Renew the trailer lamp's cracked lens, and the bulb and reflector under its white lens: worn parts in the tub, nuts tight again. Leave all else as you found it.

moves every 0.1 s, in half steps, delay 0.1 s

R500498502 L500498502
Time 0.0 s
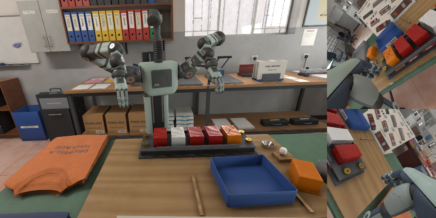C521 R453559435501600499526499403081t513490603i518589604m503590605r489590602e393505500 L562556465501600500474501596081t513510603i518411604m503411605r489410602e589493548

E510504
E535514
E566526
E587534
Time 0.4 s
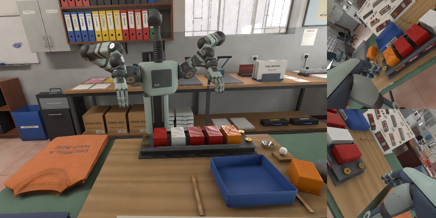C521 R453559435501600500526499404081t513490603i518589604m503590605r489590602e393505500 L562556465501600500474501596081t513510603i518411604m503411605r489410602e588493548

E588535
E566526
hold
hold
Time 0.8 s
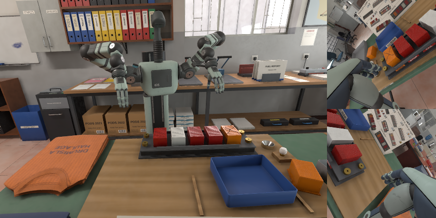C521 R453559435501600500526499404081t513490603i518589604m503590605r489590602e393505500 L562556465501600500474501596081t513510603i518411604m503411605r489410602e588493548

hold
hold
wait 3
R499494502 L499496502
R499484502e501486498 L499484502e501486498
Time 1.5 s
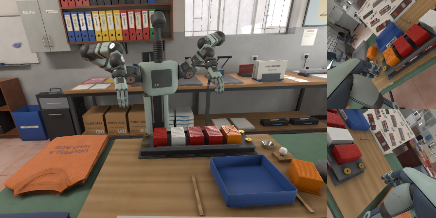C521 R453559435501600500526499404081t513490603i518589604m503590605r489590602e393505500 L562556465501600500474501596081t513510603i518411604m503411605r489410602e588493548

R501470502e501470498 L499470502e501470498
R501456504e502458499 L501456504e501460498
R499446504e504454501 L501448504e498456501
R499450502e504456499 L501450502e498456499
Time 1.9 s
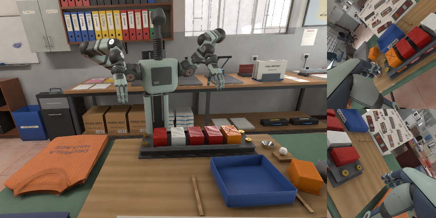C521 R453552436501600500526499404081t513490603i518589604m503590605r489590602e393497501 L562548465501600500474501597081t513510603i518411604m503411605r489410602e588485548

R499454502e502456499 L499454502e499458498
R501458502e502458499 L499458502e499458496
R501458502e502458499 L499460502e499460498
R499460502e502460499 L501460502e501462498
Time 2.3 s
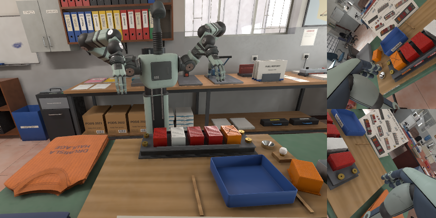C521 R453542436501600500526499404081t513490603i518589604m503590605r489590602e393488501 L562539465501600500474501596081t513510603i518411604m503411605r489410602e588475548

R499458502e501460498 L501458502e501460498
R501456502e501460496 L499458502e501458498
R501458502e501458496 L499458502e499458496
R499464502e501460496 L499462502e501460496
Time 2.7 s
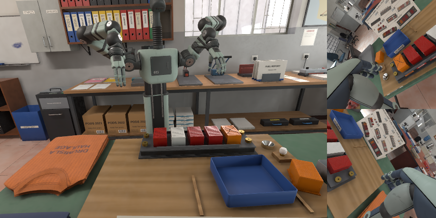C521 R453533435501600500526499404081t513490603i518589604m503590605r489590602e393479500 L562530465501600500474501596081t513510603i518411604m503411605r489410602e588466548

R499474502e499466496 L501472502e504466495
R499486504 Le504482495
hold
hold
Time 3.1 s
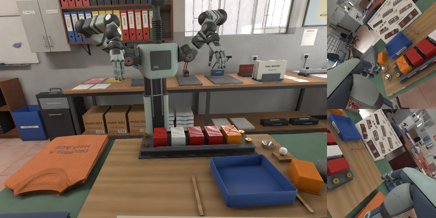C521 R453528436500600499526499404081t513490603i518589604m503590605r489590602e393474500 L562525465501600500474501597081t513510603i518411604m503411605r489410602e589462548

hold
L499496504
R501498502
B504503497
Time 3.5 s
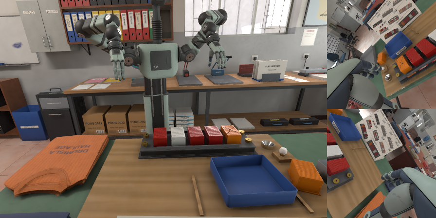C521 R453528436501600500526499403081t513490603i518589604m503590605r489590602e393474500 L562525465501600500474501596081t513510603i518411604m503411605r489410602e589462548

B513508491
B523515485
B533521479
B541525474
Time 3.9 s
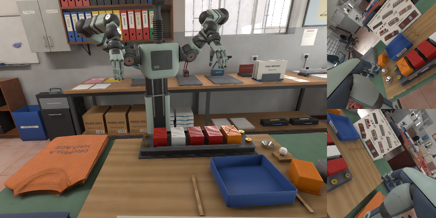C521 R453528433501600499524499403081t513490603i518589604m503590605r489590602e396474498 L563524461501600499476501597081t513510603i518411604m503411605r489410602e592462541

B547529469
B551531466
B553532465
B553532465
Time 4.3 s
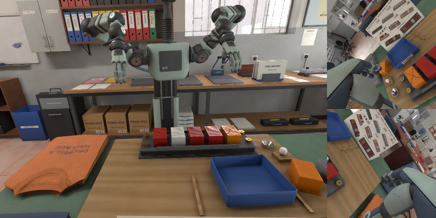C521 R459529418500600500514499401081t513490603i518589604m503590605r489590602e409474488 L571525433501600500486501599081t513510603i518411604m503411605r489410602e609462508

B551531466
B547529469
B541525474
B533521478
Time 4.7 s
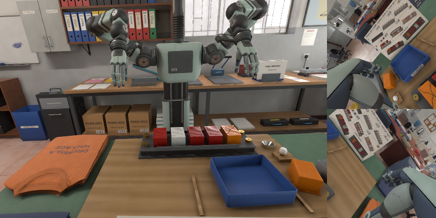C521 R462529403500600500504500400081t513490603i518589604m503590605r489590602e418474479 L575525408501600500496500600081t513510603i518411604m503411605r489410602e620462480

B524516484
B515510490
hold
hold
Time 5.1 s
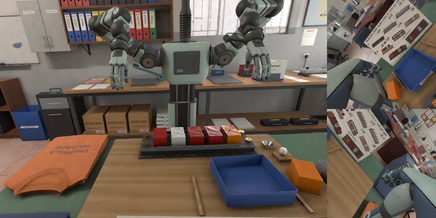C521 R463528397500600500500500400081t513490603i518589604m503590605r489590602e422474476 L576525397501600500500500600081t513510603i518411604m503411605r489410602e623462470

hold
hold
L502502496
hold
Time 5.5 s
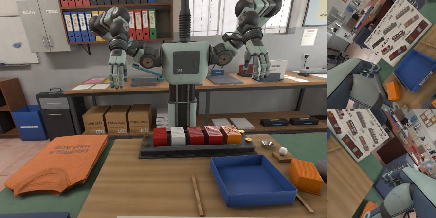C521 R462528398501600499500499400081t513490603i518589604m503590605r489590602e422474476 L576525398501600499500501600081t513510603i518411604m503411605r489410602e623462470

hold
hold
hold
hold
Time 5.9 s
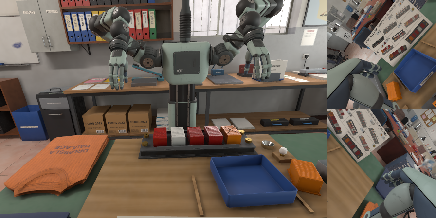C521 R463528397500600499500499400081t513490603i518589604m503590605r489590602e422474476 L576525398501600499500501600081t513510603i518411604m503411605r489410602e623462470

hold
Lr500503501
Li501500500m501500500r500520500
Li502500500r501549484
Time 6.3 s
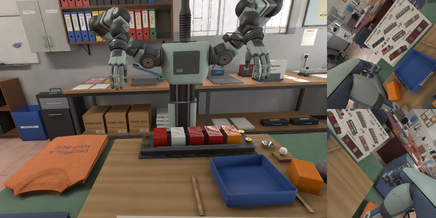C521 R463528397500600499500499400081t513490603i518589604m503590605r489590602e422474476 L576525397501600499500501600081t513510603i518411604m503411605r489412603e623462470

Lm502500500r502551462
Lr502534457
hold
hold
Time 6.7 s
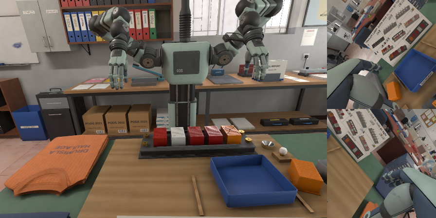C521 R463528398500600499500499400081t513490603i518589604m503590605r489590602e422474476 L576525398501600499500501600081t513510603i520411604m505411605r491467564e623462470

Lr500500495
Lr500499496
Rr500497501
Ri501500500m501500500r500480499
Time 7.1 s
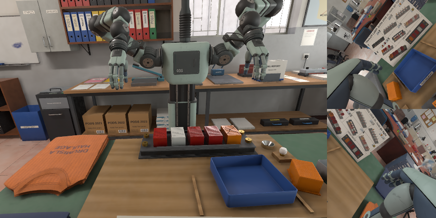C521 R463528398500600499500499400081t513490603i518589604m503590605r489590602e422474476 L576525398501600499500501600081t513511603i520411604m505411605r491466556e623462470

Ri502500500r501451484
Rm502500500r502449462
Rr502467457
hold
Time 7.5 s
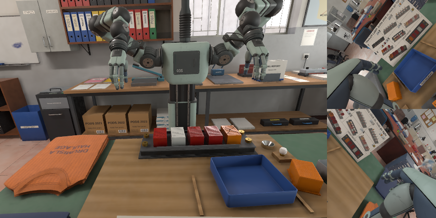C521 R463528398500600499500499400081t513490603i520589604m505590605r491537578e422474476 L576525398501600499500501600081t513511603i520411604m505411605r491466555e623462470

hold
Rr500500495
R502506506500510500500t500502501i500495501m500498500 L504512508500498500500t500498501i500505501m500502500
R508530516500542500500t500506501i500491501m500494500 L510552524500488500500t500494501i500509501m500506500
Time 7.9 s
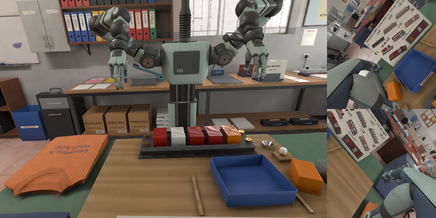C521 R463528398500600499500499400081t513489603i520589604m505590605r491534558e422474476 L576525398501600499500501600081t513511603i520411604m505411605r491466555e623462470

R516550524500570500500t500509501i500489501m500491500 L518590540500480500500t500491501i500511501m500509500
R520558528500582500500t500510501i500490500m500489500e600436450 L522606546500476500500t500490501i500511500m500511500
R520558528500586500500t500511500i500490500m500489500e630426450 L522606548500476502500t500489500i500510500m500511500
R516556528500586502500t500511500i500489500m500489500e642446446 L522606548500476500500t500489500i500511500m500511500
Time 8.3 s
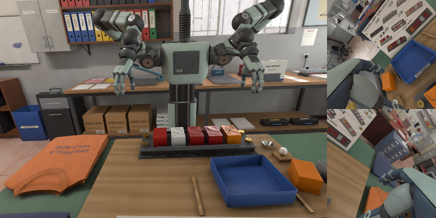C521 R465540402501600500451500413065t513499605i520576605m505579605r491534556e441462466 L579544405501600500485501599065t513501605i520425605m505421605r491466555e624466465

R514558530500586500500t500511500i500489500m500489500e642470446 L520604548500476500500t500489500i500511500m500511500
R512558528500586500500t500511500i500496500m500489500e626496444 L518604546498476500500t500489500i500504500m500511500
R512558528500586500500t500504500i500496500m500495500e608518444 L518604546498476500500t500496500i500504500m500505500
R514560528500586500500t500503500i500497500m500495500e590532448 L516604544500478500500t500497500i500503500m500505500
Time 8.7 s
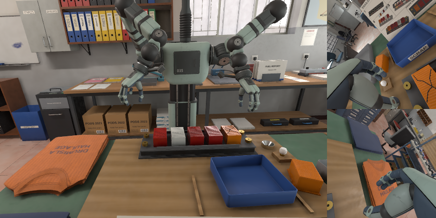C521 R468551408500600500412501452043t513511605i520565606m505567605r491534556e462459457 L583564414500600499470501596043t513489605i520435606m505433605r491466555e619470456

R514560528500586500500t500503500e570542450 L514600538500480500500t500497500
R514558528500584500500t500508499i500496499m500496499r500500499 L508590526500488500500t500492499i500504499m500505499
R514558530500584500500t500499500i500499500m500499500e528556454 L502570512500494500500t499500500i500501500m500501500
R514558530500584500500t500501500e514558458 L500536506t500499500i500499500
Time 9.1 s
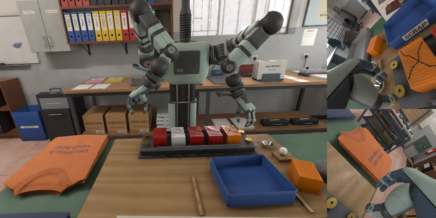C521 R472566414501600500402501521032t513517604i520561605m505562605r491534555e478470444 L586588422500600499458501591031t513483604i520439605m505439605r491466555e607487439

R514558530500584500500 L500508504i500499500
R514564530498584500500
R512572526500576500500 L498498502
R508578518500556500500
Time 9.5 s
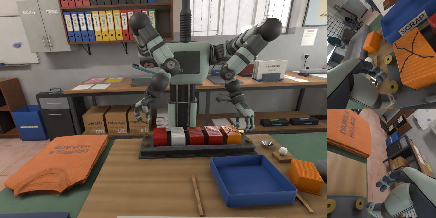C521 R475580420501600500433501575033t513516605i520562606m505562605r491534555e473484436 L586591422500600499457501590033t513484605i520438605m505438605r491466555e607488438

R504572512500532500500
R502540508500514500500
R500510504
R500498502
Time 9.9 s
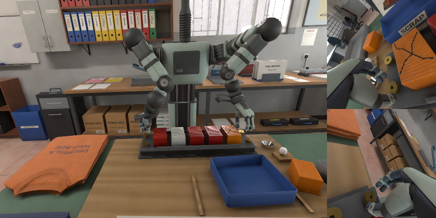C521 R476592422501600500451500587033t513516605i520562606m505562605r491534555e471493433 L586591422500600499457501590033t513483605i520438605m505438605r491466555e607488438

hold
hold
hold
hold
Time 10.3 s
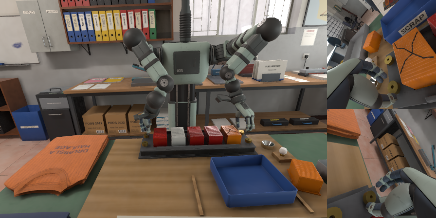C521 R476592422501600500451500587033t513516605i520562606m505562605r491534555e471493433 L586591422500600499457501590033t513483605i520438605m505438605r491466555e607488438

L498498504
hold
hold
R500518502 L500508502
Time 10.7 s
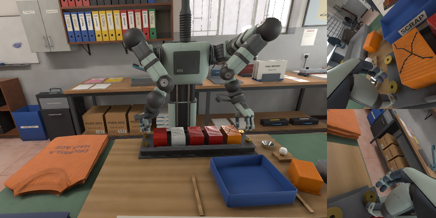C521 R476592422501600500451500587033t513516605i520562606m505562605r491534555e471493433 L586591422500600499457501590033t513483605i520438605m505438605r491466555e606488438

R500534500t500502500i500498500m500498500 L498518500
R498528500t500505500i500494500m500495500 L498524500
Rm500495500 L498522500t500498500i500501500m500502500
Rt500505500i500494500m500495500 L498512502t500495500i500504500m500505500
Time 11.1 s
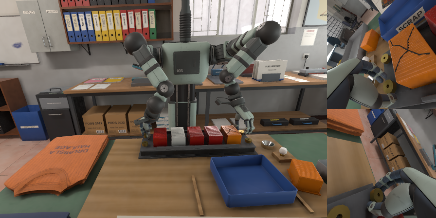C521 R476597421501600500451500587025t513520605i520557606m505558605r491534555e471497432 L586596421500600499457501590032t513483605i520438605m505438605r491466555e605492436

Rt500505500i500495500m500495500 Lt500495500m500505500
Rt500502500 Lt500495500i500504500m500505500
Rt500509497i500495498m500496498 Lt500495500i500504500m500505500
Rt501520493i499491496m500492496r500500498 Lt500501500i500504500m500504500
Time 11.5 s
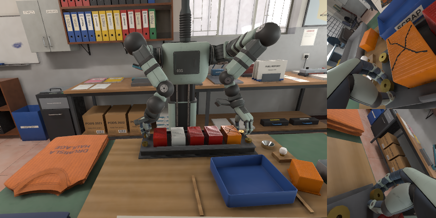C521 R476597421501600500451500587021t513521605i520554606m505555606r491534555e471497432 L586596422500600499457501590023t513479605i520443605m505444605r491466555e605493436

Rt503528489i498487495m499489494 Lt500501500i500504500m500501500
Rm499488495r500500497 Lt501488497i500503499m500505498r500500499
Rt502527489i498486495m499487494 Lt502475492i499508498m499510496r500500497
Rt502528488m500486494r500500498 Lt504467486i498512495m499514493
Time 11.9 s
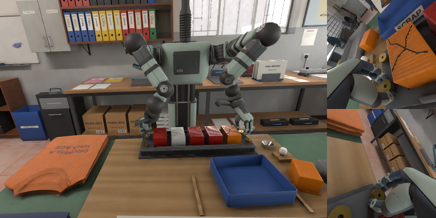C521 R476597421501600500451500587017t514524604i520553605m505555605r491534552e471497432 L586596422500600499457500590019t512477604i520445605m505446605r491466554e605492436

Rr500500498 L500498502498494500500i498513495
Rt502529488r500500498 L500498502500466500500i498514495m500515493r500500498
Rr500500498 L500498502500436500500t504470487r500500498e412494484
L498498500498418498500r500500498e400484488
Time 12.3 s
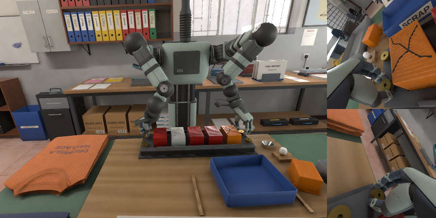C521 R476597421501600500451500587017t514524604i521552605m506555605r491534550e471497432 L586596422499600499443500582018t512476604i519445605m505446605r491466552e601493435

Rt502527489r500501498 L500498500498402498500r500500498e410482498
R502498504500488500500t502526489i497488496m499487495 L500498500500388500500
R502498504498446500500t502526490m499488495 L502498500500382502500t505472488i499512496m499514494r500499498e480506498
R502498504498404502500t501525490i497489496r500501499 L502498502500380502500t505473489m499514494r500499498e492510496
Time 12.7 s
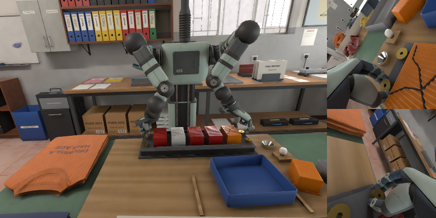C521 R476597421501600499437501578017t514524604i520552605m505554605r491535548e474495432 L585596422500600499401500511018t511476604i520446605m506446605r491466549e583490433

R502498504498384502500 L502498502500380500500t506474490m498513495
R500498504500380502500t500524491i498489496m500489496r500501499 L502498502500380500500t506475491i498511497r500499499
R500498504500380502500 L502498502500380502500t506476491i498510497m499512495r500499499e540526494
R500498504500380500500 L502498502500392502500t503483495i499507498m500508497
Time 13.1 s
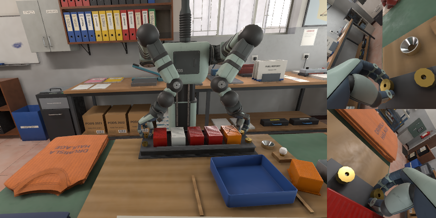C521 R476597421501600499401501514017t515524604i520553605m505554605r491536547e484489434 L586596422500600498421499438018t513476604i520445605m504447605r491465548e586494432

R498498504500380500500t499523491m500490495 L502498502500436500500t499495499i500502499m501502499
R498498504500382502500t498522492m500490496e496488504 L502500502500486500500t498500500i501500500m500499500r500501501
R496498504500390502500i498490497 L502498502500540500500t499500500i500499500
R496500504500398500500t498521493m500491497e458488500 L500498502500580500500i500499500m500499500
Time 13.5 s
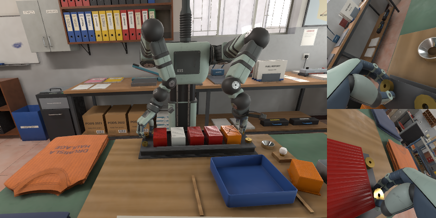C521 R477597421501600500432500426017t515524604i520553605m505554605r491536547e486484436 L586596422500600499440499420022t511479605i521445605m505445605r491465548e590496432

R496498504498430500500t499510498i499496499m500496499e466486502 L498498502500602498500t500500499i500498500m500499500
Rt501500500i501500500m500500499 L498498502500612498500t500502499i500496500m500496500
R496500504500522500500m500501500e500508496 L498498504500610500500t500504499i500495500m500495500r500501502
R498500502502564500500t500500499i500501500 L500498502500600500500r500501505
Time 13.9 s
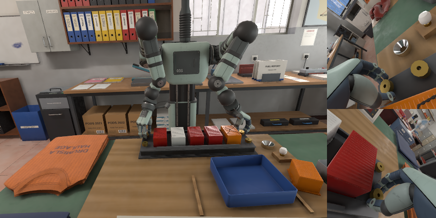C521 R476596421501600499456499410020t516522605i520554605m505555605r491536547e483483437 L586596422500600499403500478025t512480604i521442605m505442606r491465548e581490433

R500498502500590500500t499500499m500501500 L500500502498596500500t501502500i499499500
R500498502498606500500t499499500i499501500m500502500e522512498 L498500502498604500500r500500505
R500498502500612500500t499496500i499505500m500505500r500499501 L498498502500610500500t501498501m501503500
R498500502500608500500t498496500i500505499r500499504 L498498500500606498500t500496501i500504501m501506500
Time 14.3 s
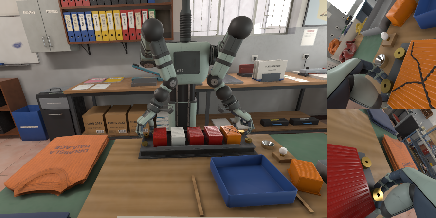C521 R476596421501600499405501469025t515520604i520557606m505557605r491536547e488485436 L586596422500600499420500560030t513482604i520440605m505440606r491466554e577485436

R500500502500602500500t498498500i500504500 L498500502498598500500t500496500r500500501e540488502
R502500502500604500500r500499505 L500498502498564500500t500495500i500505500m500504500
R502498504502610498500t499501500m501499500r500499506 L500496500498522500500t500495499i500502499m499503499
R498498504502608498500t499505500i500496500m501496500 L498498500500472500500t501484496i499507498m499507497r500500498
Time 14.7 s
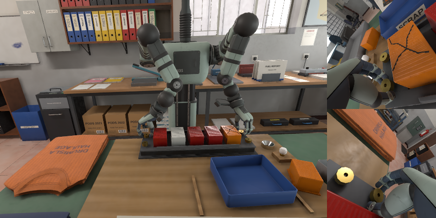C521 R477596421501600499411501546030t513518604i520561606m505560605r491534553e481491433 L586596422500600499456501590022t513478605i520444606m505445606r491466555e582483436

R496500502500600500500t500505500i500494500m500495500 L498498502500432500500t502474490i498511496m499512494e454510498
R496502502500580500500t500505500m500495500 L498498500498408500500t504471488i498513496m500512494r500500497
R498500504500542500500t500502500i500498500m500499500 L500498500498392500500i498514495m500513494
R502498504500492500500t502513497i499495498m500495498r500500498 L500498500498382500500t506474490m500513495r500500498
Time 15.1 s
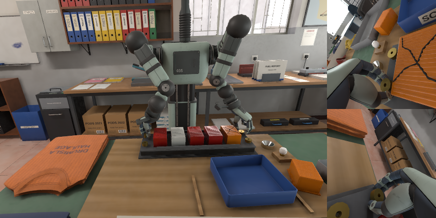C521 R476597421500600499450501587022t512521605i520555606m505556605r491534556e472496432 L585596422500600499412501548017t510475604i519445605m505446604r491466552e574485436

R504498504500436500500t503523493i499491497m499491496 L502498500498380502500t506476491i499512496m499511496r500500498
R502498502500396500500t502523492i499491497m499490496r500500497 L502498500500380502500t506480493i499510497m499510497r500500498
R500498504500382502500t500524491i499490497m500489496 L502498500500380502500t506484495i499507498m500507497r500500498
R500498504500380502500t500526489i498489496m500488495r500500498 L502498500500380500500t505488497i499505499m501505498r500499498
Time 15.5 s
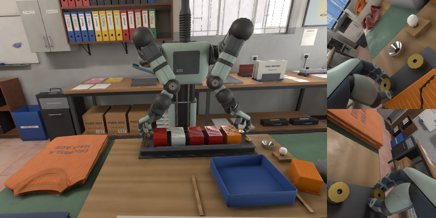C521 R476597421501600498414502550018t515524604i520554605m504555605r491534553e479492433 L585596422500600499403499474017t510476604i520445605m504447605r492466550e577488435

R498498504500380502500t499525489r500500498e538474514 L502498500500380500500t505491498i499503499m501503499r500499498
R498498504500380502500t498523490i498490496m500489495r500500498 L504498500500398500500t503494499i499502500m500502500r500500499
R498498504502380502500t498521492i499491497m500490496r500500498 L504498500500444500500t500498500i500501500m499501500r500501501
R498498504500382502500t497520492i499492497m500491496r500500498 Lt500499500i501500500m499501500
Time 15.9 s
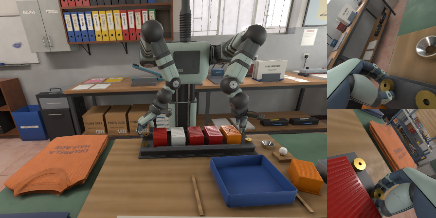C521 R477597421501600499406501466017t515524604i519553604m505554604r491534551e488486436 L586596422500600499448499415020t510478605i520445605m505445606r492465548e589494432

R496498506500390502500t497520493r500501498 L502498502500496498500t501500500i500499500m500500499
R496498506500402502500t498516495i499494498m500493497r500500498e456488500
R494498504500438502500t499506498i500497499m500497499r500500501e466488502 Lt502500500i500498500m500499500
Rt500499500i500499500m500499500 Lt502503499i500495500m500496500
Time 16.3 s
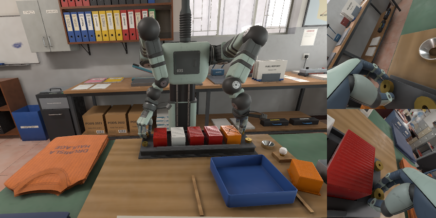C521 R477597421501600499456500410019t515523604i520554604m505555604r491534549e484483437 L586596422500600499451499413023t509479605i520444605m505444605r492466550e591495432

Ri500501500m500501500 Lt503504499m500494500r500500503
Rt499500500 Lt503503499i500497500r500500504
R498498504t499500500i500501500m500502500 Lt502501500m501498500r500500504
Rt499499500i500502500m500503500 Lr500500503
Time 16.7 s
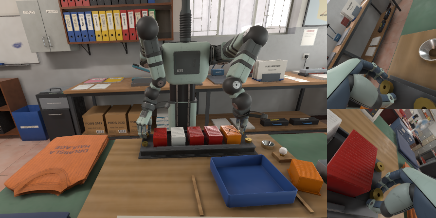C521 R476596421500600499458500409022t515521604i520555605m505556605r491534550e483482437 L586596422500600499451499413031t512483604i520440605m505439605r492466553e591495432

Rt499498500i499503500m500503500 Lt500499501
Rt500497500
Rt500498500 Lr500500501
R500498504t499499500i500501500m500501500r500500502 L500500504
Ri501501500r500500504
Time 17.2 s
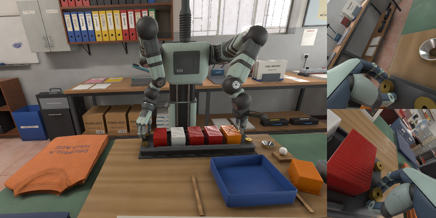C521 R476596421500600499458500409028t515518604i519558605m505559605r491534550e483482437 L586596422500600499451499413030t513482605i520440605m506439605r491466555e591495432

R500498502t498500500
Rm500501500r500500503
Ri500501500
R502500502500516498500e502506498 L498498502498518500500
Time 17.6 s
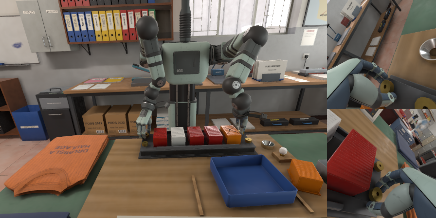C521 R476596422500600499458499409029t513518604i520559605m505560605r491534555e483482437 L586596422500600499451499413030t513482605i520440605m506439605r491466556e591495432

R500500502500554498500e520512496 L498498502498554500500
R498498502500584500500 L498498502500584500500e450480504
R500498502498602500500 L498498502500602500500
R502498504498612500500 L498500502500612500500
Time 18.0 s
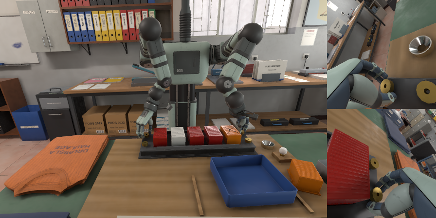C521 R476596422501600500429501429029t513518604i520560605m505560605r491534555e487484437 L586596422500600498424499435030t513482605i520440605m506439605r491466556e585492433

R500498504500616500500 L500498502500616498500
R498500502502618500500 L500498502498616498500
R500500502502618500500 L498498502498616500500
R500498504500616500500t500501500 L498500502498616500500t500498500i500501500m500501500
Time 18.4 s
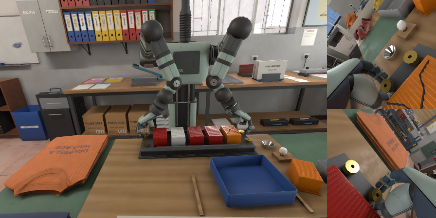C521 R476596421501600499400501506029t513518604i520560605m505560605r491534555e487487436 L586596422500600499401500515030t513482605i520440605m506439605r491466556e575486436

R500498504500610498500t500505500i500497500m500496500 L498500500498610500500t500494500i500505500m500505500e522496500
R500500504500602498500 L498498500498602500500e544492498
R500500502502574500500 L500498502498574500500i500505500m500505500e534488502
R500498502502534500500t500499500i500497500m500497500 L500498502498534500500t500497499i500501500m500501500
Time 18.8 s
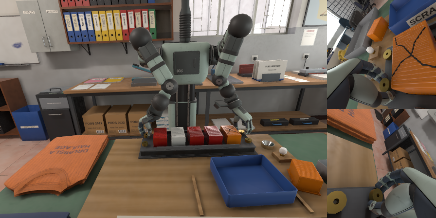C521 R476596421501600498437502578025t512521604i520558605m505558605r491534555e475493432 L585596422499600499444500583023t513478605i520443605m506443605r491466556e578483437

R498500504500486500500i500497501 L498498502500488500500t500491497i499503499m500503498r500500498e494502500
R498498504500442500500t501500500i500499501m500500501 L498498502500442500500t501484495i499506498m499505497
R500498502500412500500t501508499i500500499m500499500 L500498502500414500500t501484495i499507498m499507497r500500497
R500498502500396500500t501514497i500498498m500496498r500500498 L500498500500396500500t502484495i499508498m500508497e478508500
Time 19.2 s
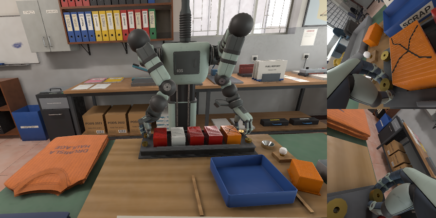C521 R476596421501600499428501569023t513520605i520556606m505556605r491534555e480491433 L585597422500600499434500575019t512476604i520444605m505443605r491466554e572484437

R500498504500388500500t501516495i499496498m500494497 L502498500500386500500m500508498r500500498
R500498504498384502500t500517495i499495499r500500498 L502498502500382500500r500500498e508512492
R498498504498382502500r500500498 L502498502500382500500r500500498
R498498504500382502500m500495498r500500498 L502498504500382500500
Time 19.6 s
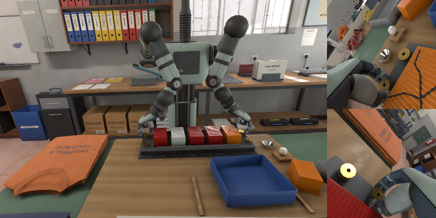C521 R477596421501600499400501504019t515523604i519555604m505554604r491534553e488486436 L585597422499600499401500512019t511476604i520445605m505445605r492466552e573485436

R498498504500384502500r500500498 L502498504500384502500t503483495m500506498r500500498
R498498504500390500500t498515495r500500498 L502498504500390502500
R498498504500396500500t498514496r500500498e454490496 L502498504502398502500t503484495r500499498
R496498504498426500500t499506498i500497499m500497499r500500499e460490498 L502498504502428500500t501492498i499503499m500503499r500500499
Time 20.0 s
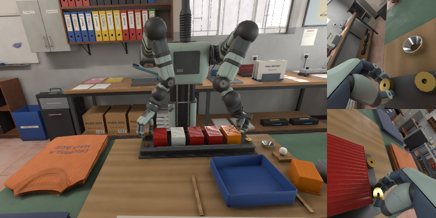C521 R477596422501600500438500421019t515524604i519556605m505555604r491534550e488482438 L585596422500600498432498426019t512476604i520445605m505445605r492466549e587492433

Rt500499500i500499500m500499500r500500501 L502498504500468500500t500499500i500499500m499500500r500500501
R498498502500518500500t500499500i500501500m500501500e498506498 L502498504500518500500t500501500m500499500
R500498502500562500500t499499500e520510498 L500498504500562500500i500499500
R498500502500590498500i500501500m500501500 L498500504498590500500t500500499i500498500m500498500
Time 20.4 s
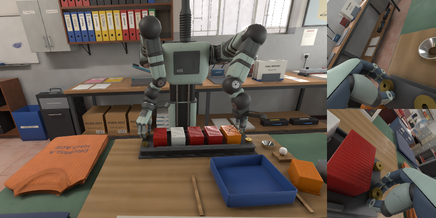C521 R476596422501600500447500415022t515522604i520557605m505556605r491534551e488483438 L586596422500600499440499420022t512479605i520444605m505444605r492466550e585492433

R500500502498604500500t500499500i500501500m500502500 L498498502498606500500i500498500m500498500
R502498502500614500500t501498500i500502500 L500498502500614498500t500502500i500496500m500497500
R502498502500618500500i500501500 L500500502500616498500i500498500
R500500502500618500500 L498500502500616500500t500502500
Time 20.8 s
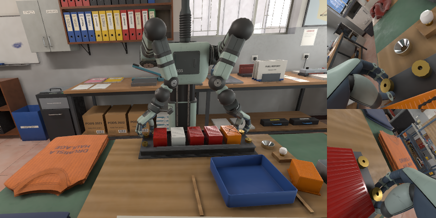C521 R476596422501600499402501478026t515520604i520558605m505558605r491534551e490485437 L585596422500600499401500487026t512480604i520441605m505441605r492466550e573486436

R500500502500618500500t499499500m500501500r500500502 L498498500498616500500r500500502
R500500502500616498500t497502500m500499500r500500504 L498498500498616500500t501497500i500501500m500502500r500500506
R500500502500610498500t497505500i500496500m500496500r500500504 L498498502498610500500t501495500i500504500m500504500e526496496
R500498502502600498500 L498498502498602500500m500504500e540492496
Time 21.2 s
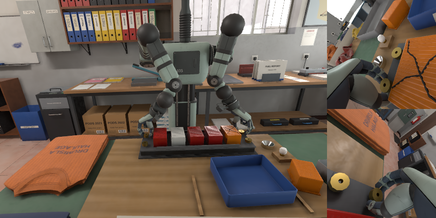C521 R476596421500600498420501561026t514520604i520558605m505558605r491534554e479491433 L585596422499600499426500567026t512480604i520441605m505442605r492466554e572483438

R500498502502566500500t500499500 L500498502498566500500t500497500i500504500m500504500r500500501e528492500
R498498504500522500500t501504499i500501500m500499500 Lt500498500i499501500m500501500
R500500504500472500500t502511497i499498499m500496498r500500498 L498498502500474500500t500491497i499503499m500503498r500500498e486504500
R500500502500430500500t502518495i499495498m500494497 L498500502500432500500t501484495i499506498m500506497
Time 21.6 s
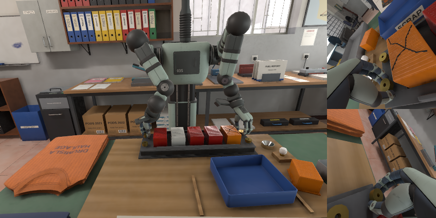C521 R476596421500600499447501585022t512521604i520556605m505555605r491534555e475493432 L585596422500600499455501589021t513477605i520443605m505444605r492466556e573482438

R500498504500406500500i499494498r500500497 L500498500500406500500i499507498m500507497r500500497
R498498504500392500500i500494498m500494498 L502498500500392500500t502485495i499508498m500508497
R498498504500384502500t500515496i500494499r500500498 L502498502500384500500r500500498
R498498504500382502500t499516495r500500498 L502498502500382500500i499507498r500500498
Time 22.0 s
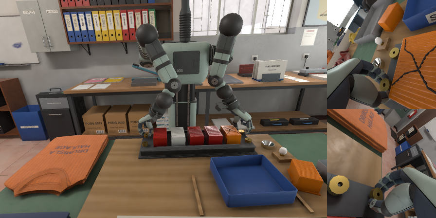C521 R476596421501600499404501529019t514523604i520555604m505554604r491534552e488487436 L585597422499600499407500538019t512475604i520444605m505444604r492466553e568483438

R498498502500382502500r500500498 L502498502500382500500m500507498r500500498
R498498502500382500500 L502498502500382500500
R498498502500386500500r500501498 L502498504500386500500r500500498
R498498504498392500500 L502498504502394502500
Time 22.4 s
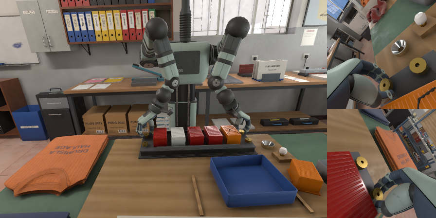C521 R477596422501600500416501446018t514524604i520555605m505554604r491534550e493483438 L585596422500600498412499453019t512476604i520445605m505445605r492466551e578489434

R498498504498402500500t499512497i499495499m500495499 L502498504502404502500t502487496i499505499m500505498
R498498502498438500500t500505499i500498499m500498499r500499500e458492496 L502498504500440500500t501495499i500502500m500502500
Rt500499500i500500499m500500499r500499501 L500498504500478500500t500501500i500499500m500499500r500500501
Ri500501500m500501500
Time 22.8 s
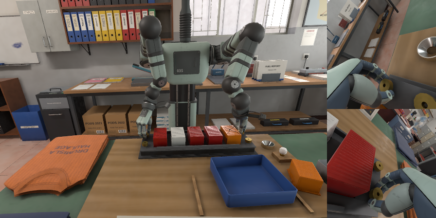C521 R476596422501600499457500410019t514523604i520555605m505555605r491535549e486482438 L586596422500600498450499413019t512476604i520445605m505445605r492466549e588492433

Rt499499500m500501500 Li500499500m500499500
Ri500501500m500501500 Lt501500500i500499500m500499500
Rt499498500i500503500m500503500 Lt500502500i500497500m500497500
Rt500498500
Ri500502500 Li500499500
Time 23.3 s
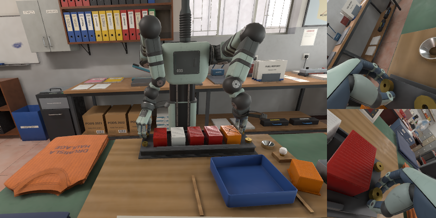C521 R476596422501600499458499409025t514520604i520558605m505557605r491534550e486481438 L586596422500600499451499413025t512479604i520442605m505442605r492466550e588492433

R500500504500522500500t500499500m500501500r500500502e500506496 L500498502500522500500r500500501
R500500502500558500500t499499500m500501500r500500504e520512498 L500498504500558500500t501501500i500499500m500499500r500500503
R500498502500586500500i500501500r500500504 L498498504498586500500r500500504
R500498502500602500500r500500503 L500500502498602498500t501501500
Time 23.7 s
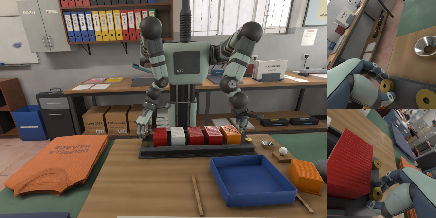C521 R476596422501600499435500424027t513519604i520559605m505559605r491534552e490483438 L586596422499600499429499430027t512481604i520441605m505440605r492466552e580489434

R500498502500612500500r500500502 L500498502500612498500r500500502
R500498502500618500500m500501500 L498498502500616498500
R498498502500618500500 L498498502498618500500r500500501
R500500504500618500500 L498500502500618500500t500501500e484488508
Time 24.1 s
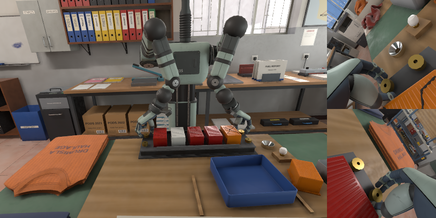C521 R476596421501600499401501487028t513519604i520560605m505560605r491534555e490485437 L586596422500600499400500495028t513481604i520440605m505440605r492466554e570485437

R500500504502616500500t500501500m500499500 L498500502500616500500t500499500m500501500r500500501e514498498
R500498502502610498500t500505500i499496500m500496500 L498500502498610500500t500496500i499504500m500505500
R502498502500602498500 L500498502498604500500e540494496
R500498504500570500500m500496500 L500496502498570500500t500496500m500504500e532490500
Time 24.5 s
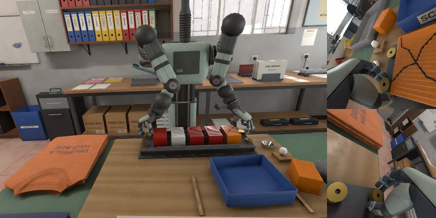C521 R476596421501600499432502573025t513521604i520559605m505558605r491534555e476492433 L585597422500600500439500579025t513479604i520442605m505442605r492466555e573482438

Rt500499500i500497500m500497500 Lt500499500i500499500m500500499
R498500504500476500500t501505499i500499500m500499500 L498498502498478500500t500495499i500502500m500502499r500500499e490506498
R498500504500434500500t502512497i500497499m500497499r500500498 L498500502500434502500t501489497i499505499m500505498r500500497
R498500502500408500500t502518495i499495499m500495498 L498500500500408502500t501485495i499508498m500508497
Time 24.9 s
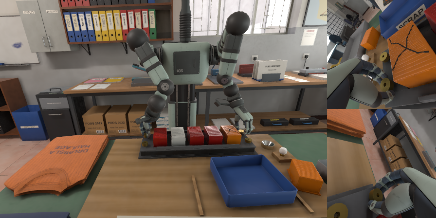C521 R476596421501600499437501578022t513521604i520556605m505556605r491534555e478491433 L585596422500600499445501583021t513476604i520442605m505443605r492466555e571482438

R500498504500394502500t500517495r500500498 L500498500500394500500t502487496
R498498504500386502500t499517495i499494499m500493498r500500498 L500498502500386500500t502485496i499508498m500508498r500500498
R498498504500382502500r500500498 L502498502500382500500r500500498
R498498504500380502500r500500498 L502498502502382500500r500500498
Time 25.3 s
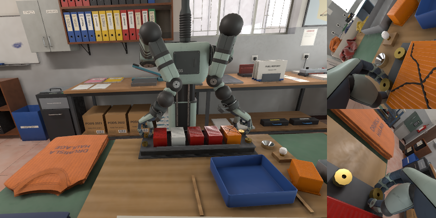C521 R477596421501600499401501511019t514523604i519555605m505555605r491534552e490485437 L585596422499600498402499519019t512476604i520444605m505445605r492466552e570484437

R498498504500380502500r500500498 L500498502502382500500i499506498r500500498
R498498504500384500500 L500498502500384500500
R498498504500390500500t498516495r500501498 L502498504500392500500t503484495r500499498
R498500504500400500500t498514496i500495498m500495498 L502498504500402500500t502486496i499505499m499506498
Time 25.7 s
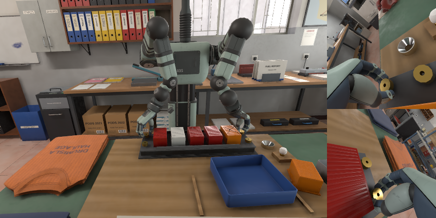C521 R477596421501600499427500432019t514524604i519555605m505555605r491534550e492482439 L585596422500600498422499437019t512476604i520444605m505445605r492466550e582490434

R496498504498434502500t499506499i500498499m500498499r500500499e454494494 L502498504502436500500t501494499i500502500m500502499r500500499
R496498504498476500500t500499500i499500500m500499500r500499501 L502498504500478500500t499500500i500499500m500499500r500501501
R498500504500526500500i499501500m500501500e504506496 L500500504500530500500t500501500
R498500504500568500500t500499500 L500500504500570500500i500499500m500499500
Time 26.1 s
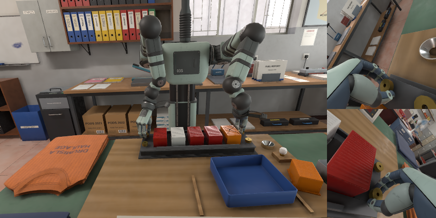C521 R476596422501600499455500411021t515522605i519556605m506556605r491534549e487482438 L586596422500600498449498414022t511478605i520444605m505444605r492466549e586492433

R498500502500594500500i500501500m500501500 L498500504500594500500t501500500i500498500m500499500
R500498502500606500500t500498500i500502500m500502500 L500498504500608500500t500501500i500497500m500497500
R500498500498614500500t500497500i500503500m500503500e492514492 L498498502500616500500t500502499
R500498500500618500500i500502500 L498498500498616498500i500499500
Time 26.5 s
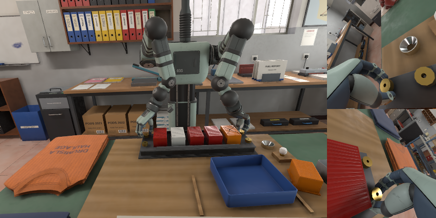C521 R476596422501600499408500461025t514520605i519558605m506557605r491534550e491484438 L586596422499600499405499470025t512480605i520442605m505442605r492466550e572485436

R500500502500618500500t500499500 L498498502498616498500m500499500
R500498502500618500500m500501500r500500501e466526484 L498500502500616500500t500502500m500499500r500500502e496492504
R500498504500614498500t499504500i501498500m500497500r500500505 L498500502500614500500t500498501i500501501m500503500r500500506
R502498504502604498500t499506500i501496500m500495500r500500505 L500498502498604500500t500497501i500503501m500505500
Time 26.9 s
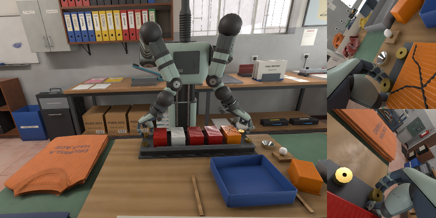C521 R476596421500600498411501546028t514518605i519559605m506559605r491534551e483489434 L585596422500600500416500553028t512481604i520441605m505441605r492467551e569483438

R500500502502594498500 L500498502498594500500t500496500i500504500
R498500502500560500500t499501500i500501500m499500500 L498498500498562500500t500499500i500501500m500501500e544494496
R498500504500520500500t501507498i499499500m500498499 L498498500498522500500t501495499i500503499m500502499r500500499
R500498504500472500500t501513496i499496499m500495498r500500498 L498498502500472502500t501489497i499506498m500504498r500500497e486506500
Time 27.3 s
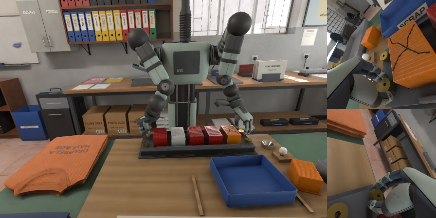C521 R476596421500600499449501586023t512521605i520557605m505557605r491534555e474493433 L586596422500600499457501590022t512478604i520443606m505444605r492466556e575482438

R500498504500430500500t502516495i499494498m500493497 L498498504500430502500t501491497i499505498
R500498504500406500500r500500497 L500498502500406500500t501492498
R498498504500392502500t500515495i500495498 L500498502500392500500t502491498i499505499m500505498r500500498e484508500
R498498504500382502500t499515495r500500498 L500498502500384500500t502489497i499506499m500506498r500500498
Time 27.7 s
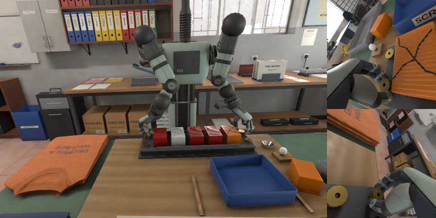C521 R476596421501600499413501550019t515523604i519555604m505555604r491534553e486488435 L585596422499600499418500557020t512477604i520444605m505444605r492466553e569483438

R498498504500380502500r500500498 L500498502500382500500t502487496r500500498
R496498504500380502500i499495499r500500498 L500498502500382500500t502486496i499507498m500506498r500500498
R496498504500380500500 L500498502500382500500t502484496i499508498m499508498r500500498
R496498504500384500500t498515495r500501498 L502498504502386500500r500499498
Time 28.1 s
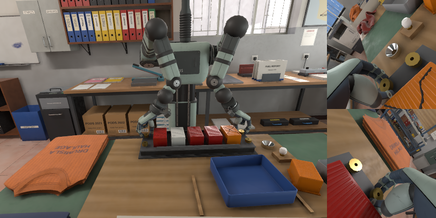C521 R477596421501600499406501466019t515523604i520555604m505555604r491534550e494483439 L585596422499600498404499473019t512476604i520444605m505445605r492466550e576487435

R496498504500390502500 L502498504502394500500
R498498504498400502500t498512497i500496499m500495499 L500498504500404500500t502487497i499506499m500505498
R496496504498438502500t499504499i500498500m500498500r500499500e452492494 L500498504500440500500t501495498i500502499m500502499
R496496504498476500500t500499500i500501500m500500499r500499501 Lt500500499i500499500m500499500r500501501
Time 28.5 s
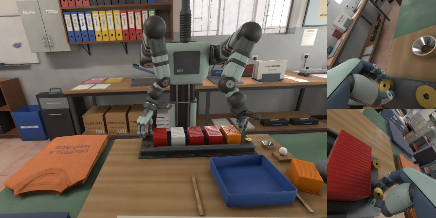C521 R477596422501600499454500411019t514523604i520556605m505556605r491535549e487481438 L586596422500600498448498415019t512477604i520445605m505446605r492465549e588493433

Rm500500499
Rt500499500m500501500 Lt501500500i500498500m500499500
Ri500501500m500501500 Lt501500500m500498500
R500500502t500499500i500502500m500502500 Lt500502500i500497500m500497500
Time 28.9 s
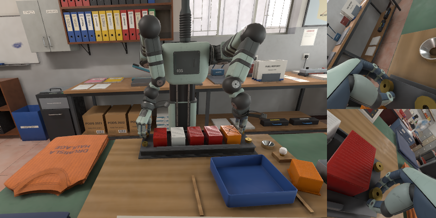C521 R476596422501600499458499409023t515521604i520557605m505557605r491534550e486481438 L586596422500600498451499413023t512480604i520443605m504444605r492466550e589493433

R500500502500504500500 L500498502500504500500t500502500m500497500
R500500502500536500500t500499500e516508498 L500500502500534500500
R500498502500572500500i500499500 L500500502500572500500m500498500r500500501
R500498500500594500500i500499500m500501500r500500501 L498498502498594500500i500499500r500500503
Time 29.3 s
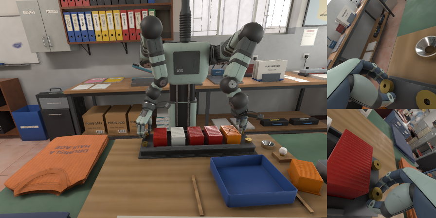C521 R476596422501600499436500423026t515520604i520559605m505558604r491534550e490482438 L586596422500600499430499429028t512481604i520441605m505441605r492466550e583491433

R500498500500606500500t499499500i500500501r500500503 L498498502498608500500t501500500m501498500r500500504
R500498502500614500500t499499500i500501500e492516490 L500498502500614498500r500500504e446474516
R500498502500618500500 L498498502500616498500r500500503
R500500502500618500500 L498498500498616500500
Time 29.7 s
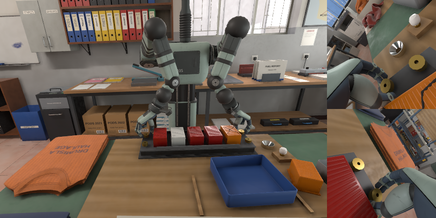C521 R476596421501600499401501484027t514519604i520559605m505559604r491534552e491484438 L586596422500600499400500493029t512481604i520440605m505440605r492467554e574486436

R500500504502618500500 L498500502498618500500t500501500
R500500504502614498500t499503500i500498501m500498501r500500503 L498498502498614498500t500498500i500502500m500503500
R500498504500608498500t499505500i500497501m500497501 L498498502498608498500t500496500i500504500m500505500
R500498504500592500500i500496500m500496500 L500498502498594500500i500504500m500505500
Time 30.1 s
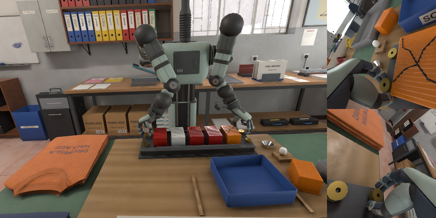C521 R476596421501600498424502565026t513520604i520558605m505558605r491534554e482490434 L585596422500600499430501571027t513480604i520441605m505441605r492467555e569483438

R500500502502554500500t500501500i500499500m499500500 L500498502498554500500t500496500i500504500m500504500e544492496
R500500502502508500500t501505499i500498499m500499499r500500499 L500498502498508500500t500499500i500501500m500501499
R498498504500458500500t501511497i499495498m500496498r500500498 L498498502500458502500t500494498i500503499m500503498r500499499e474504502
R498498504498422500500t501513496i499494498m500494498 L498498502502422502500t501487496i499505498m500506497r500500498
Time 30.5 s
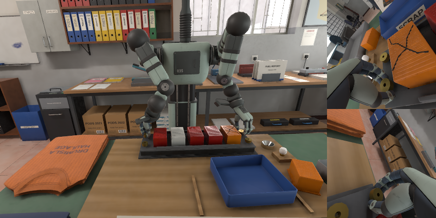C521 R476596421501600499439501579021t513522604i520555605m505556604r491534554e476492433 L585596422499600499446501584022t512477604i520443605m505443605r492466555e573482438

R500498504500402500500t500513496r500500498e570468514 L500500502500402500500t502485496i499507498m499508497r500500497
R500498504500388502500t500514496i499495499r500500498 L500498502500390500500i499508498m499509497
R498498504500382502500t499515496r500500498 L500498502500384500500r500500498e516514490
R498498504500380502500t499516495i499493498m500495498r500500498 L502498502500382500500t502486496m500507498r500500498
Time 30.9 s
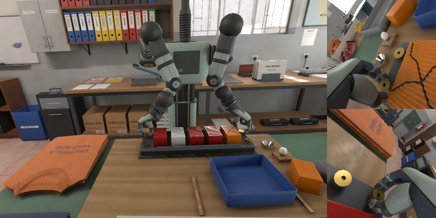C521 R476596421501600499403501523019t514523604i519555605m505555604r491534552e487487435 L585596422499600498405500532019t513476604i520444605m505445605r492466552e568483438

R498498504500380500500r500500498 L502498502502382500500r500500498
R496498504500382500500i500493498r500500498 L500498502502382500500
R496498504500386502500 L502498504500388500500t502485495r500499498
R498498504500394502500t498516496r500501498 L502498504500396502500
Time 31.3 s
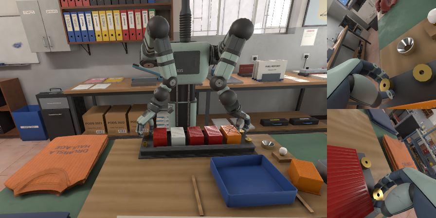C521 R477596421501600500426500433019t514523604i520554605m505554604r491534550e494482439 L585596422500600498421499439019t512477604i520445605m505445605r492466550e580489434

R496498504498412500500t498510497i499496499m500497499r500500499 L502498504500412502500t501490497i499504499m500504498r500500499
R496498504498450500500t500502500i499499500m500499500r500500501e456494494 L502498504500452500500t500497500i500501500m500501500r500501501
R496498504500494500500t500499500i499500500m500501500e492500500 L500498504500498498500t501500500i500499500m500499500
R498498504500542500500i500501500e514508498 L500498504500546500500t501500500m500499500
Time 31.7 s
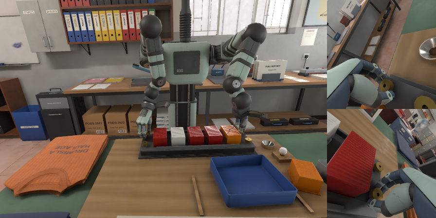C521 R476596421501600499456500410021t515522604i520555605m505555604r491534550e487481438 L586596422500600498449498414021t512478604i520445605m505445605r492466550e588492433

R498498504500576500500t500499500m500501500 L500500502500578500500t501500500i500498500m500499500
R498500502500596500500i500501500m500501500 L498500502500596498500i500498500m500498500
R500500500500608500500t500498500i500502500m500502500 L498498504500608498500t499502500i500497500m500497500
R500498502500616500500t500499499 L500498504500616500500
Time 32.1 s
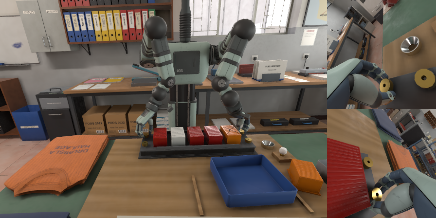C521 R476596422501600499410501457025t514520605i520557605m505557604r491534550e492483438 L586596422500600498406499465024t513479605i520442605m505443605r492467550e575487435

R500498502500618500500 L498498502500618500500
R500500502500618500500 L498498500498616500500m500499500
R500500502500616500500t499499500m500502501r500500502 L498500500498616500500t500499500i500499500r500500504
R500498504500612500500t499503501i500497500m500498501r500500505 L498500502498614498500t500495500i500503500m500503500r500500506e510496498
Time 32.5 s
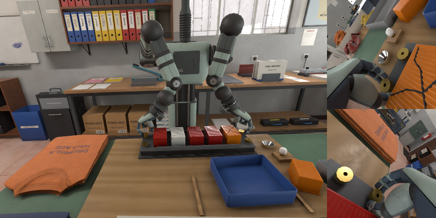C521 R476596421501600498405501532026t514519604i520558605m505558604r491534550e488486436 L585596422499600499408500540027t512481604i520441605m505441605r492467550e569483438

R500498504502606498500i500496500m500497501 L500498502498608500500m500504500
R502498502502586498500t499504500m500496500 L500498502498586500500i500504500m500504500e548492496
R500498502500546500500t500501500i500501500m500499500 L500498500498544500500i499500500m500501500
R498500504500498500500t500506499i499499500m500498499 L498498502498498500500t501492498i499503500m500502499r500499498e502500498
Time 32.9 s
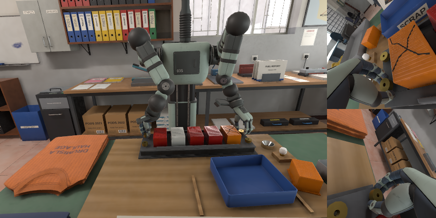C521 R476596421500600499448501586022t512521605i520555605m505556605r491534555e475492433 L586596422500600499456501590022t512477605i520443605m505444605r492467556e574482438

R500500504500448500500t502513497i499495499m500495498r500500497 L498498502500450500500t502485495i499505498m500505497r500500497e472506500
R500498502500416500500t501513497 L500500502500418502500t502484495i499507498m500506497
R498498504500400502500m500495498 L500498500500400500500t502484495i499509498m500508497r500500498
R498498504500388502500t499513496i499495498m500495498r500500498 L500498500500388500500i499508498r500500498
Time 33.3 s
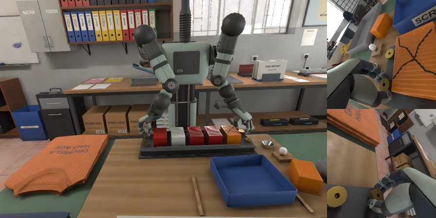C521 R476596421501600499413501549019t514522604i520554605m505554605r491534552e484488435 L585596422499600499418500557019t512475604i520444605m505444604r492466553e569483438

R498498504500382502500t500515495i499494498m500494498r500500498 L502498502500382500500m500507498r500500498
R498498502500382500500t499515495m500495498r500500498 L502498502500380500500r500500498
R498498504500382500500r500500498 L502498502500382500500
R498498504500382502500r500501498e488494500 L502498502500382500500r500500498
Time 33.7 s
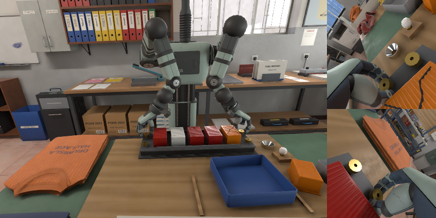C521 R476596421501600499406501465019t514522604i519554605m505554604r491534550e494483439 L585596422499600498404499473019t512476604i520444605m505445604r492466550e574486436

R498498504500388502500r500501498 L502498502502388502500
R498498504500396500500 L502498504502396502500r500499498
R498496504498418500500t499508498i500497499m500497499e462488500 L502498504500420500500t501491498i499504499m500504499r500500499
R496498504498458500500t500501500i500499500m500499500r500499501 L502498504500460500500t500499500i500501500m500501500r500500501
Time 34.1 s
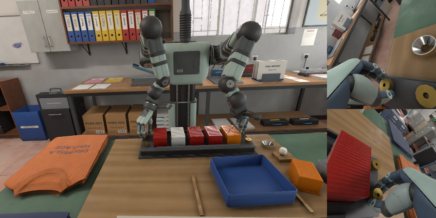C521 R476596421501600500449500414019t514523604i520554605m505554604r491535548e487482438 L585596422499600498442498418019t512476604i520444605m505445605r492466549e584491433

Rt500499500i500501500m500501500 Lt500501500i500499500m500499500
hold
Rt499499500i500501500m500501500 Lt501500500i500498500m500498500
Rt499499500m500501500 Li500498500
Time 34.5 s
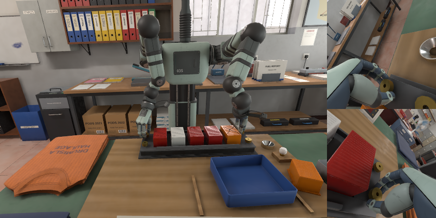C521 R476596422501600499459500409022t515521604i520556605m505556605r491534549e485481438 L586596422500600498451498413023t511479605i520443605m505444605r492466550e589492433

Rt499497500i499502500m500503500 Lt501501499i500497500m500497500
Ri499502500 Lt501501499i500499500m500498500
R502498502500504500500t500499500 L500498502500504500500t501501499
R502500502500534500500i500501500m500502500r500500502e514510496 L500498502500534500500
R500500500500568500500t499500500i501501500r500500504 L500498502500568498500
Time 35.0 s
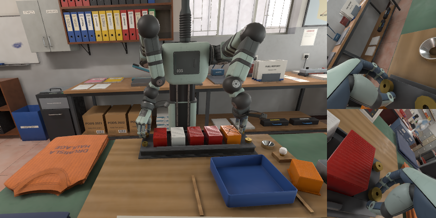C521 R476595422501600500455500411027t514519604i519559605m505558605r491534549e486481438 L586596422500600498448498415027t512480604i520441605m505441605r492466550e586491433

R498498502498590500500i501501500r500500505 L498500502498590498500
R498498502498606500500e518510498 L498500502498604500500t500501501i500499500m500499500r500500503
R500498502500614500500i500501500 L498498504500614500500r500500504
R500498502500618500500 L498496502500618498500r500500504e454478518
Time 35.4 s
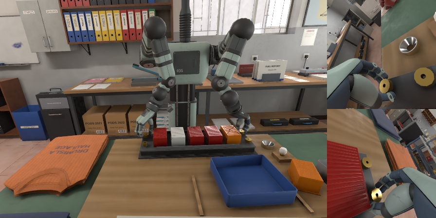C521 R476596421501600499408500461028t513519604i520559605m505560605r491534554e490484437 L586596422499600498405499469028t512481604i520441605m505441605r492466551e573485436

R500500504500618500500 L498498502498618498500i500499500r500500503
R500500504502618498500 L498500502498616500500t500501500
R500500504502614498500t500502500i500498500m500498500r500500501 L498498502498614500500t500497500i500501501m500502501
R500498502500608500500t500504500i500495500m500496500 L500498500498608500500t500494500i500503501m500504501
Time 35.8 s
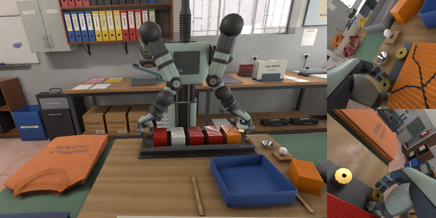C521 R476596421501600499411501546029t513518604i520560605m505560605r491534555e481490434 L585596422499600499416500554029t512481605i520440605m505440605r492466555e568482439

R500498502500596500500 L500498500498596500500i500504500m500505500e546494494
R500498502502558500500t500504500i500496500m500496500 L500498502498558500500t500498499i500502499m500502499
R500500504502512500500t499500500i500499500m500501500 L500498502498514500500t501492498i499505499m500504498r500500499
R500500504500462500500t500507498i500497499m500497499r500500499 L500498502500464500500t502484495i499507498m500507497r500500497e480506500
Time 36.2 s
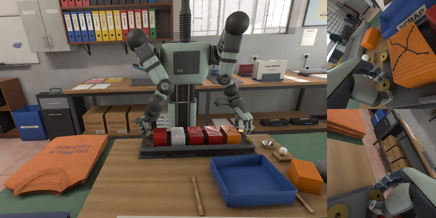C521 R476595421500600499449501586022t513521604i520555605m505557605r491534555e473493432 L585596422499600499456501590022t512477605i520443605m505443606r492466555e574481438

R500500504498424500500t501514496i499495498m500494498r500500497 L498498502500426500500t502480494i499509498m500509497
R500498504500402500500 L500498500500402500500t502484495i499507498m500507497
R500498504500390500500t500514496i499495498 L500498500500390500500t502483494i498509498m499509497r500500498
R500498504500384502500t499516495i499494498m500495498r500500498 L502498502500384500500t503482494r500500498
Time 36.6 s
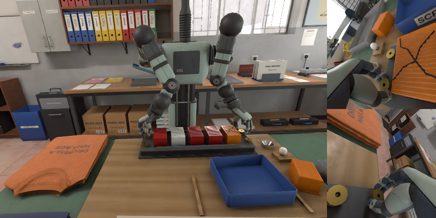C521 R476596421501600499411501545019t515523604i519554604m505555604r491534553e485488435 L585596422499600499415500553019t512475604i520444605m505444605r492466552e567483439

R500498504500382502500t499518494i499493498m500494497r500500498 L502498502500382500500r500500498e534520484
R498498504500382502500t498517495m500494498r500500498 L502498502500382502500m500508497r500500498
R496498506500380502500r500500498 L502498502500382502500
R496498506500384500500r500500498 L502498504502386500500t502481493r500499498
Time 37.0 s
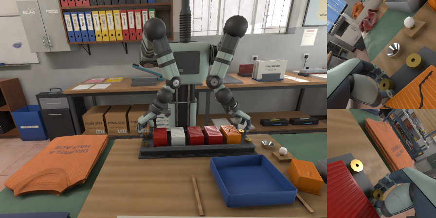C521 R476596421501600499404501472018t515523604i519553604m505554604r491534551e492483438 L585596422499600498402499479018t513476604i520445605m504445605r492466550e573486436

R496498506500394500500r500501498 L502498504502394500500t501482494i499507498m500507498
R496498506500408502500t498512497i500495499m500496499r500500499e452490496 L502498504500410500500t501487496i500505498m500505498
R494498506498446502500t499503499i500499499m500499499r500500501 L502498504500448500500t501496499i500501499m500501499r500501501
R494498504498490500500t500499500i499500500m500501500 L502498504500492500500t501500500i500499500m500500499
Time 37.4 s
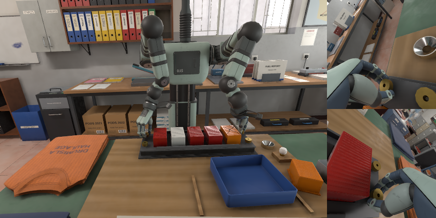C521 R477596421501600500456500410019t515523604i520554605m505555605r491535549e486481438 L586596422500600498449498414019t512476604i520445605m505445605r492465548e588492433

R496498504500538500500i499500500e510508496 L500498504500540500500t501500500m500499500
R496498504500574500500t499499500i500501500m500501500 L498498504500576500500t501500500i500498500m500499500
R498500502500596500500i500501500m500501500 L498500504500596500500i500498500m500498500
R500500502500608500500t500498500i500502500m500503500 L500500502500608500500t500502499i500496500m500496500
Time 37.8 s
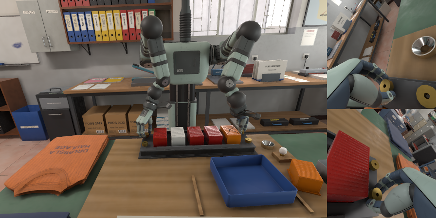C521 R476596421501600499435500424022t515521604i519556605m505556605r491534550e489482438 L586596422500600498429499430022t513479605i520444605m505444605r492466549e582490434

R502498500500614500500 L500500502500614500500t500503499
R500498500500616500500 L498498502498618498500m500498500
R500500502500618500500 L498498502498618498500t500502500
R500500504500618500500r500500501 L496498502498616500500
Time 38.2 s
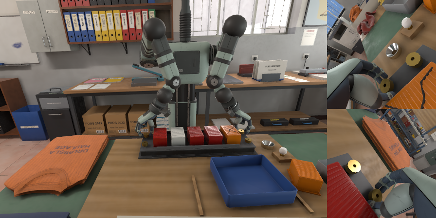C521 R476596421501600499400501497027t515519604i519557605m505558605r491534550e490485437 L586596422500600499400500507028t513481604i520440605m505440605r492466549e570484437

R500500504502614498500t497503500i501498500m500498500r500499506 L498498502498612500500t500498501i500503501m501502501r500500506
R500498502502606498500t497505500i501497500m500496500 L500498500498608500500t500496500i500504500m501504500
R500498502500590500500r500500504 L500498500498590500500t500496500i500505500m500504500
R500500502500550500500t500501500i500501500m500501500 L500498502498550500500t500496500i500504500m500504500e538494496
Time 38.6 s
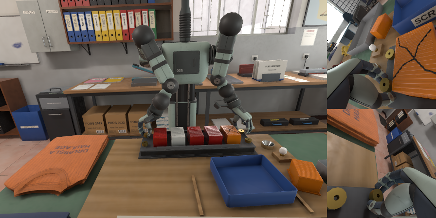C521 R476595421501600499438501579023t512521604i520556605m505556605r491533555e475492433 L585596422500600499445501584024t513479604i520442606m505443605r492466554e573482438

R500500504500502500500t501507498i499499499m500499499r500500499 L500498502500504500500t500497499i500503499m500501499e506500500
R500498504500454500500t502514496i499495499m500495498r500500497 L498498502500454500500t501490497i499506498m500504498r500500498e474506502
R500498504500420500500t502518494i499492498m500493497 L498500502500420502500t501483495i499509497m500507497
R498496504500400500500t500516495m500494498 L500498502500400500500t502483495m500508497r500500497
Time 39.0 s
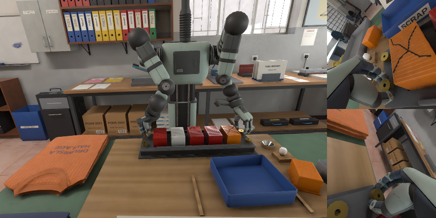C521 R476596421501600499432501573019t514523604i520554605m505556604r491534554e480490433 L585596422499600499438500579020t512477604i520445605m505444605r492466554e569482439

R498496504500388502500t500516495m500494498r500500498 L500496502500388500500t503483495i498509497m499509497
R498496504500382502500t499516495r500500498 L500496502500384500500i498509497r500500498
R498496504500380502500r500500498 L500498502500382500500r500500498
R496496504500380502500r500500498 L500498502500382500500t502482494r500500498
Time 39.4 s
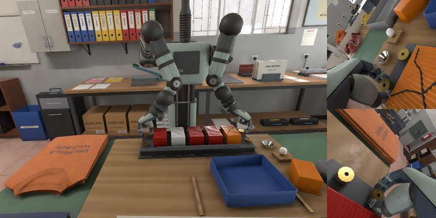C521 R476596421501600499400501500019t514523604i520553604m506555604r491534551e491484438 L585596422499600498400499508018t513476604i520445605m504446604r492466552e570484437

R496496504500380502500r500500498 L500498504502384502500
R496496504500386500500 L500498504502390502500t501482494i499509498r500499498
R496496504500394500500t498517494r500501498 L500498502500396500500
R494494504498414502500e446488496 L500496502500416500500
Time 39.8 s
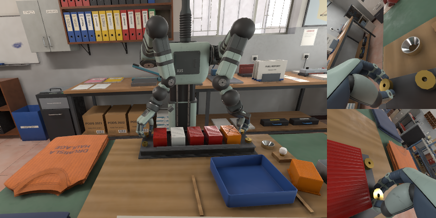C521 R477595421501600500434501425018t514523604i520554604m506555604r491534549e489481439 L586596422499600498428498430018t514476604i520445605m504446604r492466549e584490434

R494494504498454502500 L500496504502456500500r500499498
R494494504 L500496504
R494496502500496500500t499516495r500501499 L500496504500500500500
R496496502
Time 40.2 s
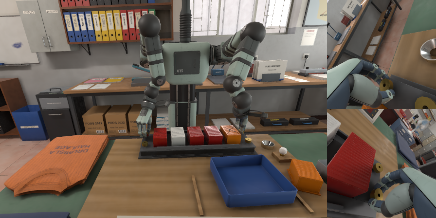C521 R476595421501600499458500409018t513524603i520554604m506556605r491535548e485480439 L586595422500600499452499412018t513476604i520445605m504446604r492465547e588491433

hold
hold
hold
hold
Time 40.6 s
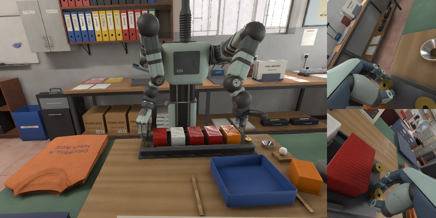C521 R476595421501600500459500409018t513524604i520554604m506556605r491536547e484480439 L586595422500600498452498413018t513476604i520445605m504446604r492464547e588491433

Rm499492497r500501500
hold
hold
R496502502t499511497i499496499m500495498
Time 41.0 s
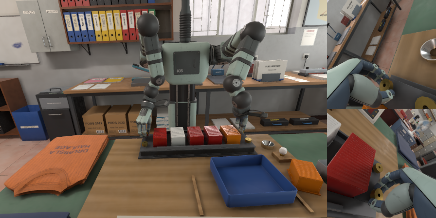C521 R476595421501600500459500409018t513524604i520554604m505556605r491537547e484480439 L586595422500600498451498413018t513476604i520446605m504446604r492464547e588491433

R496504502t500503500i500499500m500498500
Rt500499500i500501500m500501500
R494502502500506502500
R496500502500536500500i500501500m500501500e518512496 L500498502
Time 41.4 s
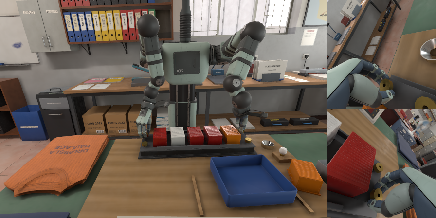C521 R476595421501600500457500409022t514521604i521555605m505557605r491537547e485480438 L586595422500600498451499413018t513476604i520446605m504446604r492464547e588491433

R500500502500568500500t499500500i500501500m500502500e532514498
R500498502500588500500t500499500i500502500m500503500
R500498502498604500500i500502500m500502500
R500498502498614500500t500499499 Lt500482494m501507498r500499500
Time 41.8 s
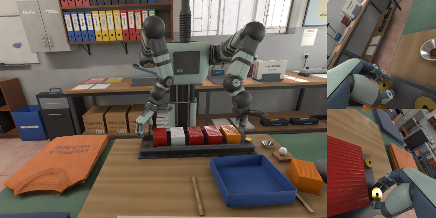C521 R476595421501600499419501442025t513520604i521557605m505559605r491537547e490482438 L586595422500600498451498413018t513476604i520446605m504446604r492464547e588491433

R500500502500618500500
R500500502502618500500
R500500504502618500500
R498498504502618500500t500501501i499499500m500498500r500497508
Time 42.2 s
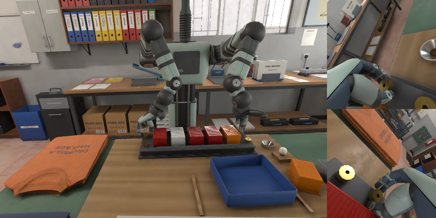C521 R476596421501600498403501525027t513519603i521558605m505559605r491537547e488486436 L586595422500600498451498413018t511476604i520446605m505445605r492464547e588491433

R498498504500616498500t500503501i499497500m500496500 Lt503483495i498509497
R500500504500598498500r500498507
R500500504502552500500t500504500i500497500m500497500
R500498504502496500500t500501500i500501500m500499500
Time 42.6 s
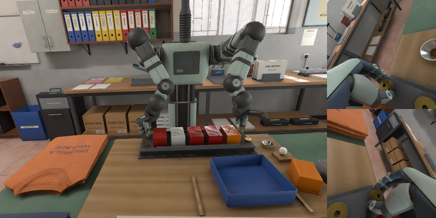C521 R476596421500600499448501585022t513521604i520555605m505556605r492534555e475492433 L586595422500600498451499413019t512476604i520445605m505445605r492464547e588491433

R500498502500436500500t501509498i500498500m500497499r500500499
R502498502498398500500t501516495i499494498m500494497r500500497
R502498504498384502500t501519494i499492498m500492497
R498496506500380502500t499518495i499492498m500491497 Lt503484495
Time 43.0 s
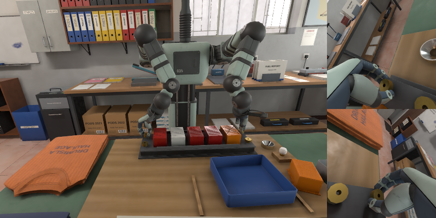C521 R476596421501600499408501540017t518524604i520554604m505555604r491534553e485488435 L586595422500600499451498413019t512476604i520446605m505445605r492464547e588491433

R498496504500380500500t495517495m500491497r500500498
R498496506502380500500t492515495r500500498
R500496508500380502500t494516494i499494498m500491497r500500498
R498496512500384502500t494512496i500496499m500492498r500500498 Lt503483494
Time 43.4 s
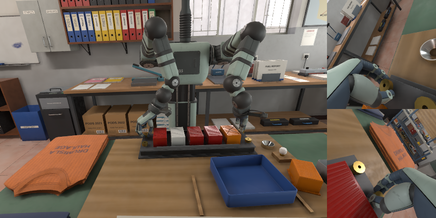C521 R476596420501600499406501465009t521529603i519548604m505553604r492534551e492483438 L586595422500600499451499413019t512476604i520445605m505445605r492464547e588491433

R496496514502394502500t493507498i500499500m500494499r500501498
R494496512500404500500t491501500i500501501m500497499r500501498
R494494510500436500500t490496501i500503501m500498499r500501498e448488496
R492494510500472502500t490495503i500501501m500498500r500501499e476492500
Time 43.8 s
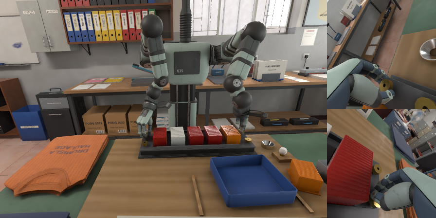C521 R477595420502600499456500410000t524537601i519548604m505550604r491535548e486480438 L586595422500600499451499413019t513476604i520445605m505445605r492464547e588491433

Rt489494503i501501501r500501500e490496500
Rt489492503i501503501m500503501r500500502
Rt489494502i501500500m500499500
Rt490491502i500503500m500503500r500499503
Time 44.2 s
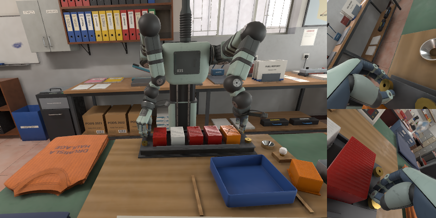C521 R477595420501600499459499409003t523535602i520550605m505551605r491535549e485480439 L586595422499600498451498413019t513477604i520446605m505446605r492464547e588491433

Rt492488503i500503500m500503500r500499505
Rt490486503
Rt488485503r500499504
Rt487484503r500500502
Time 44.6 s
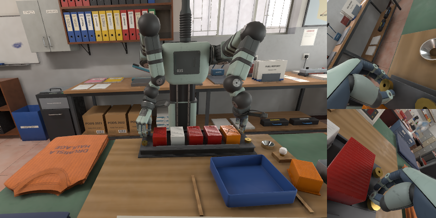C521 R477594420501600499459499409009t523532602i520553605m505554605r492534554e485479439 L586595422499600498451498413019t513477604i520446605m505446605r492464547e588491433

Rt485483502i500501500
R494500514t481482501i500502500m500501500
R492504520t479478500i500505500m500505500
R492508524t477476499i500506500m500506500
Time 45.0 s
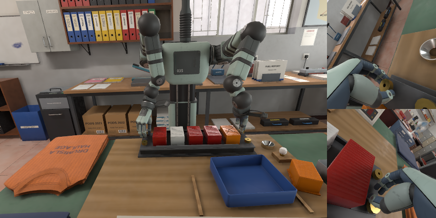C521 R477594420501600498459499409015t520528603i520555605m505555605r492534555e485479439 L586595421499600499451498413019t513477604i520446605m505446605r492464547e588491433

R490508526t477474499
R490508526504504502500t475472498
R488508524504532502500t474470498e510518492
R488508526504568500500t473469497e526520494
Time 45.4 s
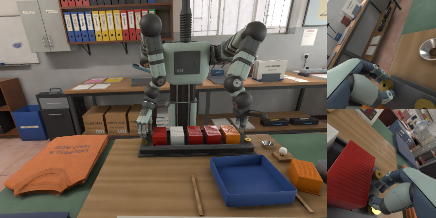C521 R477594419502600497455498411020t518527602i520560605m505560605r492534555e487480439 L586595421499600499451498413019t513477604i520446605m505446605r492464547e588491433

R488508526504592500500t474468496
R492510526504606500500t477467496
R496510526506614500500t479469495
R498500508500618502500t501499500
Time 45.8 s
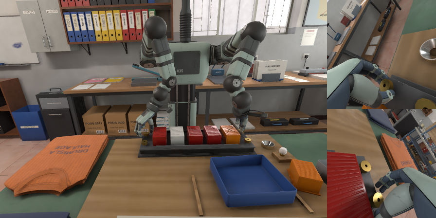C521 R475596423501600499404501471050t495497601i520560605m505560605r492534555e491483438 L586595422500600498451498413019t514477604i520446605m505446605r492464547e588491433

R502498500500618500500t514516504 Lt501481494
R508500494500620498500t520519504
R506500498502620498500t514493501i500498500m500498500
R502498502502620500500t507492500i500496500m500496500
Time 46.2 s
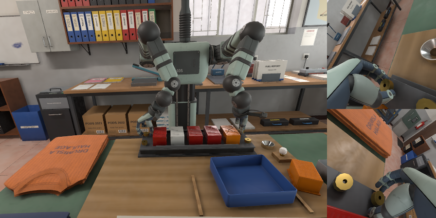C521 R476596422501600499417502556035t510512604i520560605m505560605r492534555e482488434 L586595422500600498451498413019t513477604i520446605m505446605r492464547e588491433

R500498504500600500500t503494500
R500500504500554500500t501504500i500496500m499500500
R500498502500496500500t500509500
R504498502500436500500t500511500m500501500
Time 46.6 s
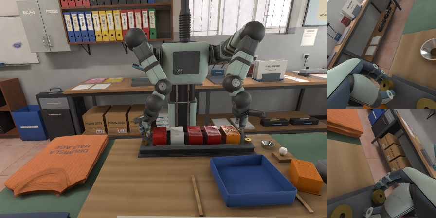C521 R475596422501600499446501584036t513509604i520555605m505560605r492534555e474492433 L585595422500600498451499413018t513477604i520446605m505446605r492464547e588491433

R504498502500398500500t500512500
R500496504500384502500t500512500
R498496502498382502500t500503500i500498500m500497500 Lt501482495i499508498
R498498502498384500500t501508498i499494499m500492498r500500498
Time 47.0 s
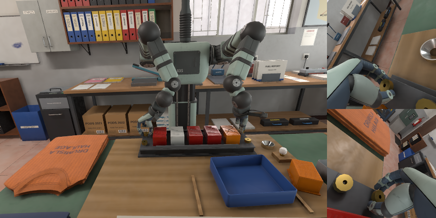C521 R475596422501600499402501519023t513521605i520554605m505560605r492534555e488485436 L586595422499600498451498413019t513477604i520446605m505446605r492464547e588491433

R500498502500384500500t500500499i500500501m500498500r500499500
R500498504500384500500t499500500i500502500m500497500r500500501
R498498506500388502500t498506499i500499500m500499500r500500501 Lt501484495i499506498m500505497
R498496506498398500500t499515497i499494498m500495498r500500498 Lt501485496m500505498
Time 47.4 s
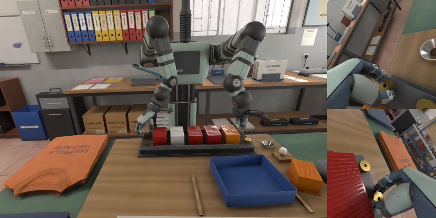C521 R476595422501600500416501446023t515519604i520553605m505556605r492534555e494482439 L586595422499600498451498413019t513477604i520446605m505446605r492464547e588491433

R496498504500406500500t499521494i499491497m499493497 Lt501486496i499505498m500504498
R492496502498436500500 Lt501484495i499506498m500505498
R490496502498474500500t496518494i499493498m500492497r500500498 Lt502481494i499507498m499506498
Rt494517494m500494498r500500498
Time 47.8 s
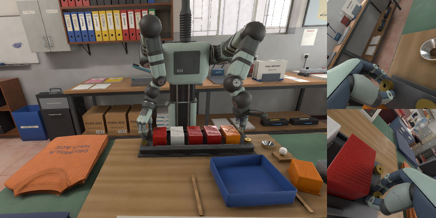C521 R477595423502600499458500409014t520524604i520549604m505552604r492533553e486481438 L586595422499600498451498413019t513477604i520446605m505446604r492464547e588491433

Rt492516495i499495498m500495498r500500498 Lt502481494
Rt492513496i499496499m500497499r500500498 Li499508498
Rt491509498i500499500m500498500r500500498
Rt493506499i500499500m500499500
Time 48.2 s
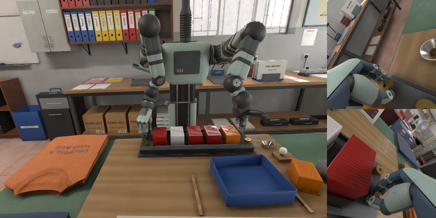C521 R477595423502600499459500409013t520525604i519548604m505553604r492534550e485480438 L586595422499600498451498413018t513477604i520446605m504446605r492464547e588491433

R492500506t496503500i500499500
R492504510t501501499m500499499r500500501
Rt501500499i500500499m500500499 Lt502483495i499507498
R492504508m500500499
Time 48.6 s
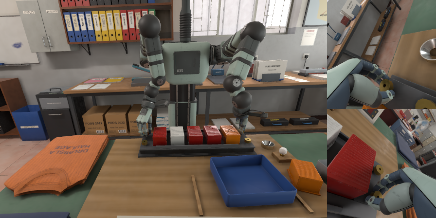C521 R476595423501600499459499409015t521524604i520550605m505554605r492533550e486481438 L586595422499600498451498413018t513477604i520446605m504446605r492464547e588491433

R494504508502530500500t498499500i499500499m500501500e504512494
R496502506502568500500t498498500i499501499m500502500e528514498 Li499506498m501505498
R496502504500594500500t496495501i499504500m500505501r500500501
R498500504500608502500t492495500i499507500m500505500r500500503 Lt501484495
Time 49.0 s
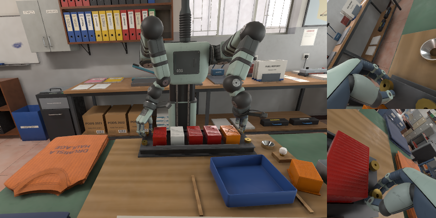C521 R476596424501600499426501433022t521520604i520553604m505556604r492534551e491483438 L586595422500600498451498413019t513477604i520446605m505446605r492464547e588491433

R498498504500616500500t491496501i500509501m500504501r500500503e494512494 Lt501483495i499507498
R500498502500620500500t493498500i500505501r500500503
R500500502500620500500t497501500
R500500502500618500500t500502500e464524484
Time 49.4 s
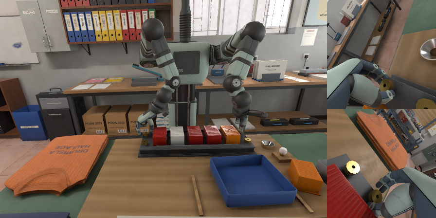C521 R475596424501600499401501514031t512517604i519561605m505560605r492533554e487485436 L586595422500600498451498413019t513477604i520446605m505446605r492464547e588491433

R500500504500618498500t500504500i501498500m500498500r500500501
R500498504500618498500t500505500i501495500m500495500
R500498504502602498500t500505500i500495500m500495500
R500498502502558500500t500501500i500499500m500499500
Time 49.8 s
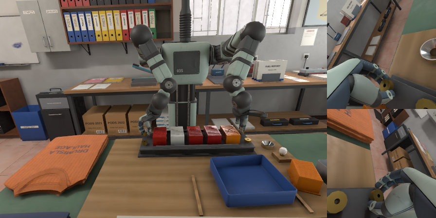C521 R476596423501600498438502579024t512521605i520558605m505557605r492533555e477490434 L586595422500600498451498413019t512477604i520446605m505446605r492464547e588491433

R500498502500502500500t501507498i499498499m500498498r500500499
R502498504500442500500t501514496i499495498m500494497r500500498
R502498504500400502500t502519494i499492498m500491497r500500497
R500496504500384502500m500492497
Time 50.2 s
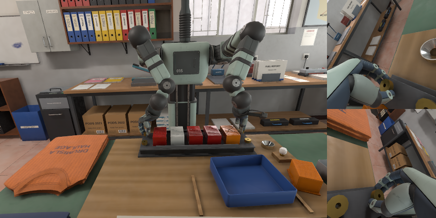C521 R476596423500600499422501562018t516524604i519554604m505556605r492533554e481489434 L586595422500600498451499413019t512477604i520446605m505446605r492464547e588491433

R500496506500382500500t497517495i500494499m500491497r500500498
R498496506500382500500t494515495m500491497r500500498
R498496506500380502500t491515495r500500498 Lt503483495
R498496510500380502500t490513495r500500498
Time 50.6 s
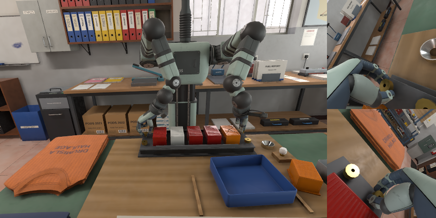C521 R476596423501600499400501492011t520528603i519550604m505554604r492533551e490484437 L586595422500600499451499413019t512477604i520446605m505445605r492464547e588491433

R498496512500382502500t488509497i500500499m500494498r500500498e500494502
R496496514502392502500t493507498i500499500m500494499r500501498e474496496
R494496516502402502500t493502500i500501501m500496500r500501498
R490496516500432502500t492497502i500502502m500497500
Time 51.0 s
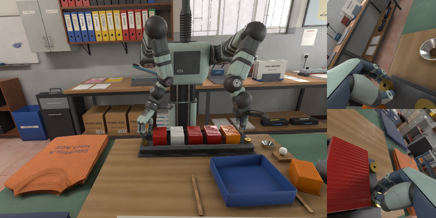C521 R477595422501600499438500421001t523536601i519548603m505552604r492534549e492482439 L586595422499600499451498413019t513477604i520446605m505445605r492464547e588491433

R490494514500470500500t490493503m500498500r500501499
Rm500498500r500501500
Ri500499500r500500502
Rt488492503r500500503
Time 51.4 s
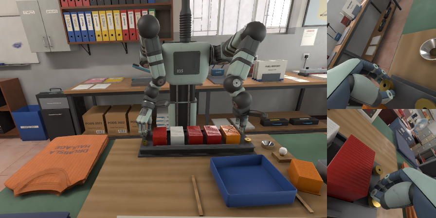C521 R477595422502600499457499410000t525538601i519550605m505551605r492535548e485481438 L586595422499600499451499413019t513477604i520446605m505445605r492464547e588491433

hold
Rt489492503r500500502
R492502514t489490503i500502500m500500499r500499502
R492504514t488485504i501506501m500504500r500499503
R492506514t488481504i501510501m500508500r500499504
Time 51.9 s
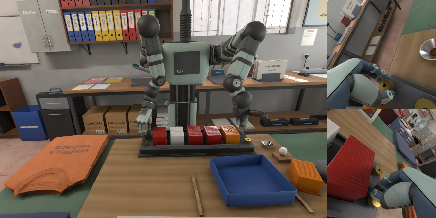C521 R477595422502600498457499410000t525538601i519550605m505552605r492534552e484481438 L586595422499600499451498413019t513477604i520446605m505446605r492464547e588491433

Rt488480504i500509500m500508500
R492506516502526502500t486476504e506516492
R492506516504562500500t483473504e526518494
R494506518504588500500t481471503i500501500e534514498
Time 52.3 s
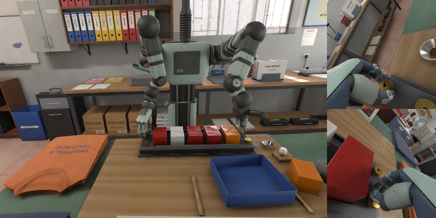C521 R476595422502600498445499417013t525534601i520560605m505560605r492534555e487482438 L586595422499600499451498413019t513477604i520446605m505446605r492464547e588491433

R494506518502604502500t479472501e522514496
R498500506500614502500t490491499 Lt503483494
R500498502500618500500t502506500
R502498500500618500500t507511501e478518488
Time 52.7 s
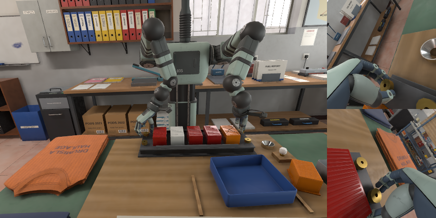C521 R475596424501600499402501480041t505507604i520560605m505560605r492534555e488485437 L585595422500600498451498413019t514477604i520446605m505446605r492464547e588491433

R504498500500618500500t508510501
R502500502500618498500t505501500i500498500m500498500
R500500504500618498500t502501500i500496500m500495500
R498498504502606500500t500504500i500496500
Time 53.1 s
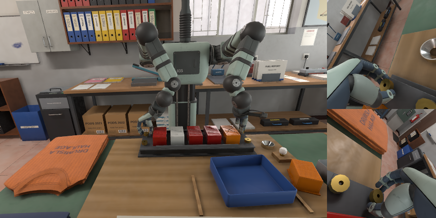C521 R476596424501600498416501554030t513517605i520560605m505560605r492534555e481489434 L586595422499600498451498413019t514477604i520446605m505446605r492464547e588491433

R500498504502562500500i500496500m500496500 Lt501482494i498508497
R500498504500508500500t500505500i500497500
R502498502498446500500t500505500m500500499
R502498502498402500500t500505499m500497499 Lt501481494i499509497m499506498
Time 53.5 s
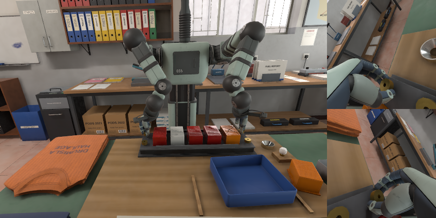C521 R475596424501600499450501586023t513520605i520555605m505555605r492534555e472492433 L585595422500600498451499413019t514477604i520445605m505446605r492464547e588491433

R502496504500386502500t500512497i499496499m500493498r500500498
R500496504500382502500t500519494i499492498m500490497
R498498504500382502500i499492497m500491496r500500497
R498496504500382500500t496519493i499492497m500490496
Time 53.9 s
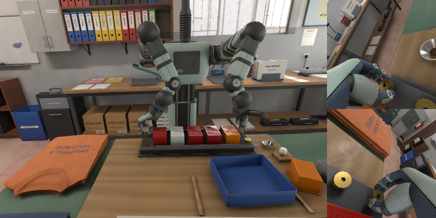C521 R476596424501600499403501526018t517523604i519553605m505554605r492534554e486486436 L586595422499600498451498413018t513477604i520446605m504446605r492464547e588491433

R498496506500382500500t493517494i499494498r500500498
R498496508500384502500t490515495r500500498
R498496512500392502500t494514495m499492497r500500498
R496496514500400500500t492510497m499493498r500500498e440496490
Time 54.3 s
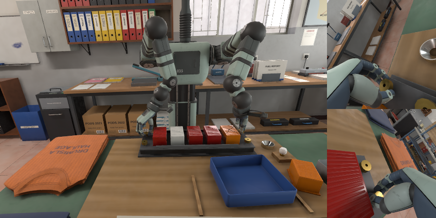C521 R476596422501600499424500435006t522531602i519548603m506552604r492534551e492482439 L586595421499600499451499413018t513476604i520446605m504446605r492464547e588491433

R494496514500428500500t492504499i500500501m500494498r500500498
R490496512500468502500t491500501i501501501m500495499r500501498
R490496510502492502500t491498501i501501501m500496499
R492498510t490497501i501502500
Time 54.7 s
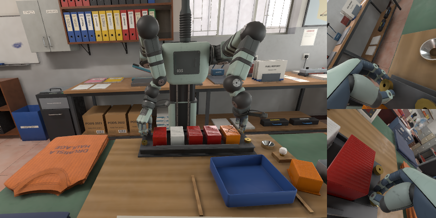C521 R477595423502600498457499410008t523531603i519549604m505553606r492534549e483481438 L586595422499600498451498413018t513476604i520446605m504446605r492464547e588491433

Rt490498500m500496498r500501501
Rt491499500m500497499r500500502
Rt492499500i500501501
Rt493500500i500502501m500498499r500499502
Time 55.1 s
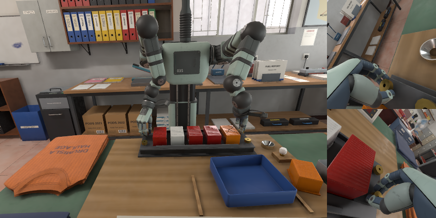C521 R477595423501600499457500410016t519524604i520551604m506554606r492535550e483481438 L586595422499600498451498413018t513477604i520446605m504446605r492464547e588491433

Rt494498500i500505501m500502499r500499503
Rt494495500i500508500m500506499r500499505
Rt496496500i500508500m500507500
Rt498496500
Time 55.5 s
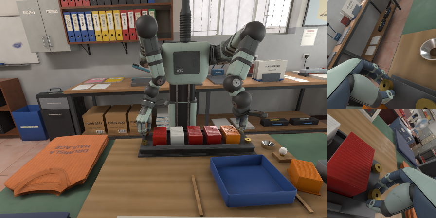C521 R476595424501600499457500410024t514520605i520556606m506556605r492534553e483481438 L586595422500600498451498413018t513477604i520446605m504446605r492464547e588491433

hold
Rt500499500
hold
R500500504
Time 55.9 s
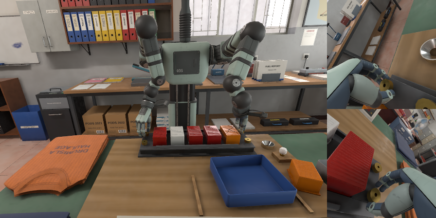C521 R475595424501600500457500410032t512517605i520562606m506562606r492534555e483481438 L586595422500600498451498413018t513477604i520446605m504446605r492464547e588491433

R500504504
R500504502
hold
hold
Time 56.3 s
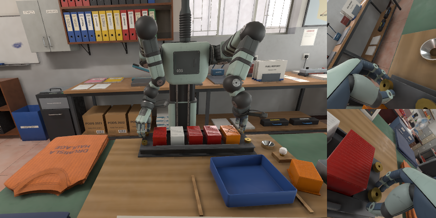C521 R475595424501600500457500410032t513517605i520562606m506562606r492534555e483482437 L586595422500600498451498413018t513477604i520446605m504446605r492464547e588491433

hold
R504500504
R506502506t500503500i500497500m500497500
Rt500506500i500494500m500494500
Ri500494500
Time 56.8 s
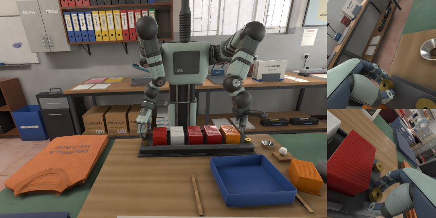C521 R476596424501600500457500410030t513518605i520560606m506560606r492534555e484482437 L586595422500600498451498413018t513477604i520446605m504446605r492464547e588491433

Rt500505500i500495500m500495500
Rt500505499i499497499m499497499
Rt501510497i499495498m499496498r500501498
Rt501515496i499493498m499494497r500500497
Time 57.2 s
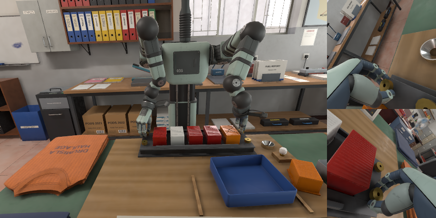C521 R476596424501600500457500410021t513522605i520556606m505556606r492534555e484482437 L586595422500600498451498413018t513477604i520446605m504446605r492464547e588491433

Rt501514496 Lt501481494i498508498
R500498502500496500500i499492498m500494498r500500498
R500498502500480500500r500500498 Lm501507497
R500496504500464500500r500500498
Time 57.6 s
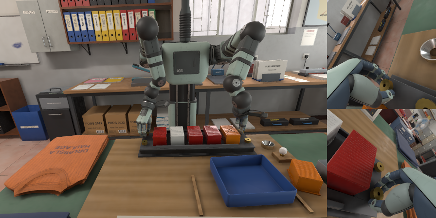C521 R476596424501600500458500409019t513524604i520556605m505555605r492534552e483482437 L586595422500600498451498413018t513477604i520446605m504446605r492464547e588491433

R500496504500456500500
R500496502498458500500r500500498e386492518
R500496502498472500500
R502494502
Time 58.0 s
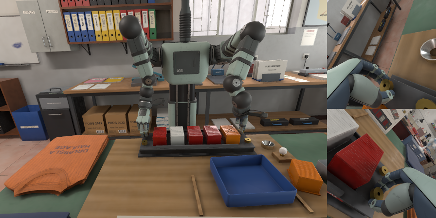C521 R476595424501600499488499401019t513524604i520556605m505555605r492534550e461480440 L586595422500600498451498413018t513477604i520446605m505446605r492464547e588491433

Rt500513496r500501498
hold
hold
Lt501482494m500506498
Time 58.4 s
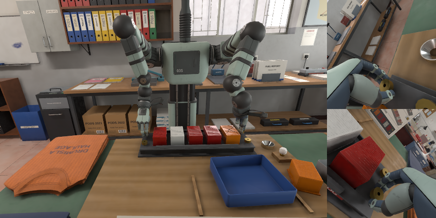C521 R476595424501600499490499401019t513524604i520556605m505555605r492535548e460480440 L586595422500600498451498413018t513477604i520446605m505446605r492464547e588491433

R500496502r500501499 L502496504
R498478502500506500500 L504480504500504500500
R492462504500516500500 L508462504500512500500
R482466506500536500500 L520466504498532500500
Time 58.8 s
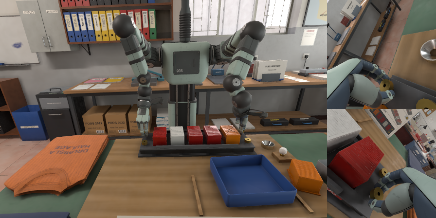C521 R476593424501600499488499401019t512524604i520555605m505555605r492536547e461478441 L586594422500600499451499413018t512477604i520446605m505445605r492464547e588490434

R472482504500554500500 L530480502498550500500
R464494500500568500500 L538494500500562498500
R456502500500578500500 L542502500500572498500t502483495i498508498
R452510502500582500500 L544510500498578498500
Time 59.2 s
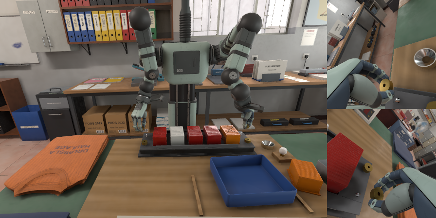C521 R469589424501600499448500415019t512524604i520555605m505555605r492536547e482474442 L593589422500600498420499439018t512476604i520446605m505445605r492464547e583482437

R452516504498584500500 L546516502498580498500t502484495
R458528504498576500500 L540528504498568498500
R468544502500558500500 L530544502498548498500t502486495i499508497m500506497
R480556502500534500500 L518554500500528498500e504548478
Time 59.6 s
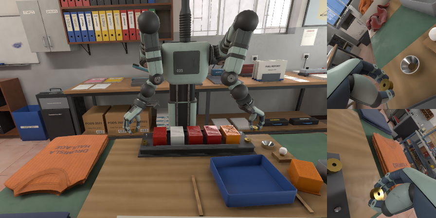C521 R460593425501600498412500452019t512524604i520555605m505555605r492536547e485479439 L601593422500600497401500484019t513476604i519445606m505445605r492464547e582481437

R492562500500514500500 L508558500500512500500e502556478
R498552502500504500500 L502548502t502483494i499509497m500507497e498550482
R500530504 L500528504t502482494m500508497
R500512504 L500512504
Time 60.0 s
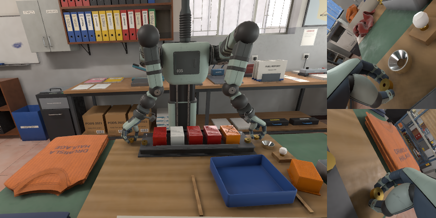C521 R458605424501600499405501467019t512524604i520555605m505555605r492536547e485491434 L604605421500600498400500497019t513476604i520445605m505445605r492464547e582492433

hold
hold
hold
Rt500510498i499494499m500496499 Lt501486496i499507498m500506498
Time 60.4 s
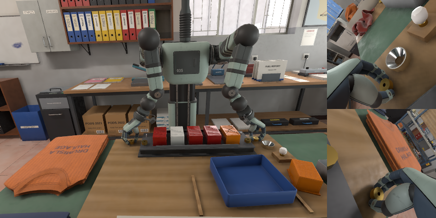C521 R458607425501600498406501467019t512524604i520555605m505555605r492536547e485493433 L604607421500600497400500497018t513476604i520445605m506445605r492464547e582493432

Rt500503499i500498499m500498499 Lt500495499i500502500m500502500
Rt500499500i500501500m500501500 Lt500501500i500499500m500499500
hold
Ri500501500m500501500 Lt500501500i500499500m500499500
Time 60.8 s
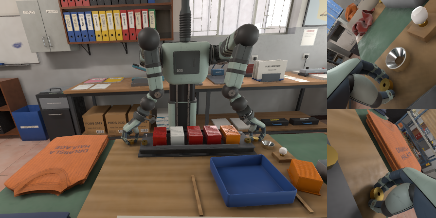C521 R458607425501600498406501467021t512522604i521556605m505555605r492536547e485493433 L604606421500600497400500497020t513477604i521444605m506444605r492464547e582493432

Rt500499500i500501500m500501500 Li500499500m500499500
Rt500497500i500503500m500503500 Lt500503500i500497500m500497500
Rt500493500i500506500m500507500r500499502 Lt500506500i499494500m500494500r500501502
Rt500493500i499507500m500507500r500499504 Lr500501504
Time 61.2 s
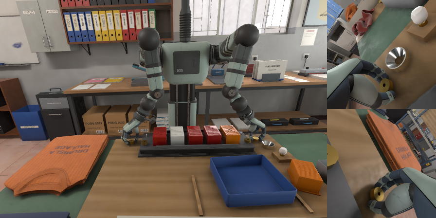C521 R458607425501600499406501467025t512521604i521558605m505558605r492536547e485493433 L604607421500600497400500497025t513479604i520442605m506442605r492464547e582493432

Rt501493500i499507500r500499504 Lr500501504
Rt500498500r500499505 Li500499500r500501505
Rt500501500r500499505 Lr500501504
R500492502i500501500 L500492502r500501504
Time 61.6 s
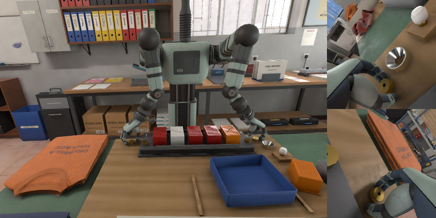C521 R458607425501600499406501467037t513514604i520565605m505563605r492534552e485493433 L604607421500600497400500497034t513484604i520437605m506437605r492465552e582493432

R500458502i500499500m501501501 L498456500
R502422500500504500500i500499500m500499500r500500501 L496420500500506500500t500499500m500501500
R512414492500524500500t500501500i501500500m500499500 L486414492500528500500t500496500i500502500m499502500
R524430480500548500500t500505499i500498500m500497499 L474430480500552500500t500499500i500501500m500501500
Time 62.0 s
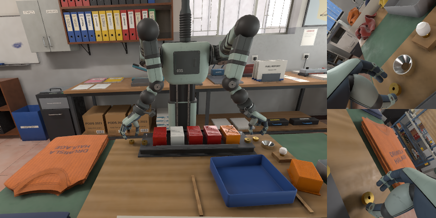C521 R459594424501600498403501474035t512516604i520565605m505563605r492534555e484480438 L602593420500600497400500506033t513483604i520438605m506438605r492466555e582481437

R532456468500566500500t500501500i500499500m500499500 L466458468500568498500
R536478462502574500500 L462480464500576498500i500499500
R538490460502578500500i500498500 L460490462500580500500
R540492464500578500500t500499500 L460490464500582500500
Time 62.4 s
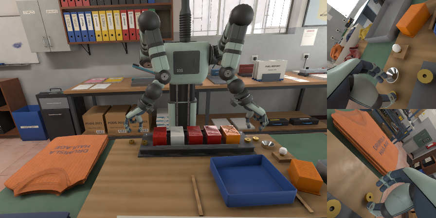C521 R466587416500600499404501526033t512518604i520564605m505562605r492534555e486479439 L594587413500600498418501557032t513483604i520438605m506438605r492466555e579474442

R540492468500578500500 L462492466500582498500
R540498468502576498500 L464496468500578498500
R532518472502564498500 L468516472500566500500
R524534478500550500500 L476532478500550500500
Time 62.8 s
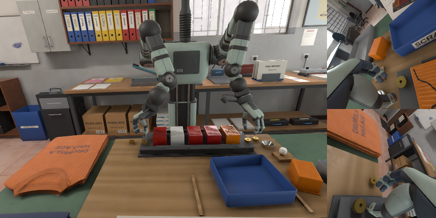C521 R474588408500600499431501573033t512517604i520562605m505562605r492534555e486489434 L587588406500600498461502592033t513483604i520438605m506438605r492466555e586473442

R512526488500528500500 L488526488500528500500
R504510498
L498498504498502500500
hold
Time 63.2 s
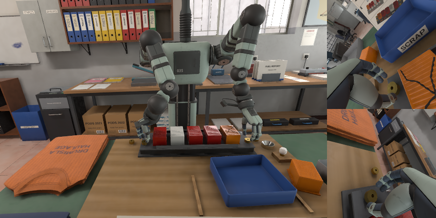C521 R476592406500600499441501581033t512517604i520562605m505562605r492534555e486495433 L585591404500600498473502596033t513483604i520438605m506438605r492466555e589475441

hold
R498518500 L500510500
R498534500t500501500i500499500m500498500 L500520500
R498526502t500504500i500495500m500495500 L498524502
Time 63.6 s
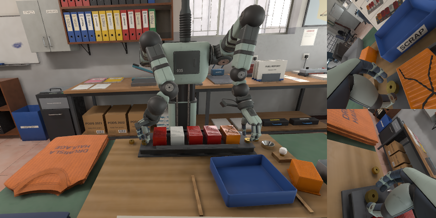C521 R476595407500600500441501581032t512517604i520562605m505562605r492534555e486498432 L585593404500600498473502596033t513483604i520438605m506438605r492466555e589477440

R498508502t500505500 L498522504i500502500m500501500
Ri500495500m500495500 L498512504t500496500i500505500m500505500
Rt500503500i500495500m500495500 L500502502500500500500t500493500
Rt500498500i500495500m500495500 Li500505500m500505500
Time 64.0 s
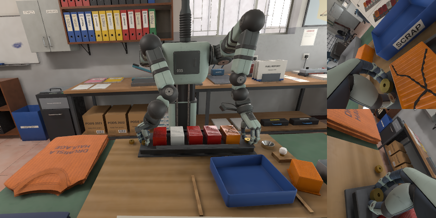C521 R476597406500600499441501580023t512521604i520557605m505557605r492534555e486498432 L585596404500600498473502596028t513481604i520441605m506441605r492466555e588480438

Rt501505499i500498499m500498499 Lt500497500i500505500m500505500
Rt502517495i499494498m500494497r500500498 Lt500501500i500501500m499500500
Rt503528490i498489496m499489495 Lt501490497i499505498m499504498r500500499
Rt503528489i498488496m499488495r500500497 Lt502478493i499510497m499509496r500500497
Rt503528489i498486495m499486494 L500498504500494500500t503471488i498513495m500513494
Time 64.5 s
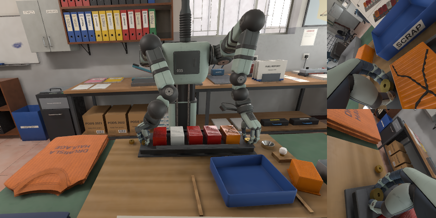C521 R476597406500600499441501580018t513524604i520554605m505555605r492534554e486499432 L585596404500600498473502596020t513477604i520445605m505445604r492466555e589480438

Ri498485495m500486494r500500498 L500498502502466500500t503473489m500512495
Rr500500498 L500498502502434502500t503472488i498515495m500513494r500500498
Rt503528488i498486495r500500498 L500498502500414500500m499513495r500500498
L500498500500398500500r500500498
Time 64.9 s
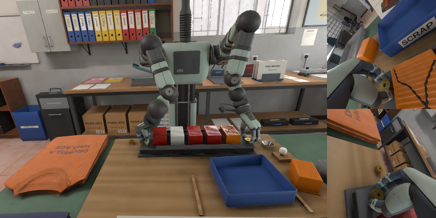C521 R476597406500600499441501580017t513524604i520553605m504554605r492534551e486498432 L585596404499600499444500583018t513476604i520445605m506446604r492466552e579483437

R500498504500486500500r500500498 L500498500500386500500i497514495r500500498
R500498504500442500500 L502498502500382500500
R500498502500402500500 L502498502500382500500r500499498
R500498502498384502500r500501499 L504500504500382500500
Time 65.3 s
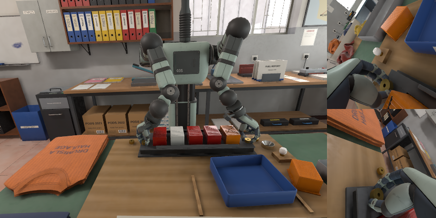C521 R476597406501600500420501560017t513524604i520553605m504553605r492534549e491494434 L584597404499600499401500514018t512476604i520446605m505446604r492466550e574490434

R498498504498382502500e528458522 L504500504502382500500
R498498504500382500500e496468512 L504498504502380502500r500499498
R498498502500382500500e482472508 L504500504500396500500t503480493i499509497m500508497r500500499
R498498502500382500500t500528488m500488495r500501499 L504500504500442500500t500495499i500502499m500502499r500500501e502530494
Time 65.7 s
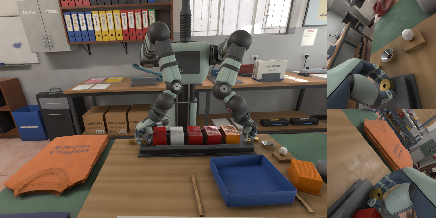C521 R476597407501600499401501488017t514523604i520553605m504553604r492535548e494487437 L585597404499600499420499440018t512476604i519446605m504447604r492465548e576500431

R498498504500386500500 L504498504500494500500t500501500i500499500m500499500
R498498504498398500500 L502498504500542500500r500500501
R498498502498410500500 L500500502500572500500t501500499i500499500m500499500
R498498502498432500500t499516495i499492498m501493497 L500500502500590500500i500498500m500499500
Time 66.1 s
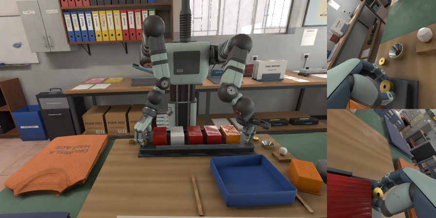C521 R476596407501600500449500414017t514524604i520554605m504554605r492536547e485480438 L585597404500600499423499436022t513480604i520445605m504445605r492465549e575499432

Rt500501500i500499500m500499500 L500498504500604500500t499502500i500496500m500496500
R498498502500508500500t500499500i500501500m499500500 L498498504498608500500t499503500i500496500
R500500502502548500500m499500500 L500498502498598502500t499503500i500498500
R500500500502574500500t499500499i499500499m500501499 L500498502500588502500m500499500
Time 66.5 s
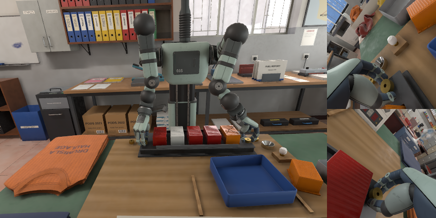C521 R476596407501600499461500408021t515522604i521556605m504555605r492536547e485480438 L585596404500600499400500506027t513481604i520441605m504442605r492465549e572488435

R502500500500592500500t500499500i499500500 L500500502500592500500
R500500500498608500500t501496500i500504500m500505500 L498500500498606500500i500498501m501499501r500501504
R500498502498608500500t501496500m500504500 L498498500498606500500t500496501i500502501m501503501r500501507
R502498502500596500500 L500496502498594500500i500504500m501504500r500501506
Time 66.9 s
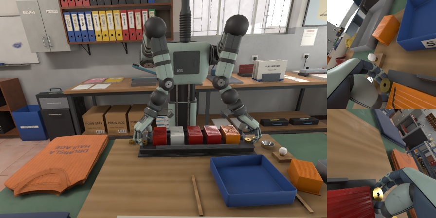C521 R476597407501600499410501456026t514519604i520558605m504558605r492536547e492485437 L584597404499600500430500571030t512483604i520440605m505441605r492465551e576482437

R502498502500588500500t500499500i500501500r500499502 L500498502498582500500t500496501i500505500m500505500
R500500502500596500500t499500500i500499500r500499504 L500498500498554500500t500497500i500502500m500501500
R500500500500606500500i500499500m501500500r500498508 L500498500498520500500t501494498i500504499m500503499
R500500500502602498500t499503500i500496500m501497500 L498498502500476500500t502484495i499508498m500507497r500500498
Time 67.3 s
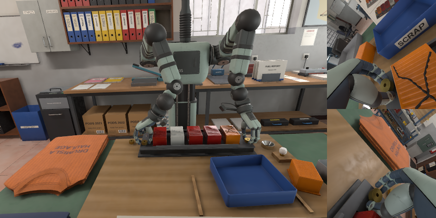C521 R476596407500600499403501525028t514519604i520560605m504559605r492535550e490493434 L585596404500600499472501596022t512479605i520443606m505444606r492466555e586480438

R498500502502590498500i500495500m501496500 L498498502502440500500t503475490i498513495m499512494
R496500504500580500500t499504500 L498498502500420500500t503473489i498515495m499513494r500500497
R498500504500550500500t500503500i500497500m500497500 L498498500500404500500t503472488i498516494m499514494
R500500504500510500500t500499500i499500500m500501500 L500498500500390500500i498515495r500500498
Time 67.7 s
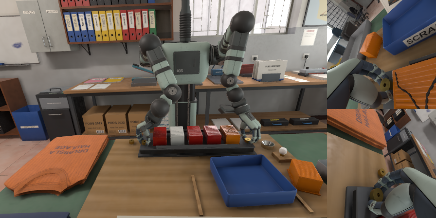C521 R476596406500600499438501578022t512521604i520555605m505556605r492533555e484500431 L585597404499600499433500575018t512476604i520445605m505446604r492466553e575483437

R500498504500456500500t501510498i499496499m500496499r500501499 L502498502500384500500t505473489m500513495r500500498
R500498502500410500500t503521493i498490497m500491496r500500498 L502498502500380500500t505476491i498512496m500511496r500500498
R502498502500388500500t503529488i498486495m500487494r500500497 L504498502500380500500t505480493i498510497m501509497r500500498
R500498504500382502500t502528489 L504498502500380500500t504485495i498507498m501506497r500500498
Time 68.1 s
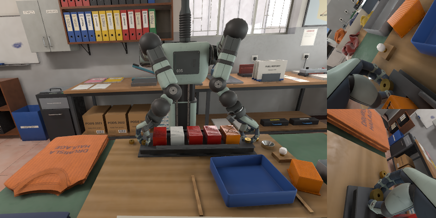C521 R476597406501600499412501547019t514523604i519553605m505555604r492534554e489493433 L585597404499600499400499499017t511476604i521446605m504447605r492466550e573491434

R500498504500382502500t501528489i498485495m499487495r500500498 L504498502502380500500t504489497i498505499m500505498r500499498
R498498504500382500500r500500498 L504498502502386500500t503492498i499503499m500503499
R498498504500382500500t500526489i499486495r500500498 L504498502500426500500t501496500i500502500m500501500r500500501
R498498504500382500500t500524491i499489496m500490496r500500498 Lt500499500i501500500m501500500
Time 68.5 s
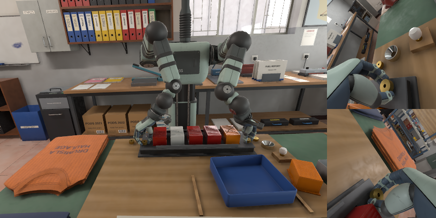C521 R476597406501600499407501462017t515523604i519553605m504553604r492534551e492484438 L585597404499600499433499426019t511478604i520446605m505446605r492465548e576502431

R498498504500394500500t499519493i499491497m501493497r500500498 L502498504500494500500t501499500i501499500m500499500
R498498504500408500500t498515496i498492498m501494498r500500498 Lt501499500
R498498504498422500500t498510497i499495498m500496498 Lt501500500i500498500m500499500
R498498504498456500500t500503499i500498499m499498499r500500501 Lt501501499i500497500m500497500
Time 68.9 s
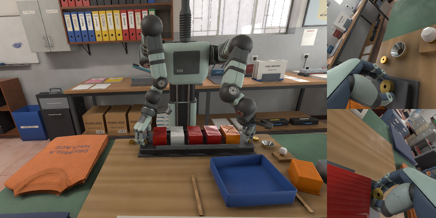C521 R476596407501600500458500409018t514523604i520554605m505555605r492534549e483480438 L585596404499600499438499422022t510480605i521445605m505445605r492466550e577503431

R498500504500486500500t501500500i501500500m499499500 Lt502504499i500495500m500495500r500500501
Rt500499500m499500500 Lt503503500r500501503
R500498502i499500500 Li499498500r500501504
Rt499499500i499500500m500501500 Lt501500500i499499500r500500504
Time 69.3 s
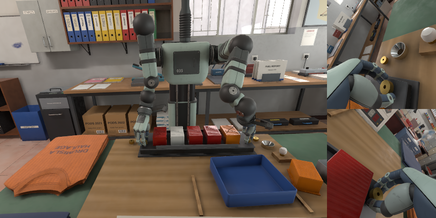C521 R476596407501600499469500405021t515522604i521556606m504555605r492534550e480479438 L585597404499600499438499422030t512483604i521440605m505440605r492466552e577503431

Rt499497500i499503500m500503500 Lt500499500
Rt500495500i500504500m500504500
Rt500497500m500503500 Lr500500501
R500500502500520500500t499499500r500500502 L500500502500520500500
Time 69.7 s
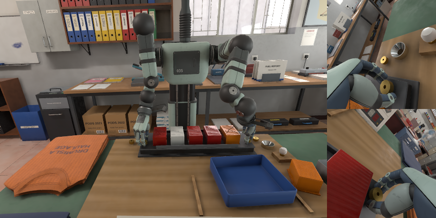C521 R476596407501600499469500405028t515518604i521559606m504559605r492534550e480479438 L585596404499600499438499422030t512482604i520440605m505440605r492466555e577503431

R500500502500552500500m501501500r500500503 L498500502500552500500
R500498500500576500500i499501500r500500504 L498498502498576500500
R500498500500594500500t499500500m501501500r500500503 L498498502498594500500
R500498502500608502500r500500502 L498498502498608500500
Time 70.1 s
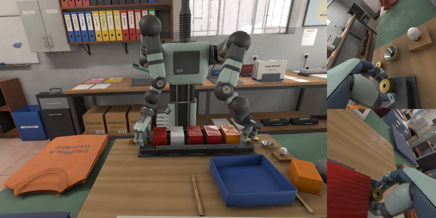C521 R476596406501600500433501425029t514518604i520560606m505560605r492534554e490482438 L585597404499600499411499454030t512482604i520440605m505440605r492466555e574495433

R500498502498616502500 L498498502500614500500
R500498502498618500500r500500501 L498498502500616500500
R500500502500618500500 L498498502498618500500
R500500502502616500500i500498499 L498498500498616500500
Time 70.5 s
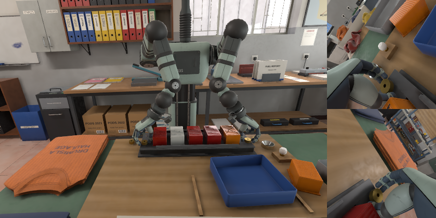C521 R476596406501600498400501501030t513518604i520561606m505560605r492534555e491490435 L584597404499600500407499537029t513482604i520440605m505440605r492466555e572485436

R500500504502606500500t500503500i500495499m500496500 L498498500498606500500t500496500i500503500m500504500
R500500504500594500500t500504500i500495500m500495500 L500498502498594500500i500504500m500505500
R502500504500582498500m500495500 L502498502496582500500t500496500i500504500
R500498504500550498500t500504500i500497500m500497500 L502496500498550500500t500496500i500504500m500499500
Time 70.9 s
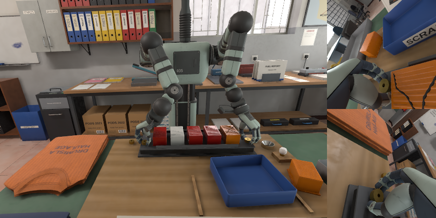C521 R476597406500600499429501570023t513520604i520556605m505557605r492534555e485499431 L584596404500600499459500591024t513479604i520443605m505443605r492466555e583480438

R500498502500512500500m500499500 L500496500500514500500t500497499i500501499m500502499
R498498502500470500500t500504499m500497499 L498498502500472500500t501490497i499504499m500505498r500500498
R498500504500436500500t501510497i499494498m500494497r500500498 L498500502500436500500t502484495i499506498m500508497
R498498502500416500500t501515495i499492497m500492496 L498498500500416500500r500500497
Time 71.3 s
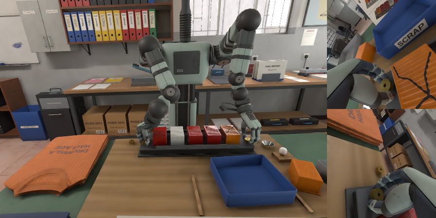C521 R476596406501600499428501570021t513522604i520555605m505556605r492534555e486497432 L585596404500600499458501591020t512477604i520444605m505444605r492466554e579481438

R498498502500400500500m500493497r500500497 L500498500500400500500t502485496i499507498m500507498
R500498502500388500500t500516496m500493498 L500498500500386500500r500500498
R500498502500384502500t500514496i499494499r500500498 L500498502500382500500r500500498
R498498502498382502500t500516496i499493499r500500498 L500498502500380500500r500500498
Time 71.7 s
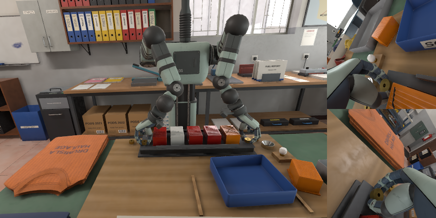C521 R476597406501600500401501511019t514523604i520554604m505554604r492534553e491490435 L584597404499600499412499547019t512477604i520445605m506445605r492466552e572485436

R498498504500382500500r500500498 L502498502500380500500
R498498504500386500500t499516495r500500498 L502498502502384500500t503485496r500500498
R498498504500398500500r500500498 L502498502502396500500
R498500504500410500500 L502498502500408500500
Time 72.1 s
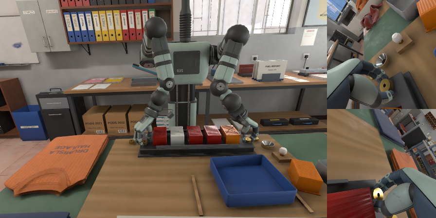C521 R476596407501600500434500425019t514523604i520554605m506555605r492534550e489481438 L585597404499600499411499454019t512477604i520445605m506445605r492466550e574498432

R498498502498430500500t499509498i499495499m500495499 L502498504500426500500t502491497i500504499m500504498
R498498502498464500500t500501500i500499500m500499500r500500501 L502498504500460500500t500499500i500501500m500501500r500500501
R498500502500502500500t500499500i500501500m500500499 L502498504500502500500t500501500i500499500m500499500
R498500502502544498500m500501500 L502498502500546500500
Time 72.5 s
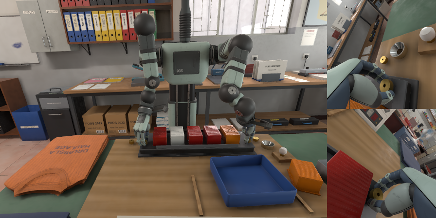C521 R476596406500600499469499405020t515522604i520555606m506555606r492534549e481479438 L585596404499600499437499422020t512477604i520445605m506445605r492466549e576502431

R500500502500574498500t499500500i500501500m500501500 L500500502500574500500t500500499i500499500m500499500
R500498502500592500500t500499500i500501500m500502500 L500500502500590500500t500501500i500498500m500499500
R500498502500606500500t500496500i500504500m500504500 L500498502498604500500t500502500i500497500m500497500
R500498500500614500500 L498498502498614500500i500499500
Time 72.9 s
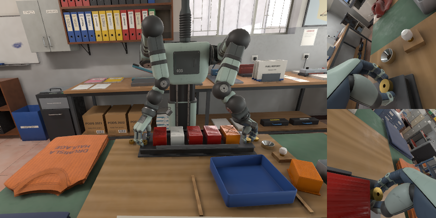C521 R476596407501600500423501437024t514520605i520556606m506557605r492534550e491483438 L585597404499600499405499469024t512480604i520443605m506443605r492466550e573493433

R502500500500618500500i500502500 L498498502498616500500m500498500
R502500502500618500500t499500500i500501500r500500502 L498498502498616500500t500501500i500499500m500499500r500500502
R500500504500618500500t499501500m500501500r500500504 L498498502498616500500r500500503
R500500504502610500500t499504500i500495500m500496500r500500505 L498498502498610500500t501497500i500502500m500503500r500500505
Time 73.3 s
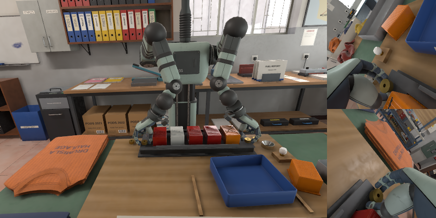C521 R476596406501600499402501519029t514518604i520560606m506560605r492534551e490492434 L584596404499600499415500553027t512481604i520442605m506441605r492466551e573484437

R500500504502596500500t499505500m500495500 L500498500498596500500t501495500m500505500
R502498502500584500500t499505500m500495500 L500498500498586500500
R500498502500558500500t500501500m500499500 L500496502498558500500i500503500m500499500
Rt501505499i499496499m499497499 Lt500496499i500501500m500502499
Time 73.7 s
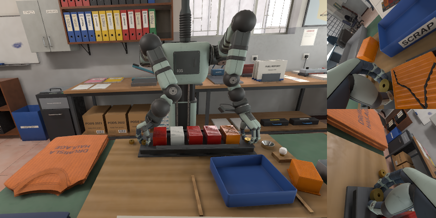C521 R476596406500600499432501573022t512521605i520555606m506556606r492534555e485499431 L584596404500600499463500593022t513478604i520443605m506443605r492466555e582480438

R498498504500478498500t501511497i499493498m499494497r500500498 L500498500500480500500t500490497i499503499m499505498r500500498
R500500504500440500500t502516495i498491497m499491496 L500500500500442500500t501484495i499506498m499508497
R500498504500418500500t500510497i499494498m500495498r500500497 L500498502500420500500r500500497
R500498504500402500500t499511497i499494498m500495498 L500498502500402500500t502484496i499506499m500507498
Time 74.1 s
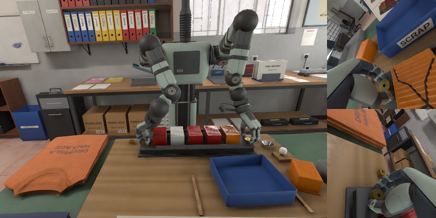C521 R476597406500600499420501560019t514523604i520554605m505555604r492534554e488496433 L584596404499600499448500585019t512476604i520445604m505444605r492466553e577482438

R500498504500390500500t499513496i499493498r500500498 L502498500500388500500r500500498
R500498504500384502500t499515496m500494498r500500498 L502498502500382500500r500500498
R500498504500382502500r500500498 L502498502502382500500r500500498
R498498504500380500500r500500498 L502498502502382500500
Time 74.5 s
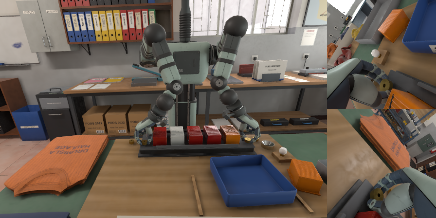C521 R476597406501600499400501495019t514522604i520554605m505554604r492534551e492488436 L584596404499600499405499531019t512476604i520445605m505445605r492466551e572486436

R498498504500382500500t498515496i499492498r500500498 L502500504502382498500t501484495r500500498
R498498504500394500500 L502500504502394498500
R498498504500408500500 L502498504500408500500
R498498504498422500500t498510497i499495498m500496498r500501499 L502498504500422500500t501489497i500504499m500505499
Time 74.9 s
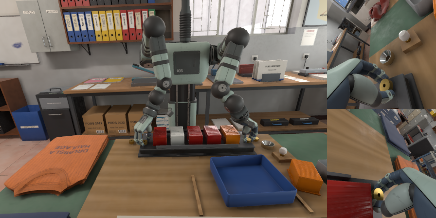C521 R476596406501600500444501417019t514523604i520554605m505554605r492534549e486480438 L585596404500600499418499442019t512476604i520445605m505445605r492466549e575499431

R496498504498454500500t500503499i500499499m500499499r500501500 L502500504500456500500t501497500i500501500m500501500
R496498504t501500500i500501500m500501500r500500501 Lt501500500i500499500m500500499r500500501
Rt501500500 Lt500501500m500499500
Rt500499500i500501500m500501500 Li500499500m500499500
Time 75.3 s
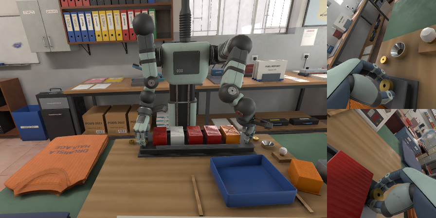C521 R476596406501600499469500405021t514522604i520555605m505555605r492534549e480479438 L585596404500600499437499422021t512478605i520444605m505444605r492466549e576503431

Rt499499500i500501500m500501500 Lt500500499i500498500m500499500
Rt499497500i500503500m500503500 L500498504500500500500t501502500i500496500m500497500
Rt499496500i499503500 Lt501503500i500497500
Rt499497500 Li500499500
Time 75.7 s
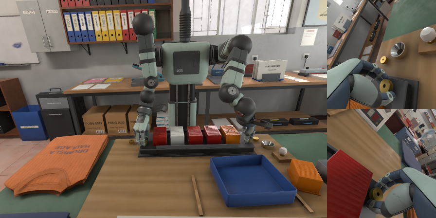C521 R476596406501600499469500405025t514520604i520557605m505557605r492534550e480479438 L585596404500600499437499422025t512479604i520442605m505443605r492466550e576503431

R502498502500522500500t499500500i500502500m500501500r500500502 L502500502500522500500m500499500r500500501
R502500502500554500500t499501500m500501500r500500504 L500500502500556500500i500499500m500499500r500500503
R502500502500578500500r500500504 L500498502500578500500i500499500r500500504
R500498502500596502500r500500504 L500498502498594500500r500500504
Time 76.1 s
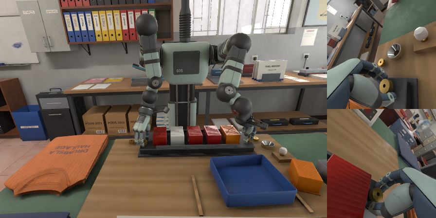C521 R476597407501600500446501416029t513518604i520560606m505560605r492534552e488481438 L585597404500600499419499442029t513482605i520440605m505440605r492466551e574498432

R500498502500608502500 L498498502498608500500r500500503
R500498502500616500500 L498498504500616500500
R500498502500618500500 L498498502500618500500
R498498502500618500500 L498498500498616500500
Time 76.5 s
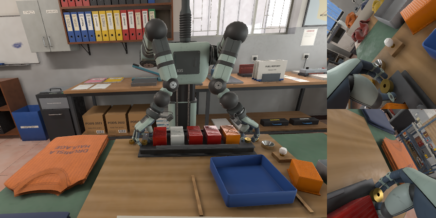C521 R476596406501600499402501482029t513518604i520560606m505560605r492534555e492488436 L585596404500600500402500519029t513482605i520440605m505440605r492466555e571487436

R500500504500616500500i500498500 L498498500498616500500t500499500m500501500e528468510
R500500504500606500500t500504500i500495500m500496500 L498498502498606500500t500495500i500504500m500505500
R502498504502592500500i500494500 L500498502498592500500
R502498504502578500500t500504500m500496500 L502496500498578500500t500495500i500504500m500505500
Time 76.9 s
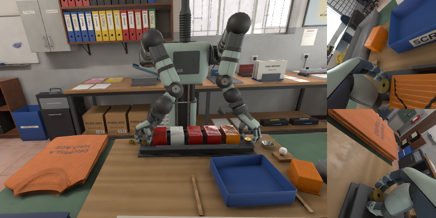C521 R475596406500600498415501553027t513519604i520558606m505559605r492534555e488495433 L584596404500600499440500580027t513481605i520441605m505441605r492466555e576482437

R500500504500548500500t500501500i500499500m500501500 L502498502498548500500t500499499i500499500m500501499
R498500502500510500500t501506498i499497498m500498499r500500499 L500498502500510500500t500493498i500502499m500503498r500500499
R498500502500466498500t501512497i499494498m500495498r500500497 L498498502500468502500t501486496i499505499m500505498r500500498
R498498504500434500500t501514496i499493498m500494498 L498498500500436502500t501484495i499507498m500507497
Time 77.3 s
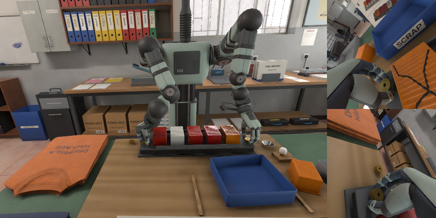C521 R476596406500600499437501577021t513522604i520555605m505556605r492534555e485499431 L585596404500600499468501595021t513477604i520443605m505444605r492466555e583480438

R498498504500418500500i499492498m500494498 L498498500500418500500m500507498r500500498
R498498502500402500500t500515496i499492498r500500498 L500498500500402498500t502485495i499507498m500508497r500500498
R498498502500388500500i499492498r500500498 L500498500500388498500r500500498
R500498504498384500500t500516495r500500498 L500498502500380500500m500507498r500500498
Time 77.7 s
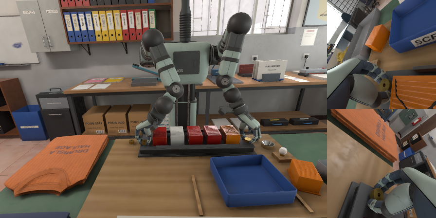C521 R476597406501600499405501533019t514523604i520554605m505555604r492534552e489493434 L584596404499600499424500565019t512476604i520444605m505445605r492466552e574483437

R498498504500382500500r500500498 L502498502500380500500
R498498502500382502500r500500498 L502498502502380500500t503484496r500500498
R498498504500386502500 L502498502502384500500
R498498504500398500500r500501498 L502498504500396500500
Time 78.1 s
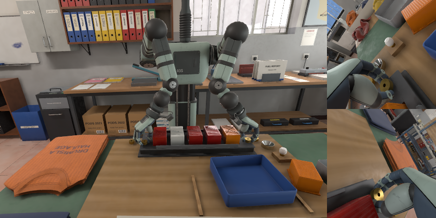C521 R476596406501600500414501449019t514523604i520554605m505555604r492534550e492484438 L584596404499600499401499484019t512477604i520445605m506445605r492466550e573492434

R498498504500408500500 L502498504500408500500r500499498
R498498504498428500500t500509498i499495499m500497499 L502498504500426500500t502490497i499504499m500504498r500500499
R498498502498462500500t500501500i500499500m500499500r500499501 L502498504500460500500t500498500i500501500m500501500r500500501
R498498502500502500500t500499500i500501500m500501500 L502498504500502500500t500501500i500499500m500499500
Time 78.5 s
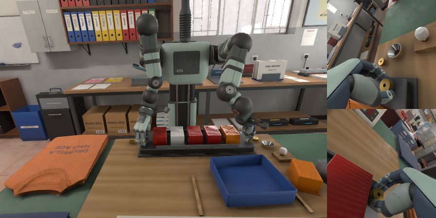C521 R476596407501600499467499405020t514523604i520555606m506555604r492535548e481479438 L585596404499600499436499423020t512477604i520445605m506445605r492466548e577502431

R498498502500544500500 L502498504500544500500r500500501
R500500502500572500500t499500500i500501500m500501500 L502500502500572500500t500500499i500499500m500499500
R500500502500590500500t499499500i500501500m500502500 L500500502500590500500t500500499i500498500m500499500
R500498502500606500500t500497500i500503500m500503500 L500498502500604500500t499502500i500497500m500497500
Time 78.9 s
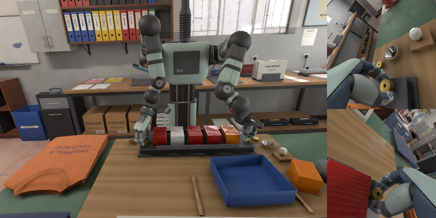C521 R476596407501600500436500423023t513521604i520557606m506556605r492534549e490482438 L585596404499600499413499451023t513479604i520443605m506444605r492466550e574496432

R500498502498616500500m500502500 L498498504498614500500t499502500i500499500
R500498502498618500500i500502500 L498498502498618500500
R500500502500618500500i500502500m500501500r500500503 L498498502498618500500m500499500
R500500502502618500500r500500504 L498498500498616500500t500501500m500499500r500500502
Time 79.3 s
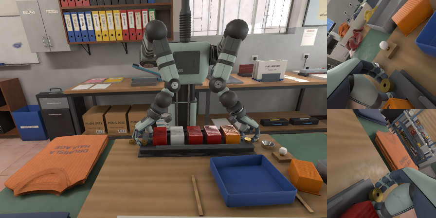C521 R476596407501600499400501497028t513518604i520559606m506559605r492534549e491489435 L585596404499600499406499534027t512481604i520442605m506441605r492466550e572485436

R502500502502610500500t499503501i500495500m500498501r500500506 L498498500498608500500t501496500i500501500m500503500r500500506
R502498504500596498500t499504501m500496501 L500498502498596500500t501495500i500503500m500505500
R502498504500584498500t499505500 L500498502498586500500
R500498504500558500500i500497499m500499499 L500496502498558500500t500497500i500503501m500499500
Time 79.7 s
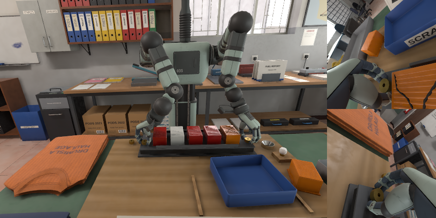C521 R476596406501600499427501568023t513521605i520556606m506557606r492534555e485499431 L585596404500600499456500590023t513478604i520443605m506443605r492466555e583480438

Rt501509498i499495499m500497499r500500499 Lt500496499i500501500m500502499
R498500502500478500500t502515496i499492498m499493497r500500497 L500498502500480500500t501490497i499503499m500505498r500500498
R498500502500442500500t502518494i498490497m499492497 L498500502500444500500t501484495i499506498m499508497
R498498504500422500500t502517495 L498498500500424500500i499507498r500500497
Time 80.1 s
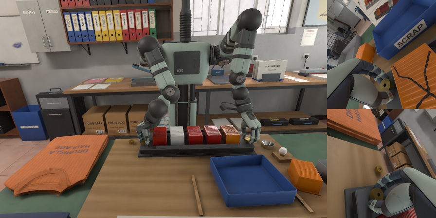C521 R476596406500600499430501572020t513523605i520555606m505555605r492534553e486498432 L585596404499600499461501592020t513477604i520444605m506444605r492466555e580480438

R498498504500406500500t502517495i498490497m500492498r500500498 L500498500500406500500t502485496i499508498m500508498
R498498502500392500500m500493498r500500498 L500498500500390500500r500500498
R498498502500384500500t501518494r500500498 L500498502500382500500r500500498
R500498502500382500500t500517495i499491498m500495498r500500498 L500498502502380500500t502484495i499506498r500500498
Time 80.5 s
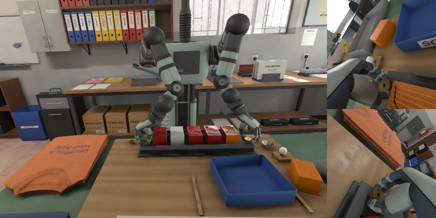C521 R476596406501600499400501507019t514522605i520554605m505554605r492534551e491488436 L584596404499600499410500543019t512476604i520445605m506445605r492466552e572486436

R500500502500382500500t500516495i499492498r500500498 L502498502502382500500
R498500504500384500500t499515496m500496498r500500498 L502498502502382500500m499507497r500500498
R498498504498394500500t499513497i499493498r500501498 L502498504500392498500
R498498504498406500500t499512497i499494498m500497499 L502498504500406500500
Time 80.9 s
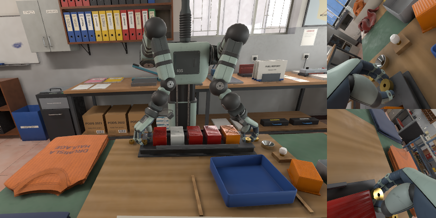C521 R476596407501600500423501437019t514522605i520554606m505554605r492534549e491483438 L584596404499600499405499468019t512476604i520445605m506445605r492466550e573494433

R498500504498420500500t499509498i499495499 L502498504500420500500t502488497i499505499m500505498r500500499
R498498504500452500500t500503500i500498500m500499500r500500501 L502498504500452500500t501496499i500502500m500502500
Rt501500500i500499500m500500499r500499501 Lt500501500i500499500m501500500r500500501
R500500502500498500500t500499500i500500499m500501500 Lm500499500r500500501
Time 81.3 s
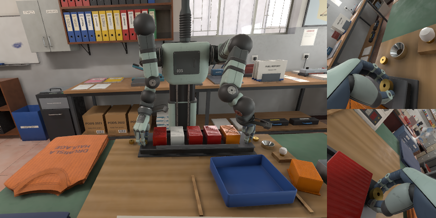C521 R476596407501600499469500405021t513522605i520555606m505555605r492534548e480479439 L585596404500600499438499422020t512477604i520445605m505445605r492466549e576502431

Rm500501500 Li500499500
Rt500499499i500501499m500501500 Lt500500499i500499500m500498500
Rt500497499i500503500m500503500 Lt500502500i500497500m500497500
Rt500496500i499504500m500504500 Li500498500m500497500
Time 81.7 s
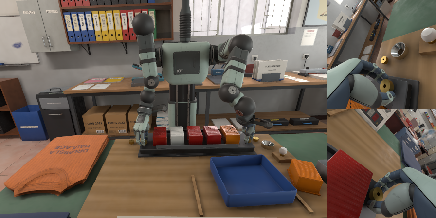C521 R476596407501600499469500405024t513520604i520557605m505557605r492534549e480479438 L585596404500600499437499422024t512480604i520443605m505443605r492466549e576502431

Rt500497500m500503500r500500501
R500498502500518500500t500499500i500503500r500500503 L500500502500520500500i500499500m500498500r500500502
R500498502500552500500i500501500m500501500r500500504 L500500502500552500500t501501500r500500504
R502498502500576500500r500500505 L500498502500576500500i500498500r500500504
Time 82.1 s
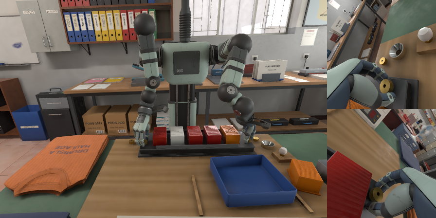C521 R475596407501600500459500409030t513517604i520561605m505560605r492534551e481479438 L585596404500600499429499429028t512481604i520441605m505440605r492466550e576502431

R502498502500594500500t499501500 L500498504500594500500r500500504
R500498502500608500500 L500498502500608500500
R500498502500616502500r500500501 L498498502498614500500
R500498502500618502500 L498498502498616500500
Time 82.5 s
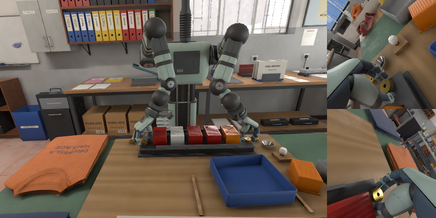C521 R476596407501600499405501469030t512518604i519561605m505560605r492534555e492485437 L585596404500600499400500506029t513482604i520440605m505440605r492466555e572489435

R500500502500618500500r500500501 L498500502500616500500
R500500502500616500500i500499500 L498498500498616500500t500499500m500501500
R500500504500606500500t500503500i500496500m500497500 L498498500498606500500t500496500i500503500m500504500
R500498504500594500500t500504500i500495500m500496500 L500498502498594500500t500495500i500504500m500505500
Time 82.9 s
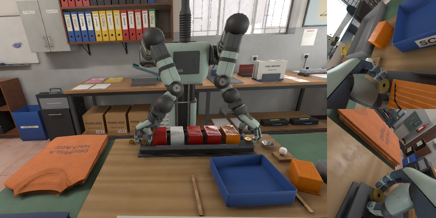C521 R476596406500600499414501551028t512519604i519560605m505560605r492534556e488495433 L584596404500600500438500578027t513480604i520440605m505441605r492466555e575482438

R500498504502582498500t500504500i500495500m500496500 L500498502498582500500m500505500
R500498504502550498500t500499500i500498500m500498500 L502496500498552500500t500497500i500504500m500499500
R498500504500514500500t501504499i500498499r500500499 L500496500498514500500t500496499i499501500m500502499
R498500502500470500500t502511497i500496498m500497498r500500498 L498498502500472500500t501489497i499503499m500505498r500500498
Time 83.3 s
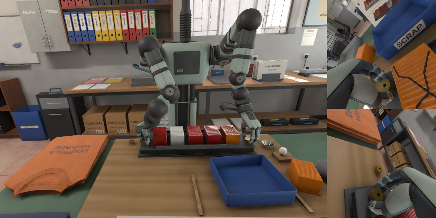C521 R476596407500600499440501580023t512521604i520556605m505556605r492534555e484500431 L585596404500600498472501596022t513478605i520444605m505443605r492466555e585479438

R498500502500436500500t502517496i499493498m500494498r500500497 L498500502502438500500i499503499
R498498504500420500500 L500498502500420500500t501492498r500500497
R498498504500404500500t500515496i499492498m500494498r500500498 L500498502500404500500t501491497i499504499
R498498504498390500500r500500498 L500498500500388500500t501489497i499505499m500506498r500500498e472534488
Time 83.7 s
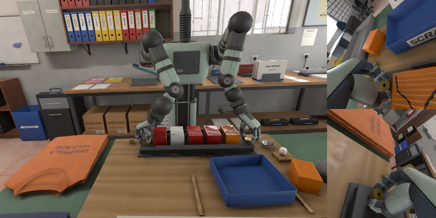C521 R476596406501600500410501544019t514523604i519555605m505555604r492534553e488495433 L584596404499600499432500574020t513477604i520444605m505444605r492466553e576481438

R498498504498382502500r500500498 L500498502500382500500i499504499m500505498r500500498
R498498502500380502500r500500498 L502498502500382500500t502487497i500504499m500506498r500500498
R498498502500382500500 L502498502500382500500t502486496i499505499r500500498
R498498504500384500500t499515495i499493498r500500498 L502498504502384500500t502485496m499506498r500500498
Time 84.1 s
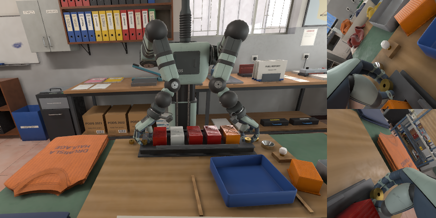C521 R476596407501600500413501451019t514523604i520554605m505554604r492534550e492484438 L585596404499600498401499485019t512477604i520445605m505445605r492466550e573492434

R498498504500396500500 L500498504502396500500t503483495i499507498m499508497r500500498
R498498504500408500500 L502498504502408500500r500499498
R498498504498424500500t499510497i499495499m500497499 L502498504500426500500t501489497i500505499m500505498r500500499
R498498502498458500500t500502500i500499500m500499500 L502498504500460500500t500498500i500501500m500501500r500500501
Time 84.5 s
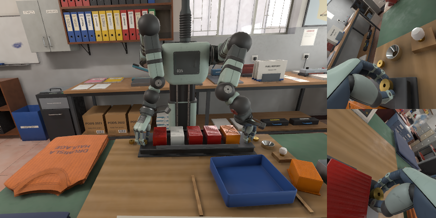C521 R476596407501600500458500409019t514524604i520555605m505554604r492534549e485480438 L585596404500600499430499429019t513477604i520445605m505446605r492465548e575500431

R498498502498498500500t500499500i500501500m500501500r500500501 L502498504500500500500t500501500i500499500m500499500
R498498502500540500500 L502500504500542500500t500501500i499499500
R500500502500570500500t499500500i500501500m500501500 L500500504500572500500i499498500m500499500
R502500502500588500500t499500500i500501500m500501500 L500498502500590500500t500500499m500498500
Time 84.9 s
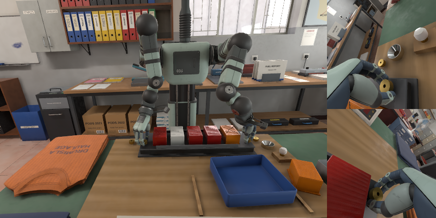C521 R476596407501600500444500417022t513521604i520557605m505556604r492534550e487481438 L585596404500600499418499443023t513479605i519444605m505444605r492466549e575499432

R502498502500604500500t500498500i500502500m500503500 L500498502500604500500t499502499i500497500m500496500
R500498502500614500500m500502500 L498498502498614500500
R500498502500618500500t501498500 L498498502498616500500m500498500
R500500502500618500500t501500500 L498498502498616500500t500501500
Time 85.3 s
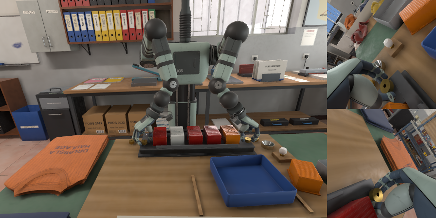C521 R476596407501600499404501473026t513519604i520558605m505558604r492534550e492485437 L585596404500600499400500510027t512481604i519441605m505441605r492466549e573490434

R500500502500618500500t500499500i500501500m500501500r500500502 L498498500500618500500
R500500502502610500500t499503500i500497500m500499501r500500506 L498498500500610500500t500498501i501502501m501502501r500501506
R502498504502598500500t499505500i500496500m500497501 L500498502498596500500t500497501i501504501m501504501
R502498504500586500500i500496500 L500498502498588500500t500496500i500504500m501505500
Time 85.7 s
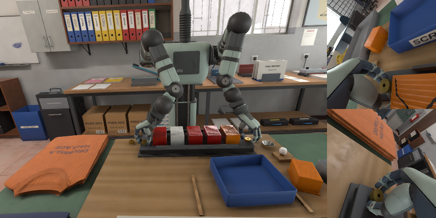C521 R476596406501600499416501554025t513520604i520557605m505558605r492533553e488494433 L584596404500600500441500580027t512481604i520442606m505441605r492467552e576482437

R500498504500560500500t500501500i499500500m501500500 L500496500498562500500t500495500i500504499
Rt501506499i499498500m500499499r500500499 Lt501496499m500502499
R498500504500484500500t502512497i499495499m500496498r500500497 L498498502500484502500t501490498i499506499m499504498r500499498
R498500504500446500500t501511497 L498498502500448502500t501484495i499508498m499507497r500500497
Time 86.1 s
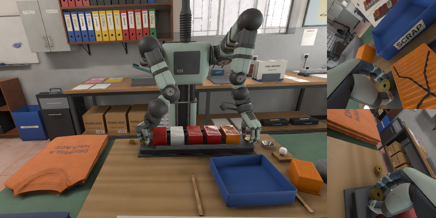C521 R476596406500600499439501579021t512522604i520556605m505556605r492534555e484500431 L585596404500600499470501596021t513478604i520445605m506444605r492467555e586479439

R498498502500424500500t501512497i499493498m500495499 L498498502500426500500
R496498502500408500500t500513496i499492497m500494498r500500498 L500498502500408498500t502483495i499509497m500509497r500500498
R498498502500394500500t500515496r500500498 L500498502500392498500t503484495r500500498
R498498502500386500500t500516495r500500498 L500498502500384500500r500500498
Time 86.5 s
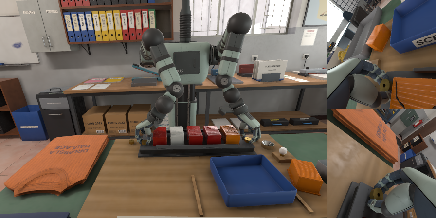C521 R476596407501600499402501520019t513523604i520554605m505554604r492534552e490491434 L584596404500600499416500554018t512477604i521446605m505445605r492466551e573484437

R498498502500382500500t501517495r500500498 L500498502500382500500i498508498r500500498
R498498502500382500500r500500498 L500498502500382500500
R498498502500382500500r500500498 L502498504500382500500m500508497r500499498
R498498502498392500500t500517495i499492498r500501498 L502498504502392500500
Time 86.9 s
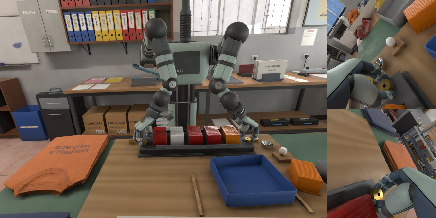C521 R476596407501600500416501446019t514523604i520554605m505554604r492534549e492484438 L585596404500600498402499481019t512477604i520446605m505446605r492466550e572491434

R500498504498406500500 L500498504502406500500t503485496i499507498m500506498r500499498
R500498502498418500500t499513496i499494498 L500498504500418500500t502488497i499505498m499505498
R498498502500450500500t500505499i500497499m500498499 L502500504500450502500t501496499i500502499m500502499r500500501
Rt500499500i500499500m500499500r500499501 L502500502500482502500t500501500i499500500m500500499
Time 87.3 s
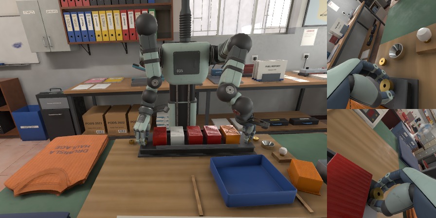C521 R476596407500600499468500405019t514523604i520555605m505555604r492535548e481479439 L585596404500600499437499423019t512477604i520446605m505445605r492465548e576502431

Rt500499500i499500500m500501500 L502498504500498500500i500499500m500499500
Rt499499500i499500500 Lt500501500
Rt500499500i500501500m500501500 Li500499500m500499500
Rt500497500i500502500m500502500 Lt500502500i500497500m500497500
Rt500497500i500503500m500502500 Lt501504500i500496500m500496500
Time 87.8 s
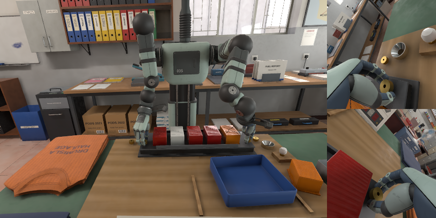C521 R476596407501600500468500405024t514521604i520558605m505556605r492534549e480479439 L585596404500600499437499422024t512480604i520444605m505443605r492465549e576502431

hold
R502500502500514500500t499499500i500501500m500502500r500500502 L500500502500516500500t501501500i500497500r500501502
R502500502500548500500m500502500r500500504 L500500502500550500500m500499500r500501504
R502498502500574500500r500500505 L500498502500574500500r500501505
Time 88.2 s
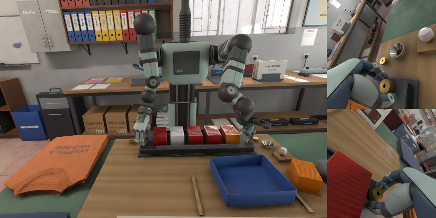C521 R476596407501600500454500411028t513519604i520560605m505559605r492534551e484480438 L585596404500600499425499434030t512483604i520440605m505440605r492466551e575500431

R500498502498592500500r500500504 L500498502498592500500
R500498502498606500500i500501500m500501500r500500503 L500498502498606500500
R500498502500614500500 L498498504500614500500r500500501
R500498502500618500500 L498498502500616500500
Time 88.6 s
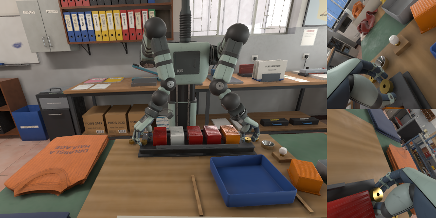C521 R476596407501600499410501456029t513519604i520560605m505560605r492533555e491483438 L585596404499600499400499493030t513482604i520440605m505440605r492467554e573492434

R500500502500618500500 L498498500498616500500r500500501
R500500502502618500500 L498498500498616500500
R500500504502608500500t499504500i500496500m500497500 L498498502498608500500t500496500i500504500m500504500
R502498504500594500500t499505500i500495500m500496500 L500498502498594500500t500495500i500505500m500505500
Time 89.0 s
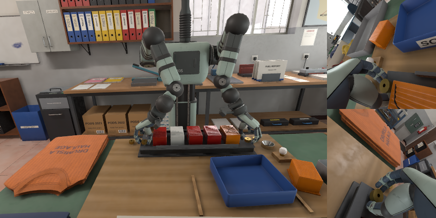C521 R475596406500600499413501549028t513519604i520560605m505560605r492533555e488495433 L584596404500600500437500577029t513481604i520440605m505441605r492467555e576482438

R502498504500584500500i500495500 L500496502498584500500i500505500m500505500
R500498504500554500500t500501500i500498500 L500496502498556500500t500499500i500501500m500501500
Rt501505499i500499500 L500498500498520500500t500494498i499503499m500503498r500499499
R498500502500474498500t502512497i499495499m500496499r500500498 L500500502500476500500t501486496i499506498m500506497r500500498
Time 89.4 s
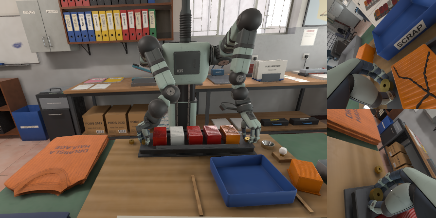C521 R476596406500600499440501580022t512521605i520556605m505557605r492533555e484500431 L585596404500600499472501596022t513478605i520444605m505444605r492467555e585479439

R498500502500438498500 L498498502502440500500t502481494i499508498m500508497r500500497
R496498504500420500500t501508498i499496499m500498499r500500497 L498498502500420500500i499508498
R496498504500406502500t500510497i500495498m500498499 L500498500500404500500t502482494i498509497m499508497r500500498
R498498502500392502500t500512496m500497498r500500498 L500498500500390500500m499509497r500500498
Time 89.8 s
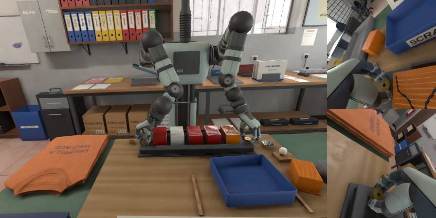C521 R476596407501600499411501545020t513523604i519555605m505555604r492534553e487495433 L584596404499600499434500575019t512476604i520445605m505445605r492466552e577481438

R498498502500384500500t500515495i500494498r500500498 L500498502500382500500r500500498
R498498502500382500500t500516495m500496498r500500498 L502498502500380498500t503482494i499508498r500500498
R498498502498382500500t501518495i499492498m500495499r500500498 L502498502502382498500
R498498502498384500500r500500498 L502498504502384500500t503481494r500500498
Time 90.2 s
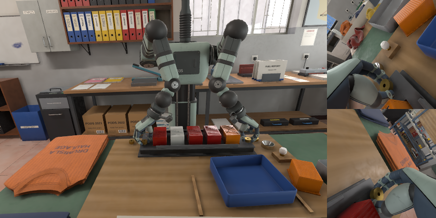C521 R476596407501600500407501462019t513524604i520555605m505555604r492534550e492486437 L584596404500600499400500498018t512476604i520445605m504446604r492466550e572489435

R498498502500394500500t501518494i498491497m500493498r500501498 L502498504500394500500
R498498502500408500500 L502500502500408500500
R498498502498422500500t500513496i499493498m500495498 L502498504500424500500t502486496i499506498m500505498r500499499
R498498502498454500500t500504500i500498500m500499500r500499501 L502498504500456500500t501496499i500502499m500502499r500500501
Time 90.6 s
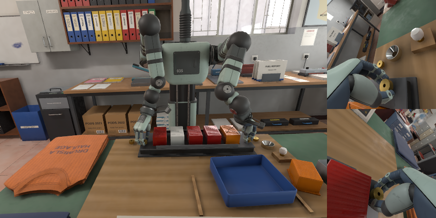C521 R476596407501600500463500407018t513524604i520555605m505555604r492534548e482479439 L585596404500600499433499426018t512477604i520446605m504446605r492466548e576501431

R498498502498494500500t500499500i501500500m500501500 L502500504500494500500t500501500i500499500m500499500r500500501
R498498502500536500500i500501500 L502500502500538500500
R500500502500568500500i500501500m500501500 L500498502500570500500t500501500i500499500m500499500
R500500502500588500500t500500499i500501500m500502500 L500498502500588500500i500499500m500499500
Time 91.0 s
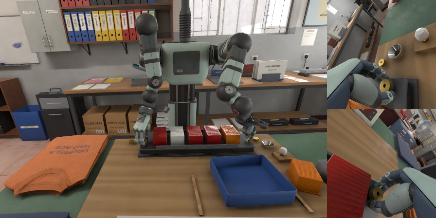C521 R476596407501600500446500416022t512522604i521557605m505556604r492533549e487480438 L585596404500600499419500441022t513479604i520444605m504444605r492466549e574499432

R500498500500602500500t500498500i500503500m500504500 L500500502500602500500t500503500i500497500m500497500
R500498500500614500500t501498500m500503500 L498500502500614500500m500497500
R502500500500618500500i500502500m500501500 L498498502498618500500e500454516
R502500502500618500500t501499500 L498498502498616500500i500499500m500498500r500500502
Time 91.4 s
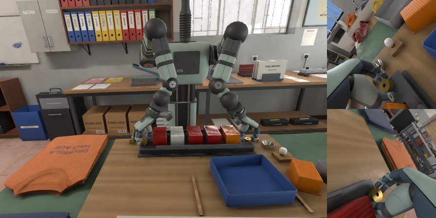C521 R475596407501600499402501481028t512519604i521560605m505559604r492533549e492486437 L585596404500600499402500519027t513481604i520441605m504442605r492466549e572488435

R502500502500618500500t501500500 L498498500500616500500i500499500r500500503
R500500502500612500500t500503500i499497500m500499501r500500506 L500498500498612500500t500497500i500502500m501502500r500500506
R500498502500600500500t500505500i499495500m500497501 L500498502498598502500t500495500i500504500m501504500
R500498504502588500500i499495500m500496500 L500498502498588502500t500495500
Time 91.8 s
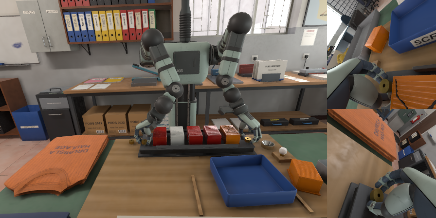C521 R476596406500600499420501560025t513520604i520557605m505558605r492533554e487496432 L584596404500600499446500584024t513479604i520443605m505442605r492466555e579481438

R500498504502564500500t500501500i499500500m500500499 L500496500498564500500t500499500i500499500m500499500
R500500504500528500500t501507498i499498499m500498499r500501499 L500496500498530500500t501493498i499502499m500502499r500500499
R498500504500488498500t502514496i499495498m500495498r500500498 L500498502500490500500t501486496i499506499m500506498r500500497
R498498504500448498500t502518494i499491497m500493497r500500497 L500498502500450500500t502481494i499508498m500509497
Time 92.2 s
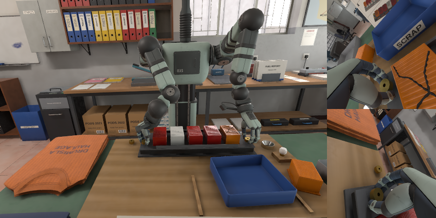C521 R476596406500600499439501579021t512522604i519556605m505556604r492534554e484500431 L585596404500600499471501596021t513477604i520444605m505443605r492466555e587479439

R498498504500426500500m500494498 L498498500500426500500i499508498
R496498504500408502500t501518495i499491498m500493498r500500498 L498498500500410500500t501482494i499509497m499508497r500500498
R498496502498394502500t500518495r500500498 L500498502500394500500r500500498
R498496502500384500500r500500498 L500496502500384498500i499508498r500500498
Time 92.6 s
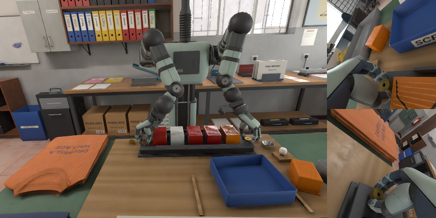C521 R476596407500600499403501523018t513523604i520555605m505554604r492534551e490491434 L584596404499600499418499557019t512476604i520445605m505445604r492466551e574484437

R498498502500380500500t500518494r500500498 L500496502500380498500t502482494r500500498
R498498502500382500500 L502498502502380500500
R498496502500382500500r500501498 L502498502502382500500r500500498
R498496504500390500500 L502498504500392500500
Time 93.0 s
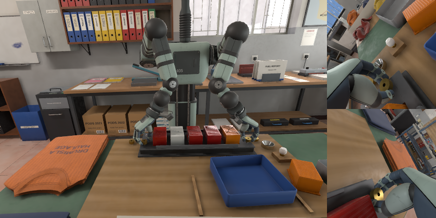C521 R476596407501600500420501440018t512524604i520554605m505554604r492534549e491482438 L584596404500600499404499472018t512476604i520445605m505445604r492466549e573494433

R498496504498404500500 L502498504500406500500
R498496504498416500500 L502498504500416500500r499499499
R498496502498444500500r499501499 L502498504500444500500
R498494502498476500500 L502496504
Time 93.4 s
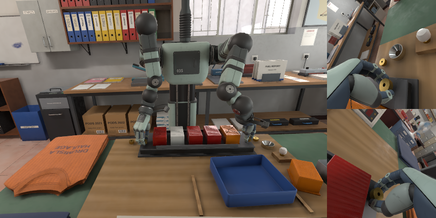C521 R476595407501600499467500406018t512524604i520555605m505555605r492535548e480479439 L585595404500600499437499422018t512476604i520445605m504445604r491465548e577502431

R500494502500494500500
L502498504500500500500t503482494i498509497r500499499
R500498502
hold
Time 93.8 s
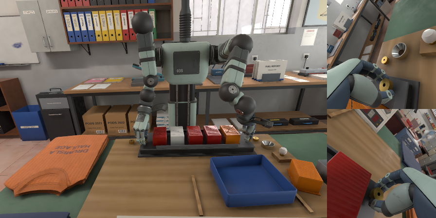C521 R476595407501600500470500405018t512524604i520555605m505555605r491535547e479478439 L585595404500600499438499421018t512476604i520445605m504445604r491464547e577502431

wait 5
L500498502
hold
hold
R498480502500504500500 L504480504500512500500
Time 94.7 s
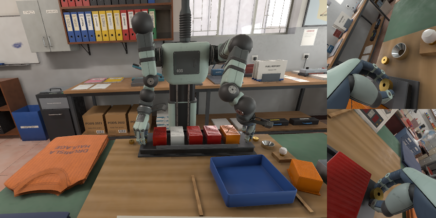C521 R476595407501600500470500405018t512524604i520555605m505555605r491535547e479478439 L585595404500600499438499422018t513476604i520445605m504445604r491464547e576502431

R492462502500510500500 L506464502500528500500
R476464504500532502500m499492496r500501499 L512466502500550500500
R462478504500556502500 L516480502500566500500
R454494502500570502500 L520490500500576500500
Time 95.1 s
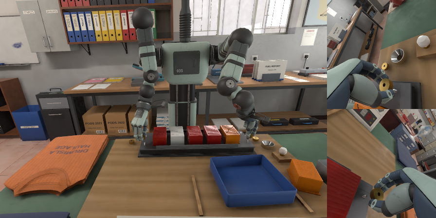C521 R472589407500600500454500411018t512524604i520555605m505555604r491536547e482473442 L587590404500600499419499441018t513476604i520445605m504445604r491464547e576493433

R450506500500574502500 L520494498500580500500
R448518502498574502500 L518496498500582498500t501482494m501507498
R452528502498572502500 L518496498498582498500
R464540504500552502500 L518498498498582500500
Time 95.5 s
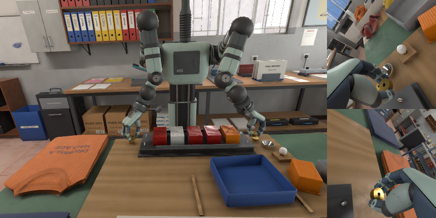C521 R461592407500600500415499448018t512524604i520555605m504555604r491536546e484480438 L591589403501600499400501498019t512476604i520445605m505445605r491464547e577483437

R478548502500530502500 L518500498498580500500
R492554502500514500500 L520502500498580500500
R500552502 L520504500498580500500
R502538502 L520510498498576500500
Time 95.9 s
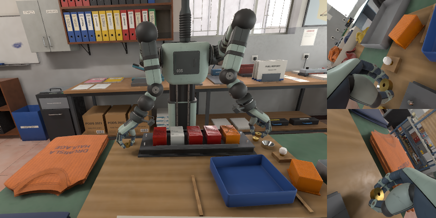C521 R457603407500600500406500467018t512524604i520555605m504555604r491536546e483491433 L595589402500600498417501555019t511476604i520445605m506444605r491464547e583478439

R500520502 L516520498498568500500
R500506502 L512536500500546500500
L506552500500522498500
L502560500t504483495m499508497
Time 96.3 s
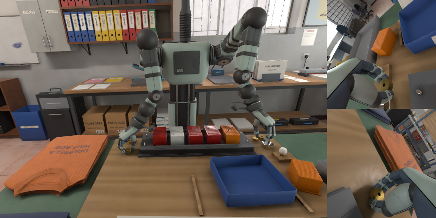C521 R457607407499600500406499467018t512524604i520555605m504555604r491536546e483494433 L598594402500600498445502583019t511476604i520445605m506444605r491464547e591479439

L498558500500502500500
L500540502
L500520502
L500506502
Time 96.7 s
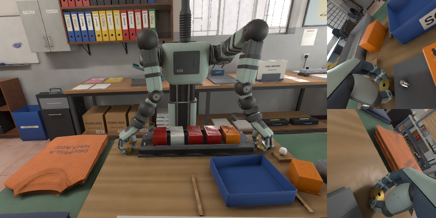C521 R457607407499600500406499467018t512524604i520555605m504555604r491536546e483494433 L598606401500600498448502585019t513476604i520445605m505445605r491464547e591491434

L498500502498500500500
hold
hold
Rt502512497i499493498m500494498 Lt501486496i499507498m500505498
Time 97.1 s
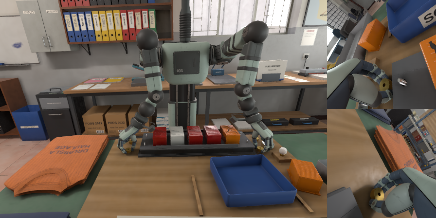C521 R457607407499600500406499467018t512524604i520555605m504555604r491536546e483494433 L598606401500600497448503585018t513476604i520445605m505445604r491464547e591491434

Rt501504499i500498499m500498499 Lt500495499i500502500m500502500
Rt500499500i500501500m500501500 Lt500501500i500499500m500499500
hold
Ri500501500m500501500 Lt500501500i500499500m500499500
Rt500499500i500501500m500501500 Li500499500m500499500
Rt500497500i500503500m500503500 Lt500503500i500497500m500497500
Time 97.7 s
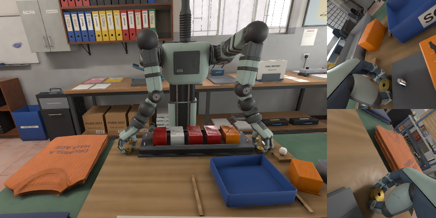C521 R457607407499600500406500467023t512522604i520557605m504557604r491536546e483494433 L598607401500600497448502585023t512478604i520443605m505443605r491464547e591491434

Rt500494500i500506500m500506500r500499502 Lt501506500i500495500m500494500r500501502
Ri500505500r501498505 Lt500508500i500495500r500501504
Rt501495500m501503501r501498506 Li500497500r500500505
R500492502r500498506 L500492502t500502500m501499500r500501505
R500454502t501499500r500499504 L500454502r500501504
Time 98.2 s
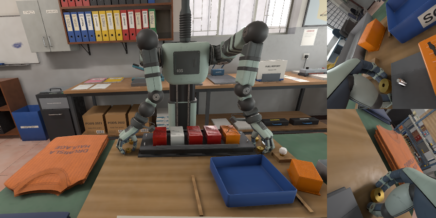C521 R457607407499600500406500467033t512517604i520562605m504562604r492534551e483494433 L598607401500600497448502585035t513485604i520438605m505437605r491465550e591491434

R500410502r500500503 L500412502t500499500r500501503
R500390504 L498390504t500499500
R508392504500496500500t500501500i500499500m500498500 L492392502502504504500t500498500i500501500m500501500
R542416498504480496500t500505500i500495500m500495500 L460416494508520516500t500495500i500504500m500505500
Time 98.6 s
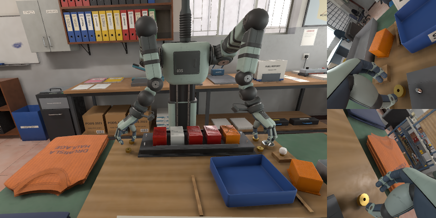C521 R457591407499600500406499467034t513516604i520562605m505562605r492534555e482479438 L598591401500600497448503585035t513485604i520438605m506437605r491466555e592477440

R582444490506462490500t500508500i500492500m500495500 L426444484514538530500t500492500i500508500m500508500
R612472484508448486500t500510500i500495500m500495500 L400472474520552542500t500495500i500505500m500505500
R626490482508442484500t500503500i500495500m500495500 L390494470520558548500t500495499i500502500
R628500482508440484500t500503500i500496500m500495500 L408524476516550540500t500501500
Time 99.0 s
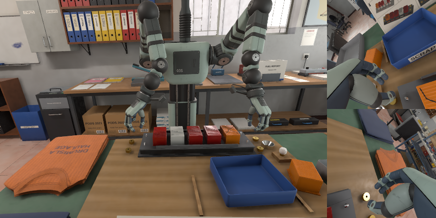C521 R476578405506600505421508440020t513524604i520556605m505557605r492534555e487466448 L581578398478597512477483596022t513478604i520444605m506444605r491466555e605468450

R628500482508438484500t500498500i500499500m500499500 L436546486510534526500t500498500i500504500m500504500
R628500482508438484500t500505499i500498499m500498499 L466538496506518514500t500498500
R628498484508440482500t500499500i500499500m500499500 L486514502t500496500
R628498486508440482500t500501500i500501500m501500500 Lt500496499
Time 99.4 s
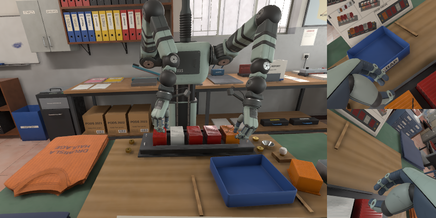C521 R501578401512598514452518414016t513524604i520553605m505554605r492534555e490466449 L569584396467591525501474596018t513476604i520446605m506446605r491466555e607477445

R622504486506442484500t501505499i499497499m500497499r500500499 Lt501489497i499505498m499505498r500500498
R598526488504454488500t501513496i499493498m500493497r500500497 Lt500500501i500500501m500500501r500500501
R568546492504468490500t502517494i499491497m499491496 Lt500499500i500501500m500501500r500500501
R532536496502484494500t499495501i501503501m500502501r500500501 L500500500t500493498i500504499m500504499r500500499
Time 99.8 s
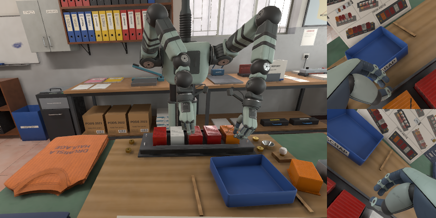C521 R529581398514596526495527404003t513533602i519548604m505548603r492534554e495474444 L569585396467591525502474596009t513470603i519449605m505449605r491466555e608477444

R506514500t499491504i501505502 Lt499502501i500499500m500499500r500500501
hold
hold
hold
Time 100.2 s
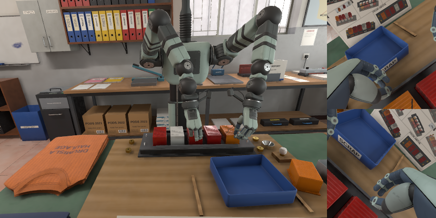C521 R531585398514595527500527404011t513528604i520552605m505551605r492534555e496476443 L569585396467591525502474596009t513470604i520449605m505449605r491466555e608477444

hold
L498500500
R496498500 L498500500
hold
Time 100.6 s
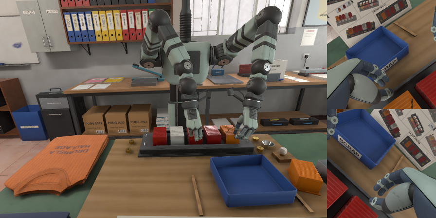C521 R531585398515595527499527404013t513527605i520552605m505552605r492534555e495476443 L569585396467591525501474596012t512473605i520448605m505448605r491466556e608477444

hold
L498498502
hold
R500504502 L498502502
R500510500 L496510504
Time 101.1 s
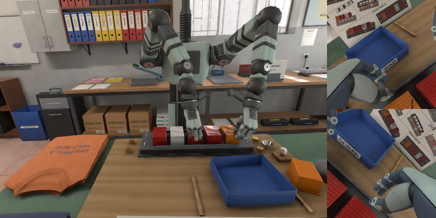C521 R531585398515595527499527404013t513527605i520552605m505552605r492534555e495476443 L569585395467591525501474596012t512473605i520448605m505448605r491466556e608477444

R498520500 L496520504498500500500
R498528500 L496526502
R500532502 L498530502
R498532502e490532480 L498532502
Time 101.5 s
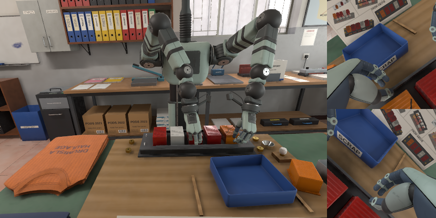C521 R531591397515595527499527404013t513527605i520552605m505552605r492534555e496481441 L568591396466591525502474597012t512473605i520448605m505448605r491466556e607481442

R498532504e484534478 L498532502
R498532502 L498530500
R498524502 L498524502
R498510502
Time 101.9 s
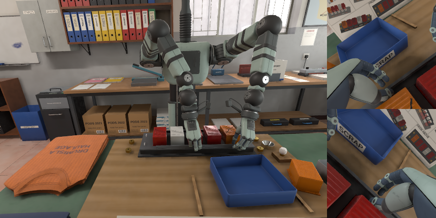C521 R531597397515595527499527404013t513527605i520552605m505552605r492534555e495486438 L568597396466591525502474597013t512473605i520448605m505448605r491466556e607486439

R498502504t500505499i500497500m500497500 Lt501499500i500503500m500503500
R498498506t500507499i500495500m500496500 L498498506i500505500m500504500
Rt500506500i500495500m500496500 Lm500505500
Rt500505500i500495500m500496500 Lt500499500i500505500m500505500
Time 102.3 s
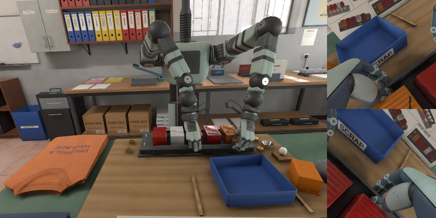C521 R531598398515595527499527404005t513531605i520548606m505549605r492534555e495486437 L568598396466591525502475597008t513472605i520452605m505452605r491466556e607487439

Rt500501500i500499500m500499500 Li500505500m500505500
Rt502521491i498490496m499491496r500500499 Li500505500m500499500
Rt506538476i496482490m498483489r500500497 Lt501488496i499504498m500504497r500500499
Rt509546462i494476485m498477484 Lt504469485i497513493m499514492r500500497
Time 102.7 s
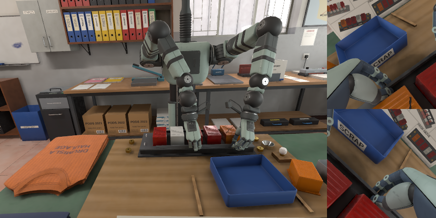C521 R531598398515595527499527404001t513533604i520546605m505547605r492534554e495486437 L568598396466591525502474597004t513471605i520456606m505454605r491466556e607487439

R498496504498500500500t509544463m498478484 L498494504498500500500t507456469i495521486m498522486
R498486504494500500500t509545463i495475486m497477484r500500498 L500482502492500500500t508455464i494524484m498523484
R498476504490500500500m498476484r500500498 L500474504490500500500t509455464i493523485m499523483r500500498
R498472506488500500500t509544463i494475485r500500498 L500474504488500500500r500500498
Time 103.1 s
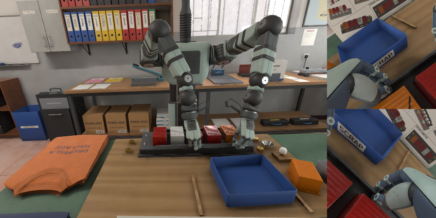C521 R531595398515596523499523403000t513534604i520546605m505547605r492534551e495484438 L568595396466592521502479598000t513468604i519457604m505455604r491466553e608485440

R498464504490500500500 L498468504490500500500i494524485r500500498
R498452502r500500498 L500454502r500500498e510472520
R498442502 L498442502e510464526
R498440502 L498440504t508456465m498524483r500499498
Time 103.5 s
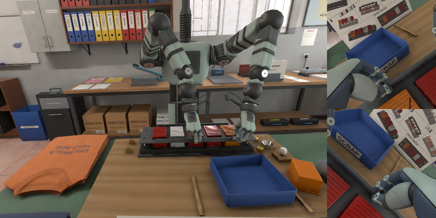C521 R531588398515597518499519402000t513534604i520546605m505546605r492534549e495479441 L568588396466593516502483599000t513468603i520456605m505455604r491466551e609480443

R498452502m498477483r500501498 L498454504
R498476502 L498476502
Lr500499498
R498498500
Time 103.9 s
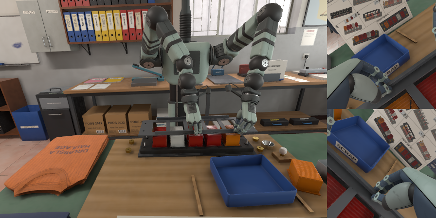C521 R531580398515597518499519402000t513534604i520546605m505546605r492535547e493473445 L568580396466593516501483599000t513468603i520456605m505455604r491465549e610474448

Rr500501499 L498500502
hold
hold
R498496504 L498496506
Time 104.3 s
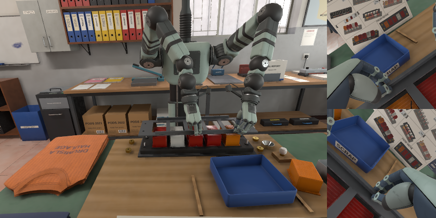C521 R531580398515597518499519402000t513534604i520546605m505546605r492536546e493473445 L568580396466593516502483599000t513468603i520456605m505455605r491464547e610474448

hold
L498498504
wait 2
Lt506461474i495520488m498520487
Lt502483494i498508497m499508496
Lt500501500i500499500m499500500
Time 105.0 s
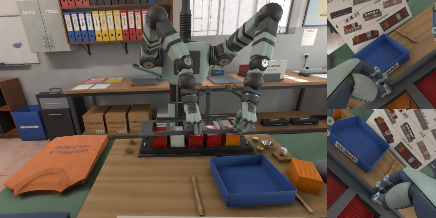C521 R531580398515597518499519402000t513534604i520546605m505547605r492536546e493473445 L568580397466593516501483599000t513468603i520456605m505455605r491464547e610474448

Lm500499500
Lt500500499i500499500
Lt500500499m501499499
Lt500501500i500498500m500497500
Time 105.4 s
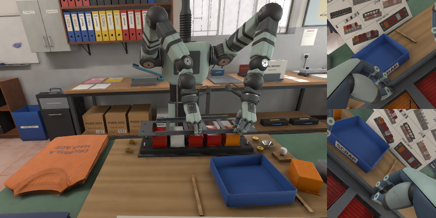C521 R531580398515597518499519402000t513534604i520546605m505547605r492536546e493473445 L568580397466593517502483599005t513471604i520454605m505454605r491464547e610474448

Lt500505500i500493500m500493500r500501502
Lt500506501i500491500m500493501r500501504
Lt500504500i500494500r500501505
L498496502t500501500i500497500r500501505
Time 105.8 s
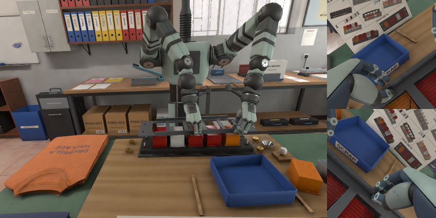C521 R531580398515597518499519402000t513534604i520545605m505547605r492536546e493473445 L568580397466593517502483599016t512476604i520447605m505447605r491465550e610474448

L498478502r500501504
R492496504 L498454504
R450494504502510500500 L498442504
R402494506502520500500 L498442504r500500501
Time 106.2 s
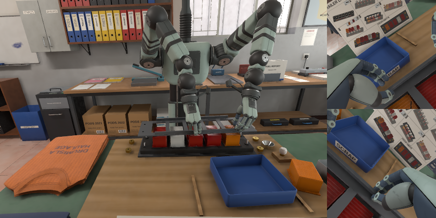C521 R530580398515597518498519402000t513534604i520545605m505547605r492536546e493472445 L568574397466593516502483599018t512476604i520446605m505446605r491467555e610471450

R376494508500526498500 L496462502
R370494506500526500500 L496484502
R372494504502526500500
R376494506502526500500
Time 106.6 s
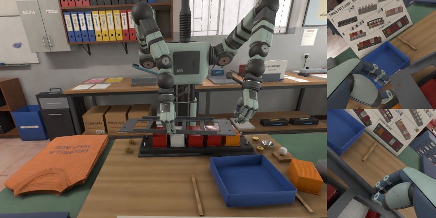C521 R500579399519597515478519404000t513534604i520545605m505547605r492536546e475468446 L568567397467593517501483599017t513476604i520446605m505446605r491466555e610466455

R376494508500526502500
R374496508500526502500 L500500504500504500500t500502500i500498500m500497500
R372494506500528500500 L498504512496528494500t500505500i500494500m500494500
R374494506502526500500 L496510522490558488500t500509500i500491500m500491500
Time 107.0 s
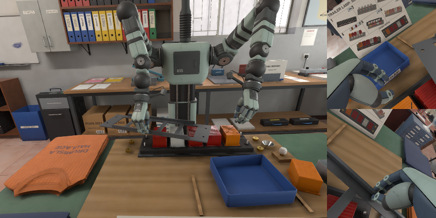C521 R477579399520597511461518410000t513534604i520545605m505547605r492536546e463466449 L568568397468593518505483598019t512477604i520445605m505445605r491466555e610466455

R376494506502526500500 L496514528486574486500t500511500i500489500m500490500
R376494506500526502500 L498514530484578486500t500512500i500489500m500489500
R376494506500526502500 L500514530484578488500t500512500i500489500m500489500
R376494506500526500500 L498512532482578492500t500511500i500489500m500489500
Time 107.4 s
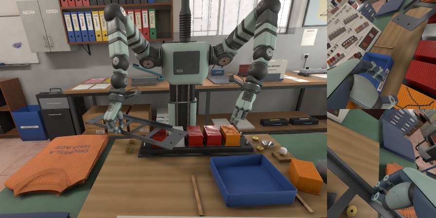C521 R446578400521597506442518420000t513534604i520545605m505547605r492536546e445467456 L568571403491598519560490580048t512491604i520431605m505431605r491466555e611468454

R374494506500528500500t508544464m498476483 L500514532480576496500i500493500
R376494508500528500500 L500516532480576498500
R376492506500526502500 L502518532480578502500
R376492506500526502500 L502524532482576502500
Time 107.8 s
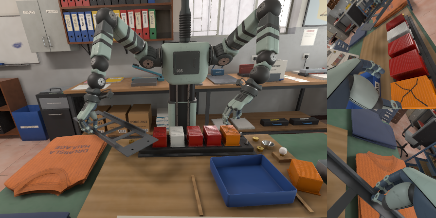C521 R422577401522597502429518432000t512534604i520545605m505546605r492536546e437470460 L568574409501600509591496542062t512498604i520424605m505423605r491466555e611469452

R378494506502526500500 L502536526484564502500
R378494506500526500500 L502548522488548502500
R376494506500526500500 L502534512494526502500
R380496508500526500500 L502512506498510502500
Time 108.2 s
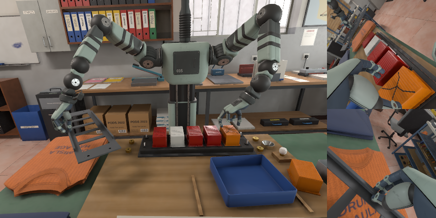C521 R391576401522598497416517449000t512534604i520545605m505546605r492536546e428477463 L568583413501600499600499499062t512498604i520424605m505423605r491466555e609476446

R404514508500522502500
R432536506500516502500
R466552502
R490560502
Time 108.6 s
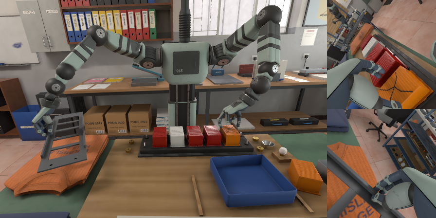C521 R375584402521598495410517459000t512534604i520545605m505546605r492536546e423489460 L568583414500600498600500498062t512498604i520424605m505423605r491466555e610476446

R502562502
R504560504
R504546504
R504528502
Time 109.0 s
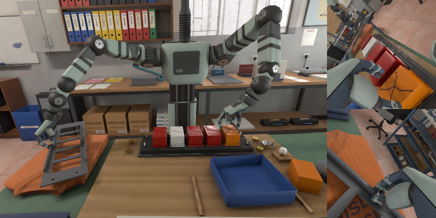C521 R375597402521598495410517459000t512534604i520545605m505546605r492536546e422498457 L568583414500600498600500498062t512498604i520424605m505423605r491466555e610476446

R502518502
R502514502
R502508502
R504504504
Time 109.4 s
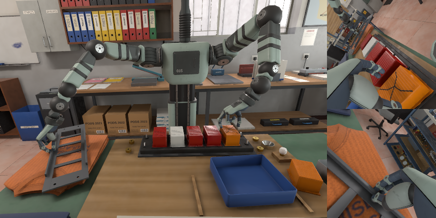C521 R375600402520598494410516459000t512534604i520545605m505546605r492536546e422501456 L568583414500600498600500498062t512498604i520424605m505423605r491466555e610476446

hold
hold
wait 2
L504500500
L504500498
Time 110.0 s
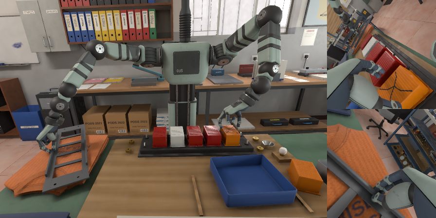C521 R375600402521598494410517459000t512534604i520545605m505546605r492536546e422501456 L568583414500600498600500498062t512498604i520424605m505423605r491466555e610477446

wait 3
R502504504t504531482i496484492m499484490
Rt500506498i499497499m500497499
Rt500499500i500501500m500501500
hold
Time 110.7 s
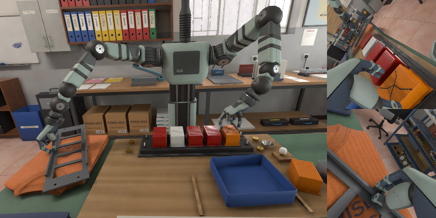C521 R375600402521598495410517459002t512532604i520546605m505547605r492536546e422501456 L569583413500600498600500498062t512498604i520424605m505423605r491466555e610477446

Rt500500499i500501500m500501500
Rt500499500
Rt500496500i500504500m500504500
Rt501491500i500508499m500509499r500499504
Rt501489501i500508500m500511500r500498505
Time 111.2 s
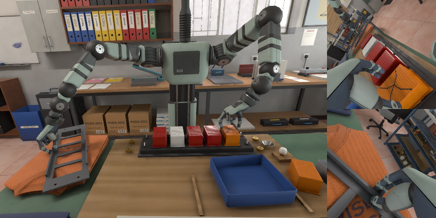C521 R375600402521598495410517459007t512530604i520549605m505550605r492536546e422501456 L569583413500600498600500498062t512498604i520424605m505423605r491466555e610477446

R502502504498502500500t501489501i500505500m500511500r500498506
Rt500492501m500509501r500499505
R502502504500500500500t500499500r500500504
Rt500503500m500506502 L500502502
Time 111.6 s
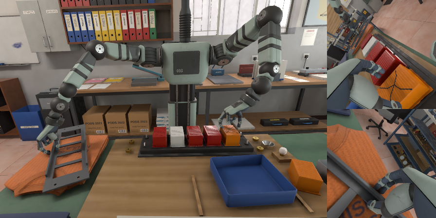C521 R375600402521598494410516460025t513519605i520555605m505558603r492534553e421501456 L569583413500600498600500498062t512498604i520424605m505423605r491466555e610477446

Rt500504500i500502501 L500510504
Rm500505503r500500501 L502516504
L502520502
Rm501505503 L500522502
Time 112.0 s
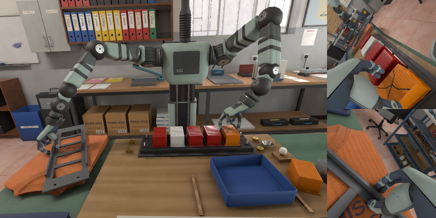C521 R375600402520598494410516460022t513522605i520556606m505559604r492534555e421501456 L569586414500600498600500498062t512498604i520424605m505423605r491466555e610479444

Ri499501500m501504503 L500522502
L500518500t500495500i500503500m500503500
Ri500499499 L500510500t500493500i500507500m500506500
Rm500504503 Lt500493500i500505500m500509500
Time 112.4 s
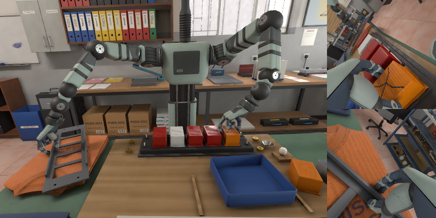C521 R375600402520598494410516460022t513523605i519557606m506558605r492534556e422501456 L569589414499600498600500498061t512497604i520424605m506424605r491466555e610481443

Lt500499500i500501500m500505500
Lt500495500i500502500m499500500
Lt501488500i500505500m500502500r500500499
R504504504 Lt501481499i499508500m500506499r500500497
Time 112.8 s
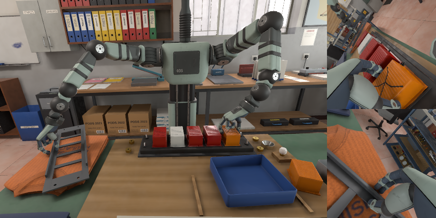C521 R375600402520598494410516460021t513523605i520555605m505557606r492534556e422501456 L569590413500600498600500498056t512496604i520427605m505428605r491466555e610482442

Lt501480499i499509500m500508499
R504488502 L500496502t501480498i499510500
R504446502m500504501 L500486502r500500498
R504408502500498500500m500500499 L500466504m500509499r500500498
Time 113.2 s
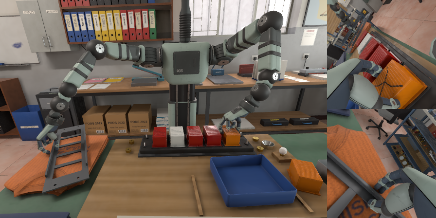C521 R375599402520598494410516460022t513523605i520555605m505560607r492534556e422500456 L569590413500600498600500498053t512493604i520428605m505428605r491466553e610482443

R512390506500494500500m500496498 L502440506r500500498
R536404512498482502500m500495498 L502424502500498500500r500500498
R578440518496456506500m500496499 L502420492500494500500
R614474522496436510500 L502430466500484500500r500499498
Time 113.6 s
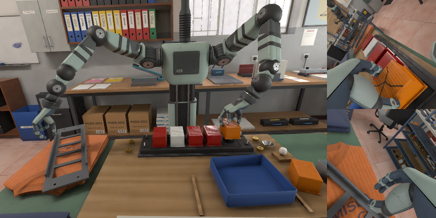C521 R380578403520598495414514450021t513523605i520555605m505557605r492534556e424480465 L569577413500600498600500500053t512493604i520428605m506427605r491466550e610471450

R628492524496428510500e514450532 L502456420500466500500
R630498524496428510500e510462528 L502480382500448500500
R630500524494428510500 L502494366500442502500r500499499
R632500526494426510500 L502498364500440502500
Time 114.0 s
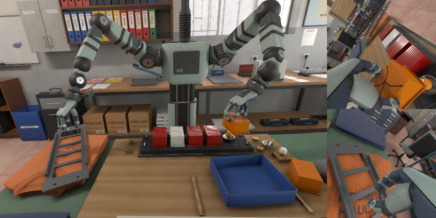C521 R407576408512599500450506413020t513523605i520555605m505556605r492534556e427470471 L568569394501600499596500528053t512493604i520428605m506427605r491465548e609474448

R630500528494426510500 L502498366500440500500
R630500528494426510500 L500506376498444500500r500499499
R630500528496426510500 L500532400498454500500
R610500524496438508500 L502558430498466500500
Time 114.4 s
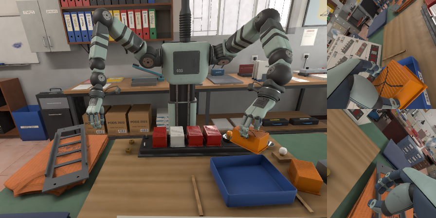C521 R435577414503600500503500400020t513523605i520555605m505556605r492534556e431467471 L568570367500600499576501564053t512493604i520428605m506427605r491464547e603485439

R560500514498466504500 L502578466
L500588492498496500500
L502590502
L502578504
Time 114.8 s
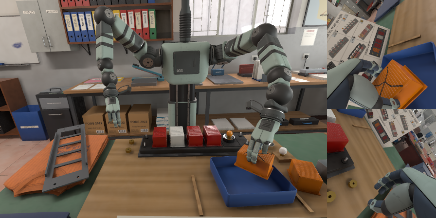C521 R446577416500600499525499403020t513523605i520555605m505556605r492534556e432466470 L568587359499600499569501572053t512493604i520428605m506427605r491464547e600499433

R500498502 L500550504
L500524502
hold
hold
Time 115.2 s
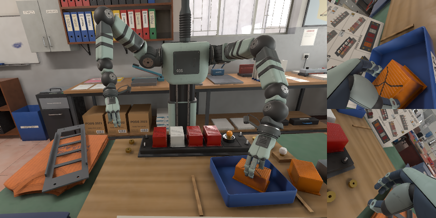C521 R446577416500600500524499403020t513523605i520555605m505556605r492534556e432466470 L568596360499600498569502572053t512493604i520428605m506427605r491464547e600505432

hold
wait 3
R504500500
hold
R502498502
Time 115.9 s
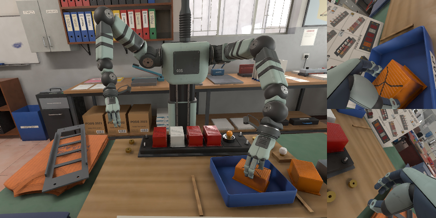C521 R446577415500600500524499403020t513523605i520555605m505556605r492534556e432466470 L568596360500600498569502572053t512493604i520428605m506427605r491464547e600505432

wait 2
Lt501489500i500506500m500505500
Lt500498500i500501500m500501500
Lt500501500i500499500m500499500
L502500504
Lt500501500i500499500m500499500
Li500499500m500499500
Lt500503500i500497500m500497500
Li500497500m500497500
Lt500503500i500498500m500498500r500501501
Li499500500r500501504
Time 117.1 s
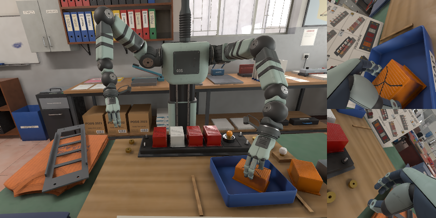C521 R446577416500600500524499403020t513523605i520555605m505556605r492534556e432466470 L568597360500600498569501572062t512498604i520423605m506423605r491464547e600505432

L500482502t500501500i500501500m500501500r500502505
L500442502r500502505e508462510
L506410502500494500500t500502500i500498500m500498500r500501504e512436518
L516404502500478500500r500500503e512428524
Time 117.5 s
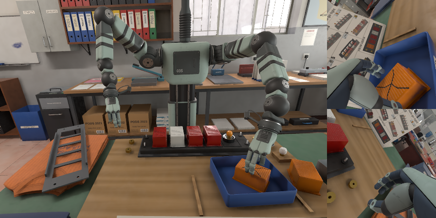C521 R446577415500600500524500403020t513523605i520555605m505556605r492534556e432466470 L568586360500600498568501573063t512499604i520423605m506423605r491467553e601496434

L530422502500458500500r500500502
L546456502500438500500
L558482498500424500500
L562496498500420502500r500500501
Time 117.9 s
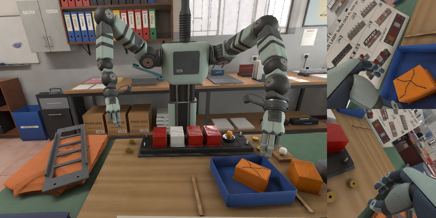C521 R446577416500600499524499403020t513523605i520555605m505556605r492534556e432466470 L577575359500600498531502595067t512500604i520421606m506421605r491466555e603485439

L562498498500418502500
L562500500502418500500
L562498500500418500500
L562500500500418500500
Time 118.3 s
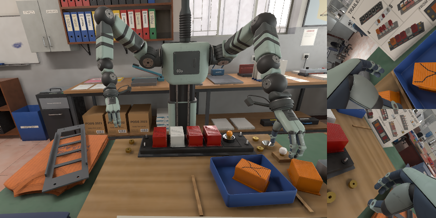C521 R446577416500600500524499403020t513523605i520555605m505556605r492534556e432466470 L591575358500600498471502596067t512501604i520421606m506421605r491466556e600484438

L562502498500418500500
L562502498502418500500
L560510500502422500500
L554530500500430498500
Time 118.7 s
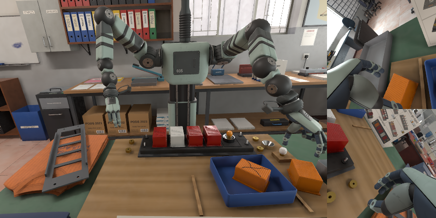C521 R446577416500600500524499403020t513523605i520555605m505556605r492534556e432466470 L604576358499600499422500563067t512501604i520421606m506421605r491466556e592492433

L542552502500444498500
L522568502500470500500
L506564504
L502536504
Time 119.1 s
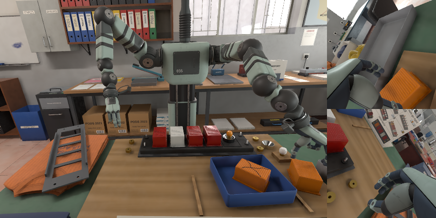C521 R446577415500600500524499403020t513523605i520555605m505556605r492534556e432466470 L609589357500600499408500540067t512501604i520421606m506421605r491466556e586510429

hold
hold
hold
hold
L506508504
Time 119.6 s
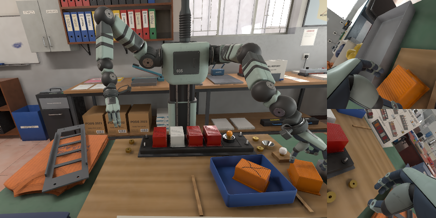C521 R446577416501600499524499403020t513523605i520555605m505556605r492534556e432466470 L609590357500600499409501541067t512501604i520421606m506421605r491466556e586511429

L510516506
L508520506
L504522504
L502522504
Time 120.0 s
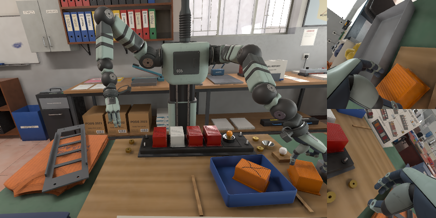C521 R446577416500600500524499403020t513523605i520555605m505556605r492534556e432466470 L610594358500600499409500541067t512501604i520421606m506421605r491466556e586514429

L500520504t500498500i500501500m500502500
L500512504t500495500i500504500m500505500
Lt500491500i500508500m500508500
Lt500489500i500510500m500510500
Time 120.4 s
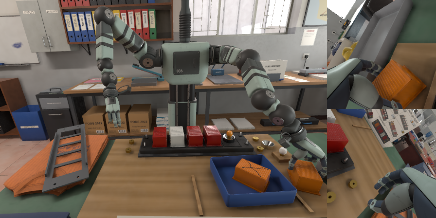C521 R446577416500600500524499403020t513523605i520555605m505556605r492534556e432466470 L610598358500600499409500541061t512498604i520424606m506424605r491466556e586517429

Lt500498500i500501500m500501500
Lt501492500i500501500m499502499r500500499
Lt501485499i500504500m499505499r500500497
Lt501482499i499507500m500508499
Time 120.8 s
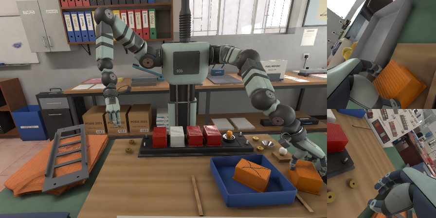C521 R446577416500600500524499403020t513523605i520555605m505556605r492534556e432466470 L610598358500600499409500541056t512495604i520427606m506427605r491466555e586517429

L502492504t501482499i499510500m500510499
L502460504t501482498r500500498
L502424504r500500498
L502406504t500482498r500500498
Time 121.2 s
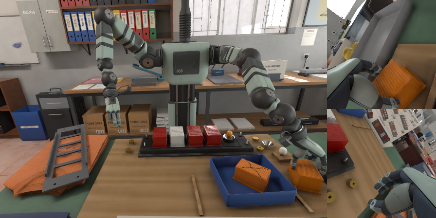C521 R446577415500600500524499403020t513523605i520555605m505556605r492534556e432466470 L610595358500600499409500541053t513493605i520427606m505428605r491466552e586514429

L498406508r500500498
L490410520500496500500
L476420538500492500500r500499498
L450450570502486500500
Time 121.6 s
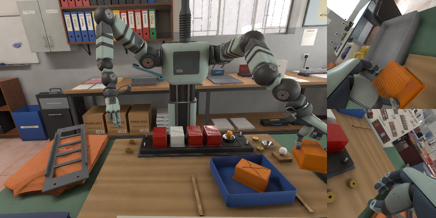C521 R446577416500600500524499403020t513523605i520555605m505556605r492534556e432466470 L608573360500600498408501539053t512493605i520427606m505427605r491466550e588493433

L426480598502480500500
L416496612500478502500r500499498e480448520
L416500614500478502500e462448522
L418500614502476500500e446454524
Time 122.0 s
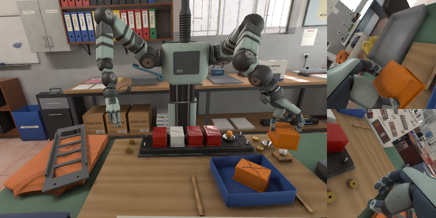C521 R446577416500600500524500403020t513523605i520555605m505556605r492534556e432466470 L593569380500600498403500526053t512493605i520427606m505427605r491465548e585480438

L416502614502476500500e436460526
L416502614502476500500e444472524
L420506610502478502500e450482520
L442526582502482502500e454500508
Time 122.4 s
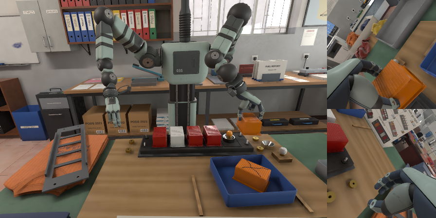C521 R446577416501600500524499403020t513523605i520555605m505556605r492534556e432466470 L575569404500600498400500509053t512493605i520427606m505427605r491465547e573472444

L466544552502488500500e464520492
L486536524e482522488
L496514508e494512494
L500502502500500502500e500502500
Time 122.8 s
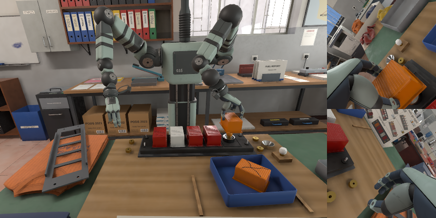C521 R446577415500600500524499403020t513523605i520555605m505556605r492534556e432466470 L568576414500600499400500502053t512493605i520427606m505427605r491465547e569475443

hold
hold
L504514500
L506530498
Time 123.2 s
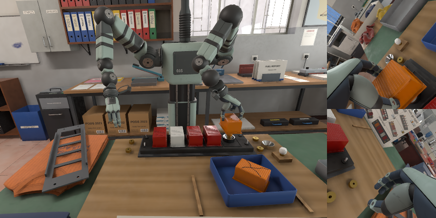C521 R446577416501600499524499403020t513523605i520555605m505556605r492534556e432466470 L568576414499600499400499502053t512493605i520427606m505427605r491465547e569476442

L504538498500502502500
L502540502
L502542504500500500500
L502538502
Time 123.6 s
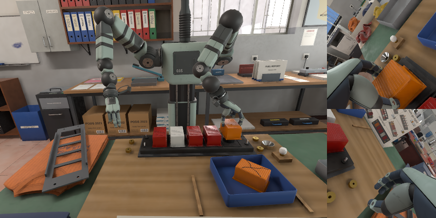C521 R446577415500600500524499403020t513523605i520555605m505556605r492534556e432466470 L569585413499600499400499503053t512493605i520427606m505427605r491465547e568482439

L502524502
hold
L502504500
L502506502
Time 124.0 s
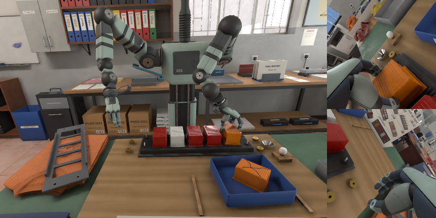C521 R446577416501600500524499403020t513523605i520555605m505556605r492534556e432466470 L569589413499600499400499503053t512493605i520427606m505427605r491465547e567485438

L502508504
L502506502
hold
hold
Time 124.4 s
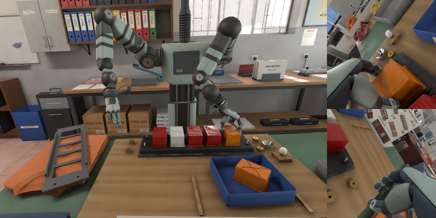C521 R446577416501600499524499403020t513523605i520555605m505556605r492534556e432466470 L569591413499600499400499503053t512493605i519427606m505427605r491465547e567486437

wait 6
L502496502
L502492502
hold
hold
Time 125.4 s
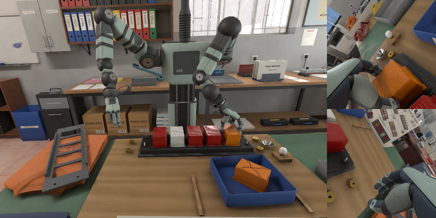C521 R446577416501600500524499403020t513523605i520555605m505556605r492534556e432466470 L569590413499600499400499503053t512493605i520427606m505427605r491465547e567485437

L502502504
L502506502
L502506502
hold
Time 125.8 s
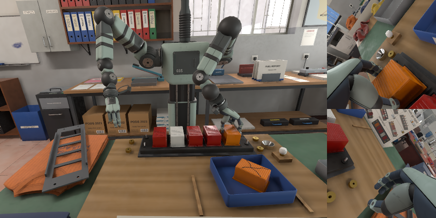C521 R446577416501600500524499403020t513523605i520555605m505556605r492534556e432466470 L569591413499600499400499503053t512493604i519427606m505427605r491465547e567486437

hold
L502496502
L502492502
hold
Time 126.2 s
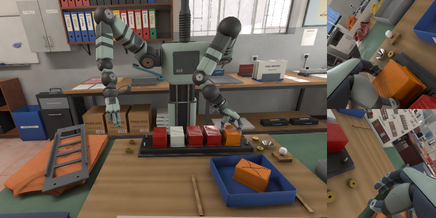C521 R446577416501600500524499403020t513523605i520555605m505556605r492534556e432466470 L569590413499600499400499503053t512493605i519427606m505427605r491465547e567486437

hold
L502500500t502482498r500499500
L502502500
hold
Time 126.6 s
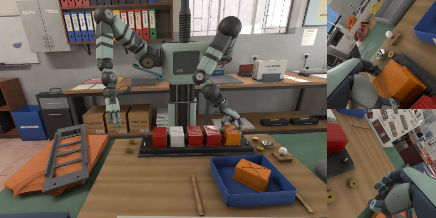C521 R446577416501600500524499403020t513523605i520555605m505556605r492534556e432466470 L569590413499600499400499503053t512493605i520427606m505427605r491464547e567485437

L504502502
L504500504
L502498506
L500498504
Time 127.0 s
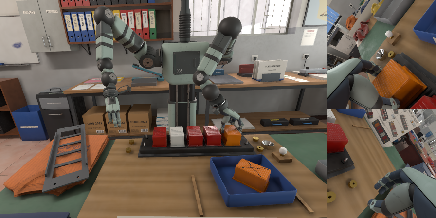C521 R446577416501600500524499403020t513523605i520555605m505556605r492534556e432466470 L569590413499600499400499503053t512493605i519427606m505427605r491464547e567486437

L498498504
L498498502
hold
L502500498
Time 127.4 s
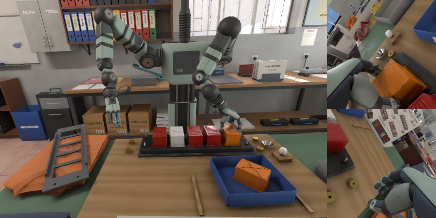C521 R446577416501600500524499403020t513523605i520555605m505556605r492534556e432466470 L568590414499600499400499503053t512493605i519427606m505427605r491464547e567486437

hold
hold
L504498500
L504500502
L502502504
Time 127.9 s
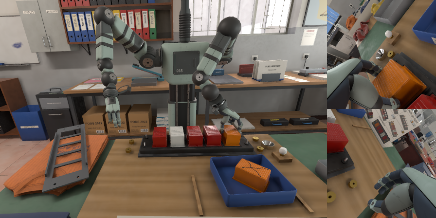C521 R446577416501600500524499403020t513523605i520555605m505556605r492534556e432466470 L568590413499600499400499503053t512493605i519427606m505427605r491464547e567486437

L502502504
hold
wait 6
L502496502
L502492502
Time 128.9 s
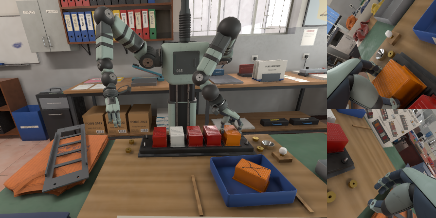C521 R446577416501600500524499403020t513523605i520555605m505556605r492534556e432466470 L569591413499600499400499503053t512493605i520427606m505427605r491464547e567486437

L502492502
L502496504
L502504504
L502508502
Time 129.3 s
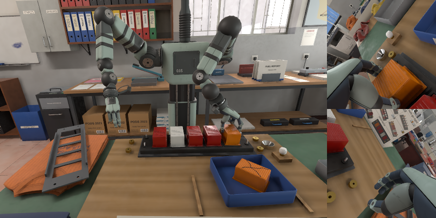C521 R446577416501600500524499403020t513523605i520555605m505556605r492534556e432466470 L569590413499600499400499503053t512493605i520427606m505427605r491464547e567485438

hold
hold
hold
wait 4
L502496502t500482498
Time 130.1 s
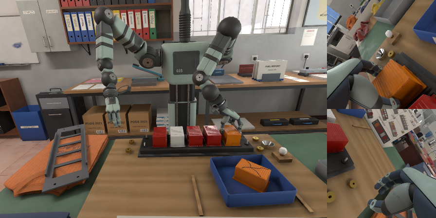C521 R446577416501600500524499403020t513523605i520555605m505556605r492534556e432466470 L569591413499600499400499503053t512493605i519427606m505427605r491464547e567486437

L502492502
hold
hold
L502500500
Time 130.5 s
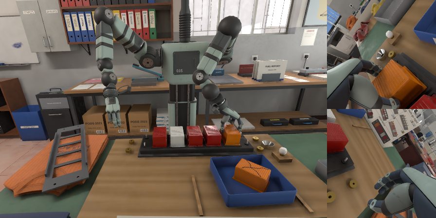C521 R446577416501600500524499403020t513523605i520555605m505556605r492534556e432466470 L569590413499600499400499503053t512493605i519427606m505427605r491464547e567485438

L504502500
hold
L504502504
hold
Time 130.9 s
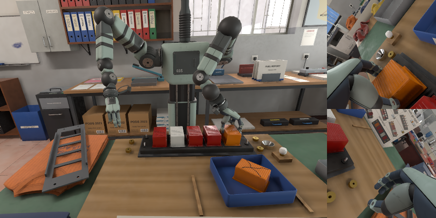C521 R446577416501600500524499403020t513523605i520555605m505556605r492534556e432466470 L569590413499600499400499503053t512493605i519427606m505427605r491464547e567486437

L502498504
L500498504
L498498504
hold
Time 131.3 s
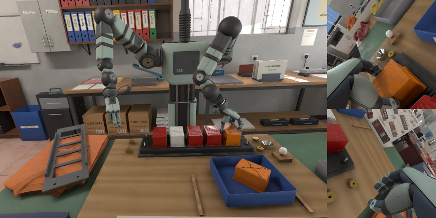C521 R446577416501600500524499403020t513523605i520555605m505556605r492534556e432466470 L569590414499600499400499503053t512493605i519427606m505427605r491464547e567486437

L500498500
hold
L502500498
L504500500
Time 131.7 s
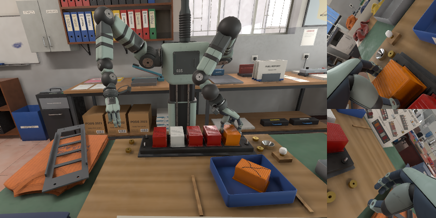C521 R446577416501600500524499403020t513523605i520555605m505556605r492534556e432466470 L568590413499600499400499503053t512493605i519427606m505427605r491464547e567486437

hold
L504500502
L502502504
hold
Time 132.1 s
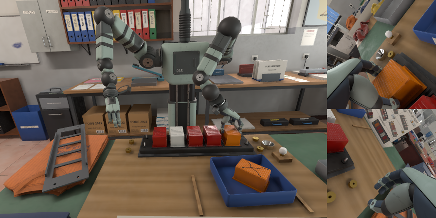C521 R446577416501600500524499403020t513523605i520555605m505556605r492534556e432466470 L569591413499600499400499503053t512493605i519427606m505427605r491464547e567486437

hold
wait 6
L502500502500500500500
L500500502500500496500
L498502502500498492500
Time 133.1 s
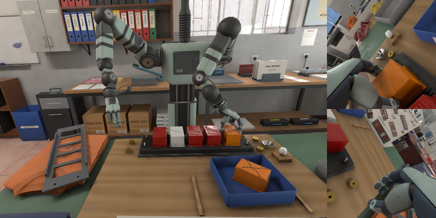C521 R446577416501600500524499403020t513523605i520555605m505556605r492534556e432466470 L569591413500600499400500503053t512493604i520427606m505427605r491464547e566486437

L500502502500498494500
hold
hold
L502502502500500500500
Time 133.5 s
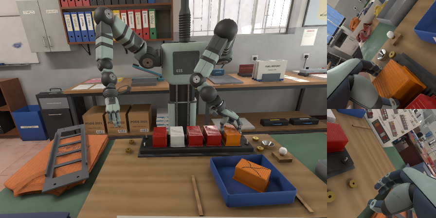C521 R446577416501600500524499403020t513523605i520555605m505556605r492534556e432466470 L568591413503600499400503502053t512493604i520427606m505427605r491464547e564488437

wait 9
Lt502482498
hold
hold
L502500502
hold
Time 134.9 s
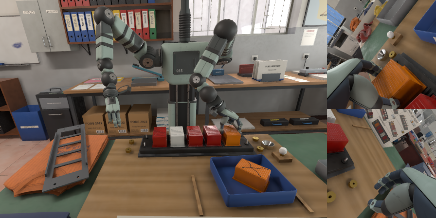C521 R446577416501600500524499403020t513523605i520555605m505556605r492534556e432466470 L568591413504600499400504502053t512493604i520427606m505427605r491464547e563488437

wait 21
Lt502483498i499509499m500509499
Lt501492500i499504500m500504500
Lt499500500i500499500m500500501
Lt500501500m500499500
Li500499500m500499500
Li500499500m500499499
Lt500501500i500498500m500498500
Lt500502500i500497500m500497500
Lt500503500i500498500m500498500
Li500499500r500501501
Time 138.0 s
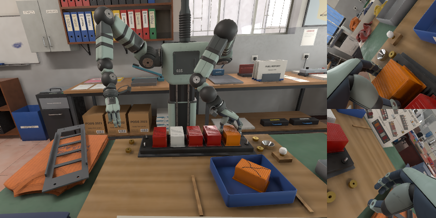C521 R446577416501600500524499403020t513523605i520555605m505556605r492534556e432466470 L568591413504600499400504502061t512497604i519423606m506423605r491464547e563488437

Rt500499500i500501500m500501500 Li500501500r500501504
R538498502500478500500t500496500i500505500m500504500 L504472504500502500500r500502505
R594498500500446500500t500492500i500508500m500508500 L506430504500504500500i501500500r500502506
R630496502498428500500t500490500i500510500m500510500 L524420502500524500500r500501504
R640494502498422500500t500489500i500511500m500511500 L550442502500552502500r500500503
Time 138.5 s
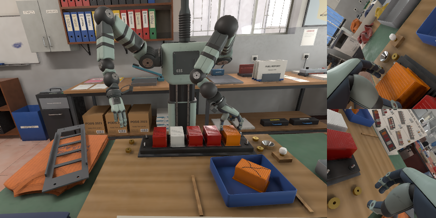C521 R459577415501600500548499412031t513518605i520561605m505561605r492534556e436467465 L569582413504600499400504506062t512498604i520424606m506423605r491466553e566478441

R640496500500420502500t500488500i500511500m500511500 L566470502500572502500
R638496500500420500500t500489500i500511500m500510500 L572488502500580502500
R638498500500422500500i500507500m500507500 L572498502500582502500
R636498500498422500500 L570500502500582502500e616482516
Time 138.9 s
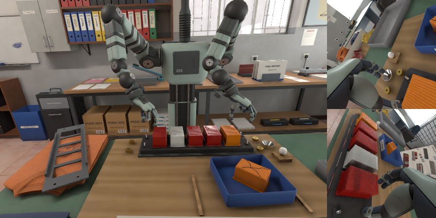C521 R485576415500600500585500448055t513506605i520573605m506573605r492534556e446467455 L581576413503600498413503549062t512498604i520424606m506423605r491466555e577469446

R612510502500436500500 L566500502500574500500e638492524
R574528502500460498500 L560500502500564500500e648502538
R548540502500474498500 L552500502500558500500e650508558
R526530502500484500500 L546498502500556500500e634510574
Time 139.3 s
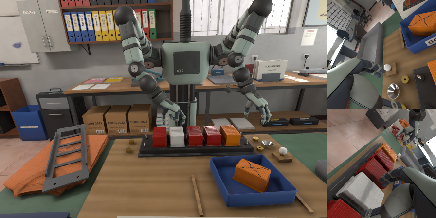C521 R510581415500600500600500494062t513502605i520576605m506577605r492534556e464475443 L597576413501600498456503590062t512498604i520424606m506423605r491466555e612467455

R508512502 L546500502500556500500e610510580
L548498502500558500500e584510574
L554498500500566500500e562510564
L562498498500576500500e554518556
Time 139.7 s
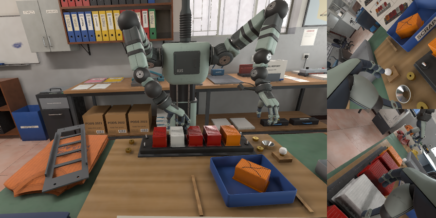C521 R512583415500600500600500499062t513502605i520576605m506577605r492534556e465476441 L609576413501600498496502600062t512498604i520424606m506423605r491466555e632469471

L546498500498556500500e536518536
L520498502498524498500e514508512
hold
R496500502
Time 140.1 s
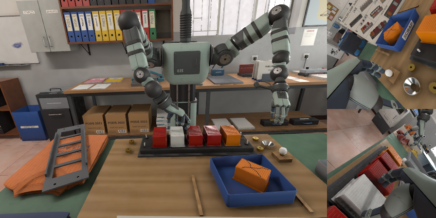C521 R512583415500600500600500499062t513502605i520576605m506577605r492534556e465476441 L618576413501600498527502596062t512498604i520424606m506423605r491466555e636471476

hold
hold
hold
L498500504
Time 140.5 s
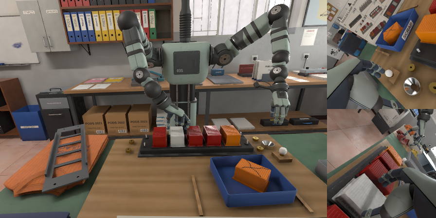C521 R512584415500600500600500499062t513502605i520576605m506577605r492534556e465476441 L617576413502600498527501596062t512498604i520424606m506423605r491466555e636471476

L496498502
L496498502
hold
hold
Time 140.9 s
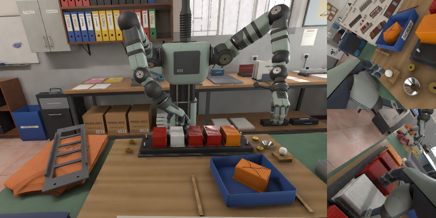C521 R512584415500600500600500499062t513502605i520576605m506577605r492534556e465476441 L617576413502600498527501596062t512498604i520424606m506423605r491466555e636471476

R496506502498500498500
R496516502
R496520502
R498522500
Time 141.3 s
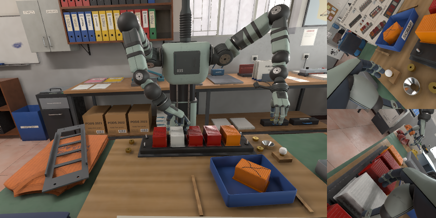C521 R512586415501600499600499499062t513502605i520576605m506577605r492534556e464477441 L617576413502600498527501596062t512498604i520424606m506423605r491466555e636471476

R498522500
R498520502t500501500i500497500m500498500
R498512502t500505500i500494500m500495500
Rt500508500i500494500m500492500
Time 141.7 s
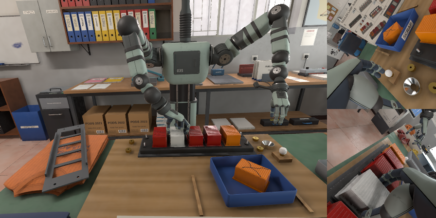C521 R512590415501600499600498499058t513503605i520574605m506574605r492534556e464482438 L617576413502600498527501596062t512498604i520424606m506423605r491466555e636471476

Rt500510500i500494500m500495500
Rt500503500i500498500m500499500
R498500504t500509500i499495500m500496499r500500498
Rt500516499i499492500m499493499
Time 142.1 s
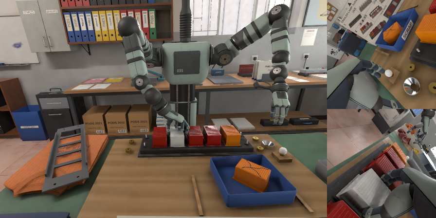C521 R512590415501600499600499499055t513505605i520572605m506572605r492534556e465482438 L617576413502600498527501596062t512498604i520424606m506423605r491466555e636471476

Rt501518499i499491500m499492499r500500497
R498498502t501519499i500490500m500491499 L488498502500502500500t501498500i500501500m500502500
R498488502r500500498 L442498502500512500500t501495500i500504500m500505500
R498474502t501519498r500500498 L392496504500524500500i500508500
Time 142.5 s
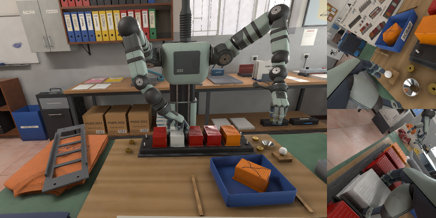C521 R512590415501600499600499499053t513506605i520571605m505571605r492534552e465482438 L615576413502600498528501596061t512497604i520424606m505424605r491466555e636471476

R498450502i499490499r500500498 L366496504500528500500t500495500i500504500m500505500
R496430500 L360496504500528500500t500495500i500504500m500505500
R496420494500498500500r500500498 L362496506500530500500t500495500i500504500m500505500
R494424480 L364496506500530500500t500499500i500501500m500501500
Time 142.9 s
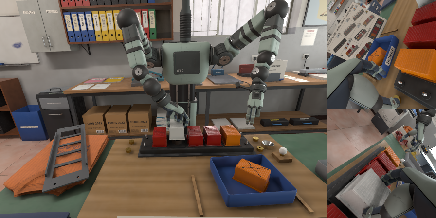C521 R511577414501600499600499499053t512506605i520571605m506571605r492534550e464471445 L582576413501600498550501586047t513490604i520431606m505431605r491466555e622468461

R488446438 L364496502500530500500t500494500i499503500m500503500
R478472394t502519498r500501498 L364496502500530502500t500499500i500501500m500501500
R472490372 L364498500500528502500t500497500i500502500m500502500
R472502374 L364498502500528500500t500501500
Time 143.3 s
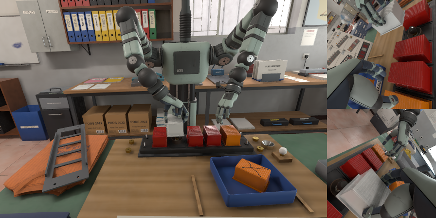C521 R508569395501600499600499500053t513506605i520571605m506571605r492535548e462476442 L553576414500600499568501573042t513488605i520433606m505433605r491466555e602467450

R478528402 L364496504498530500500
R486556436498502500500r500501499 L366496506498530502500
R496576470 L366500506500528502500
R500584492 L376510504500528500500
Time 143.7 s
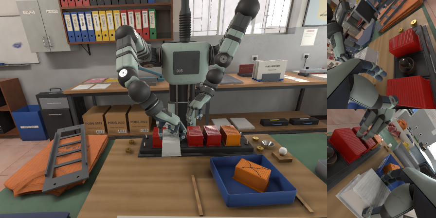C521 R504577379501600500600499499053t513506605i520571605m506571605r492536547e462489435 L526576415500600499581501559042t513488605i520434606m505434605r491466555e586468446

R502588500 L414540502500520500500
R502584502 L456562502500510502500
R504558502 L488546502
R504528504 L500516500
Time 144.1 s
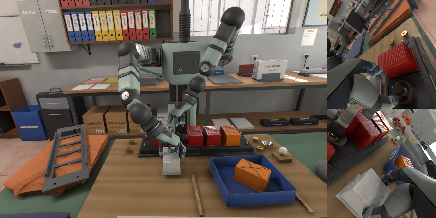C521 R504597378501600500600499499053t513506605i520571605m506571605r492536547e464506431 L509586415499600500588501548042t513488605i520434606m505434605r491466555e570479440

R502506504 L504500502498500500500
hold
R500500504
hold
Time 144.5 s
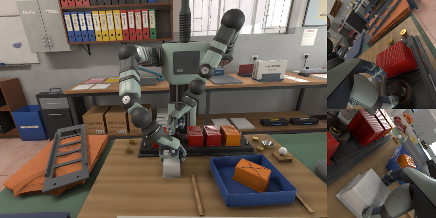C521 R504598379501600499600499499053t513506605i520571605m506571605r492536547e465507431 L510586415499600499588501548042t513488605i520434606m505434605r491466555e570479440

hold
hold
L504498502
hold
hold
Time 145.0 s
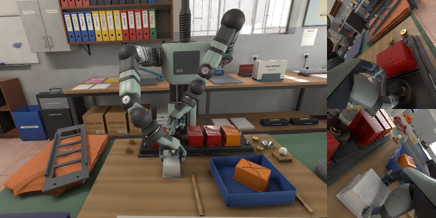C521 R504598379501600499600499499053t513506605i520571605m506571605r492536547e464507431 L510586415499600499588501548042t513488605i520434606m505434605r491466555e570479440

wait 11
Rt500519499m499492499
hold
hold
hold
hold
hold
hold
Rt500510500i500495500m500496500
Rt501500500i500499500m500499500
Rt500499500i500501500m500501500
hold
Rt500499500i500501500m500501500
Ri500501500m500501500
Rt500498500i500503500m500503500
hold
Rt500499500i500503500m500503500r500499502
Rr500499504
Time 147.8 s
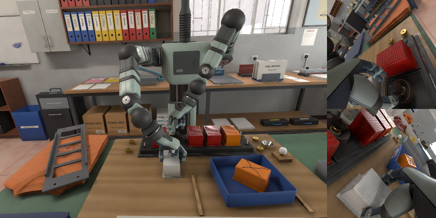C521 R504598379501600499600499499061t513502605i520575605m505575605r492536547e465507431 L510586415499600499588501548042t513488605i520434606m505434605r491466555e570479440

Rr500498506 L502504502
Rr500498505 L502512504
Rr500499505 L500520504
L500522502
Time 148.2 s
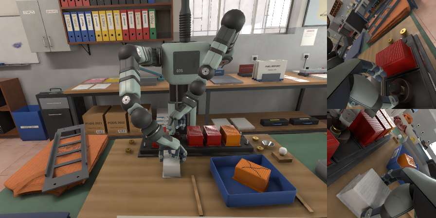C521 R504598379501600499600499499062t513502605i520576605m505576605r492533553e465507431 L510588415499600499588501548042t513488605i520434606m505434605r491466555e570481439

L502522502
L502520502
L500514502t500497500i500504500m500504500
L500506502t500493500i500507500m500507500
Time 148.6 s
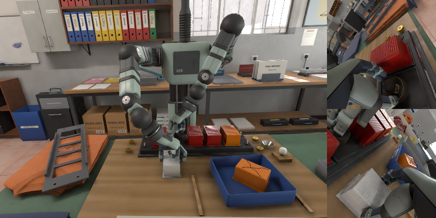C521 R504598379501600499600499499062t513502605i520576605m505576605r492534555e465507431 L510593415499600499588501548042t513488605i520434606m505434605r491466555e569484437

Lt500490500i500510500m500510500
Lt500489500i500511500m500511500
Lt500489500i500506500m500506500
Lt500496500i500506500m500506500
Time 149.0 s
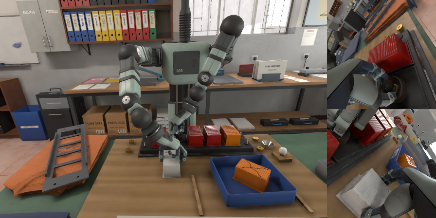C521 R504598379501600499600499499062t513502605i520576605m505576605r492534555e465507431 L510593415499600499588501548021t513478605i520445606m505445606r491466555e569485437

Lt501491497i499506498m500505497
Lt502480492i498512496m499510495r500500498
Lt503470487i497515494m499514493
Lt503471488r500500498
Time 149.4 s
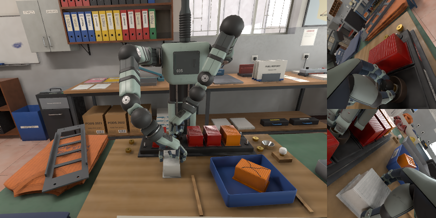C521 R504598379501600499600499499062t513502605i520576605m505576605r492534555e465507431 L510593415499600499588501548017t513477604i520447606m505447605r491466553e569485437

R502476504 L502492502t503471488i497517494m500515494r500500498
R502434502 L502482502r500500498
R496406506500504500500 L502460502m499515493r500500498
R486400514500510500500e474422526 L502440506e518460518
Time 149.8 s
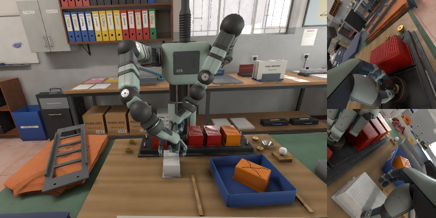C521 R504587379501600499600499498062t513502605i520576605m505576605r492534555e463497433 L510589415499600499588501548017t512477604i520447606m506447605r491466551e570481439

R462422530500524500500 L502426502t504470487r500499498
R428458550500546500500 L506422498
R404486564502562500500 L524434476
R398498568502566500500 L550456446500498500500i498517493r500499498
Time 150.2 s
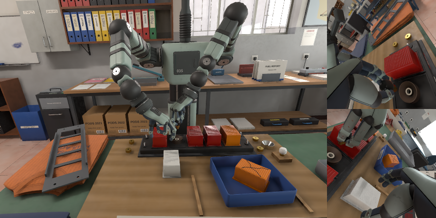C521 R490576388501600499594499467062t513502605i520576605m505577605r492534555e451480443 L512574413499600499588501548017t513476604i519447606m504448605r491465549e575471445

R400502568500566500500 L574476418
R400502566500566500500 L588490406500498500500
R402500566502566500500 L592498404500498500500
R400500568502566500500 L590500404500496500500
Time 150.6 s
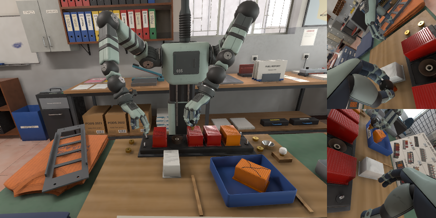C521 R470576400501600499572498430062t513502605i520576605m505577605r492534555e440473455 L527571396500600499587501550016t513476604i520447606m504448605r491464548e585472443

R398500570500566500500 L588500406
R398500570500566500500 L588500406500498500500
R422500554500552500500 L578516420500498500500
R466500526 L556548442
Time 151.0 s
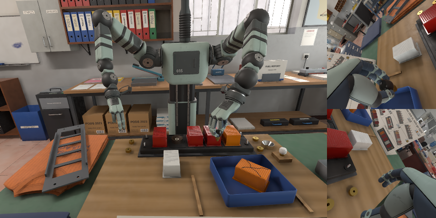C521 R447577415501600498527498404062t513502605i520576605m505577605r492534555e428469474 L547572374500600499586501551016t513476604i520447606m504448605r491464548e595483438

R494500506502506502500 L532572468498498500500
L514584486
L502584498
L500584504
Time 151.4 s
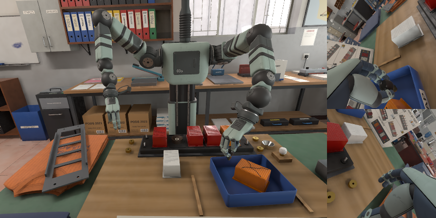C521 R446577415500600499524499403062t513502605i520576605m505577605r492534555e428468474 L551587369500600499585501552016t513476604i520447606m504448605r491464548e595494433

L500568506
L502542504
L502518502t503471487r500500499
hold
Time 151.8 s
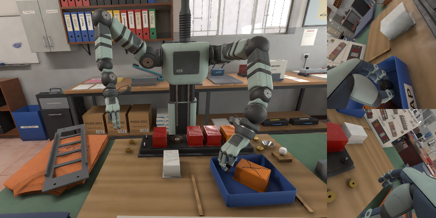C521 R446577416500600499524499403062t513502605i520576605m505577605r492534555e428468474 L550600369499600499585501552016t513476604i520447606m504448605r491464548e594505431

hold
hold
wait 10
Lt501484495i498509497m501507497
Lt500499500i500501500m500501500
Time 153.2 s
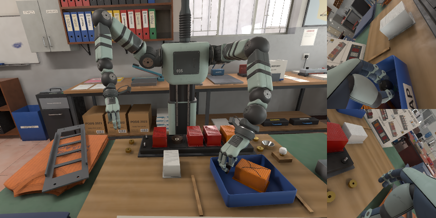C521 R446577416500600499524499403062t513502605i520576605m505577605r492534555e428468474 L550600369499600498585501552017t513476604i520447606m504448605r491464547e594505431

Lt500501500i500499500m500499500
hold
Lt500500499i500499500m500499500
Li500499500m500499500
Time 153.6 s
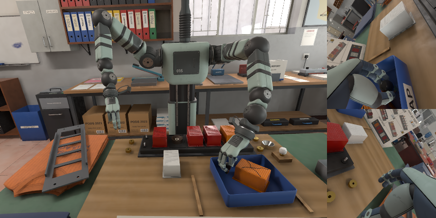C521 R446577416500600499524499403062t513502605i520576605m505577605r492534555e428468474 L550600369499600498585501552021t512479604i520445606m504446605r491464547e594505431

Lt500504500i500495500m499495500
Lt500507500i500491499m500490499r500501504
Lt500508501i500491500m501491500
Lt500504500r500500505
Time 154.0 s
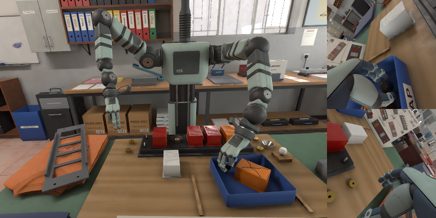C521 R446577416500600499524499403062t513502605i520576605m505577605r492534555e428468474 L550600369499600498585501552032t512483604i520439605m503439605r491465549e594505431

Lr500501505
Lm501499500
L502474502r500501503
L502432502
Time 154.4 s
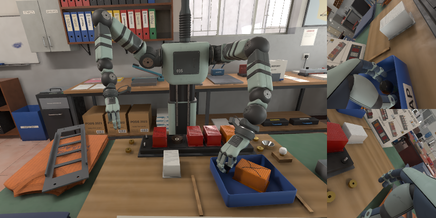C521 R446577416500600499524499403062t513502605i520576605m505577605r492534555e428468474 L550600369499600499585501552038t512486604i520435606m505435605r491466554e594504431

L498402504
L494396510500498500500e510426522
L476414530502486500500t500503501i499497500m500497500
L448448562502468500500t500507501i499494500m500493500
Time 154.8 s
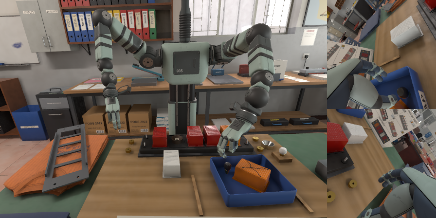C521 R446577416500600499524499403062t513502605i520576605m505577605r492534555e428468474 L549580370500600498584501554038t512486604i520435606m505435605r491466555e595487436

L426476586500456500500t500510500i500491499m500491500
L418490594500452500500t501511500i500489500m500489500
R500498502 L416498596500452500500i500492500
L418500596500452500500i500496500m500496500
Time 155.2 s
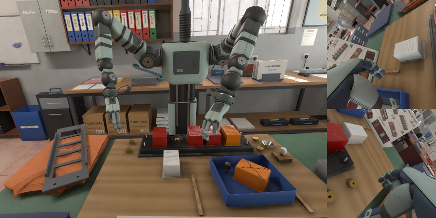C521 R445577416500600499524499403062t513502605i520576605m505577605r492534555e428468473 L534575388500600499563501578060t512497605i520424606m505424605r491466555e584474442

L418500596500450500500
L418500596502450500500e384492530
L430516584500456502500e408524510
L448544562500466502500e436562482
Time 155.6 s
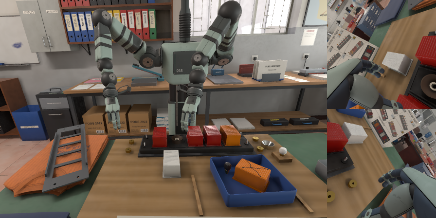C521 R445577416500600499524499403062t513502605i520576605m505577605r492534555e428468473 L515576409500600499532501595065t513500605i520422606m505422605r491466555e561473447

L470566536500480500500e464586462
L490578514e486594456
L502564504500498500500e500574466
L504530502e502538484
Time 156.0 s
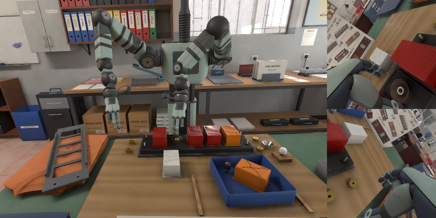C521 R446577415500600499524499403062t513502605i520576605m505577605r492534555e428468473 L509590416499600500520501598065t513500605i520422606m505422605r491466555e557490439

hold
hold
hold
L502506502
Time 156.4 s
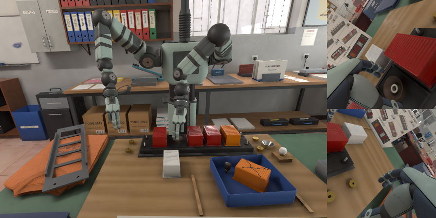C521 R445577416500600499524499403062t513502605i520576605m505577605r492534555e428468473 L509592416499600499520501598065t513500605i520422606m505422605r491466555e557491438

L502516500e504524490
L502526502e508540484
L504530502i500501500m500502500e512546482
L502520502t500496500i500504500m500505500e506530490
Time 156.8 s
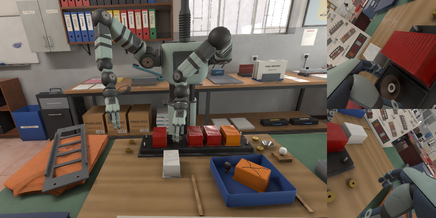C521 R445577416500600499524499403062t513502605i520576605m505577605r492534555e428468473 L509596416499600499520501598065t513500605i520422606m505422605r491466555e558496437

Lt500493500i500508500m500508500e502514496
Lt500490500i500510500m500510500
Lt499489500i500510500m500507500
Lt499491500i500504500m500505500
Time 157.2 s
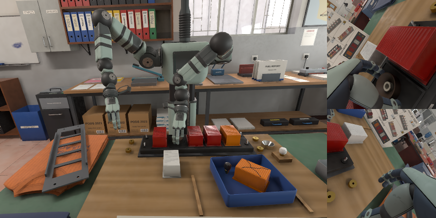C521 R445577416500600499524499403062t513502605i520576605m505577605r492534555e428468473 L509598416499600499520501598052t513494605i520429606m505430605r491466555e559500435

Lt500502500i500500499m500501500
Lt501497499i500502499m500503499
Lt501491499i499506500m500506499r500500498
Lt501486498i499507499m500507498
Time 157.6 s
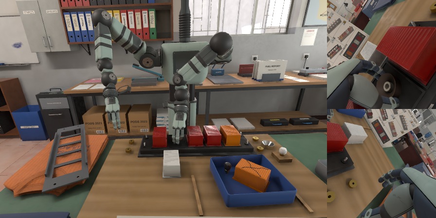C521 R445577416500600499524499403062t513502605i520576605m505577605r492534555e428468473 L509598416499600499520501598046t513491605i520433605m505433605r491466555e559500435

Li499507500r500500497
L502488502t501485498i499508499m500508498
L502472502r500500498
L502448502r500500498
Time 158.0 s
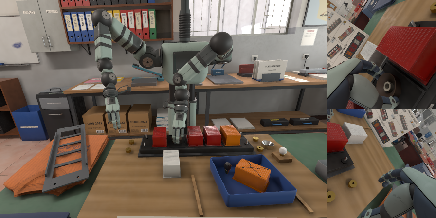C521 R445577416500600499524499403062t513502605i520576605m505577605r492534555e428468473 L509597416499600499520501598043t513490604i520434605m505434605r491466552e560497435

L502430502r500500498
L506422498500498500500
L514424486500496500500i500508499r500499498
L536444450500488500500
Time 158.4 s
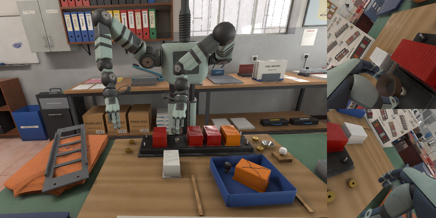C521 R445577416500600499524499403062t513502605i520576605m505577605r492534555e428468473 L510582415499600499519501598043t513490604i520434605m505434605r491466550e564486438

L560468414500478500500e556494490
L576488394500472500500m500508499r500499498
L580498390500472500500
L578498390500472500500
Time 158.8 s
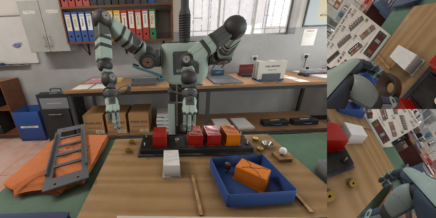C521 R446577415500600499524499403062t513502605i520576605m505577605r492534555e428468473 L523576396499600499502501600043t513490604i520434605m505434605r491465548e575486436

L576496392500472500500
L578496392498472500500
L576502396498474500500
L564526414500478500500
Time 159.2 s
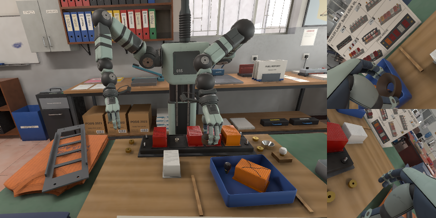C521 R445577416500600499524499403062t513502605i520576605m505577605r492534555e428468474 L537576374500600499484501599043t513490604i520434605m505434605r491464547e579490434

L544554438498484500500
L522574470498492500500
L508584492
L502588502
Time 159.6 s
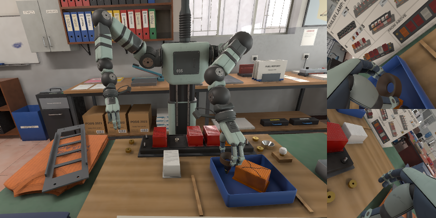C521 R445577415500600499524499403062t513502605i520576605m505577605r492534555e428468474 L547589360500600499472500596043t513490604i520434605m505434605r491464547e576505430

L500584504
L502558504
L502528504
L502508502
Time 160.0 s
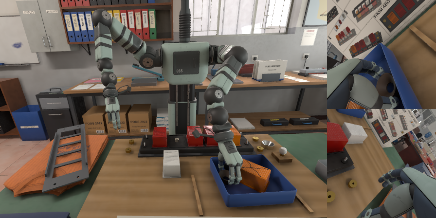C521 R445577415500600499524499403062t513502605i520576605m505577605r492534555e428468474 L547604360500600499472501596043t513490604i520434605m505434605r491464547e573515430

hold
L502498504
hold
Lt501489499i499506500m500506499
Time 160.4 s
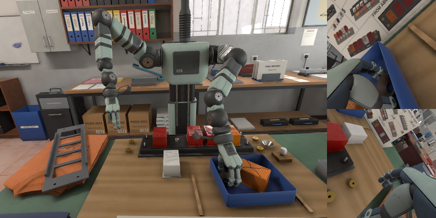C521 R445577416500600499524499403062t513502605i520576605m505577605r492534555e428468474 L547605360499600499472501596043t513490604i520434605m505434605r491464547e573515430

L502498502t500496500i500502500m500502500
Lt500501500i500499500m500499500
hold
Lt500501500i500499500m500499500
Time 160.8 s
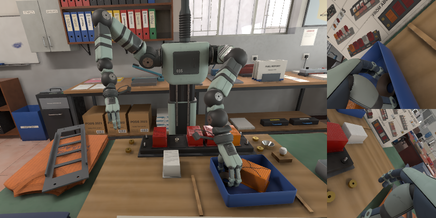C521 R445577416500600499524499403062t513502605i520576605m505577605r492534555e428468474 L547605360499600499472501596045t513491605i520433606m505433606r491464547e573515430

Li500499500m500499500
Lt500503500i500497500m500497500
Lt500506500i500493500m500493500r500501502
Lt500506500i500492500m500492500r500501504
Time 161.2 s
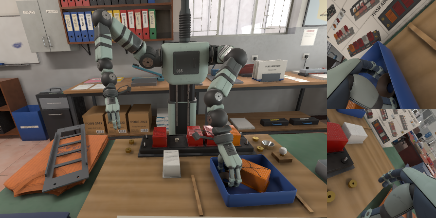C521 R445577416500600499524499403062t513502605i520576605m505577605r492534555e428468474 L547605360499600499472501596050t513493605i521431605m506431606r491464547e573515430

Lt500503500r500501504
Lr500501505
Li499499500r500501504
L502490502r500501504
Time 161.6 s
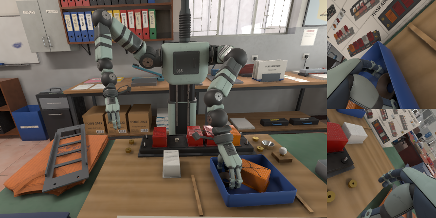C521 R445577416500600499524499403062t513502605i520576605m505577605r492534555e428468474 L547605360499600499472501596061t513497605i521424606m506424606r491466552e573515430

L502452502e512472500
L502410502e518444500
L504388504
L510390510500502500500t500502500i500498500m500498500
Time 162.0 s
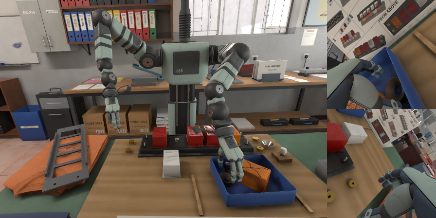C521 R445577415500600499524499403062t513502605i520576605m505577605r492534555e428468474 L547592360500600499472501596061t513497605i520424606m506424606r491467555e577504430

L538414532500508500500
L570444556500514500500
L594472574502520500500
L604490582502522500500
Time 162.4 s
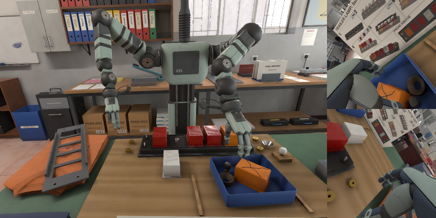C521 R445577416501600499524499403062t513502605i520576605m505577605r492534555e428468474 L557576367500600498479502598065t513499605i520422606m506422606r491467555e596488436

L606498586500522500500e634478552
L604500586500522500500
L604502586502524500500
L606502586502524500500
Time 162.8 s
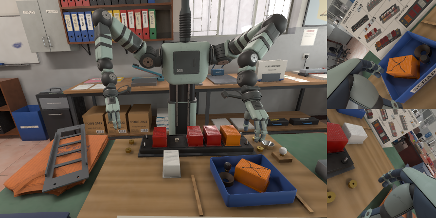C521 R446577416500600499524499403062t513502605i520576605m505577605r492534555e428468473 L580575385501600498496502600065t513499605i520422606m506422606r491467555e625484450

L606500586502522500500
L604502584500522500500
L594518576500520500500e598572628
L576540564500516500500
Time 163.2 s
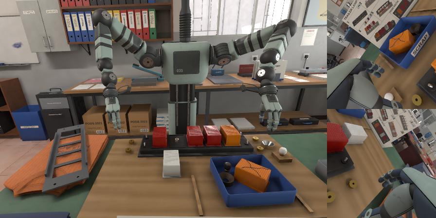C521 R446577416500600499524499403062t513502605i520576605m505577605r492534555e428468473 L601575400501600498510502599065t513499605i520422606m506422606r491467555e644489470

L544564538502510500500
L516580514
L502588502
L498582500
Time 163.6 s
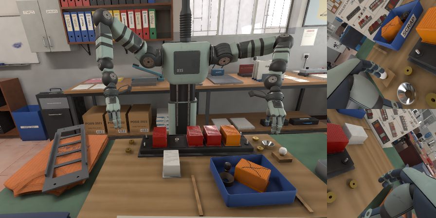C521 R446576416500600499524499403062t513502605i520576605m505577605r492534555e428468473 L612588409501600499518501598065t513499605i520422606m506422606r491467555e653503482

L500550502
hold
L500498504498500500500
hold
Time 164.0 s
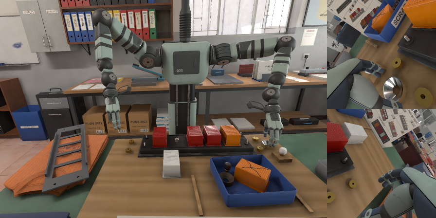C521 R446577416500600499524499403062t513502605i520576605m505577605r492534555e428468473 L612599409501600499518501598065t513499605i520422606m506422606r491467555e652505476

hold
hold
hold
hold
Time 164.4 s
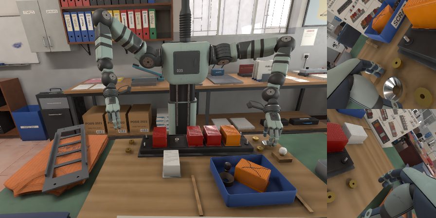C521 R446577415500600499524499403062t513502605i520576605m505577605r492534555e428468473 L612599409501600499518501598065t513499605i520422606m506422606r491467555e652505476

L498498502
hold
hold
hold
L502508502
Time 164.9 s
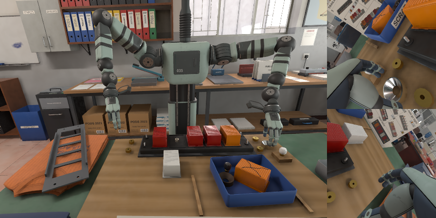C521 R446577416500600499524499403062t513502605i520576605m505577605r492534555e428468473 L612599409501600499518501598065t513499605i520422606m506422606r491467555e652505476

L506516504
L504526504
L500530502t500498500i500501500m500501500
L500520502t500495500i500504500m500505500
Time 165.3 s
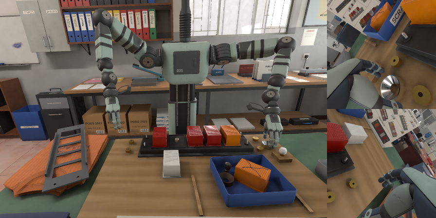C521 R446577416500600499524499403062t513502605i520576605m505577605r492534555e428468473 L612604409501600499519501598065t513499605i520422606m506422606r491467555e651507473

Lt500492500i500508500m500508500
L500498502t500489500i500510500m500510500
Lt500490500i500511500
Lt500496500i500504500m500505500
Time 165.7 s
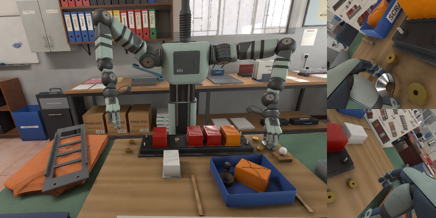C521 R446577416500600499524499403062t513502605i520576605m505577605r492534555e428468473 L612606409501600499519501598050t513492605i520429606m506429606r491467555e651507473

Lt500499500i500500499m500502499
Lt500493500i500502500m500503499r500499499
Lt500487498i500505499m500505498r500500497
Lt501485498i499506500m500506499
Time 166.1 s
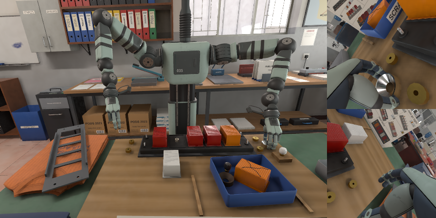C521 R446577416500600499524499403062t513502605i520576605m505577605r492534555e428468473 L612606409501600499519501598046t513490605i520432605m506432605r491467555e651507473

L500492502t501485497i499508499m500508498r500500498
L500462502t501485498m500509498r500500498
L500428502r500500498e514482542
L498412502r500500498e516482550
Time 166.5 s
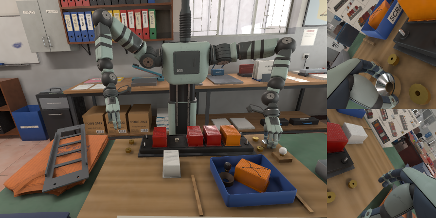C521 R446577415500600499524499403062t513502605i520576605m505577605r492534555e428468473 L612602409501600499518501598043t513488604i520432605m506432605r491466552e651506475

L496410504
L490412504r500499498
L476420502
L434444502
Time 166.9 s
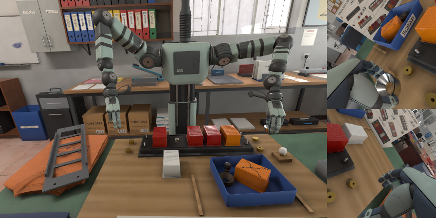C521 R446577416500600499524499403062t513502605i520576605m505577605r492534555e428468473 L611581409501600498518502598043t513488604i520433605m506433605r491466550e654501484

L392472506r500499498
L370492508
L364496508e400440380
L364498510
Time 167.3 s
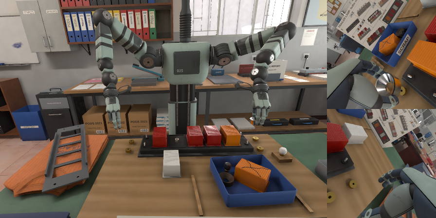C521 R446577415500600499524499403062t513502605i520576605m505577605r492534555e428468473 L588576410501600499518501598043t513489604i520433605m506433605r491465548e637485462

L368500510
L368500510500500502500
L368498510
L368498510e348488454
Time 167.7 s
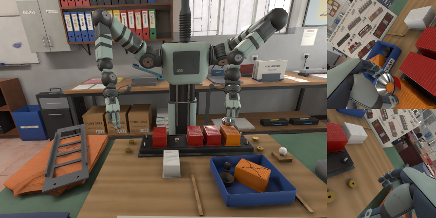C521 R446577416500600499524499403062t513502605i520576605m505577605r492534555e428468473 L558576412500600499519501598043t513489604i520433605m506433605r491465547e605476444

L368498508e356500472
L370498508e364506486
L372500508e372512498
L378510508e386524502
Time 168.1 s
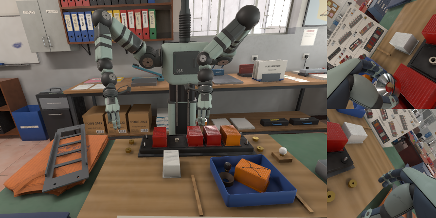C521 R445577416500600499524499403062t513502605i520576605m505577605r492534555e428468473 L529576414499600499519501598043t513489604i520433605m506433605r491465547e575477440

L394524508e402538502
L434540506
L474554502
L496562500e488562478
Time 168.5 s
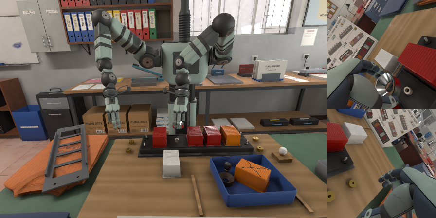C521 R445577416500600499524499403062t513502605i520576605m505577605r492534555e428468473 L509583416499600499519501598043t513489604i520433605m506433605r491465547e559486440

L502560502e500566474
L504538502
hold
hold
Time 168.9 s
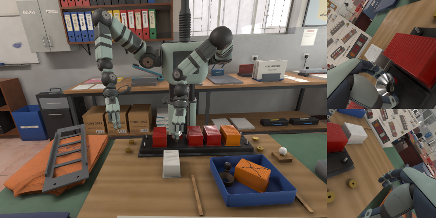C521 R446577415500600499524499403062t513502605i520576605m505577605r492534555e428468473 L509594415499600499519501598043t513489604i520433605m506433605r491465547e558495436

hold
hold
hold
L504500500
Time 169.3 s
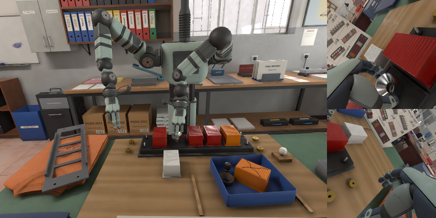C521 R445577416500600499524499403062t513502605i520576605m505577605r492534555e428468473 L509593416499600499519501598043t513489604i520433605m506433605r491465547e558495436

hold
L504498502
hold
hold
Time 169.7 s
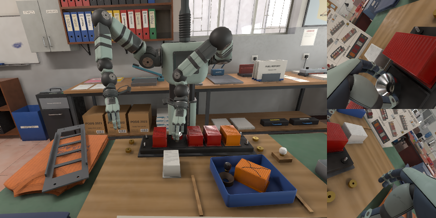C521 R445577416500600499524499403062t513502605i520576605m505577605r492534555e428468473 L509594415499600499519501598043t513489604i520433605m506433605r491465547e559495436

hold
L502504502
L500508504e504518494
L500506504
L502502502
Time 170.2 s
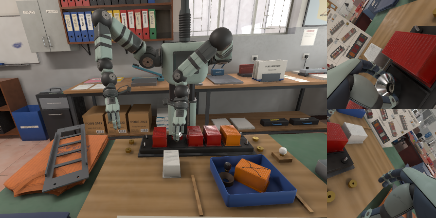C521 R445577416500600499524499403062t513502605i520576605m505577605r492534555e428468473 L509595416499600499519501598043t513489604i520433605m506433605r491465547e559497436

L502502502e506508496
L502504504e510518492
L502506502e506514494
L502506500500500500500m499508499r500499499
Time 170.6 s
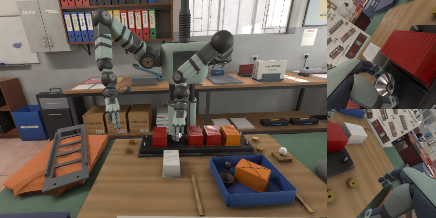C521 R445577416500600499524499403062t513502605i520576605m505577605r492534555e428468473 L509595416499600499519501598043t513489604i520433605m506433605r491465547e560499435

hold
hold
hold
hold
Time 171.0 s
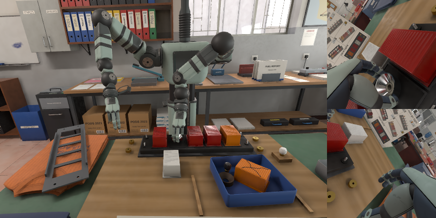C521 R445577416500600499524499403062t513502605i520576605m505577605r492534555e428468473 L509596416499600499519501598043t513488604i520433605m505433605r491464546e560499435

L502502502
L502508502
L502510502
L502508502
hold
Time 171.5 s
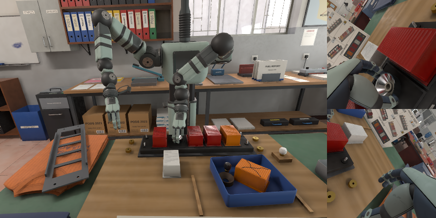C521 R445577416500600499524499403062t513502605i520576605m505577605r492534555e428468473 L509598416499600499519501598043t513488604i520433605m505433605r491464546e560500434

Lt500489499i500506500m500506499
L502500502t500496500i500502500m500502500
Lt500501500i500499500m500499500
hold
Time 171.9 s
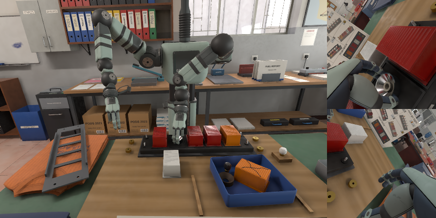C521 R445577416500600499524499403062t513502605i520576605m505577605r492534555e428468473 L509598416499600499519501598046t513490605i520432605m505432606r491464546e560501434

Li500499500m500499500
Lt500501500i500499500m500499500
Lt500503500i500497500m500497500
Lt500507500i500494500m500494500r500501502
Lt500507500i500493500m500493500r500502505
Lt500505500r500502506
Lt500502500i500498500r500502505
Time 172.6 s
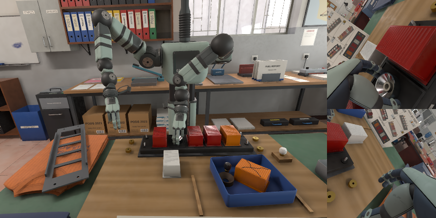C521 R445577416500600499524499403062t513502605i520576605m505577605r492534555e428468473 L509599415499600499519501598059t513497605i520425605m505425606r491465550e560501434

Lr500501504
R510498496500494500500t500498500i500502500m500502500 L502490502
R548496470500468500500 L502450504r500500502
R592496444500442502500t500499500 L506408502t500499500i500502500m500502500
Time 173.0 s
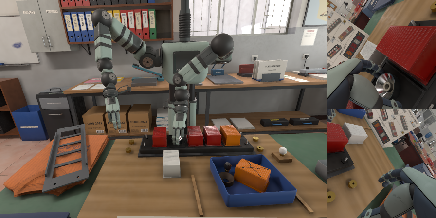C521 R447577414501600499529499404064t513501605i520577605m505577605r492534555e429469471 L510597416499600499519501598062t513498605i520424605m505424606r491467554e561498435

R614496430500428502500 L524394494t500495500i500505500m500505500
R620496428500426500500 L550406488t500492500
R618496428500426500500 L588444480t500496500i500505500m501505500e602458500
R616496430498426500500 L620480472t500496500i500505500m501505500e628486496
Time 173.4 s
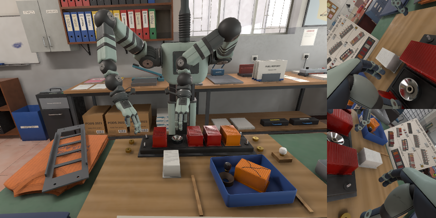C521 R471576399500600500573500432066t513500605i520578605m505578605r492534555e442473453 L517577413499600499519501598052t513493605i520428605m505428606r491467555e575483437

R616496430498426500500 L636496468t500496500i500505500m500505500e642498502
R614498432500428500500 L636498466i500503500e646504516
R600516440500436500500 L634500468m500502499e646512530
R580538452500448498500 L634500470t500493499i500504500m500505499r500499499e644520546
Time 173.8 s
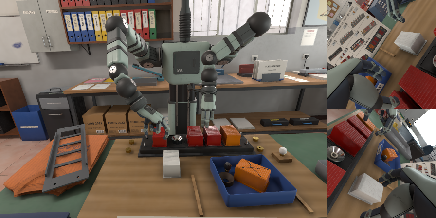C521 R493576386500600500597500474066t513500605i520578605m505578605r492534555e454482441 L542576406499600499519501598044t513489605i520433605m505433606r491467555e598483438

R546562472498470498500 L634498468t499500500i500501500m500501500r501500500e636524560
R514574492498490500500 L634498468i500499500m500499500e624530570
R500548502 L634498468t500502500i500498500r500500501e606534574
R498516504 L634498468t500501500e588532574
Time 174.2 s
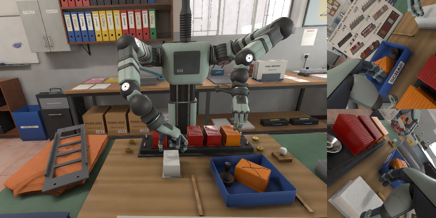C521 R505589379500600500600500499066t513500605i520578605m505578605r492534555e463500432 L571576398500600499519501598040t512487604i520435605m505435605r492466555e628488451

R498500502 L634498468e568534566
L630502468e552532556
L612524472e532534532
L586546478
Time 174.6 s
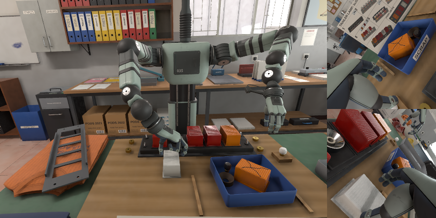C521 R505591379500600499600500499066t513500605i520578605m505578605r492534555e463502432 L604576390500600499518501598042t512488604i520433605m505433605r491466556e646497467

L548568488
L514576496
L498550502
L496516504
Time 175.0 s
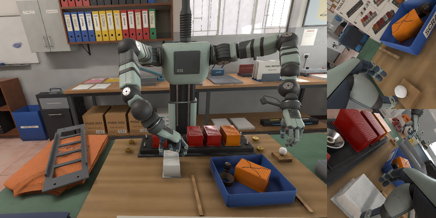C521 R505591379500600499600500499066t513500605i520578605m505578605r492534555e463502432 L613589387500600499519501598042t512488604i520433605m505433605r491466556e646502465

L498500504
hold
hold
hold
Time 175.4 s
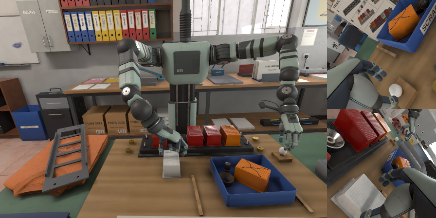C521 R505591379500600499600500499066t513500605i520578605m505578605r492534555e463501432 L613592387500600499519501598042t512488604i520433605m505433605r491466556e646503465

L496496500
R496498502 L494496502
hold
hold
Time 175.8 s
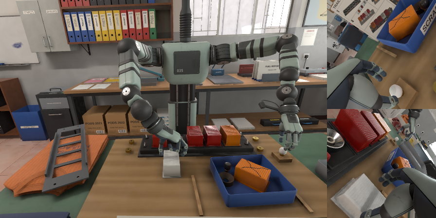C521 R504591379500600499600500499066t513500605i520578605m505578605r492534555e463501432 L612592387500600499519501598042t512488604i520433605m505433605r491466556e645503464

L498498502
hold
L500500502
L502506504
L504514506
L504518506
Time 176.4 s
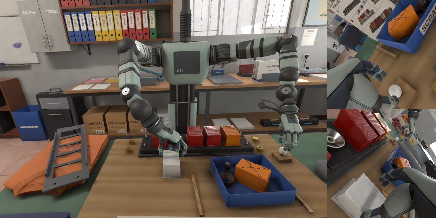C521 R504591379500600499600500499066t513500605i520578605m505578605r492534555e463501432 L613593387500600499519501598042t512488604i520433605m505433605r491466556e645504464

L502520504
L498520502
L498516502t500497500i500502500m500502500
L498508502t500494500i500506500m500505500
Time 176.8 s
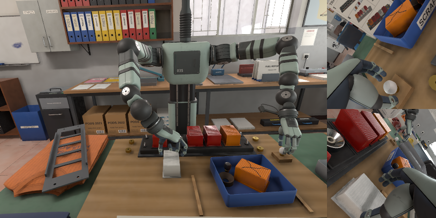C521 R504591379500600499600500499066t513500605i520578605m505578605r492534555e463501432 L613597388500600499519501598042t512488604i520433605m505433605r491466556e645506463

L498500502498500498500t500491500i500509500m500509500
L498498502t500489500i500511500m500511500
Lt500489500i500511500m500511500
Lt500495499i500503499m500502499r500500499
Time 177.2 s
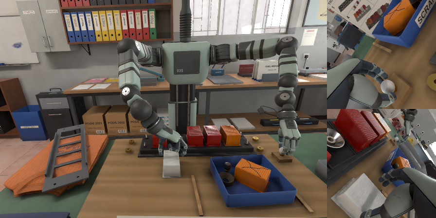C521 R504591379500600499600500499066t513500605i520578605m505578605r492534555e463501432 L613598388501600498519501598026t513480605i520442605m505442605r491466556e645506463

Lt501486495i499507497m500505497r500500498
Lt503474490i498511496m499510495r500500497
L498494502t503472488i498514495m499513495
R498500504 L498482502i498515495m499514494r500500498
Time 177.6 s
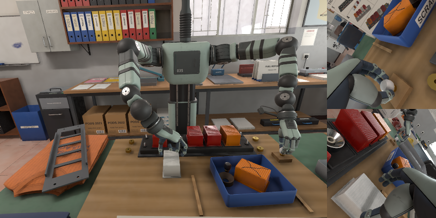C521 R504591379500600499600500499066t513500605i520578605m505578605r492534555e463501432 L613598388501600498519501598018t513475604i520445605m505445604r491466553e645506463

L498462502t503473488r500500498
L498434502m500514494r500500498
L498414502i497515495r500500498e508470524
L494406504e506468524
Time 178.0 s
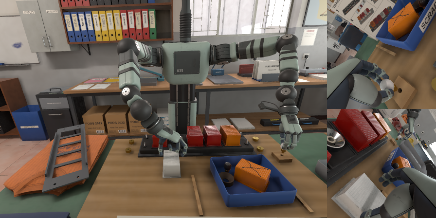C521 R504591379500600499600500499066t513500605i520578605m505578605r492534555e463501432 L613590388501600498519502598017t513474604i521446605m504445604r491466551e646502466

L480412508r500499498e500466516
L440434518e488466496
L400460526502502500500e472466470
L376482532i497516494r500499498e456464448
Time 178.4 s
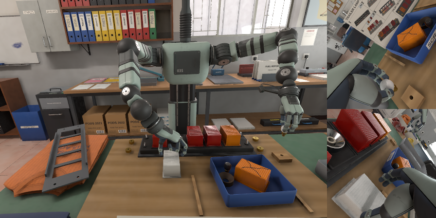C521 R505591379500600499600500499066t513500605i520578605m505578605r492534555e463502432 L605572390501600498519502598017t513474604i520445605m504445604r491465549e645494468

L366494534e438460434
L364500536e422464424
L364498538e406466422
L364498538e388466424
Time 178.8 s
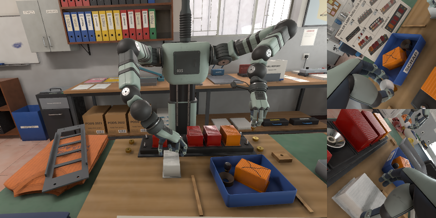C521 R504591379500600499600500499066t513500605i520578605m505578605r492534555e463502432 L580571396501600499519501598017t513474604i519445605m504445604r491464547e634487457

L364500536e372470430
L364500536e360476442
L364498536e354484456
L364498538e354494470
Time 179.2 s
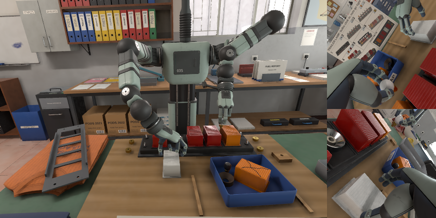C521 R504591379500600499600500499066t513500605i520578605m505578605r492534555e463501432 L547571405500600499520501598017t513474604i519445605m504445604r491464547e599479440

L364500538e356502484
L366504536e360510496
L380514534e376520502
L420536524t502474488
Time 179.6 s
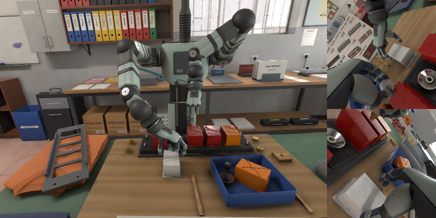C521 R504591379500600499600500499066t513500605i520578605m505578605r492534555e463501432 L517572413500600499520501598017t513474604i519445605m504445604r491464547e570481439

L462558512
L490566504
L502558502
L504534502
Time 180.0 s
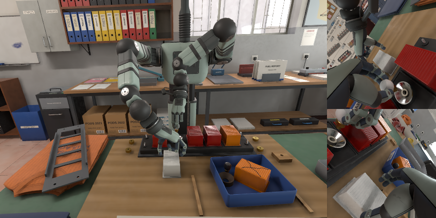C521 R504591379500600499600500499066t513500605i520578605m505578605r492534555e463501432 L509583416500600499520501598017t512475604i519445605m504445604r491464547e562488438

hold
hold
hold
R502498502
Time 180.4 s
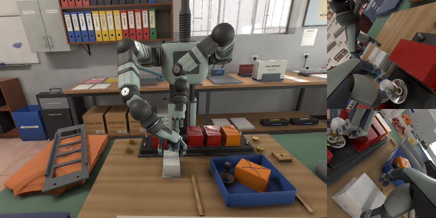C521 R504591379500600499600500499066t513500605i520578605m505578605r492534555e463501432 L509587416499600499520501598017t512475604i519445605m504445604r491464547e560491437

hold
L504498502
L506498502
hold
hold
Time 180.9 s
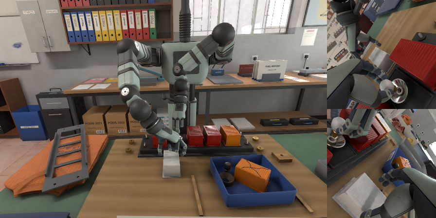C521 R504591379500600499600500499066t513500605i520578605m505578605r492534555e463501432 L509587416499600499520501598017t512475604i519445605m504445604r491464547e561491437

L502500502
L500508504500500502500
L500514506498500504500
L502510504t502474489
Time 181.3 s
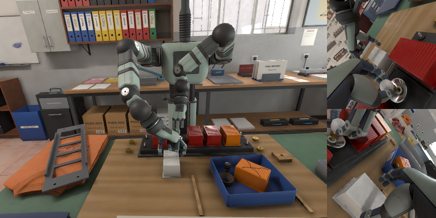C521 R504591379500600499600500499066t513500605i520578605m505578605r492534555e463501432 L509589416498600499520502598017t512475604i519445605m504445604r491464547e561492437

hold
L502502502
L502504502
L502506502
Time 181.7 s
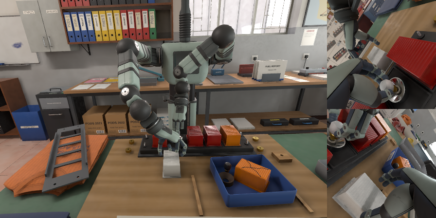C521 R504591379500600499600500499066t513500605i520578605m505578605r492534555e463501432 L509590416498600498520502598017t512475604i519446605m504445604r491464547e560493436

L502506502
hold
hold
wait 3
L500498504
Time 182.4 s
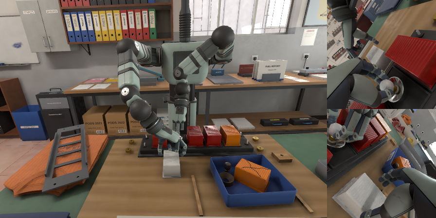C521 R504591379500600499600500499066t513500605i520578605m505578605r492534555e463501432 L509591416498600498520502598017t512475604i519446605m504445604r491464547e560494436

hold
hold
hold
L502504502
L502510502t501475490
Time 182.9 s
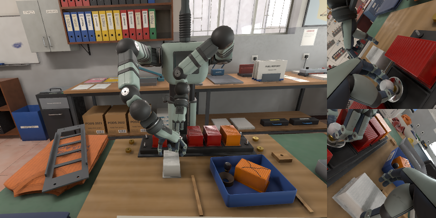C521 R504591379500600499600500499066t513500605i520578605m505578605r492534555e463501432 L509591416498600498520502598017t512475604i519446605m504445604r491464547e560494436

L502512502
L502512502t502476490i499515495
L504516502
L504520504t503475490i498513495m501513495
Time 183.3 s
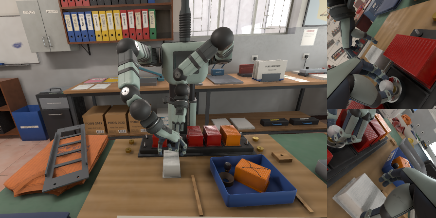C521 R504591379500600499600500499066t513500605i520578605m505578605r492534555e463501432 L509592416497600498520503598017t511475604i520447605m504445604r491464547e560495436

hold
Lt505474490i498512496m500512496
L504508504
L504502504
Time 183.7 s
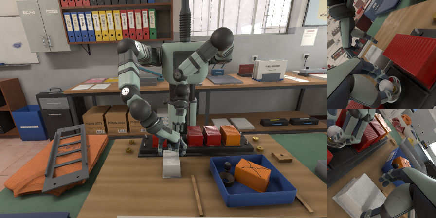C521 R504591379500600499600500499066t513500605i520578605m505578605r492534555e463502432 L509593416497600498520503598017t511475604i521447605m505445604r491464547e560495436

L502502504
hold
hold
L502500504
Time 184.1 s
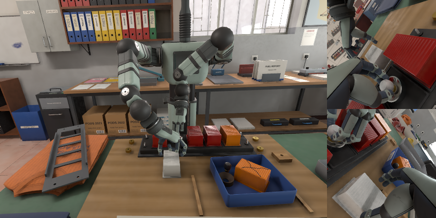C521 R504591379500600499600500499066t513500605i520578605m505578605r492534555e463502432 L509592416498600498520502598017t511475604i521447605m505445605r491464547e560495436

L502498502
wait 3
Lt502487496i498507498m500507498
Lt499500500i500501500m500501500
Lt500501500i500499500m500499500
hold
Lt500500499i500499500m500499500
Li500499500m500499500
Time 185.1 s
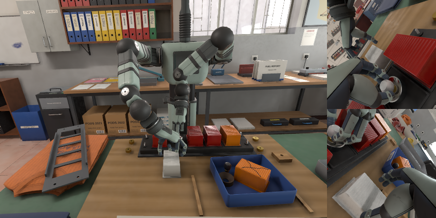C521 R504591379500600499600500499066t513500605i520578605m505578605r492534555e463501432 L509592416498600498520502598021t511478604i521445605m505443605r491464547e560495436

Lt500505500i500495500m500495500
Lt501510501i499490500m500490500r500501504
Lt501509501m500492500
Lt501505500i499495500m500496500r500500505
Lt501501500m500501500r500501505
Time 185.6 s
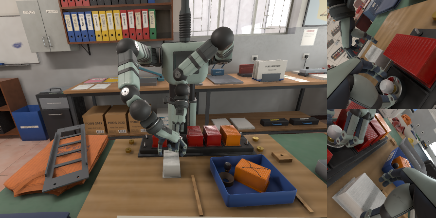C521 R504591379500600499600500499066t513500605i520578605m505578605r492534555e463501432 L509592416498600498520502598039t512486604i520435605m505434605r491465551e560495436

Lm500501500
R500502502
R498510502 Lr500500501
R498518502
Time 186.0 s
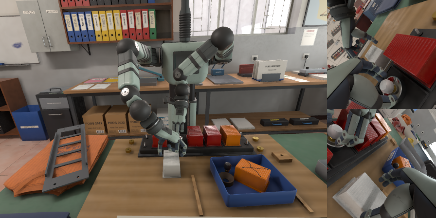C521 R504592379500600499600500499066t513500605i520578605m505578605r492534555e463502432 L509592416498600498520502598039t513486604i520435605m505435605r491466555e560495436

R500520502
R502522504
R502520504
R502516502t500503500i500496500m500497500
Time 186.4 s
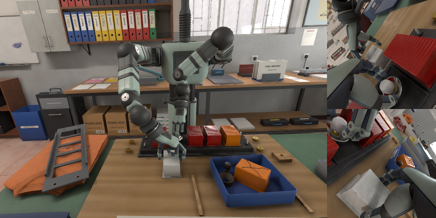C521 R503597379500600499600500499066t513500605i520578605m505578605r492534555e463506431 L509592416498600498520502598039t513486604i520435605m505435605r491466555e560495436

Rt500506500i500492500m500493500
Rt500509500i500489500m500490500
Rt500511500i500501500m500490500
Rt500504500i500499500m500500499
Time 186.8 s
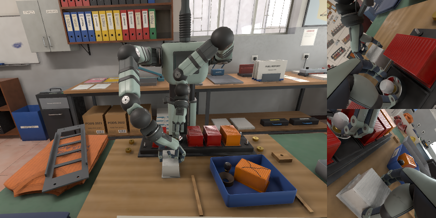C521 R504598379500600499600500499055t513504605i520572605m505572605r492534555e464507431 L509592416498600498520502598039t513486604i520435605m505435605r491466555e560495436

Rt500511500i499496500m500498499r500500498
Rt501517499i499491500m500494499
Rt501516499m500492499r500500497
R502478504t501517499i500489500m500490499 L502474504
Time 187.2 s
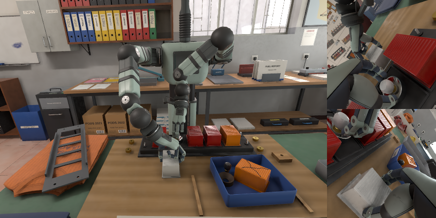C521 R503598379500600499600500499053t513507605i520573605m505573605r492534554e464507431 L509592416498600498520502598039t513486604i520435605m505435605r491466555e560495436

R502442504t501517498r500500498 L504434504e526458506
R502414502r500500498 L526416502
R502406504r500500498 L562430502
R506408512 L596456500500502500500
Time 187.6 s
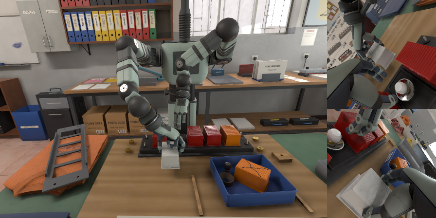C521 R503583379500600499600500499053t513506605i520571606m505572605r492534551e462495433 L515578416498600498520502598039t513486604i520435605m505435605r491466555e569484438

R508412524i499491499r500500498 L616482500
R514432554 L624496500502504500500e628494502
R522464596 L626500500e642506510
R530486626r500501499e496428544 L626500502500502498500e648514526
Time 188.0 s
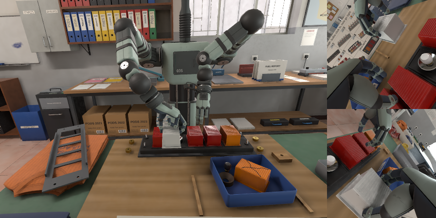C521 R506569390500600499600500499053t513506605i520571605m505572605r492534549e462478441 L541576414498600499522502598039t513486604i520435605m505435605r491466555e596481439

R530496636e498440542 L626500502500502498500
R526512616e504464526 L624500500500504500500
R516536576r500501499e510498498 L624500498500504500500
R508542538e508518484 L626502498
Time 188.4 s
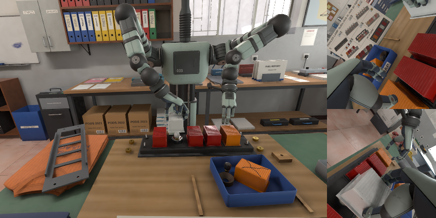C521 R511571412500600499600500499053t513506605i520571605m505572605r492535548e462469447 L565576414499600498524502597039t513486604i520435605m505435605r491466555e621484447

R502522514502500498500e504514488 L626500496500502498500
R500504506e500506496 L624498498500504498500
L624498500
L624498502500502498500
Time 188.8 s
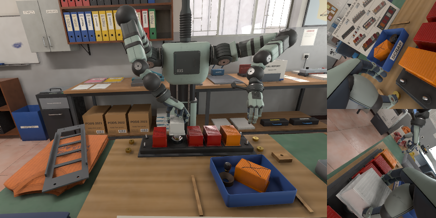C521 R512576415501600500600499498053t513506605i520571605m505572605r492535547e462471446 L593576413500600499525501597039t513486604i520435605m505435605r491466555e649497473

L624500502500504498500
L594500500
L544502502
hold
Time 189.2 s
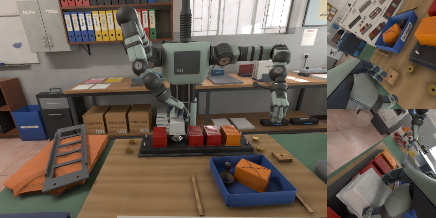C521 R512575415501600500600499498053t513506605i520571605m505572605r492535547e462471446 L617576413501600499527501596039t513486604i520435605m505435605r491466555e657515495

hold
hold
hold
hold
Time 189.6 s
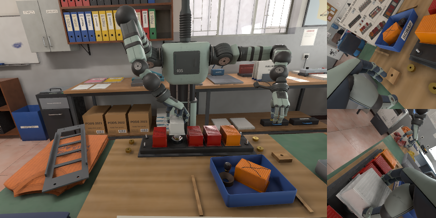C521 R512576415501600500600499498053t513506605i520571605m505572605r492535547e462471446 L617576413501600499527500596039t513486604i520435605m505435605r491466555e657515495

L498496502
R498498502
hold
L498498502
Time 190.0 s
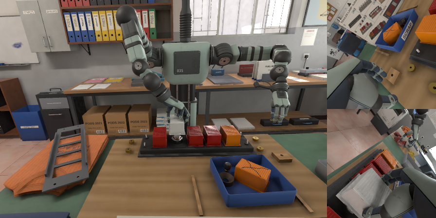C521 R512575415501600500600499498053t513506605i520571605m505572605r492535547e462471446 L617576413501600499527501596039t513486604i520435605m505435605r491466555e657514495

hold
R500502502
R500514502
R500530502498500500500
R498540502
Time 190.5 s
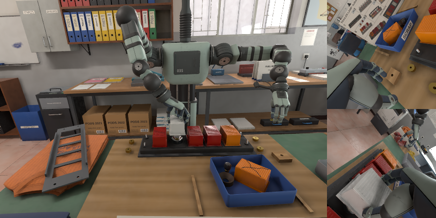C521 R512578415501600500600499498053t513506605i520571605m505572605r492535547e463473444 L617576413501600499527501596039t513486604i520435605m505435605r491466555e657514495

R498542502
R498542502t502518499r499501499
R498540504
R498524504
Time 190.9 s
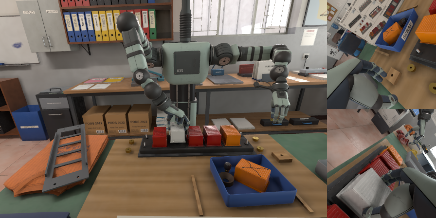C521 R512587415501600499600499498053t513506605i520571605m505571605r491536547e464480439 L617576413501600499527500596039t513486604i520435605m505435605r491466555e657514495

R498508502
R498502500
R498504502
R498508502
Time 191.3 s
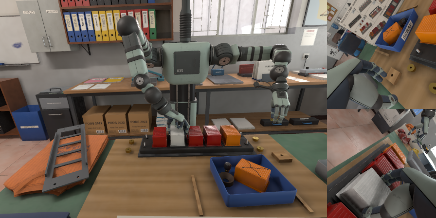C521 R512590415501600499600499498053t514506605i520571605m505571605r491536547e464481438 L617576413501600499527501596039t513486604i520435605m505435605r491466555e657514495

R498508502
hold
R498504502
hold
hold
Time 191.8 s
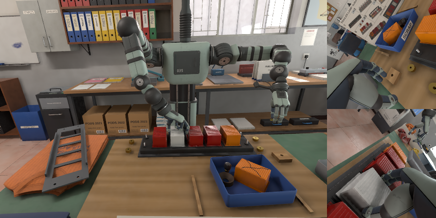C521 R512590415501600499600499498053t514506605i520571605m505571605r491536547e464482438 L617576413501600499527501596039t513486604i520435605m505435605r491466555e657514495

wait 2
Rt500519498
hold
R498502502
R498498502
R498494502498500502500
R498496504494498500500
R500498504492498500500
R498504504
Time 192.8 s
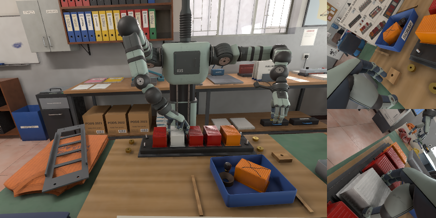C521 R512590415500600496600500499053t513506605i520571605m505571605r491536547e465481439 L617576413501600499527500596039t513486604i520435605m505435605r491466555e657514495

R498506502
hold
hold
hold
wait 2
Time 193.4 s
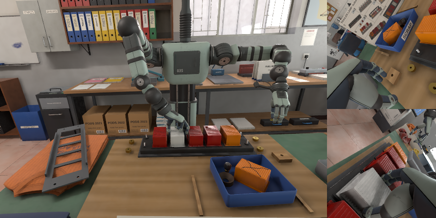C521 R512591415500600495600500499053t513506605i520571605m505571605r491536547e465482438 L617576413501600499527501596039t513486604i520435605m505435605r491466555e657514495

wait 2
R500502502t500516499i500493500m499493499
Rt500506500i500497500m500497500
Rt500499500i500501500m500501500
hold
Ri500501500m500501500
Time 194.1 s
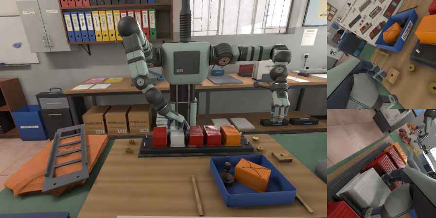C521 R512591415500600495600500499056t513504604i520572605m505572605r491536547e465482438 L617576413501600499527501596039t513486604i520435605m505435605r491466555e657514495

Rt500499500i500501500m500502500
Rt500498500i500503500m500503500
Rt500497500i500503500m500505500
Rt500498500m500505500
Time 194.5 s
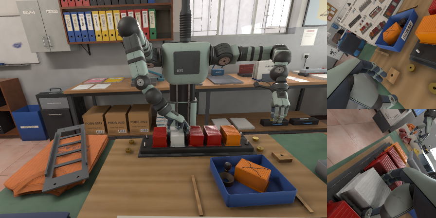C521 R512591415500600495600500499060t513502605i520575605m505574605r491536547e465482438 L617576413501600499527501596039t513486604i520435605m505435605r491466555e657514495

Rt500499500
R498496502m500503500
R496462502t500501500
R488418502500504500500i500498500m500501500r501498506
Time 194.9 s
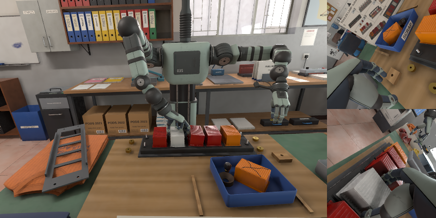C521 R512588415500600495600500499063t513501605i520576605m505578606r491536547e464479440 L617576413501600499527500596039t513486604i520435605m505435605r491466555e657514495

R452418498502526502500t500504500i500495500m500495500r501497509
R408448494504552504500t500508500i500491500m500491500
R378476488506568504500t500510500i500490500m500488500
R366492486506574502500t499512500i500489500m500488500
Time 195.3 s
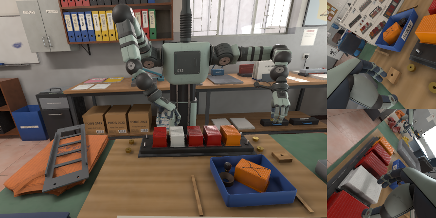C521 R499576414497600497596502473052t513506605i520569605m505572606r492533555e458469448 L617576413501600499527501596039t513486604i520435605m505435605r491466555e657514495

R364500486508578502500t499511500i500489500m500489500
R364500488508578502500t500510500i500495500m500489500
R364498488508576502500t500508500i500495500m500494500
R364498488508576502500t500503500m500496500
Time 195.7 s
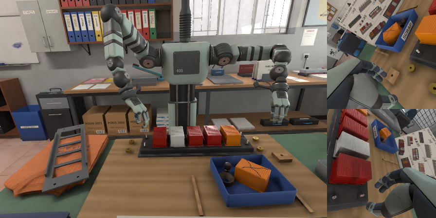C521 R466576410497600506561506421025t513520605i520558605m505557606r492533555e441466461 L617576413501600499527500596039t513486604i520435605m505435605r491466555e657514495

R364500488508576500500i500499500
R364500488508576498500t500504499i499498500m500497499e464510526
R364500488508576496500t500501500i500499500m500499500
R364500488506576496500t500503499m500499499
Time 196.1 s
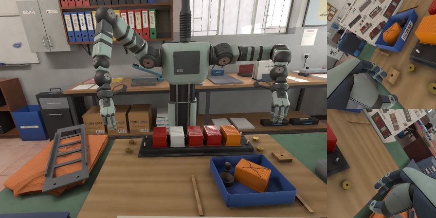C521 R437576407505599512508512401020t513523604i520556605m505555605r492533555e433468467 L617576413501600499527501596039t513486604i520435605m505435605r491466555e657514495

R364500488506576496500t500500501m500501500
R364500490506576494500
R362498490504576494500
R364500490502578494500
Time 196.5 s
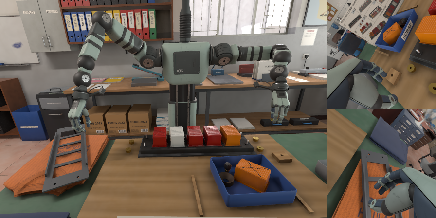C521 R407576404517598510455517413020t512523605i520556605m505555605r492533555e428473467 L617576413501600499527501596039t513486604i520435605m505435605r491466555e657514495

R364500490502578494500t500500499
R368502492500576492500
R390522494500562494500
R422550496500544496500
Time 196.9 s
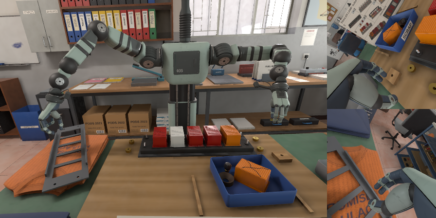C521 R380578402526597500417522448020t513523604i520556605m505555605r492533555e423484463 L616576413501600499527501596039t513486604i520435605m505435605r491466555e657514495

R458574498500524500500
R486582500
R500556502
R502520502498500500500
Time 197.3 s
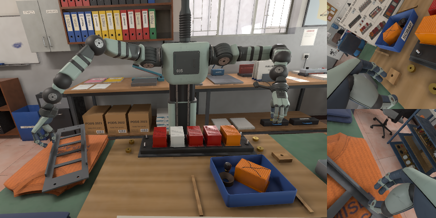C521 R375593401526597498412523457020t512523604i520556605m505556605r492533555e421498458 L616576413501600499527500596039t513486604i520435605m505435605r491466555e657514495

R502500502
hold
R502498502
hold
R502498500
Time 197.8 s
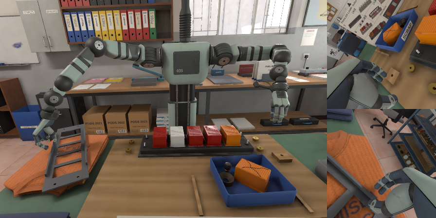C521 R375593401526596497412522457020t512523604i520556605m505556605r492533555e420498458 L616576413501600499527501596039t513486604i520435605m505435605r491466555e657514495

R502498500
R502498500
hold
hold
R500506502
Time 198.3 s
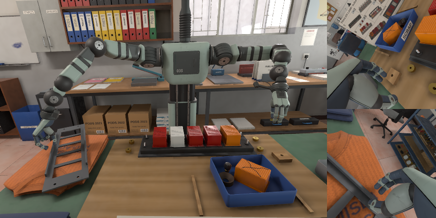C521 R375593401526596497412522457020t512523604i520556605m505556605r492533555e421498458 L616576413501600499527500596039t513486604i520435605m505435605r491466555e657514495

R500516504
R500528504
R500532502
R500522502
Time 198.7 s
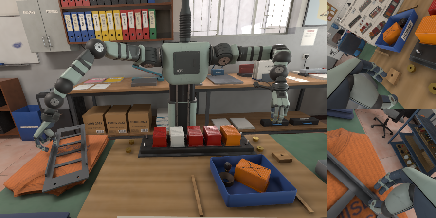C521 R375598401526596497412522457020t512523604i520556605m505556605r492533555e420502457 L616576413501600499527501596039t513486604i520435605m505435605r491466555e657514495

Rt500501500i500498500m500499500
Rt500504500i500495500m500496501
R500500504
Rt500504500i500495500m500496500
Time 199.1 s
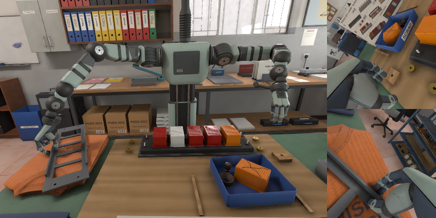C521 R375600401526596497412522457017t513524604i520554605m505554605r492533555e420503457 L616576413501600499527501596039t513486604i520435605m505435605r491466555e657514495

Rt500503500i499495500m500495500
Rt500503500i499495500m500495500
Rt500503500i500494500m500496500
Rt500504500i500494500m500495500
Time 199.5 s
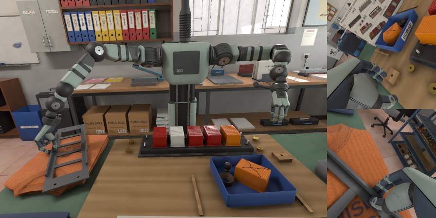C521 R375600401526596497412522457007t513528604i520548606m505547605r492533555e420503457 L616576413501600499527500596039t513486604i520435605m505435605r491466555e657514495

Rt500501500i500497500m500499500
Rt502519492i497490495m499491495r500501499
Rt505536478i495481489m498483488r500500498
Rt509546464i493475483m498477483r500500497
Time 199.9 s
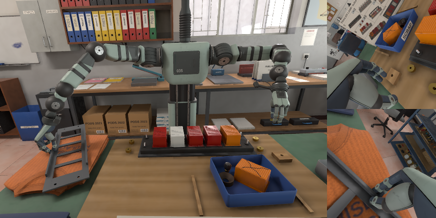C521 R375600401526596497412522457002t513530604i520544606m505545605r492534555e420503457 L616576413501600499527500596039t513486604i520435605m505435605r491466555e657514495

R502496502t509544465m498478484
R502482502t509545464i494475484m498477483r500500498
R500464502r500500498
R502436500r500500498
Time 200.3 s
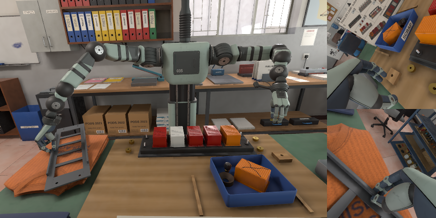C521 R375598401526597497412522457000t512531604i520543605m505544604r492534552e420500458 L616576413502600499527500596039t513486604i520435605m505435605r491466555e657514495

R504414502
R510406502r500500498
R522412502500496500500 L498494500t500498500i500502500m500501500
R560440498500488500500 L476470492504496506500t500495500i500505500m500505500
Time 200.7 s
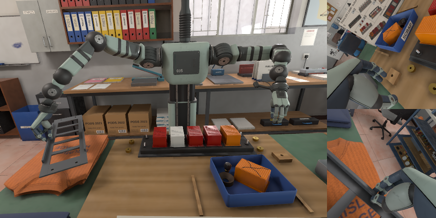C521 R376581401525597496412521457000t512531604i519543605m505544604r492534550e422487462 L616576413501600499527500596038t513486604i520435605m505435605r491466555e657514495

R598470498502480498500r500501498 L448446482510490512500i500505500
R614492498502476498500 L416458470514484516500t500496500i500505500m500505500
R618500496500476498500e524466502 L392484460518480520500t500496500i500505500m500505500
R618502496500476498500e524472498 L380500458520478524500t500496500i500505500m500505500
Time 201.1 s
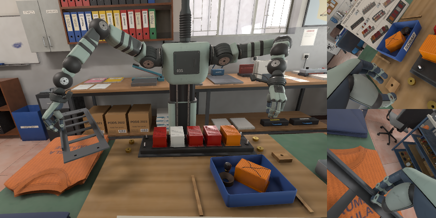C521 R396575401526597500420521445000t512531604i519543605m505544604r492534548e428476464 L602568408492599506519495598028t513481604i520441605m505441605r491466555e650496478

R618502498500476498500r500501499 L378500458520476526500t500496500e428456390
R620500500500476500500 L380498460520476526500t500495499i500503499e424476400
R622500500500476500500 L390500464518480524500t501482495i499509497m500508497r500500498
R622500498502474498500 L432498478512488516500t500499500i500499500m501500500r500500501
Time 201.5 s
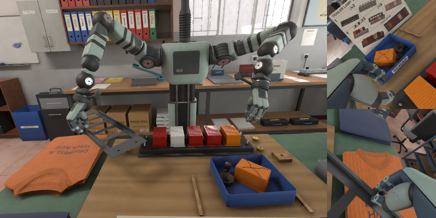C521 R422577400525597504431521431000t512531604i519543605m505544604r492535547e435471461 L574569399472594519504482598018t513476604i520446605m505445605r491466555e634489456

R620500498502474498500 L478498494t501493499i499503500m500504499r500500499
R622500500500476498500 Lt499508503i501495502m500496502r500500501
R622500500500476498500 L504498504t499506501
R620500500502476498500
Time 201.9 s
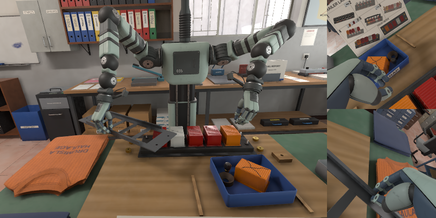C521 R445577399524597509443521421000t512531604i519543605m505544604r492535547e443468457 L568569397467592521502478598010t513470603i519448605m505448604r491466555e632489454

R618502498502476498500 Lt500503500i500499500
R618502498500476500500
R620502498500476500500
R620502498500476498500
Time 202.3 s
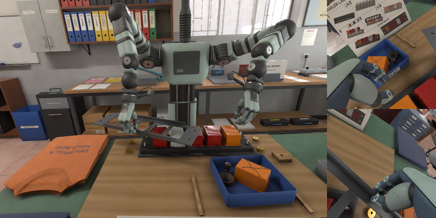C521 R474578399522597514460522411000t512531604i519543605m505544604r492535547e460467449 L568569396467592521502479598019t512476604i520445605m505445605r491466555e632489454

R618500498500476498500
R618500498502476500500
R618502498502476500500
R618502498500476498500
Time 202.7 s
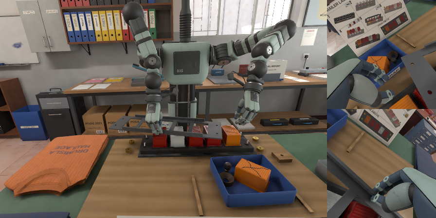C521 R500579398519597518477522405000t512531604i519543605m505544604r492535547e476469445 L568569397467592521502479598019t513477604i520445605m505445605r491466555e632489454

R618500498500474498500
R618500500500474498500
R610500500500478500500
R568500502500486500500
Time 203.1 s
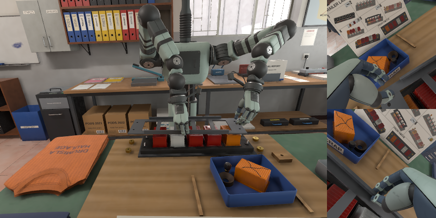C521 R526580398516596521495522403000t512531604i519543605m505544604r492535547e491473444 L569569397467592521502479598019t513477604i520445605m505445605r491466555e632489454

R522498502
hold
hold
hold
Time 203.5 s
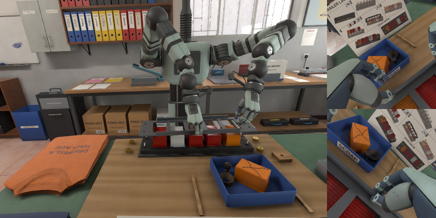C521 R532581398515597521499522402000t512531604i519543605m505544604r492535547e493473444 L569569397466592521502479598019t513477604i520445605m505445605r491466555e632489454

R498498502502500500500
R496498502
hold
hold
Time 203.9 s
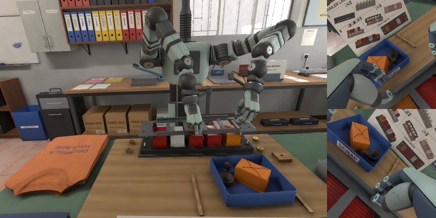C521 R532581398515596522499522402000t512531604i519543605m505544604r492535547e492474444 L569569397466592521502479598019t513477604i520445605m505445605r491466555e632489454

hold
L498506508502496500500
L498516512
L498528508502496498500
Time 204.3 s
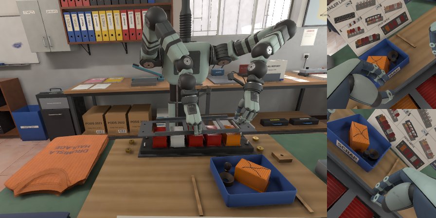C521 R531581398515596522499522402000t512531604i519543605m505544604r492535547e492473444 L569570397466592521500478597019t513477604i520445605m505445605r491466555e632489454

L498536504
L498542502
L498540502
Rm498477484r499501500 L498524502
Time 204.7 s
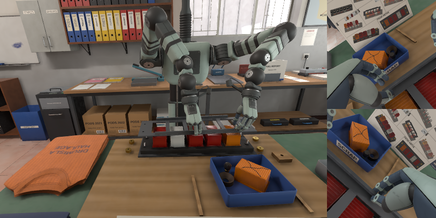C521 R531581398515596522499522402000t512531604i519543605m505544604r492535547e492473444 L568578398466592521499477597019t513477604i520445605m505445605r491466555e631493451

hold
hold
Li500502500m500502500
Li500505500m500505500
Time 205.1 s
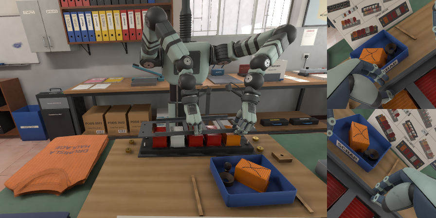C521 R531581398515596522499522402000t512531604i519543605m505544605r491536547e492473444 L568580398466592521499477597019t513477604i520445605m505445605r491466555e631494451

Li500505500m500506500
Li500506500m500506500
Li500506500m500506500
Li500506500m500506500
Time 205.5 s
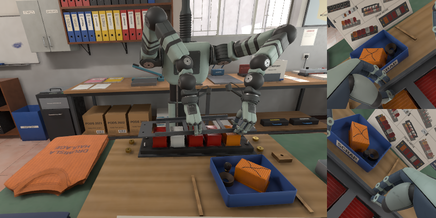C521 R531581398515596522499522402000t512531604i519543605m505544605r491536547e492473444 L568580398466592521499477597013t513477604i520451606m505451606r491466555e631494451

Li500506499m500506499
Lt502480494i498510496m499509495r500500499
Lt505463482i496517491m498516489r500500497
Lt504467483i496514492
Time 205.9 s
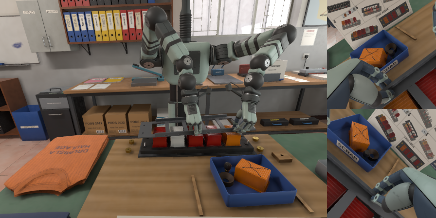C521 R531581398515596522499522402000t512531604i519543605m505544605r491536547e492473444 L568580398466592521499477597004t513474604i520458605m505457605r491466555e631494451

hold
R498502500502502500500 L498504500500502500500t504468482i497516491m498516489r500500498
R498508498 L500510496t504467481i497516490r500500498
R500510496500502500500 L500512492500502500500t505467480i496517490m498517488r500500498
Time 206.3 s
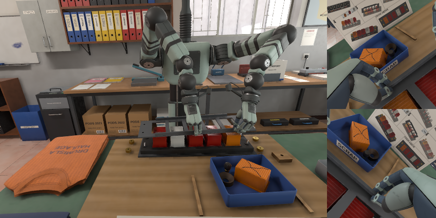C521 R531581398515596522499523403000t512531604i519543605m505544605r491536547e492474444 L568580398466592521500477597000t513471603i519458604m506457604r491466552e631494451

R498510496500504500500 L500512494500502500500t505466480r500500498
L498506498t505465479i496517490r500499498
R498500502500500500500 Lt505465478m498518487r500499498
Lt505464477i495518489r500499498
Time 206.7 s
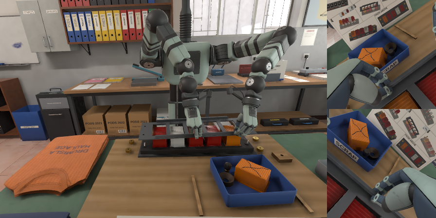C521 R532584397515596522497523403000t512531604i519543605m505544605r491536547e493476443 L569583396466592522501477597000t513470603i519458604m505457604r491465549e630495450

Lt506463476m498519486
Lt506463475i495519488r500499499
Lt506462474m498520485r500499499
L498500502
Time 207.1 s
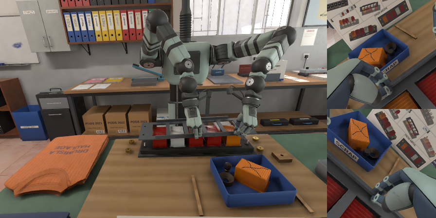C521 R532584397515596522497522403000t512531603i519543605m505544605r491536547e493476443 L569583396466592522501477597000t513470603i519458604m505457604r491464547e630495450

Lt506461472i495520487
Lm498521484
Lt507460471i495521486
Lt507459470m498522483
hold
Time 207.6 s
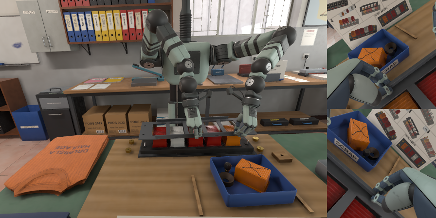C521 R532584397515596522497523403000t512532603i519543605m505544605r491536547e493476442 L568583396466592522501477597000t513470603i519458604m505457604r491464547e630496449

R498498502500502500500 L496502500500502502500
R498504502498504502500 L498508498500504502500
R500508502 L498512498500504502500
R500510502500502502500 L498512500
R498506504 L498510502
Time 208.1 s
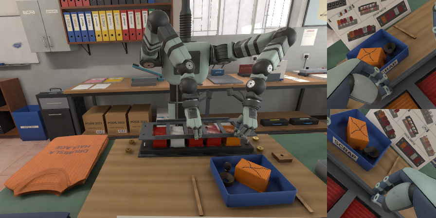C521 R532585397514597521495522403000t512532603i519543605m505544605r491536547e495477442 L568585395466591522503477597000t513470603i519458604m505457604r491464547e631497449

R498502508 L498504506
R498498508498500500500 L498500508498500500500
R498498506494500500500 L498498508494500500500
R498498506492500500500 L498498506490500500500
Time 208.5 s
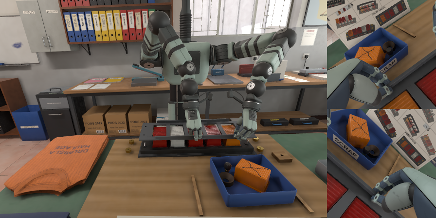C521 R532586398514597520495521402000t512532603i519543605m505544605r491536547e495477442 L568586396466591522503478597000t513470603i519458604m505457604r491464547e631498449

R498498504492500500500 L498498504490500500500
R498498504492500500500 L498498504494500500500
hold
hold
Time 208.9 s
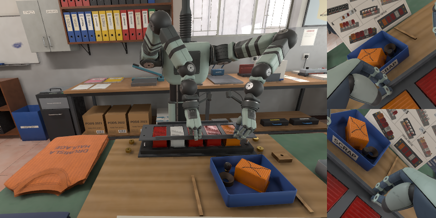C521 R532586398513598514495515401000t512532603i519543605m505544605r491536547e497477443 L568586396465592516503484599000t513470603i519458604m505457604r491464547e633499450

hold
R498508502e488516486 L498510502
R500518502e486526480 L500520502
R498524500e490530480 L500526500
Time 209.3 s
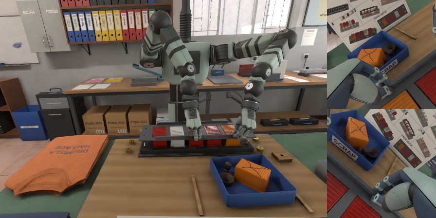C521 R532587398513598514495515401000t512532603i519543605m505544605r491536547e496478442 L568587396465593516503484599000t513470603i519458604m505457604r491464547e632499450

R498522500e494526484 L500522500
R498512502 L498514502
hold
hold
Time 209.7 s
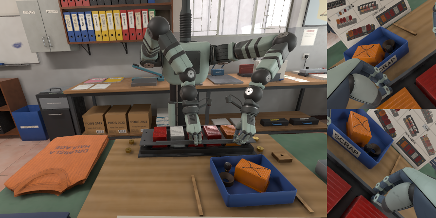C521 R532592398514598514495515401000t512532603i519543605m505544605r491536547e495483439 L569592396465592516503484599000t513470603i519458604m505457604r491464547e632502449

hold
R498498502 L500500502
R500502502 L500502502
R498506502 L500506504
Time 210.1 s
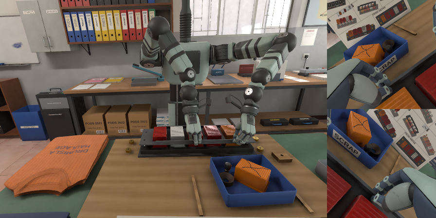C521 R532592398514598514495515401000t512532603i519543605m505544605r491536547e495483439 L569592396465592516503484599000t513470603i519458604m505457604r491464547e632502449

R498506502 L498508504
R498506502 L498508502
R498506502 L498508502
R498504502 Le500512498
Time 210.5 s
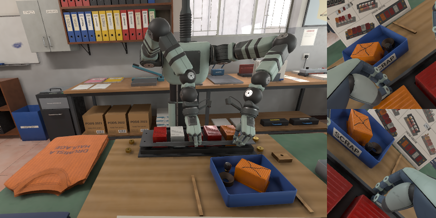C521 R532594398514598514495515401000t512532603i519543605m505544605r491536547e495485438 L569594396465592516503484599000t513470603i519458604m505457604r491464547e632503448

hold
hold
hold
R498502502 L498504502
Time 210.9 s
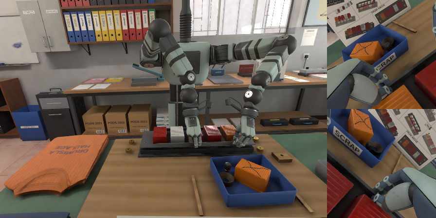C521 R532595398514598514495515401000t512532603i519543605m505544605r491536547e495485438 L569595396465592516503484599000t513470603i519458604m505457604r491464547e632504448

R498506502 L498510502
R498510502 L498512502
R498510502 L498512504
hold
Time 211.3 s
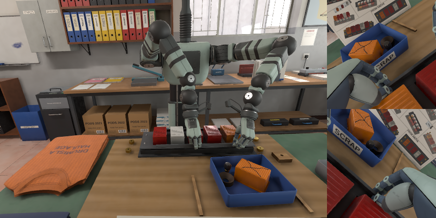C521 R532596397514598514495515401000t512532603i519543605m505544605r491536547e495486438 L568597396465592516503484599000t513470603i519458604m505458604r491464547e632505448

R498504504t507539475i495481489m498482488 Lt504466480i496516491m499517488
R498504504502498500500t502514495i498493497m499493497 L500504504502500500500t501487495i499506497m500506496
R498502502504498500500t500499500i500501500m500501500 L500504502504500500500t500501500i500499500m500499500
R498500502506500500500 L498502502504498500500
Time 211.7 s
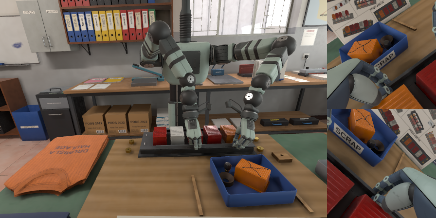C521 R532597397513598517496517402002t512530604i519544605m505545605r491536547e495487437 L569597396465592519504481598002t513472603i520458604m506457604r491464547e631505447

R498498502506500498500t500500499 L498502502504498500500i499499500m500499500
R498498502t500500499i500501499m500501499 L498500504t500500499i500499500m500499500
R498494502t500498499i500503499m500503499 L498494504t500501499i500497500m500497500
R498472504t500496500i500507500m500506500r500499502 L498472504t500503499i500496500m499496500
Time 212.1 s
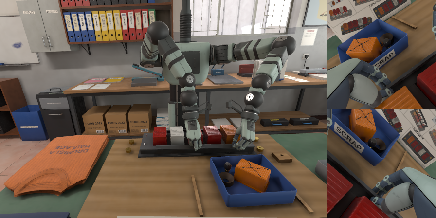C521 R532597397514597520496521402006t512528604i520545604m505547604r491536547e494487437 L569597395465591521503479598006t513474603i519456604m505455604r491464547e630505447

R498446504r501498505 L498446504
R498426502r501498505 L498428504t500503499m500498500
R492420504500502500500t500496501i500504501m500504501r500498505 L500422506500500498500t500504500i500495500m500495500r500501502
R462428506498506504500t500495500i500506500m500506500r500499504 L524422508496490488500t500505501i501491501m501491501r500502505
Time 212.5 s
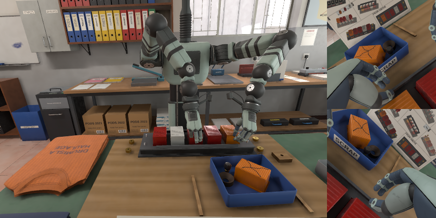C521 R532585397514597519496520402014t512525604i520552605m505552605r492534551e492480440 L569586396465592520503480598012t513477602i519453604m505452604r491464547e632499449

R428442510494510506500t500492500i500509500m500509500r500500503 L554432514492478478500t500507502i501487501m500488501r500502506
R398466516494514506500t500492500i500510500m500510500 L584458522488464466500t500508502i501488501m500488501r500501505e510462528
R380488520492518506500i500507500r500500501 L604488528486456458500t500505501r500500504
R372500520492520508500 L600518526486458458500i500496500
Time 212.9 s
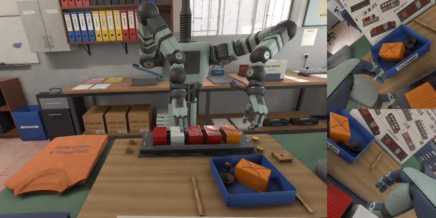C521 R511575400511598513485515402034t512516604i520563605m505563605r492534555e480467447 L587575400484599506475490596034t513485604i520438605m505438605r492466554e634488456

R370500518492520510500m500501500 L582540520488466464500
R372500518492518510500 L548562512492480478500i500499500
R372500520492518508500 L518578506
R374498520492520508500 L504584502500498498500
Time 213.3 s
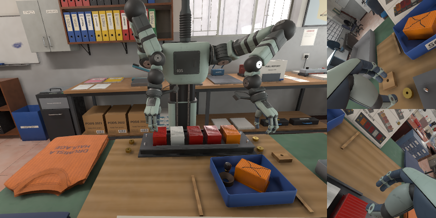C521 R483575403506600506470507405036t512515604i520564605m505564605r492534555e467464450 L599587402500600498460502591037t513486604i520437605m505436606r491466555e630492450

R376502520492520508500 L500578502e488556470
R388518518492516508500 L498548504e496538484
R408540516494514506500 L498516504
R446562512
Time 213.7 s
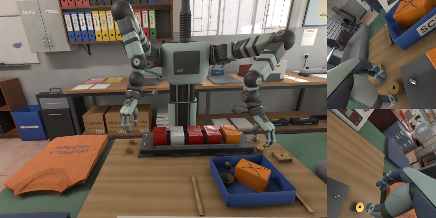C521 R460579406502600500458500409036t512515604i520564605m505564605r492534555e455467451 L598598402500600499459501591037t513486604i520437605m505436606r491466555e629499447

R480576504e488568452
R496582502500500502500e500576448
R502578502e502574454
R502548502e504548472
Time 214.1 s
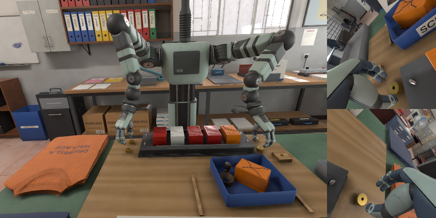C521 R457597407501600500457500410036t512515604i520564605m505564605r492534555e453482442 L599598402500600499459501591037t513486604i520437605m505436606r491466555e629499447

R500516502 L500498502
hold
hold
hold
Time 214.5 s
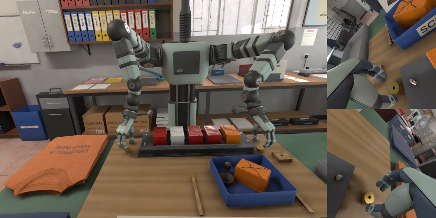C521 R457599407501600499457500410036t512515604i520564605m505564605r492534555e453484440 L599598402500600498459501591037t513486604i520437605m505436606r491466555e629499447

hold
hold
R502498500 L500500500
hold
hold
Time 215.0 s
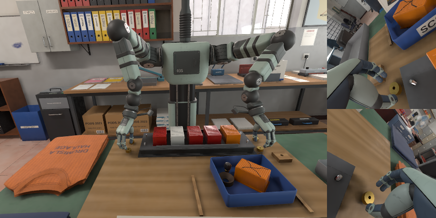C521 R457599407501600500457500410036t512515604i520564605m505564605r492534555e453484440 L599598401500600498459501591037t513486604i520437605m505436606r491466555e629499447

hold
R498516504 L500514502
R496532504 L500530502
R496534502 L500534502
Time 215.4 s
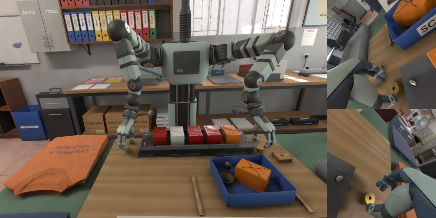C521 R457601407501600500457500410036t512515604i520564605m505564605r492534555e454487439 L599601402500600498459501591037t513486604i520437605m505436606r491466555e628501446

R498528502t501502500i500499500m500498500 L500528500t500498500i500501500m500502500
R500516502t501505500i500495500m500495500 L500516502t500495500i500505500m500505500
Lt500495500m500505500
Rt500504500i500495500m500495500 Lt500495500i500505500m500506500
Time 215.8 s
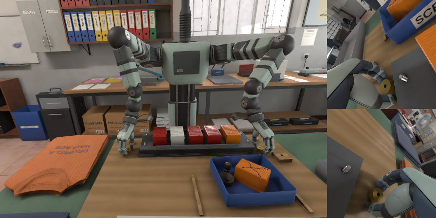C521 R457606407501600500457500410031t513518604i520561605m505561605r492534555e454490437 L599606401500600499459501591031t513483604i520439605m505439606r491466555e627504445

Rt500504500i500495500m500495500 Lt500496500i500505500m500506500
Ri500496500m500495500 Lt500496500i500504500
Rt500504500i500497500 Lt500496500i500503500
Rt500502500i500499500m500499500 Lt500494498m500503498
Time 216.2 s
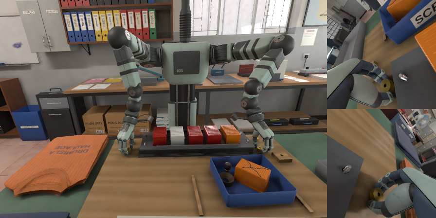C521 R457606407501600500457500410022t513521604i520556605m505556605r492534555e454490437 L599606401500600498459501591022t513479605i520444605m505445606r491466555e627504445

Rt501510498i500496499m500496498r500500499 Lt501487496i499505498m500506497r500500498
Rt501517495i499492498m500493497r500500497 Lt502481494i499508497m500509496
R500492502t502519494i499491497m500491496 L498490502i499509497r500500498
R500456502t501519494i499489497m499490496 L498450502500496500500i499510497m500510496r500500498
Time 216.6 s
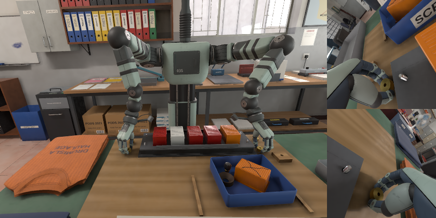C521 R457606407501600500457500410019t513523604i520555605m506555605r492534553e454490438 L599605401500600499459501591019t513477604i520445605m505446605r491466553e627504445

R504420502r500500498 L496414504500488500500t501485496i499508498m500508497r500500498e500452512
R528414504498494500500r500500498 L492422506500464500500t501487497m500507498r500500498e466464486
R556430504500488500500i498491497r500500498 L486454508500438500500t501484495i498508498m500508497r500500498e420476454
R576460498500484500500 L478476504502416500500t501482494i498509498m500509497r500500498e370466440
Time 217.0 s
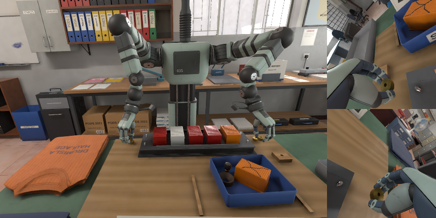C521 R463590407501600499461499408018t512523604i521554605m504554605r492534551e457476444 L597591403499600499438501578019t513477604i520445605m505446605r492466551e620495442

R584490494500484500500t503518494r500500498 L476486502502402500500r500500498e346460448
R562514498500488500500 L476488504500394498500r500499498e348468466
R530526502500494500500 L476490508500390498500t501483495r500499498e364480482
R508522504t503519494r500501499 L474492508500392500500t501485495i499508497m499508496e388500490
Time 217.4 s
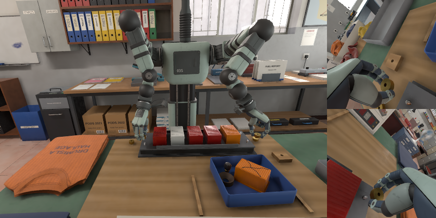C521 R476590406501600499469499405018t512523604i520554605m504554605r492534549e466475442 L593589403499600499403500524019t513477604i520445605m506446605r491465549e597489435

L474492508500392500500t501486496m499508497r500499499e416516492
L476496508500396500500t501487496m499507497r500499499e440532490
L478502506500400500500t501484495m500507497e458542488
Rt502518494r500501499 L484514504502420502500t502482495i498509498m500508497e476546488
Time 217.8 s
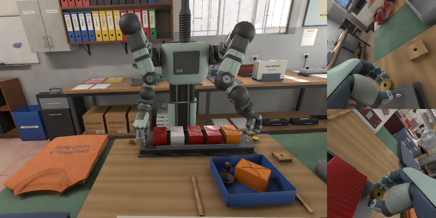C521 R476592406501600499469500405018t513523604i520554605m504554605r492535548e467478440 L587589404501600498420499440019t513477604i520445605m505446605r491464547e577493433

R502500502 L488524504502446502500t502482494i498509497
L494520506500472500500
L498508506500490500500t501484495i499509497
Lt501489497i499507498m500506498
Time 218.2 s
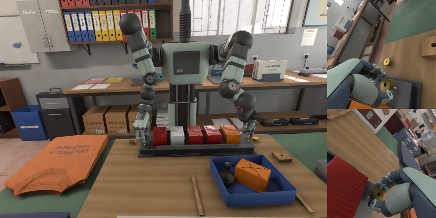C521 R476593406501600499469500405018t513523604i520554605m504554605r492535547e467478440 L585592405500600499438499422019t513476604i520445605m505446605r491464547e576499431

hold
hold
Lt500488497
hold
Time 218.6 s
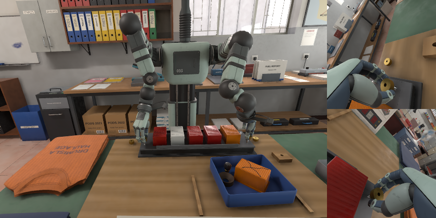C521 R476593406501600499469500405018t513523604i520554605m504554605r492535547e467478440 L585593405500600499438499422019t513477604i520445605m505446605r491464547e577499431

L502498504
hold
L502498504
hold
hold
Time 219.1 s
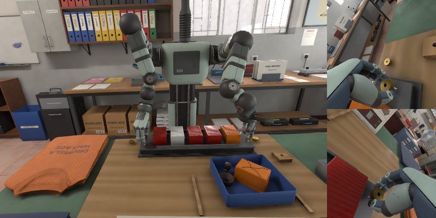C521 R476593406501600499469500405018t513523604i520554605m504554605r492535547e467478440 L585592405500600499438499422019t513477604i520445605m505446605r491464547e577499431

R500500502 L500500502t501487496
R500502502m501491497r500501499 L500502502t501486496
R500502502
L500500502t501485496i499508498m500507497
R502502502 L500502502
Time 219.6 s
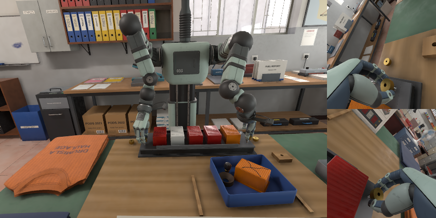C521 R476593406501600499469500405019t513523604i520554605m506555605r492536546e467479439 L585593405500600499438499422019t513477604i520445605m505446605r491464547e577500431

R502506502t502517495m499491497 L500506504
R500506502t502516495m499492497 L502506504
R500506502i498492497 L502506502t501486496
Rt502515496i498492498
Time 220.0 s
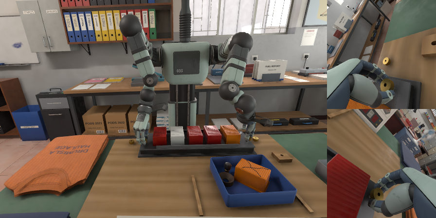C521 R476595406501600499469500405019t513523604i520554605m505555605r492536546e467480439 L585594405500600499438499422019t513477604i520445605m505446605r491464547e577501431

hold
Rt502516495 Lt501487496i499507498m500506498
Ri499491497
hold
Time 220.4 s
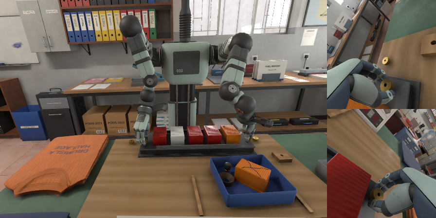C521 R476595406501600499469500405019t513523604i519555605m505555605r492536546e467480439 L585595405500600499438499422019t513477604i520445605m505446605r491464547e576501431

Rt501515495i499492497 Lt501486496
R502498504
hold
Rt501518494i499490497m500491496
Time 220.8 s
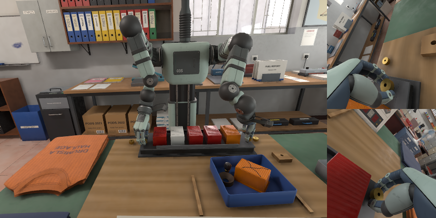C521 R476595407501600499469500405019t513523604i520555605m505555605r492536546e467480439 L585595405500600499438499422019t513477604i520445605m505446605r491464547e576501431

Rt501520494i498489497m500490496
Rt502520493
hold
hold
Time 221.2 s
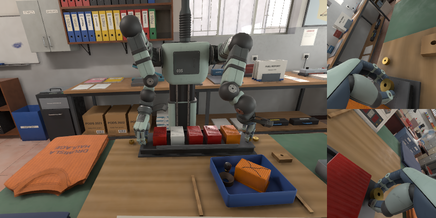C521 R476595407501600499469500405019t513523604i519554605m505555605r492536546e467480439 L585595405500600499438499422019t513477604i520445605m505446605r491464547e576501431

Rt502519494i499490497
hold
Rt501517495m500491497
hold
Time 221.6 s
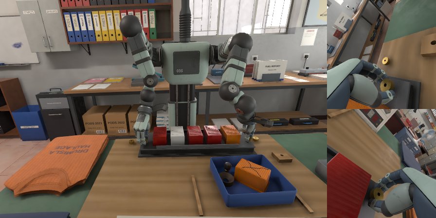C521 R476595407501600499469500405019t513523604i520554605m505555605r492536546e467480439 L585595405500600499438499422019t513477604i520445605m505446605r491464547e577501431

Rt501516495i498491497m500492497
Rt501514496i499493498m500493497 L500500504
R500504502t501513496 L500504504t500487496m501505498
R500506502500512500500 L502508504500512500500t500488497
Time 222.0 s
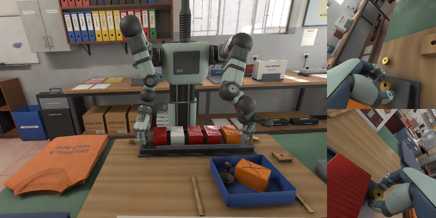C521 R476595407501600499469500405019t513523604i520554605m506555605r492536546e467480439 L585595405500600499438499422019t513477604i520445605m505446605r491464547e576501431

R500504502500542500500t501514496 L502504502498544500500i499506498
R502500504500570500500t502515496 L502500502498570500500t501488497
R502500504500588502500t502517495i498492497m499493497 L502498502500586500500
R502500502500602502500t503517495m499492497 L502498502500602498500t502486496
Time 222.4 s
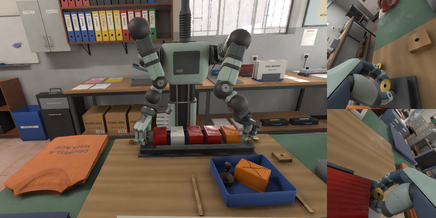C521 R476596407501600499431500428019t512523604i520554605m506555605r492536546e479484436 L585596405500600499410499457020t512478604i519446605m506446605r491464547e574495433

R500500502500614500500 L502498502498614498500
R500500502500618500500 L500498502498616500500t502485495i500506498m499506498
R500498504500618500500 L500498502500616500500t501483495i499507498
R500498504500618500500 L500498502500618500500
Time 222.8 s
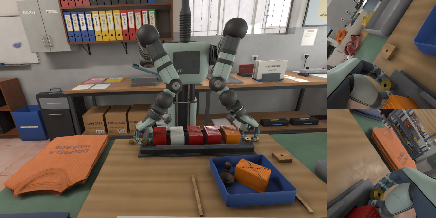C521 R476596406501600499400500494019t512523604i520554605m505555605r492536546e484490434 L585596405500600499405500530019t513477604i520445605m505446605r491464547e572487436

R500500504500612500500e502550486 L500498502500612500500i499508498
R500498504500596500500 L500498502498596500500
R500498504500584500500e504536492 L500498502498584500500
R500498502500562498500t502508498i499496499m500496499 L500498502498562500500t500493498i499505499m500504499
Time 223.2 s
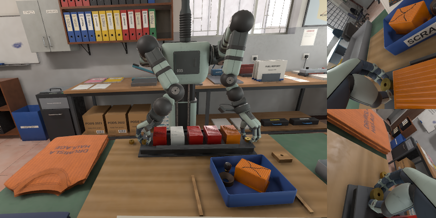C521 R476596406500600499431501572019t512523604i520554605m505555605r492536546e484501431 L585596405500600499460501592019t513476604i520444605m505446605r491464547e581480438

R500498504500528498500t499500500i500499500m500499500 Lt500501500i499500500m500501500
R500498504500488498500t500499500i500501500m500501500 L498498502500488502500m500499500
R500500504500446500500t500499500 L498500502502450502500t500501500i500499500
R500500502500422500500i500501500m500501500 L498500502502424500500m500499500
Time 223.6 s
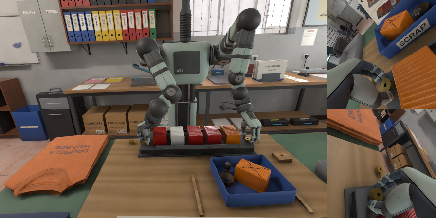C521 R476596407501600499427501568022t512521604i520556605m505556605r492536546e484500431 L585596405499600499457501590022t513478604i520443605m505444606r491464547e581480438

R498498502500406500500t500499500m500501500 L500498502500406500500t500501500i500499500
R498498502500392500500t500497500i500502500m500503500 L500498502500390500500t500503500i500497500m500497500
R500498502500386500500t500497500 L500498500500384498500
R502498502498384500500 L500498500500382498500i500499500
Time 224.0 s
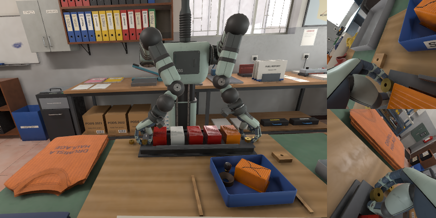C521 R476596407501600500400501498026t512519604i520558605m505558605r492536546e488490434 L585596405499600499406500535027t513480604i520440605m505442606r491464547e572485436

R502498502498384500500m500502500r500499502 L500500502500382500500m500498500r500501503
R500498502500384500500t500501500m500499500r500498506 L500500502500382500500m501502500r500502509
R500498502500394500500t500505500i500496500m500495500r500498509 L500500502500392500500t499496501i500504500m501505500r500502508
R500498500498406500500 L500498504500406502500i500505500
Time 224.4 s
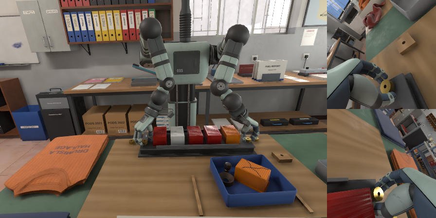C521 R476596407501600500435501424026t512520604i520558605m505558605r492534552e485482437 L585596404500600498412499452026t513481604i520441605m505443606r492466554e574496432

R500498500498418500500t500505500i500498500 L500498504500420502500t500495500i500505500
R500496502498448500500m500499499r500500501 L500498504502450500500i500501500m500502499
R500498502498486500500t501509498i499496499m500496498r500500498 L500500504502486500500t502490497i500503498m499505497r500500498
R502498502500528500500t501515495i499493498m500493497 L502500502500530500500t503485495i499506498m499508496
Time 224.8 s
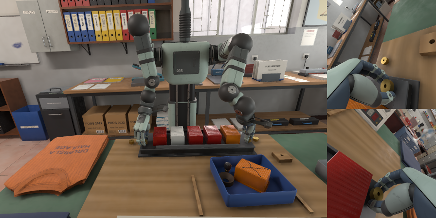C521 R476596407501600499468499405021t513523605i520556605m505555605r492534555e475480438 L585596405500600499437499422021t512478605i520444605m505445605r492466555e576502431

R502498502500564500500t500513496m500494498r500500497 L502498502498566500500t502484495i499507498r500500497
R502498500500584500500t500511497 L502498504498586500500t502484495i499508498m500508497
R500498500500600500500t502512497i499493498m500493498r500500498 L504498504500600500500r500500498
R500498502500612500500t503514496i499492498m500492497r500500498 L502498502500610498500t500484495r500500498
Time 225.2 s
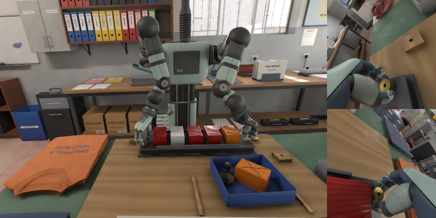C521 R476596407501600500421501438019t511523604i520555605m505555605r492534552e486484437 L585596405499600498404499471019t514478604i520446605m505447604r492466552e573493433

R500498502500618502500t503517495r500500498 L502498502500616498500m500507498r500500498
R500498502500618502500r500500498 L500498502500618500500
R500498502500618500500t503517495r500500498 L500498502500618500500r500500498
R500498502500614500500r500501498 L500498502500614500500
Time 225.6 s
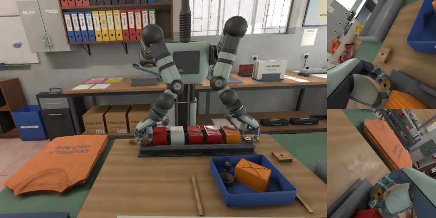C521 R476596407500600499400500510018t511523604i520555605m506554605r492534550e488490434 L585596404500600499411500545018t514477604i520446605m505447605r492466550e572486436

R500498502500600500500 L500498504498600500500
R500498502500588500500 L500498504498588500500t499484495r500499498
R498498502500572500500t502511497i499495499m500495498r500500499 L500498504498572500500t499490497i499505498m500505498r500499499
R498498504500538500500t501502500i500499500m500499500r500499500 L500498502500538500500t500498500i500501500m500501500r500500501
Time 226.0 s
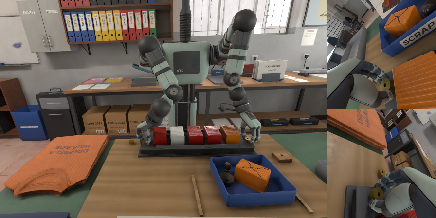C521 R476596406500600500437500577019t511524604i521555605m506555605r492535548e484502431 L585596404500600498468502595019t514477604i520445605m505446605r492465548e584479438

R498498504498500500500t500499500i500501500m500500499 L500498502500500500500t500501500i500501500m500500499r500501501
R498498504498458500500m500501500r500500501 L498498504500460502500t500501500i500499500m500499500
R498498504500428500500t500499500i500501500 L498500504502430502500t499501500
R498498502500410500500i500501500m500501500 L500500502502410500500t500501500i500499500m500499500
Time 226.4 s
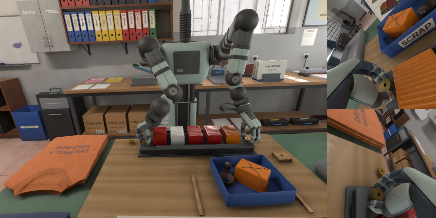C521 R476596407500600499425501566022t512521605i521556605m506556605r492534549e484500431 L585596404499600498454501589022t514479604i521443605m505444606r492466549e582480438

R500500502500396500500t500497500i500503500m500503500 L500498502500394500500t500504500i500497500m500498500
R500500502500386500500 L500498502500384500500t500503500
R502498502500384500500t500497499 L500498502500382500500i500498500m500498500
R502498502500384500500t500499500i500501500m500501500r500499502 L500500500500382500500t499500500m500497500r500500503
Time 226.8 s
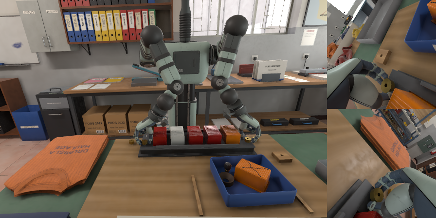C521 R476596407501600499400501494027t512519605i521559605m506559605r492535549e488490434 L585596405499600499405500530028t514482604i521441605m505442606r492466549e572485437

R500498502500384500500m500501500 L500500500500382500500t499500500i499500500r500500505
R500498502500390500500t501504500i499497500m500497500r500499506 L498500502502390500500t499496500i499503500m500504500r500500506
R500498502498402500500t501506500i499495500m500495500 L500498504502402500500t499495500i499505500
R500498502498412500500 L500498504500414500500
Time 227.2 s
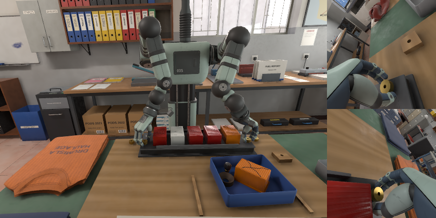C521 R476596407500600500444500417024t512521604i520557605m506557605r492533554e483481437 L585596404500600499419499442024t513480604i520443605m505444606r492466555e575498432

R500496500498438500500t501501500i500499500m499500500 L500498504500438500500t500498500i500499500m500501499
R500496500498472500500t501506499i499497499m500499499r500500499 Lt501493498i500501499m500503498r500500499
Rt501513496i499494498m500496498r500500497 L502500504t502487496i499505498m500506497r500500497
R502498502t501516495i499493498m500494498 L502500504500500500500
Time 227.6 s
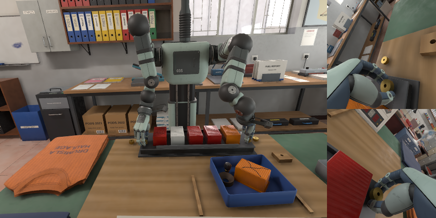C521 R476596407500600499470499405020t513523604i520556605m505556605r492534554e475480438 L585596405500600499438499422020t512478604i520444605m505445605r492466554e576502431

Rt500511497 Lt502489497i500504499
Rr500500498 Lt502487496i500504499r500500498
R500498502500522500500t500511497r500500498 L502498504500524500500t502485496i500505499m500506498r500500498
R500498502500556500500r500500498 L502498504500556500500i499505499r500500498
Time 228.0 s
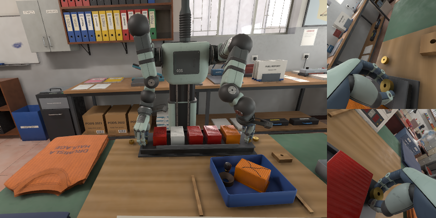C521 R476596407501600499468499405019t513523604i520556605m505555604r492534552e476480438 L585596405500600499437499423019t512477604i520445604m505446604r492466552e576502431

R502498502500578500500t500512497r500500498 L502498504500578500500t502485496i499507499m500507498r500500498
R500498502500594500500t501513497r500500498 L502498502500596500500r500499498
R500500502500610500500t501513496r500501498 L502498502500610500500t500484495r500499498
R500500502500618500500t502514496i499493498m500494498 L500498502498616500500i499506498r500499498
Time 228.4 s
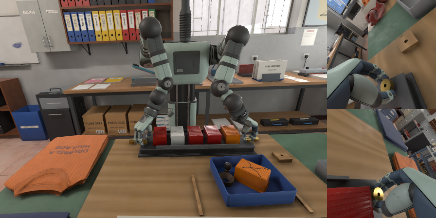C521 R476596407501600500413501450019t511523604i520555605m505555605r492534549e488485436 L585596405500600499401500485019t514477604i520446605m505447605r492465549e572491434

R500498502500618500500t503516495r500501499 L500500502498618500500
R498498504500618500500m500493498r500501499 L500500502500618500500
R498500504500618500500i499493498 L500498502500618500500
R500500504500606500500r500501499 L498498502500606500500r500499499
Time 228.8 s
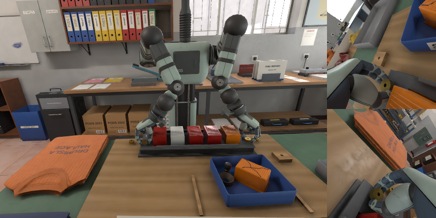C521 R476596407501600499407501536019t511523604i520555605m506555605r492535547e487494433 L585596404499600499425500566019t514477604i520445605m505447605r492465547e573482437

R500498504500590500500 L498498504498592500500
R498500504500578500500t502513496i499494499m499495498 L498498504498580500500t499488497i499506499m500505498
R498500504500550500500t501505499i500498499m500498499 L498498502498550500500t500496499i500502499m500502499
R498498504500514498500t500499500i500501500m501500500 L500498502500514500500t500501500i500501500m500501500r500501501
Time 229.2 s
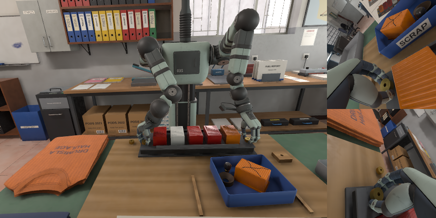C521 R476596406500600499438501578019t512523604i520555605m505555605r492536547e484501431 L585596404500600498469502595019t513476604i520444605m505446605r492464547e583479438

R498498504500470498500m500501500 L498498504500472500500i500499500m500500499
R498500504500434500500t500499500m500501500 L498500504500436500500t500501500m500499500
R498500502500414500500i500501500m500501500 L498500502500416500500i500499500
R500498502500400500500t499498500i500503500m500503500 L500498502500400500500t501503500i500498500m500498500
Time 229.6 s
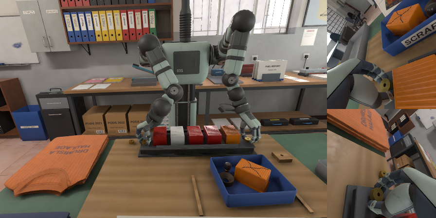C521 R476596407500600499418501558023t512521605i520556605m506556605r492536547e485499431 L585596404500600499445501584023t513478604i520443605m505443605r492465548e579480438

R500498502500388500500t499498500m500503500 L500498502500386500500i500497500
R500498502500384500500 L500498502500380500500i500498500
R500498502500384500500t500499500m500502500r500499502 L500498502500380500500t499501500m500498500r500501503
R502498502498384500500i500501500r500499504 L500500502500382500500m500498500r500501504
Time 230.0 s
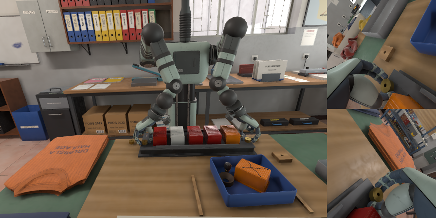C521 R476596407501600500402501479027t511519605i520559605m506559605r492536547e489488435 L585596405500600498401500516027t514481604i520440605m505442605r492465548e572486436

R502498502498386500500t501503500i500498500m500498500r500498508 L500500502500386500500t499499501i500502500m500502500r500501507
R500498502500398500500t501506500i500495500m500495500e450478504 L500498502502398500500t499496500i500505500m500505500
R498498502500412500500 L500498504502410502500r500500504
R500498500498430500500t501501500i499500500m499500500 L500500504500430500500t500498500i500501500m500501500
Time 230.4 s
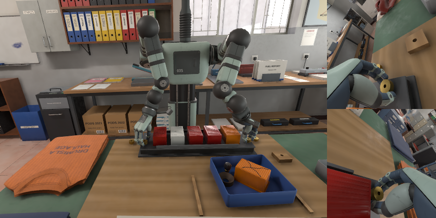C521 R476596407500600500447500415022t512522605i520557605m506557605r492534554e484482437 L585596404500600499420499439023t513479604i520443605m505444605r492466555e574497432

R502498502498462500500t501506498i499498499m500499499 L500500504500464500500t501493499i499502499m500502499r500500499
R500498502500502500500t501512496i499495498m500496498r500500498 L502498504500504500500t502487497i499505499m500505498r500500497
R500498502500542500500t501516495i499492498m500493497 L502498504500544500500t502484495i499507498m500507497
R502498500500570500500t501514496r500500497 L502498504500570500500i499507498r500500498
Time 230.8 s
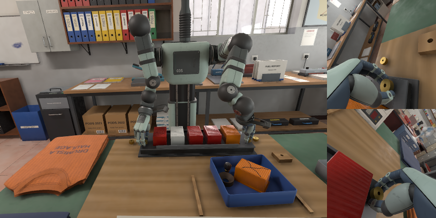C521 R476596407501600500462500408020t513524604i520557605m506556604r492534554e476480438 L585596404500600499431499427020t513477604i520445605m505445605r492466553e576501431

R500498500500588500500t501515496i499492498m499493498 L502498504500588500500t501484495i499508497m499507497r500500498
R500498502498604500500r500500498 L502498502500604500500i499508498r500500498
R498498502498614502500m500494498r500500498 L502498502500614498500r500500498
R498498502500618502500r500500498 L500498502498618498500t500483495m500506498r500500498
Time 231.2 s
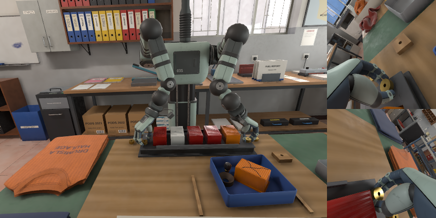C521 R476596407501600499412501453018t512524604i520556605m505555604r492534552e487484437 L585596404500600499401499488019t513477604i520445605m504446604r492466551e573492434

R498498502500618500500 L500498502500618500500
R498498502500618500500t503516495r500500498 L500498504500618500500r500499498
R498498502500610500500 L500498504498610500500
R498498504500596500500 L500498504498596500500
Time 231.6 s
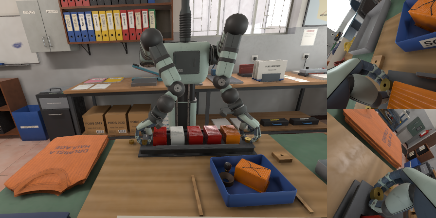C521 R476596407500600499411501546019t511524604i520555605m505555604r492534549e487496432 L585596404500600499433501575018t513476604i520445605m505446605r492465549e574482438

R498498504500584500500r500501499 L500498504500586500500
R498498504500562500500t502508498i499497499m500497499 L500498504500564500500t500492498i499504499m500504499
R498498504500530500500t499500500i500499500m500499500r500500501 L500498502498530500500t500501500i500501500m500501500
R498498504500488498500t500499500i500501500m500501500r500499501 L498498502500488500500i500499500m500499500
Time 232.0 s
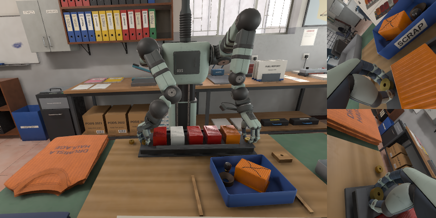C521 R476596406500600499440500580019t511524604i520556605m505555605r492535548e484502431 L585596404500600499472501596019t514476604i520444605m505446605r492465548e584479438

R496500504500446498500 L498498504500448500500
R498498504500422500500t500500499i500501500m500502500 L498500504500424500500t499500500i500499500m500499500
R498498504500406500500t499500500i500502500 L500500502500406500500t500501500i500499500m500499500
R500500504500392500500t499499500i500503500m500503500 L500498502500390500500t500504500i500497500m500497500
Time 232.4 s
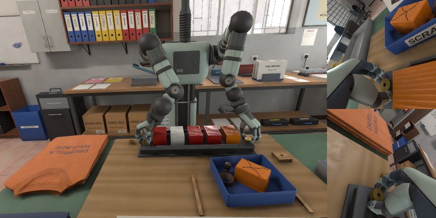C521 R476596407501600499413501549023t512521604i520557605m505557605r492534549e485497432 L585596405500600499437501578023t513478604i520442606m505443605r492465548e577481438

R500498502500386500500t499498500i500502500m500502500 L500498502500382500500
R502498502500384500500 L500498502500382500500
R500498500498384500500t500499500r500500502 L500500500500384500500t500501500r500501503
R502500500498384500500t502502500r500500506 L500500502500384500500t500499500i500502500m501501500r500501507
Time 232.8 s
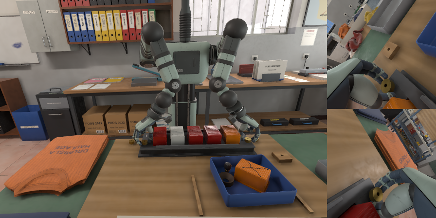C521 R476596407501600500406501466027t511519604i520559605m505559605r492534549e489487435 L585596405500600498400500503029t513481604i520440606m505441605r492465548e572488435

R502498502498392500500t502505500i499497500m500497500 L500500504500392500500t500495500i500505500m501504500
R500498502500406500500t501506500i499496500m500496500 L500498502500406502500i500506500m501505500
R500498502500418500500 L500498502500418502500t500498500m500504500
R500496500498448500500i500499500m499500500 L500498504502448500500t500497499i500501499m500501499
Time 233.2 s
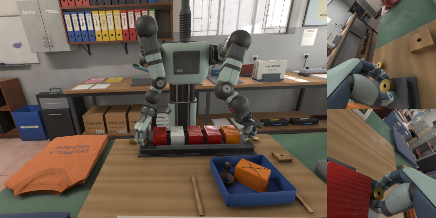C521 R476596407500600500455500411022t513523605i520557605m505556605r492534555e483481437 L585596404500600498426499433022t512479604i520444606m506444606r492466555e575498432

Rt501508498i500496499m500498499r500501499 L500500504502482500500t501491498i499503499m499503498r500500498
Rt501515495i499493498m500495498r500500497 Lt502485496i499506498m499506497
Rt501516495m500494498 Lt501485496i499507498r500500497
R500498502500502500500t501517495i499492498m500493498r500500498 L500498504500504500500t501484496i499508498m500507498
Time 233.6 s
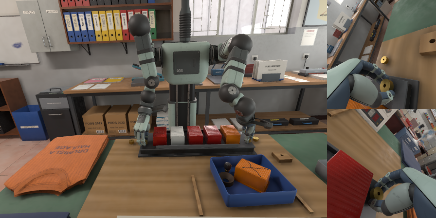C521 R476596407500600499469499405019t513524604i520557605m505556604r492534553e476480438 L585596404500600499438499422019t512477604i520446605m505446604r492466553e576502431

R500498502500530498500r500500498 L500498504500532500500r500500498
R500498502500564498500r500500498 L500498504500564500500r500500498
R500498502500584500500r500500498 L502498504498584500500i499508498r500500498
R500500502500600502500r500500498 L502498504498600500500r500500498
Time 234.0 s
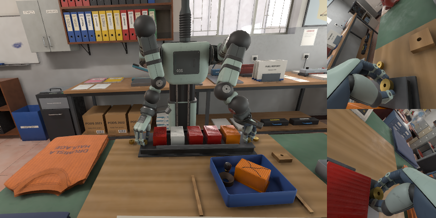C521 R476596407501600500442501419019t512524604i520556605m505555605r492534551e482481437 L585596404500600499416499445019t513477604i520446605m505446605r492466551e575499432

R500500502500612502500 L500498502500612500500
R498498502500618500500t503517495r500501498 L500500502500618498500r500499498
R498498502500618500500 L500500502500618498500
R498500502500620500500 L500498502500618500500e516466512
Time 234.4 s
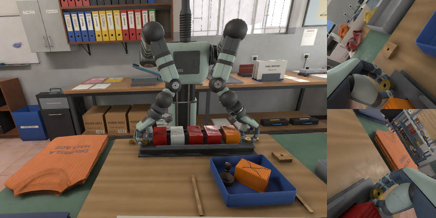C521 R476596407501600499400501498019t512524605i520555605m505555605r492535548e489489435 L585596404500600499406500535018t513477604i521446605m505446605r492465548e571486436

R498500502500616500500 L500498504500616500500t500486496i498507498m500505499r500499499
R498500504500602500500r500501499 L500498504498602500500t500487496r500499499
R498500504500588500500 L500498504498588500500m500504498
R496498504500572500500t502511497i499496499m500496499 L500498504498572500500t500492498i499505499m500503499
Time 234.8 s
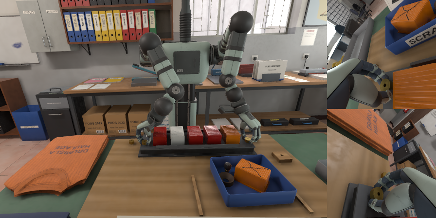C521 R476597407500600499427501569019t512524605i520555605m505555605r492536547e485499431 L585596404500600499456501590019t513476604i520445605m505446605r492464547e580480438

R496498504500538500500t500503500i500499500m500499500r500499500 L500498502498540500500t500498500i500501500m500501500
R496500504500500498500t500499500i500501500m500501500r500499501 L500498502500502500500t500501500i501500500m500501500r500501501
R496500504500458498500 L498500504500460500500m500499500
R498500504500428500500i500501500m500501500 L498500502500430502500t499501500i500499500
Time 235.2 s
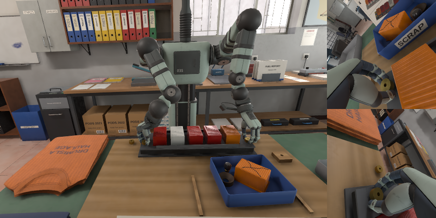C521 R476596407500600499430501572022t512521605i520556605m505556605r492535548e484500431 L585596404500600499460501592022t513478604i521444606m505444606r492465548e582480438

R498500504500410500500t500500499i500502500m500502500 L498500502500412502500t500501500m500499500
R500498504500396500500t499498499i500504500m500504500 L500500502500396500500t500504500i499496500m500497500
R500498502500386500500i500503500m500503500 L500498502500386500500m500496499
R500498502500384500500t499498500i500501500 L500498502500382500500r500500501
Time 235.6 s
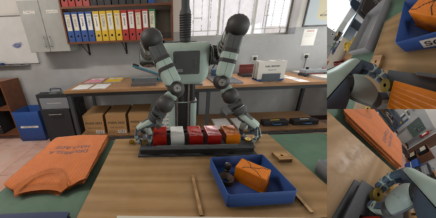C521 R476597407501600499400501505027t512519604i520560605m505559605r492535548e488490434 L585596405499600498409500541028t513481605i520441606m505441605r492465548e572485436

R500498502500384500500r500500501e498464514 L500498502500382500500t500501500r500501504
R502500502500382500500t500499500r500499503 L500500502502382500500r500501505
R502498500498390500500t501504500i500498500m500498500r500499507 L500500502502388500500t500496500i500505499m500502500r500501506
R500498500498404500500t501505500i500496500m500496500 L498500502500402500500t500494500i500506500m500504501r500500504
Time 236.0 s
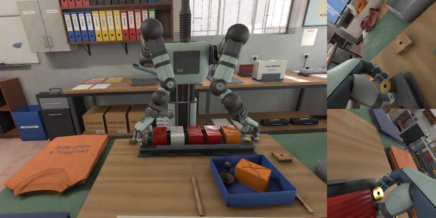C521 R476597407500600500431500428028t512519604i520559605m505559605r492534551e486483437 L585596404500600498410499457029t513481605i520440606m505440605r492466553e574496432

R500498502498412500500m500496500 L498498502500414500500
R500496502498438500500t500501500i499500500m500501500 L500498504500440502500t500501500i500503500m500504500
Rt500505499i499498500m500499500 Lt500497499m500501499
R500498502500516500500t501510497i499495499m500496498r500500498 L502498504500516500500t501492498i499505498m500502498r500500498
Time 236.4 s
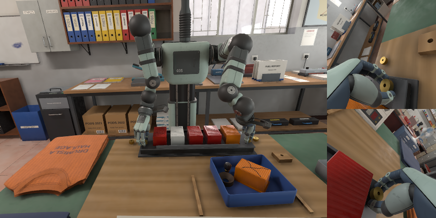C521 R476596407500600499468499405023t513522604i520558605m505557605r492534555e477480438 L585596404500600498437499422022t513479605i520444606m505444605r492466555e576502431

R502500502500552500500 L502500504500554500500
R502500502500574500500t501507498m500497499r500500497 L500498504500576500500m500502500r500500497
R500498502500592500500t502509498 L500498504500592500500t500491498i499505499m500502500
R500498500500608500500t502510497i499494498m499496499r500500498 L500498502500606498500t499489498i499506499m500503500r500500498
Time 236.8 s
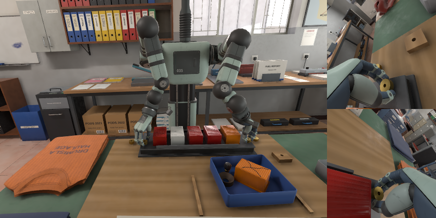C521 R476597407501600500427501432020t512524604i520557605m506556604r492534552e486483437 L585596404499600498407499463020t514478604i520445605m505445604r492466553e574495433

R500498502500616500500t502512496m499495498r500500498 L500498502500616498500t499487497i499507498m500503499r500500498
R498498502500618500500t502514496i499493498r500500498 L500498504500618500500t499486496i499508498m500504499r500500498
R498498502500618500500r500500498 L500500504500618500500t500485495i499509497m500505498r500500498
R498498502500618502500t503516495i499492498m500494498r500500498 L500500504500618500500t500484495m500506498r500500498
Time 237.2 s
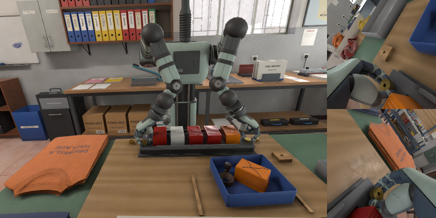C521 R476597407501600499401501512019t512524604i520556605m505555604r492534550e488491434 L585596404499600499412500547019t513476604i520445605m505445605r492466550e572485436

R498498502500608502500r500501498 L500498504498608500500r500499498
R498498504500592500500 L500498504498592500500r500499498
R496498504500580498500t503513497i499494499m500495499 L500498504498582500500t500487496i499508498m500505498
R496498504500552500500t501506499i499497500m500498500 L500498502498554500500t500495499i499503499m500502499r500501500
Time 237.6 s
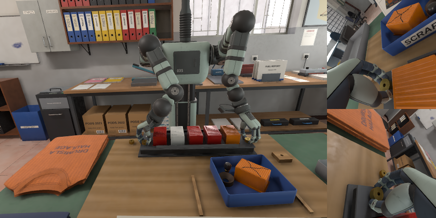C521 R476597407500600499433501574019t512524604i520555605m505554604r492535548e484501431 L585596404500600499464501593019t513476604i520445605m505445605r492465548e583480438

R496498504500518500500t499500500i500501500m500501500r500499501 L500498502500518500500t501500500i500499500m500500499r500501501
R496498504500474500500 L500498502500474500500t500501500m500499500
R496500504500438500500t500500499i500501499m500501499 L500498502500438500500
R498500504500418500500t500500499i500502500m500502500 L498498502500418500500t500501500i500499500m500499500
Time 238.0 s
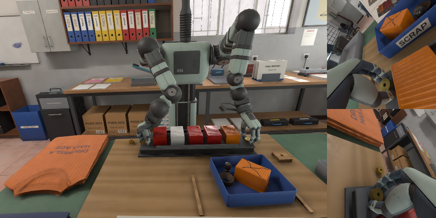C521 R476597407500600499424501565022t512521604i520556605m505555604r492534549e485499431 L585596404499600499452501588022t513478604i521443606m505443605r492466549e580481438

R500500504500402500500t500499499i500503500m500503500 L500498502500402500500t500502500i500498500m500498500
R500498504500388500500i500502500m500502500 L500500502500390500500t501503500i500497500m500497500
R502498502500382500500 L500500502500384500500
R502498502500382500500 L500498502500382500500i500498500m500499500r500500502
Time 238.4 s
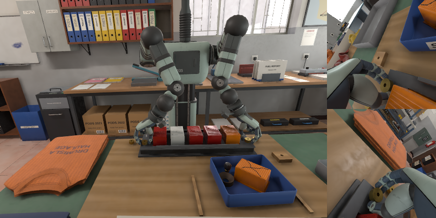C521 R476597407500600499400500503026t512520604i520559605m505558604r492534549e488492434 L585596405499600499408500539027t513480604i521441606m505441605r492466549e573485436

R502500502500382500500t499501500 L500498502500382500500t500501500r500500504
R500498502500386500500t500500501i500500501m501500501r500500506 L500500502500384500500t499498500i499503500m500501501r500500506
R500498502498398498500t501502501i500497501m501497501e450480504 L500500502502396500500t499495500i499506500m500504501r500500505
R500498500498410498500t501503501i500496500 L500500504502410502500
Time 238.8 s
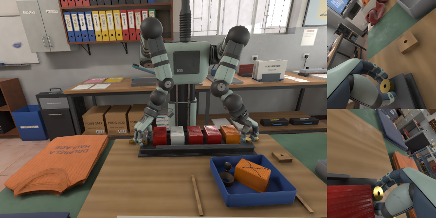C521 R476597407500600500432500426026t512520604i520559605m505558605r492533552e487483437 L585596404500600498411499455027t513480604i520441606m505441605r492466554e573494433

R500498500498426500500t501504501i500495500m500501501r500500502 L500498504500428500500t500499500i500501500m500501500
R500496502498458500500t500502499i499498499m500499499 L500498504500458500500t501494499i500502499m500501499r500500499
Rt501507498i499496499m499497499r500500499 Lt502488497i499506498m500504498r500500497
R502498502500498500500t501513496i499493498m499493498r500500497 Lt502485495i499508497m500506497
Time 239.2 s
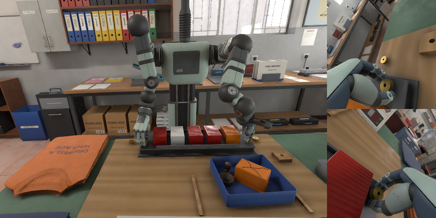C521 R476596407501600499469499405021t513523604i520557605m505556605r492534555e475480438 L585596404500600499438499422020t512477604i520444605m505444605r492466554e577502431

Rt500509497i499493498m500495498 Lt502488496i499507498m500504498
Rt500510497i499492498m500495498 Lt502485496i499509498m500506498r500500498
R500498502500510500500r500500498 L502498504500512500500r500500498
R500498502500542500500r500500498 L502498504500542500500r500500498
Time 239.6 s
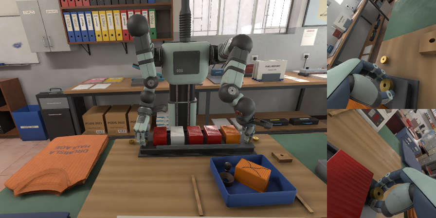C521 R476597407501600499467500406019t512524604i520556605m505555604r492534552e476480438 L585596404500600499435499424019t512477604i520445605m505446604r492466551e576502431

R500498504500570500500t501510498r500500498 L502498504500570500500r500500498
R500498504500590502500 L502498502500588500500t501484495r500500498
R500498502500604502500m500496499r500500498 L500498502498604500500
R500498502500614500500t502512497 L500498502498614500500t501483495r500499498
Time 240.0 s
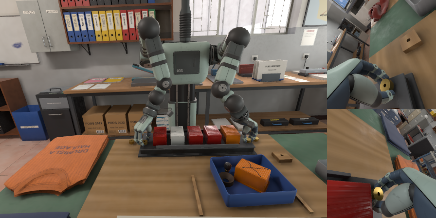C521 R476597407501600500418500443019t512523604i520555605m505554604r492534550e487484436 L585596404500600499403499477019t513477604i520446605m505446604r492466549e573493433

R500498502500618500500t502514496i499493498m500495498r500501498 L500498502500616500500t501485496m500504499
R498500504500620500500t502515495i499492498m500494498 L500498502500618498500t501484495i498509497m500505498
R498500504500618500500t503516495 L500500502498618500500r500499499
R498498504500610500500m500494498r500501499 L500498502498610500500m500505498
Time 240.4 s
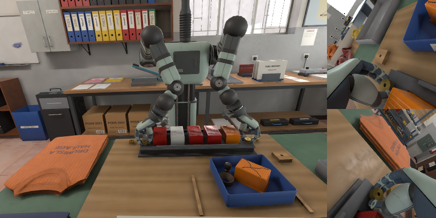C521 R476597407501600499401501517019t512523604i520555605m505554604r492534548e488491434 L585596404500600499414500551019t513476604i520445605m505446605r492465548e572485436

R498498504500596500500 L498498502498596500500r500499499
R498498504500586500500 L498498502500584500500
R498498504500564500500t501508498i499496499m500497499 L500498502498562500500t500492498i500505499m500503499
Rt499500500i499500500m499500500 L500498502498530500500t501500500i500501500m500501500
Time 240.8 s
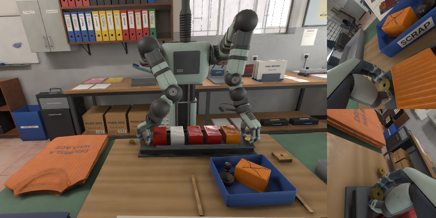C521 R476597407500600499438501579019t512523604i521555605m505554605r492535547e483502431 L585596404500600498470501595019t512476604i520445605m505445605r492464547e584480438

R496498504500486500500t500499500i500501500m500501500 L498498502500488500500t500501500i500499500m500499500
R498500504500446500500 L498498502502448500500t500501500
R498500502500422500500t501500500i500501500m500502500r500499501 L498498502500424500500i500499500m500499500
R498498502500406500500i500502500m500502500 L500500502500406500500t500501500i500499500m500499500
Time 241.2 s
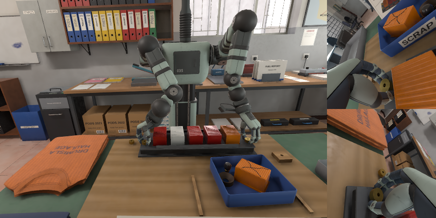C521 R476597407500600499417501556023t512520604i521556605m505556605r492535547e485498432 L585596404499600499444501583023t512478604i520443606m505443605r492464547e577481438

R500498504500394500500t499498500i500504500m500504500 L500500502500392500500t501503500i499497500m500497500
R500498504500386500500t499498499m500503500 L500498502500384500500
R500498502500382500500t499498499 L500498502500382500500t500502500m500499500r500501501
R500498500500384500500t500499500m500501500r500500502 L500498502500382500500t500501500i500499500m500499500r500501504
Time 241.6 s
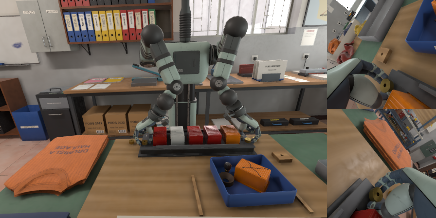C521 R476597407500600500403500477028t511518604i521559605m505559605r492534548e489487435 L585596404499600498401500514028t513481604i519440606m505441605r492464547e572488435

R502500500500384500500t501500501i499499500r500499507 L500500502500382500500t500499500i501502499r500502509
R502498502500394500500t501504501i499495500m500497501 L500500502502392500500t500496500i501506499m500503500
R500498502498406498500t501505500m500496500r500500505 L500500502502406500500t500495500m500504500
R500498502498418498500t501506500i500496500m500495500 L500498504500418500500i500504500m500504500
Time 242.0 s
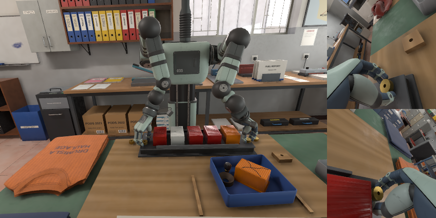C521 R476597407500600500441500419026t512520605i520558606m505558605r492533554e486483437 L585596404500600498417499445024t513479604i520444605m505442605r492466555e574496432

R500498502498450500500t501503499i500498499m500500499 L500498504500450500500i499500500m501500500
R502498502500486500500t501508498i500495499m500498499r500500498 L500500504500488502500t501492498i499503499m500502499r500500498
R502498502500528500500t501514496i499492498m500496498 L502500504500530502500t502486496i499506498m500505498
R502498502500562500500t501515496i499491498m500494498r500500497 L502498504500562500500t502485495i499508498m500507497r500500497
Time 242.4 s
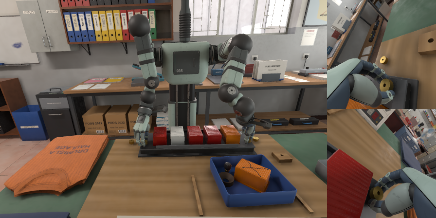C521 R476597407501600500465500406020t513523604i520557606m505556605r492534554e476480438 L585597404500600498434499425020t512477604i520444605m505444605r492466555e576502431

R502498502500580500500t501515495i499490497m500493498 L502498504500580498500t501484495i499509498m500507498
R502498500500596500500t503515496i498489497r500500498 L502498504500596498500r500500498
R500498500500612502500r500500498 L502498504500610500500r500500498
R500498502498618502500r500500498 L500498502500618500500r500500498
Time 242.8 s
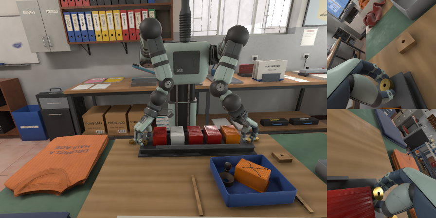C521 R476597407501600500411501454018t511524604i520555605m505554604r492534551e488485436 L585597404500600499401500490019t514476604i520445605m505445605r492466552e572491434

R500498502498620502500t505517495i499491498r500500498 L500498502500618500500m500505498r500500498
R500498502500620500500 L500498502500618500500e516468512
R498498502500616500500r500500498 L500500502498616500500r500500498
R498498502500602500500t505515495i498492497r500501498 L500498504498604500500
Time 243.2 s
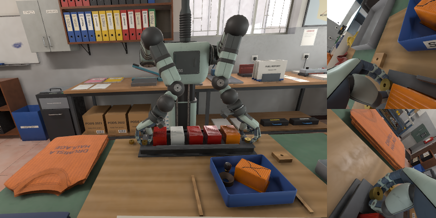C521 R476597407501600499404501529018t511524604i520555606m505554605r492534550e488492434 L585597404500600499421500562019t513476604i520445605m505445605r492466550e573485437

R498498502500590500500t505514496i498493498m500496498 L500498504498588500500
R496498502500576500500t503509498i499495499m500497499 L500498502498574500500t500489497i499506498m500504499
R496498502500544500500t500503500i500498500m500499500r500499501 L500498502498544500500t500497500i500502500m500501500
R496498502500506500500t499500500i501500500m500501500 L500498502500506500500t500501500i500499500m500499500r500500501
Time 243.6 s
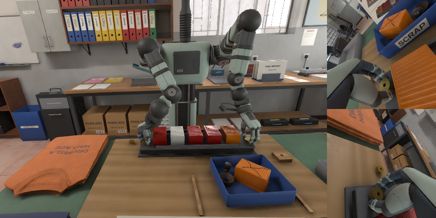C521 R476597407500600499439501579019t512523604i520555606m505554605r492535548e484501431 L585596404500600498471502596019t513476604i520445605m505445605r492466549e585480438

R496498502500462500500t500499500 L498498502502462500500
R496500502500430500500i500501500m500501500 L498500502502432500500t500501500i500499500
R498500504500412500500i500501500m500501500 L498498502500414500500m500499500
R500498504500398500500t500498500i500504500m500504500 L500498502500398500500t500503500i500497500m500497500
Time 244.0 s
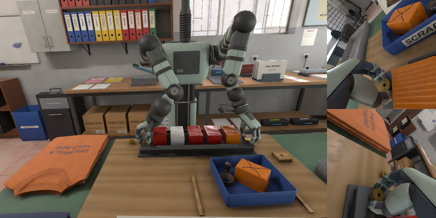C521 R476597407501600499416501555023t512520605i521556606m505556605r492534549e485499431 L585596404500600499442500582023t513478604i521443606m505443605r492466550e580481437

R500498504500388500500t499497499i500504500 L500498502498386500500
R500498502498384500500e508458516 L500500502500382500500
R500498502498384500500t500499500i500502500r500500502 L500500502500382500500r500500502
R502498502500384500500 L500500502500382500500t500501500i499499500r500500504
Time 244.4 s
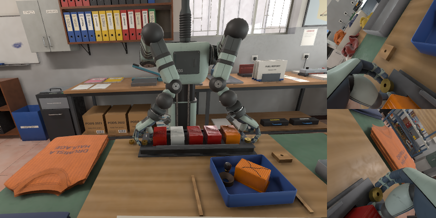C521 R476597407501600500403501474029t511518604i521560606m505559605r492534549e489488435 L585596404499600498401499512028t513481604i521440605m505440605r492466550e573488435

R502498500500388500500t501503500i499495499m500498500r500500506 L500500502502388500500t500497500i499504500m500502500r500500506
R500498500498402500500t501506500i499493499m500496500 L500498502502400500500t500495500i499506500m500504500r500500504
R498498502498412500500 L500498502500412500500m500504500
R500498502498434500500t501504500i500501500m500497500 L500498504500436500500t500499500i500501500m500499500
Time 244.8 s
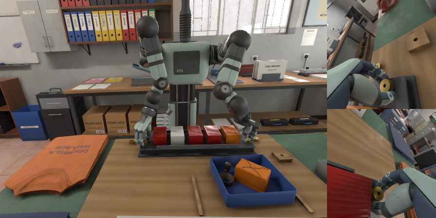C521 R476597407500600500456500410022t512522604i520557605m505556605r492534555e480481437 L585597404500600498427499431022t513478605i520444606m505443605r492466555e576501431

R502498502498468500500t501503499i500498499m500500499 L500500504500470502500t500494498i500503499m500502499r500500499
Rt501509498i499494499m500497499r500500498 Lt501488497i499506498m500505498r500500498
Rt501509497i499493498 L502500504500500500500t501490497m500505498r500500497
Rr500500497 Lt501492498i499505498m500502499
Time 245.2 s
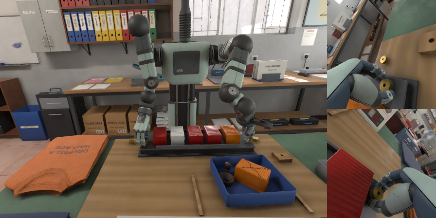C521 R476597407500600499469499405020t513524604i520557605m505556605r492534554e476480438 L585597404500600498438499422020t512477604i520445605m505444604r492466553e577503431

Rt501509497i499492498m500495498 L500498504t502490497i499505498m500502499r500500498
R500498502500518500500m500495499r500500498 L500498504500520500500r500500498
R502498502502552498500r500500498 L502498504500552500500i499507498m500504499r500500498
R502498504500576500500t501510498r500500498 L502498504500576500500i499507499r500500498
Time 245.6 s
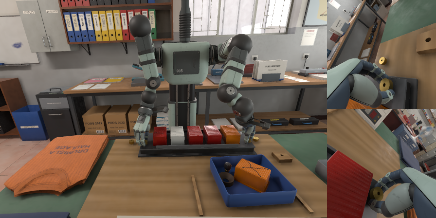C521 R476597407501600500454500411019t512523604i520556605m506555605r492534551e480481437 L585597404500600499425499434019t514476604i520444605m505444604r492466551e575500431

R502498504500594500500t502512497r500500498 L502498504500594500500
R500498502500610500500t502514497i499492498m499495498r500500498 L502498504500608500500t500489497r500500498
R500500502500618500500t503515496i499491498m499494497r500501498 L500498502498614500500t500487497i499507498r500499498
R500498502500618502500 L500498502498616500500t500485496i499508498m500504499
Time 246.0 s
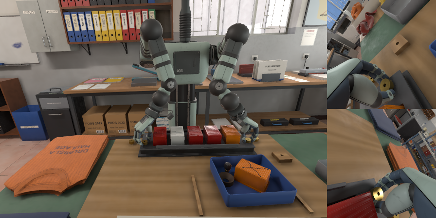C521 R476597407501600499409501458019t511523604i520555605m505555605r492534549e488485436 L585597404500600499400500495019t514477604i520445605m505445604r492466549e573492433

R500498502500618502500t504516495 L500498502500618498500t500484495i499509497r500499499
R498498502500618500500m500495498r500501499 L500498502500618498500m500505498r500499499
R498498502500608500500 L500498502500606500500t499485495
R498498502500592500500 L500498502498592500500r500499499
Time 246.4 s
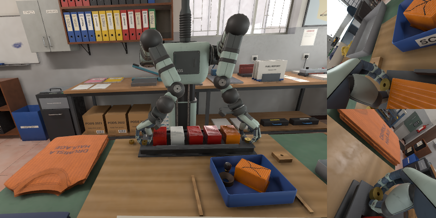C521 R476597407500600499410501543018t511523604i520555605m505554604r492535548e487494433 L585597405500600499431501573019t514476604i520445605m505445604r492465548e574484437

R496498502500582500500t503514496i499493498m500496499r500501499 L500498502498582500500t500488497i499508498
R496498502500554500500t501506499i499497499m500498499r500501500 L500498502498552500500t500495499i499503499m500502499
R496500504500518500500t500499500i499500500m500500499r500499500 Lt501500500i500499500m500501500r500501501
R496498504500474498500i500501500m500501500r500499501 L500498502500476502500t501501500m500499500
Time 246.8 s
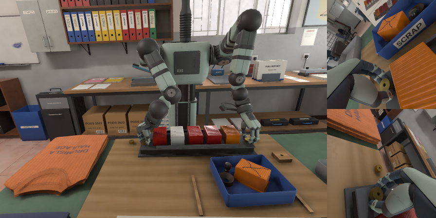C521 R476597407500600499440500580019t510523604i520556605m505555604r492536547e483502431 L585596404500600498472502596020t513476604i520444605m505444604r492464547e585480438

R496498504500438498500t501499500 L500498502502438502500i500499500
R496500502500416500500i500501500m500501500 L498498500500416500500t500501500m500499500
R498500502500402502500t500499500i500502500m500503500 L498500500500402500500t500502500i500498500m500498500
R500498504500390500500t499498500i500503500 L500500500500390500500t500502500m500497500
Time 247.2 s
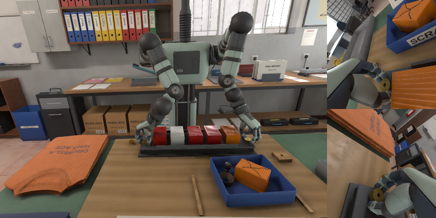C521 R476597407500600499406500535024t512520605i520557605m505556604r492535548e487495433 L585597404499600499425500567024t513478604i520442605m505442605r492465548e575483437

R502498504500382500500t499499499 L502498502500382500500i500498500
R500498502500382500500 L500498502500380500500m500499500
R500498502500384500500t501500500i500502500m500501500r500499502e488466512 L500500502500382500500i500499500m500501500
R502498502498386500500t502502501i500498500m500500501r500499508 L500500502502386500500t499499501i499502500m500501501r500501508
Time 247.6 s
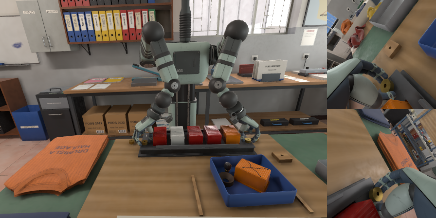C521 R476597407500600500408500460027t511519604i520559605m505558604r492535548e489487436 L585597404499600498400499496027t513480604i520441605m505440605r492465548e573489435

R502500502498398498500t502504501i500495500m500497501 L498500502502398500500t499496501i499505500m500504501
R500498500500410498500t501505500 L498498504500410500500t499495500m500504500
R500498500498426500500t500502500i500499500m501500500 L500498504500426500500t500497499i500502499m500501499r500500502
R500498502498458500500t500507498i499497499m500499499r500500499 L500498504500460502500t501492498i500503499m500502499r500500499
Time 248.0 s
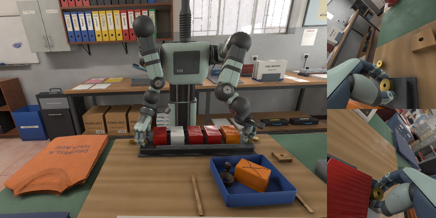C521 R476597407501600500458500409022t513522605i520557606m505556605r492534556e480481437 L585597404500600498429499430022t512478605i520444606m505443605r492466555e575500431

R500498502500498500500t501511497i499495498m500496498r500500497 L502500504500500500500t502486496i499506498m500505498r500500497
R500498502500540500500t501507498i499496499m500498499 L502500504500540500500t502483495i499508498m499507498
R502498502500568500500i499495499m500497500 L502498504500568500500i499508498r500500498
R502498502500586500500t501509498i499494499m500497500r500500498 L502498504500586500500i499509498m500506498r500500498
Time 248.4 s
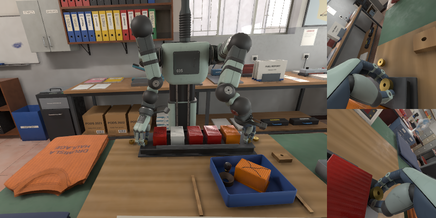C521 R476597407501600500445501417020t512524604i520557605m505556605r492534553e482482437 L584597404500600499419499442019t513476604i520444605m505445604r492466553e575499431

R500498500500600502500t502510498i499493499m500496499r500500498 L502498504500602500500r500500498
R500498500500612502500t503512497i499492498m500495498r500500498 L502498502500614498500r500500498
R500498502498618500500t504515496r500500498 L502498502498618498500r500500498
R498498502498618500500t504517495i499492498m500495498r500500498 L500498502500618500500
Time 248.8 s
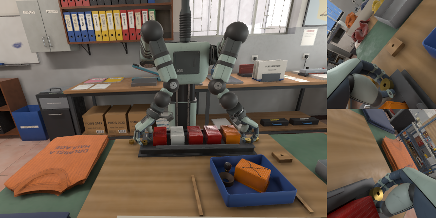C521 R476597407501600500404501471019t511524604i520555605m505554605r492534551e488486436 L585597405500600499400500508019t514476604i520445605m505446604r492466551e572491434

R498498502500618500500t505517495r500500498 L500498500500618500500t499483494r500500498
R498498502502614500500r500501498 L500498500500612500500
R498498502500600500500t507516495 L500498502498598500500
R496498502500586500500t508515496 L498498502498586500500t496484495r500499499
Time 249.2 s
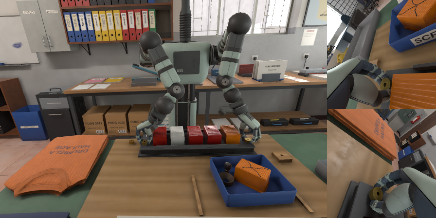C521 R476597407500600499419501559018t508524604i521555606m505554604r492535548e485498432 L585597405500600499446501584018t517476604i520444606m505446604r492466549e578482437

R496498502500566500500t505508498i499496499m500498499 L498496500498566500500t496491498i499505499m500503499
R494498500500534500500t501501500i500499500m500501500 L500496502498532500500t498500500i500501500m500501500r500500501
R494498502500492500500t500499500i500501500r500499501 L500498502500494500500t499501500i500499500m500500499r500501501
R494500502500452500500t501499500i500501500m500501500 L498498502502456500500t499501500m500499500
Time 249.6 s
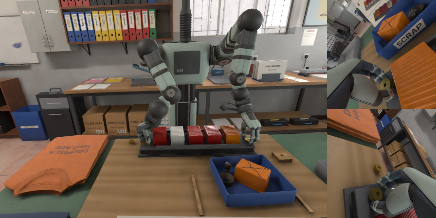C521 R476597407500600500437500578019t507523604i521555606m505554604r492535548e483502431 L585596404500600498469502595021t517477605i520443606m505445605r492466549e585480438

R494500502500428500500t502499500i500502500m500502500 L496498502500428500500t499501500i500499500m500499500
R496500502500414500500 L498500502500414500500i500499500m500499500
R500498502500406500500t505502500i499498500m500500501r500500507 L500500502500406500500t497497499i500503499r500500506
R500498504500404500500t504506499i499496499m500500501 L500498502500404500500t497490497i499506498m500503499r500500505
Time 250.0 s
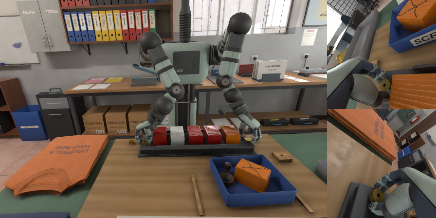C521 R476597407500600500404500528024t510520604i521557606m505556604r492534550e487494433 L585597404499600499421500561023t515478604i520443606m505443604r492467550e574484437

R500498504500412500500t504512497i499493498m500497499r500500504 L500498502500410500500t499484496i499509498m500506499r500499502
R500498504500446500500t502518496i499492498m499494498r500500498 L500498502500444500500t502482495i499509498m500507498r500500498
R500498502500480500500t501518495i499492498 L500498502500480498500t504485496i499507498m500506498
R500498502t499517495i498491497 Lt505488497i499505498m500504498r500500498
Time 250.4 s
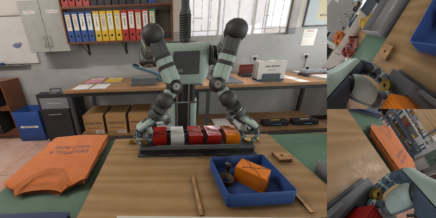C521 R476597407500600500401500485019t514523604i520555605m505554604r492534553e489489435 L584597404500600499402500522019t511476604i521445605m505444605r492466552e572488435

Rr500500498 L500498504500500500500i498506499r500500498
Rt499520493i498489496m500494497r500500498 Lt505484495i498508498m500506498r500500498
Rt501530487i498484494m500489495r500500498 Lt506474490i497513496m500511496r500499498
R498498504500508500500t501532485i498483493m500488494r500500498 L502498502500506500500t507467485i497517494m500514494
R498498502500540500500t501533485i497482493m500487494r500500498 L502498502500540500500r500499499
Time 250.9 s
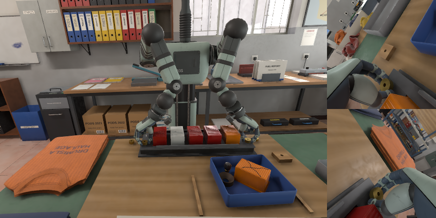C521 R476597407500600500401500487017t514524604i520554605m504553604r492534550e489489435 L585597404500600499403500524018t513476604i520445605m505445604r492465549e572487435

R498498502498576500500r500501498 L502498502500576500500t506467484i497518493m499515494r500499499
R498498502498594500500i497483494 L500498500498594500500m499514494
R498498504500598500500t506532486i498484494m500487494 L500498500498596500500i498518493m500512494r500499499
R500498506502592498500t510529488i498487495m500488494r499501499 L500498502500590500500t498469485m501510495
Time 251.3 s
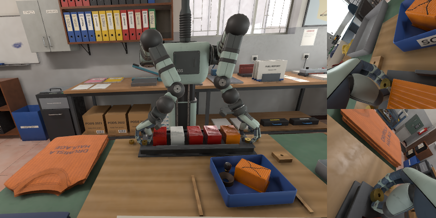C521 R476597407500600499412500547015t504525603i520552605m505553604r492535548e486496432 L585597405500600499435501576015t523474604i518445605m504448604r492464548e576482437

R500498504500586498500t512523492i498490497m500491496 L498498502498584500500t496475490i499515495m500508497
R500498504500562500500t507510498i499495499m499495499 L496496500498560500500t495488497i500508498m500503499
Rt502499500i499500500m499500500r501499501 Lt497501501i500501500m500498501
Rt501498500i499500499 Lt496502501i500501500
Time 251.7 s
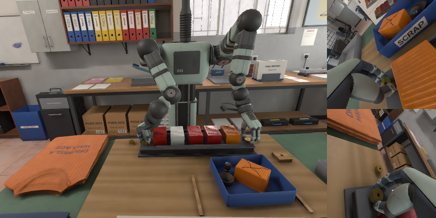C521 R476597407500600500440500580015t503526603i521554605m505553604r491535547e483502430 L586597405500600499472502596014t527473603i519443606m504450603r492464547e586480438

Rt501498500m500501500 L492496500500502502500t496502500i500500499m500496500
Rt501498501i500500499m500502500 Lt497501500m500498500
Rt502498500i500501500m500502500 Lt498502500i500499500m500499500
Rt503494500i500505500m500506500 Lt499505500i499496500m500496500
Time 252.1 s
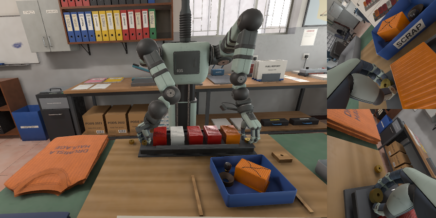C521 R476597407500600499440500580020t503522603i520555604m505556604r492534548e483502431 L585596404500600498473501596019t523476604i519442605m504445604r492464547e586479438

Rt507493501i500507501m500506501r500500504
Rt508495501i500505501r500499505 Lt500503500i500498500m500496500
R498500504t506499501m500501500 L498500502t497502500i501500500m500498500r500501503
Rm500499500r499500504 L498500502t494502500m501499500r500502505
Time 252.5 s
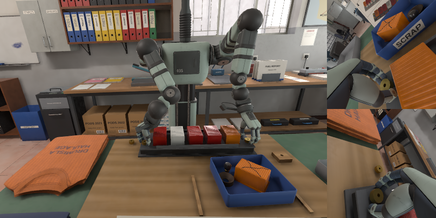C521 R476597407500600499440500580032t510517604i520561605m505561605r492534552e483502430 L585596404500600499473501596027t523480604i518439605m504441604r492464547e586479438

Rt502502500i500499500m500499500 Lt492502501i501500500m501499501r500502505
Li501500500m501499501r500501504
Rr500500501 Lt496500500r500500503
R500498502500492500500 L500498502500492500500
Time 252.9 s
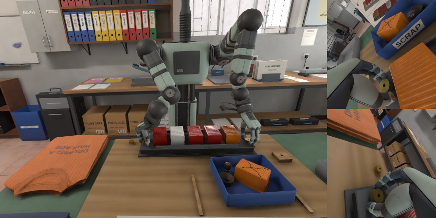C521 R476597407500600499440500580029t512518604i520560605m505560605r491534555e483502430 L585596404500600499473501596030t515482605i519440605m505440605r492466554e586480438

R498498502500462500500 L500498502500462500500t498500500r500500502
R498498504500430500500 L498498502500430500500
R498498504500410500500 L498498502500410498500
R498498502500400500500 L498498502500398498500
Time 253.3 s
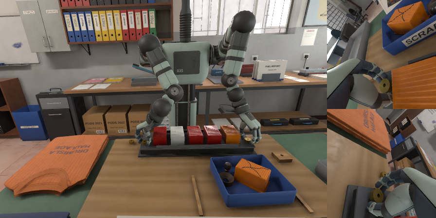C521 R475597407500600500411500546029t512518604i520560605m505560605r492534555e486496432 L585597404499600499434500575030t513482605i520440605m505440605r492466555e576482437

R500498502500418500500t500499500i500496500m500497500 L500498502500416500500t500496500i500503500m500503500
R502498504500458500500i500494500m500495500 L500498504500456500500t500494500i500505500m500504500
Ri500494500 Lm500505500
Ri500496500m500495500 L500500502t500495500m500505500
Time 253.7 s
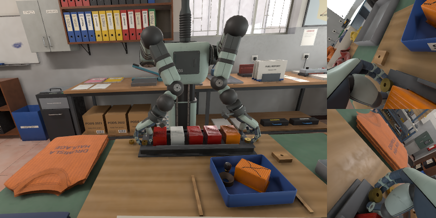C521 R476597407500600500400500509025t513518604i520555606m505556605r492534555e488491434 L584596405499600499410500544022t513478605i520443606m505443605r492466556e572485436

Rt500505499i499497499m500499499 Lt500495498i500503499m500502499
Rt501516497i499493498m500495498r500500498 Lt502481494i499509498m500507497r500500498
Rt503527491i498487495m499490495 Lt503470487i498515495m500513494
Rt503524492r500500497 Lt504468485i498518494m500515493r500500497
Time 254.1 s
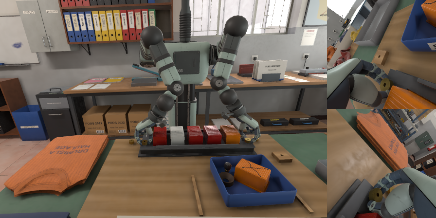C521 R476597407500600500400500510019t513522604i520554605m505552604r492534554e488491434 L584597405499600499411500545019t512475604i520444605m505444605r492466554e572485436

R498498502500526500500i498486496 L500498502500526500500m499516493
R498498502498570500500t502522493i498486495m500492497r500500498 L500498500500570500500t505469485i497518493m499516493r500500498e524484504
R498498502498596500500r500500498 L500498500498594500500r500500498
R500498502500594500500t507526491i497486495m500490496r500500498 L500498502498594500500t502469485r500500498
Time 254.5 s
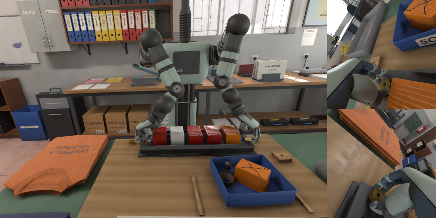C521 R476597407500600499413501550016t507523603i521552605m505552604r492534552e486497432 L585597405500600499437500577016t518474604i519444605m504447604r492466552e577482437

R498500500500584500500t508522493i497489496m500492497 L498498500498586500500t498475489i499515495m501510495e550480508
R498500502500554498500t505507499i499496499m500497499r500500501 L496496500498554500500t495491498i500507499m500503499r500500501
R498498502500520498500t504497501i500501500m500499500 L494496498498520500500t494502501i501501500m500497501
Rm500500499 L492496498i501500500m500496501
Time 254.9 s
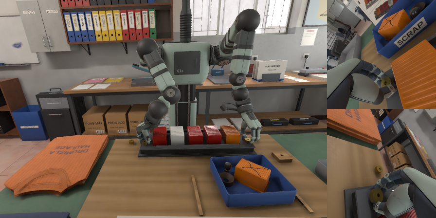C521 R476597407500600499440501580015t502524603i522552605m505553604r492534551e483502431 L586596405500600498472502596015t524473604i518442606m503449604r492466551e583480438

Rt505497501i499501500 Lt493502500
Rt504498500i500501500m500501499 Li500499500m500499500
Rt503498500i500503500m500502500 Lt497502500i500497500m500498500
Rt502496500i500505500m499504500 Lt498504500m500496500
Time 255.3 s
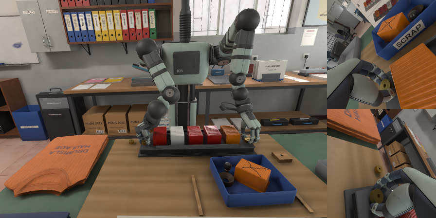C521 R475597407500600499440501580022t507519604i521554605m505555604r492534552e483502431 L585596404500600498473502596022t518477604i519442605m503444605r492466552e584479438

Ri500504500m499504500 Lm500496499
Rt501499500m500502500r500500501 Lt499502500i500501500m500499500
Rt503498501i499504500m501504501r500500502 Lt498504500i500498500m501497500r500500502
Rt503499501i499504500r500500503 Lt497503500r500500503
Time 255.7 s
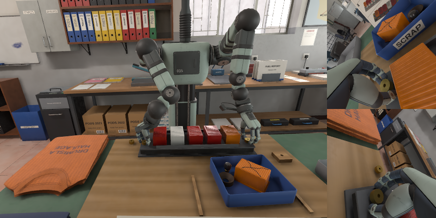C521 R475597407500600499440501580029t509517604i521559605m504558604r492534553e483502431 L585596404500600498473502596028t516481604i519440605m504441605r492466552e584479438

Rt503500501m501503501 Lt497503500
R498496504500498500500 L500494504500498500500m501499501
R496468508500486500500m500501500r500500501 L508464510500486500500t499502500i501498500m501498501r500500501
R490438512500470500500t501500500i500501500m500501500 L518430520500468500500t499502500
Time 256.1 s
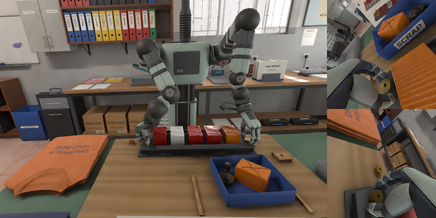C521 R475594407500600500437500577032t512517605i520562605m505561605r492534555e482499431 L586593405500600498468501595033t513484604i519438606m505438605r492466555e583477440

R482442520498448500500t501498500i500502500m500502500 L530438534500442500500
R476466528500428500500 L542470544500422500500
R474486528500418500500 L548492546500412500500
R474494524500416500500 L550500544500410500500
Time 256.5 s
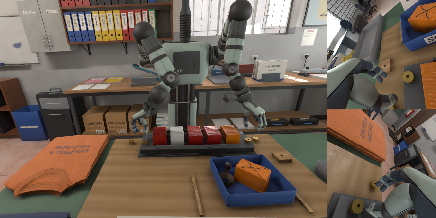C521 R471586411500600499411501546036t512515605i520564605m505563605r492534555e480487435 L593585412500600498431501573036t513485604i520436606m505437606r492466555e578471444

R476498526500416500500 L550514544502410500500
R476498528500416502500 L546530542502416500500
R474498528500416502500 L530554530500442500500
R474498528500416500500e466478514 L514572516500474500500
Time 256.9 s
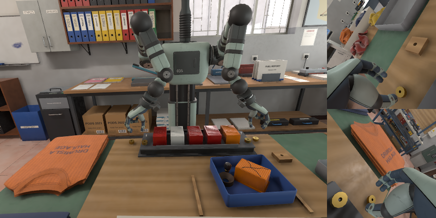C521 R465586417500600500403500476036t513515605i520564605m505563605r492534555e477476440 L603592421500600499401500515036t513485604i520436606m505437606r492466555e578478440

R474500528500416500500e450484512 L504554506500492500500
R472504526500416500500e434492510 L500520502
R476512524498424500500e418504510
R480520522498434498500e392518516
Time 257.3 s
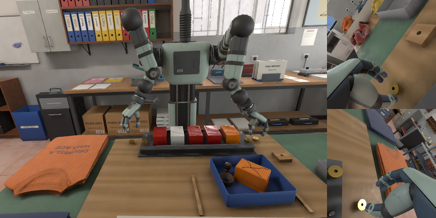C521 R460586422500600500429500429036t513515605i520564605m505563605r492534555e468474442 L604599421499600499401500511036t513485604i520436606m505437606r492466555e578485436

R484538518500448500500
R490560510498468500500
R496562504498486500500
R500534502500494500500
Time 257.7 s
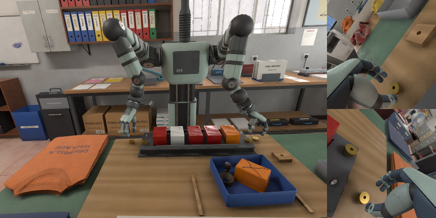C521 R457598425501600499455499411036t513515605i520564605m505563605r492534555e447485442 L603599421500600499401500512036t513485604i520436606m505437606r492466555e578485436

L502500502
hold
hold
hold
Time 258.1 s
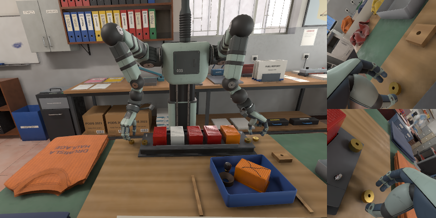C521 R457599425501600499456499410036t513515605i520564605m505563605r492534555e446486442 L603599421499600499401500512036t513485604i520436606m505437606r492466555e577485436

hold
R502498498 L502500500
hold
L502500500
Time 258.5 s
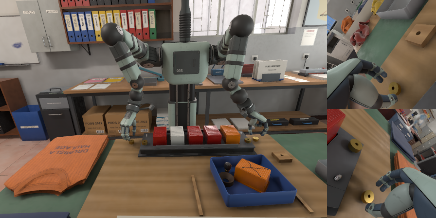C521 R457599424501600499456500410036t513515605i520564605m505563605r492534555e446486442 L604599421500600499401500512036t513485604i520436606m505437606r492466555e578485436

hold
hold
R502516502 L504516504
R502532500 L504532506
R502536500 L504534504
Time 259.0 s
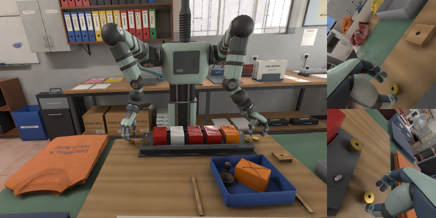C521 R457600424501600499456499410036t513515605i520564605m505563605r492534555e447487442 L604600421499600499401500512036t513485604i520436606m505437606r492466555e578486435

R500528500t500503500i500498500m500499500 L502528502t500498500i500503500m500502500
R500514502t500506500i500495500m500495500 L502516504t500495500i500506500m500506500
Rt500506500 L500504504
R502498504t500506500i500495500m500495500 Lt500496500i500506500m500506500
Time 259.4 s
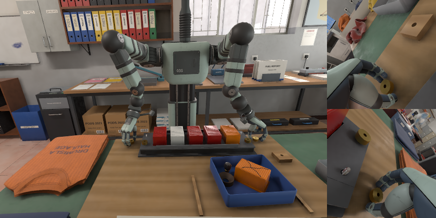C521 R457606424501600499456500410030t513518605i520561605m505561605r492534555e447493439 L604606421499600499401500512030t513482604i520440606m505440606r492466555e577492433

Rt500505500i500495500m500495500 Lt500496500i500505500m500505500
Rt500501500i499499500m500499500 Lt500496500
Rt500507498i499497499m500497499r500500499 Lt500496500
Rt501514496i499494498m500495498r500500497 Lt500494499i499504499m500504498
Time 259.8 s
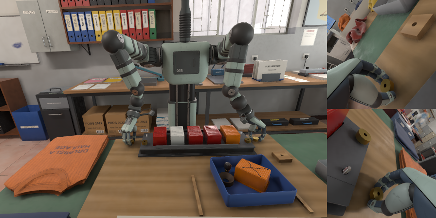C521 R457606424501600499456500410022t513522605i520557605m505557605r492534555e447493439 L604606422499600499401500512022t513479605i520445606m505445606r492466555e577492433

Rt502520493i499490497m500492497 Lt501487497i499507498m500507497r500500498
Rt502518494m500492497 Lt502482494i498510497m500510496
R502492502i499490497m499491496r500500498 L502492502m500508496r500500497
R502456502r500500498 L500452502500498500500t501483495i498510497m499509497
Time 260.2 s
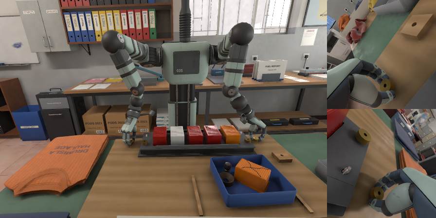C521 R457606424501600499456500410018t513525604i520556605m506556605r492534553e447493439 L604606422499600499401499512019t513477604i520446605m506446605r492466554e577491433

R508420502m499491497r500500498 L496414502500492500500t501484495r500500498
R534412502r500500498 L480412504500462500500r500500498
R562426502 L462436504500430500500t501486496i499508498m500507497r500500498
R580460500r500501498 L450464500500410500500t501488497i499507498m500506498r500500498
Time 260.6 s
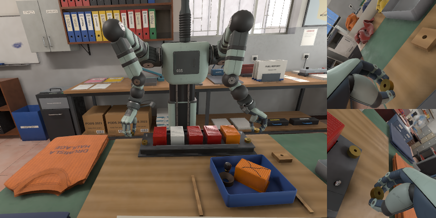C521 R462591425501600499457499410018t513525604i521556605m504555604r492534550e457477443 L601591422500600498400500493018t513477604i520446605m505447605r492466551e578478440

R584492498500502502500 L446484498500400500500t500490497i500506498m501505498r500500498
R560518500 L444498498502398500500t500492498r500500498
R528528502r500501498 L448506500502406502500t500493499i499505499m500504499r500499498
R504522504 L462520504500436502500t501492498i499504499
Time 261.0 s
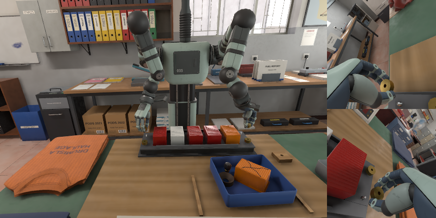C521 R476591424500600499456500410018t513525604i521556605m504555605r492535548e478480438 L590588421500600499430499428019t512479604i521447605m506447605r492466549e582483437

L480530504500466500500t501489497
L492522504t501491498r500499499
Lt501492498
Lm500504498
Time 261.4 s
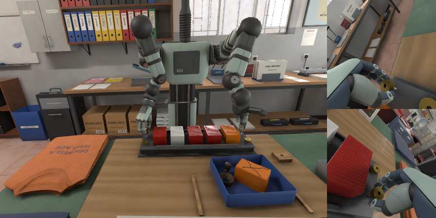C521 R476593424500600499456500410018t513525604i521556605m504555605r491536547e478481437 L586593422500600499449499414019t513478604i520446605m505447606r492465547e585488434

hold
Rt502520493i498489497m501491496r500501500 Lt501491498
R502502504t502522492i498488497m500490496 L500502502500500502500t501488498i499506499m500505498
R504504506t502523491i498487496m500489495 L500504502502500504500t501487497i499507498m500506498
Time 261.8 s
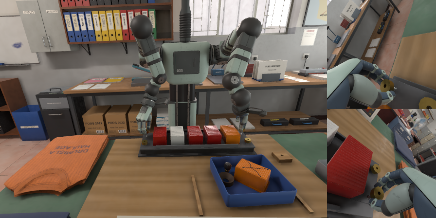C521 R476593424500600499456500410018t513525604i521556605m505555604r491536547e478481437 L586593422500600499449499414019t513479604i520447605m505447605r492464547e585488434

Rm500489496 L502502502t501487497
Lt501490497i499506498m500505498
R500502504t503522492m500490496 L500502502t501492498i499504499m500504498
R498504504t503520493i497489497 L498504502t501494499i499503499m500503499r500500501
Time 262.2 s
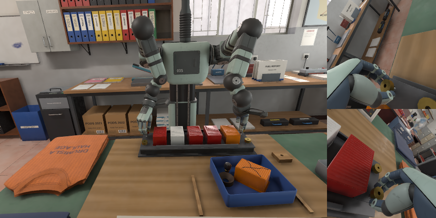C521 R477594425501600499456500410018t512525604i521555605m506555605r491537547e479482437 L586593422498600500449499414019t513478604i520447605m505447605r492464547e585488434

R498506502t503518493i497490497m499491496 L500506502t501494499
R500506502t503517495i498491498m499492497 L500506502t501493499r500500502
Rt503515495 Lt501492498i499504499
Rt502516495i499490497
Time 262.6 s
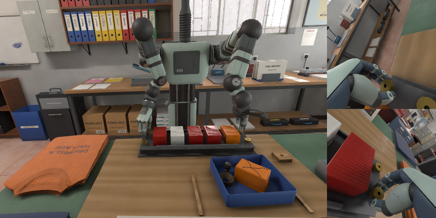C521 R476595425501600499456500410018t512525604i520556605m505555605r491537547e479483436 L586595422499600500449499414020t513479605i520446605m505447606r492464548e585489434

hold
Lm500504499r500500499
Lt501490498i499506499m500505498
hold
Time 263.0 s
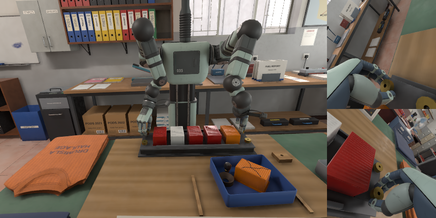C521 R476595425500600499456500410018t512524604i520555605m505555604r491537547e479483436 L586595422499600500449499414020t513478604i520446606m505446606r492464548e585489434

R502500504 L500498504i499506498r500500499
Lt501492498i499505498
Lt500494499i500504499m500503499
Li500503499r500500501
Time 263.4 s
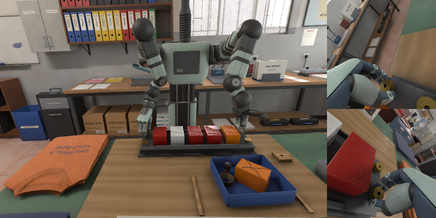C521 R477595425500600499456499410018t512525604i520555605m504555604r491537547e480484436 L586595422499600500449499414019t513478604i520447606m505447605r492464547e585489434

Lt500492498i499504499
Lt501493499
Li499503499
hold
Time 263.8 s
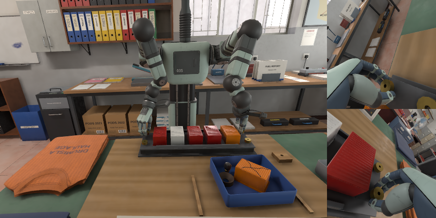C521 R477595425500600499456500410018t512525604i520555605m504555604r491537547e480484436 L586595422499600500449499414020t513479605i520446606m505447606r492464548e585489434

Lr500500501
Lt500494498
Lm500502499r500501501
Lt500495499r500501501
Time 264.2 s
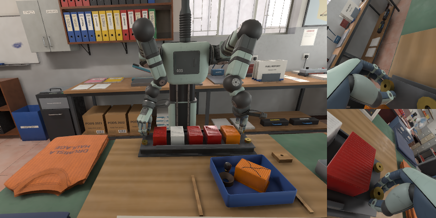C521 R477595425500600499456500410018t512524604i520555605m504555604r491537547e480484436 L586595422499600500449499414020t513479605i520446605m505447606r492464549e585489434

R500502502 L500504502t500492498i500504499m500503499
R500506502500504500500e494510496 L500508502500504500500t501487497i499506498m500506498
R500506502500536500500 L500506502498536498500t502483495i499508498m500508497r500499499
R498502500500574500500 L498500502496574498500r500499498
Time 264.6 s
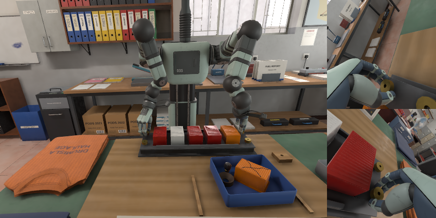C521 R476596425501600500452500412018t512524604i520555605m504555605r491537547e482485436 L586596422499600500445499416019t513478604i520447605m505447605r492465550e582490434

R498498500500598500500 L498498502496598498500t501484496
R498500502500612500500 L500498502498610498500t500486497m500507498r500499498
R498500502500616500500e488516492 L500500502500616498500t500488497i499507498m500506498e444478520
R498498502500618500500i498492498m501494498 L498500502500616498500t499490497i499506498m500504498e466486514
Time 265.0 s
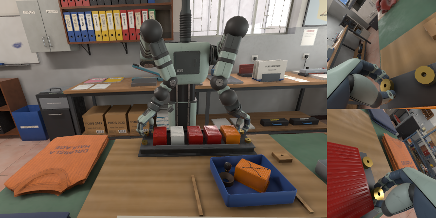C521 R477596425501600499405501468018t512524604i520555605m505555604r491537547e486486435 L586596422500600499403499476019t514478604i520446606m505447606r492464548e568484438

R498498502500618500500 L498500502500616500500t499493498i499504499m500503499e498492504
R498500502500618500500 L498500502500618500500t499494499m500503499r500501501e514496498
R498500502502612500500 L498500504498612500500t499495499i499504499
R498498502502602500500t504516495 L498500504498602500500t499493499i499505499
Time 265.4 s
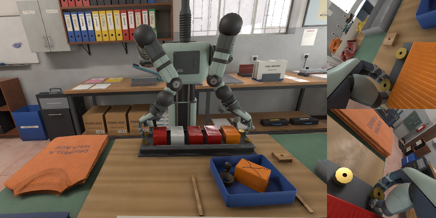C521 R477596425500600499410501543018t511524604i520555605m506555605r491537547e480491433 L586596422500600499414500550020t513478604i521446606m506446606r492464547e568482439

R498498504500590500500t503512497i499494498m499495498 L496500504500590500500t499494499i499504499m500503499e562492492
R498500504500554500500t501504499i500498499m500498499 L498498504500554500500t500498500i500502500m500501500e548492496
R498500504500512500500t499500500i500501500m500501500 L498500504500512502500t501501500i500501500m500501500
R498498504500462500500t500499500 L498500504500462502500t501501500i500499500m500500499e490510496
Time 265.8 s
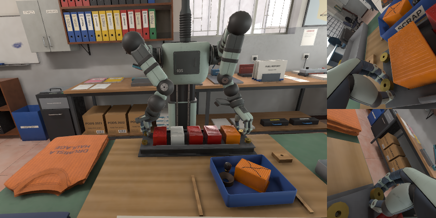C521 R476596424500600500452500588020t511523604i520555605m505555605r491537547e469496432 L586596422501600499460501592021t513478605i521445606m506445606r492465548e576481438

R498498502500424500500i500501500m500501500 L498500504500424502500t500502500
R500500502500402500500i500502500m500501500 L500500504500402500500t500502500i500499500m500500499
R500500504500390500500t499499499i500504500m500503500 L502500504500390500500t500504500i500497500m500498500
R500498504500386500500t499497499m500504500 L500500502500382500500t500504500i500496499m500497500
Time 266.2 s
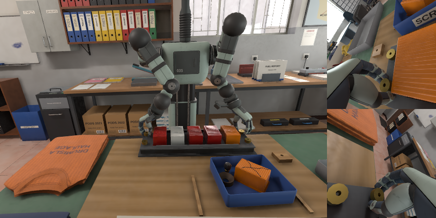C521 R476596424500600500412500548023t512521605i520557605m506557605r491537547e481490433 L585596422500600499418500557024t513480605i521443606m506443606r492465548e569483438

R500498502500384500500m500503500e536476514 L500498502500380500500t500502500i499496499e528522484
R502498500500382498500t500498500m500501500 L498498502500380500500e534524484
R502498500500382498500r500499501 L498500500500380500500i500499500
R500500502498388500500t502503500i500497500m500497500r500497509 L498500500500384500500t500496500i500505500m500505499r500502507
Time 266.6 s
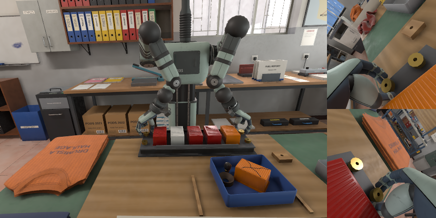C521 R477596425501600501407501463029t511518604i520560605m506560605r491537547e487485436 L585596422500600499404499472030t513482605i520439605m506440606r492465548e576487435

R500500502498394500500t502505500i500496500m500496500 L500498502500392500500t499494500
R502498502498410500500i500496500m500496500 L502498502500410500500i500505500r500501506
R500496502498450500500t500504500i500496500m500496500 L502498502500450500500t500497500i500501500
R500498502498496500500t500499500i500499500m499500500e482502496 L500500502500498500500t501492498i499502499m499503499r500499499
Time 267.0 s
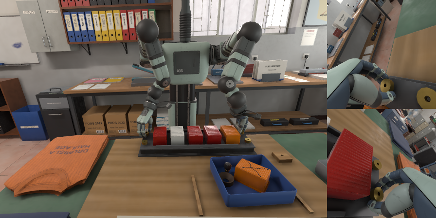C521 R476596425500600500449500414023t513522604i520557605m506557605r492533555e482485436 L585596422500600498443499418022t512479605i520444605m506444605r492467555e586492433

R500500502500546498500t500506499i499497499m500498499r500500499e526504500 L500500504500546500500t502486496i499505498m499505498r500500497
R500500502500580498500t501513497i499495499m500495498r500500497 L500498504500580500500t502485495i499506498m499507497
R502498502500600500500 L502498504500600500500t501485495i499506498r500500498
R500498502500612502500t502511497i499495499 L502498504500612500500r500500498
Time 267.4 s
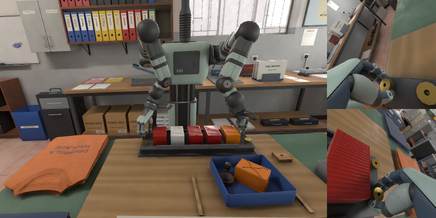C521 R476596425501600500430501429020t512523604i520556605m505555605r492534555e486485436 L585596422500600498425499434019t513477604i520445605m505446604r492466553e581490434

R500498502500616502500t503512496i499494498m499495498r500500498e486518490 L502498504500618498500r500500498
R500498500500618500500t503514496i499493498m499494498r500500498 L500498502500618498500t499486496r500500498
R500498500500618500500r500500498 L500498502500618500500r500500498
R500498502500616500500t503516496i499491498m500493498r500500498 L500498502500618500500
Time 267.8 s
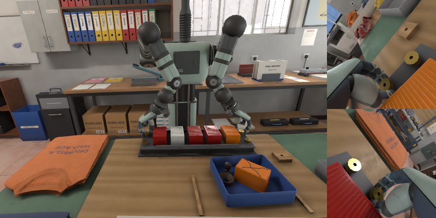C521 R476596425501600500401501516019t512523604i520555605m505554605r492534551e482489434 L585596422500600499403500524019t513477604i519444605m504446604r492466550e569483438

R500498502500608500500r500500498 L500498504498610500500t499486496r500499498
R498498502500596500500 L500498504498598500500
R498498502500584500500t502512497i499493498m500494498r500500499 L500498504498584500500t499490497i500505499m501504498e552492494
R498498502500550500500t501504499i500498499m500498499 L500496504498550500500t500497499i500502499m500502499r500501501
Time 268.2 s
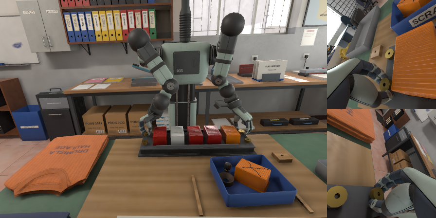C521 R476596425500600499434501575019t512523604i520555605m505554605r492534549e473494432 L585596422499600499441500581019t512476604i520444605m504445604r492465548e571482438

R498498502500510500500t501500500i500501500m500501500r500500501 L500498504500510500500t501501500i499500500m500501500
R500498502500462500500t501500500i500501500 L500498502502462500500i499500500m499500500e490508498
R500500502500424500500t501500500i500501500m500501500 L498498502500426500500t500501500i500499500
R500500502500402500500t500499500i500502500m500501500 L500498502498404500500t500501500m500499500
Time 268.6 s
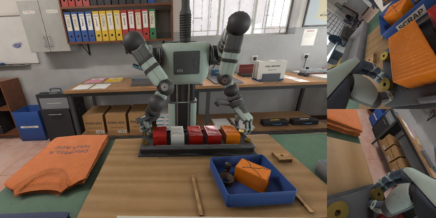C521 R476596424500600500443500582022t512522605i520556605m505556605r492534550e471495432 L585596422500600499450500586022t513477604i519443605m504444605r492466549e574482438

R500498502498390500500t499497500i500504500m500503500 L500500502500390500500t500503500i500498500m500498500e486510498
R500498504500384500500t499497499m500503499 L500500502500384500500
R500498502500384500500e536478512 L500498502500382500500i500499500
R500498502500384500500t500499500m500502500r500500501 L500498502500382500500m500499500r500500501
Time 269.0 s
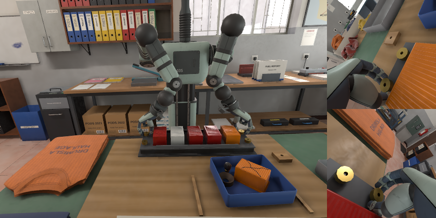C521 R476596425500600500400500506027t512519604i520560605m505559605r492534550e485487435 L586596422500600498401500515026t512480604i519441605m504442605r492466549e572485437

R502500502500384500500r500500502 L498500500500382500500t501502500i500501500
R500500500498386500500t501503501i500496500m500498501r500500505 L498500502500386502500t501501500i500502500m501503500r500500506
R502498500498392498500t501505500i500494500m500496500 L500498502500394502500i500503500m501504500
R502498502500410498500t501505500m500495500 L502498502502410500500i500503500
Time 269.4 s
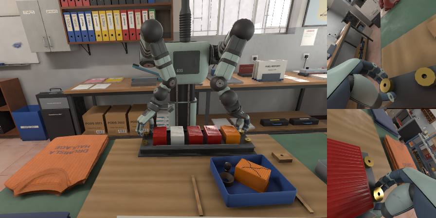C521 R476596425501600500430500429026t512520605i520559606m505559605r492533553e485485436 L585596422500600498424498435026t513481604i520442605m505443605r492467553e583491433

R500498502498450500500i499498500m500499500e448498498 L500498502502448500500t500501500i500503500
Rt501507498i499496499m500498499r500500499 Lt500498500i500499500
Rt501514496i499494498m500495498r500500497 Lt500492499i500501500m500503499r500500499
Rt501517494i499492497m500493497 Lt501486497i499504499m500506498r500500497
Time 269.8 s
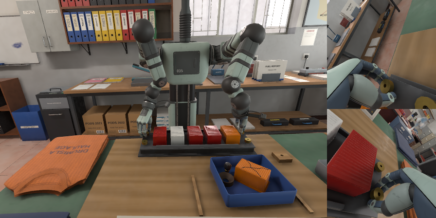C521 R476596425501600500456500410020t513523604i520556606m505556605r492534555e479484436 L585596422500600499449499414024t513481604i520444605m505445605r492466555e588493433

Rt501516495 Lt501484496i499507498m500508497
R500498500500502500500i499491498m500493498r500500498 L502500504500504500500
R500498502500532500500i499492498r500500498 L502500504500534500500t501485496i500507498m500508497r500500498
R500498502500572500500t501516495r500500498 L500500502500572500500r500500498
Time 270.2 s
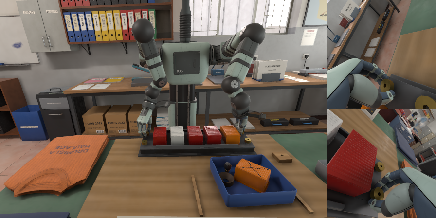C521 R476596425501600500455500411019t513524604i520555605m505555604r492534552e480485436 L585596422500600499448499414019t513478604i519445604m505447605r492466552e588493433

R500498502500598500500r500500498 L500500502498596500500r500500498
R498498502500610500500e512508498 L500498502498610498500i499506499r500500498
R498498502500616500500r500501498 L500500502500616498500
R498498502500618500500 L500500502500616498500r500499498
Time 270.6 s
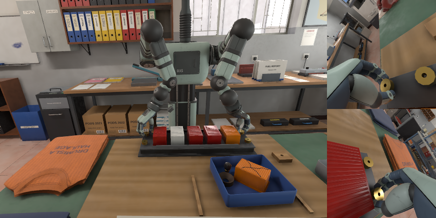C521 R477596425501600499406501466018t512524604i521555605m505555605r492534549e487486436 L585596422500600498403499475019t513478604i520446605m506447605r492466550e573486436

R500498502500618500500 L500500502500616500500
R500498504502618500500 L500500502500618500500
R498498504502614500500r500501499 L498500502500614500500
R498498504502604500500 L498500502498604500500r500499499
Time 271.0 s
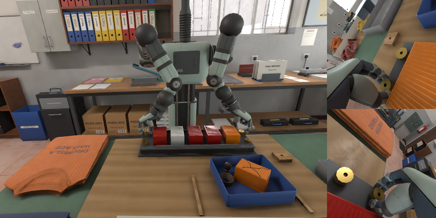C521 R476596424501600499414501551018t512524604i521554605m505555605r492535548e478491433 L585596422500600499419500558019t514477604i520445605m506447605r492465548e569482438

R500498504500592500500t502513496i499494498m500495498 L498500502498592500500t499489497i499506498m499506498e550492494
R500498504500556500500t501505499i499498499m500498499 L498498502498558500500t500496499i500502499m500503499
R500498504500516500500t500499500i500501500m500501500r500499501 L498498502498516502500t500501500i500499500m501500500r500501501
R500498504500466500500 L498500504500466502500m501500500r500501501e490508496
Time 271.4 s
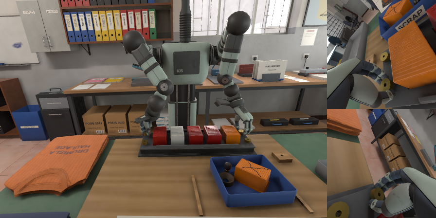C521 R476596424500600500452500588020t512523604i521555605m505555605r492536547e469495432 L586596422500600498460501592020t514477604i520444605m505446605r492464547e576481438

R500498504500426500500i500501500m500501500 L498500502502428500500t500501500m500499500
R500498502500404500500t500500499i500501500m500501500e558476506 L498500502500404500500t500501500i500499500
R500500502500392500500t500498500i500503500m500503500 L500500502498390500500t500503500i500498500m500499499
R500498502500386500500t499497500i500503500m500503500 L500498502500384500500i500497500m500499499
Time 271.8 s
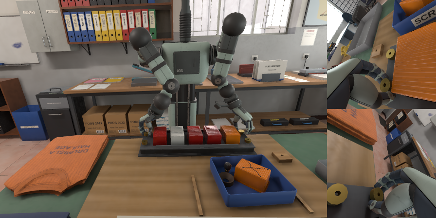C521 R476596425501600500413501550023t512521604i521557605m505557605r492535548e481490434 L585596422499600499418500558023t514479604i520443605m506444606r492465548e569483438

R500498502500384500500 L500498502500382500500t500502500
R500498502500384500500 L500498502500380500500t501501500i500499500
R502500502500384500500t500499500i500501500r500500501 L498500500500380500500
R500500500498386500500t501503500i499497500m500497500r500499507e494494500 L498500500500384500500t499501500i500503500m500502500r500501507
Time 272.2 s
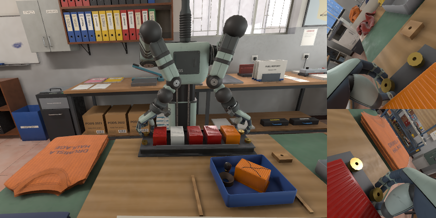C521 R476596425500600500406501466028t512519604i521559605m505559605r492535548e489485437 L586596422499600498403499474027t514481604i520440605m506443605r492465548e576487435

R500498500498392498500t501505500i499495500m500495500 L500498500500392500500i500505500m500503500
R500498502498408498500 L500498502502408500500m500503501
R500498502498446500500t501500500i499500500m500501500 L500498502502446500500t500497500i499500500m499500500
R500498502498492500500t501505499i500497499m500498499 L500498502500492500500t501491499i499502499m499503499r500500499
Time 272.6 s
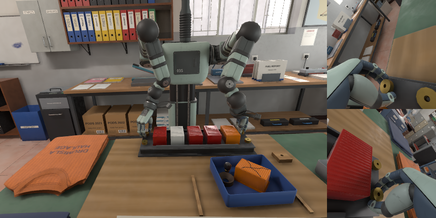C521 R476596425501600500452500412022t513522604i520556606m505556605r492533555e481484436 L586596422501600499446499416024t513481604i520445605m506445605r492466555e587493433

R500498502500540500500t501512497i499494498m500496498r500500498 L500498502498542500500t501485497i499505498m499506497r500500497
R500500502500576500500t501513496m500494498 L500500504500578500500t501484496i499507498m500507497
R500500502500598500500t501510498i499495499m500497499r500500497 L500500504500598500500i499507499m500507498r500500498
R500498500500612500500t502511497m500496499 L500498504500610500500t500485496r500500498
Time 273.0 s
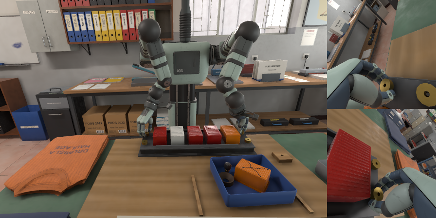C521 R476596425501600500425501434019t512523604i520556605m505555604r492534553e488485436 L585596422500600499420499441019t514477604i520445605m505446604r492466552e578488434

R500498500500618500500t502512496i499494498m500495498r500500498e486514492 L500498502500616500500i499507498r500500498
R500498502500618500500t503515496i499493498r500500498 L500500502500618498500r500500498
R500498502500618500500t503514496m500494498r500500498 L500500502500620498500r500500498
R500500502500618500500t503515496i499492498m499493498r500500498 L500498504500618500500
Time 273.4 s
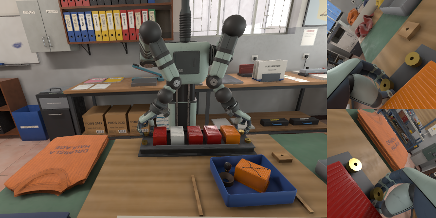C521 R476596425501600499401501514019t512523604i519555605m505555604r492534551e483488434 L585596422500600499402500522019t514477604i519445605m505446605r492466550e568483438

R500498502500612500500r500501498 L500498504500612500500t499485495r500499498
R498498502500602500500 L500500504498602500500
R498500502500586500500t502511497i500494498m500495498r500500499 L500498504498586500500t499490497i500505499m500505498e554494494
R500498502500550500500t501503499i500498499m500499499r500499500 L500498504498550500500t500497500i500502500m500502500r500501501
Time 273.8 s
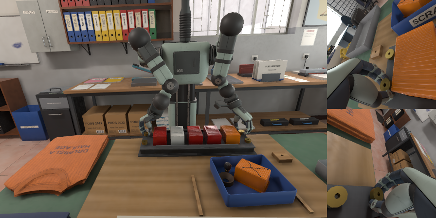C521 R476596424500600499441501581019t512523604i519555605m505554605r492534549e471494432 L585596422500600499448501585018t514476604i520444605m505446605r492465548e573482438

R500498502500506500500t500499500i500501500m500501500r500499501 L500500502500508500500t500501500i499500500m500501500
R500498502500456500500 L500500502502458502500t500501500i499500500m500500499e486508498
R500498502500422500500i500501500m500501500 L500500502500422502500t500501500i500499500m500499500
R500498502500402500500t500499500i500501500m500501500 L500500504500402500500t500501500e468510500
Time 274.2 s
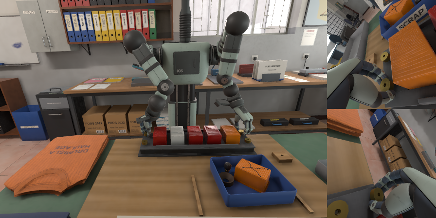C521 R476596424500600499435501576022t512521604i520556605m505556605r492533549e476492433 L585596422499600499442500581022t514478604i519443605m505444605r492466549e571482438

R500500502500390500500t500498500i500503500m501503500e554476510 L500498504500390500500t501503500i500497500m500497500
R500500502500384500500t500498500 L500498502500384500500
R500498502500382500500i500501500m500502500 L500500500500382500500
R500498502500384500500m500501500r500500502 L498500502500382500500t500501500m500498500r500500502
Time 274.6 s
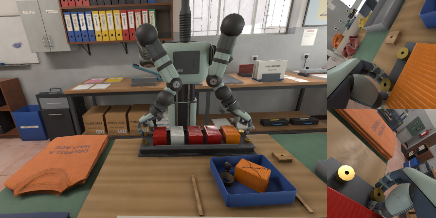C521 R476597425501600500400501504026t512520604i520559605m505558605r492533550e486487435 L586596422500600499401500513027t514480604i519440605m505442605r492466549e571485437

R500498502498384500500t501500500i500501500r500500504 L498498500500382500500t499501500i500501500m501500500r500500504
R502498502498388500500t501504500i500498500m500497500r500500506 L500498502502386500500t499496500i500504500m501504500r500500506
R502500502500394498500i500496500m500496500e460498496 L500500502502394502500i500505500m501505500
R502498500500412498500 L502500502500414500500t499496500i500505500m500504500
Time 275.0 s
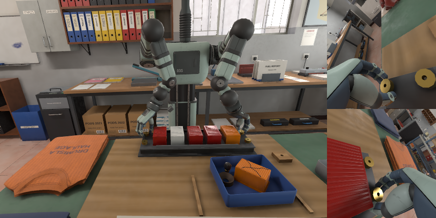C521 R476596425500600500424500435026t512520604i520559605m505559605r492533553e489485437 L585596422500600498419499441026t513480604i519441605m505442605r492467553e579489434

R500498500498452500500t500499500i500499500m500501500 L500498502500452500500t500499500i500501500m500500499
Rt500505499i500499500m500499500r500501499 Lt501493498i500502499m499503498r500500499
Rt501512497i499496499m500496498r500500498 Lt502487496i499505498m499506497r500500497
R500498502t501517495i499494498m500493497r500500497 Lt502484495i499508497m500507497
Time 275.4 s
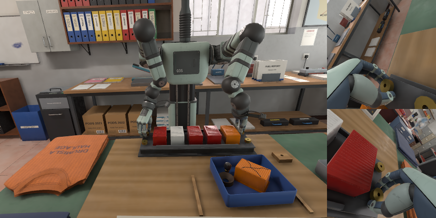C521 R476596425500600500456500410022t513522604i520557605m505556605r492534555e481484436 L585596422500600498449499414021t512478604i520445605m505445604r492466555e588493433

R498498502500516498500i499493498 L500500504500518500500t502484496i499508498m500507498
R498500502500556498500i499493498m500493498r500500498 L500498504500556500500r500500498
R500498502500590500500r500500498 L502498504500588500500r500500498
R500498502500608502500t502516495r500500498 L502500502500606498500r500500498
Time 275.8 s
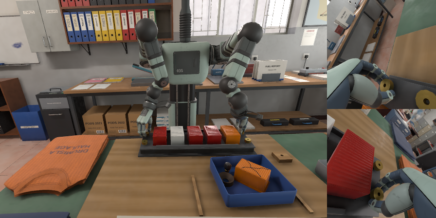C521 R476597425502600500434501425019t513524604i520555605m505555604r492534552e488484437 L585596422500600499428499431019t513477604i520445605m505446604r492466552e580490434

R498500502500616502500r500500498e500512494 L500498502498614498500t500484495m500505498r500500498
R498498502500618502500 L500498502498618500500
R498498502500618500500r500500498 L500500502500620500500r500500498
R500500502500618500500 L500500502500618498500
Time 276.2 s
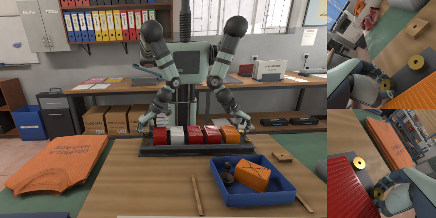C521 R477596425501600499400501501019t513524604i520555605m505555605r492534550e485487435 L585596422499600499400499509019t513477604i520446605m505447604r492466550e569483438

R498500502500616500500 L500498502500616498500
R498498504500604500500r500501498 L500498502500604500500r500499499
R500498504500590500500 L500498504498592500500
R500500504502574500500t501510497i500496499m500496498r500500499 L500498504498574500500t499490497i499505498m500504499e548492496
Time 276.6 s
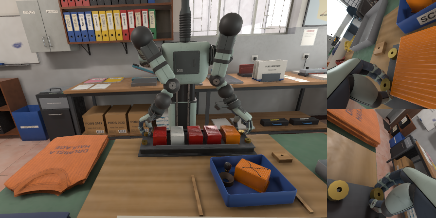C521 R476596424500600499432501573019t512524604i520555605m505555605r492534548e474493432 L585596422500600500438500578019t513477604i520445605m505446604r492466548e571482438

R500498504500540500500t500502500i500499500m500499500r500499501 L500498504498540500500t500498500i500501500m500501500r500501500
R498498504500500500500t500499500i500501500m500501500 L500498502500500502500t500501500i499500500m500500499
R500498504500454500500 L500500502500454502500t500501500i500499500m500500499e486508496
R500500502500420500500t500500499i500501500m500501500 L498500502500420500500t500501500m500499500
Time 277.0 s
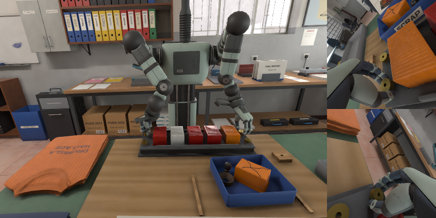C521 R476596424500600499450500587021t512522604i520556605m505556605r492534548e470495432 L585596422500600499457501590021t513478604i520444606m505445605r492466548e574481438

R500500502500400500500t500500499i500502500m500502500 L500500504500400500500t500501500i500499500m500499500
R500498502500390500500t500498500i500503500m500503500e554474512 L500500502500390500500t500503500i500497500m500497500
R500498502500384500500 L498498502500384500500t501503500
R502498502500382500500i500501500 L498498502500382500500
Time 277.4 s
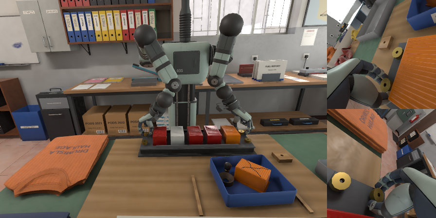C521 R476596425500600500403500524026t513520604i520558605m505558605r492533549e485488435 L585597422499600499405500533026t513480604i520441605m505443604r492467548e569484438

R502498502500384500500i500499500 L500500502500382500500r500500502
R500500502500384500500i500501500r500500504 L498500500500382502500t499500500i500501500m500499501r500500505
R500500500500388498500t500503500i500498500m500496500r500500507 L500500500502388502500t499495500i500505500m500503501r500500507
R502498502500394498500t500504500i500497500e456496494 L500500502502394500500t499495500m500504501
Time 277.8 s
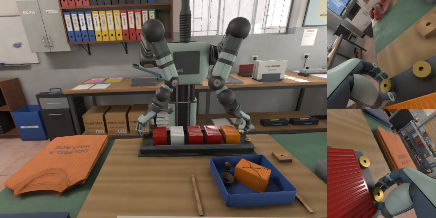C521 R476597425500600501419501441027t513520604i520559605m505559605r492533551e489484437 L585596422500600498415499448028t513481604i520441605m505441605r492467551e580489434

R500498502498418500500m500496500 L500498504500418500500t500496500i500505500m500505500
R498498502496458500500t500503500i500497500m500501500 L502498504500458500500t501497499i500501499m500501499
R500498502498506498500t500504499i500499500m500498499 L500500504500508500500t501490498i500503499m500503498r500499499
R502500502500554498500t500511497i499497499m500496498r500500498 L500500502500556500500t502484495i499506498m500505497r500500497
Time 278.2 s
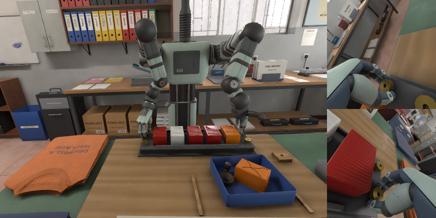C521 R476596425501600500454500411022t513522604i520556605m505556605r492533555e483484436 L586596422500600498448499415022t512479604i520445605m505445605r492467555e586492433

R502500500500586500500 L500498502500586500500t502484495
R500498500500604502500t502511497i499496499m500496499r500500497 L502498504500602500500t501484495i499508498m500506498r500500498
R500498500500614500500t503512497i499495499m500495499 L502498504500612498500r500500498
R500498502498618500500t503514496m499494498r500500498 L502498504500618498500r500500498
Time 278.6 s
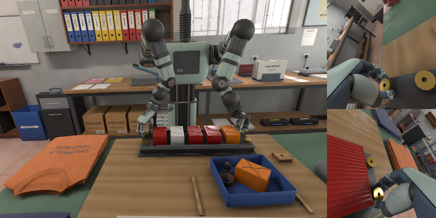C521 R476597425501600500410501456020t512523604i520556605m506555604r492533553e489485437 L585597422499600499407499464019t513477604i520445605m505446604r492466552e573486436

R500498502500618500500t504515496i499494499r500500498e466524486 L500498502500618498500t500484495r500500498
R500498502500620500500t504516495i499493498m499493497r500500498 L500498504500618500500r500500498e486488510
R498498502500618500500m500493498r500500498 L500498504500618500500e516494500
R498498502500610500500t502516495i499492498r500500498 L500498502498610500500r500499498
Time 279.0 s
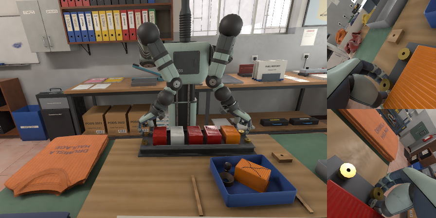C521 R477597425501600499409501541019t513524604i519556605m504555604r492533551e480490434 L585597422500600499412500548019t513476604i520445605m505445604r492466550e569483438

R498498502502602500500 L500498504498600500500
R498498502502578500500t501509498i500496499m500496499 L500496504498578500500t500491498i499505499m500503499r500500499e542490498
R498498502500538500500t500501500i500499500m500500499r500500501 L500498504498540500500t500499500i500501500m500501500r500501501
R498498502498492500500t501499500i500501500 L500498504500494500500t500501500i500499500m500499500e502502500
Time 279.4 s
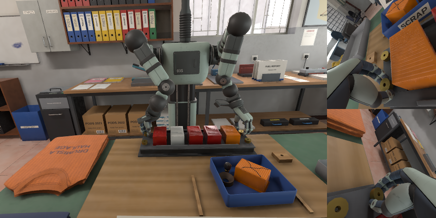C521 R476596424500600500448500586019t512524604i519556605m505555605r492533549e471494432 L585596422500600499456501590019t513476604i520445605m505445605r492466548e576482437

R500500502500446500500m500501500 L500498504502446500500t500501500e478508500
R500498502500416500500t501500500i500502500m500501500 L500498502500416500500
R500498502500398500500t500499500m500501500 L500500502498398500500t500501500i500499500m500499500
R500498502500388500500t500498500i500502500m500502500 L500500502500388500500t500503500i500497500m500497500
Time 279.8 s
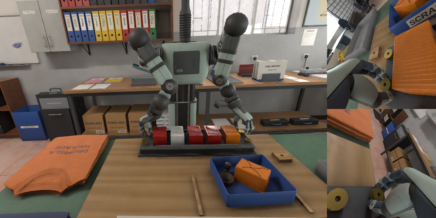C521 R476596424501600499419501558023t513521604i520557605m505557605r492534550e481490434 L585596422500600499425500566023t513479604i520443605m505444605r492467549e569483438

R502500504500384500500e548476514 L500498500500382500500
R502500502500384500500 L500498502500382500500i500499500
R500498502500384500500 L498500502500382502500
R500498500498384500500t499501500i500499500r500500505 L498500502500384502500i499502499m500501500r500500506
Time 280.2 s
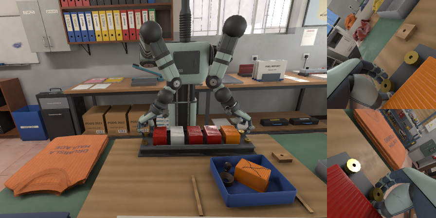C521 R476597425501600500403501476026t513520604i520559605m505558605r492534550e489485437 L585596422500600498401499485027t513480604i521440606m505441605r492467549e575487435

R500500502498390500500t499505500i500496500m500496500 L500500502502390500500i499505499m500504500
R502498502500396498500e452498496 L502498502502396500500i500505500
R500498500498424498500t500501500i501500500m500501500 L500498502502424500500m500504500
R500498500496466500500t501506498i500498499m500499499 L500498502500466500500t500495500i500499500m500501500
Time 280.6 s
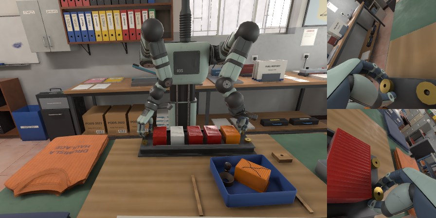C521 R476597425500600501443501418022t513522605i520557605m505556605r492533555e486484437 L586596422500600498436499423025t513481604i520444605m505444605r492467555e584492433

R500498502498492500500t501512496i499495498m500497498r500500498 Lt501489498i499502499m500503499r500499498
Rt501517495i499493498m500494498 L500500504t501483496i499505498m500506497r500500497
Rt501512497i499495499m500496499r500500497 Lt501487497m500505498
Rt501510497 Lt501486496m500505498r500500498
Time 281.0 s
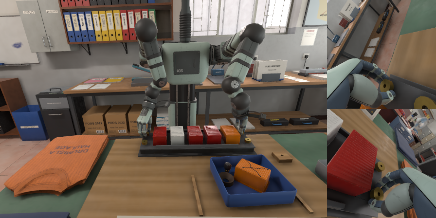C521 R476596425501600499456500410019t513524604i520556605m505556604r492534554e482484436 L586596421500600498449499414020t513477604i520445605m505445605r492466554e588493433

R500498500500526500500t501513497i499495499m500496499r500500498 L500498504500526500500t501486496i499505499m500506498r500500498
R500498500500568500500t501515496i499494499m500495499r500500498 L500500504500568500500t501484496i499507499m500507498r500500498
R500498502500598500500i499494498m500495498r500500498e538504504 L500500504500598500500r500500498
R498498502500612500500t502516495r500500498 L500498504500612498500t500484495i499507498r500500498
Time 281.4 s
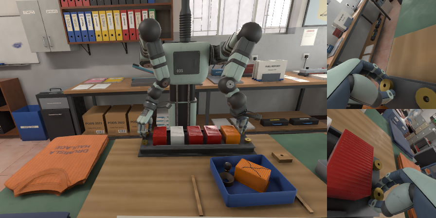C521 R477597425501600500430501428019t512524604i520555605m505555604r492534551e489485437 L585597421500600498424499435019t514477604i520446605m505446604r492466551e580489434

R498500502500618500500m500494498r500501498 L500500502500618498500
R498498502500620502500r500501498 L500500502500620498500t499484495r500499498
R498498502500620502500 L500498504500620500500
R498500502500620500500 L500500504500620500500
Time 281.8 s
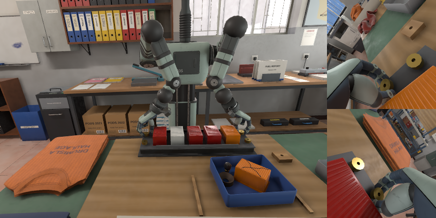C521 R477597425501600499400501506019t512524604i520555605m505555604r492534548e486488435 L585597422500600499401500515019t514477604i520446605m505446605r492466548e569483438

R498500502500614500500t503515495r500501499 L500500504500614498500
R498498502500598500500 L500498504500598498500r499499499
R498498504500586500500 L500498504500586500500e540494494
R498498504500568500500t502509498i500496499m500497499 L500498504498568500500t499491498i499505499m500504499
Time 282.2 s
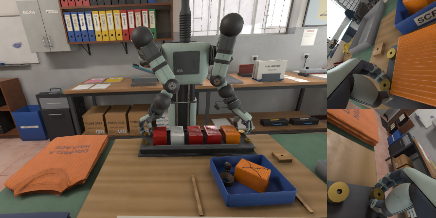C521 R476597424500600499433501575019t512524604i519555604m505555604r492535547e474493433 L585596422500600499440500580019t514476604i520445605m505445605r491465547e572482438

R498498504500536500500t500501500i500499500m500499500 L500498504498536500500t500499500i500501500m500501500r501501501
R500498504500496500500t500499500i500501500m500501500 L500500504500496500500t500501500i500499500m500500499e508502498
R500500504500452500500 L500500504500452500500m500500499e478510498
R500500502500418500500t500500499i500501500m500501500 L500500502500420500500t500501500i500499500m500499500
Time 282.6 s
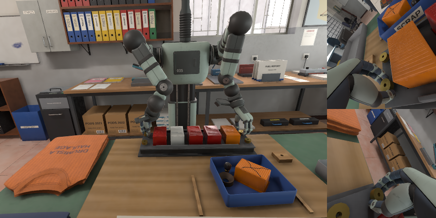C521 R476597424500600499445501583022t512522604i520556605m505556605r492535547e474493433 L585596422500600499452501588021t514478604i520444605m505444605r492465548e574482437

R500498502500400500500t499500500i500502500m500502500e560478508 L500500502500400500500t500501500
R500498502500390500500t499499500m500503500 L500498502500388500500t501503500i500497500m500497500
R500498504500384500500t499499500i500501500m500502500 L500498502500384500500
R502498502500382500500 L500498502500382500500t500502500i500498500
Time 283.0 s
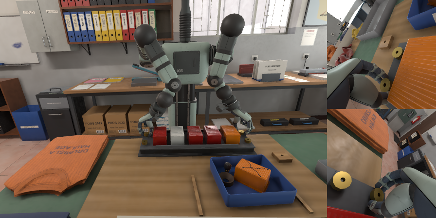C521 R476597424501600499405501533025t512521604i520558605m505558605r492535547e483489434 L585597422499600499409500541024t514479604i520442605m505443605r492465548e569483438

R502498502500384500500 L500500502500382500500r500500501
R500500500500384500500t501500501i500501501r500498507 L498500502502382500500t499499500i500501500m500501500r499501507
R500500500498388500500t501504501i500498501m500497501r500498508e488498498 L500498502502388500500t499495500i500505500m500504500
R500498502498394498500i500496500m500496500 L500498502500394500500
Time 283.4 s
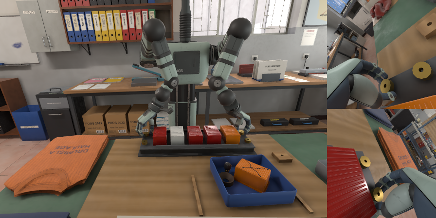C521 R476597425500600501420501439026t512520605i520559605m505559605r492534551e489484437 L585597422500600498416499446027t513480604i520441605m505441605r492466552e580490434

R500498502498422500500t500504500 L500500502500422500500t499500500i500501500m500499500
R500498500498464500500t500505498i500498499m500500499 L500500504500464500500t501495499i499501500m500500499
R500498502500512500500t501512496i499496499m500498499r500501498 L502498504500514500500t501489497i499504498m500504498r500500498
R500498502500558498500t501518494i499494498m500495498r500500497 L500498504500560500500t502484495i499507498m500507498
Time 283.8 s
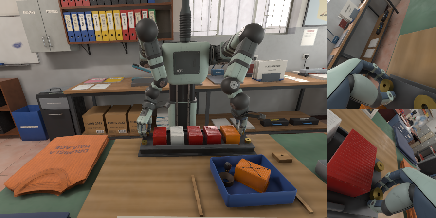C521 R476597425500600500454500411021t513522605i520556605m505556605r492534555e484484436 L585597421500600498447499415022t512478604i520444605m505443604r491466555e586493433

R500498500498588500500i499493498 L500500504500588500500r500500497
R498498500498604500500i499492498m500494498r500500498 L500498504500604500500t501484495i499507498m500506498
R498498500500614500500t503517495r500500498 L502498504500614500500t500484495r500500498
R498498500500618500500r500500498 L502498504500618498500r500500498
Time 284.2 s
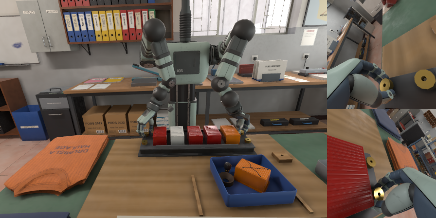C521 R477597425501600500409501457019t512524604i520555605m505555604r492534552e490485437 L585597422499600498406499466019t514477604i520445605m506445604r491466552e574486436

R498498502500620500500r500500498e462526484 L500498504500620498500r500500498
R498498502500620500500 L500498502500620498500
R498498502500618500500r500501498 L500498502500618500500t499484495r500499498
R498498502500610500500 L500498504500610500500
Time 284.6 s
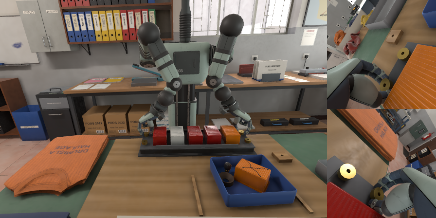C521 R476597424501600499409501542019t512524604i520555605m505555604r492534550e481490434 L585597422500600499413500550019t514476604i520445605m506445604r491466550e568483438

R498498502502602500500 L500498504498602500500
R498498502502576500500t502509498i499496499m500497499 L500496504498576500500t500492498i500504499m500503499e546492496
R500498504500536500500t500499500i500499500m500499500r500499501 L502496504498536500500t501500500i500501500m500501500r500501501
R500498504500488500500i500501500m500501500 L500498504500488500500t501501500i500499500m500500499e502506498
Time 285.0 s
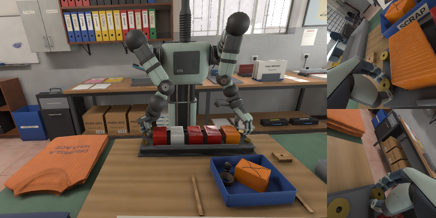C521 R476597424500600500452500588019t512524604i520555605m505556605r492535548e470495432 L585596422499600499459501591020t513477604i520445605m506444604r491465549e575481438

R500498504500442500500 L500500504500442500500t500501500m500499500e476512498
R500498502500414500500t500500499i500501500m500502500 L500498502500414500500t500501500i499499500
R500498502500398500500i500502500 L500498502500398500500t500501500m500499500
R500500502500388500500t499498500i500503500m500503500 L500498502500388500500t500502500i500498500m500498500
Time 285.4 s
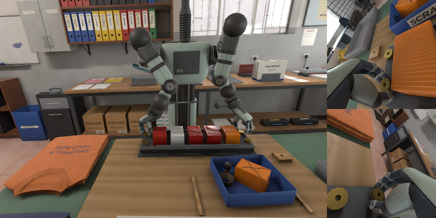C521 R476597424500600500418500557023t512521604i520557605m505557605r492534549e482490434 L585597422499600499423500564023t513479604i520443605m506443604r491466549e569483438

R500498502500384500500t499497500m500502500 L500498502500382500500m500499500
R502498502500382500500i500501500m500501500e536478514 L500500502500382500500i500499500
R500500502498382500500 L500500502500382500500
R500500502498384498500t501501500i500499500r500500506 L500500502502384500500t500501500i500501500m500500501r500500506
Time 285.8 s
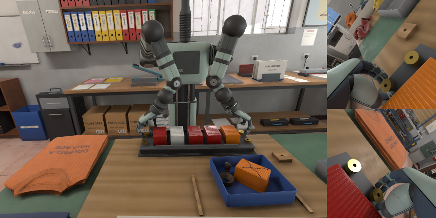C521 R476597425500600500401500485027t512519604i520559605m505559605r492534549e489486436 L585597422499600498400499494026t513480604i520441605m506442604r491466549e572485436

R502498500500390498500t501505500i500496500m500496500 L500498502502390500500i500504500m500503501
R502498500500398500500i500496500 L500498502500396500500i500504500
R500498502498430500500t501504500i500496500 L500500502500428500500t500498500i500499500m499500500
R498498502496470500500i500499500m501500500 L500500502502470502500t500493499i500501499m499502499r500500499
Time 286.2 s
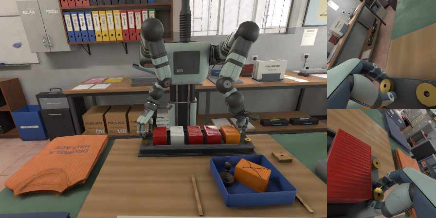C521 R476597425500600501450501414022t512522604i520556605m505556605r492534555e485484437 L586597421501600498444499417024t513481604i520445605m506444605r491467555e587493433

Rt501509498i499496499m500498499r500500498 Lt500487497i499504499m499505498r500500498
R500498502500500500500t501516495i499494498m500495498 L500498504t501483495i499508498m500507497r500500497
Rr500500497 Lm500506498
Rt501516495i499492498m500493498 Lt501484496r500500498
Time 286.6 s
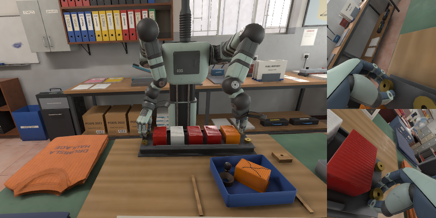C521 R476597425500600500456500410020t513523604i520555605m505555604r492534554e484484436 L586597421500600499449499414019t513477604i519445605m505445604r491466553e587493433

Rr500500498 Lr500500498
R500498500500530500500r500500498 L500498504498532500500r500500498
R500500500500572500500r500500498e540506502 L500500504498572498500m500506498r500500498
R500500502500600500500 L500500504500600498500
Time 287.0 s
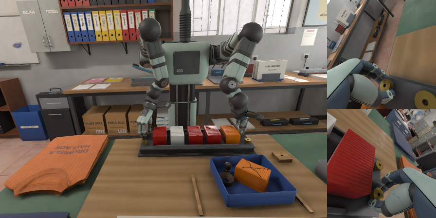C521 R476597425501600500436501423018t512523604i520554605m505554604r492534551e488484437 L585597421500600498429498429019t513477604i520445605m505445604r491466550e582491433

R500498502498612500500r500500498 L500498504500612498500r500499498
R500498502498618500500 L500498504500618500500
R500500502500620500500 L502500504500620500500
R500500502500620500500r500501498 L502500502500620498500m500505498r500499499
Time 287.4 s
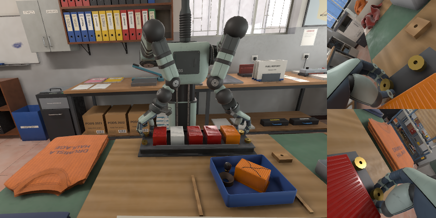C521 R476597425501600499400501497018t512523604i520554605m505555605r492534549e488486436 L585597421499600498400499506019t514477604i520445605m505446604r491465549e570484437

R500498502500620500500 L500498502500620498500
R500498502502614500500 L500498504500614500500
R500500502502600500500 L502498504500600500500t499485495i499507498r500499499
R500498502500588500500r500501500 L502500504498590500500t499486495
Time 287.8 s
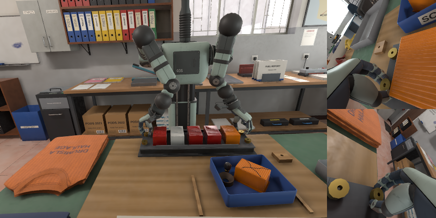C521 R476597424500600500430500572018t512523604i520554605m505555605r492535547e477492433 L585597422499600500436500577019t514476604i520445605m505445604r491464548e569482438

R500498502500562500500t501507498i499497499m500497499 L500498502498564500500t499493498i500504499m500503499e544494496
R500500502500528500500t500499500i500500499m500499500r500499500 Lt500501500i500501500m500501500r500501501
R500498502500480500500i500501500m500501500r500499500 L500498502500482500500i500499500m500499500e498506498
R500498502498436500500t500499500 L500500502500440500500t500501500e476512498
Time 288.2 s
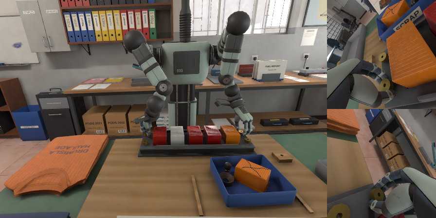C521 R476597424500600500447500585021t511522604i520555605m505555605r492535547e472494432 L585596421500600499454501589021t514478604i520444605m505444605r491465548e574482438

R500498502498410500500i500501500m500501500 L500500502500412500500i500499500m500499500
R500500502500396500500t500499500i500502500m500501500 L500498502500396500500t501501500i500498500m500498500
R500498502500388500500t500497500i500503500m500503500e556476514 L500498502500386500500t501502500i500497500m500497500
R502498502500384500500t500497500 L500498502500382500500i500498500m500498500
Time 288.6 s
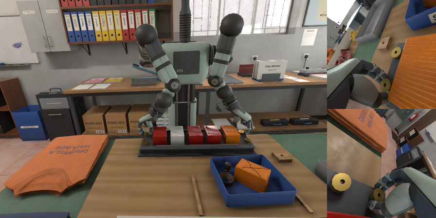C521 R476597424501600499407501536024t512521604i520557605m505557605r492534547e482489434 L585597422499600499411500545024t514479604i520442605m505443605r491465548e569483438

R502498502500382500500t500497500 L500500502500382500500i499500500
R502500502500382500500t500498500i500501500r500500501 L500500502500382500500i500501500
R500500502500386500500t501502500i500498500m500498500r500499508 L500500502502384500500t499501500m500501500r500501507
R500498502498392500500t501505500i500495500m500495500e480498496 L500498502502390500500i500504500m500504500
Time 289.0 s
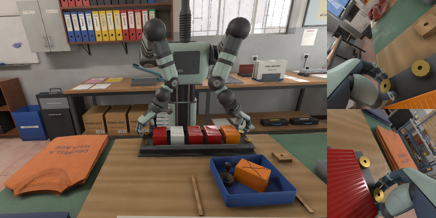C521 R476597425501600500418501443028t512518604i520559605m505559605r492534549e491484437 L586597422500600498413499450027t514481604i520442605m505441605r491465549e577489434

R500498502498398500500 L500498502500400502500
R500498502498432500500t500504500 L500500502500434500500t499500500i500502500m500501500
R500498502498476500500i499498499 Lt500494500m500501500
R500500502500528498500t501510498i499496499m500496499r500501498 L500498502500528500500t500489498i500503499m500503499r500500498
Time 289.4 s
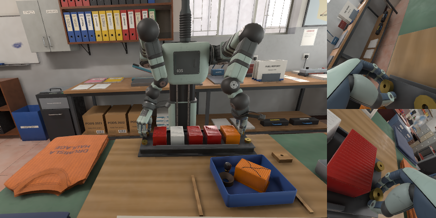C521 R476597425500600500455500411021t513522604i521555605m505555605r492533555e484484436 L586597421500600499448499415024t513481604i520444605m505444605r491466555e587493433

R500500500500570498500t501512497i499495499m500495498r500500497 L500498504500570500500t501483496i499506499m500506498
R500498502500594500500t501511497i499496499m500496498 L500498504500594500500t501484495i499506498m500506497r500500498
R500498502500608500500t502513497i499494499m500494498r500500498 L500498504500608500500t500484495i499507498m500507497r500500498
R500498500500616500500t502514496i499493498m500493497r500500498 L500498504500616498500m500507498r500500498
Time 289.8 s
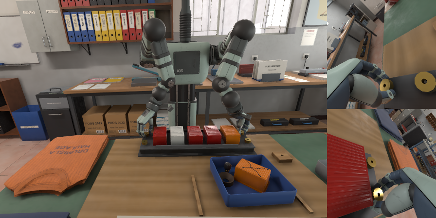C521 R476597425501600500411501455019t512523604i520555605m505555605r492534552e491484437 L585597421499600499407499462019t514477604i520445605m505446604r491466553e575488435

R500498502500618502500t502512497m500494498r500500498 L500498504500618498500r500500498
R500498502500618502500t503514496m499493497r500500498 L502498504500618500500r500500498
R500498502500618500500r500500498 L502498504500620500500t498484495i499508498r500500498e498490506
R500498502500612500500t505512497i499495499m499494498r500501498 L500498502498614500500e526498496
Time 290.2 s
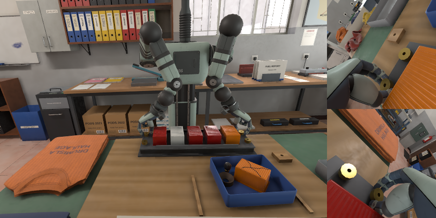C521 R476597424500600499408501540019t509523604i520554605m505555605r492534550e484489434 L585597422500600499411500546018t518476604i520445605m505446605r491466550e568483438

R500498502500598500500t507513497i499494499m500493498r500501498 L500498502498602500500t494484495r500499498
R500498502500588500500t508515496i498493498m500492497 L500498504500590500500e546492496
R500500504500566498500t504507498i499497499m500495498 L500498504500566500500t495493498i499504499m500503499r500500499e536488500
Rt499500500i500501500m499499500r500499501 L498498502498532500500t501500500i500501500m500499500r500501501
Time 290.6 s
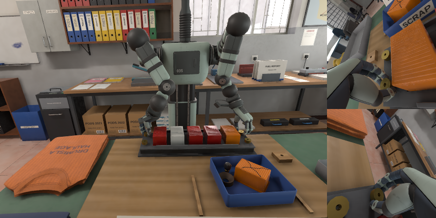C521 R476597424500600499450501587018t509524604i521553605m505556605r492535548e472494432 L585597422500600499457500590018t519476604i520444605m504446605r491465548e576482437

R502500504500486500500t500499500m499500500 L498498502498490500500t500501500i500501500e500504498
R502498502500446500500t501499500i500501500 L502500504500448500500i500500499e482512496
R502498502500420500500t501499500i500501500m500501499e556484504 L502500504500420502500t500501500i500499500m500500499
R500498502500408500500t500499500i500502500 L500498504500408500500t500501500m500499500
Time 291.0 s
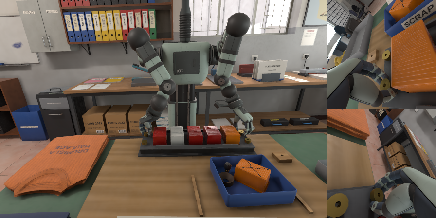C521 R476597424501600500432501573022t508522604i521556605m504556606r492534549e475492433 L585597422499600499438500579021t519477604i520444605m504444605r491466549e574483437

R500498502500406500500t504501501i499499500m501500500r500500507 L500498502500404500500t494497500i500501500m501501500r500500506
R500498502498404500500t505507499i498496499m501496499r500500506 L500500502500404500500t495490498i499505499m501504499r500500504
R502500502498420500500t504514497i498492498m500493498r500501502 L500500502500420500500t497484496i499508498m501507498r500499501
R500498502500456500500t503518494i499491497m500492497r500500498 L500498502500456500500t501483495i499508498m500508497r500500498
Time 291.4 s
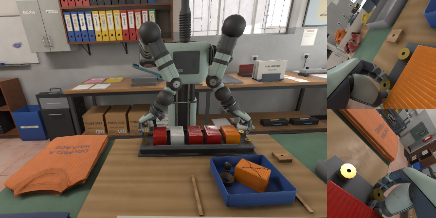C521 R476597425501600499401501512021t512522605i520555605m505556605r492534554e486487435 L585597422499600498402500521020t514477604i520444605m505444605r491466553e570484437

Rt500517495 Lt503483495i499508498r500500498
Rr500500498 Lt505483495m499509497r500500498
Rt498516495i499491498r500500498 Lr500500498
Rt499523491i498488496m500490496r500500498 Lt506477491i498511496m499512495r500499498
Rt500532485i497483494m500486494r500500498 Lt507468484i497516494m499516492r500499498
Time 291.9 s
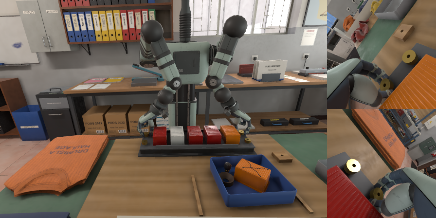C521 R476597425501600500400501500019t514523604i520555605m505555604r492534551e488486436 L585597421499600498400499509018t513476604i521445605m505445605r491466550e571485437

R500498500500516502500r500501498 L502498502500514500500t507467484m500516493r500499498
R498498500500552502500t500532485i497482494m499485494 L502498502500550498500i497517494r500499498
R498498500498582500500r500501498 L504498502500582498500t507467484
R498500502500596500500t503531486i498484494 L502498500500596500500t505468484i497516494r500499499
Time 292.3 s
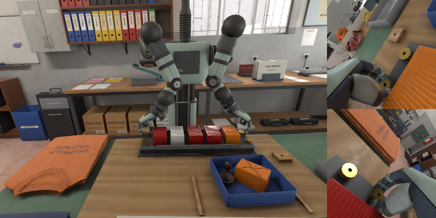C521 R476597424500600499406501533017t507525604i519553605m504555605r492535548e485488435 L585597422500600499409500542016t519475604i520445605m505448604r491464547e569484438

R500498506500598500500t506527489i499487495m501487494r500501499 L500498498498596500500t500471487i497515495m499511495
R502498506500596498500t510522492i499491496m501489495r500501499 L498498498498594500500t495475490i498513496m499507497
R504498506502582498500t509513497i498496499m500492497 L496496496498582500500t495484495i500509498m500503499
R504498506502546498500t504502500i499500500m499497499r500499500 L494496496498548502500t496498500i501503499m501499500e546490500
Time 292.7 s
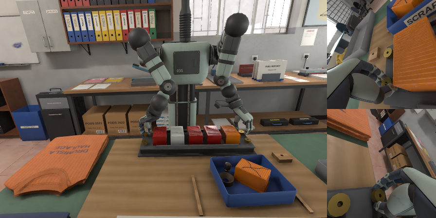C521 R476597424500600499447501585015t501526602i521550604m506557605r492536547e472494432 L586597422501600500454500589012t528472603i519443606m504452603r491464547e577482437

Rt502499501i499501501m499499500 Lt496503501i501501500m501498501
Rt502498501i499500500m499501500 Lt497503501i500499500m501499500
Rt502498500 Lt497502501i500499500m501499500
Ri499500499m499501500 Lt497502500i500499499m501499499
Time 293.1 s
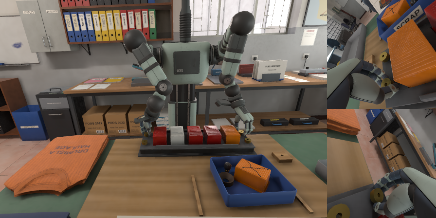C521 R476597424500600499452501588019t502524603i521554606m504556605r492535547e471494432 L586596422500600499460501592017t527475604i520443606m504448605r491464547e578482437

Rt501496500i499503499m499504500 Lt498504499i500496499m501497499
Rt505493500i499506499m500506500r500500503 Lt493507500i500495500m501493500r500501503
Rt507495501i499507500m501504500r500499505 Lt491506500m501492500r500502505
R500498502500492500500t507497501r500500506 L500498504500492500500t491503501i500499501m500493501r500502506e498504500
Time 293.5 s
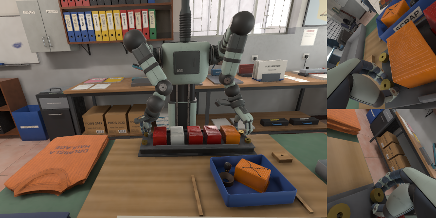C521 R476597424501600500452501588028t505519603i520558605m504561605r492535549e471494432 L585596421499600499460501592027t522480604i520439605m505443604r491464548e578482437

R500498502500460500500t505500501i500501500m501499500r500499505 L500500502500458500500t494500501i500501500m500498501r500501505e482512496
R500498502498426500500t503501501i500499500 L500500500500424500500t496499501
R500498502498404500500r500500502 L500498500500404500500r500500502
R500498504500396502500t502501500i500501500 L500498502500396500500t498499500e482510498
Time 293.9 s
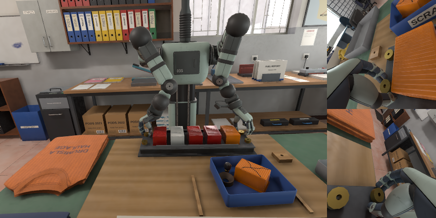C521 R476597424501600499417501556030t512518605i520560605m505561605r492534555e480490434 L585597421499600499422500563030t513482605i520440605m506439605r491466554e572483437

R500498504500424502500t501504500i500498500m500496500 L498498504500424498500t499495500i500504500m500504500
R502498502500466500500t501505500i500496500m500495500 L500498504500466498500t500494500m500505500
Rt500505500m500495500 Lt500494500i500505500m500505500
Rt500505500i500496500m500495500 Lt500499500i500505500m500505500
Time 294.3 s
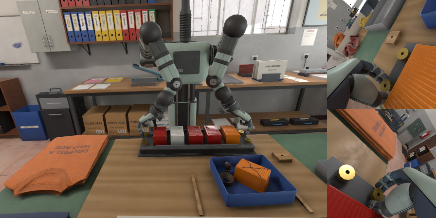C521 R476597425501600500403501524023t513522605i520557605m505557605r492534555e486487435 L585596421500600499405500533022t513478605i520443605m506443605r491466555e571484437

Rt500499500i500496500m501500500 Lt501491497i500503499m500503498
Lt502478492i499509497m499509496r500500498
Rt501510497m500495498 Lt504466485i498514495m499514493
Rt502524492i499491497m499488495r500500498 Lt504466484i498515494m499515493r500500498
Rt502526491i498490497m499487495 Li498516494m499515493r500500498
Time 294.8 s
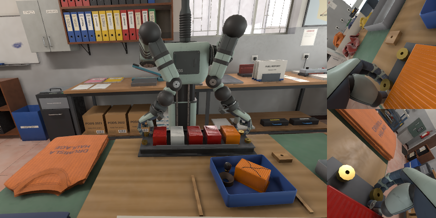C521 R476597425501600500403501524020t513523604i520555605m505556605r492534555e486487435 L585597421500600499406500533018t513475604i520445605m505445604r491466553e571484437

R500498502500502502500i498489496r500500497 L502498502500502500500r500500498
R498498502500534500500m500488495 L502498500500534500500r500500498
R498498502498578500500r500500498 L502498500500578500500m501514494r500500498
R498500502500596500500t504525491r500500498 L502498500498596500500t502469486i498515495r500500498
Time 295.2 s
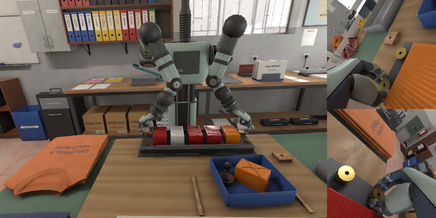C521 R476597424501600500406501534018t512524604i520554605m505555605r492534552e485488435 L585597421500600499409500542017t514475604i520445605m503446604r491466551e571484437

R500500504502592500500t507528488i498489496m499485494r500500498 L500498500498592500500t499470486i498515495m501511495r500499498
R502498504500580500500t509523492i499492497m499488495 L500498502500580500500t496477491i498510496m500509496r500500499e550488500
R502498504500548500500t506507499i499498500m500495499r500500501 L502498502498550500500t496493498i499502499m500503499
Rt504498501i499500500m500501500 Lt496502500i500499500m500499500r500501501e512494502
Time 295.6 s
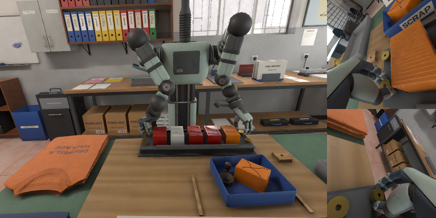C521 R476597424500600499450500587015t503526603i521553604m505554605r492534550e471494432 L585596421499600499457501591014t522474604i520447604m503447604r491465549e579482437

Rt504497501i499501500m500502500 L502498504500502500500i500497500r500500501
Ri500501500 Lt496502500i500498500m500499500
Rt503499500i500501500m500501500 Li500498500m500499500
Rt502498500i500503500m500503500 Lt498503500i500497501m500497500
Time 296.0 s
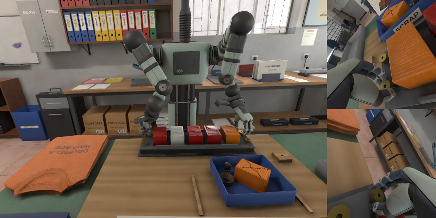C521 R476597424500600500453500588021t506522604i520555605m505557605r492534551e471494433 L585596421500600498461501592020t519477604i520444604m503445605r491466550e578481438

Rt502496500i500504500m500504500 Lt497506500i500495501m500495500r500500502
Rt501496500i500504500 Lt495506500m501495500r500501503
Rt502498500i500502500m500501500r500500502 Lt495503500i500498500r500501504
Rt503497500i500503500m500502500r500500503 Lt497502500i500498500m501497501
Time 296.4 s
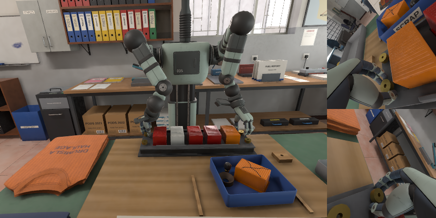C521 R476597424500600500453500588028t508519604i520559605m506560605r492534551e471494433 L585596421500600499460501592029t517482604i520440605m504441605r491466552e578481438

Rt504498501 Lt498501500m501498501r500500502
Rr500500502
R500492502i500502501m500502500 L500492502t499501500i500498500m501498500
R492458500498490500500t501496500i500505501m500505500 L506460500t500505500i500495500m500495500r500500501
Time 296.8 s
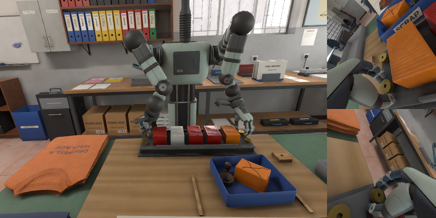C521 R476597424500600500453500588033t511516605i520561605m506562605r492534554e471494433 L585596421500600499460501592033t513484604i520438605m505438605r491467555e578481438

R482426498498476500500t501493500i500508501m500508500 L518428498t500508500i500492500m500492500
R466428496500454500500t501490500i500510500m500510500 L550424492t500511500i500490500m500490500
R450448494500432500500t501488500i500511500m500511500 L580436482t500511500i500489500m500489500
R444464488500422502500t500488500i500511500m500511500 L598450474t500511500i500489500m500489500
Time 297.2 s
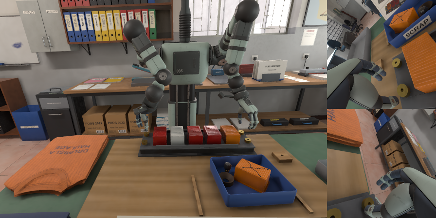C521 R470584423501600499432501573050t512508605i520571606m506571605r492534555e473480438 L593583419500600498460502592051t513492604i520429605m505429605r491467555e596466450

R442472486500420502500e502460522 L604458472500502500500
R440476486500420500500i500504499 L602460472
R436476488500422500500 L594460476
R436476490500422500500 L556472488
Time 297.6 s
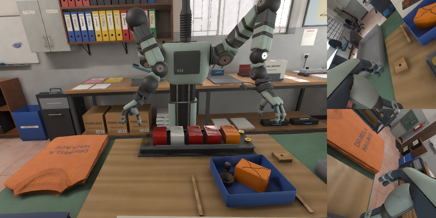C521 R459579420501600499404501529069t512498605i520580606m506580606r492534555e472473442 L614574413501600498460502592069t513501604i520420605m505420606r491467555e616462463

R436476490500422500500 L518488498
R436476488500420500500
R442478488498426500500
R464486494498454500500
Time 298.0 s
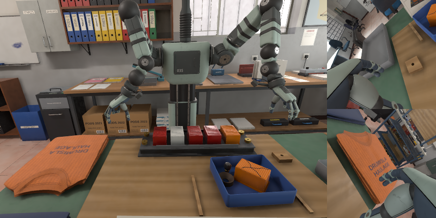C521 R444573417501600500407500464070t512498605i520580605m506580605r492534555e458463454 L621571411501600498460502592070t513502604i520420605m505420605r491467555e621461468

hold
R500498502500496502500
hold
hold
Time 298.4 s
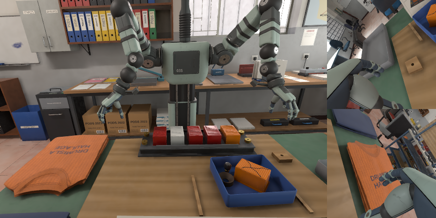C521 R441572416500600499413500451070t512498605i520580605m506580605r492534555e456462455 L621571411501600498460502592070t513502604i520420605m505420605r491467555e621461468

hold
hold
R498500502
L498498502
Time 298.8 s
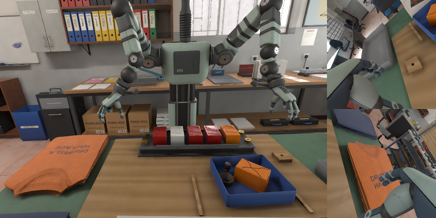C521 R441572416500600499412499452070t512498605i520580605m506580605r492534555e456462455 L621571411501600498460502592070t513502604i520420605m505420605r491467555e621461468

hold
hold
R498498502
hold
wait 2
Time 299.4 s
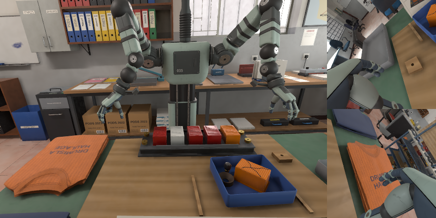C521 R441572416500600499412499452070t512498605i520580605m506580605r492534555e456462455 L621571411501600498460502592070t513502604i520420605m505420605r491467555e621461468

hold
hold
hold
hold
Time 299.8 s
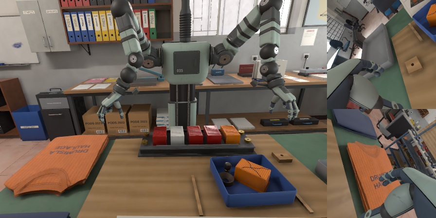C521 R441572416500600499412499452070t512498605i520580605m506580605r492534555e456462455 L621571411501600498460502592070t513502604i520420605m505420605r491467555e621461468

hold
hold
hold
hold
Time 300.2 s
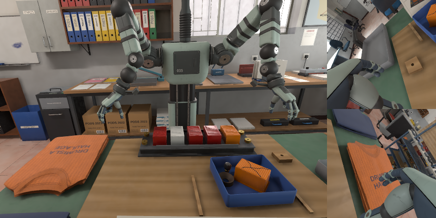C521 R441572416500600499412499452070t512498605i520580605m506580605r492534555e456462455 L621571411501600498460502592070t513502604i520420605m505420605r491467555e621461468

done
